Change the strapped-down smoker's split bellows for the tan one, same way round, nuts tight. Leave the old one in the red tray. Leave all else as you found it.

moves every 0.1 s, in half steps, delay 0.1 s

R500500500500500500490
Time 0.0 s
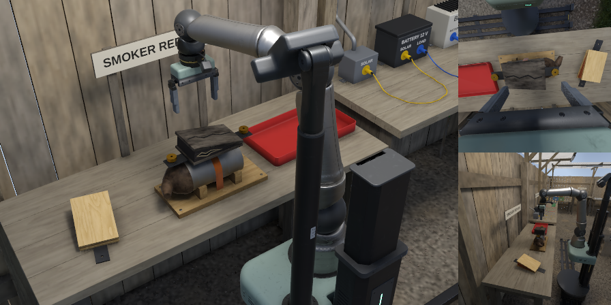C536 R471702585500600500416500446110e541647526

R512506510500510500500
R531516525500526500474
R552526542500544500500
R570536557500558500481
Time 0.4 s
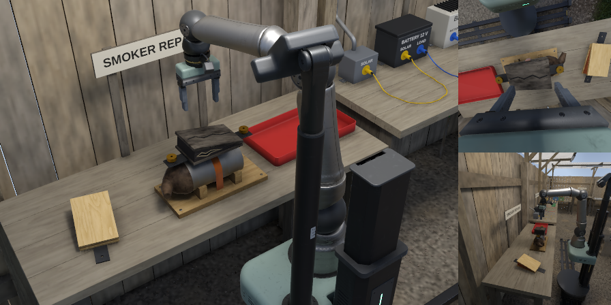C536 R476704588500600500409500458082e541647526

R580540566500566500500
R584542569500572500486
R578540565500568500500
R570536557500558500495
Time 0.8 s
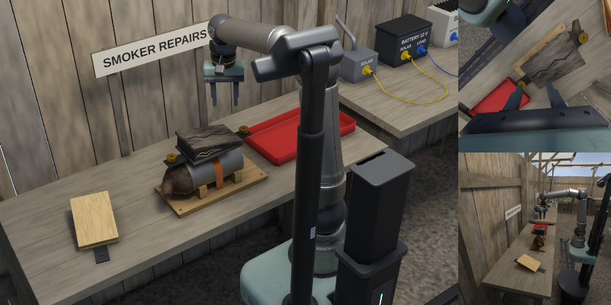C536 R494713602500600500400500508049e544647527

R555526544500544500500
R537518529502530499500
R518508515502516499500
R507502506
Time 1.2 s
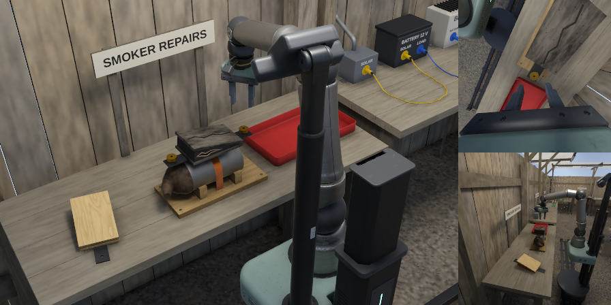C536 R504719611500600500407500538044e544647530

hold
hold
hold
R499516498500526500500
R499534498500554500497
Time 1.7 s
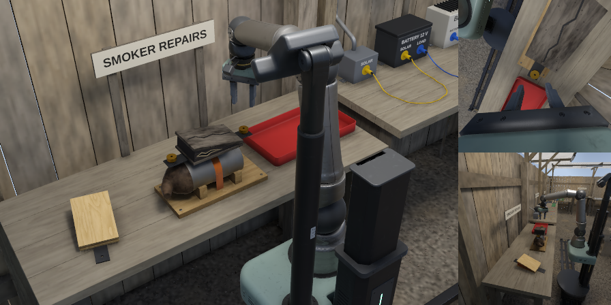C536 R505719611500600500408500538044e544647531

R498552501500576500500
R498560501500592500500
R500562500500600500500
R502558499500598500500
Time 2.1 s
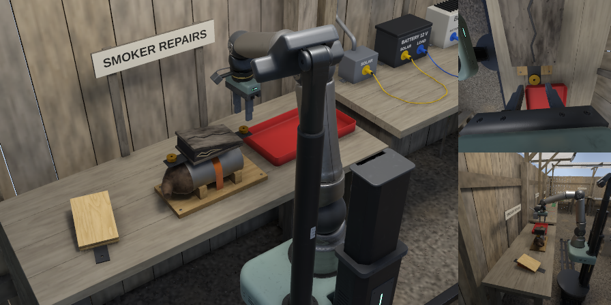C536 R504731611500600500449500586044e542647532

R500550500500590500500
R498542501500580500500
R500530500500560500500
R502520499500542500500
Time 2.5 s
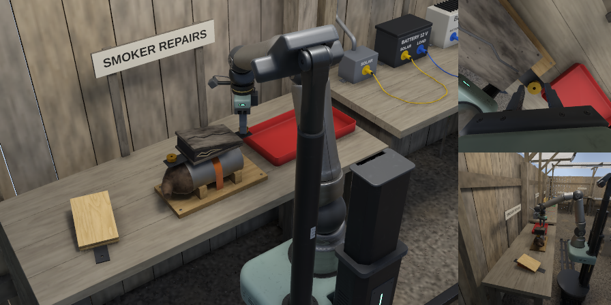C536 R504741611500600500511500599041e540648535

R500508500500522500500
R498502501500506500460
hold
R500500500
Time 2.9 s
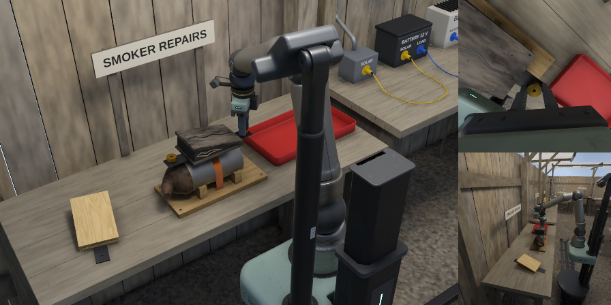C536 R504743611500600500525500597029e539648536

R500500500
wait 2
R500500500500454500500
R500500500500408500500
R500500500501392502500
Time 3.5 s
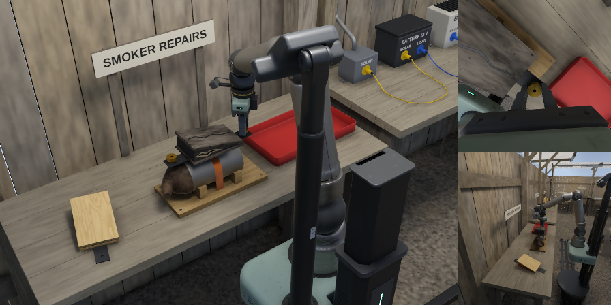C536 R504743611500600500512500599029e539648536

R500500500501390502500
R500500500500390500500
R500500500500390500500
R500500500500390500500
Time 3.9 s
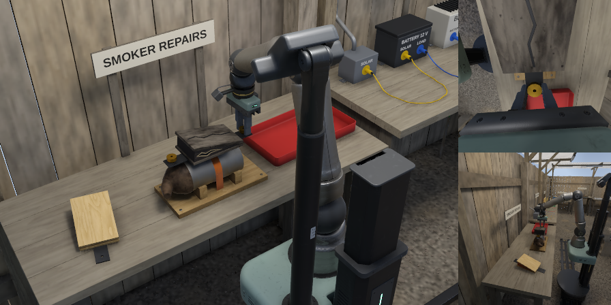C536 R504743611500600500443500582029e540648536

R500500500500390500500
R500500500500390500500
R500500500500390500500
R500500500501390502500
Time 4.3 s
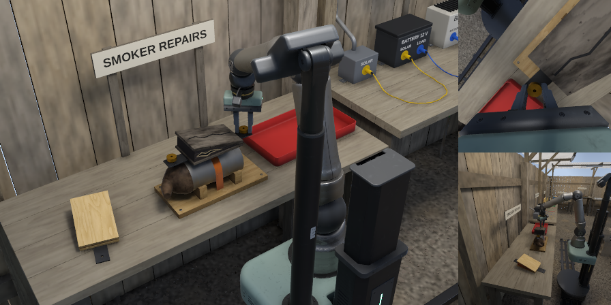C536 R504743611500600500400500502028e541648537

R500500500501390502500
R500500500500390500500
R500500500500390500500
R500500500500392500500
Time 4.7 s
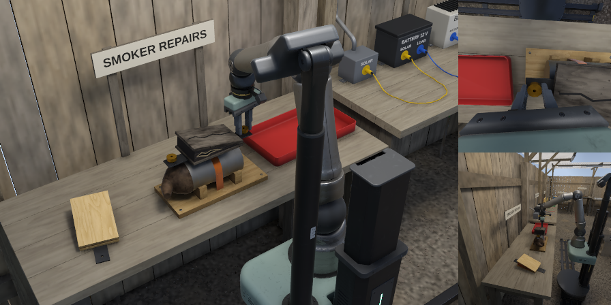C536 R504743611500600500432500427028e541648537

R500500500500390500500
R500500500500390500500
R500500500500390500500
R500500500500390500500
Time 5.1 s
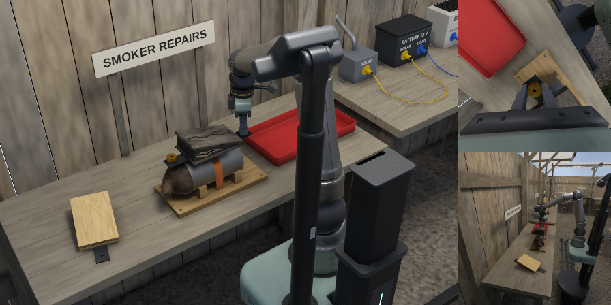C536 R504743611500600500508500400028e542648537

R500500500500390500500
R500500500500390500500
R500500500500390500500
R500500500500390500500
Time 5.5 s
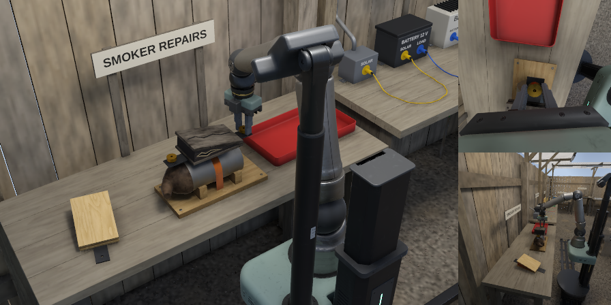C536 R504743611500600500579500439028e543648537

R500500500500398500500
R500500500500436500500
hold
hold
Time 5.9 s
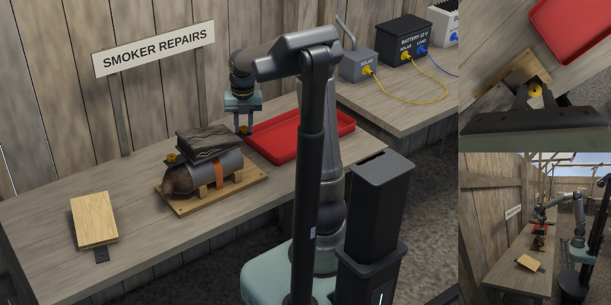C536 R504743611500600500600500503028e543648538

hold
R500500500500544500510
R500500500500586500509
R500500500500600500500
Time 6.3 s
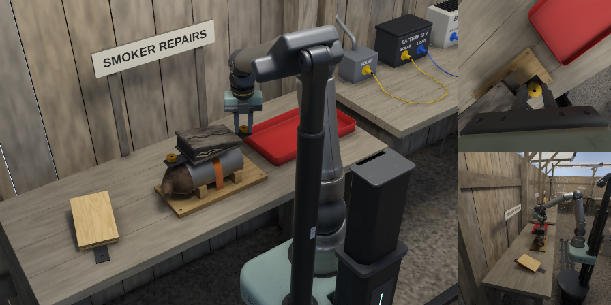C536 R504743611500600500600500491034e543648538

R500500500500602500500
R500500500500602500500
R500500500500602500500
R500500500500602500500
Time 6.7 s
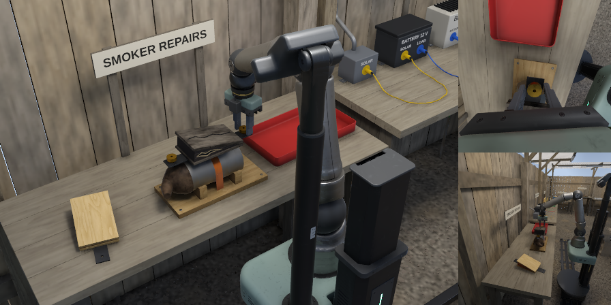C536 R504743611500600500565500424037e543648537

R500500500500602500500
R500500500500602500500
R500500500500602500500
R500500500500602500500
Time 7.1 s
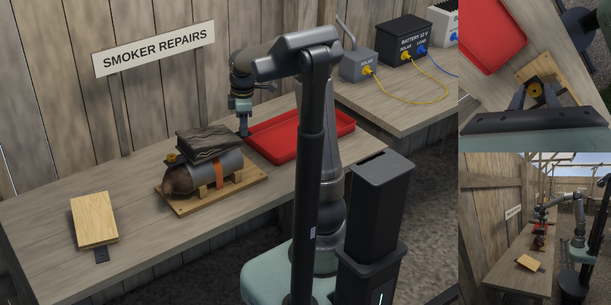C536 R504743611500600500493500400037e542648537

R500500500500602500500
R500500500498602501500
R500500500498602501500
R500500500500602500500
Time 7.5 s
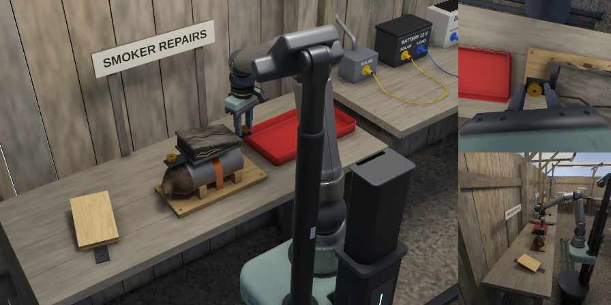C536 R504743611500600500425500433037e541648537

R500500500500602500500
R500500500500602500500
R500500500500602500500
R500500500500602500500
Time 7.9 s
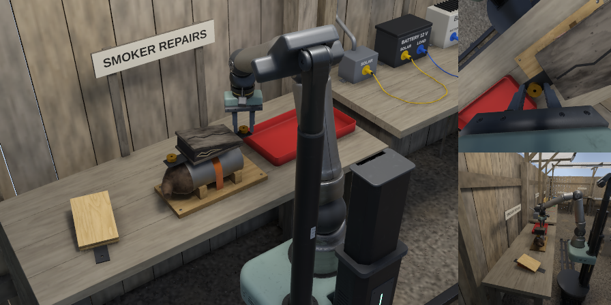C536 R504743611500600500400500505037e541648536

R500500500500602500500
R500500500500602500500
R500500500500602500500
R500500500500602500500
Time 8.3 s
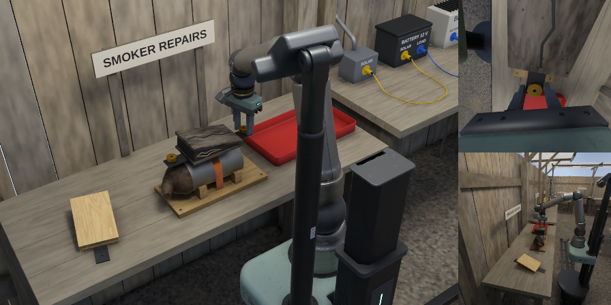C536 R504743611500600500432500574037e540648536

R500500500500602500500
R500500500500602500500
R500500500500602500500
R500500500500602500500
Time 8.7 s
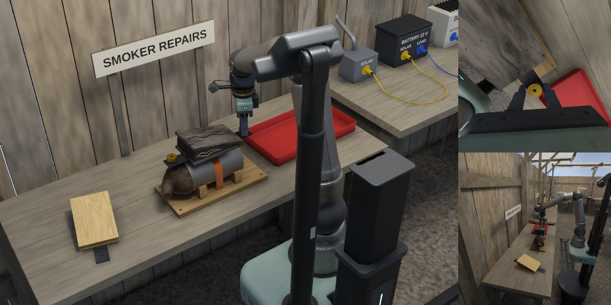C536 R504743611500600500503500600037e539648536

R500500500500594500500
R500500500500560500500
R500500500500514500463
R500500500500460500500
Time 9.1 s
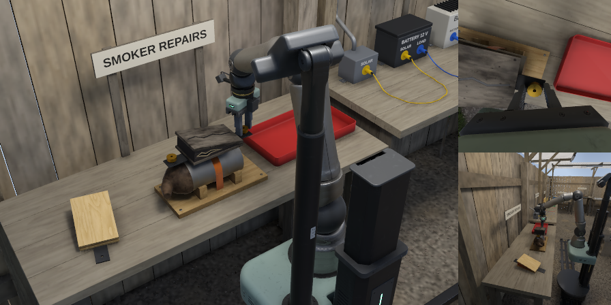C536 R504743611500600500563500578037e539648535

R500500500500418500500
R500500500500400500500
R500500500500398500500
R500500500500398500500
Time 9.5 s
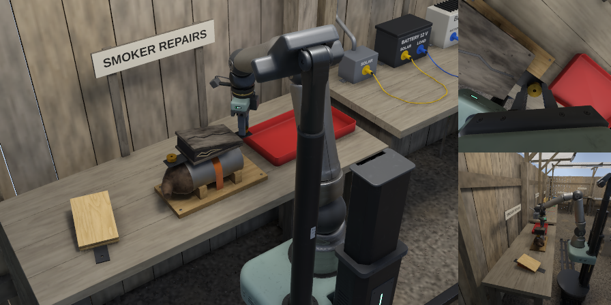C536 R504743611500600500518500598029e539648536

R500500500500398500500
R500500500500398500500
R500500500500398500500
R500500500500398500500
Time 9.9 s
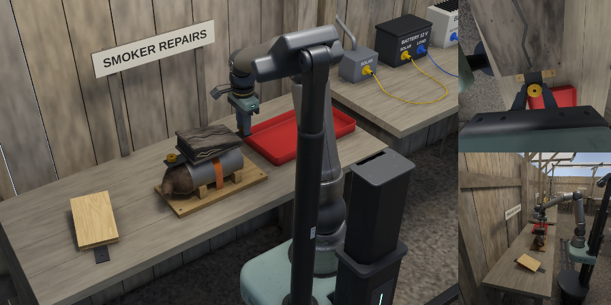C536 R504743611500600500443500582029e540648536

R500500500500398500500
R500500500500398500500
R500500500500398500500
R500500500500398500500
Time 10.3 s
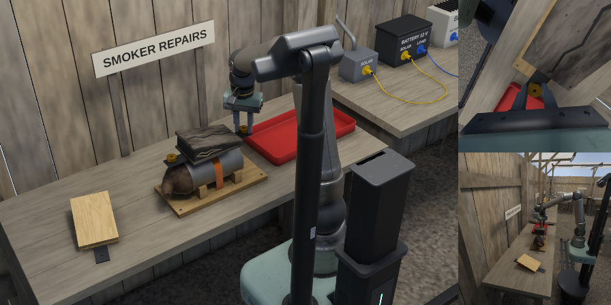C536 R504743611500600500402500519029e541648536

R500500500500398500500
R500500500500398500500
R500500500500398500500
R500500500500396500500
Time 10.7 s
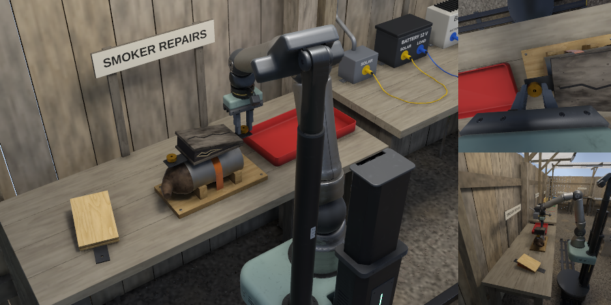C536 R504743611500600500416500445029e541648537

R500500500500396500500
R500500500500398500500
R500500500500398500500
R500500500500398500500
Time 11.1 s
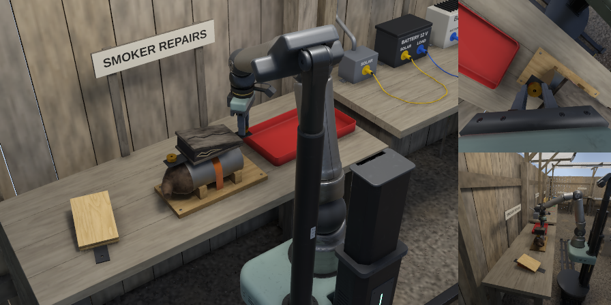C536 R504743611500600500480500402029e542648537

R500500500500398500500
R500500500500398500500
R500500500500398500500
R500500500500398500500
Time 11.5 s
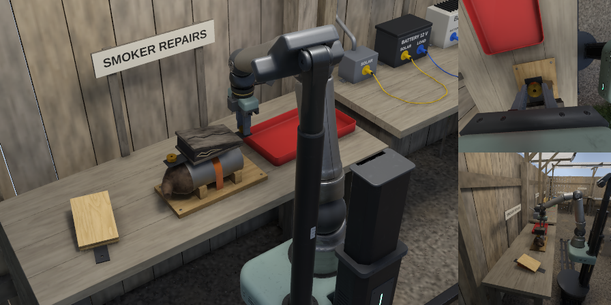C536 R504743611500600500554500416029e542648537

R500500500500398500500
R500500500500398500500
R500500500500406500500
R500500500500442500500
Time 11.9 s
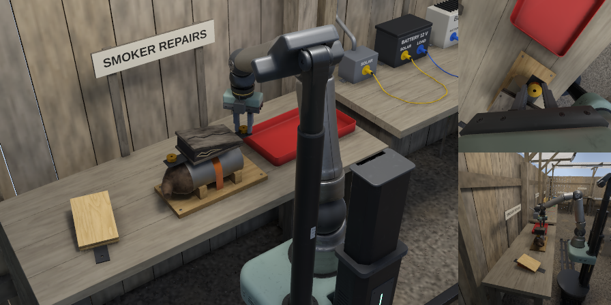C536 R504743611500600500598500478029e543648537

R500500500500480500500
R500500500500496500500
hold
hold
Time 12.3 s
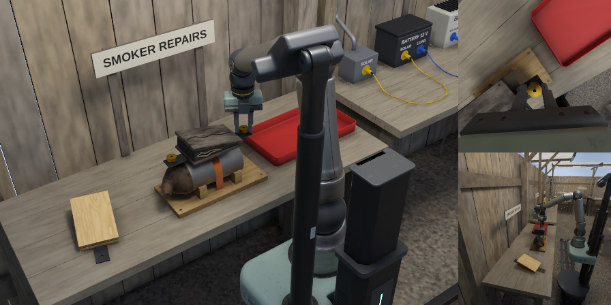C536 R504743611500600500600500504029e543648537

R500500500500544500510
R500500500500586500508
R500500500500602500500
R500500500500602500500
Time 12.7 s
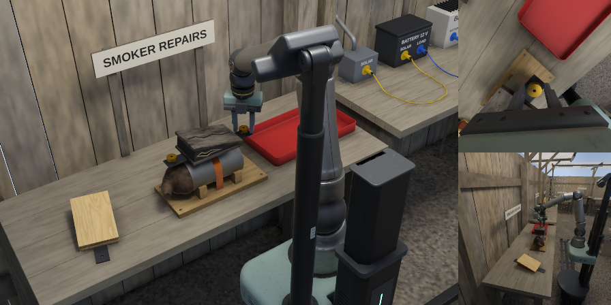C536 R504743611500600500596500473037e543648537

R500500500500602500500
R500500500500602500500
R500500500500602500500
R500500500500602500500
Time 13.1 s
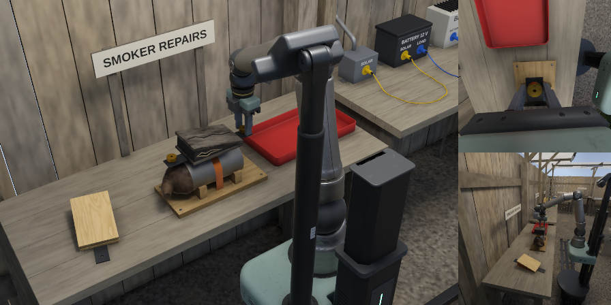C536 R504743611500600500549500413037e542648537

R500500500500602500500
R500500500498602501500
R500500500498602501500
R500500500500602500500
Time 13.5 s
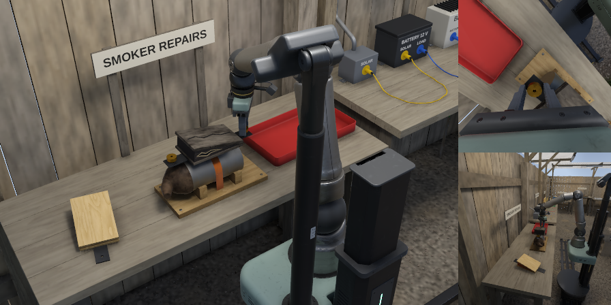C536 R504743611500600500474500403037e542648537

R500500500500602500500
R500500500500602500500
R500500500500602500500
R500500500500602500500
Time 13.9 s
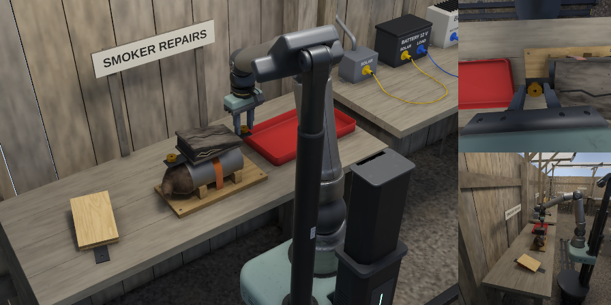C536 R504743611500600500414500449037e541648536

R500500500500602500500
R500500500500602500500
R500500500500602500500
R500500500498602501500
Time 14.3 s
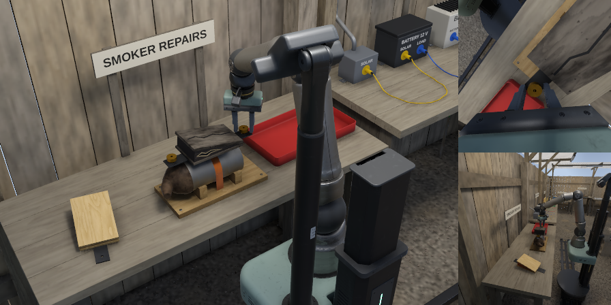C536 R504743611500600500403500524037e541648536

R500500500498602501500
R500500500500602500500
R500500500500602500500
R500500500500602500500
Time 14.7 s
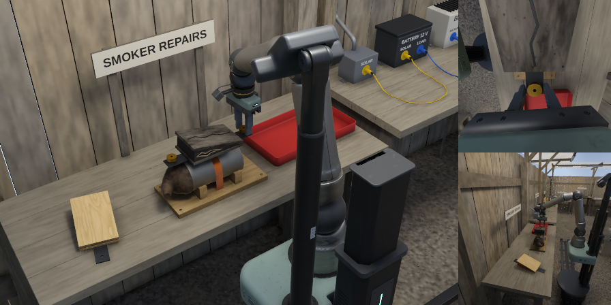C536 R504743611500600500448500585037e540648536

R500500500500602500500
R499500498500602500500
R500500500500602500500
R500500500500594500500
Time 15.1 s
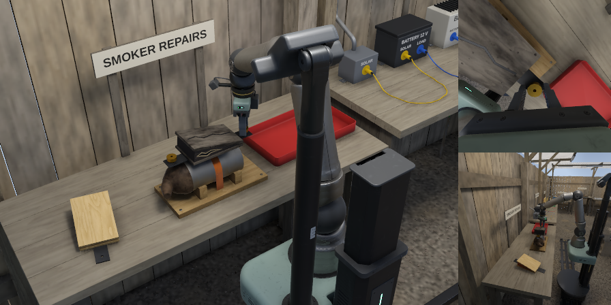C536 R504743611500600500514500599037e539648535

R500500500500560500500
R500500500500514500463
R500500500500460500500
R500500500500418500500
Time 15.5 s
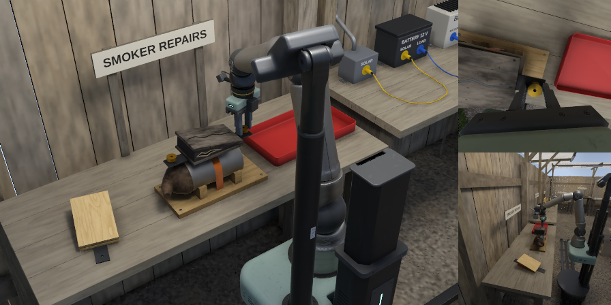C536 R504743611500600500562500578029e539648535

R500500500500400500500
R500500500500396500500
R500500500502398499500
R500500500502398499500
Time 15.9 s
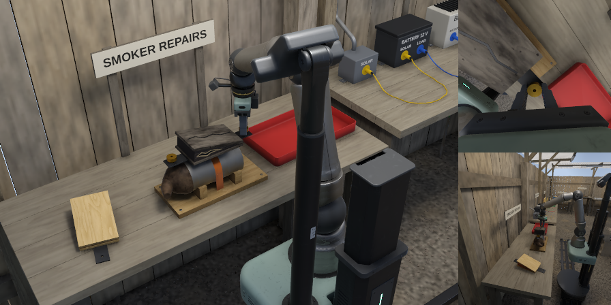C536 R504743611500600500498500600029e539648536

R500500500500398500500
R500500500500398500500
R500500500500398500500
R500500500500398500500
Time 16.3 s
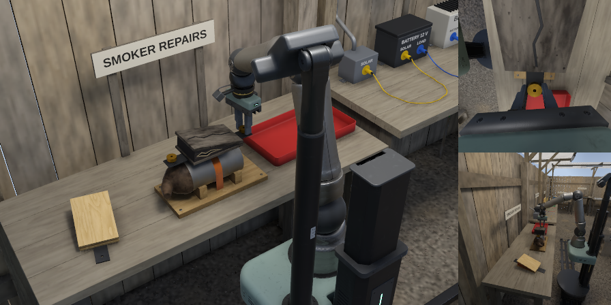C536 R504742611500600500429500570029e540648536

R500500500500398500500
R500500500500396500500
R500500500500398500500
R500500500500398500500
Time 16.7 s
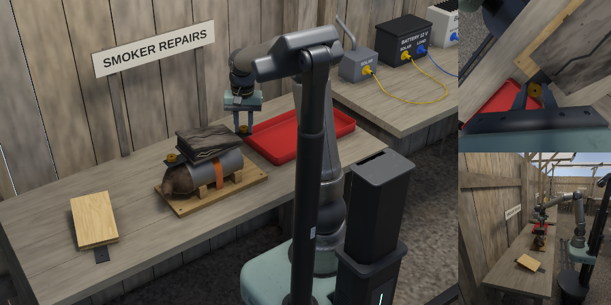C536 R504742611500600500400500510029e541648536

R500500500500398500500
R500500500500398500500
R500500500500398500500
R500500500500398500500
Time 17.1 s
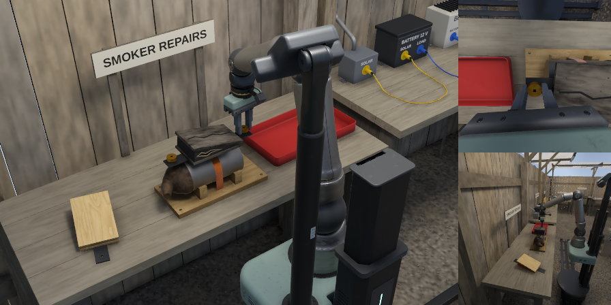C536 R504742611500600500429500430029e541648537

R500500500500398500500
R500500500500398500500
R500500500500398500500
R500500500500398500500
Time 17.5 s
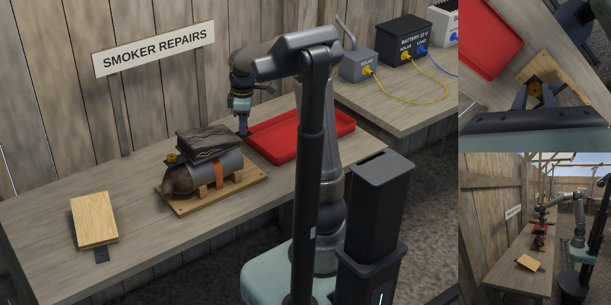C536 R504742611500600500499500400029e542648537

R500500500500396500500
R500500500500398500500
R500500500500398500500
R500500500500398500500
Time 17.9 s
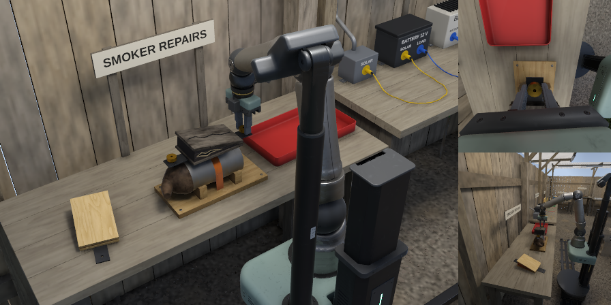C536 R504742611500600500569500428029e543648537

R500500500500398500500
R500500500500404500500
R500500500500440500500
hold
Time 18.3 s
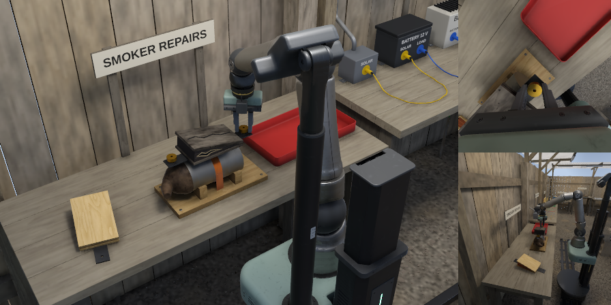C536 R504742611500600500600500495029e543648537

hold
hold
R500500500500542500510
R500500500500586500508
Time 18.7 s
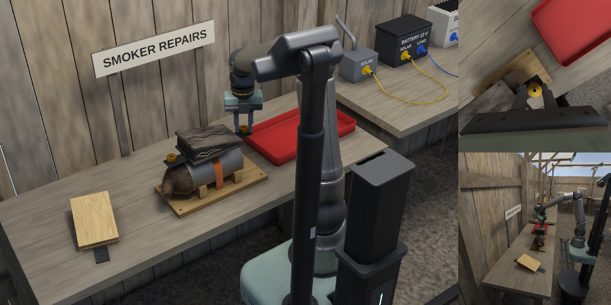C536 R504742611500600500600500504029e543648537

R500500500500602500500
R500500500500602500500
R500500500500602500500
R500500500500602500500
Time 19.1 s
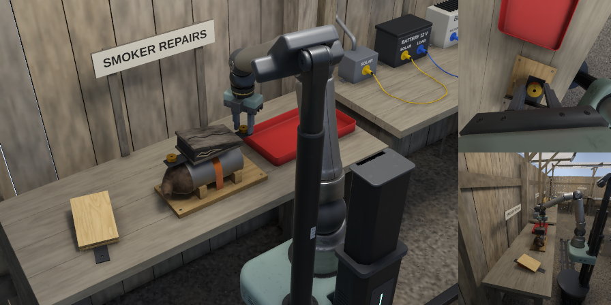C536 R504742611500600500579500438037e543648537

R500500500500602500500
R500500500500602500500
R500500500498602501500
R500500500498602501500
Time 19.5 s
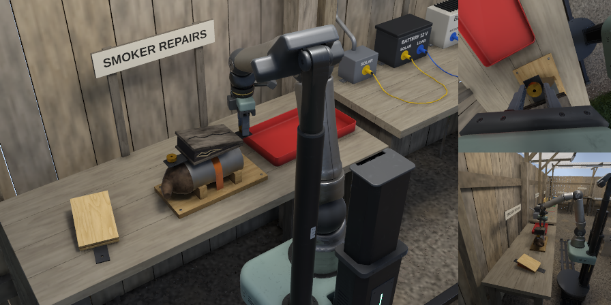C536 R504742611500600500513500401037e542648537

R500500500500602500500
R500500500500602500500
R500500500500602500500
R500500500500602500500
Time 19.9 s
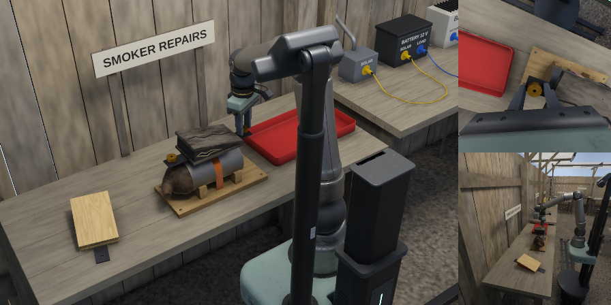C536 R504742611500600500439500420037e542648536

R500500500500602500500
R500500500500602500500
R500500500500602500500
R500500500500602500500
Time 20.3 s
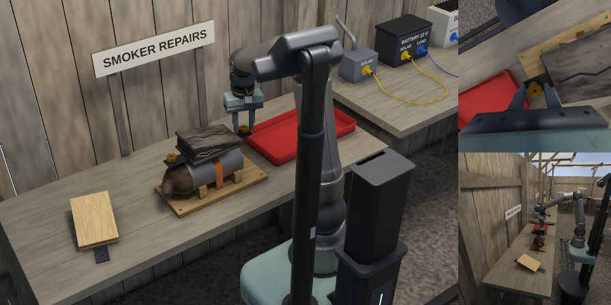C536 R504742611500600500401500486037e541648536

R500500500498602501500
R500500500498602501500
R500500500500602500500
R500500500500602500500
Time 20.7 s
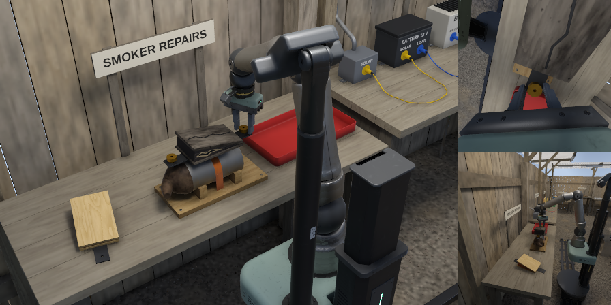C536 R504742611500600500420500560037e540648536

R500500500500602500500
R500500500500602500500
R500500500500602500500
R500500500500602500500
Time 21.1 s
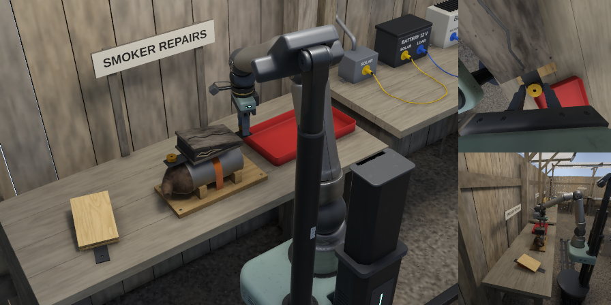C536 R504742611500600500485500599037e540648536

R500500500500602500500
R500500500500594500500
R500500500500558500500
R500502500500514500463
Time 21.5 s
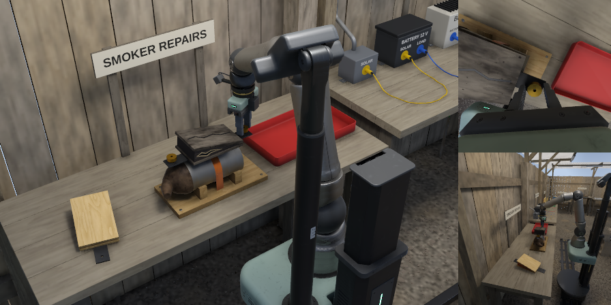C536 R504742611500600500557500582037e539648535

R500500500500460500500
R500500500500418500500
R500500500500400500500
R500500500500398500500
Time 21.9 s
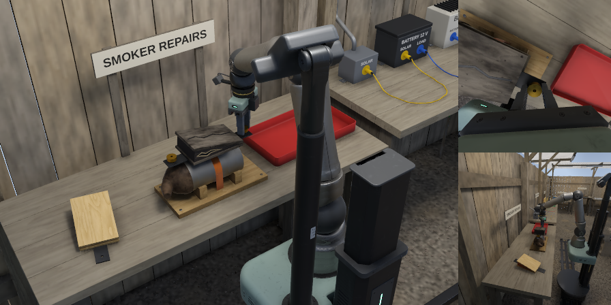C536 R504742611500600500536500593029e539648535

R500500500500398500500
R500500500500398500500
R500500500500398500500
R500500500500398500500
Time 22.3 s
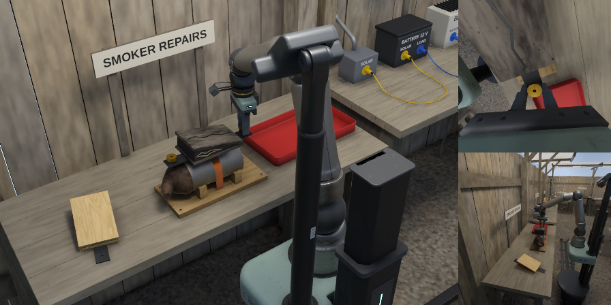C536 R504742611500600500461500592029e540648536

R500500500500398500500
R500500500500396500500
R500500500501398502500
R500500500501398502500
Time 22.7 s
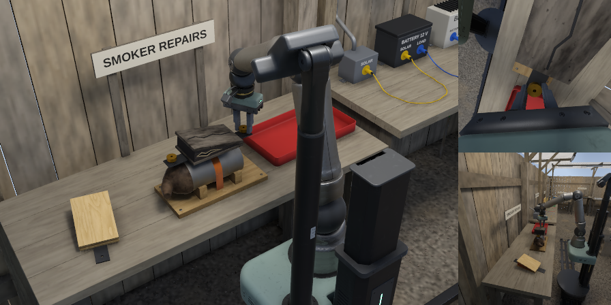C536 R504742611500600500407500537029e540648536

R500500500500398500500
R500500500500398500500
R500500500501398502500
R500500500500398500500
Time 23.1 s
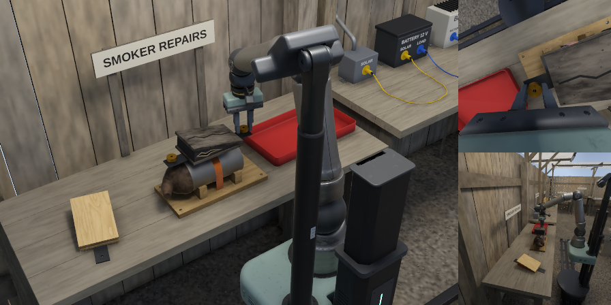C536 R504742611500600500408500462029e541648536

R500500500500398500500
R500500500500398500500
R500500500500398500500
R500500500500398500500
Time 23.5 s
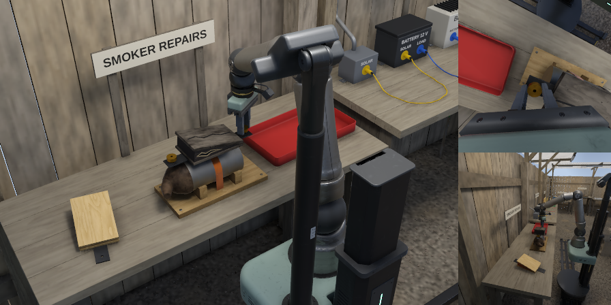C536 R504742611500600500461500408029e542648537

R500500500500398500500
R500500500500398500500
R500500500500398500500
R500500500500398500500
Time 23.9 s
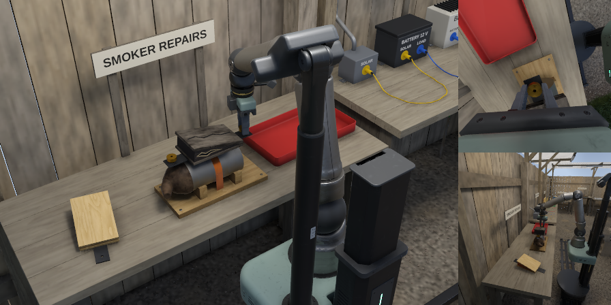C536 R504742611500600500537500407029e542648537

R500500500500398500500
R500500500500396500500
R500500500500396500500
R500500500500404500500
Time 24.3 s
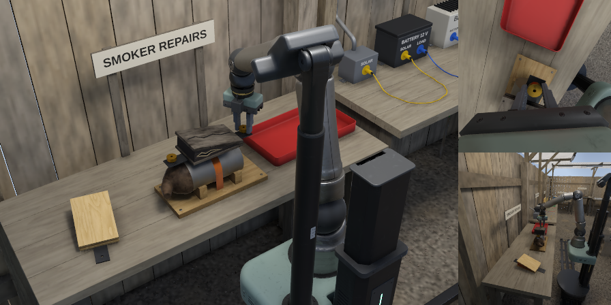C536 R504742611500600500591500460029e543648537

R500500500500442500500
R500500500500480500500
hold
hold
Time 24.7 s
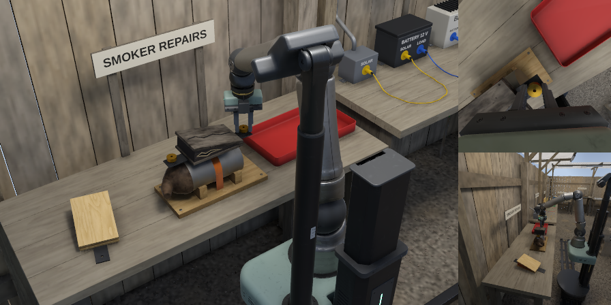C536 R504742611500600500600500504029e543648537

R500500500500544500510
R500500500500586500508
R500500500500600500500
R500500500500602500500
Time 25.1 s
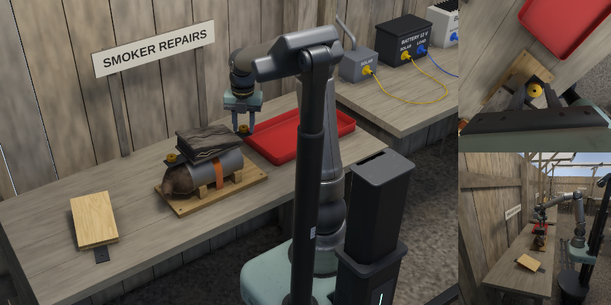C536 R504742611500600500596500473037e543648537

R500500500500602500500
R500500500500602500500
R500500500500602500500
R500500500500604500500
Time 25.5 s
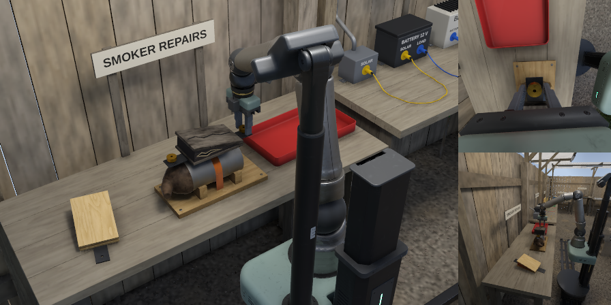C536 R504742611500600500550500413037e542648537

R500500500500602500500
R500500500500602500500
R500500500500602500500
R500500500498602501500
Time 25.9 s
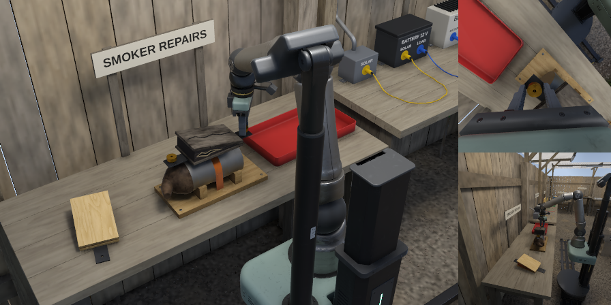C536 R504742611500600500474500403037e542648536

R500500500498602501500
R500500500500602500500
R500500500500602500500
R500500500500602500500
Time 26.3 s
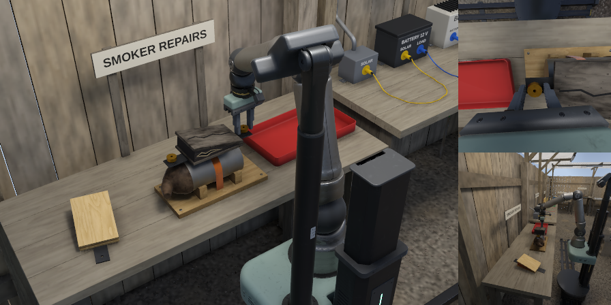C536 R504742611500600500414500449037e541648536

R500500500500602500500
R500500500500602500500
R500500500500602500500
R500500500500602500500
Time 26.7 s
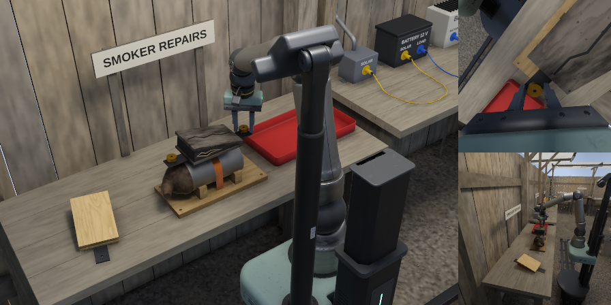C536 R504742611500600500401500515037e541648536

R500500500500602500500
R500500500500602500500
R500500500500602500500
R500500500500602500500
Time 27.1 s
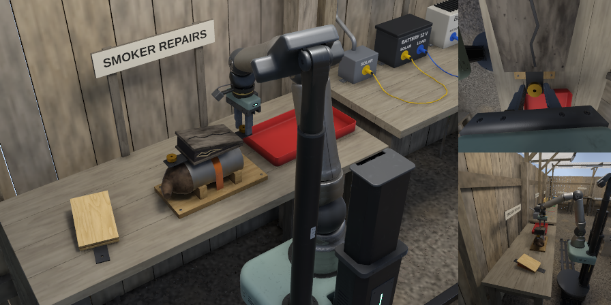C536 R504742611500600500448500585037e540648536

R500500500500602500500
R500500500500602500500
R500500500500602500500
R500500500500596500500
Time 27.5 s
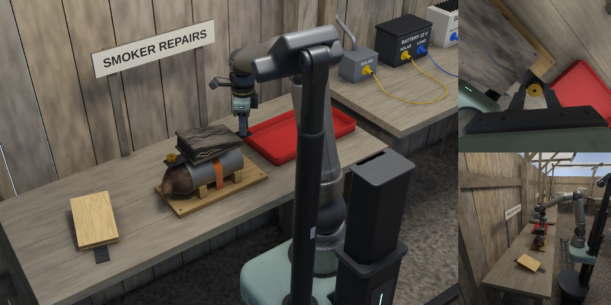C536 R504742611500600500523500597037e539648535

R500500500500560500500
R500500500500514500463
R500500500500460500500
R500500500500418500500
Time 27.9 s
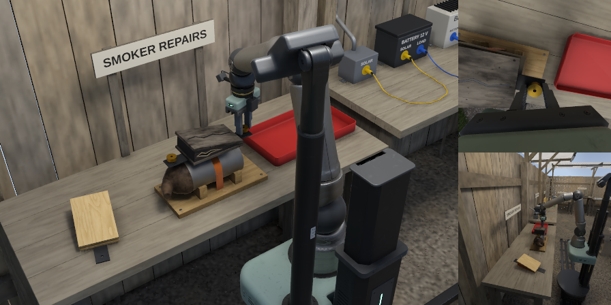C536 R504742611500600500562500578029e539648535

R500500500500400500500
R500498500500398500500
R500498500500398500500
R500498500500398500500
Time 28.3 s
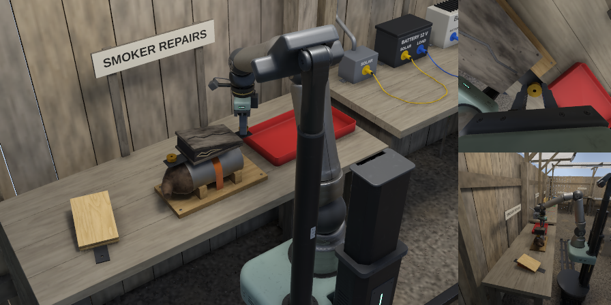C536 R504742611500600500498500600029e539648536

R500498500500398500500
R500498500500398500500
R500498500500398500500
R500498500500396500500
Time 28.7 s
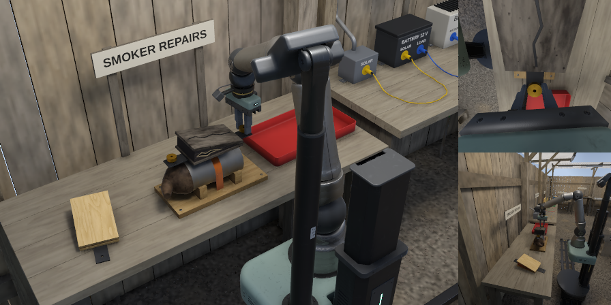C536 R504742611500600500429500570029e540648536

R500498500500398500500
R500498500500398500500
R500496500500398500500
R500496500500396500500
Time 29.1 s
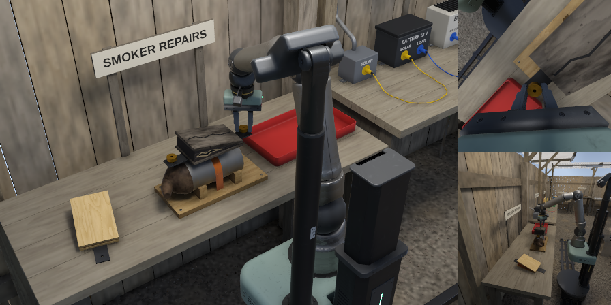C536 R504742611500600500400500500029e541648536

R500496500500398500500
R500496500500398500500
R500496500500398500500
R500496500500398500500
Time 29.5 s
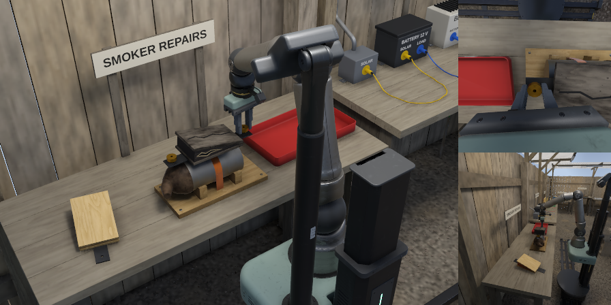C536 R504742611500600500429500429029e541648536

R500496500500398500500
R500496500500398500500
R500496500500398500500
R500496500500398500500
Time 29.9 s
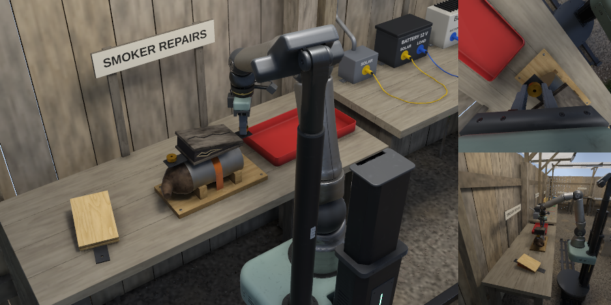C536 R504742611500600500499500400029e542648536

R500494500500398500500
R500494500500398500500
R500498500500398500500
R500500500500398500500
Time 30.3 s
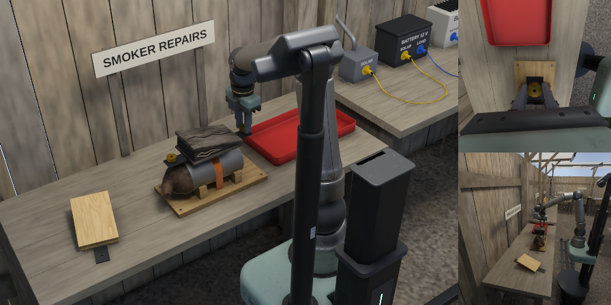C536 R504741611500600500562500422029e543648537

R502500499500398500500
R500500500500404500500
R500500500500440500500
hold
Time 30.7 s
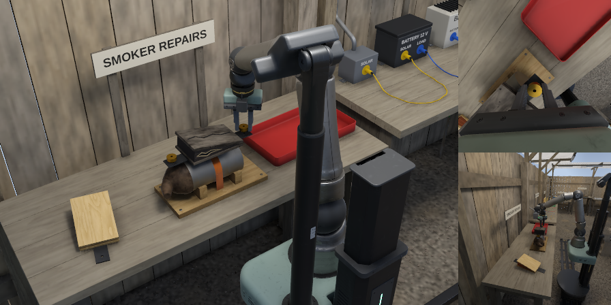C536 R504741611500600500600500495029e543648537

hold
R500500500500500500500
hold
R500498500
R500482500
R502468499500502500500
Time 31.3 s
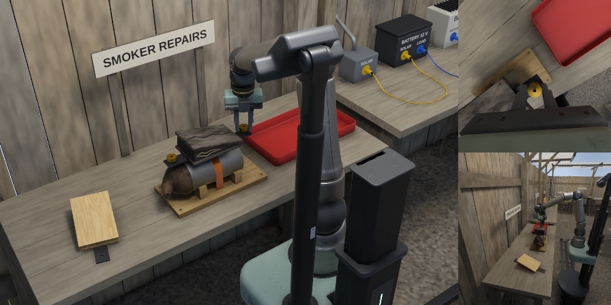C536 R504741611500600500600500504029e543648537

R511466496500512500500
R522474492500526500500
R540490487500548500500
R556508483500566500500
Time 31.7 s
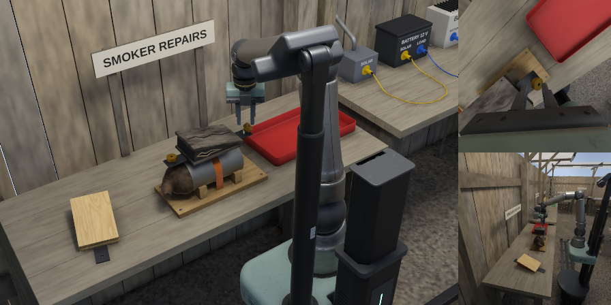C536 R507735610500600500600500494029e545647533

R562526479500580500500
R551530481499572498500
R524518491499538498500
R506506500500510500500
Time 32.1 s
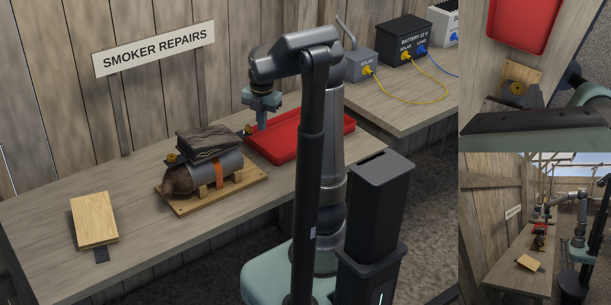C536 R519739606500600500583500444000e548646527

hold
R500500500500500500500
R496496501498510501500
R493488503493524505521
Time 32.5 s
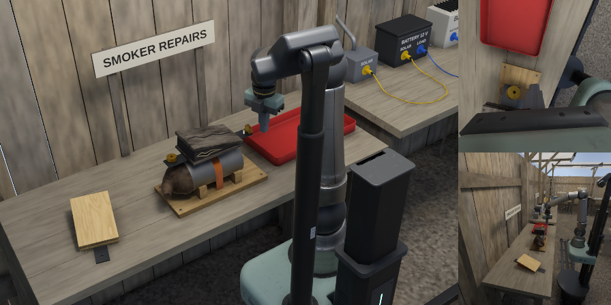C536 R520740606500600500580500440000e548646527

R486482507491540510500
R482476509490554512526
R478472510489562515500
R477470513491566516510
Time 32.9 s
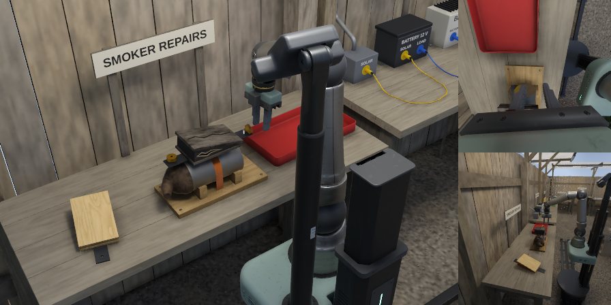C536 R517737607494600496564501423034e548647529

R478472515493564515500
R482474513496556517504
R485480512499542513500
R491486505499528509500
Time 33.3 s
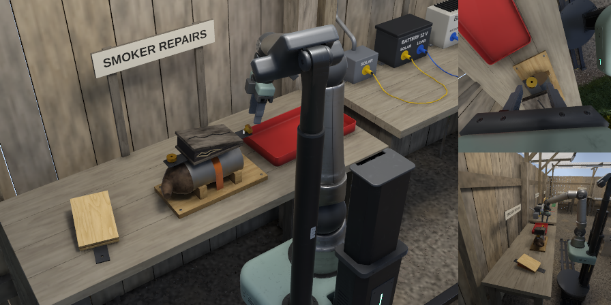C536 R512730610478598497516500401050e548646529

R495494504500514504500
R499498503
hold
R500500500500500500500
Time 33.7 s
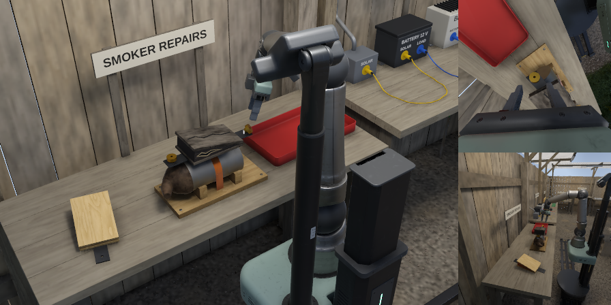C536 R511728611474597500502500400050e549646527

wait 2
R496524500500504500496
R491546499500508500493
R489550498500508500500
R491542499500508500500
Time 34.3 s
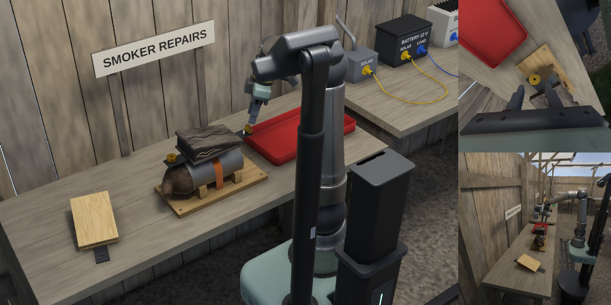C536 R510733611474597500499500400043e548646529

R494534500
R496526500
R496520500
R496518500
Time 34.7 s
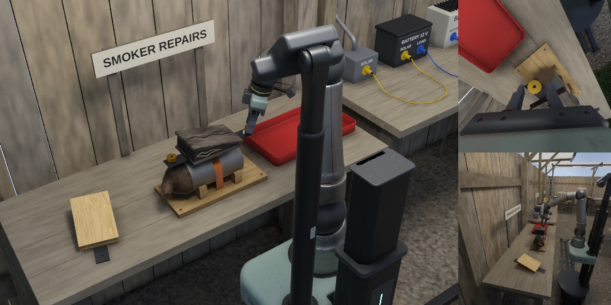C536 R508741611474597501496500400043e547647531

R497512499
hold
hold
R500500500500500500460
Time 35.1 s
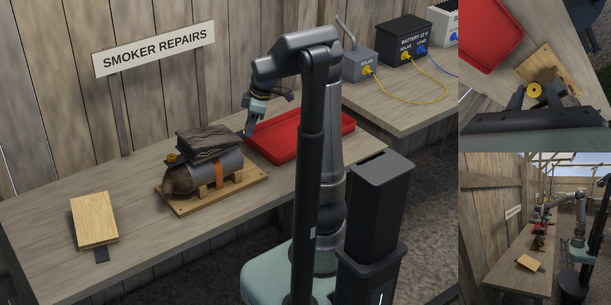C536 R508743611474597501496500400043e547647532

R500500500500500500460
R500500500500500500463
hold
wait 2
R504488500
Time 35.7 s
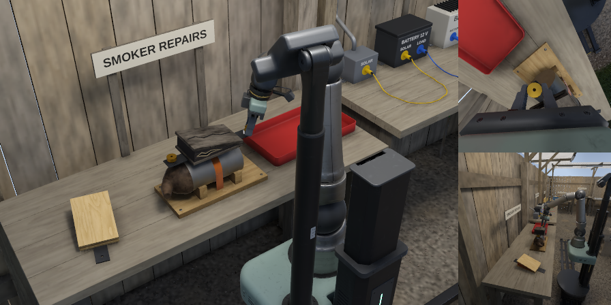C536 R508743611474597501496500400029e547647532

R507476502
R505460507500500496500
R493454515500498489500
R466470530499492479500
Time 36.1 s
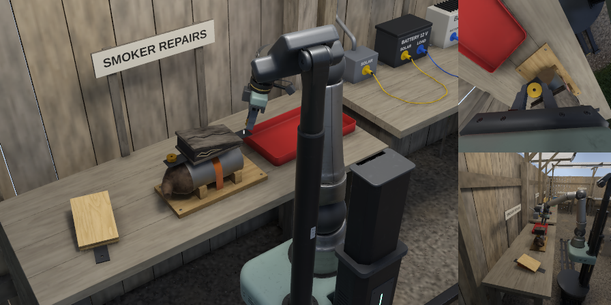C536 R508737612477597501496500400029e547647531

R444494544500488470500
R433506555500488466500
R431508556502488465500
R434518552504488464500
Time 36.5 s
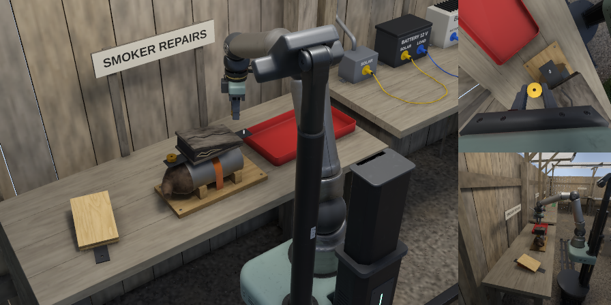C536 R497735622499600499504499400029e540650544

R441526548504488464500
R452540542506488464500
R460556536506488466500
R469568531506486466500
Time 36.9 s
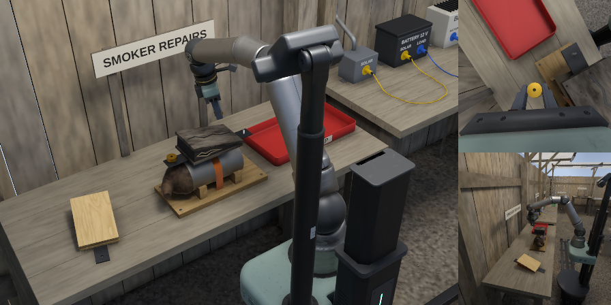C536 R484742632526596503514500401029e524660560

R476578528506486466500
R477582524508488465500
R479584523509488467500
R479584523510488469500
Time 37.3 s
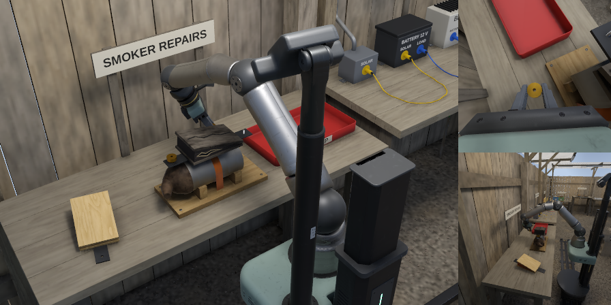C536 R479759638550586511523500403029e508674569

R482582520508488471500
R486568514507492480500
R495550508505496490500
R499532503
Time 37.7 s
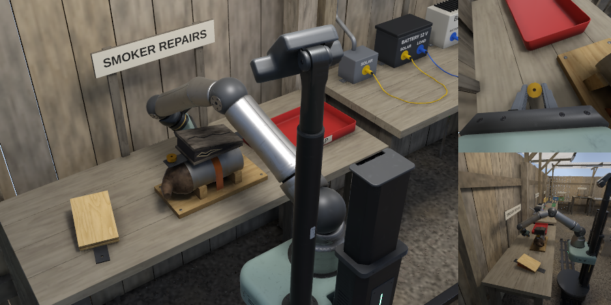C536 R475776642564574520530500404029e495689573

R498520501
R500510500
hold
hold
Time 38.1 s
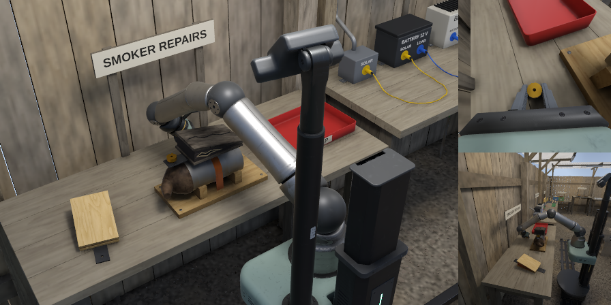C536 R475780643564574520530500405029e493692574

hold
R500500500500500500515
hold
hold
hold
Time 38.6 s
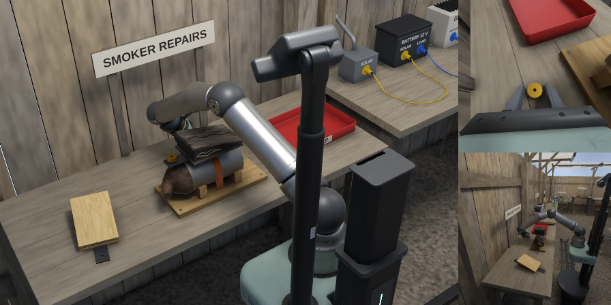C536 R475780643564574520530500405044e493692574

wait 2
R495488498
R490474495
R482456492500502500500
R477442483499508503500
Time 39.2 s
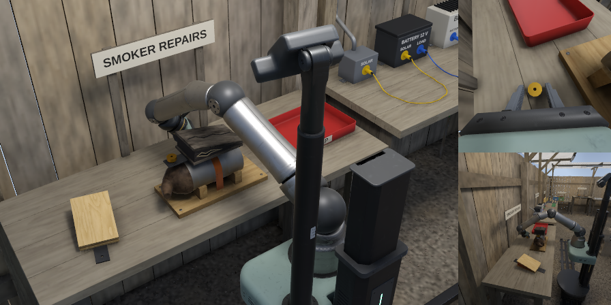C536 R475778642564574520530500405044e493691573

R474428459498528511500
R477418438497548520500
R480416429496558525500
R481416426499562526500
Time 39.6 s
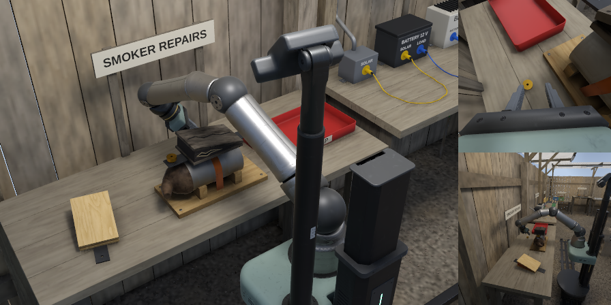C536 R469762634561579507510501401044e495686570

R479418427504562526500
R479418427505562526500
R478418429507564525500
R478422429511564524500
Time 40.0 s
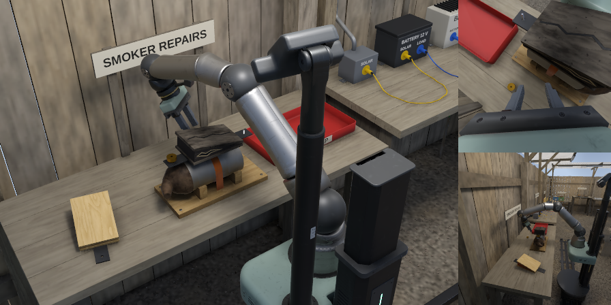C536 R464743618541590486465501406044e503674564

R476432426515564522500
R477444421519562521500
R475464416520562518500
R474482407521562516500
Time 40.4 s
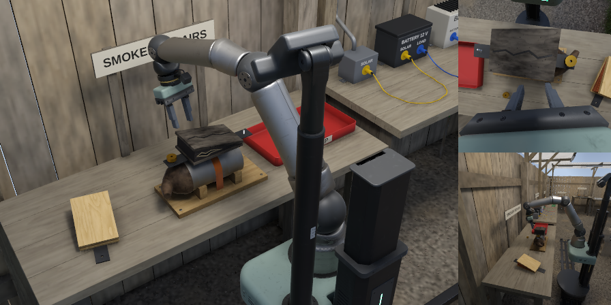C536 R459728602516597483425501433044e514660550

R475498411521558511500
R479508420521552509500
R484512440515540507500
R492510460510526503500
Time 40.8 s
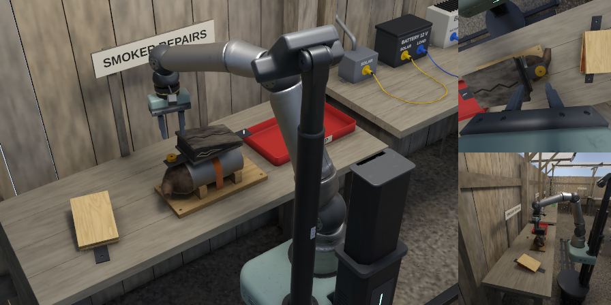C536 R453727582502600495404500471044e525651534

R496508482504512500500
hold
R500500500
hold
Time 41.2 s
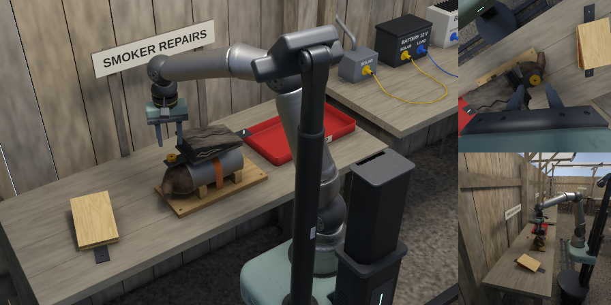C536 R452729577500600500401500483044e527650531

hold
R500506500500524500500
R498514501500552500500
R498522501500574500500
R501528502500590500497
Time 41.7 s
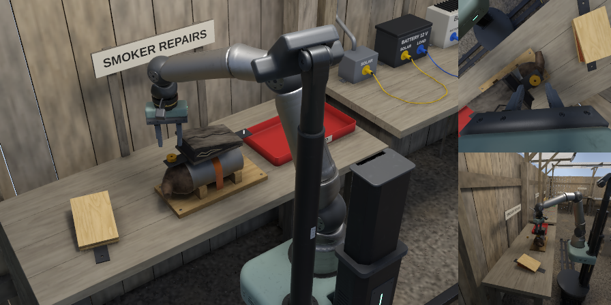C536 R452730577500600500400500502044e526650531

R500530500500600500500
R500534500500602500500
R500534500500594500500
R500534500500584500500
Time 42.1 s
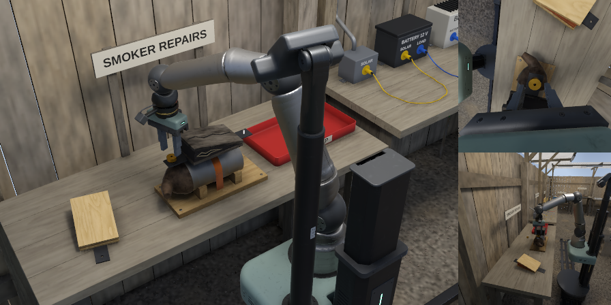C536 R452737577500600500426500568041e524651530

R500528500500562500500
R500518500500540500500
R500508500500520500500
R500502500500506500460
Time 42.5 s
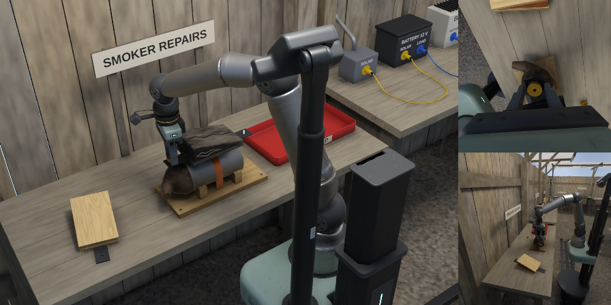C536 R452743577500600500467500594041e522651530

R500500500
hold
hold
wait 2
R500500500500454500500
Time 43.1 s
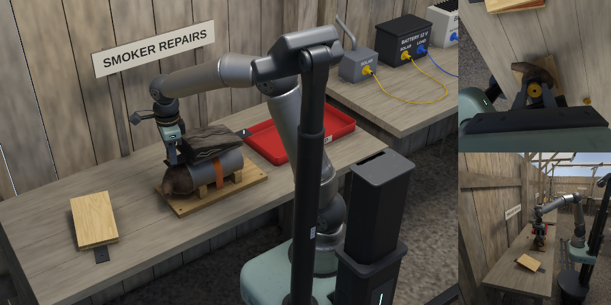C536 R452743577500600500470500595028e522652530

R500500500500408500500
R500500500500392500500
R500500500501390502500
R500500500501390502500
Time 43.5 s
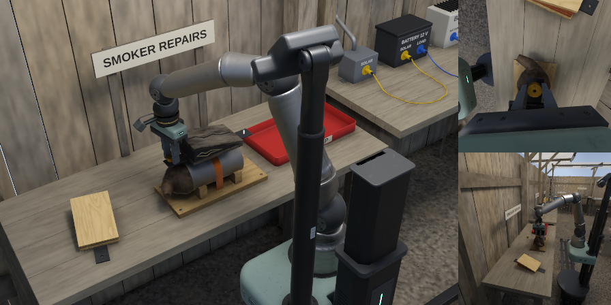C536 R452743577500600500424500566028e522651532

R500500500500390500500
R500500500500390500500
R500500500500390500500
R500500500500390500500
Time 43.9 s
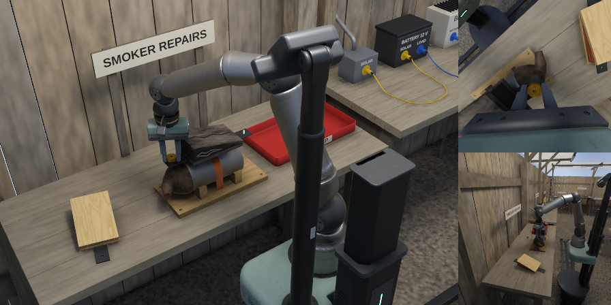C536 R452743577500600500401500488028e523651533

R500500500500390500500
R500500500500390500500
R500500500500390500500
R500500500500392500500
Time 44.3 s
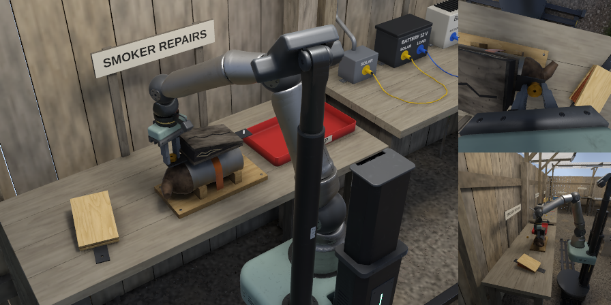C536 R452743577500600500443500418028e524651535

R500500500500392500500
R500500500500390500500
R500500500498390501500
R500500500498390501500
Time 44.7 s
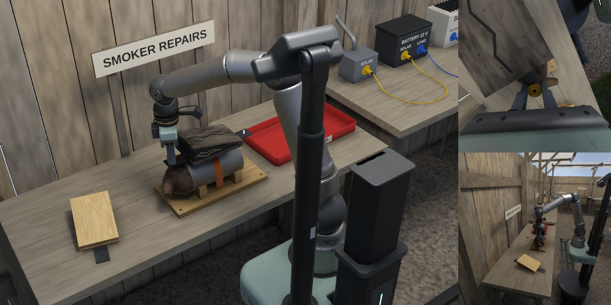C536 R452743577500600500522500402028e526652537

R500500500500390500500
R500500500500392500500
R500500500500390500500
R500500500500390500500
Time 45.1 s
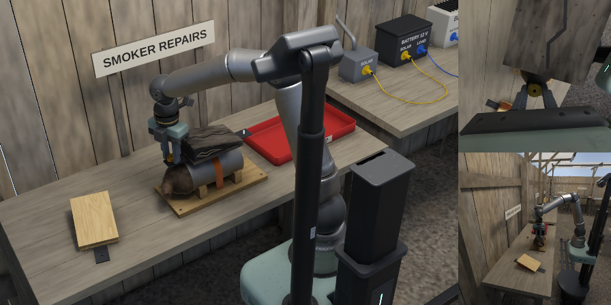C536 R452743577500600500587500451028e527652539

R500500500500390500500
R500500500500390500500
R500500500500398500500
R500500500500436500500
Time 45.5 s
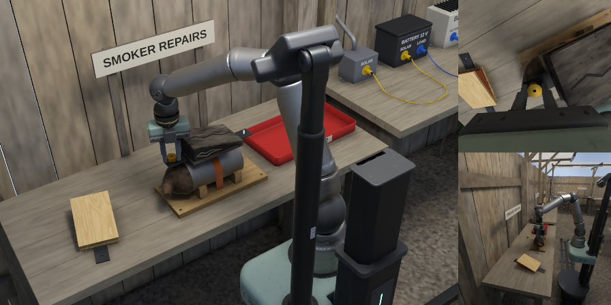C536 R452743577500600500595500532028e528652541

hold
hold
hold
R500500500500544500510
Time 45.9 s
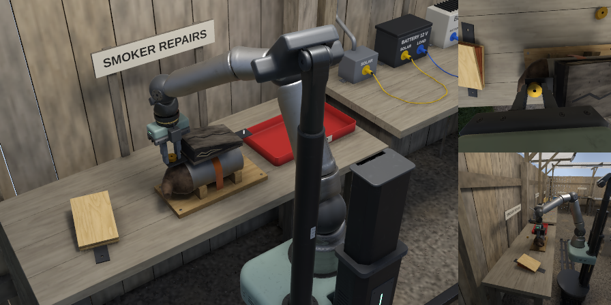C536 R452743577500600500582500557028e529652542

R500500500500586500509
R500500500500602500500
R500500500500602500500
R500500500500602500500
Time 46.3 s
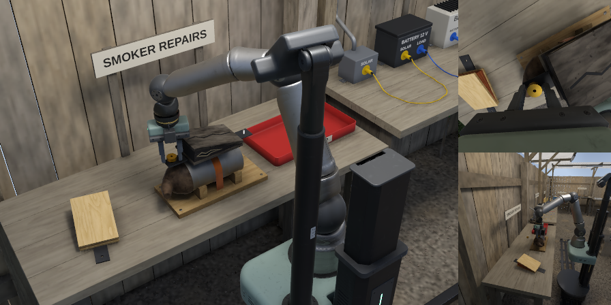C536 R452743577500600500600500509037e528652541

R500500500500602500500
R500500500500602500500
R500500500500602500500
R500500500500602500500
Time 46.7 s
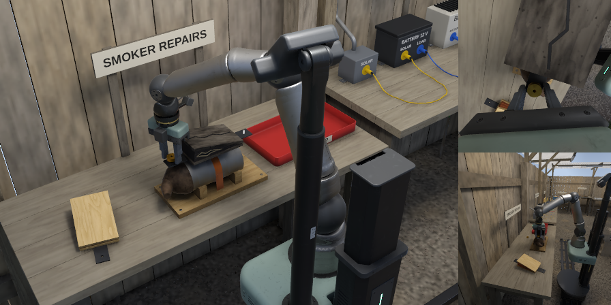C536 R452743577500600500577500437037e527652539

R500500500500602500500
R500500500500602500500
R500500500500602500500
R500500500498602501500
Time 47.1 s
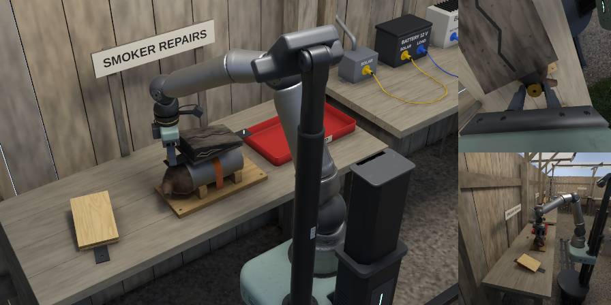C536 R452743577500600500510500401037e526651537

R500500500498602501500
R500500500500600500500
R500500500500602500500
R500500500500602500500
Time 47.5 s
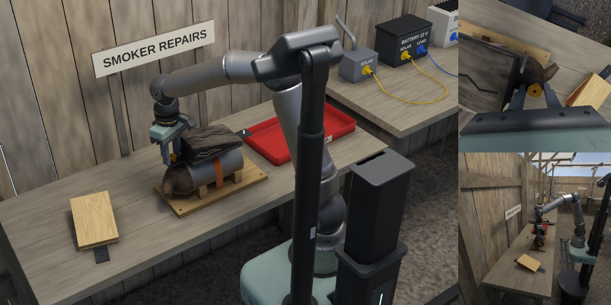C536 R452743577500600500438500422037e525651535

R500500500499602498500
R500500500500602500500
R500500500500602500500
R500498500500602500500
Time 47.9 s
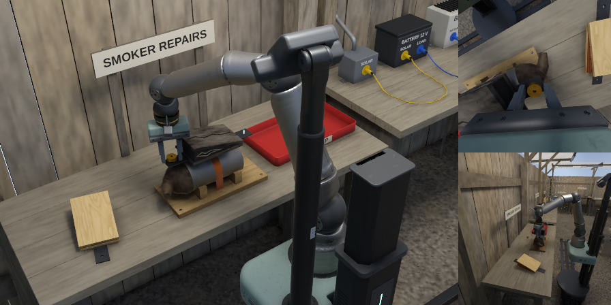C536 R452743577500600500401500488037e524651534

R500500500500602500500
R500500500500602500500
R500500500500602500500
R500500500500602500500
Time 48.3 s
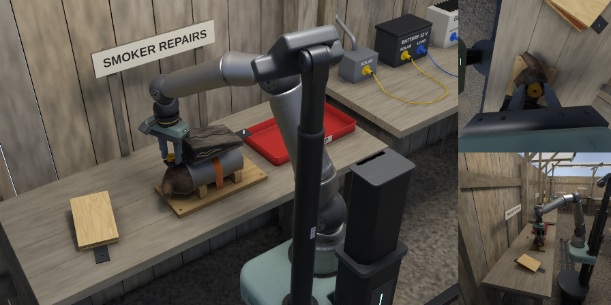C536 R452743577500600500421500561037e523651532

R500500500500602500500
R500500500500602500500
R500500500500594500500
R500500500500558500500
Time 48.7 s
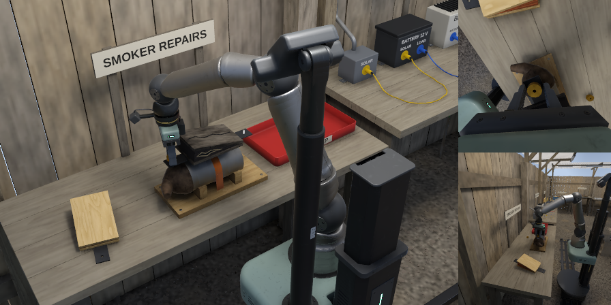C536 R452743577500600500487500599037e522651531

R500502500500514500463
R500500500500460500500
R500500500500418500500
R500500500500400500500
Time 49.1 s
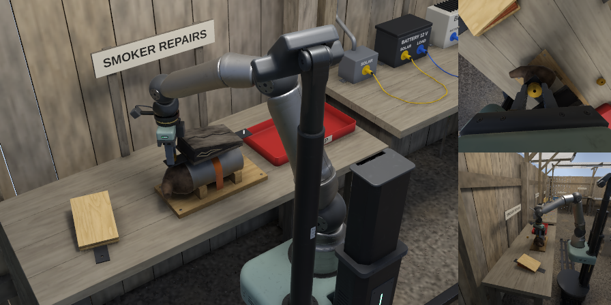C536 R452743577500600500499500600029e522651530

R500500500500398500500
R500500500500398500500
R500500500500398500500
R500500500500398500500
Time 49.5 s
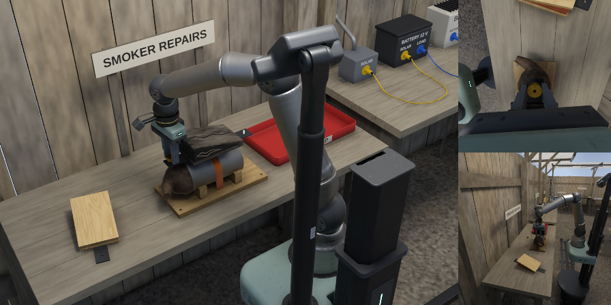C536 R452743577500600500437500578029e523651532

R500500500500398500500
R500500500500396500500e502500499
R500500500500398500500
R500500500500398500500
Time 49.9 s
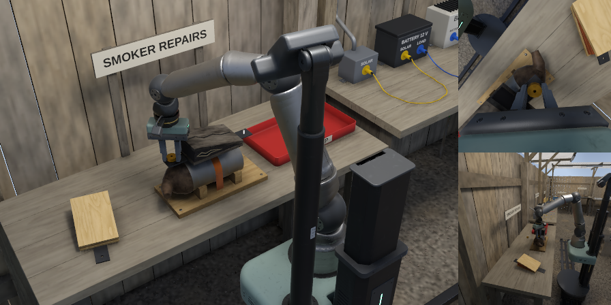C536 R452743577500600500400500502029e523651533

R500500500500398500500
R500500500500398500500
R500500500500398500500
R500500500500398500500
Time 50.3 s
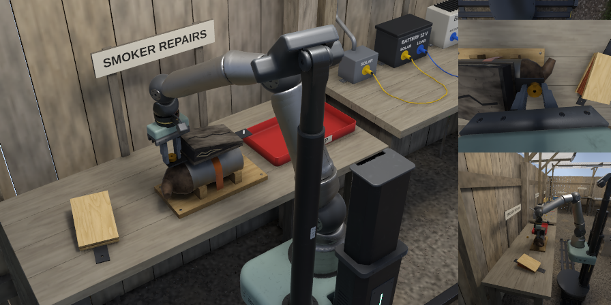C536 R452743577500600500427500431029e524651534

R500500500500398500500
R500500500500398500500
R500500500500396500500
R500500500500396500500
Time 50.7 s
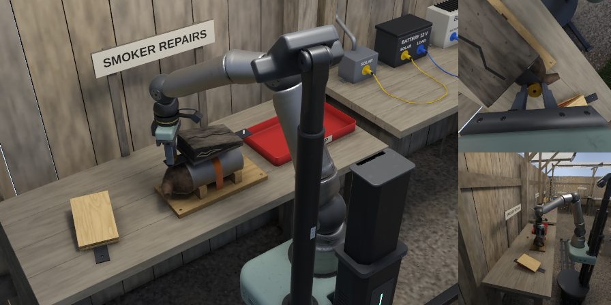C536 R452743577500600500496500400029e525651536

R500500500500398500500
R500500500500400500500
R500500500500398500500
R500500500500398500500
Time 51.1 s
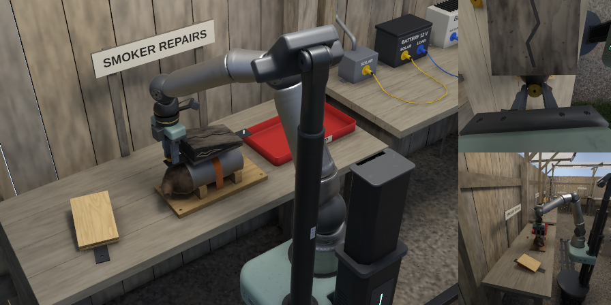C536 R452743577500600500568500426029e526652538

R500500500500398500500
R500500500500398500500
R500500500500398500500
R500500500500398500500
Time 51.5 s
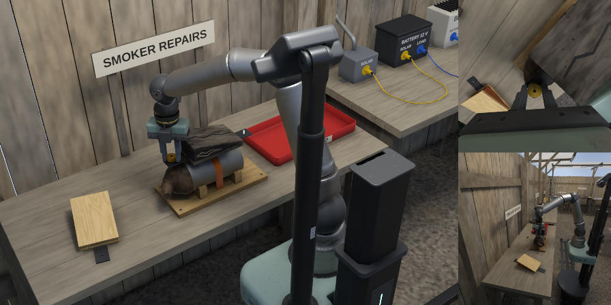C536 R452743577500600500600500495029e527652540

R500500500500404500500
R500500500500440500500
hold
hold
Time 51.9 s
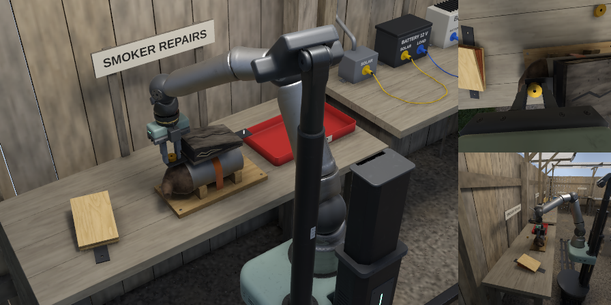C536 R452743577500600500583500556029e528652542

hold
R500500500500544500510
R500500500500586500508
R499500498500600500500
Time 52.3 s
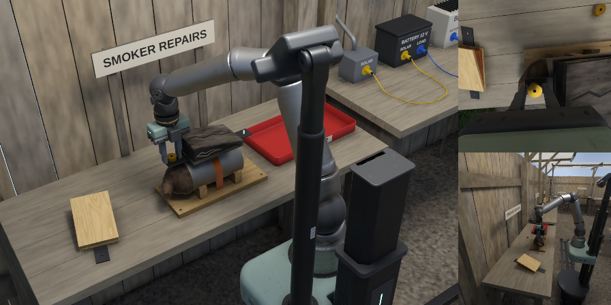C536 R452743577500600500589500546039e528652541

R500500500500602500500
R500500500500604500500
R500500500500602500500
R500500500500602500500
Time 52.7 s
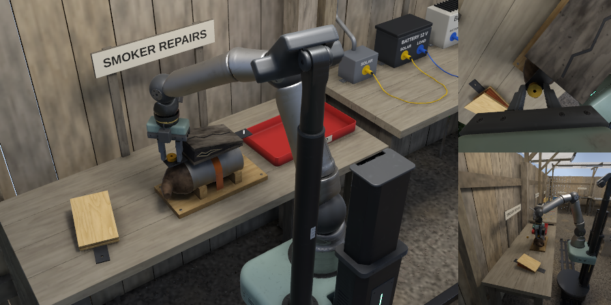C536 R452743577500600500596500470037e527652539

R500500500500602500500
R500500500500602500500
R500500500500602500500
R500500500498602501500
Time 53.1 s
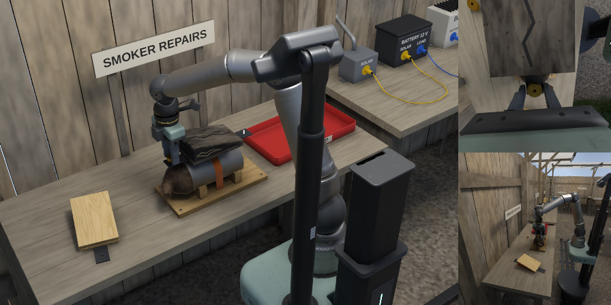C536 R452743577500600500548500412037e526652537

R500500500498602501500
R500500500499602498500
R500500500499602498500
R500500500500602500500
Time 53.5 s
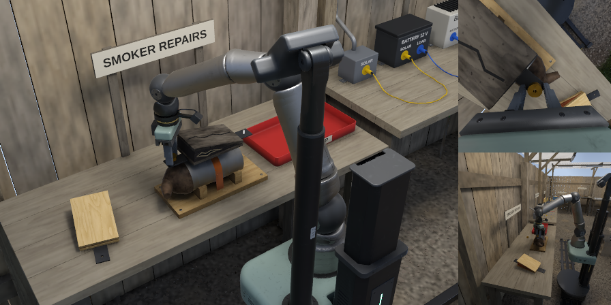C536 R452743577500600500472500404037e525652536

R500500500500602500500
R500500500500602500500
R500500500500602500500
R502500499500602500500
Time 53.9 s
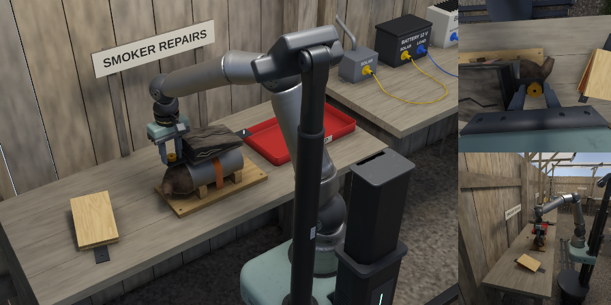C536 R452743577500600500413500451037e524651534

R500500500500602500500
R500500500500602500500
R500500500500600500500
R500500500500602500500
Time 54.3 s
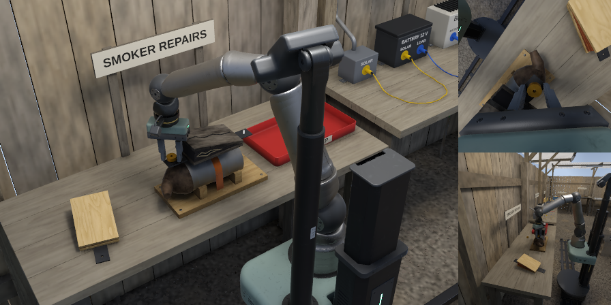C536 R452743577500600500404500527037e523651533

R500500500500602500500
R500500500500602500500
R500500500500602500500
R500500500500602500500
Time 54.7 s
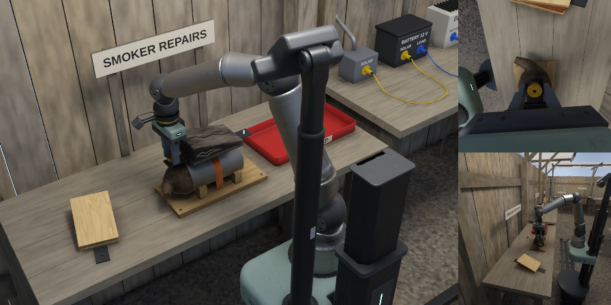C536 R452743577500600500442500581037e522651531

R500500500500594500500
R500500500500560500500
R500500500500514500463
R500500500500458500500
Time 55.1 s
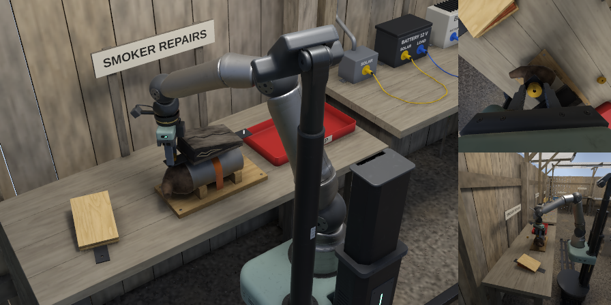C536 R452743577500600500509500600037e521652530

R500500500500418500500
R500500500500400500500
R500500500500398500500
R500500500500398500500
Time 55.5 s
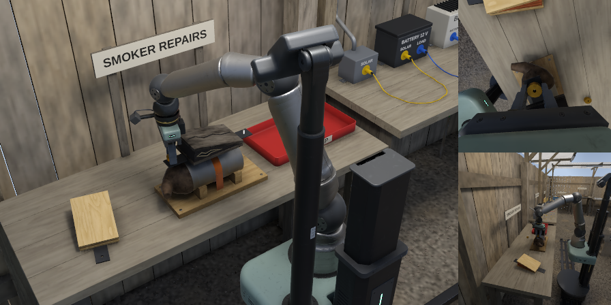C536 R452743577500600500462500593029e522651531

R500500500500398500500
R500500500500398500500
R500500500500398500500
R500500500500398500500
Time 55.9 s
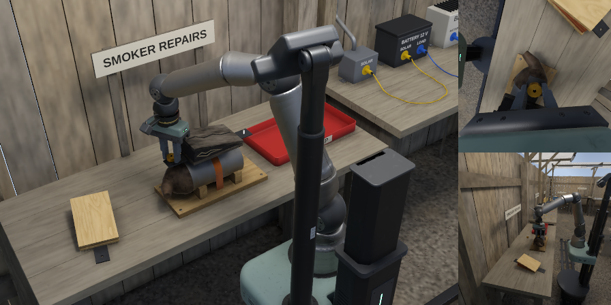C536 R452743577500600500408500540029e523651533

R500500500500398500500
R500500500500398500500
R500500500500398500500
R500500500500396500500
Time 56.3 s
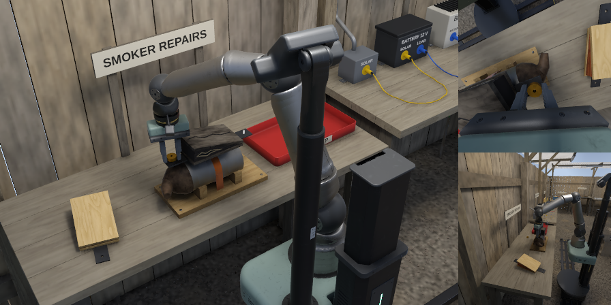C536 R452743577500600500407500464029e524651534

R500500500500396500500
R500500500500398500500
R500500500500398500500
R500500500500398500500
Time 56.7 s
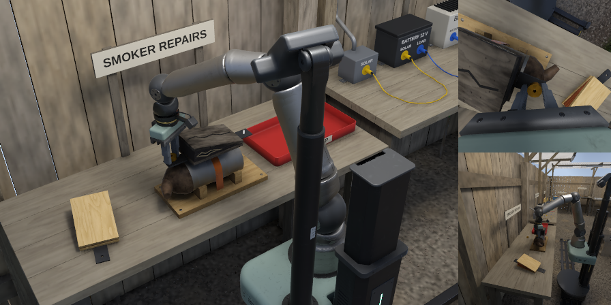C536 R452743577500600500459500409029e525651536

R500500500500398500500
R500500500500398500500
R500500500500398500500
R500500500500398500500e501500502
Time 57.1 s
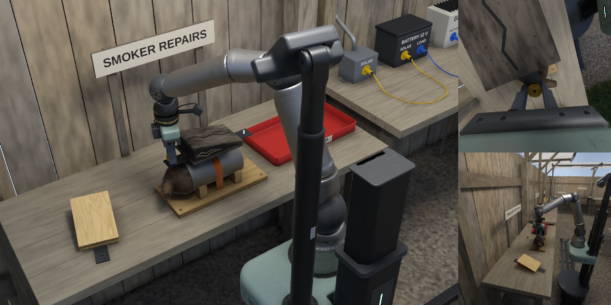C536 R452743577500600500525500403029e526652538

R500500500500398500500
R500500500500398500500
R500500500500398500500
R500500500500396500500
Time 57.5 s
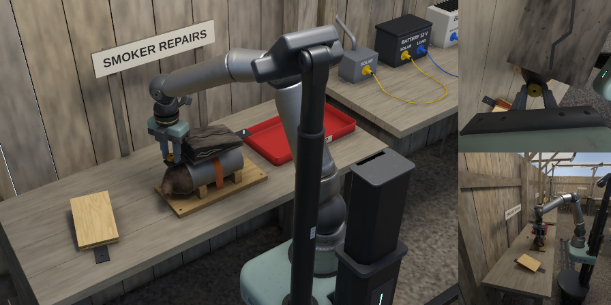C536 R452743577500600500590500457029e527652539

R500500500500398500500
R500500500500398500500
R500500500500404500500
R500500500500440500500
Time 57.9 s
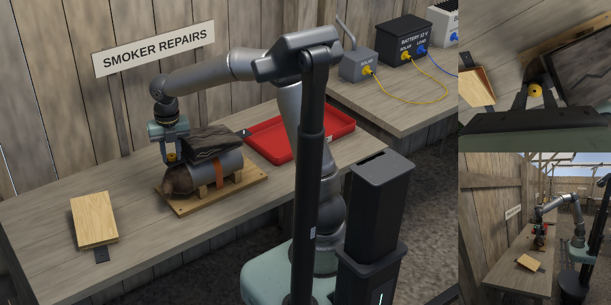C536 R452743577500600500594500533029e528652541

hold
hold
R500500500500500500500
R500500500500506500510
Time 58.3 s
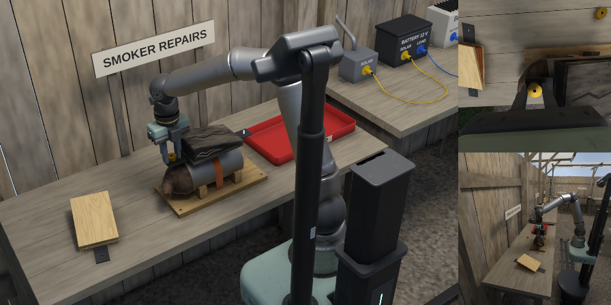C536 R452743577500600500582500557029e528652541

R500500500500542500508
R500500500500582500500
R500500500500600500500
R500500500500602500500
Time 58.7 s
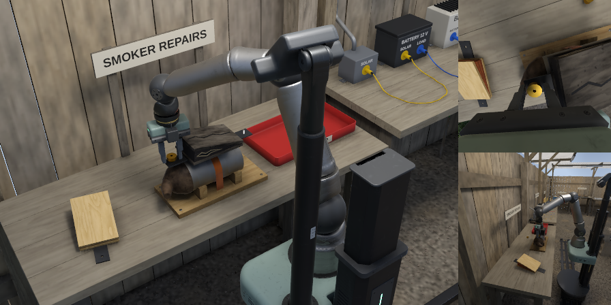C536 R452743577500600500596500528037e528652540

R500500500500602500500
R500500500500602500500
R500500500500602500500
R500500500500602500500
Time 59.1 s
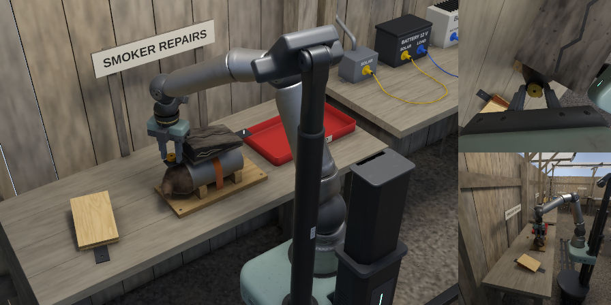C536 R452743577500600500588500453037e527652539

R500500500500602500500
R500500500498602501500
R500500500498602501500
R500500500500602500500
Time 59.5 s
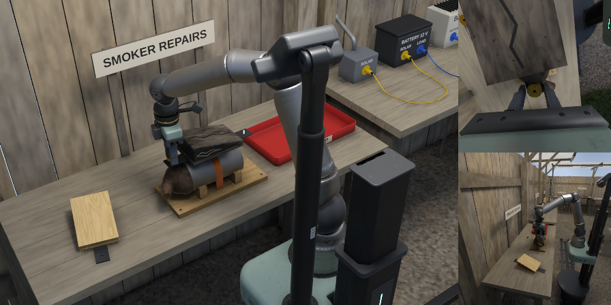C536 R452743577500600500529500404037e526651537

R500498500499602498500
R500500500499602498500
R500500500500602500500
R499500498500602500500
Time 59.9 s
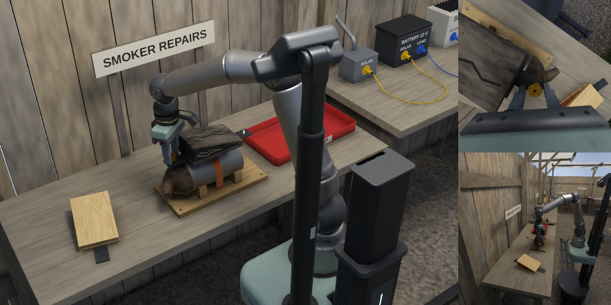C536 R452743577500600500454500411037e525651535

R500500500500602500500
R501500502500602500500
R500500500500602500500
R500500500500600500500
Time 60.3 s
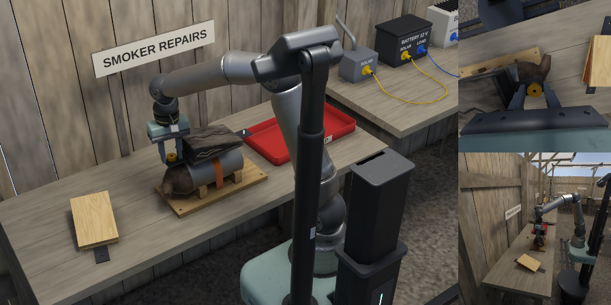C536 R452743577500600500405500469037e524651534

R500500500500602500500
R500500500500602500500
R500500500500602500500
R500500500500602500500
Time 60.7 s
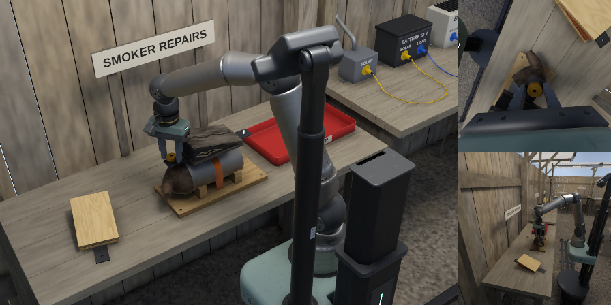C536 R452743577500600500410500544037e523651532

R500500500500602500500
R500500500500602500500
R500500500500602500500
R500500500500594500500
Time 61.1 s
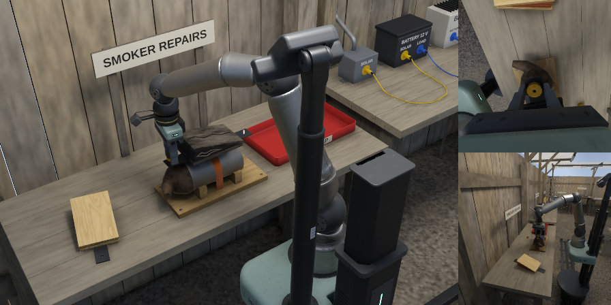C536 R452743577500600500468500595037e522651531

R500500500500558500500
R500500500500514500463
R500500500500460500500
R500500500500418500500
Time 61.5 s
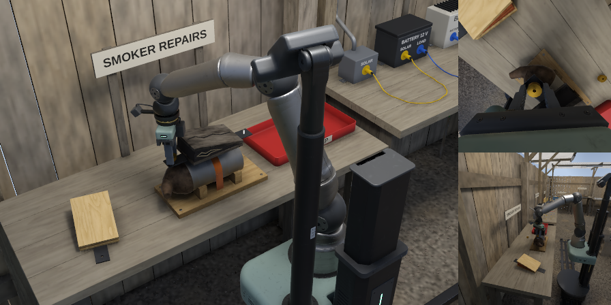C536 R452743577500600500511500599029e521651530

R500500500500400500500
R500500500500398500500
R500500500500398500500
R500500500500398500500
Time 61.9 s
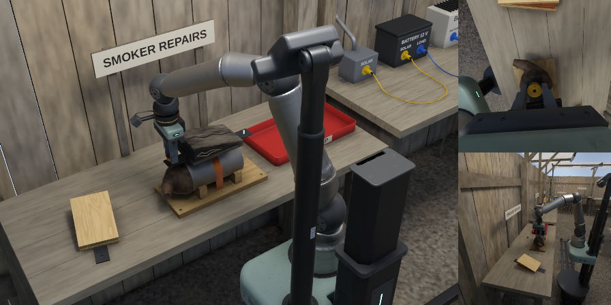C536 R452743577500600500445500584029e522651531

R500500500500398500500
R500500500500398500500
R500500500500398500500
R500500500500398500500
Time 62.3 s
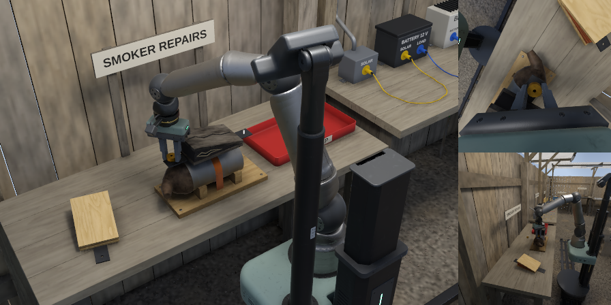C536 R452742577500600500402500521029e523651533

R500500500500398500500
R500500500500398500500
R500500500500398500500
R500500500500398500500
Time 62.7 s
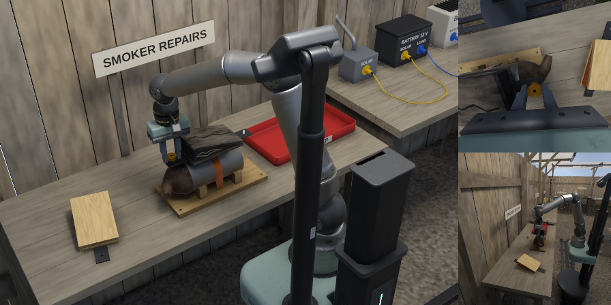C536 R452742577500600500416500447029e524651534

R500500500500398500500
R500500500500398500500
R500500500500398500500
R500500500500398500500
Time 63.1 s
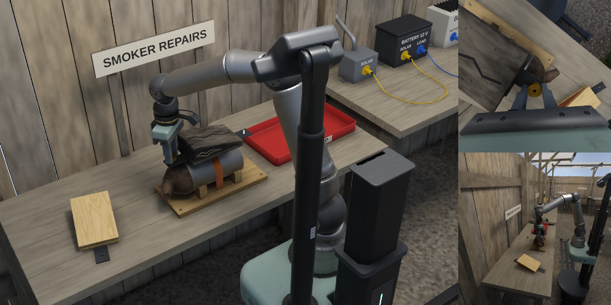C536 R452742577500600500477500403029e525651536

R500500500500398500500
R500500500500398500500
R500500500500398500500
R500500500500398500500
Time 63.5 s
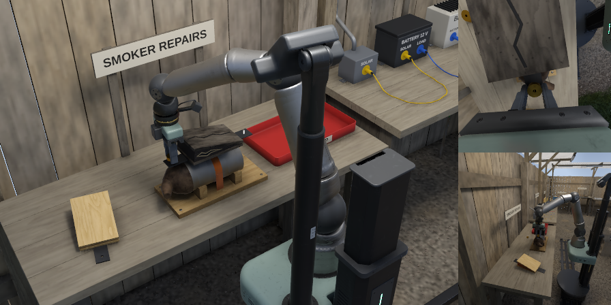C536 R452742577500600500552500415029e526652538

R500500500500398500500e501500502
R500500500500398500500
R500500500500398500500
R500500500500398500500
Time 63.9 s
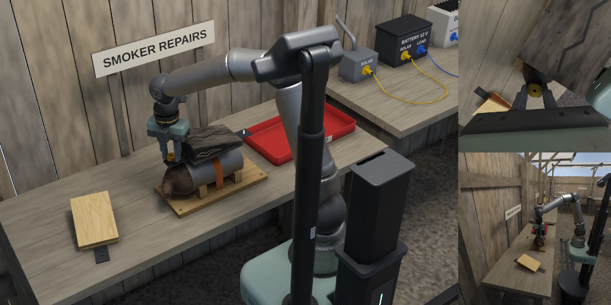C536 R452742577500600500597500476029e527652539

R500500500500398500500
R500500500500406500500
R500500500500440500500
hold
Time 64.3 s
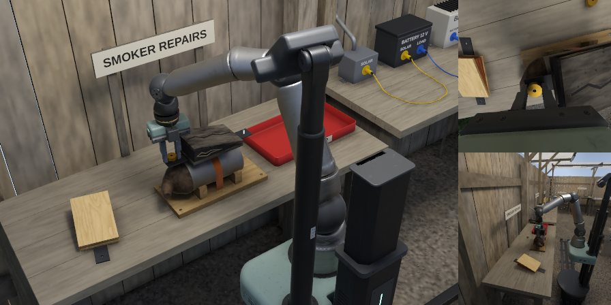C536 R452742577500600500587500549029e528652541

hold
R500500500500500500500
R500500500500506500510
R500500500500542500509
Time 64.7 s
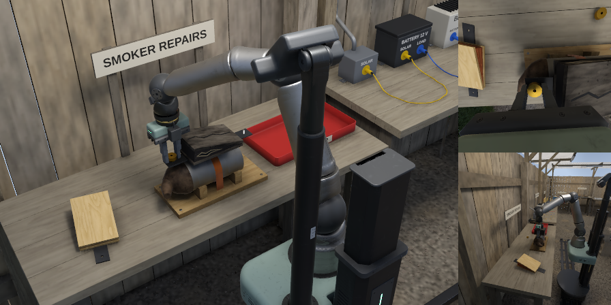C536 R452742577500600500582500557029e528652541

R500500500500582500500
R500500500500600500500
R500500500500602500500
R500500500500602500500
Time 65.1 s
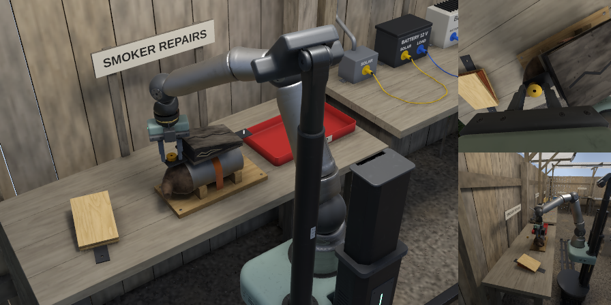C536 R452742577500600500600500509038e528652540

R500500500500602500500
R500500500500602500500
R500500500500602500500
R500500500500602500500
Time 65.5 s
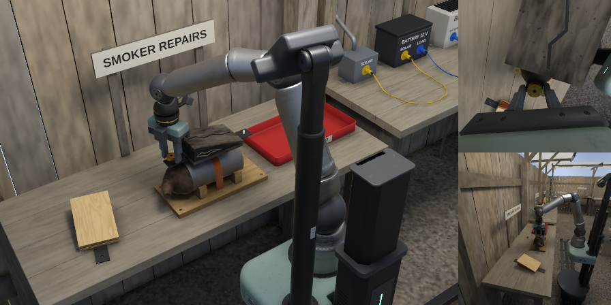C536 R452742577500600500577500437038e527651538

R500500500500602500500
R500500500500602500500
R500500500498602501500
R500500500498602501500
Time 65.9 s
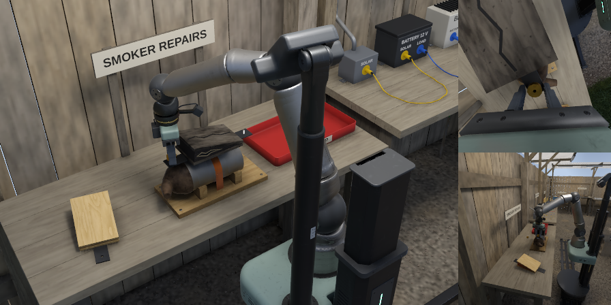C536 R452742577500600500511500401038e526651536

R500500500500602500500
R500500500500602500500
R500500500500602500500
R500500500499602498500
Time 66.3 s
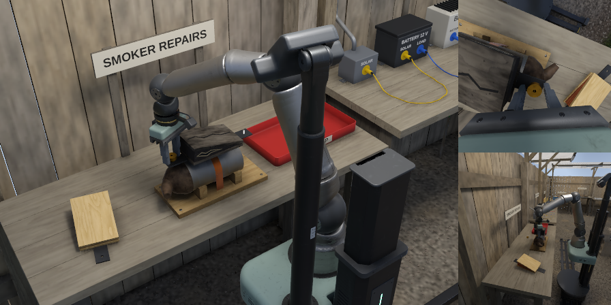C536 R452742577500600500438500422038e525651535

R500500500499602498500
R500500500500602500500
R500500500501602502500
R500500500500602500500
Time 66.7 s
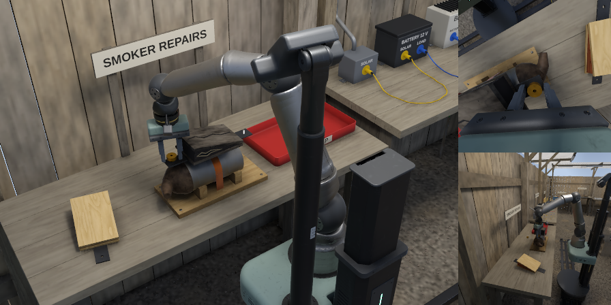C536 R452742577500600500401500488038e524651533

R500500500500602500500
R500500500500602500500
R500500500500602500500
R500500500500602500500
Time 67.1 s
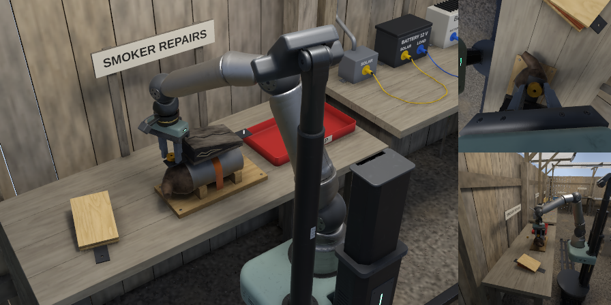C536 R452742577500600500421500561038e523651532

R500500500500602500500
R500500500500602500500
R500500500500594500500
R500500500500558500500
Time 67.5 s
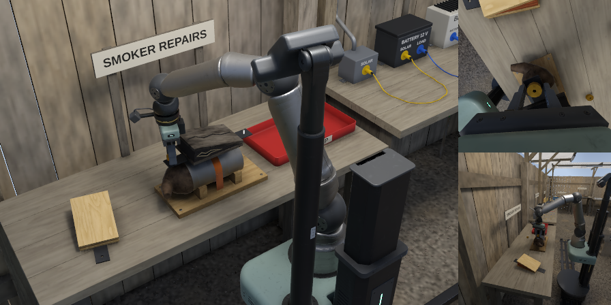C536 R452742577500600500487500599038e522651530

R500500500500514500463
R499500498500460500500
R500500500500418500500
R500500500500400500500
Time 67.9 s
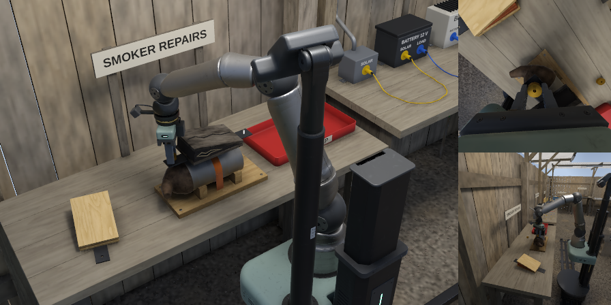C536 R452742577500600500499500600029e522651530

R500500500500396500500
R500498500500398500500
R500498500500398500500
R500498500500398500500
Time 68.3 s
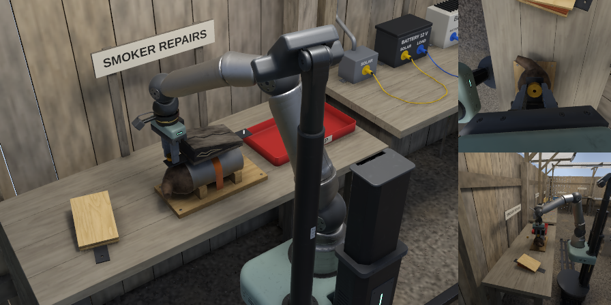C536 R452742577500600500430500572029e523651532

R500498500500398500500
R500498500500398500500
R500498500500398500500
R500498500500398500500
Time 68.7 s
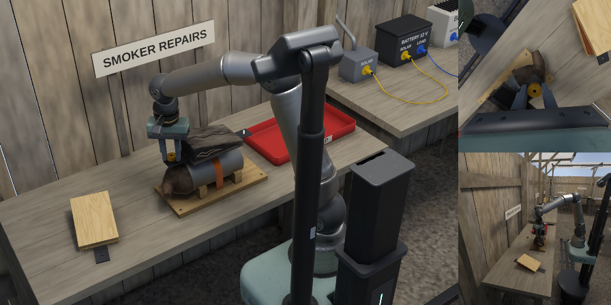C536 R452742577500600500400500502029e524651533

R500498500500398500500
R500498500500398500500
R500496500500398500500
R500496500500398500500
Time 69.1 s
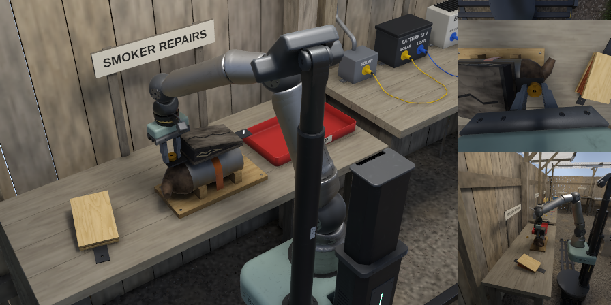C536 R452742577500600500427500431029e525651535

R500496500500398500500
R500496500500398500500
R500496500500398500500
R500496500500398500500
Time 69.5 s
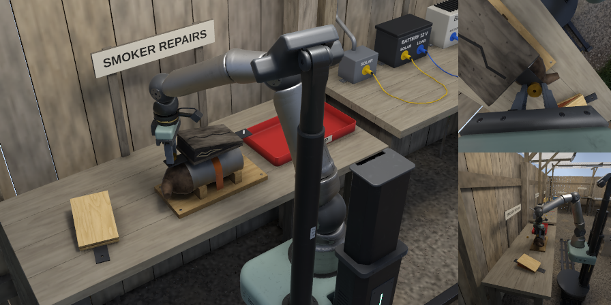C536 R452742577500600500496500400029e526651536

R500496500500396500500
R500496500500398500500
R500496500500398500500
R500496500500398500500
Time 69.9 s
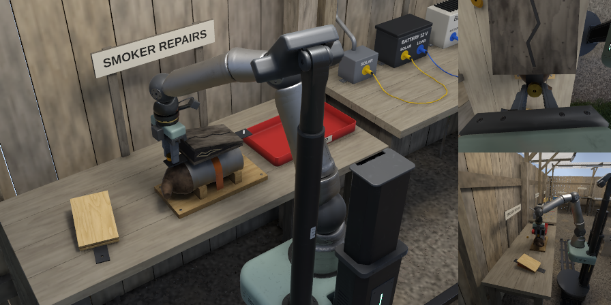C536 R452742577500600500568500427029e527651538

R500500500500398500500e501500502
R500500500500398500500
R499498498500398500500
R500498500500398500500
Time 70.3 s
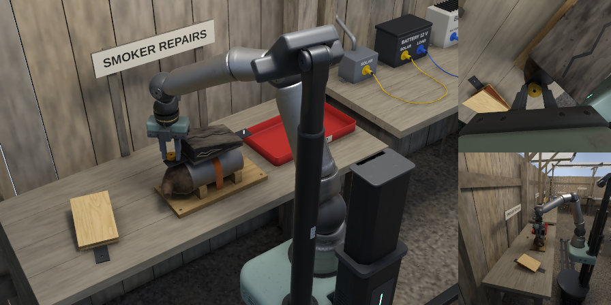C536 R452742577500600500600500495029e527651539

R500500500500406500500
R500500500500442500500
hold
R502500499500496500500
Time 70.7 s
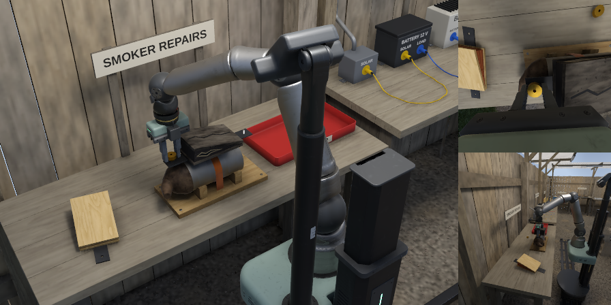C536 R452741577500600500583500556029e528652541

hold
R500500500
R500496500
R500482500
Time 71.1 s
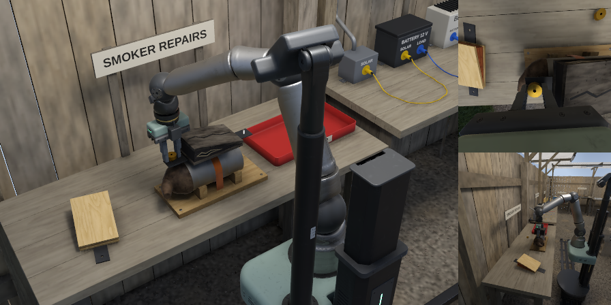C536 R452742577500600500582500557029e529652541

R499468503500504500500
R492470512500516500500
R479484525500530500500
R465502543500552500500
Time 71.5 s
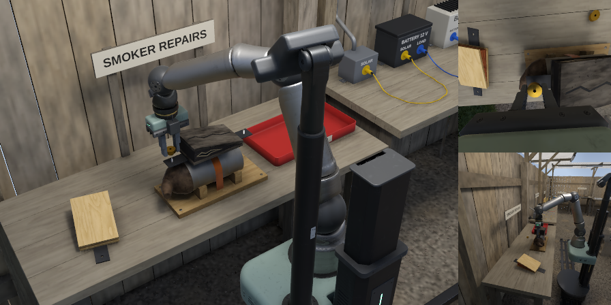C536 R451736578500600500585500553029e529651540

R453516558500572500500
R450524566500582500500
R451528568500588500500
R461536568500590500500
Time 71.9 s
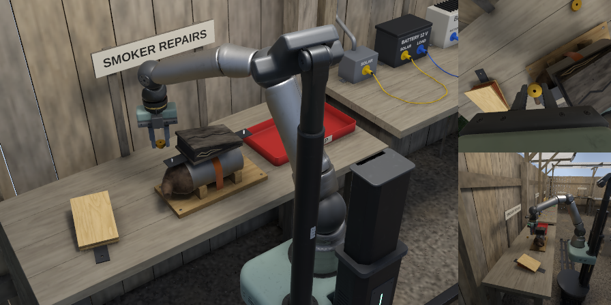C536 R442739590500600500600500505029e519657549

R473546566500590500500
R489554562503592501500
R500562558502592499500
R512568555500592500500
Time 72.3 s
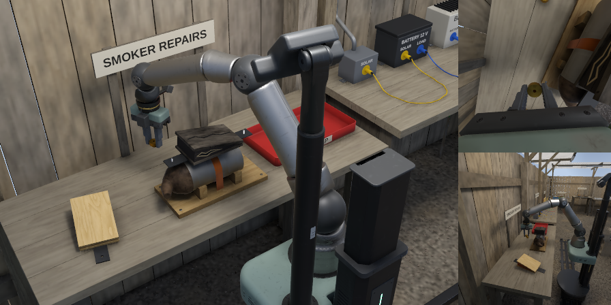C536 R436747603500600499585499448029e509666557

R520576554500592500500
R526580552500588500500
R524584547500582500500
R517576534500562500500
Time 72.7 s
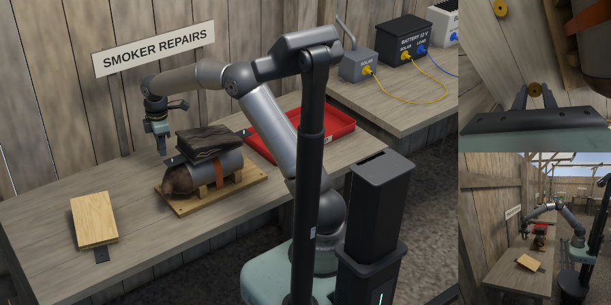C536 R440765616500600499524499403029e503673562

R510560520502538499500e478524508
R504540509502518499500e484516502
R501524502e493508503
R503510501e499502503
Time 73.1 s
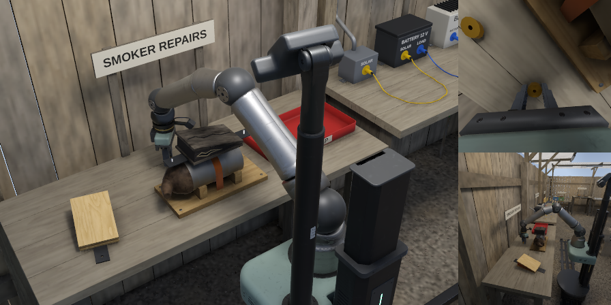C536 R442779622501600500491500400029e499678565

R500502500
hold
hold
R500500500501500502513
hold
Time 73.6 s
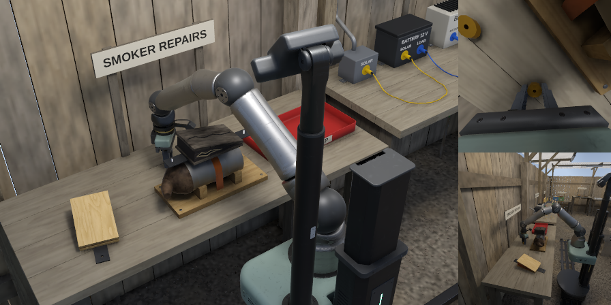C536 R442780622500600500491500400029e498679565

hold
hold
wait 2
R500472500
R501442497
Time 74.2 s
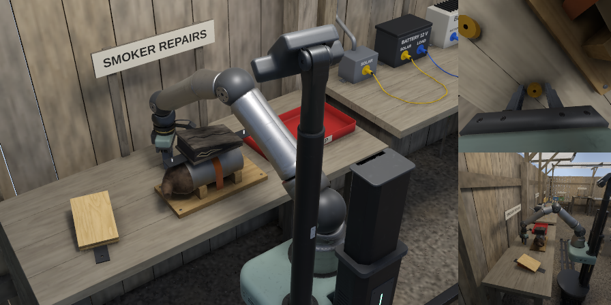C536 R442780622500600500490500400042e499678565

R501412491500506500500
R501398485499516503503
R496394472501534508500
R489400459502552510500
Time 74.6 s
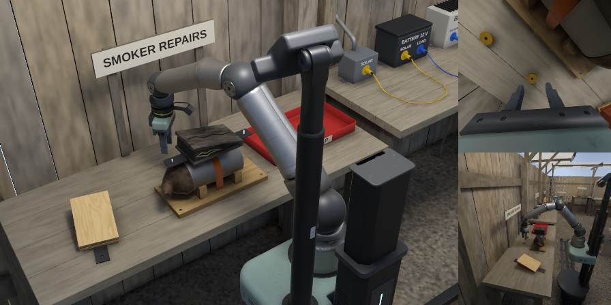C536 R443760619498600501481500402045e503671560

R482420451504566511500
R479442450507572512500
R477458451509574514500
R479464450511576511503
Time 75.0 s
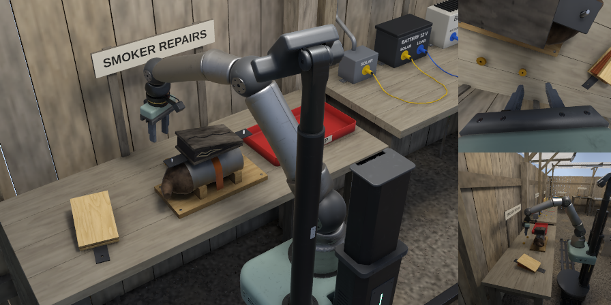C536 R438744609490599508436500423045e508662548

R483470449512578508500
R485474450514578508500
R491478448515576505500
R499480447516576503503
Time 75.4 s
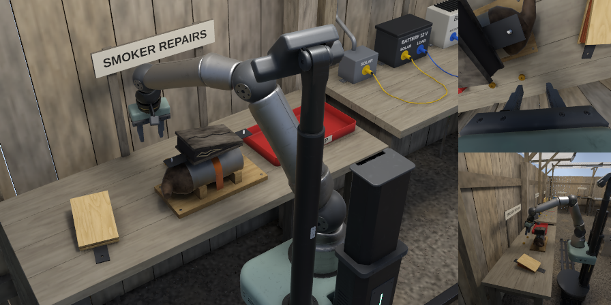C536 R435737598493597523404500471048e510657534

R509488443517576500500
R519496444516576498500
R531500452516576496500e481508454
R543502460515578494500
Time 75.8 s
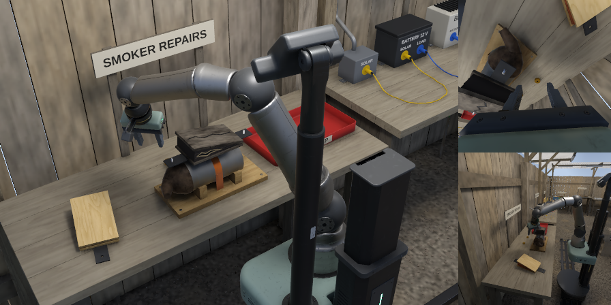C536 R437735587508594534402500521051e508656523

R555504471514576493500
R563506481512574491503
R557514487509562490500
R545524494505546492500
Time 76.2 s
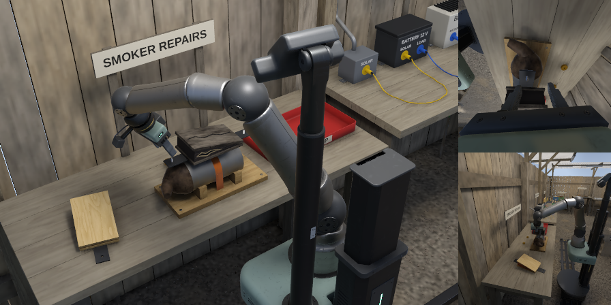C536 R450736580535588531434500575054e504658517

R530528501502524495500
R517530506
R514530508
R514530510
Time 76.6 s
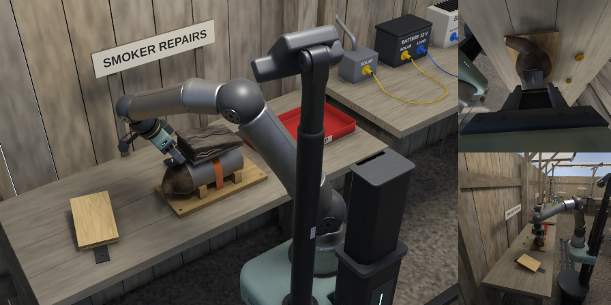C536 R456742580542587527446500584054e501660517

R514524508
R511518507
R511512507
R509506507
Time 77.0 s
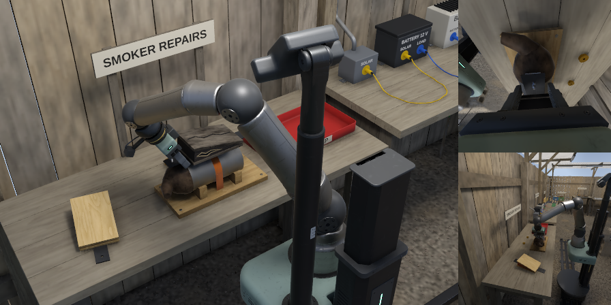C536 R459747582542587527446500584054e501660517

hold
R501500502500500500460
R501500502500500500460
R501500502500500500460
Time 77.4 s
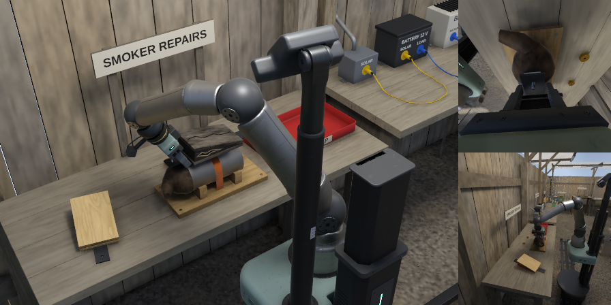C536 R459748582542587527446500584037e501660518

R503500501500500500490
R502500499500500500490
R502500499500500500490
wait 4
R500490500
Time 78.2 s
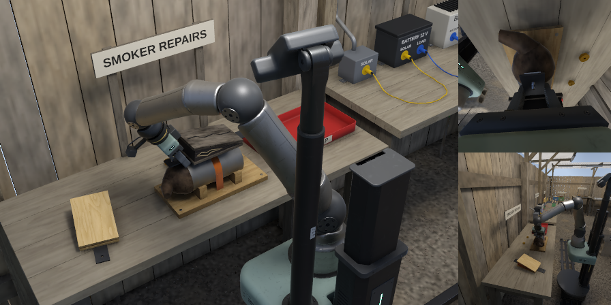C536 R459748582542587527446500584038e501660518

R499480498
R499474498
R497470499
R498470501
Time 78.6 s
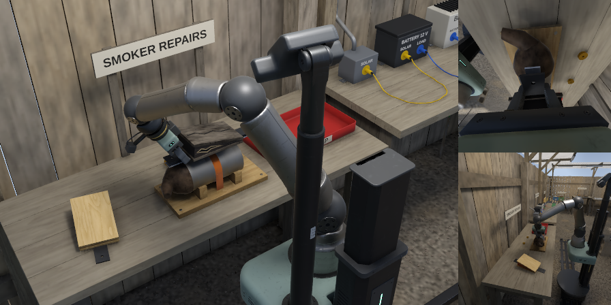C536 R459744582541587526446500584038e503659518

R500476500503500497500
R500486500
hold
hold
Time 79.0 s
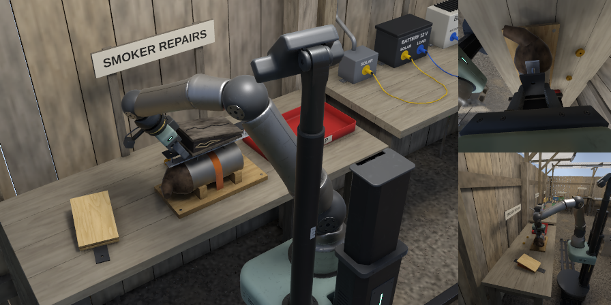C536 R459740582542587527446500584038e504658517

hold
hold
R518492515
R535482532
R553476544500500500500
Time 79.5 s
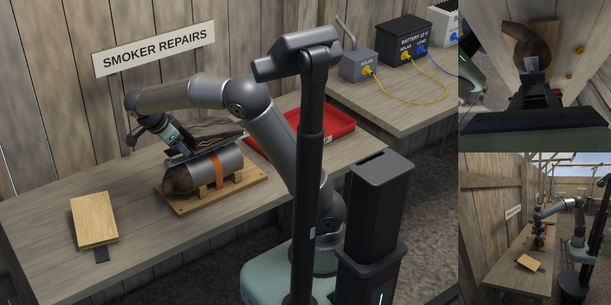C536 R460739583542586527446500584038e505658518

R562474551
R572474561
R576480566500500500500
R578486567
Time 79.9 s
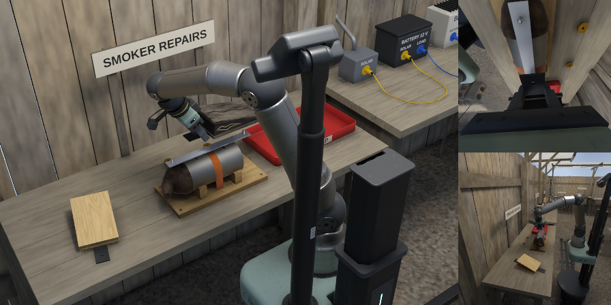C536 R476734596541587527446500584038e513654522

R581492568
R579500569
R579508569500498500500
R576514566
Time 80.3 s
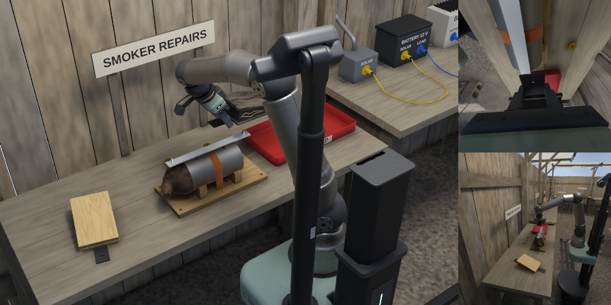C536 R494733611540588526445500584038e520652526

R572518561
R560520552
R550518543
R535512530
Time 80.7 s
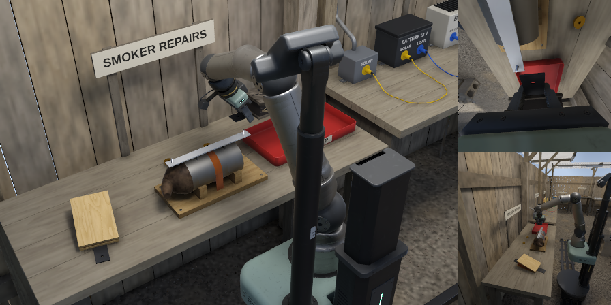C536 R509738624539588526445500583038e521652532

R522508519
R512502508
hold
hold
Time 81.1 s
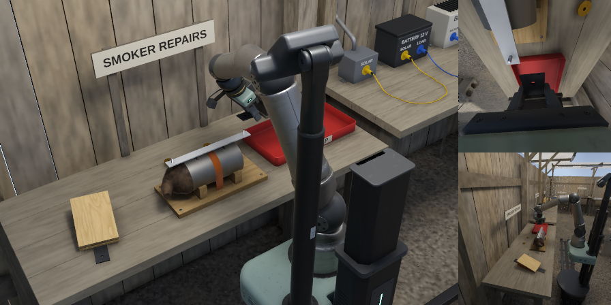C536 R513739627540588526445500583038e520653534

hold
hold
R513516512500500500500
R530534527
R545550541500498500500
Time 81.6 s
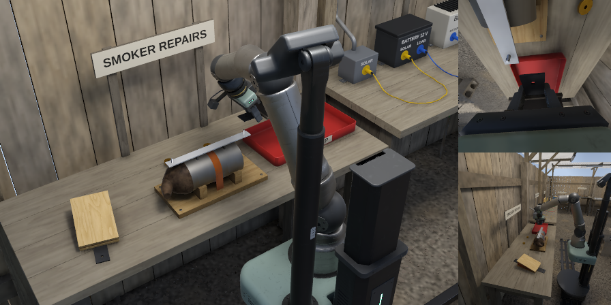C536 R515742629539588526445500583038e520653535

R554558546
R562566551
R563570553
R559568550500500500500
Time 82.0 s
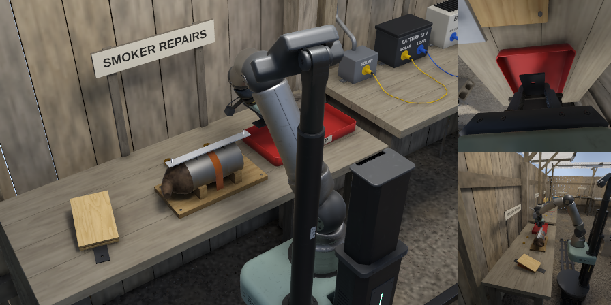C536 R525754638538589526444500583038e515657545

R553564544
R535562530
R516558513
R506548504
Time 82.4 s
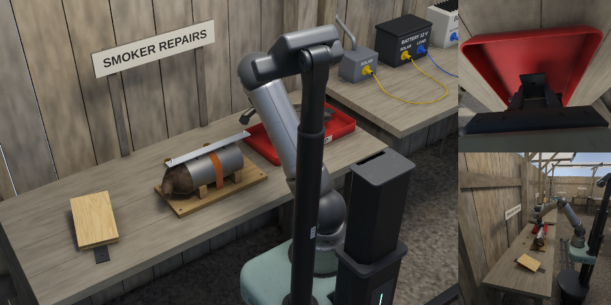C536 R537771647537589525444500583038e513664558

R503536501
R500526500
R499520498
hold
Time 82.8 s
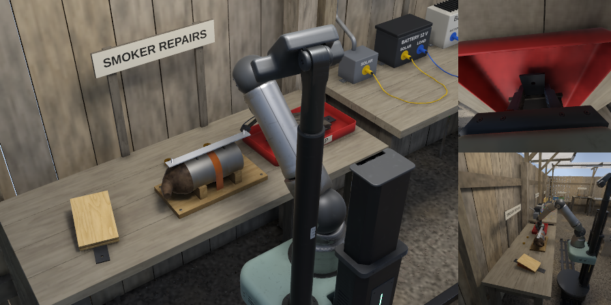C536 R537779648538589525444500583038e510669563

R500502500500500500516
hold
hold
hold
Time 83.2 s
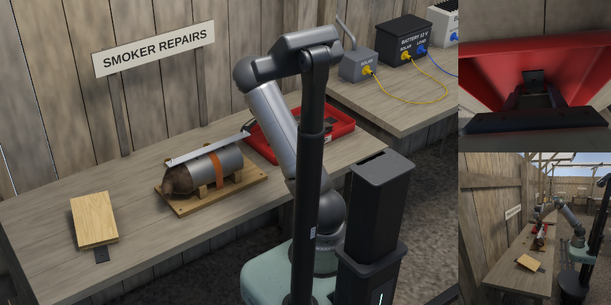C536 R537779648537589525444500583054e510669563

hold
hold
R492496495
R483486489
R480464486
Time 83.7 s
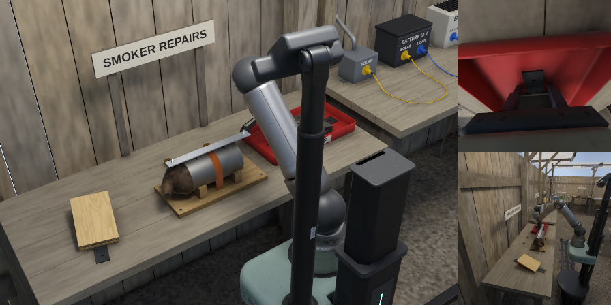C536 R536779647538589525444500583054e509669563

R479440484500498500500
R466424472499494503500
R448418458497488503500
R433424442495482504500
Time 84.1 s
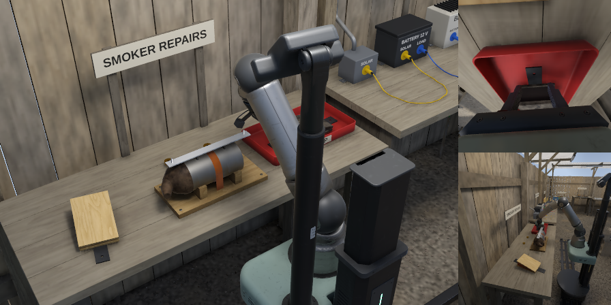C536 R531767643536589526442500581054e512663554

R425434432494478507500
R422438429494476507500
R419440428494476507503
R419442428493476505500
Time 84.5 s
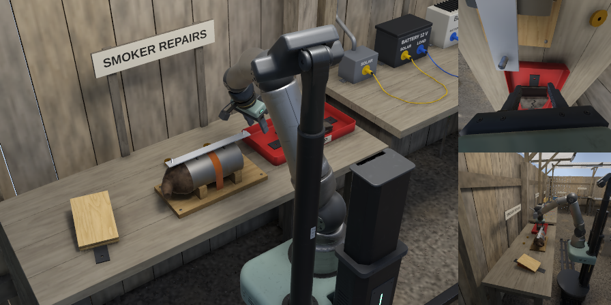C536 R515751629528592528430500571054e522653538

R419442428491476505500
R417448427491476505500
R414458423491476505500
R411474418491474505500
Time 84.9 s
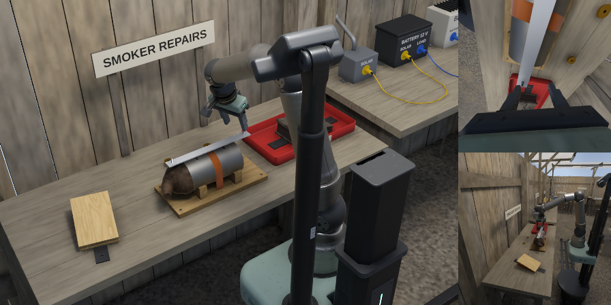C536 R497739613519594527418500557057e533648528

R411486416491474505500
R408494415491476504500
R406498416491476504500
R408500415491476504500
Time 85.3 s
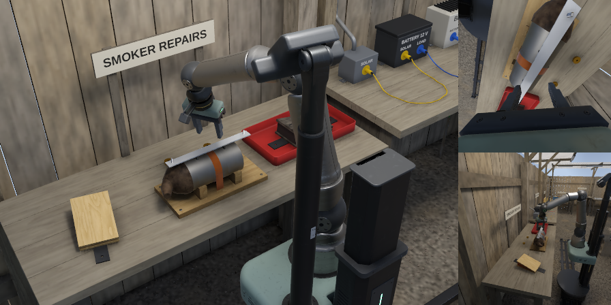C536 R477735595511596524408500540057e535647525

R410502414491476504500
R408502415491474504500
R410502414490474502500e458510486
R413508415490476502500e451512484
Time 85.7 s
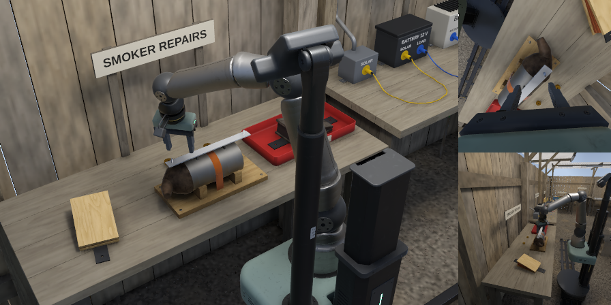C536 R456735576504598519402500522057e529649523

R411518416490476502500
R413528417490474502500
R414538419490476502503
R417546420492476501500
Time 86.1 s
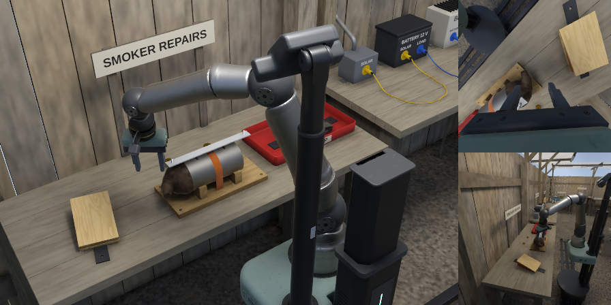C536 R437738557501599513400500503057e517652520

R419550421492476501500
R419550421491476499500
R422550424491476499500
R429546431491478499500
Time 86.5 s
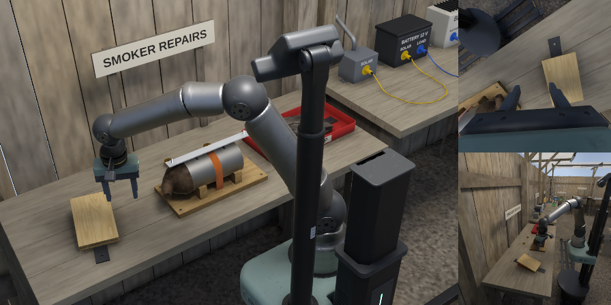C536 R418749540500600506401500484060e501660518

R440538442492480501500
R457526459496486500500
R473516474497492499500
R487506488498496501500
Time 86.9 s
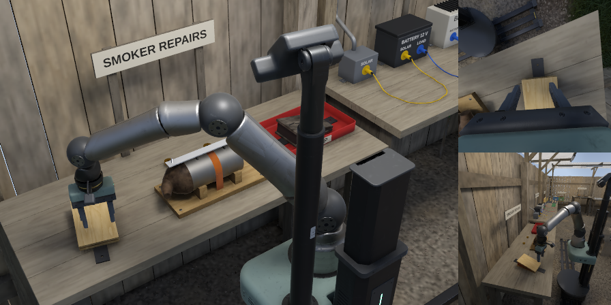C536 R405757527500600501405500470060e489668516

R497502497
hold
hold
hold
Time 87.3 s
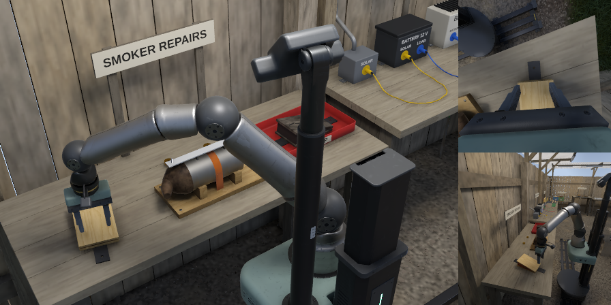C536 R403758526500600500405500468060e488670516

R500522500
R500548500500500500495
R500566500
R500570500
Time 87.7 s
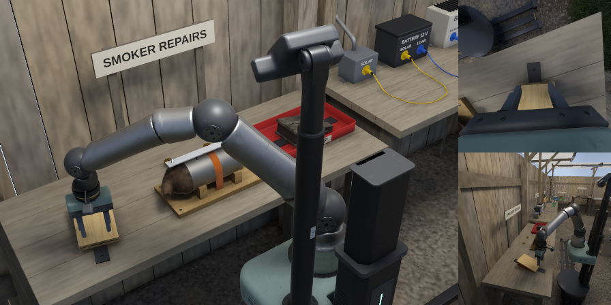C536 R403763526500600500405500468055e487671516

R500560500
R501548502500502500500
R501534502
R500526500500500500497
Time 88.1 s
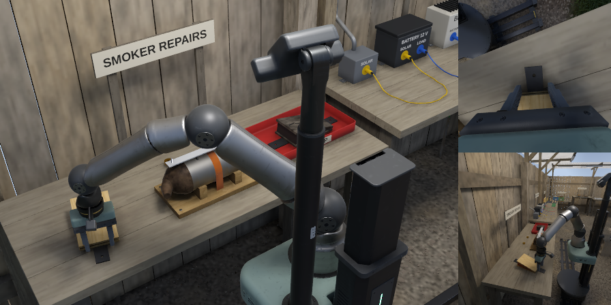C536 R403778526500600500405500469055e482675516

R500518500
R500514500
R500508500
hold
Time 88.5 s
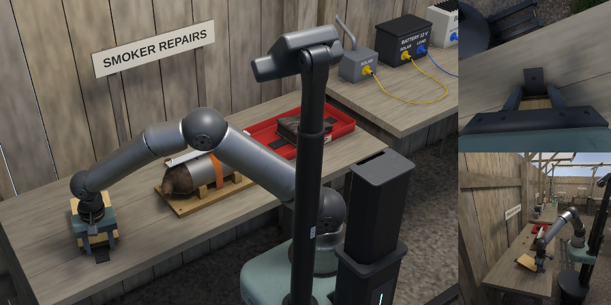C536 R403781526500600500405500469052e481677516

R500500500500500500460
R500500500500500500460
R500500500500500500490
R500500500500500500490
R500500500500500500490
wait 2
R519500489500496500500
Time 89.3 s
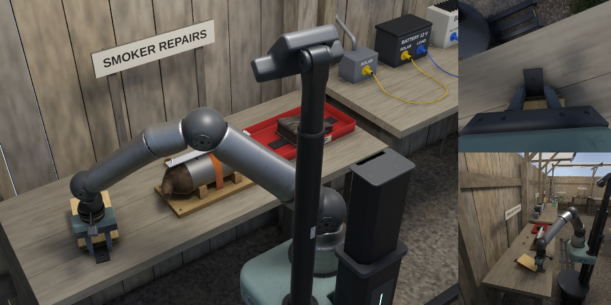C536 R403781526500600500405500469038e481677516

R540498474500492500500
R555498464500490500500
R558498461500488500500
R561498462500486500500
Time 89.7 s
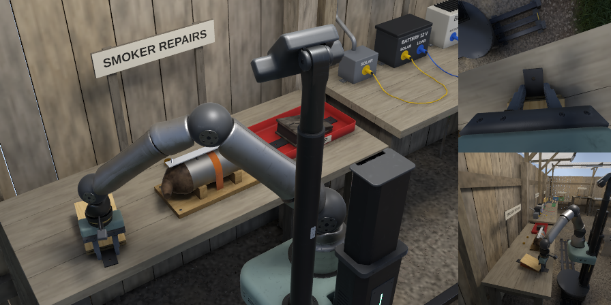C536 R409781522500600500406500465038e485672514

R560498460500486500500
R559498463502488499500e538472477
R559498463502488499500
R557498464500488500500
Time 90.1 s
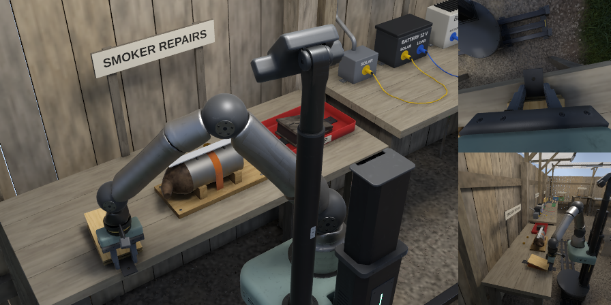C536 R424781512500600500411500455038e494665511

R553498465500488500500
R541500474502490499500
R528500483503494501500
R514498491
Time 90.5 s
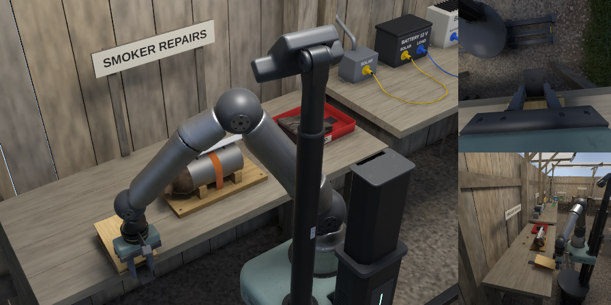C536 R435781505500600500415500447038e501661509

R505500496500500500500
hold
hold
hold
R500500500500500500500
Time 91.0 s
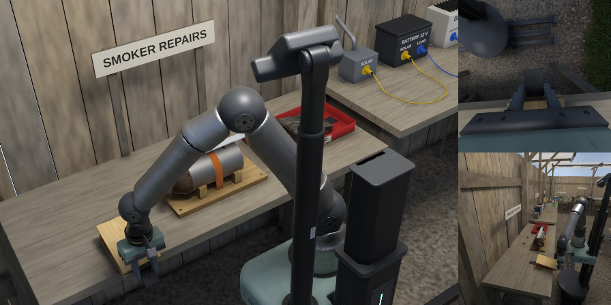C536 R437781504500600500416500446038e502660508

hold
hold
hold
R500500500500500500515
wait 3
R500500500503500501500
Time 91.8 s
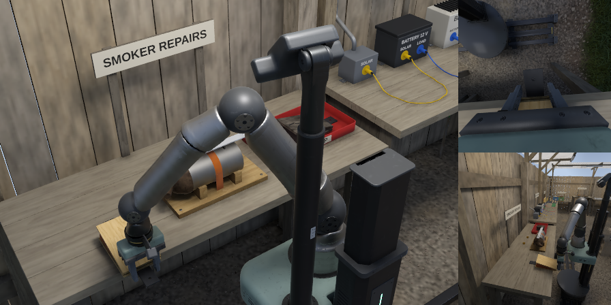C536 R437781504500600500416500446053e502660508

R500500500508500505500
R499500503514500510500
R499500503520500514500
R499502503526500518500
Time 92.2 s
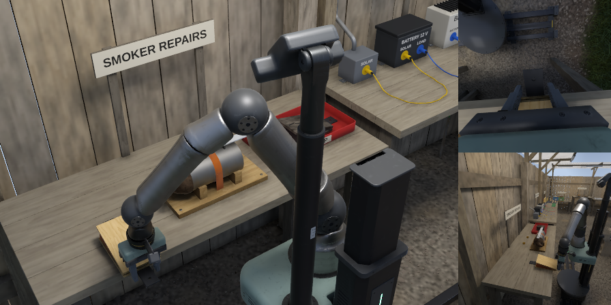C536 R437781504496600506416500446053e503659505

R498500501529500519500
R499500503530500518500
R499500503530500518500
R498500501525500516500
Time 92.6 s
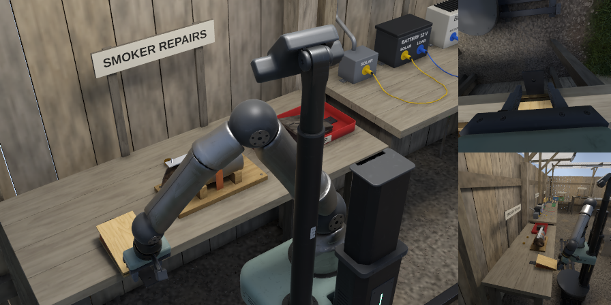C536 R436782505481594529416500446053e508659494

R497500503520500514500
R496504506514500510500
R495508508508500505500
R493510511
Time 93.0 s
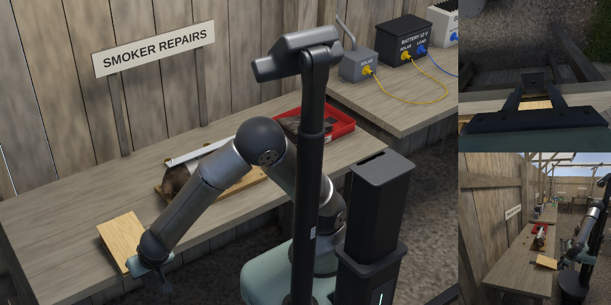C536 R436782505473587541416500446053e511662482

R494508513
R495504508
hold
R498500501
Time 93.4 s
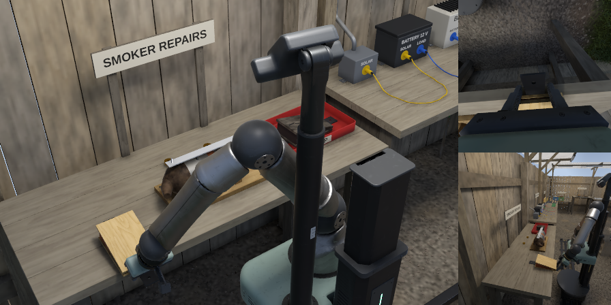C536 R434784508473587542416500446053e509664481

R498500501500500500460
R500500500500500500460
R500500500500500500460
R500500500500500500490
R500500500500500500490
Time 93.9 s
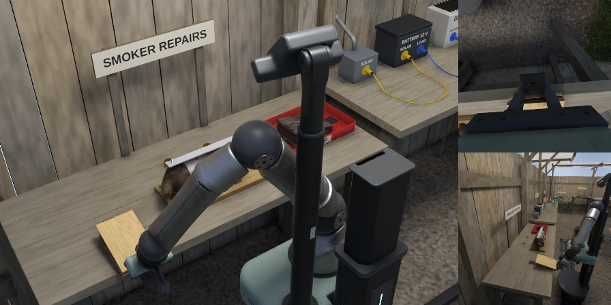C536 R434784508473587542416500446038e509664481

R500500500500500500490
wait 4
R500484500
R500466500
R501456502
R500456500e521480526
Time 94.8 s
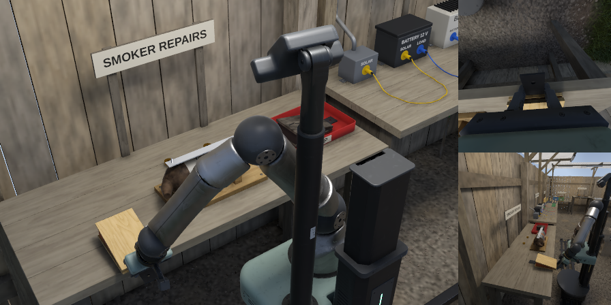C536 R434780508473587541416500446038e510662483

R500464500e515484524
R498476501e509490518
R498486501
hold
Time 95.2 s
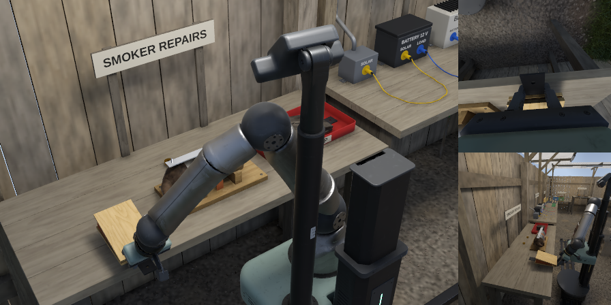C536 R434773507473587541416500446038e514658489

hold
R500498500503500501500
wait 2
R511486517503492501500
R523472538503482501500
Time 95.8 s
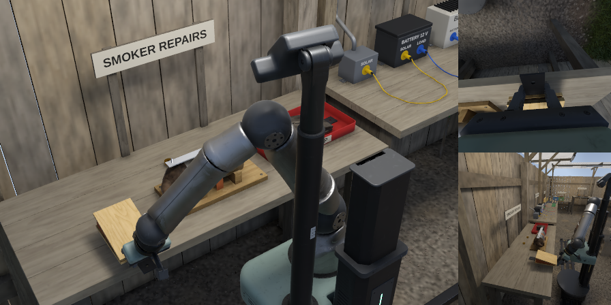C536 R434772508473587542416500446038e514658489

R533460558503474501500
R539454569503468501500
R546446577503466501500
R548442582503464501500
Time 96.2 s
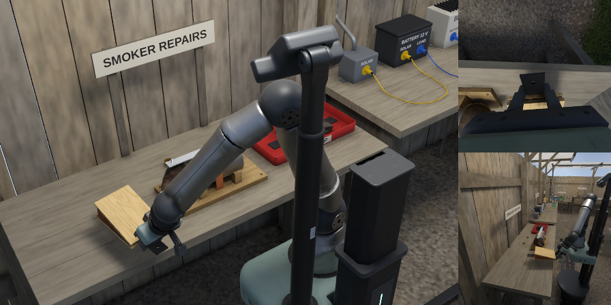C536 R441765519465587536428500431038e526650502

R548442582503464501500
R548442582503462501500
R548440582503462501500
R549438584503462501500e616518598
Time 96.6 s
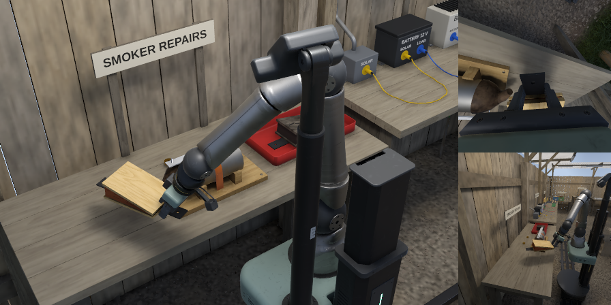C536 R452752537456587525451500413038e549646522

R549442584503462501500
R551446584503460501500
R552454587503460501500
R556464592501462504500
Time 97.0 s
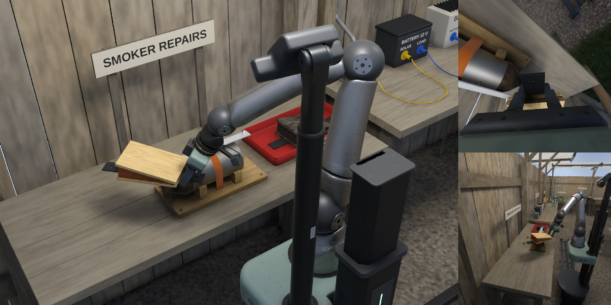C536 R463740555451587510480500402038e575653546

R557476594501462504500e592602609
R559486593501462502500e575608598
R557494594501462502500e560604580
R559496593501462504500e547598563
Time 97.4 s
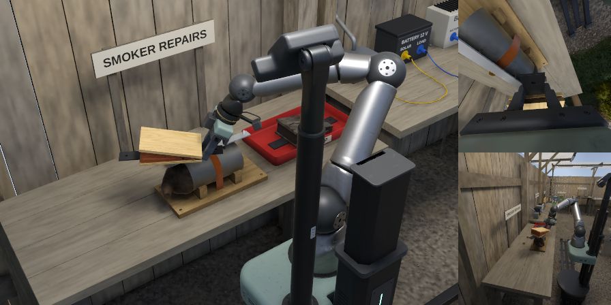C536 R476735575450587495511500401038e595674569

R559500595501462504500
R559504593501464502500
R552512581503468501500
R542516566503474501500
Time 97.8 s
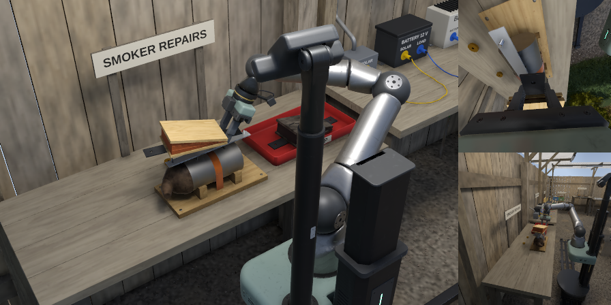C536 R490736596454586480540500408038e603695582

R528518545501482502500
R514518527501490502500e500534517
R506508511501496502500e500522511
Re503506501
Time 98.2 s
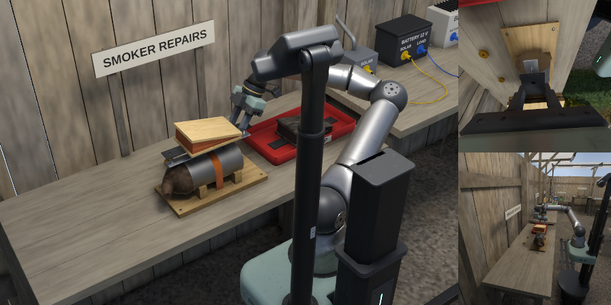C536 R497741606458587474553501416038e604704587

hold
R500498500497500503500
hold
hold
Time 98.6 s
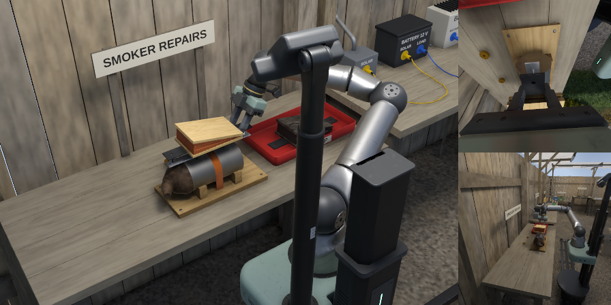C536 R497741606457586474554501416038e604704587

R499498498
hold
hold
R500502500
R500506500
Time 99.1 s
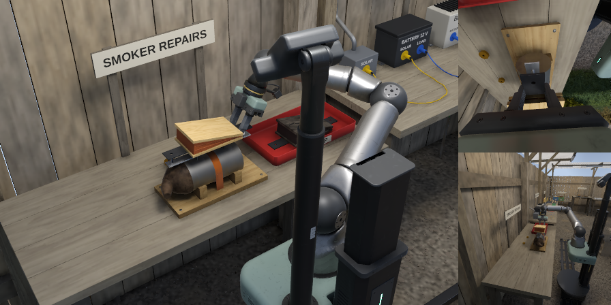C536 R497741606457586473554501416038e604705587

R500508500
R499508498
R497508499e497496499
R500508500e498488494
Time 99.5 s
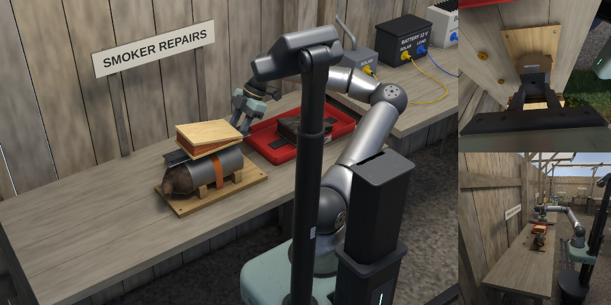C536 R497743606457586473554500416038e605705587

R500508500e500488494
R500508500e498488494
R500508500
R502508499
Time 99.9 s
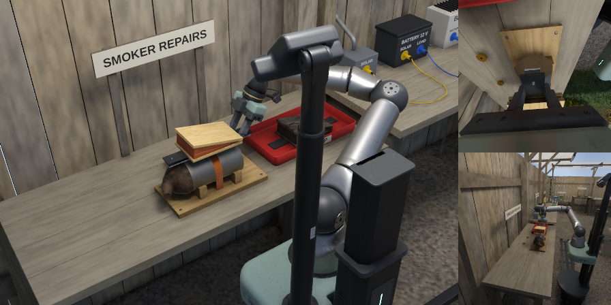C536 R497746606457586473554500416038e604702586

R500510500
R500508500
R500504500
hold
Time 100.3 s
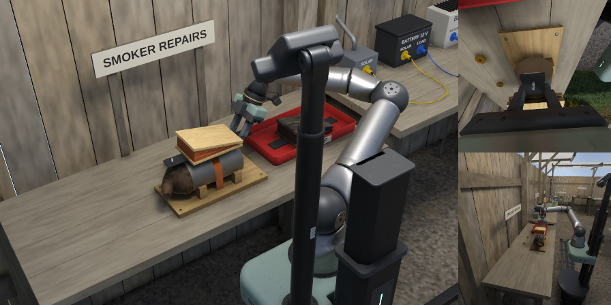C536 R497748606457586473554501416038e605703586

hold
R500498500
hold
hold
hold
R500500500500500500517
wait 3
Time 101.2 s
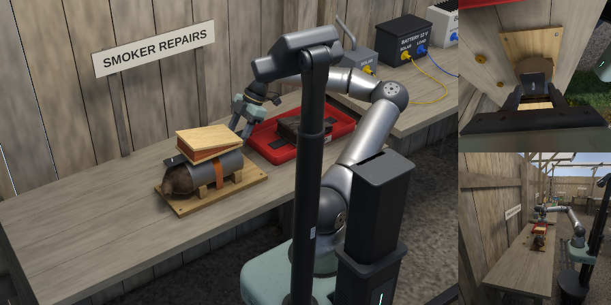C536 R497748606457586473554501416055e605703586

hold
hold
R512484508
R522464519499498498500
R520442535500496496500
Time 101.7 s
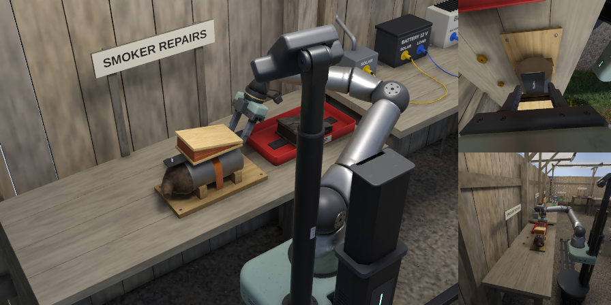C536 R498745608457586473554500416055e605702585

R504434550505492492497
R467450566511486485500
R429476578518482478497
R412510580521478475500e358484555
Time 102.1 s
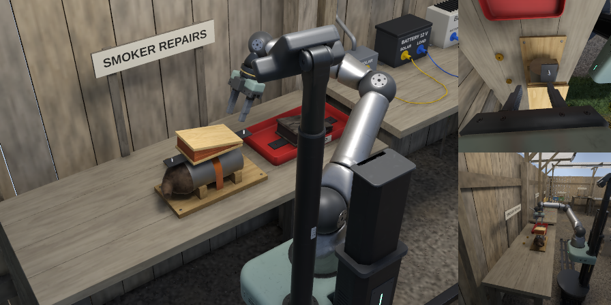C536 R495733620467591475561500420050e596696588

R419538575522478474500e366502548
R433574566525478476500e391516539
R449600551526478478496
R464610541523480481500
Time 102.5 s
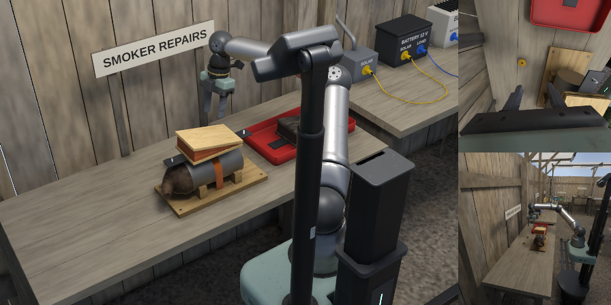C536 R480744635488598487573500432046e568696599

R472602534522484483500
R481580522515488490500
R487554511509492495500
R496528506
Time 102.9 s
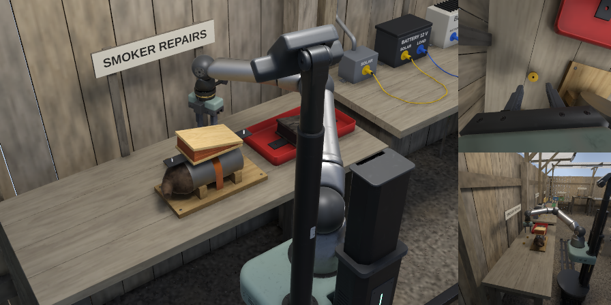C536 R474763642499600498580499440046e557702603

hold
hold
R500500500502500499500
hold
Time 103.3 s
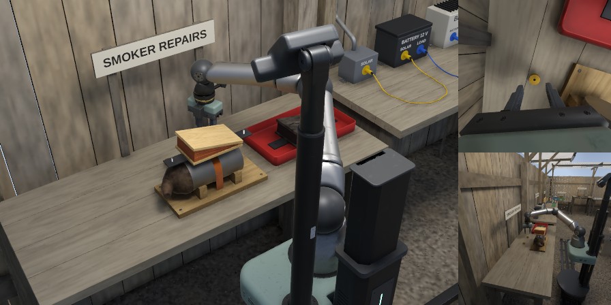C536 R474766642500600499581500441046e556703604

hold
R500524500500500500497
R500548500
R500554500
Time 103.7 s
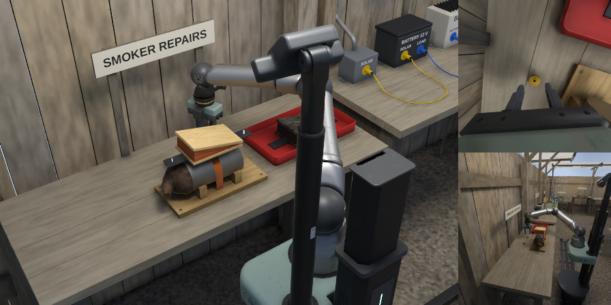C536 R474769642500600500581500441043e556704604

R500546500
R500538500
R500530500
R500518500
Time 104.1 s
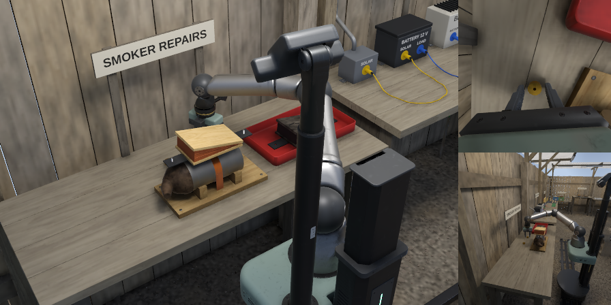C536 R474779642500600500581500441043e556708606

hold
hold
R500498500500500500460
R500498500500500500460
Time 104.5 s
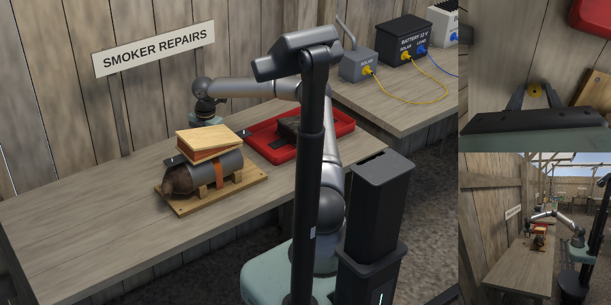C536 R474780642500600500581500441043e556709606

R500500500500500500469
hold
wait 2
R502470499
R511438500
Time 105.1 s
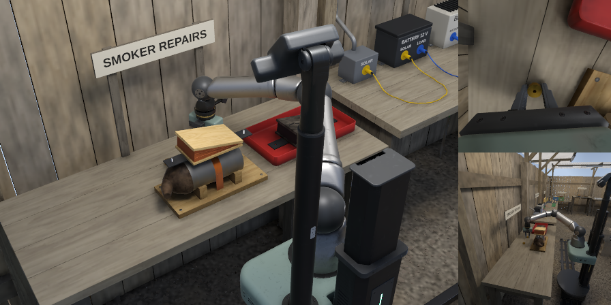C536 R474780642500600500581500441029e556709606

R537416501500494500500
R563410502500490500500
R578404496500488500500
R579404488500488500500
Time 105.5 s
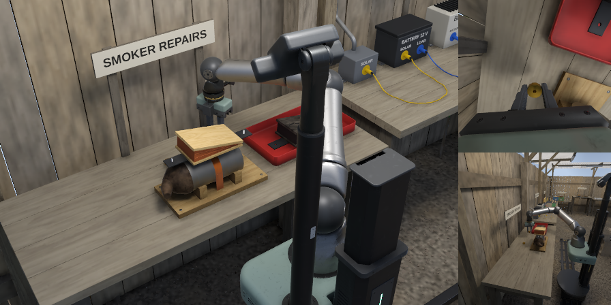C536 R484761642500600500584500445029e563701602

R575408472498488501500e567460462
R571412456498488501500
R560422433500488500500
R546438412499486498500
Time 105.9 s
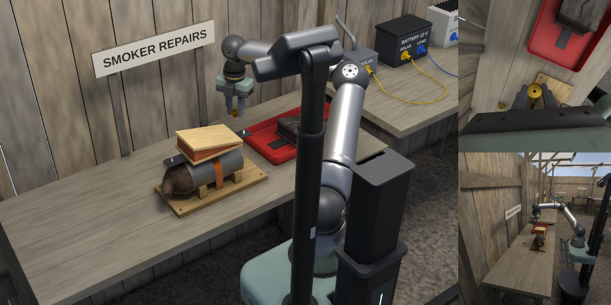C536 R500741635499600500588501453029e578691593

R525468401499488498500
R509498405497490499500e536486470
R500518432e524502489
R499528464498496501500
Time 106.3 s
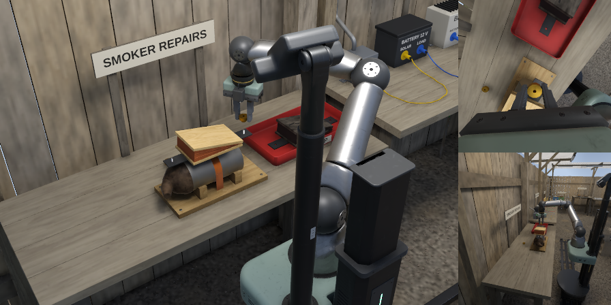C536 R505736614500600501592500461029e589683583

R499520485
R498508494
hold
hold
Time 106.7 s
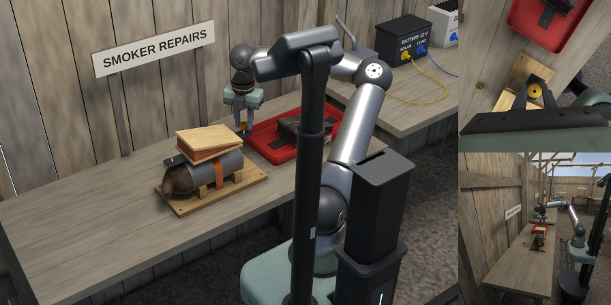C536 R505739611500600500592500462029e590684583

hold
R501502502
R501506502
R500508500
R500510500
R500510500
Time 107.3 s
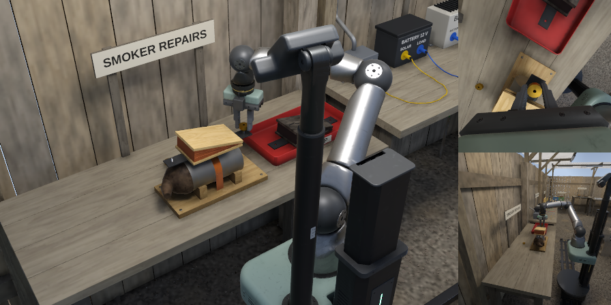C536 R504740611500600500592500462029e590685583

R500510500
R500508500
hold
R500502500
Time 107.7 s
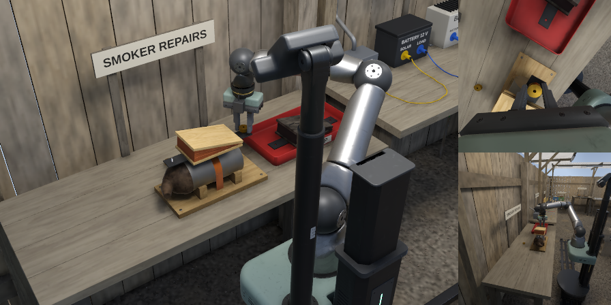C536 R504742611500600500593500462029e591685583

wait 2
R500502500500546500500
R500502500500594500500
R500502500500610500500e482446458
R500502500500610500500
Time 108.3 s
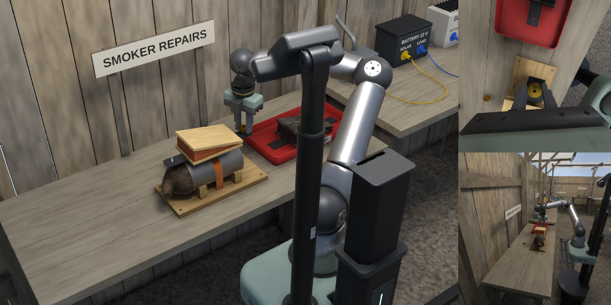C536 R504742611500600500574500433029e589680579

R500502500499610498500
R500502500499610498500
R499502503500608500500e464454456
R499502503500608500500
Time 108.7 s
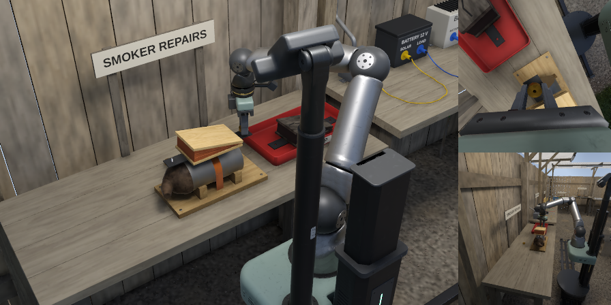C536 R504742611500600500500500400029e583668569

R499502503500610500500
R499502503500610500500
R499502503500610500500
R499502503500610500500
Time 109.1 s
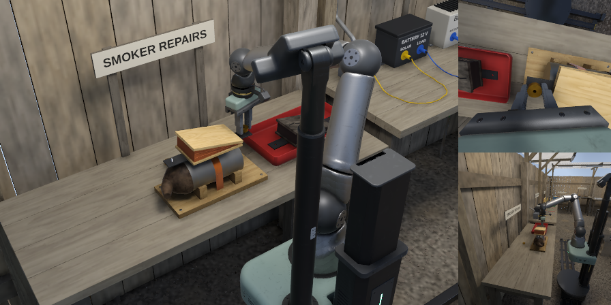C536 R504742611500600500426500433029e573658558

R499502503500610500500
R499502503500608500500
R499502503500608500500
R501502502500610500500
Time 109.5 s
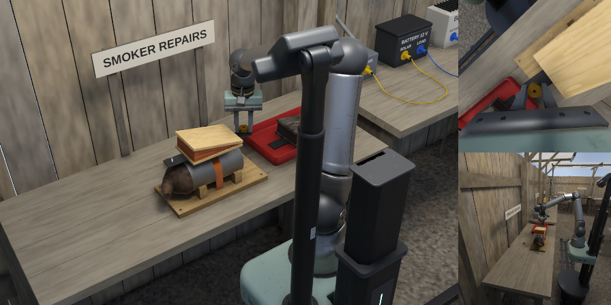C536 R504742611500600500400500510029e563653550

R501502504500610500500
R501502502500610500500
R501502502500610500500e475494486
R501502502500608500500
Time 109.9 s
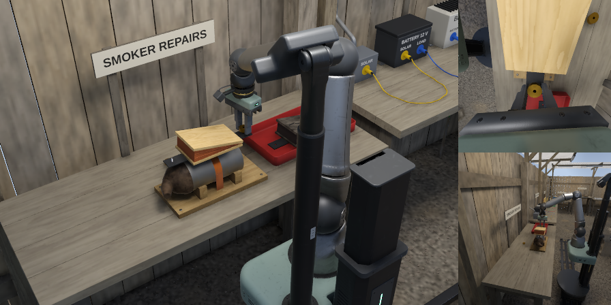C536 R504742611500600500433500574029e557650546

R501502502499608498500
R501502502499610498500
R501502502500610500500
R501502502500602500500
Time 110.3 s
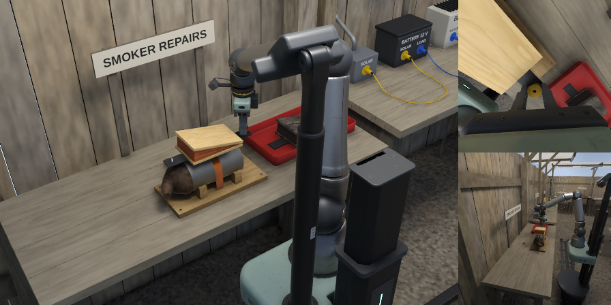C536 R504742611500600500509500600029e554650544

R501502502500562500500
R501502502500522500500
hold
hold
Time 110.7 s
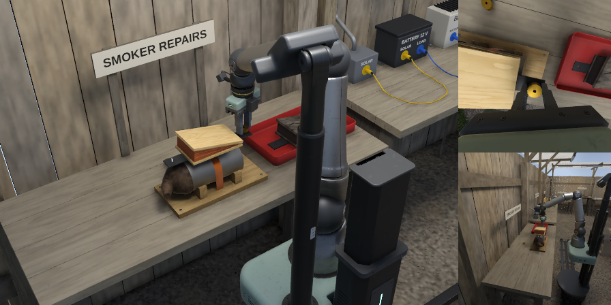C536 R504742611500600500564500577029e553649543

R500500500500500500500
hold
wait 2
R501500502500454500510
R501502502500410500509
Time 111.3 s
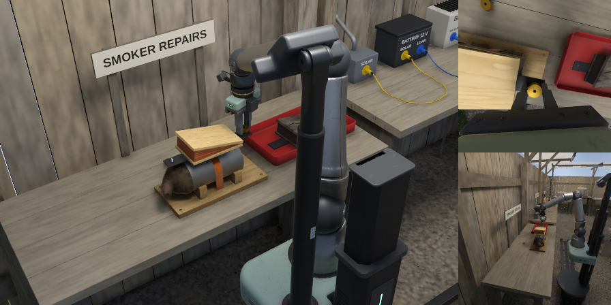C536 R504742611500600500561500579029e553649543

R500502500500398500500e512504510
R499502498500398500500
R499500498500398500500
R503500501500398500500e518504515
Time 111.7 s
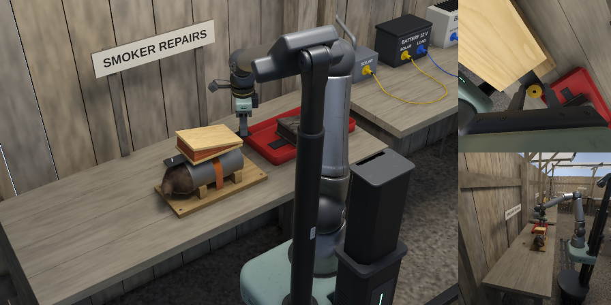C536 R504743611500600500488500599038e556650545

R500500500500398500500
R500500500500398500500
R500500500500400500500
R500500500500400500500e530514523
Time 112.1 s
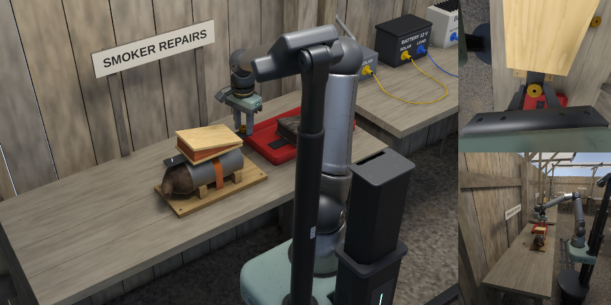C536 R504743611500600500428500569038e561652549

R500500500500398500500
R500500500500398500500
R500500500500398500500
R499500498500398500500
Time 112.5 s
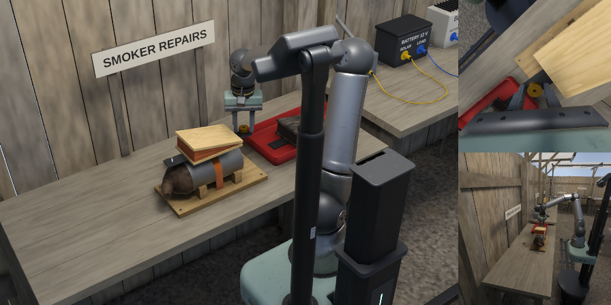C536 R504743611500600500401500490038e569655555

R500500500500398500500
R500500500500398500500
R500500500500398500500
R500500500500398500500
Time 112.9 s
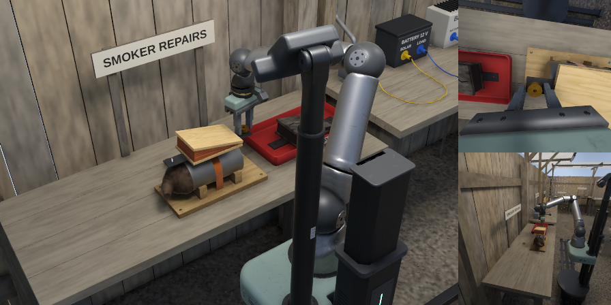C536 R504742611500600500436500423038e579663564

R500502500500398500500
R500502500500400500500e531552548
R500500500500400500500
R500500500500398500500
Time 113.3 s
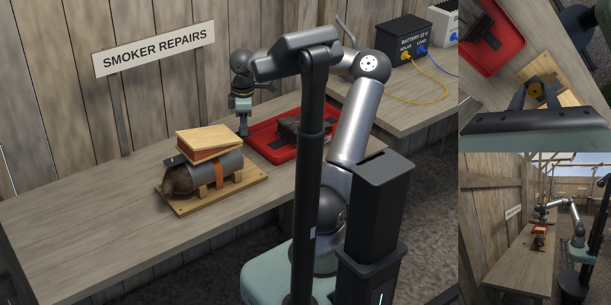C536 R504743611500600500509500400038e586673574

R499500498502398499500e517554540
R500500500502398499500
R500500500500398500500
R500500500500398500500e508552538
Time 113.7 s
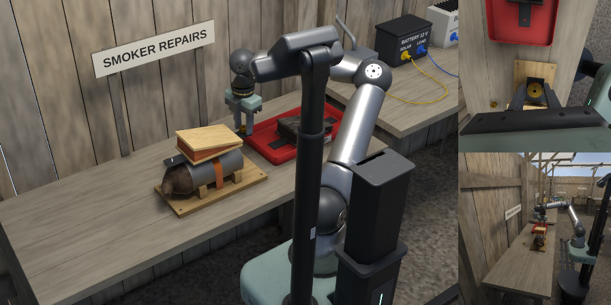C536 R504742611500600500576500436038e590685583

R500500500500400500500
R500502500500406500500e501550532
R499502498500440500500
R500500500500488500463
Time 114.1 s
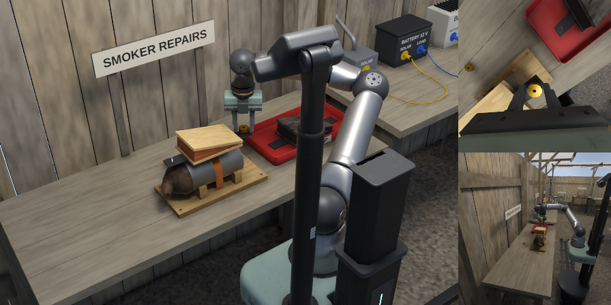C536 R504743611500600500600500501038e592696591

R499498498500542500500
R500500500500582500500e499458475
R500500500500598500500
R500500500500602500500e494450466
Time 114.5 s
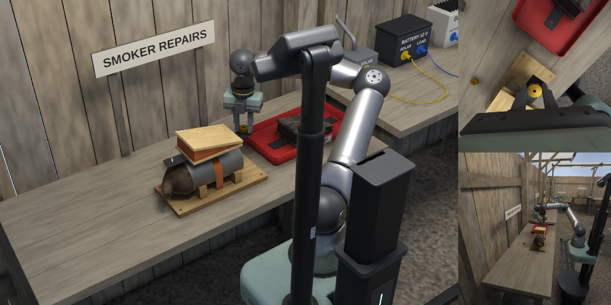C536 R504743611500600500593500464029e592693589

R500500500500602500500
R500500500500602500500
R500500500500602500500e483448460
R500500500500602500500
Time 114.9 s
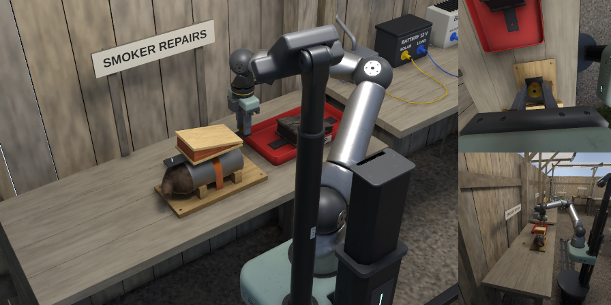C536 R504743611500600500541500409029e589681580

R500500500500602500500
R500500500499602498500e474450459
R500500500497602499500
R500500500500602500500
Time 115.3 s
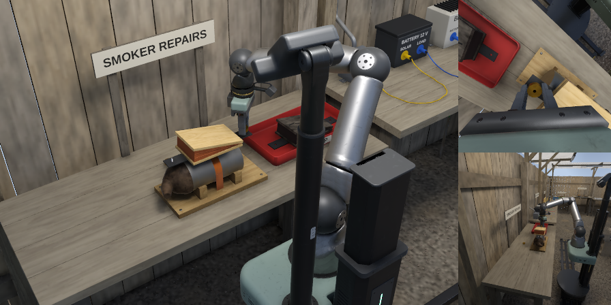C536 R504743611500600500465500406029e584670571

R500500500500602500500
R500500500500602500500
R500500500500602500500
R500500500500600500500
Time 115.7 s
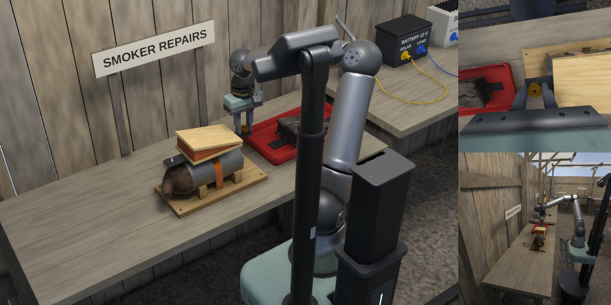C536 R504743611500600500409500458029e575660560

R500500500500602500500
R500500500500602500500
R500500500500602500500
R500500500498600501500
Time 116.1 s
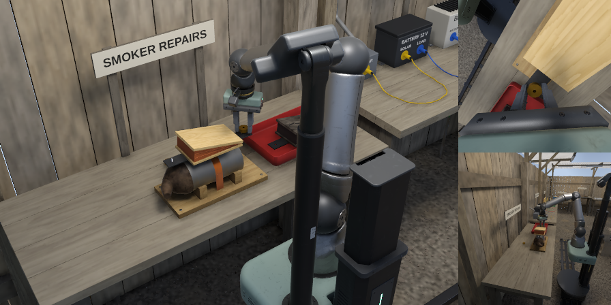C536 R504743611500600500406500534029e565653552

R500500500500600500500
R500500500500602500500
R500500500500602500500
R500500500500602500500
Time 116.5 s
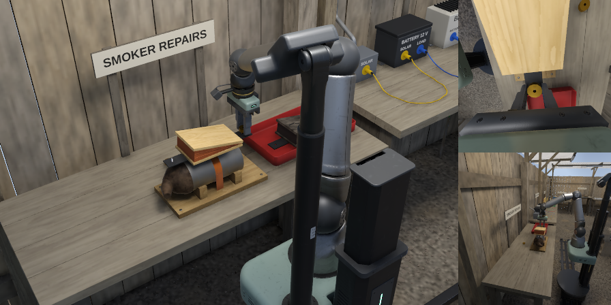C536 R504743611500600500456500590029e559651547

R500500500500602500500
R500500500500602500500e481496488
R500500500500602500500
R500500500500594500500
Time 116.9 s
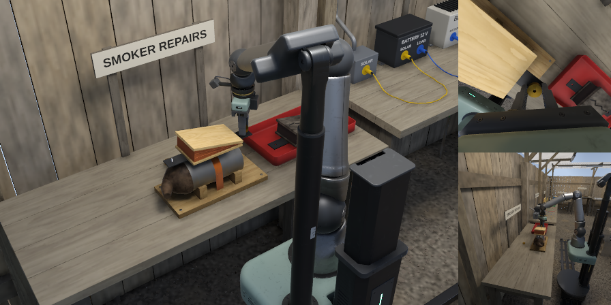C536 R504743611500600500523500597029e555650544

R500500500500558500500
R500500500500522500500
hold
hold
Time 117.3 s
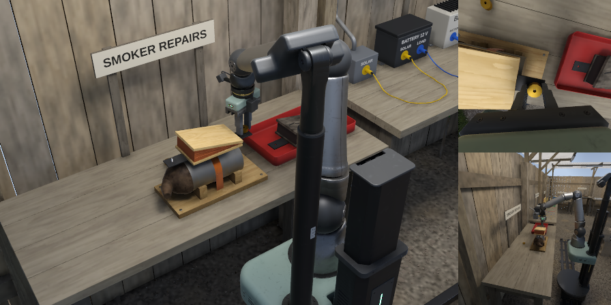C536 R504743611500600500564500577029e553649543

R500500500500456500510e501500502
R500500500500412500508
R500500500500398500500
R503500501500398500500e514504510
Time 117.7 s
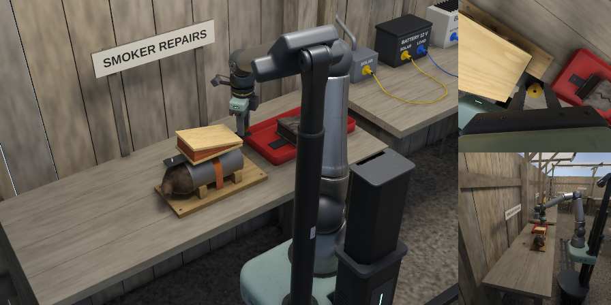C536 R504743611500600500527500596037e554649544

R500500500500398500500
R499500498500398500500
R500500500500398500500e521508516
R500500500500398500500
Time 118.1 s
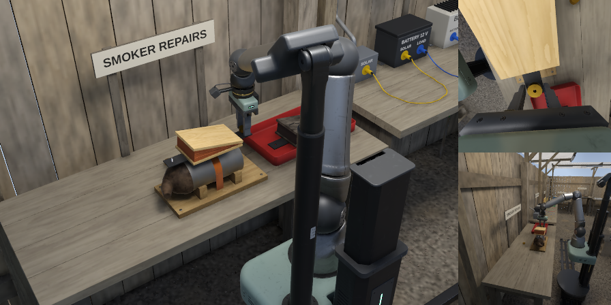C536 R504743611500600500451500587037e558651546

R500500500500398500500
R503500501500398500500e531514527
R500500500500398500500
R500500500500400500500
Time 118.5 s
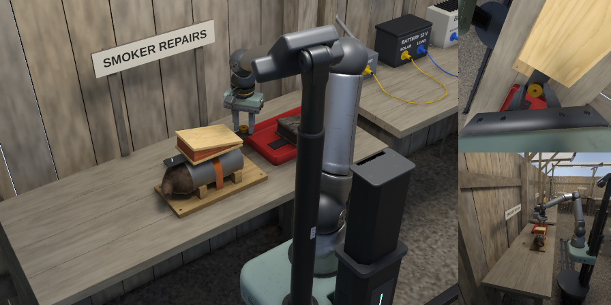C536 R504743611500600500404500528037e564653551

R500500500500400500500
R500500500500398500500
R500502500500398500500
R500502500500398500500
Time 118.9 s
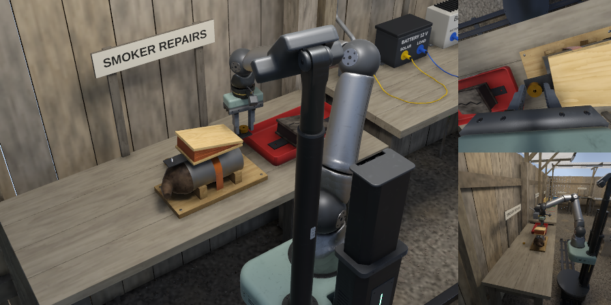C536 R504743611500600500412500452037e574659559

R500500500500398500500
R500500500500400500500
R500500500500400500500
R500500500502398499500e528550547
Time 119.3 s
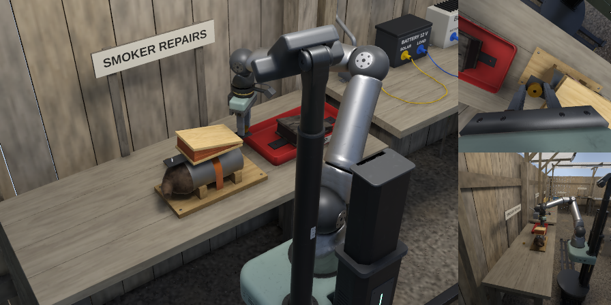C536 R504743611500600500470500405037e583668569

R500500500500398500500
R500502500500398500500
R500502500500400500500e518554542
R500500500500400500500
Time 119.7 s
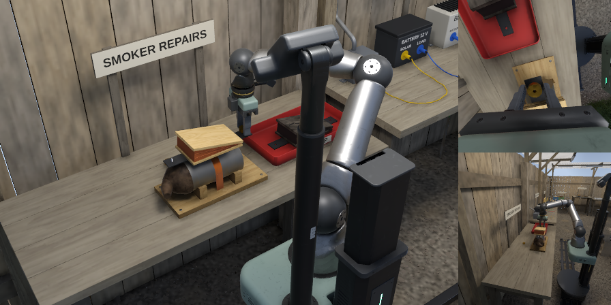C536 R504743611500600500546500411037e589679578

R498500501500398500500
R499500498500398500500e507552536
R500500500500398500500
R500500500500406500500e503550531
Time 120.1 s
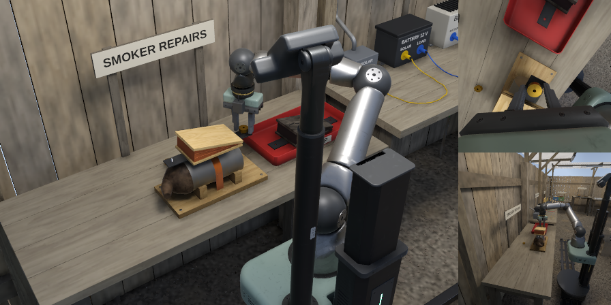C536 R504743611500600500595500469037e591690587

R500500500500442500500
R500502500500486500463
R499500498500540500500
R500500500500582500500e499458475
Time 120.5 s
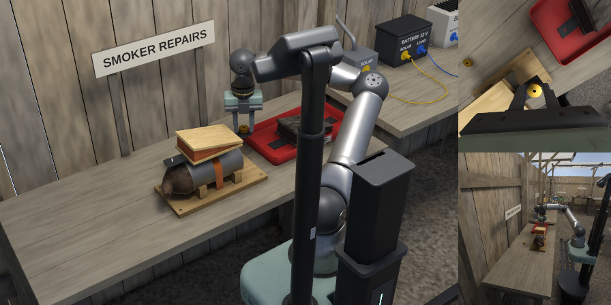C536 R504743611500600500600500499029e592697591

R500500500500600500500
R500500500500604500500e493448464
R500500500500602500500
R500500500499602498500e486448463
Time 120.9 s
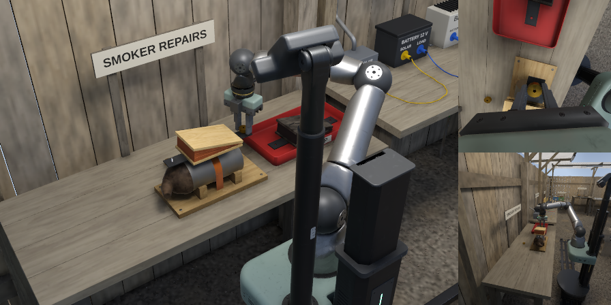C536 R504743611500600500579500438029e591687585

R500500500499602498500
R500500500500602500500
R500500500499602498500e476448458
R500500500499602498500
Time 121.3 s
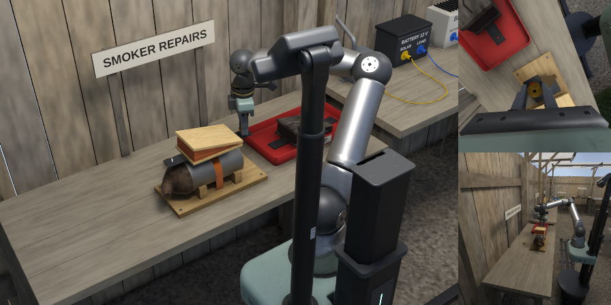C536 R504743611499600500503500400029e587675575

R500500500500602500500
R500500500500602500500e466456455
R500500500500602500500
R500500500500602500500
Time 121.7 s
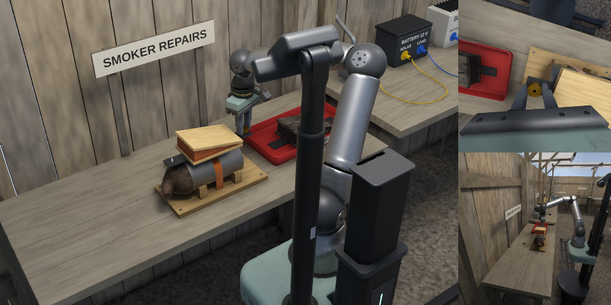C536 R504743611500600500432500427029e580665566

R500500500500600500500
R500500500499600498500
R500500500499602498500
R500500500500602500500
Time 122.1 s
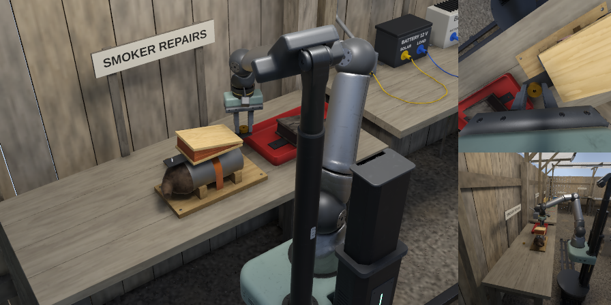C536 R504743611500600500400500495029e570656556

R500500500500602500500
R500500500500602500500
R500500500500602500500
R500500500500600500500
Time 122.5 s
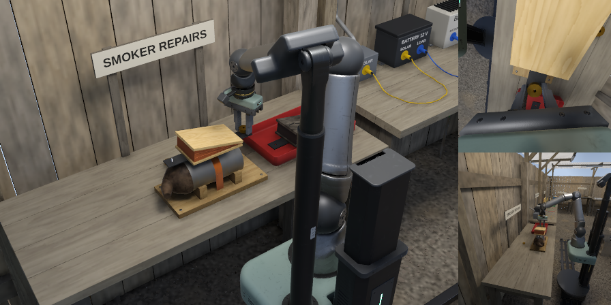C536 R504743611500600500426500567029e562652549

R500500500499602498500
R500500500499602498500
R500500500500602500500
R500500500500602500500e481494488
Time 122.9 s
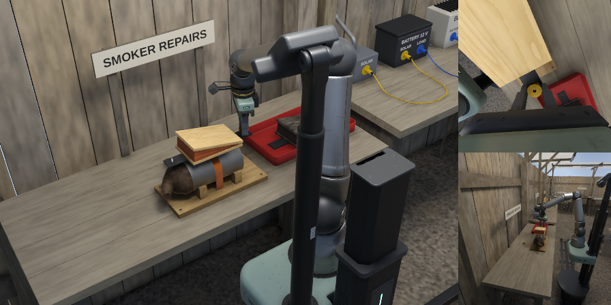C536 R504743611500600500494500600029e557650545

R500500500500602500500
R500500500500594500500
R500500500500558500500
R500500500500520500500
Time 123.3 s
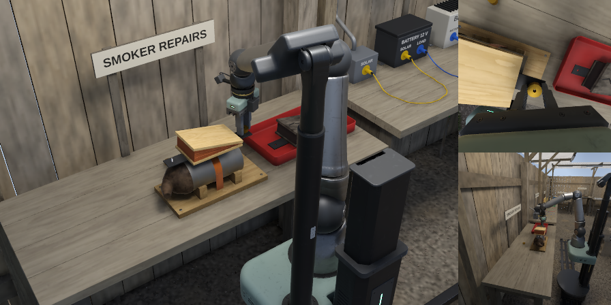C536 R504743611500600500560500580029e553649543

hold
hold
R500500500500458500510e500502500
R500500500500414500508
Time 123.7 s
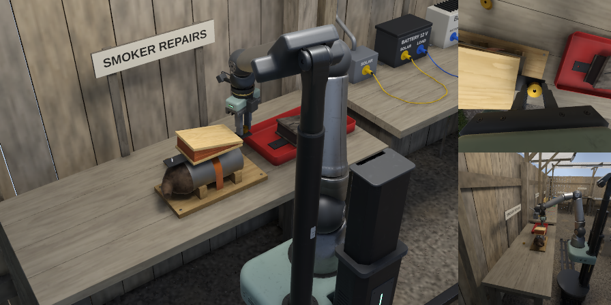C536 R504743611500600500560500580029e553649543

R500500500500398500500
R501500502500398500500e515502511
R500500500500398500500
R500500500500398500500
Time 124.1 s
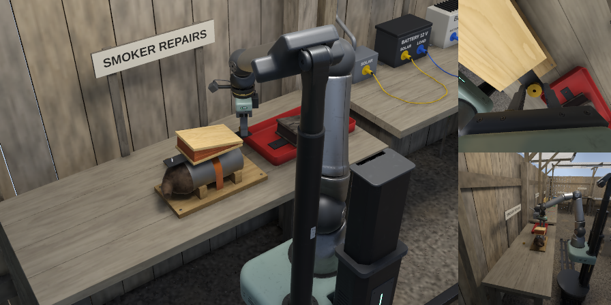C536 R504743611500600500488500599037e556650545

R502500499500398500500e521508516
R500500500500398500500
R499500498500398500500
R501502502500398500500e531514527
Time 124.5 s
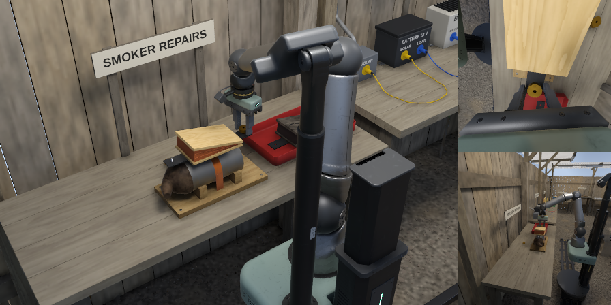C536 R504743611500600500422500562037e561651548

R500500500500400500500
R500500500500398500500
R502500499500398500500
R500500500500398500500
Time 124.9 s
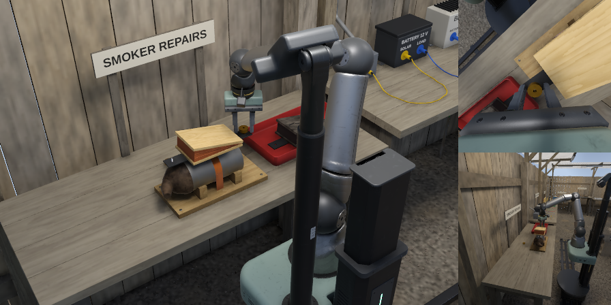C536 R504743611500600500401500489037e569655554

R500500500499398498500
R500502500500398500500
R498502501500398500500
R500500500500398500500
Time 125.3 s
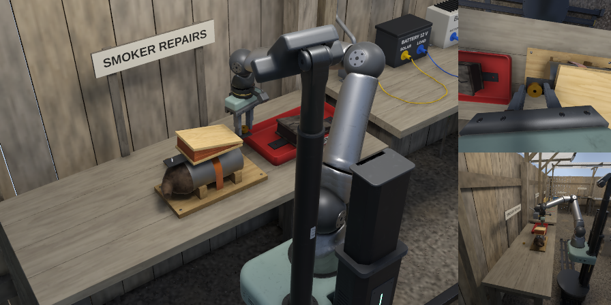C536 R504743611500600500437500423037e579663564

R498500501500398500500
R500500500500400500500
R500500500500400500500e526552546
R500500500500398500500
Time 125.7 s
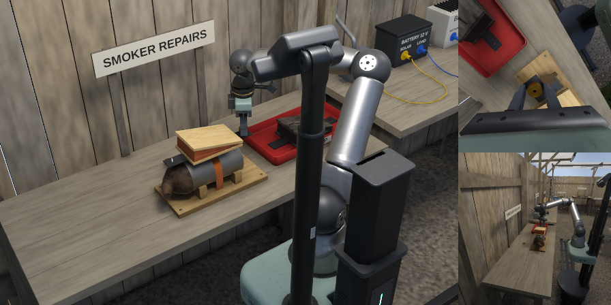C536 R504743611500600500509500400037e586673573

R500500500500398500500
R499500498500398500500e515554541
R500500500500398500500
R500502500500398500500
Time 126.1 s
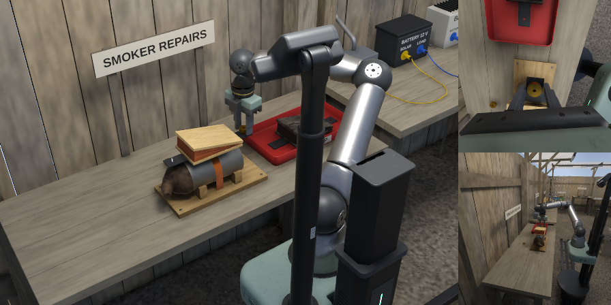C536 R504743611500600500577500436037e590684583

R500502500500400500500e506552534
R500500500500406500500
R500500500500442500500
R500500500500488500463
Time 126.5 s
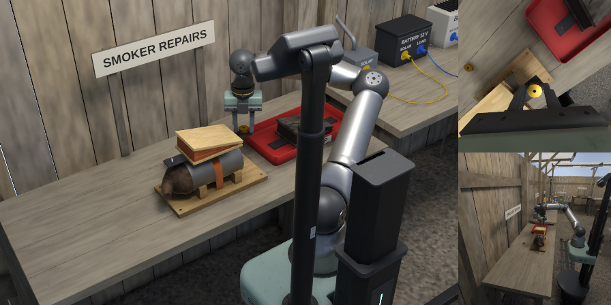C536 R504743611500600500600500501037e592695590

R500500500500540500500e500484489
R500500500500582500500
R500500500500600500500e496452467
R500500500500602500500
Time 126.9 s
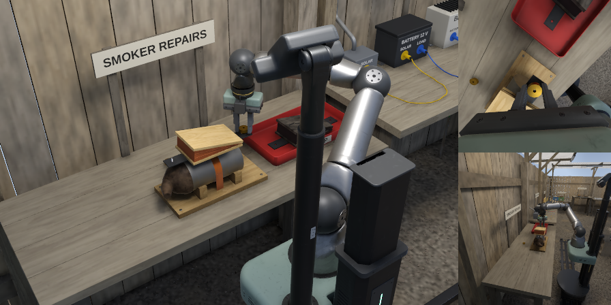C536 R504743611500600500593500464029e591692588

R500500500500602500500e490448463
R500500500499602498500
R500500500499602498500e481446462
R500500500499602498500
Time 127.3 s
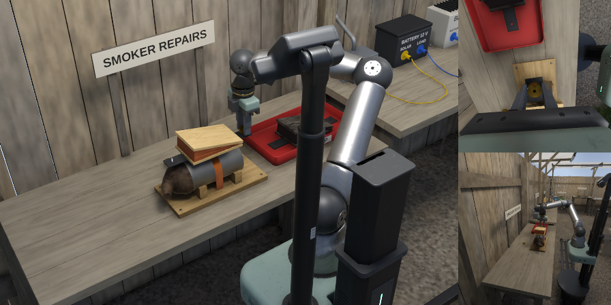C536 R504743611500600500541500409029e589681580

R500500500500602500500
R500500500500602500500e473452457
R500500500499602498500
R500500500499602498500
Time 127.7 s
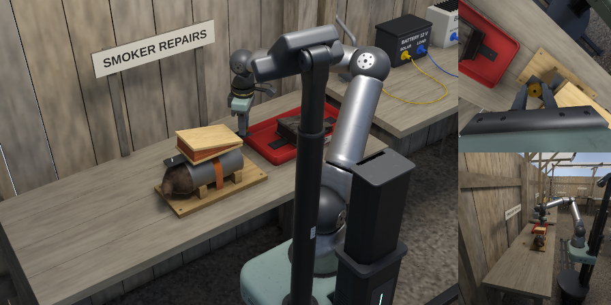C536 R504743611499600500465500406029e584669571

R500500500500602500500
R500500500500602500500
R500500500500600500500
R500500500499600498500
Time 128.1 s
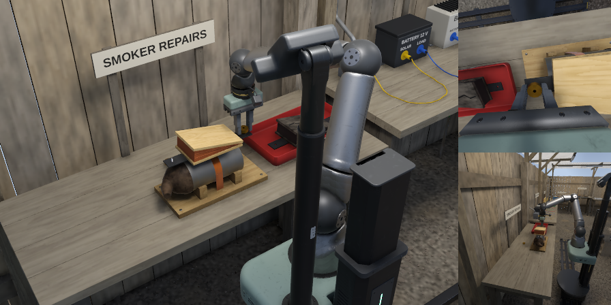C536 R504743611499600500414499450029e575659560

R500500500499602498500
R500500500499602498500
R500500500499602498500
R500500500499600498500
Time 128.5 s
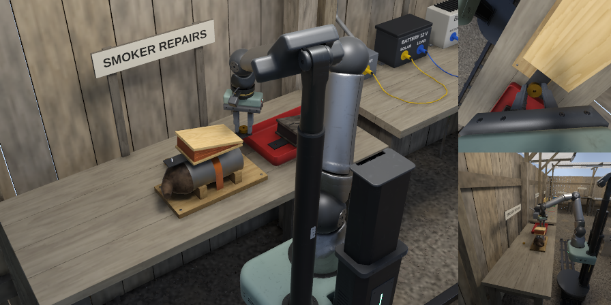C536 R504743611499600500406500534029e565653552

R500500500502602499500
R500500500500602500500
R500500500500602500500
R500500500500602500500
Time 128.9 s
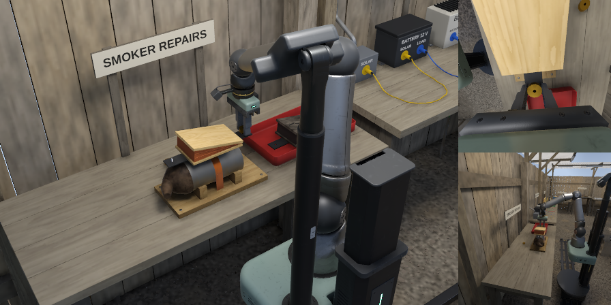C536 R504743611499600500457500590029e559651547

R500500500499602498500
R500500500499600498500e481498488
R500500500500602500500
R500500500500596500500
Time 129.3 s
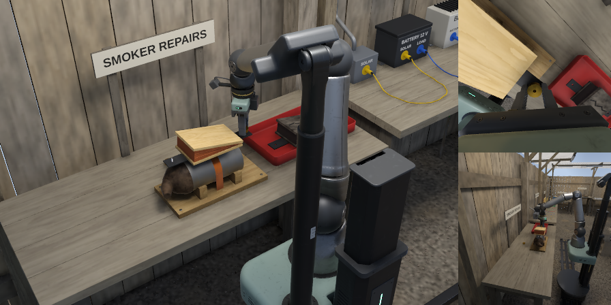C536 R504743611500600500532500595029e554650544

R500500500500558500500
R500500500500520500500
hold
hold
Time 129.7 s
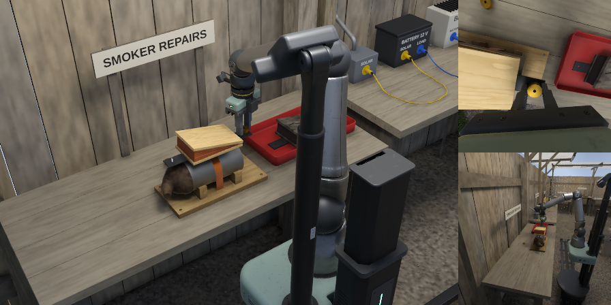C536 R504743611500600500564500577029e553650543

R500500500500456500510
R500500500500414500509e506500504
R500500500500400500500
R500500500500398500500
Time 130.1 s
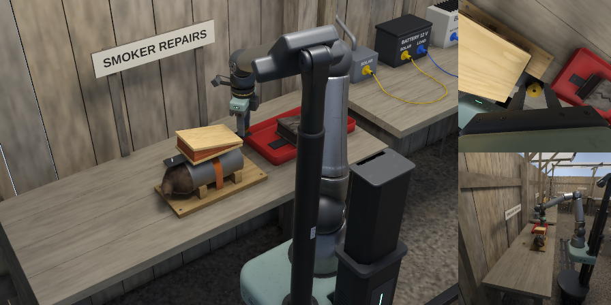C536 R504743611500600500527500596038e554650544

R503500501500398500500e517504511
R500500500500398500500
R497500499500398500500
R500500500500398500500e523508517
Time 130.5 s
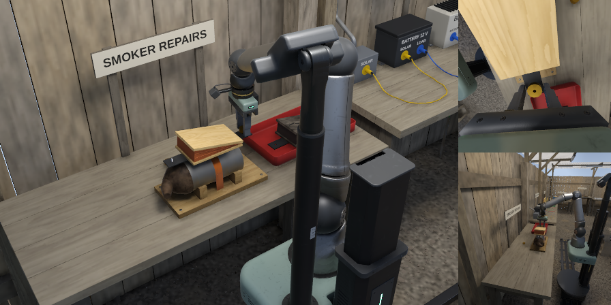C536 R504743611500600500452500587038e558651546

R500500500500398500500
R500500500500398500500
R502500499500398500500
R500500500500398500500e538520533
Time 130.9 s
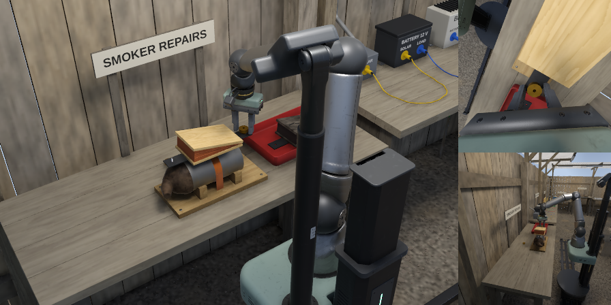C536 R504743611500600500404500528038e564653551

R500502500500398500500
R500502500500398500500
R500500500500398500500
R500500500500398500500
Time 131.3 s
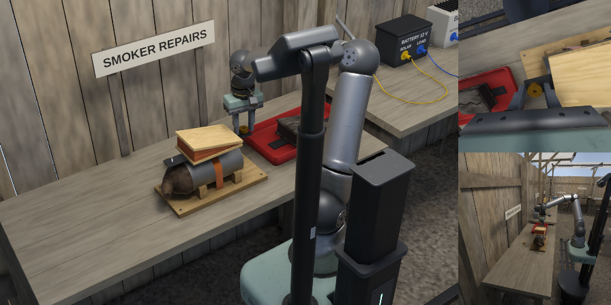C536 R504743611500600500412500453038e573658558

R500500500500398500500
R500500500499398498500
R500500500499398498500
R499500498500400500500
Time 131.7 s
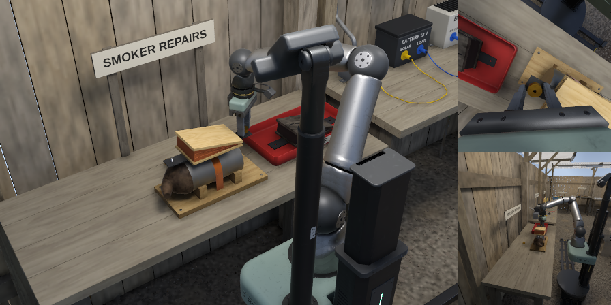C536 R504743611500600500471500404038e582667568

R500500500501400502500e530554546
R500502500500398500500
R500502500500398500500
R497500499500398500500e515554539
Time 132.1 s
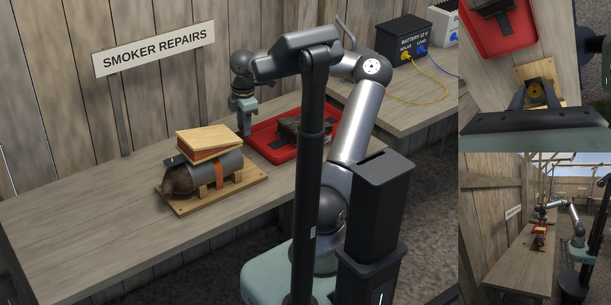C536 R504743611500600500546500411038e589678578

R500500500500398500500
R500500500500400500500e508554538
R500500500500400500500
R500502500500404500500
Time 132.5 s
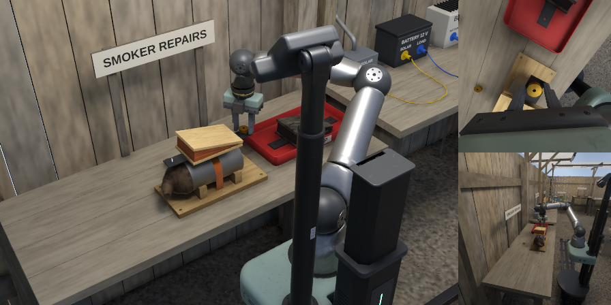C536 R504743611500600500595500469038e591690587

R500500500500440500500
R500500500500488500463e500508506
R500500500500544500500
R500500500500586500500e498458473
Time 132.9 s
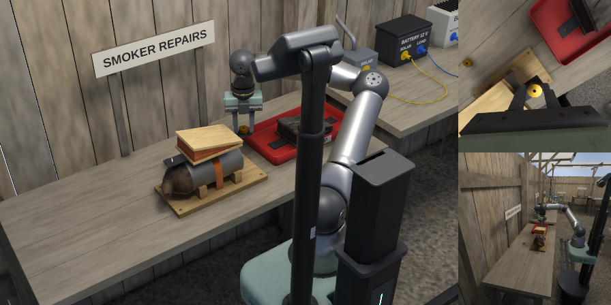C536 R504743611500600500600500503036e592696591

R500500500500604500500
R500500500500608500500e492446462
R500500500499608498500
R500500500499606498500e485446461
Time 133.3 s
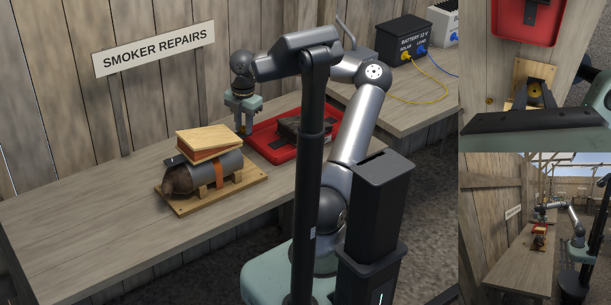C536 R504743611499600500570500428028e591686584

R500500500499606498500
R500500500499606498500
R500500500499608498500e472448455
R500500500500608500500
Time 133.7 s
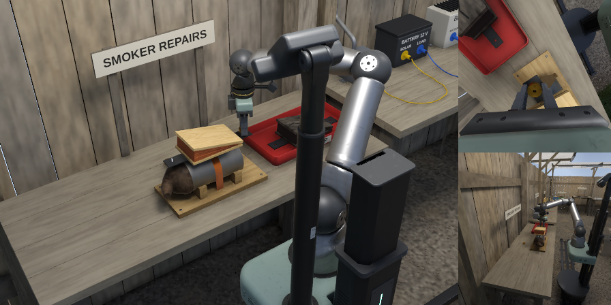C536 R504743611500600500496500400028e586673574

R500500500500606500500
R500500500499606498500
R500500500499606498500
R500500500500606500500
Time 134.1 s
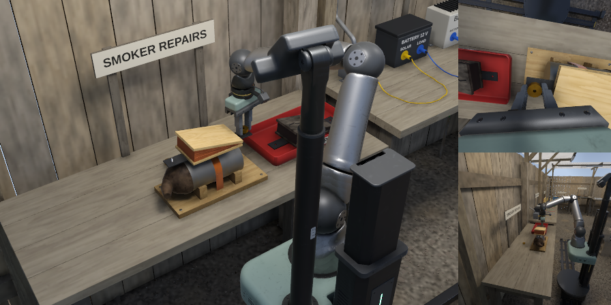C536 R504743611500600500424500435028e578663564

R500500500500606500500
R500500500500606500500
R500500500500608500500
R500500500499608498500
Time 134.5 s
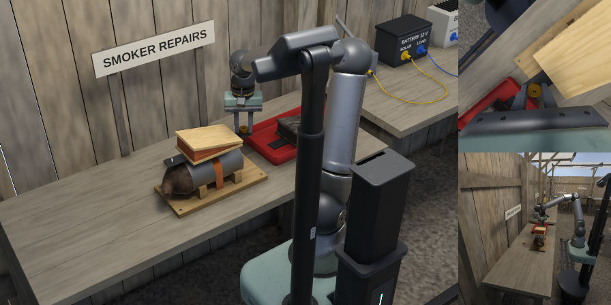C536 R504743611500600500401500510028e568655554

R500500500499606498500
R500500500500606500500
R500500500500606500500
R500500500500602500500
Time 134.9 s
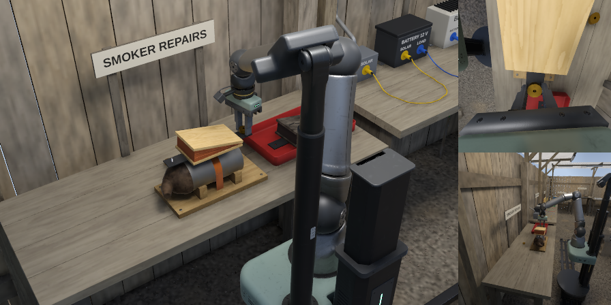C536 R504743611500600500439500580028e560651548

R500500500500578500500
R500500500500554500500
R500500500500544500500
R500500500500542500500
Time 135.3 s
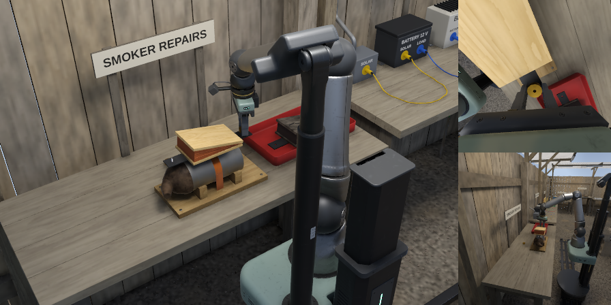C536 R504743611500600500487500599029e556650545

R500500500500542500500
R502500499500540500500e489498493
R500500500500538500500
R500500500500536500500
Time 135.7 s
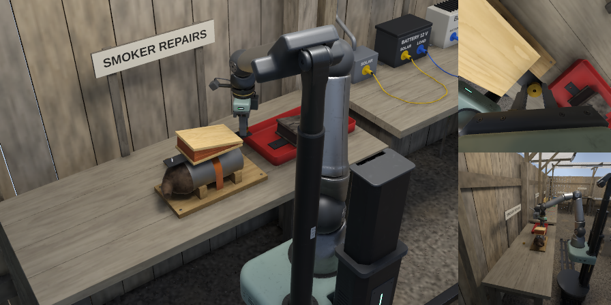C536 R504743611500600500518500598029e555650544

R500500500500524500500
hold
hold
R500500500500520500500
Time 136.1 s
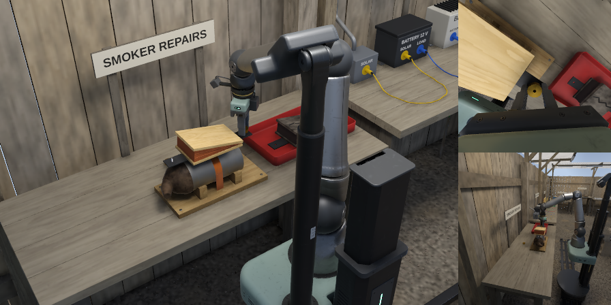C536 R504743611500600500530500596029e554650544

R500500500500534500500
R500500500500524500500
hold
R500500500500504500500
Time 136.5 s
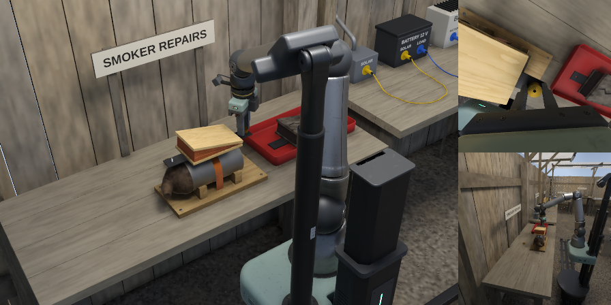C536 R504743611500600500543500590029e554650544

hold
hold
R500500500500514500500
R500500500500526500500
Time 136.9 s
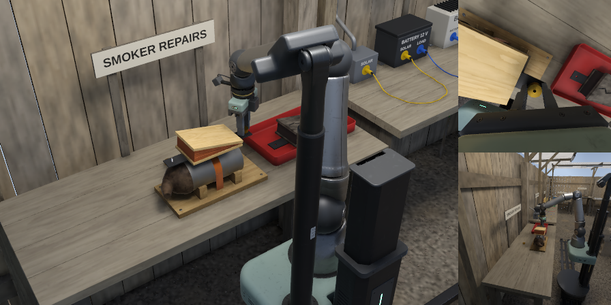C536 R504743611500600500545500589029e554650544

R500500500500532500500
R502500499500530500500
R500500500500518500500e492498496
R500500500
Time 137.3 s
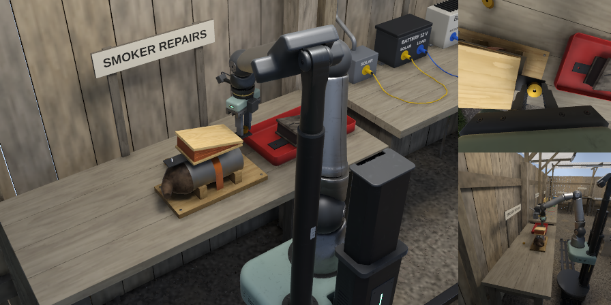C536 R504743611500600500561500579029e553650543

hold
hold
R500500500500454500510
R500500500500408500509
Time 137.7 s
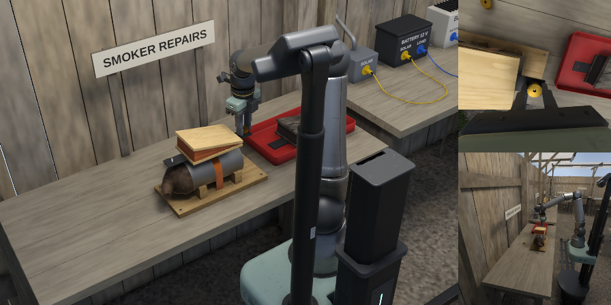C536 R504743611500600500560500580029e552649543

R500500500500392500500e512504510
R500500500500392500500
R500500500500392500500
R500500500500398500500e518506513
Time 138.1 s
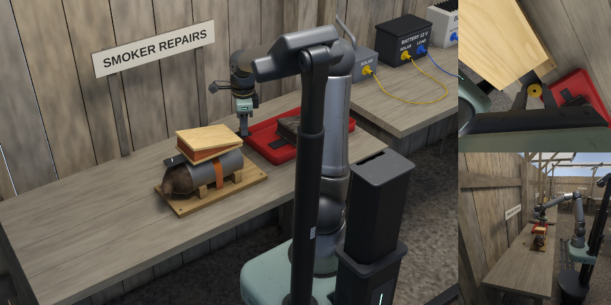C536 R504743611500600500484500599036e556650545

R500500500500436500500
R500500500500480500463
R500500500500512500500
R500500500500528500500
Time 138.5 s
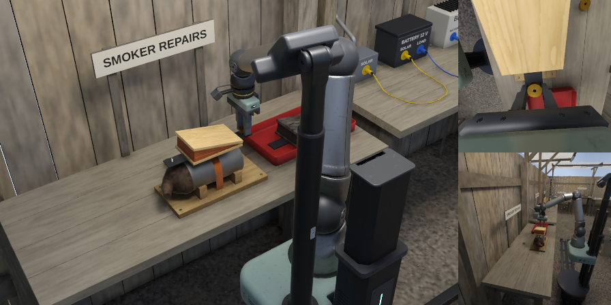C536 R504743611500600500449500586029e558651547

R500500500500534500500
R500500500500534500500
R500500500500520500500
R500500500500506500500
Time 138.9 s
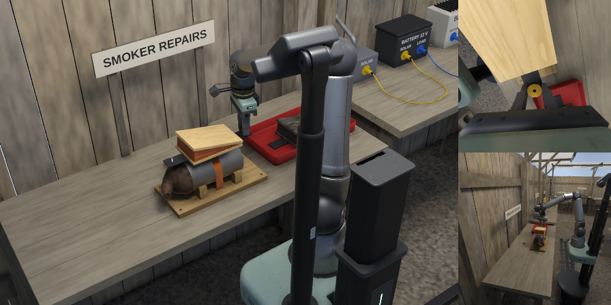C536 R504743611500600500470500596029e557650546

hold
hold
R500500500500520500500
R500500500500540500500
R500500500500546500500
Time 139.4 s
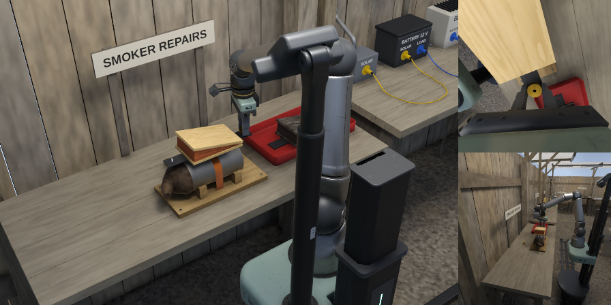C536 R504743611500600500477500597029e557650545

R500500500500542500500
R500500500500526500500
hold
hold
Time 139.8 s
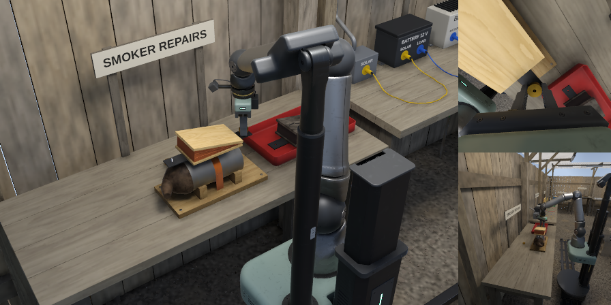C536 R504743611500600500505500600029e555650545

R500500500500522500500e490498497
R500500500500540500500
R500500500500546500500
R500500500500548500500
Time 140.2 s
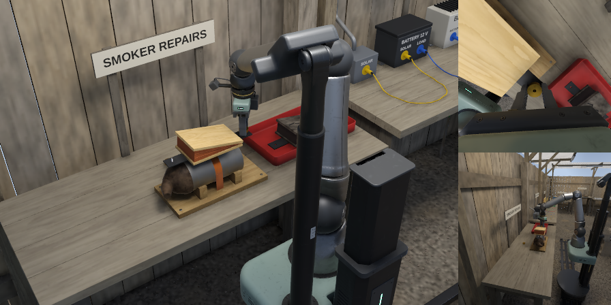C536 R504743611500600500519500598029e554650544

R500500500500550500500
R500500500500546500500
R500500500500528500500
R500500500500510500500
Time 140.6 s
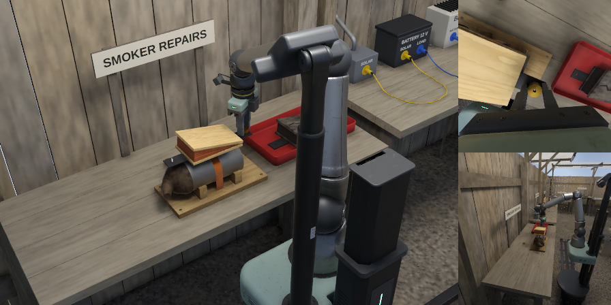C536 R504743611500600500551500586029e553650543

hold
hold
R500500500500458500510e501500502
R500500500500414500508
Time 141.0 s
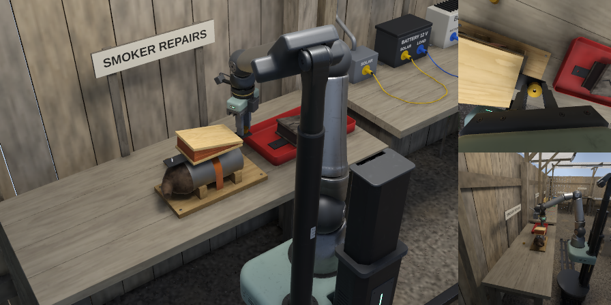C536 R504743611500600500555500584029e553649543

R500500500500398500500
R503500501500398500500e514504510
R500500500500400500500
R498500501500398500500
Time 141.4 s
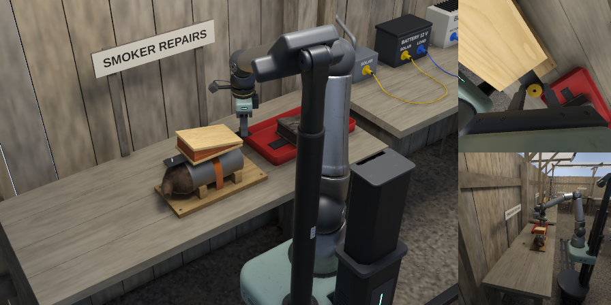C536 R505743611500600500487500599037e556650545

R500500500500398500500e521508516
R500500500500398500500
R499500498500398500500
R503500501500400500500e533514526
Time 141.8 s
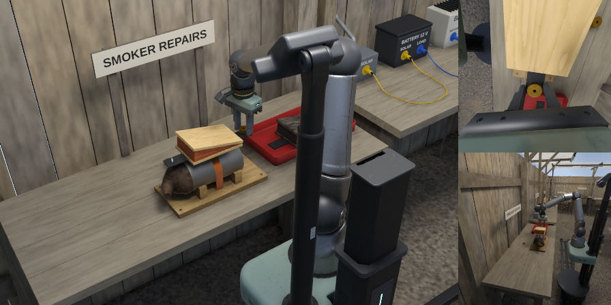C536 R504743611500600500421500562037e561652548

R500500500500398500500
R500502500500398500500
R500502500500398500500
R500500500500398500500
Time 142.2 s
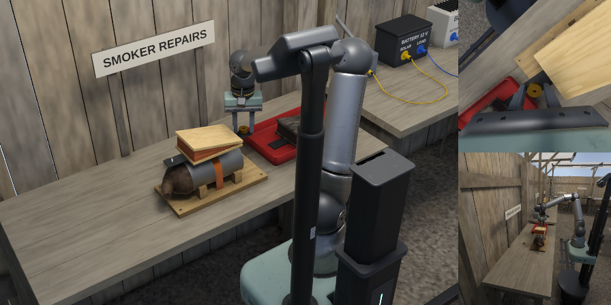C536 R504743611500600500401500489037e570656555

R500500500500398500500
R500500500500400500500
R499500498500400500500
R500500500500398500500
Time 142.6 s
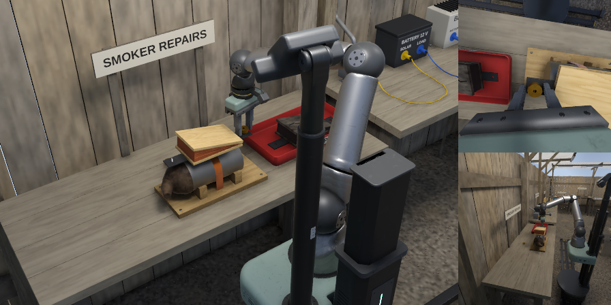C536 R504743611500600500437500422037e579663565

R500500500500398500500
R500502500500398500500
R500502500500398500500
R500500500500398500500e521554545
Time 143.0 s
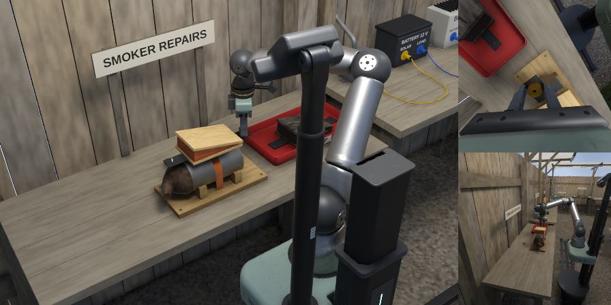C536 R504743611500600500510500400037e586674574

R500500500502400499500
R500500500502400499500
R499500498500398500500e510554539
R500500500500398500500
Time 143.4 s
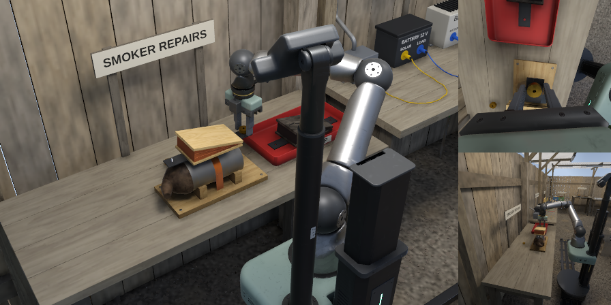C536 R504743611500600500577500436037e590684583

R501502502500398500500e504554535
R500500500500406500500
R500500500500442500500
R500500500500482500463
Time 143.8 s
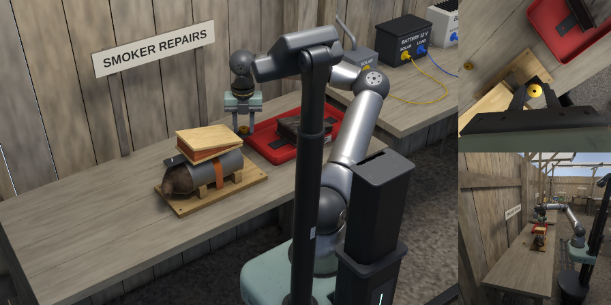C536 R504743611500600500600500506037e592696590

R499500498500514500500
R500500500500534500500e500488494
R500500500500542500500
R501500502500544500500
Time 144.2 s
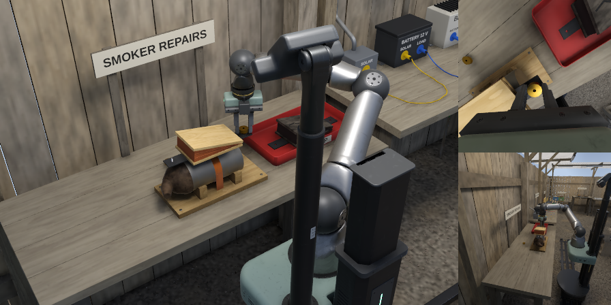C536 R504743611500600500600500503029e592696590

R500500500500544500500
R500500500500542500500
R500500500500542500500e498482488
R500500500500544500500
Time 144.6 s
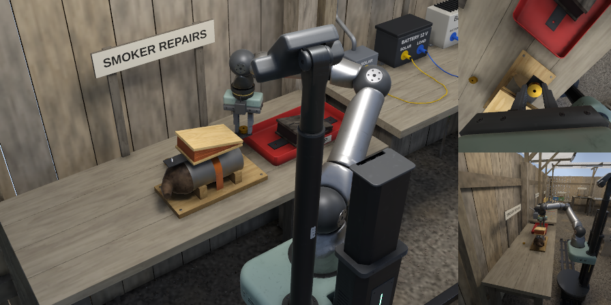C536 R504743611500600500596500472029e592691587

R500500500500544500500
R500500500500542500500
R500500500500526500500
hold
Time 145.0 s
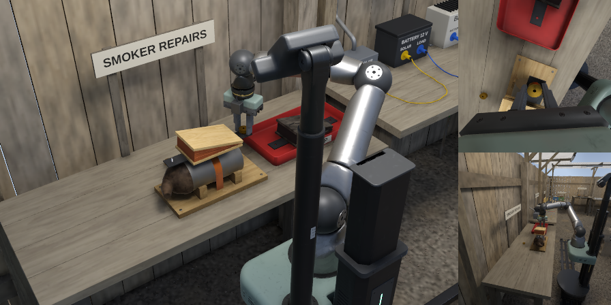C536 R504743611500600500583501444029e591686584

hold
R500500500500518500500
R500500500500534500500
R500500500500540500500e496484489
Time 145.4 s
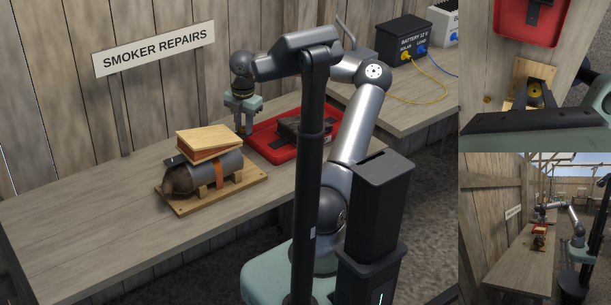C536 R504743611500600500577500436029e590685583

R500500500498544501500
R500500500498546501500
R500500500500544500500
R500500500500544500500
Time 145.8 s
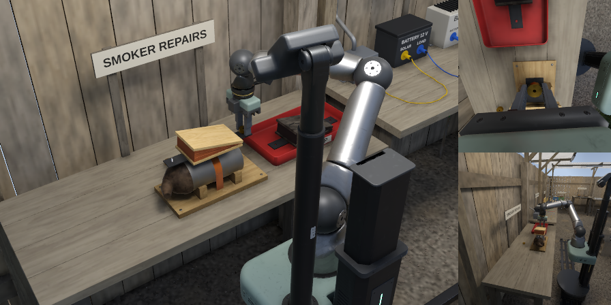C536 R504743611499600500555500416030e589681580

R500500500500542500500
R502500499499542498500e493482486
R502498499500538500500
R500498500500526500500
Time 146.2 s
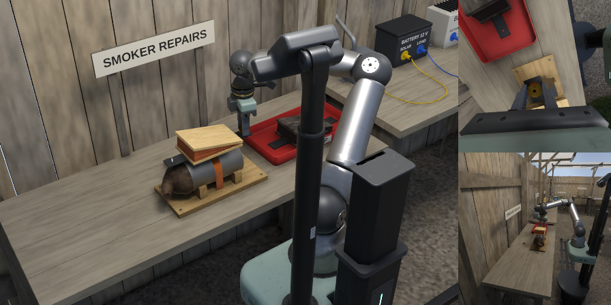C536 R504743611500600500526500404029e588676577

hold
R500500500
hold
R500500500500506500500
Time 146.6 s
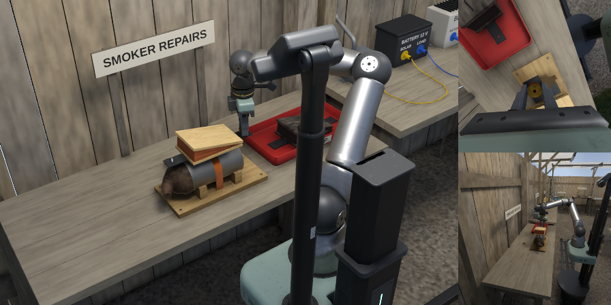C536 R504743611500600500516500401029e587675575

R500500500500520500500
R500500500500536500500
R500500500500542500500
R500500500500542500500
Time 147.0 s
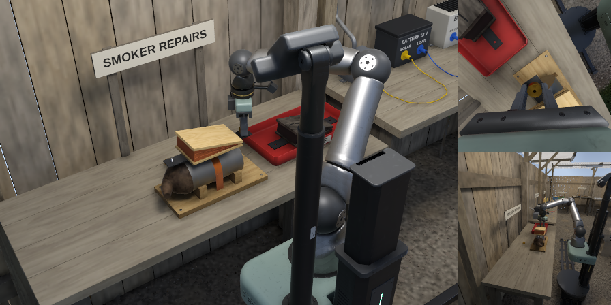C536 R504743611500600500499500400029e586673574

R500498500500542500500
R500498500500542500500
R500498500500542500500
R500500500500544500500e487484483
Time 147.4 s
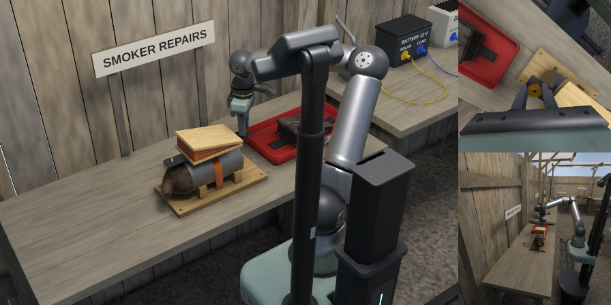C536 R504743611500600500469500405029e583668569

R500500500500544500500
R500500500500542500500
R500500500500526500500
hold
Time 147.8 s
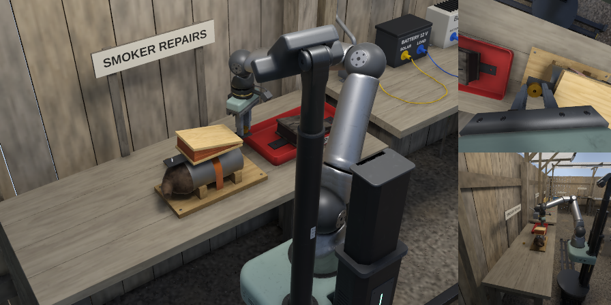C536 R504743611500600500442500419029e580664566

hold
R500498500500518500500
R500498500500536500500
R500500500500540500500
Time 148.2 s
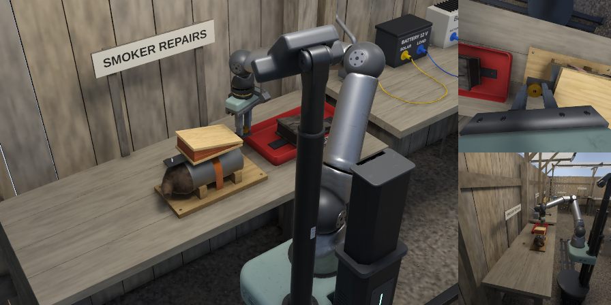C536 R504743611500600500434500425029e579663564

R500500500500544500500
R500500500500544500500
R500500500500544500500
R500500500500544500500
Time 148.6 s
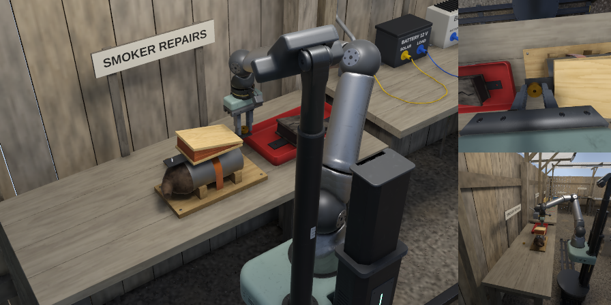C536 R504743611500600500414500449030e575660560

R500498500500542500500
R500498500500542500500
R500498500500538500500
R500498500500526500500
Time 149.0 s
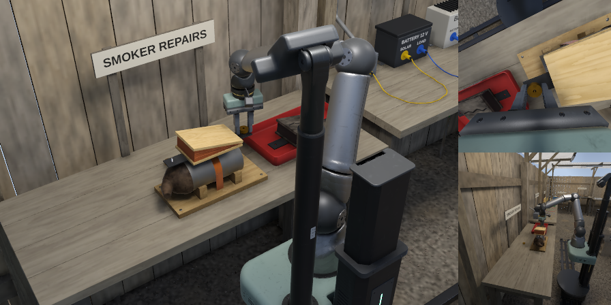C536 R504743611500600500403500477029e571657556

hold
hold
hold
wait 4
R500498500500520500500
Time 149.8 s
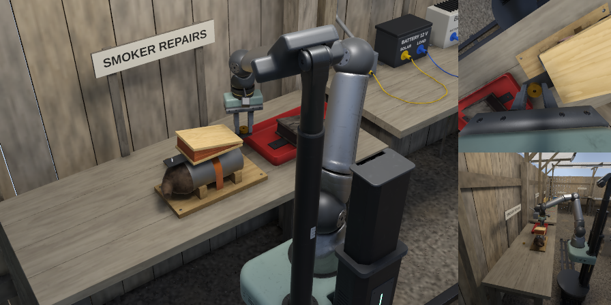C536 R504743611500600500401500484029e569656555

R500498500500538500500
R500498500500544500500
R500498500500542500500
R500498500500542500500
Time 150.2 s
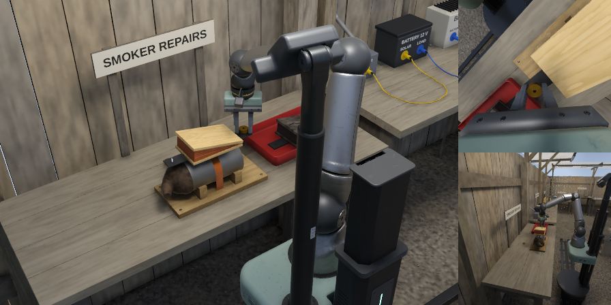C536 R504743611500600500400500510029e567654553

R500498500500542500500
R500498500500542500500
R500498500500544500500
R500498500500544500500
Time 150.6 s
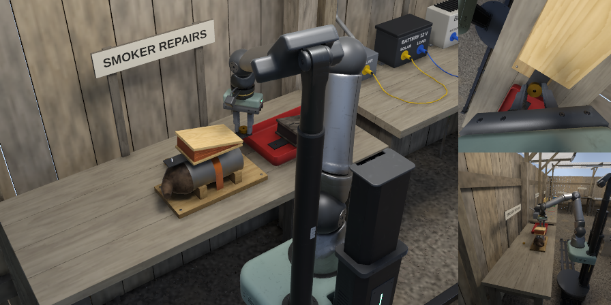C536 R504743611500600500408500539029e564653551

R500498500500542500500
R500498500500526500500
hold
hold
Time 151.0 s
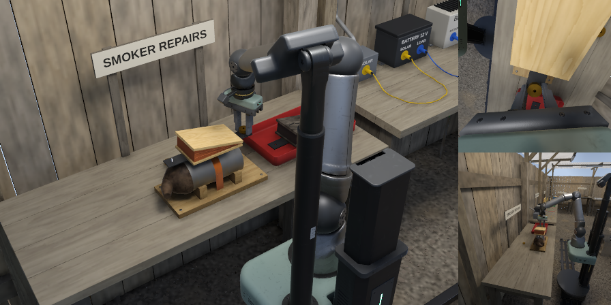C536 R504743611500600500420500559029e561652549

R500500500500500500512
hold
hold
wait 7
R500472500
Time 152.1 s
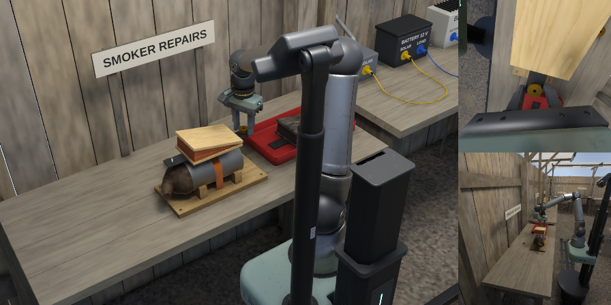C536 R504743611500600500420500559041e561652549

R495444504500496500500
R472440521500470500500
R447456541500442500500
R429478555500422500500e496546604
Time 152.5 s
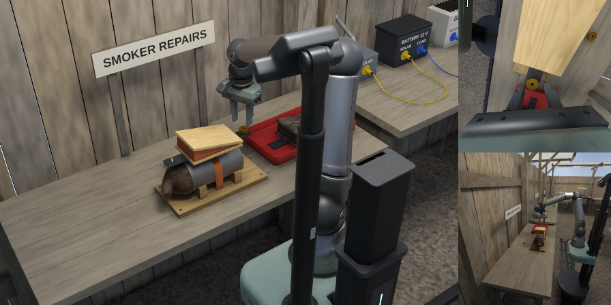C536 R502734613500600500414500552041e561652549

R420496556500414500503
R416516549500412500500
R417528535502410499500
R416540516503410501500
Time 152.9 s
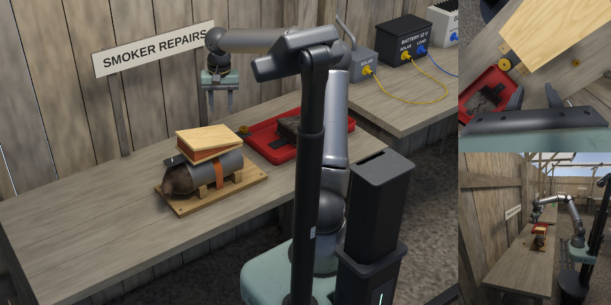C536 R485732625500600499400500492044e558664573

R420550502501410502500
R421560493500410500500
R419564488500412500500
R419566483501412502500
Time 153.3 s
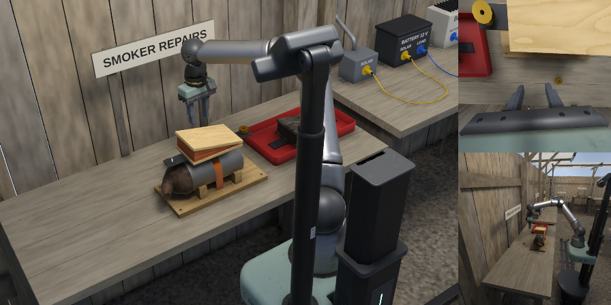C536 R467743626500600499429500430044e549678588

R422564485501412502503
R427562487501416502500
R433560487501426502500
R452550490503446501500
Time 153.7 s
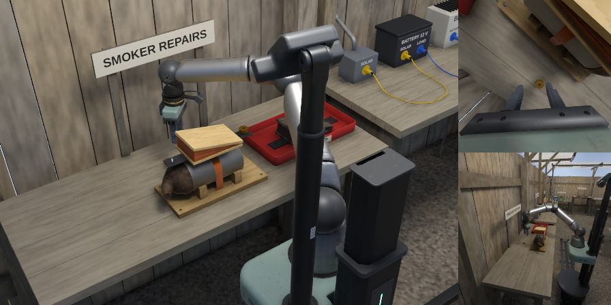C536 R450757623500600499487499401047e536692597

R470538494502466499500
R489520498500486500500
hold
R500498500
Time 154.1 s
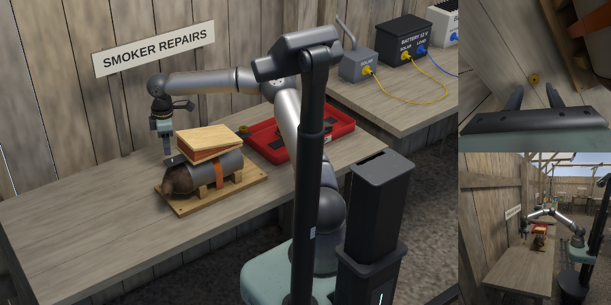C536 R442766622500600500516500401047e529699599

hold
hold
hold
R500524500500498500497
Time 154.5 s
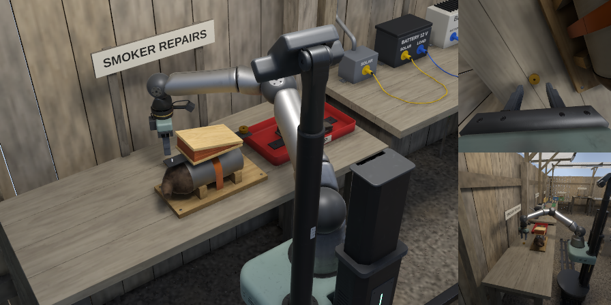C536 R442766622500600500516500401047e529699599

R500548500
R498554501500500500500
R500546500
R500538500
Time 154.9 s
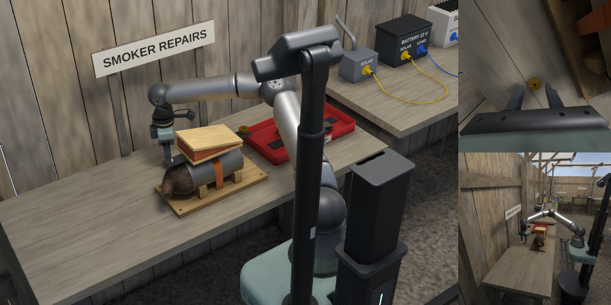C536 R442775622500600500516500401044e529702601

R500530500
R500518500
R500506500
hold
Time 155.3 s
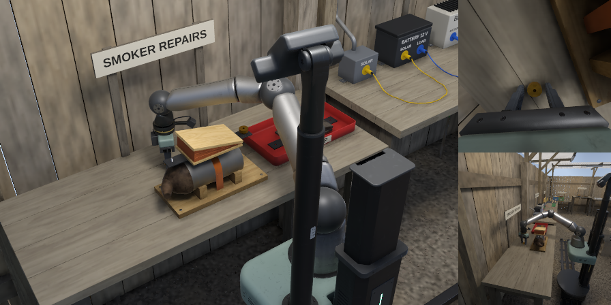C536 R442780622500600500516500401044e529705602

R500500500500500500460
R500500500500500500460
R500498500500500500468
hold
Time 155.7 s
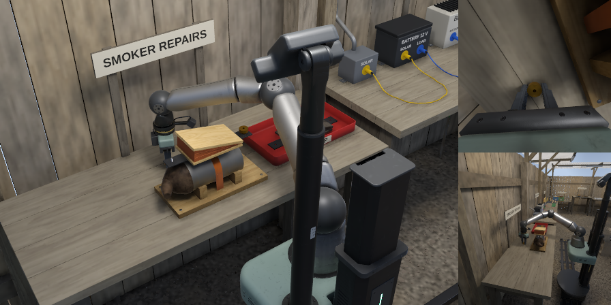C536 R442780622500600500516500401029e529705602

hold
R500500500
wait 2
R499472498500498500500
R497440493500492500500
R487418471500468500500
R477410449500440500500
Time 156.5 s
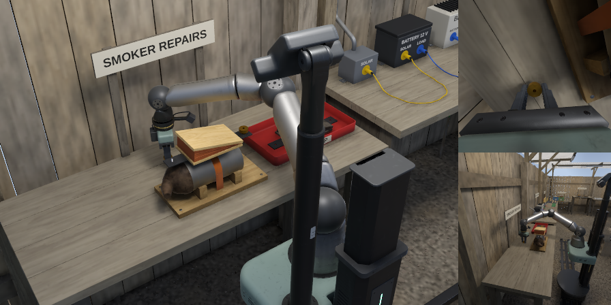C536 R442774621500600500519500402029e529702601

R472404436500426500500
R475406433500422500500
R487412426500416500500
R506420419500414500500
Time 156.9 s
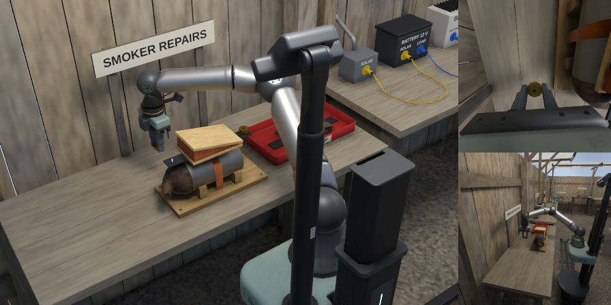C536 R436753608500600500565500424029e526695596

R532436415500416500500
R552452412500418500500
R562468415499424498500
R559484424499434498500
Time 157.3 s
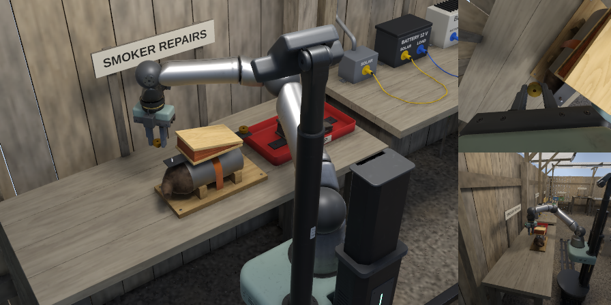C536 R442739590499600501598501479029e532689594

R542504448497454499500
R524516472497474499500
R508516488
R503506497500498500500
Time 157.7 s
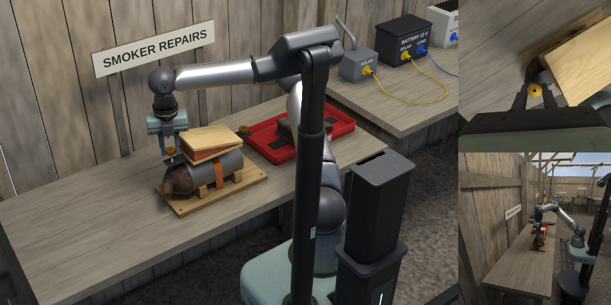C536 R451738578500600500599500516029e540688595

hold
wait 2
R500502500
R500506500
R500510500
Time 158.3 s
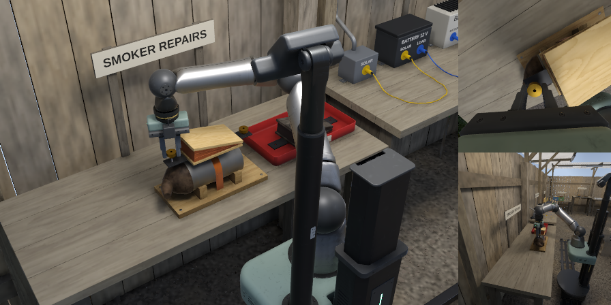C536 R452739577500600500599500517029e540689596

R500510500
R500508500
R500508500
R500508500
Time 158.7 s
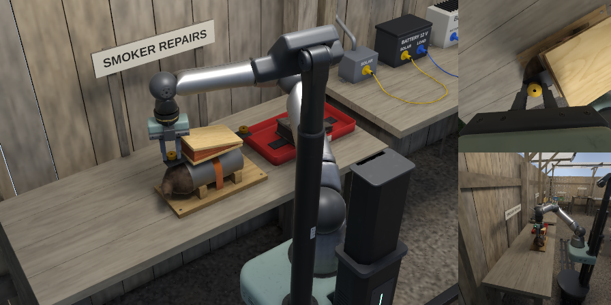C536 R452741577500600500599500516029e540689596

R500504500
hold
hold
R500500500500546500500e503486490
R500502500500592500500
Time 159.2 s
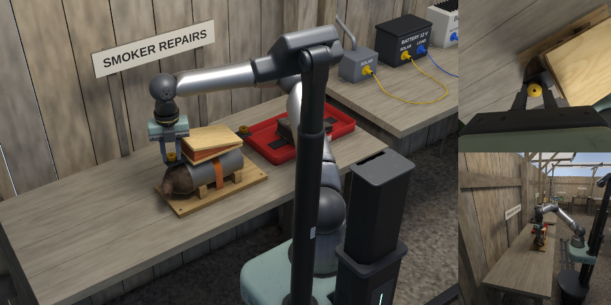C536 R452742577500600500599500516029e540690596

R500502500500608500500
R500502500500608500500
R500502500500610500500e505454462
R502502499500610500500
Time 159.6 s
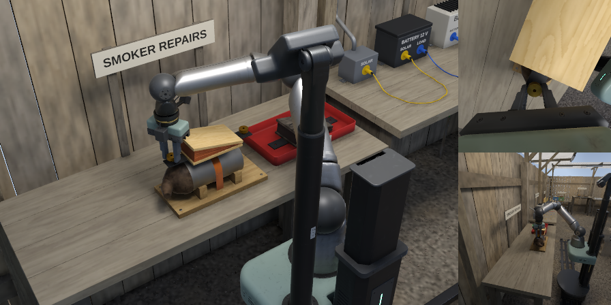C536 R452742577500600500583500444029e541680589

R502502499500610500500
R502502499499608498500
R502502499499610498500
R502502499499610498500
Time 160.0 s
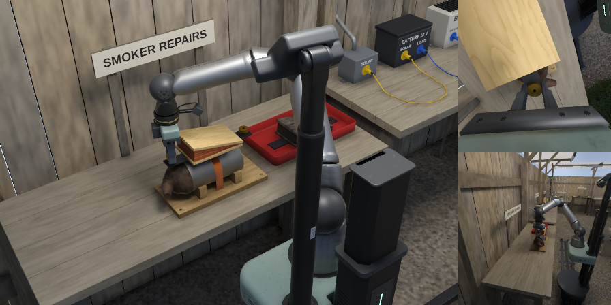C536 R451742577499600500514500401029e541670580

R502502499499610498500
R501502497499608498500
R501502497500610500500
R501502497500610500500
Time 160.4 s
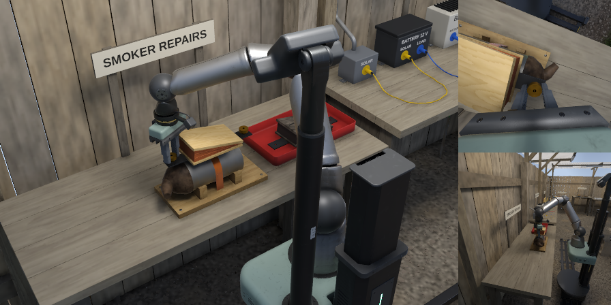C536 R451742577500600500436500423029e539662568

R501502497500608500500e491484471
R501502497498608501500e495492487
R501502497498608501500e497498493
R501502497498610501500e497500499
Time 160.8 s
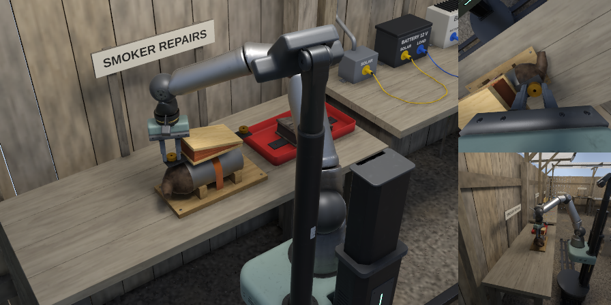C536 R452742578500600500400500496029e537658561

R499502498498610501500e500502506
R499502498500608500500e500502506
R499502498500608500500
R499502498498610501500
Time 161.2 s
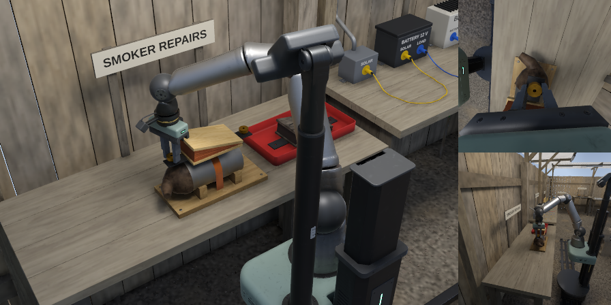C536 R452742577500600500423500563029e537658562

R499502498500610500500
R499502498500602500500e483486461
R499502498500562500500
R499502498500522500500
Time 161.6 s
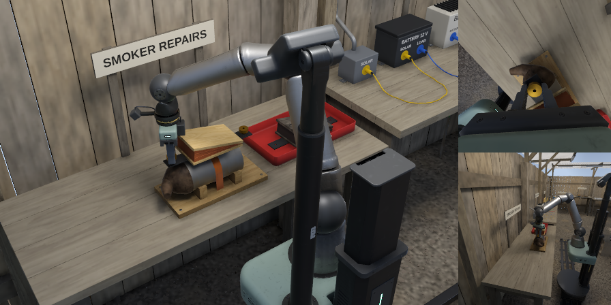C536 R452742577500600500503500600029e535655554

hold
hold
R500500500500500500500
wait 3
R499502498500454500510e509512531
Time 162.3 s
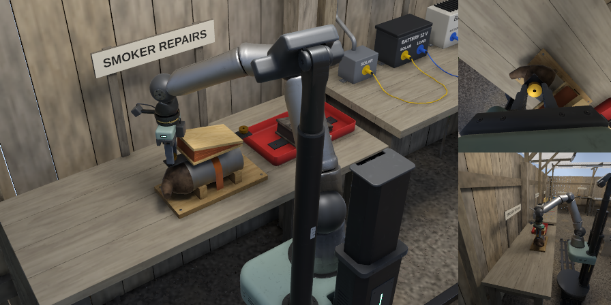C536 R452742577500600500514500599029e534654553

R499502498500412500508
R499502498500398500500
R499502498500396500500
R499502498498396501500
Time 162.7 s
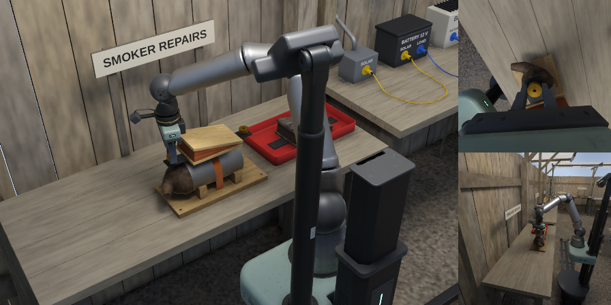C536 R452742577500600501463499593029e537657560

R499502498499396498500
R500502500500396500500
R500500500500398500500
R500500500500398500500
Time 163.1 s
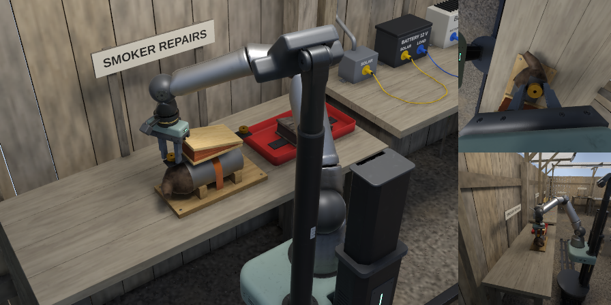C536 R452743577500600500408500539037e539663570

R498500501500398500500
R501500502500398500500
R500500500500400500500
R500500500500400500500
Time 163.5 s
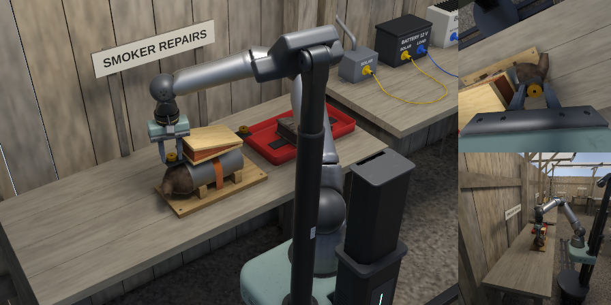C536 R452743577500600500407500463037e541670580

R500500500500398500500
R500500500500398500500
R500500500500398500500
R500500500502398499500
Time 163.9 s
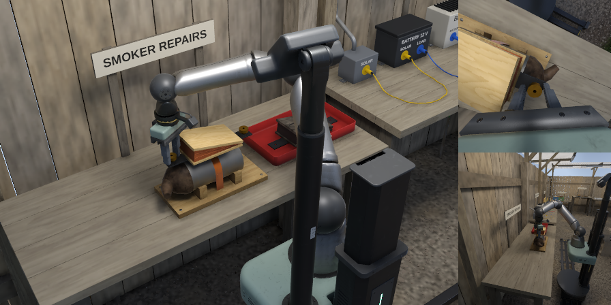C536 R452743577499600500459499409037e542679588

R500500500502398499500
R500500500500398500500e490546531
R500502500500398500500
R500502500500398500500e489546528
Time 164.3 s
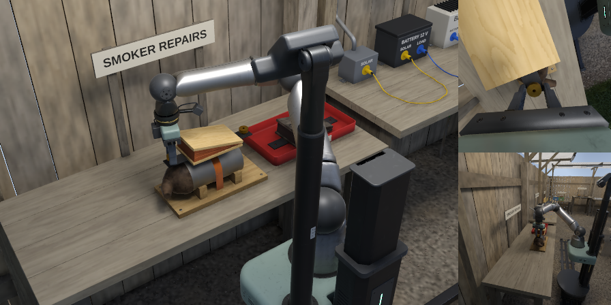C536 R452742577500600500535500406037e540688595

R499500498500398500500
R500500500500398500500e496512506
R500500500502398499500e499498498
R500500500502398499500e499498498
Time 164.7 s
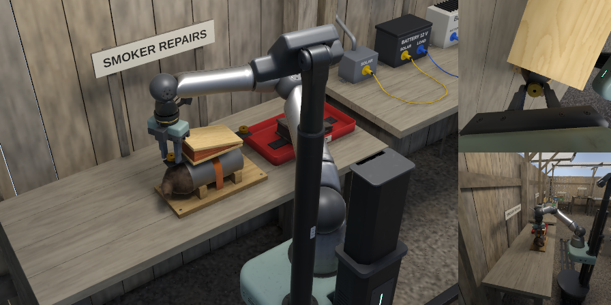C536 R452743577500600500591500458037e539695599

R501500502500398500500e501504502
R502498499500400500500e504496499
R500500500500406500500
R500500500500440500500
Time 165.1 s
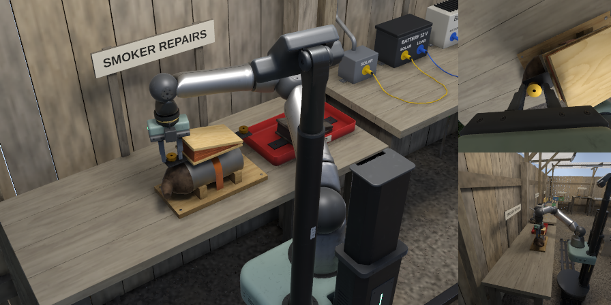C536 R452742577500600500597500524037e539695599

R501502502500486500463
R500500500500540500500
R500500500500582500500
R500500500500600500500
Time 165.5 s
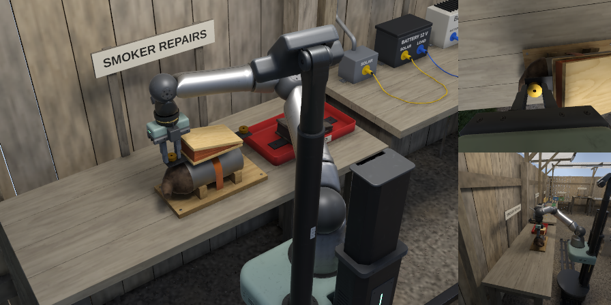C536 R452742577500600500589500546029e539695599

R500500500500604500500
R500500500500602500500e508456471
R500500500500602500500
R500500500500602500500
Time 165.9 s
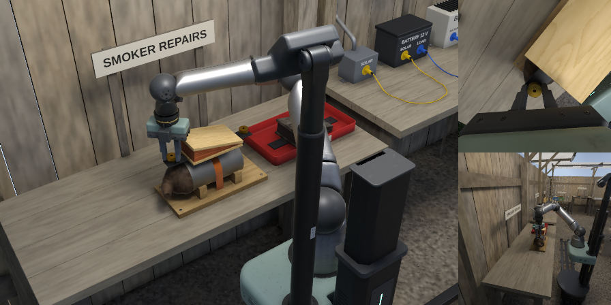C536 R452743577500600500596500471028e541685593

R500500500500602500500
R500500500500602500500e503460463
R502500499500602500500
R502500499500602500500
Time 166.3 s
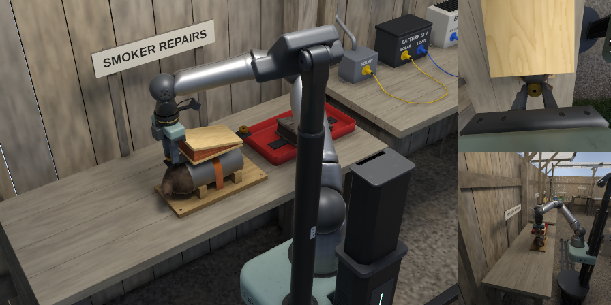C536 R452743577500600500548500412028e542675585

R502500499499602498500
R502500499499602498500
R502500499500602500500
R502500499500602500500
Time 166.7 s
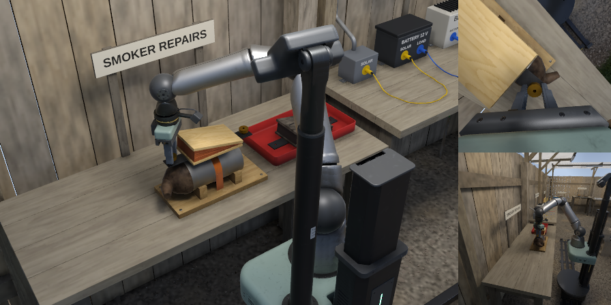C536 R452743577500600500472500404028e541666575

R502500499499602498500
R502500499499602498500
R500500500500602500500
R500500500500602500500e493488477
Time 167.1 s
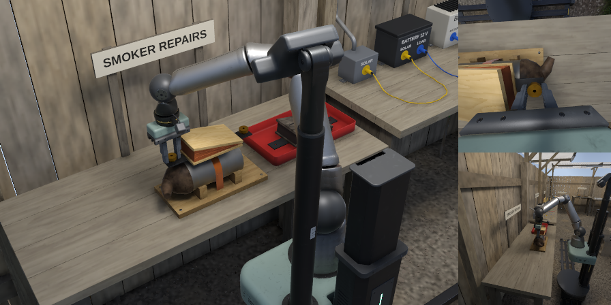C536 R452743577500600500413500452028e538660565

R500500500500602500500e498496494
R500500500500600500500e499498498
R500500500498602501500e499500498
R500500500498602501500e501500502
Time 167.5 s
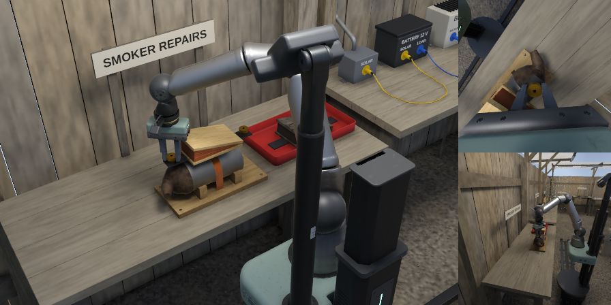C536 R452743577500600500404500526028e537658561

R500500500500602500500e501500504
R500500500500602500500e498498494
R500500500500602500500
R500500500500602500500
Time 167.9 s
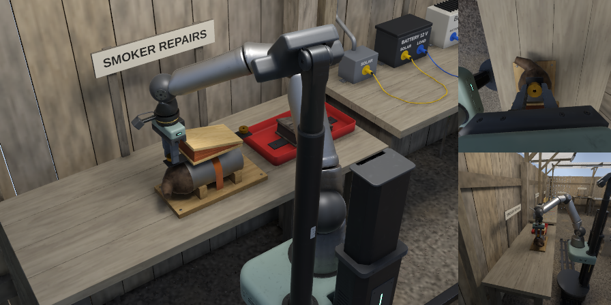C536 R452743577500600500450500587028e537658561

R500500500500596500500e482482453
R500500500500558500500
R500500500500520500500
hold
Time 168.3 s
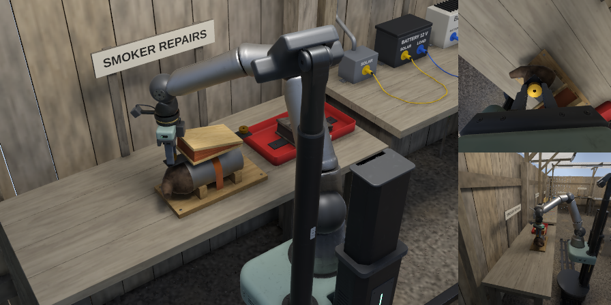C536 R452743577500600500511500599028e534655553

hold
R500500500500456500510e507508523
R500500500500412500509
R500500500500398500500
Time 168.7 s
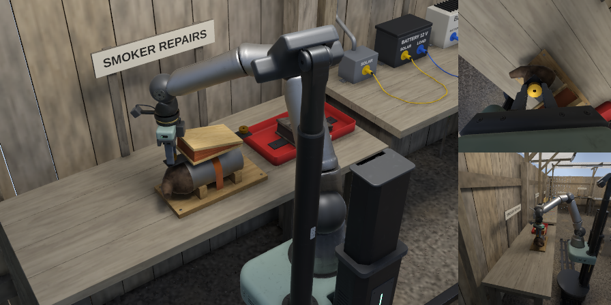C536 R452743577500600500500500600028e535655555

R500500500500398500500
R500500500500398500500
R500500500500398500500
R500500500500398500500
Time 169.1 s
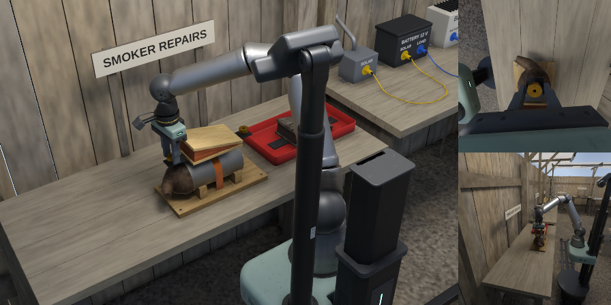C536 R452743577500600500430500572037e538659564

R500500500500398500500
R500502500500398500500
R500502500500398500500
R500500500500398500500
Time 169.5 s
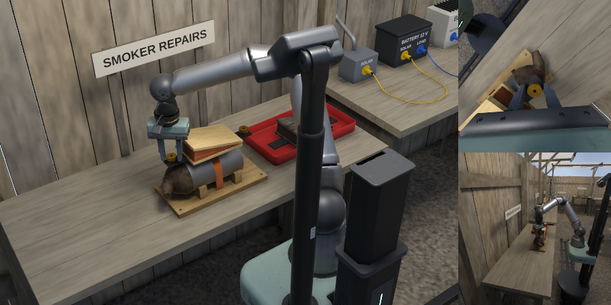C536 R452743577500600500400500501037e540666574

R500500500500398500500
R500500500500400500500
R500500500500398500500e499532532
R500500500500398500500
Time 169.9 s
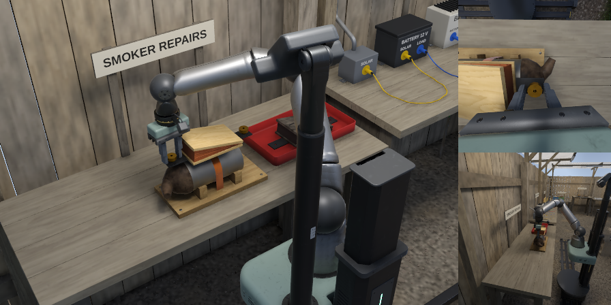C536 R452743577499600500428499431037e542674584

R499500498502398499500
R500502500502398499500e495546538
R502500499500400500500
R500500500500398500500
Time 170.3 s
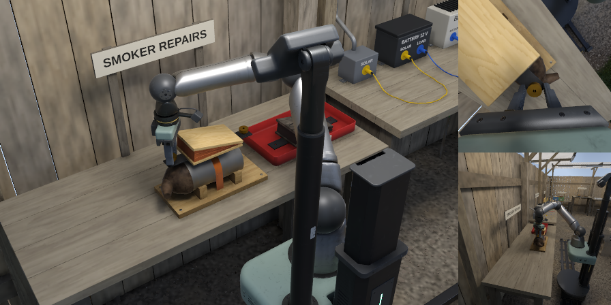C536 R452743577500600500488500401037e541682591

R499500498500398500500e490546529
R500502500500400500500
R501502502500400500500e488546526
R500500500502398499500e491530516
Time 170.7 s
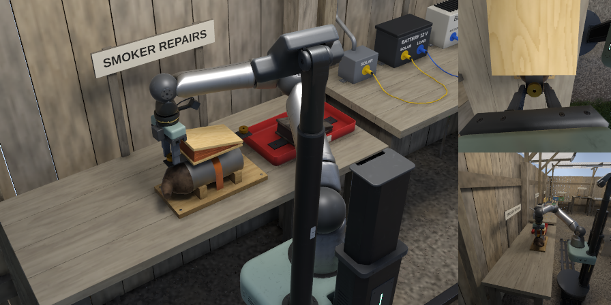C536 R452743577499600500568500426037e540692598

R500500500502398499500e498502501
R501500497500398500500e501496497
R500500500500398500500e501496497
R499500503500398500500e501494497
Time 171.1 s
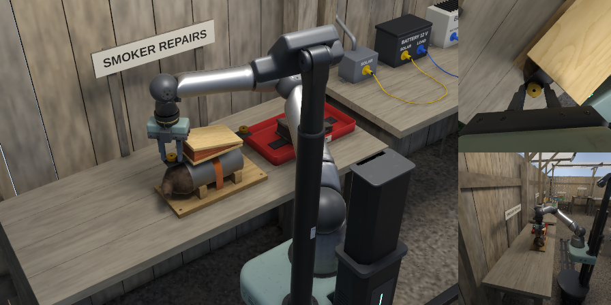C536 R452743577500600500600500495037e539695599

R500500500500404500500e500498500
R500500500500440500500
R500500500500486500463
R500500500500540500500
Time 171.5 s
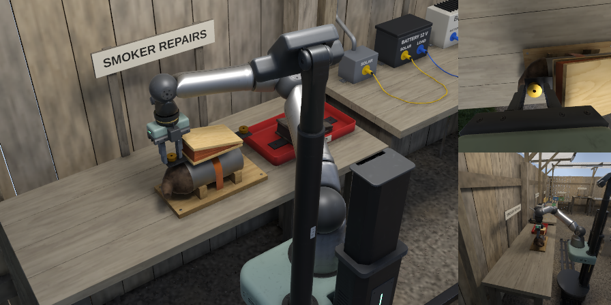C536 R452743577500600500583500556037e539695599

R500500500500582500500
R500500500500600500500e512458474
R500500500500604500500
R500500500500604500500
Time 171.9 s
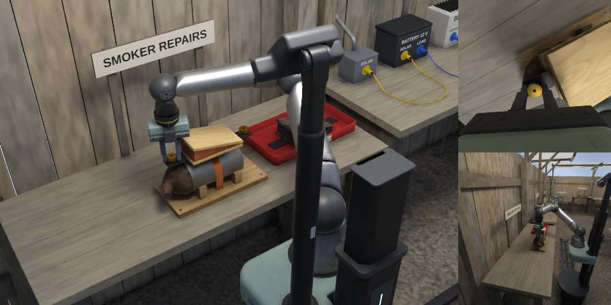C536 R452743577500600500600500510029e540689596

R500500500500602500500e507456467
R500500500500602500500
R500500500500602500500
R502500499500602500500
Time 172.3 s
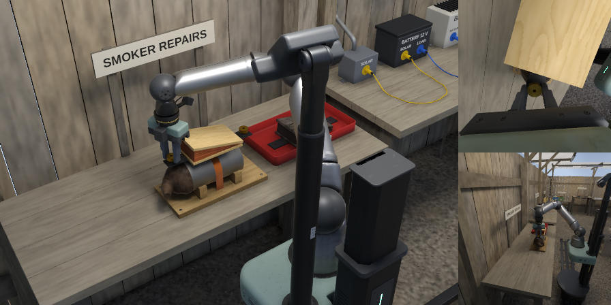C536 R452743577500600500577500436029e541679588

R502500499500602500500
R502500499499602498500e495464459
R502500499499602498500
R502500499499602498500
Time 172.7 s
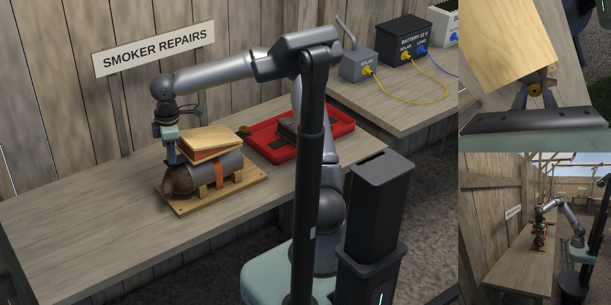C536 R452743577499600500510500401029e541669579

R502500499499602498500
R502500499499602498500
R502500499499602498500
R502500499499600498500
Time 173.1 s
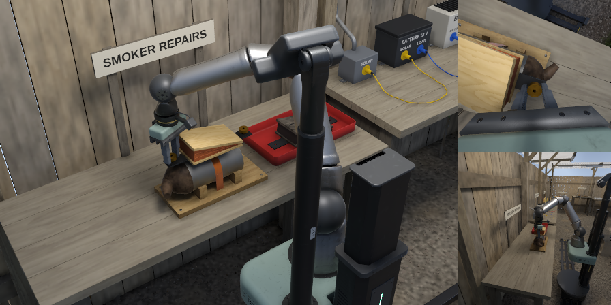C536 R452743577500600500437500422029e539662568

R502500499500600500500
R502500499500602500500e494488479
R502500499500602500500e499498498
R500500500500602500500e500502504
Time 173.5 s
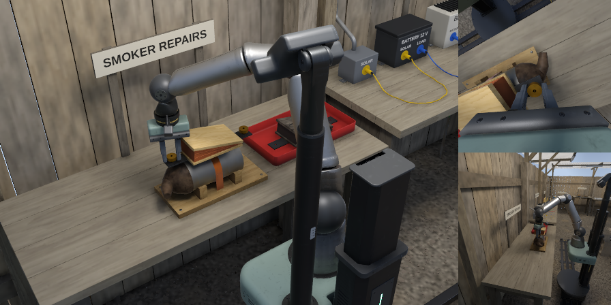C536 R452743577500600500401500488029e537658561

R500500500500602500500e501504508
R500500500498600501500e501502504
R500500500498602501500e499500498
R500500500500602500500
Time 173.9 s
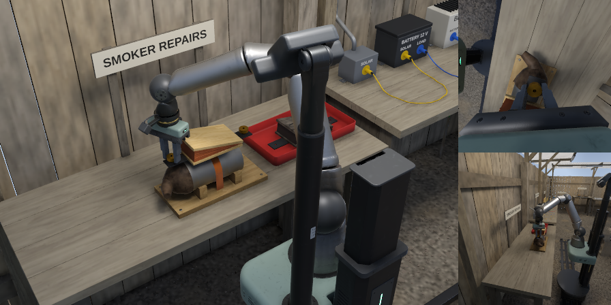C536 R452743577500600500421500561029e537658562

R500500500499602498500
R500500500499602498500
R500500500500594500500e485484459
R500500500500558500500
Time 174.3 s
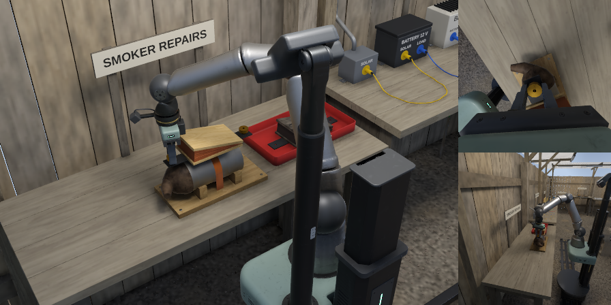C536 R452743577500600500486500599029e535656557

R500500500500522500500
hold
hold
R500500500500456500510e508508527
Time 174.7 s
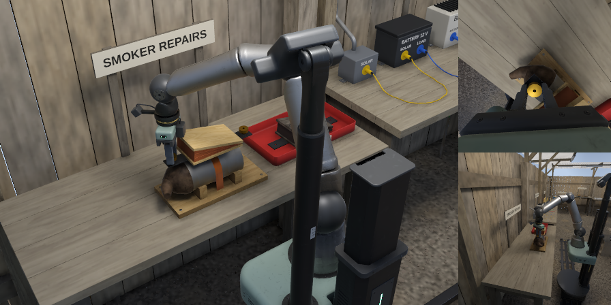C536 R452743577500600500513500599029e534655553

R500500500500412500508
R501500502500398500500
R499500498500398500500
R500500500500398500500
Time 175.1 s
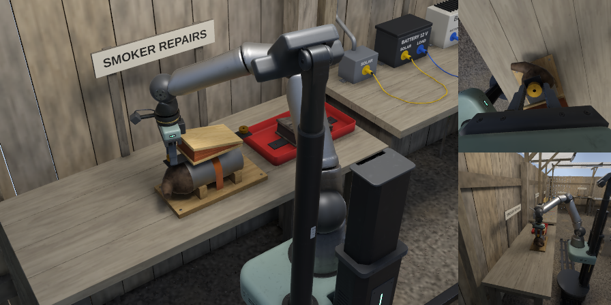C536 R452743577500600500471500596037e536657560

R500500500500398500500
R500500500500398500500
R500502500500398500500
R500502500500398500500
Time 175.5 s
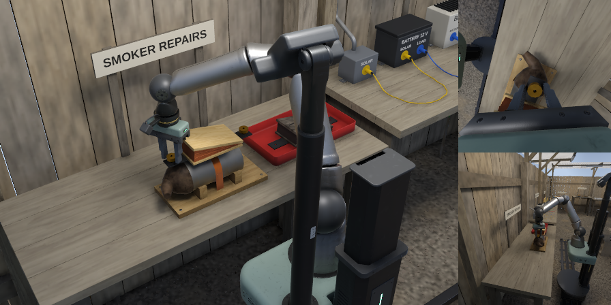C536 R452743577500600500408500539037e539662569

R500500500500398500500
R500500500500398500500
R500500500500400500500
R500500500500398500500
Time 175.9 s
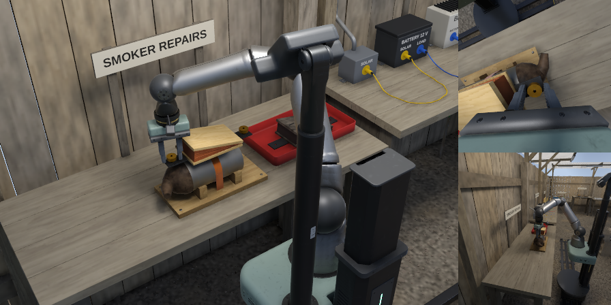C536 R452743577500600500407500463037e541670579

R500500500500398500500e501534532
R500502500500398500500
R499500498500400500500
R500500500500400500500
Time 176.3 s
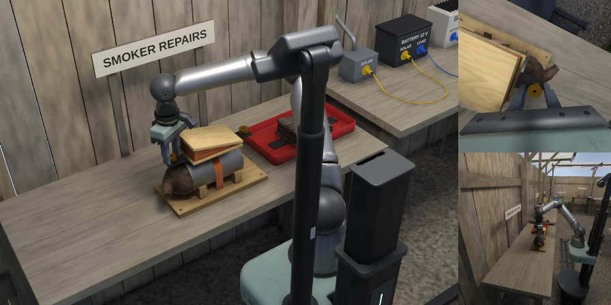C536 R452743577500600500451500413037e542678587

R500500500502398499500e493546537
R500502500502398499500
R500502500500398500500
R502500499500398500500e491546527
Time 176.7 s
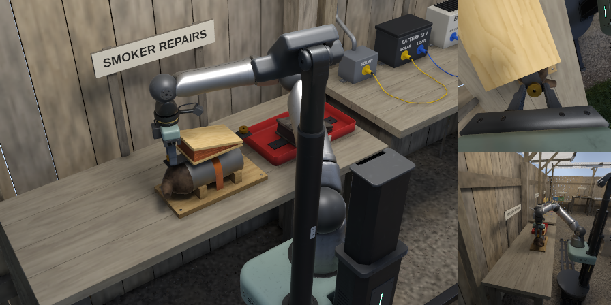C536 R452743577500600500535500406037e540687595

R500500500500398500500
R500500500500398500500
R500500500500398500500e498502501
R500500500500398500500e500492496
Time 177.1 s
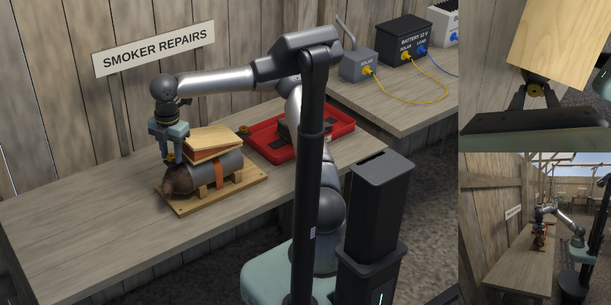C536 R452743577500600500591500458037e539697600

R500500500500398500500e501496497
R498502501500398500500e501496497
R500500500501406502500e502498499
R500498500501442502500
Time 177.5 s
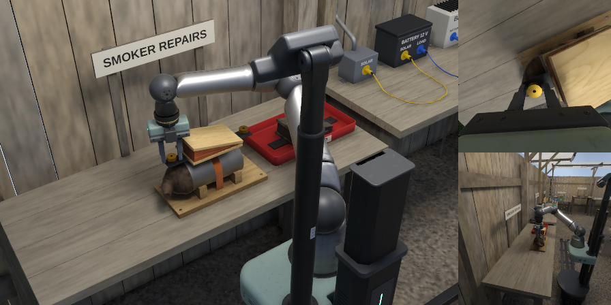C536 R452743577500600500594500534037e539695599

R500500500500486500463
R500500500500540500500
R500500500500582500500
R500500500500600500500e507456474
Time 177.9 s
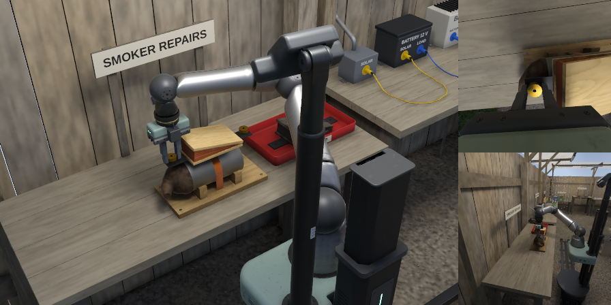C536 R452743577500600500589500545029e539694598

R500500500500604500500
R500500500500602500500
R500500500500602500500e505458468
R500500500499602498500
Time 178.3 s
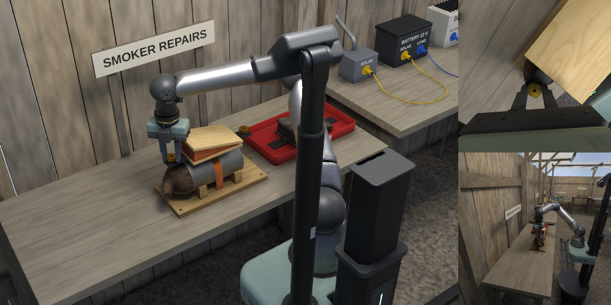C536 R452743577499600500596500471029e541683592

R500500500499600498500
R502500499499602498500
R502500499500602500500
R502500499499602498500
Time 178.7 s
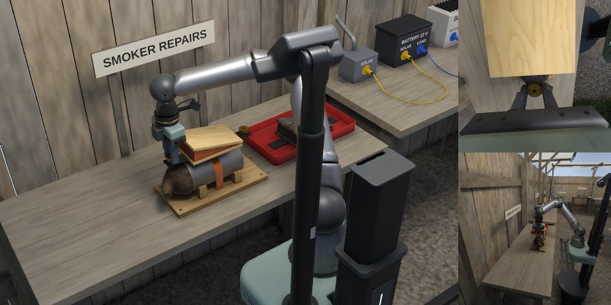C536 R452743577500600500548500412029e542674584

R502500499499602498500
R502500499499602498500
R502500499499602498500
R502500499499602498500
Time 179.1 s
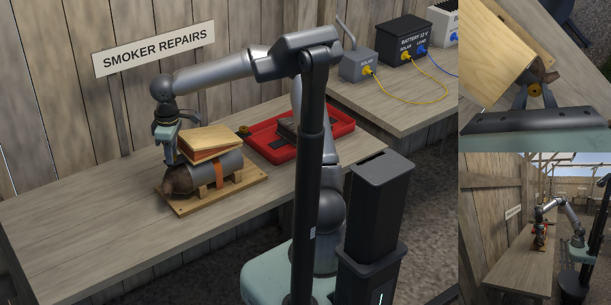C536 R452743577500600500472500404029e540665573

R502500499500602500500
R502500499500602500500
R502500499500600500500e491486476
R502500499499600498500e496494489
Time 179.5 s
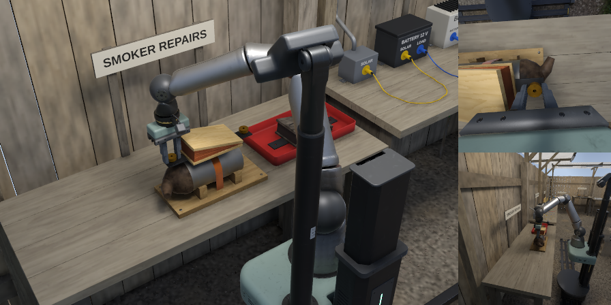C536 R452743577500600500412500452029e538659563

R502500499500602500500e499498496
R500500500500602500500e501502502
R500500500498602501500e499502503
R500500500498602501500e500500500
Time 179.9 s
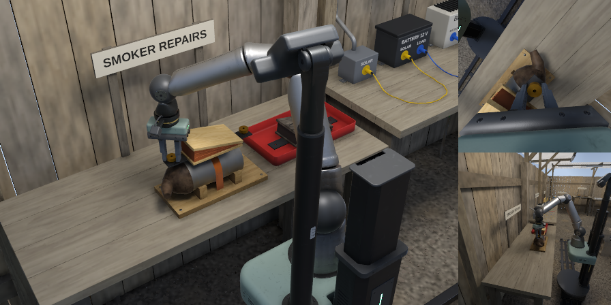C536 R452743577500600500404500526029e537658562

R500500500500602500500e499498498
R500500500500602500500
R500500500500602500500
R500500500499602498500
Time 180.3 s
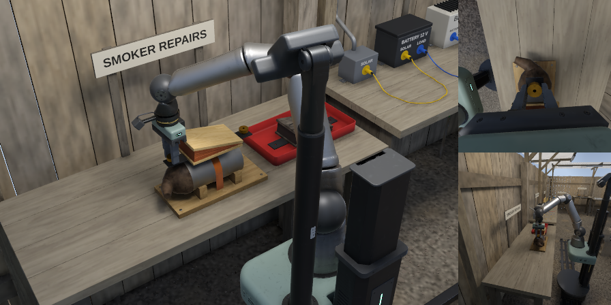C536 R452743577500600500450500587029e537657560

R500500500499594498500e483486460
R500500500500558500500
R500500500500520500500
hold
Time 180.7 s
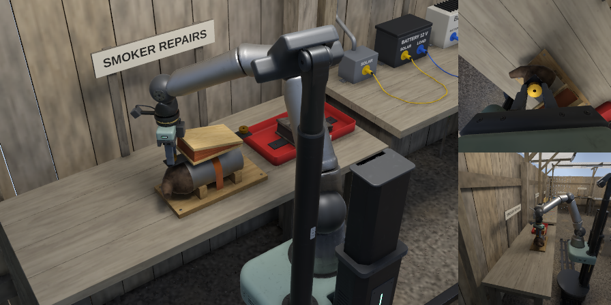C536 R452743577500600500511500599029e534655553

R500500500500500500500
hold
R500500500500492500510
R500500500500456500508e509508524
R500500500500418500500
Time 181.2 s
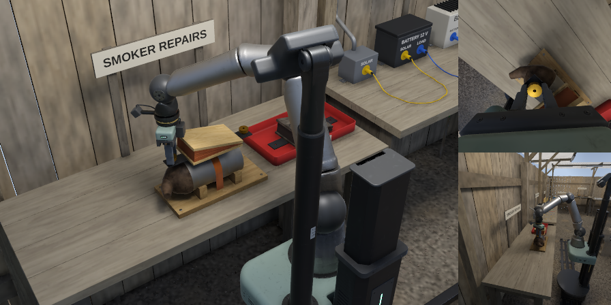C536 R452743577500600500510500599031e534655553

R501500502500402500500
R499500498500400500500
R500500500500400500500
R500500500500398500500
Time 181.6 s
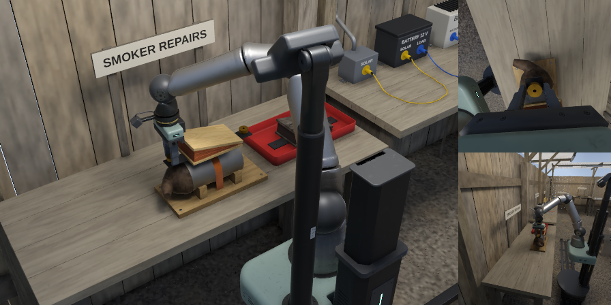C536 R452743577500600500445500584037e537658562

R500500500500398500500
R500502500500398500500
R500502500500398500500
R500500500500398500500
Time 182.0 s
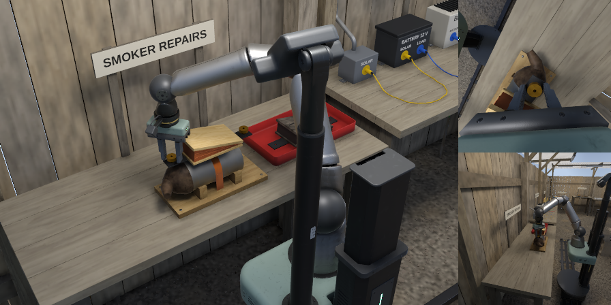C536 R452743577500600500402500521037e540664571

R500500500500398500500
R500500500500398500500
R500500500500398500500
R500500500500398500500
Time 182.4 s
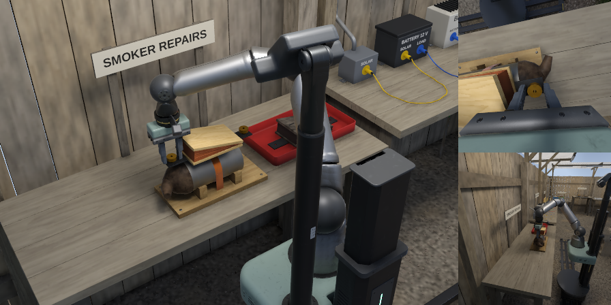C536 R452743577500600500411500454037e542672581

R500500500500400500500
R500500500500400500500
R500500500502398499500
R499502498502398499500
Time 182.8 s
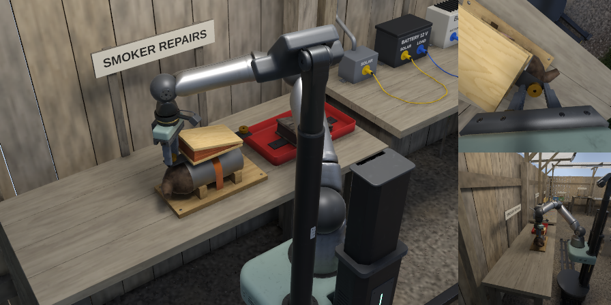C536 R452743577499600500477500403037e542680590

R499502498500398500500e491546533
R500500500500398500500
R501500502500398500500e489546528
R500500500502398499500
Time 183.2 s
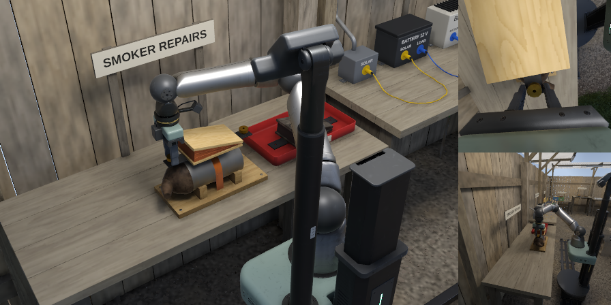C536 R452743577499600500553500415037e540690596

R500502500500398500500
R501500497500398500500e498504501
R500500500500400500500e500492496
R500498500502400499500e501494497
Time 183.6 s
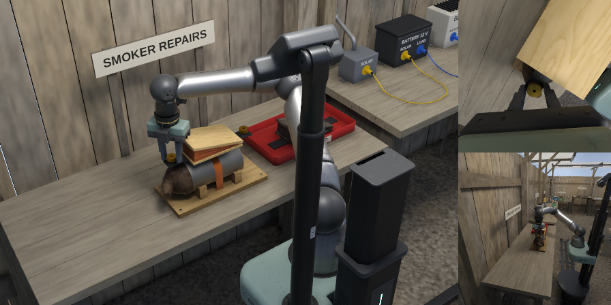C536 R452743577500600500597500477037e539696600

R499502503500398500500e499504503
R500500500500404500500e502500499
R500500500500442500500
R500500500500488500463
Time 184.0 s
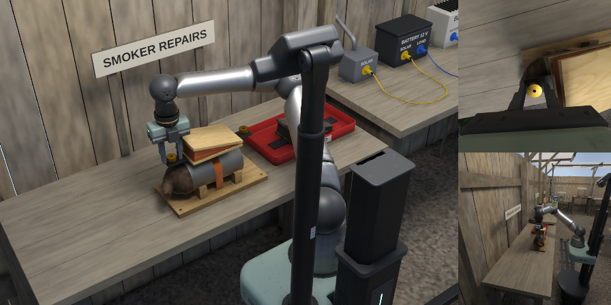C536 R452743577500600500587500549037e539696599

R500500500500542500500
R500500500500586500500
R501500497500604500500
R500500500500606500500e508454471
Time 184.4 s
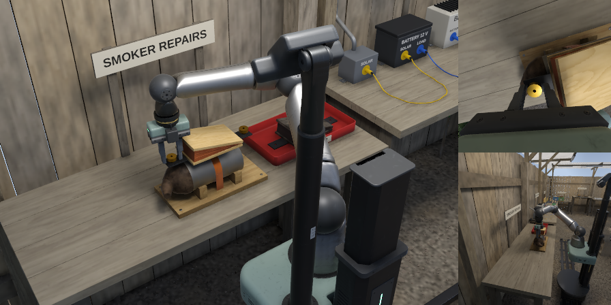C536 R452743577500600500596500526037e540691597

R500500500500606500500
R500498500500606500500
R500498500500608500500
R500498500500608500500e502456461
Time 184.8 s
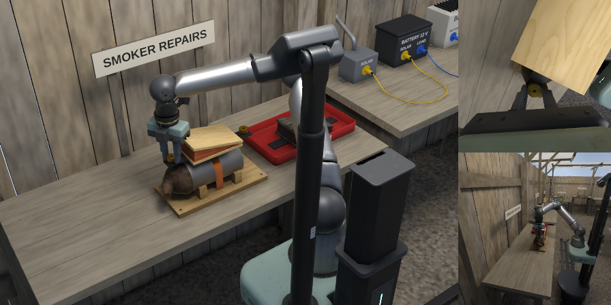C536 R452743577500600500586500448029e541680590

R502498499500606500500
R502500499500606500500
R502500499499606498500
R502500499499608498500
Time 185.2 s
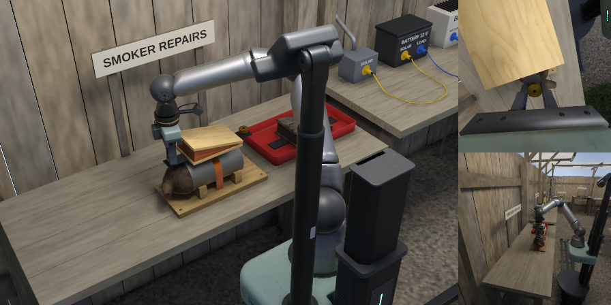C536 R452743577499600500521500402029e541671580

R502500499499608498500
R502500499499606498500
R502500499499606498500
R502500499500608500500
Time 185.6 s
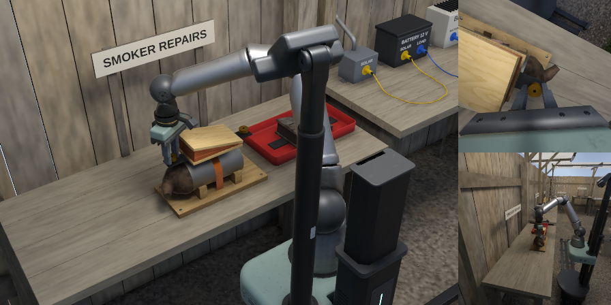C536 R452743577500600500443500418029e539662569

R502500499500606500500
R502500499499606498500e492490478
R502498499499608498500e499500496
R500498500500608500500e503504507
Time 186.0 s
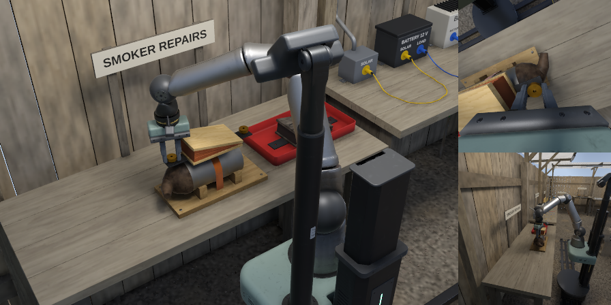C536 R452743577500600500401500485029e537658561

R500498500500606500500e500502506
R500498500500602500500e499498496
R500498500500578500500e501500502
R500498500500552500500
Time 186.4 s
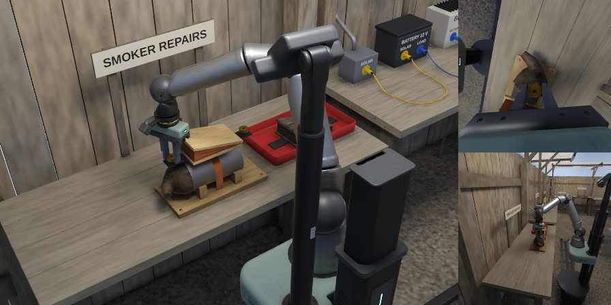C536 R452743577500600500420500561029e537658562

R500498500500540500500
R500498500500538500500
R500498500500538500500
R500498500500538500500
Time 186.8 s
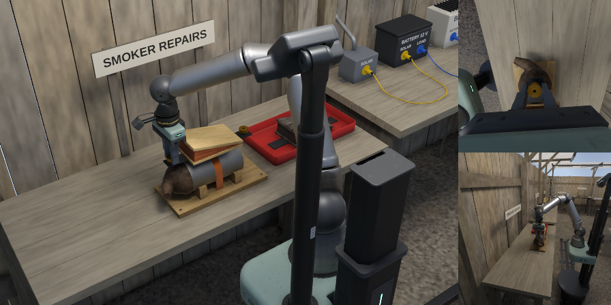C536 R452743577500600500447500585029e537657560

R500498500500538500500
R500498500498534501500
R500498500498522501500
hold
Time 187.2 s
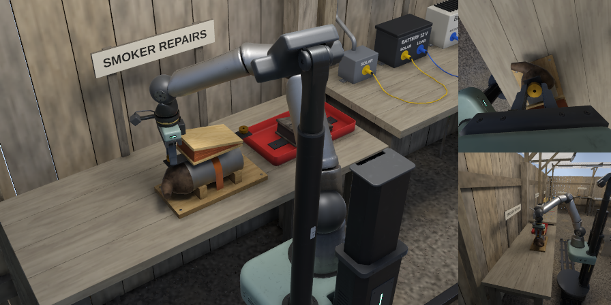C536 R452743577500600500470500595029e536656558

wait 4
R500496500
hold
hold
R500496500500516500500
R500496500500530500500
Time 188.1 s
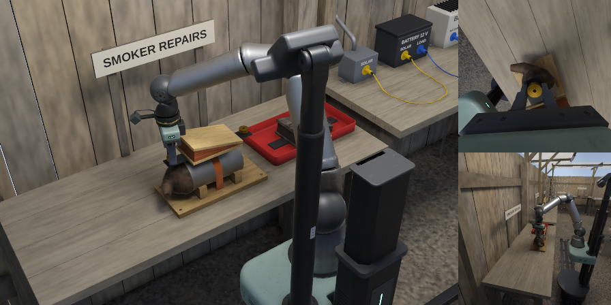C536 R452743577500600500476500597029e536656557

R500496500500522500500
hold
hold
hold
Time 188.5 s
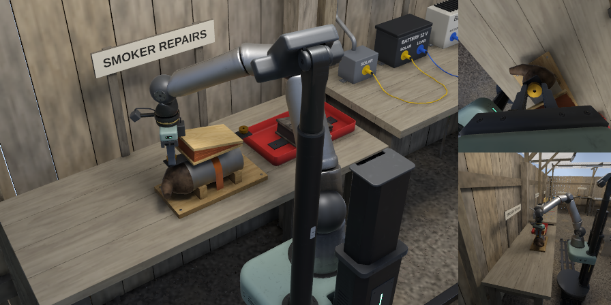C536 R452743577500600500490500599029e535656556

hold
hold
R500494500
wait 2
R500494500500512500500
R500494500500526500500
R500494500500530500500
R500494500500528500500e492494479
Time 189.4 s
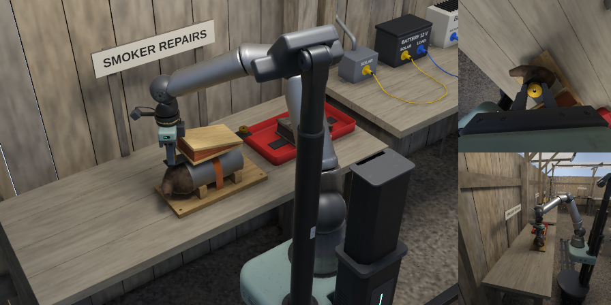C536 R452743577500600500502500600028e535655556

R500494500500518500500
hold
hold
R500494500500454500510e510508526
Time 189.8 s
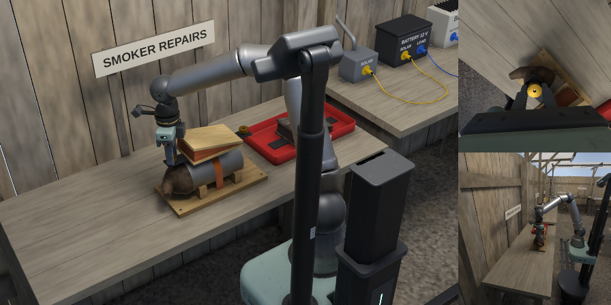C536 R452743577500600500513500599029e534655553

R500494500500408500509
R500496500500392500500
R502502499499390498500
R500502500500392500500
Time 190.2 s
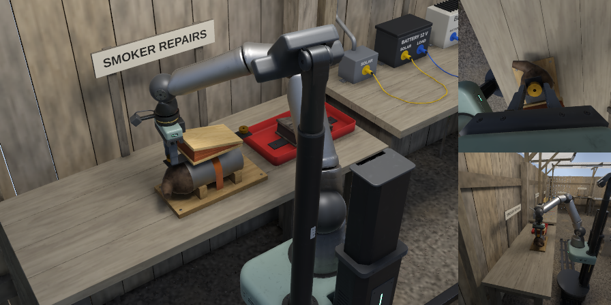C536 R452743577500600500450500587038e537657560

R500500500500400500500
R500500500500438500500
R500502500500482500463
R501500497500516500500
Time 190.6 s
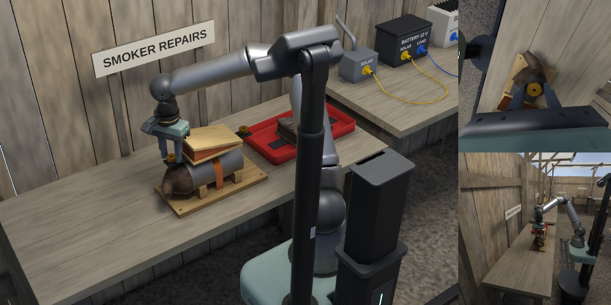C536 R452743578500600500411500545037e539662568

R499500498500536500500
R499500498500546500500
R500500500500544500500
R500500500500526500500
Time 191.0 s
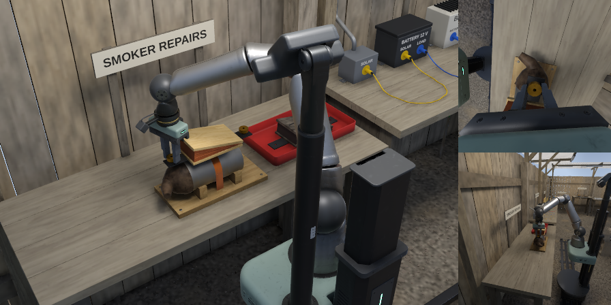C536 R452743577500600500426500567028e538660566

hold
R499500498500502500500
hold
hold
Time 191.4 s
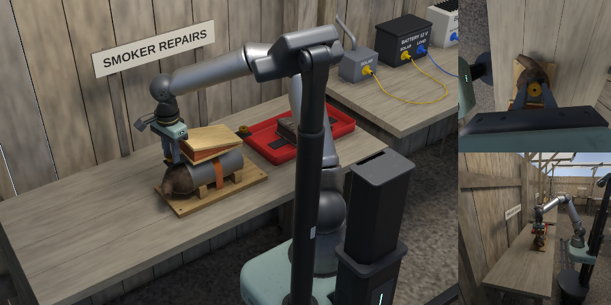C536 R452743577500600500431499572028e538659564

R500500500498520501500
R500500500498538501500
R500500500500544500500
R500500500499544498500
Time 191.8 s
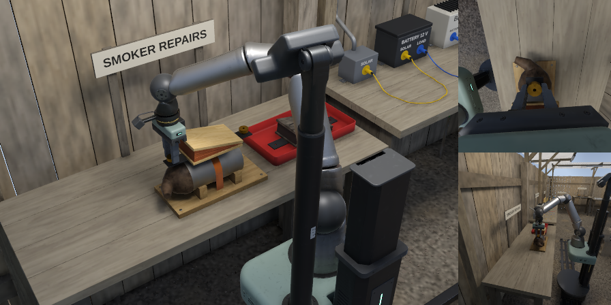C536 R452743577499600500445500584028e538658563

R500500500499528498500
hold
R500500500500502500500
hold
R500500500500502500513
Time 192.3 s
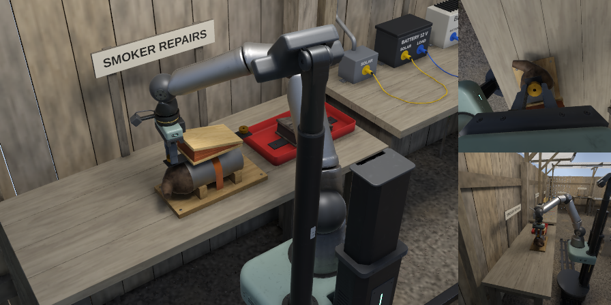C536 R452743577500600500459500591028e537658560

hold
hold
hold
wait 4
R500504500
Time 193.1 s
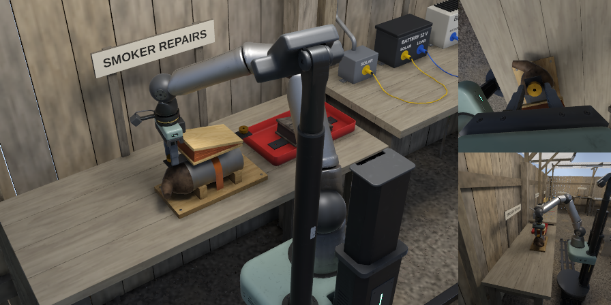C536 R452743577500600500460500592041e537658560

hold
hold
hold
R502472499
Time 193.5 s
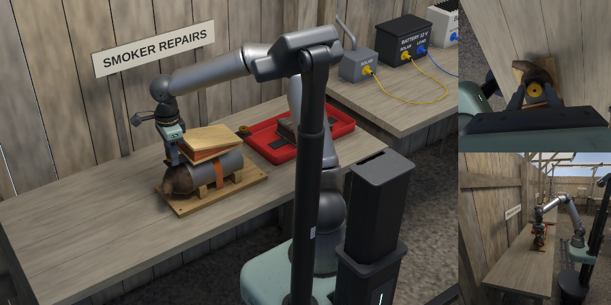C536 R452743577500600500460500592041e537658561

R505440496500500500514e512484470
R518416487e523472448
R533406481500500500518e533466430
R546410474
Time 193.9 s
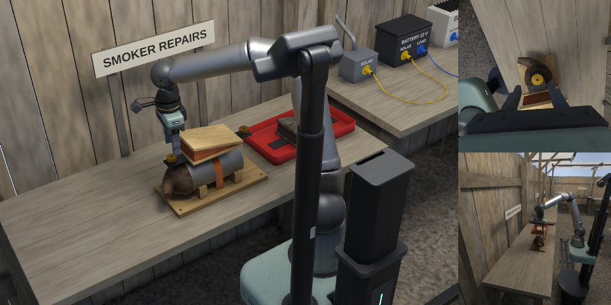C536 R455729576500600500460500592070e539654554

R549424471500498500507
R540446476
R526468484
R511486494
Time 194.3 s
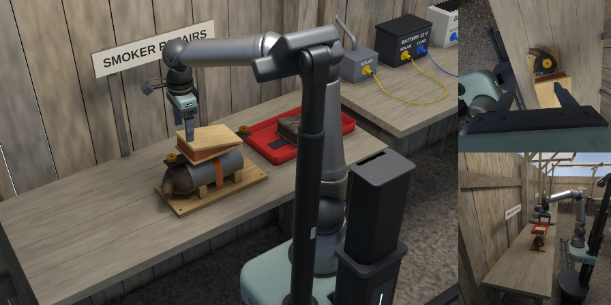C536 R464714570499600500459499591080e546647533

hold
R500500500
hold
hold
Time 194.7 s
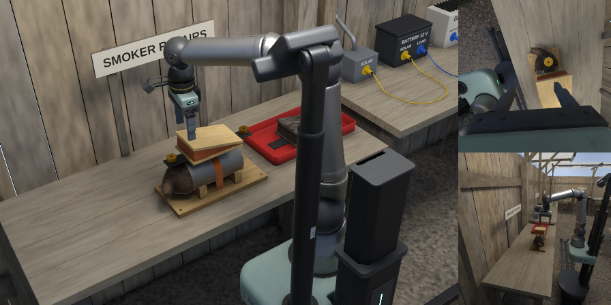C536 R465713569500600500459500591080e545647529

hold
hold
hold
hold
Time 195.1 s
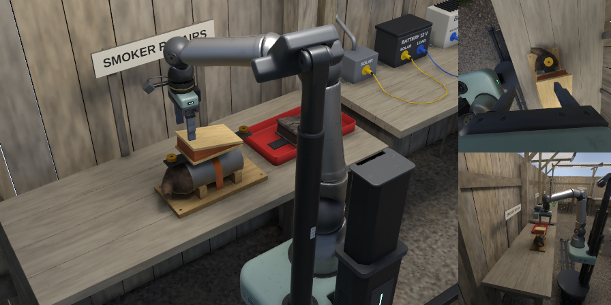C536 R465713569500600500459500591080e545647529

hold
hold
hold
hold
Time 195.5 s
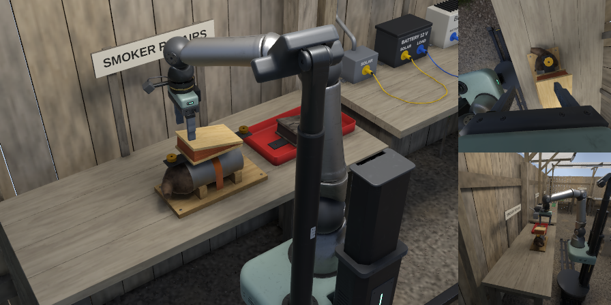C536 R465713570500600500459500591080e545647529

done
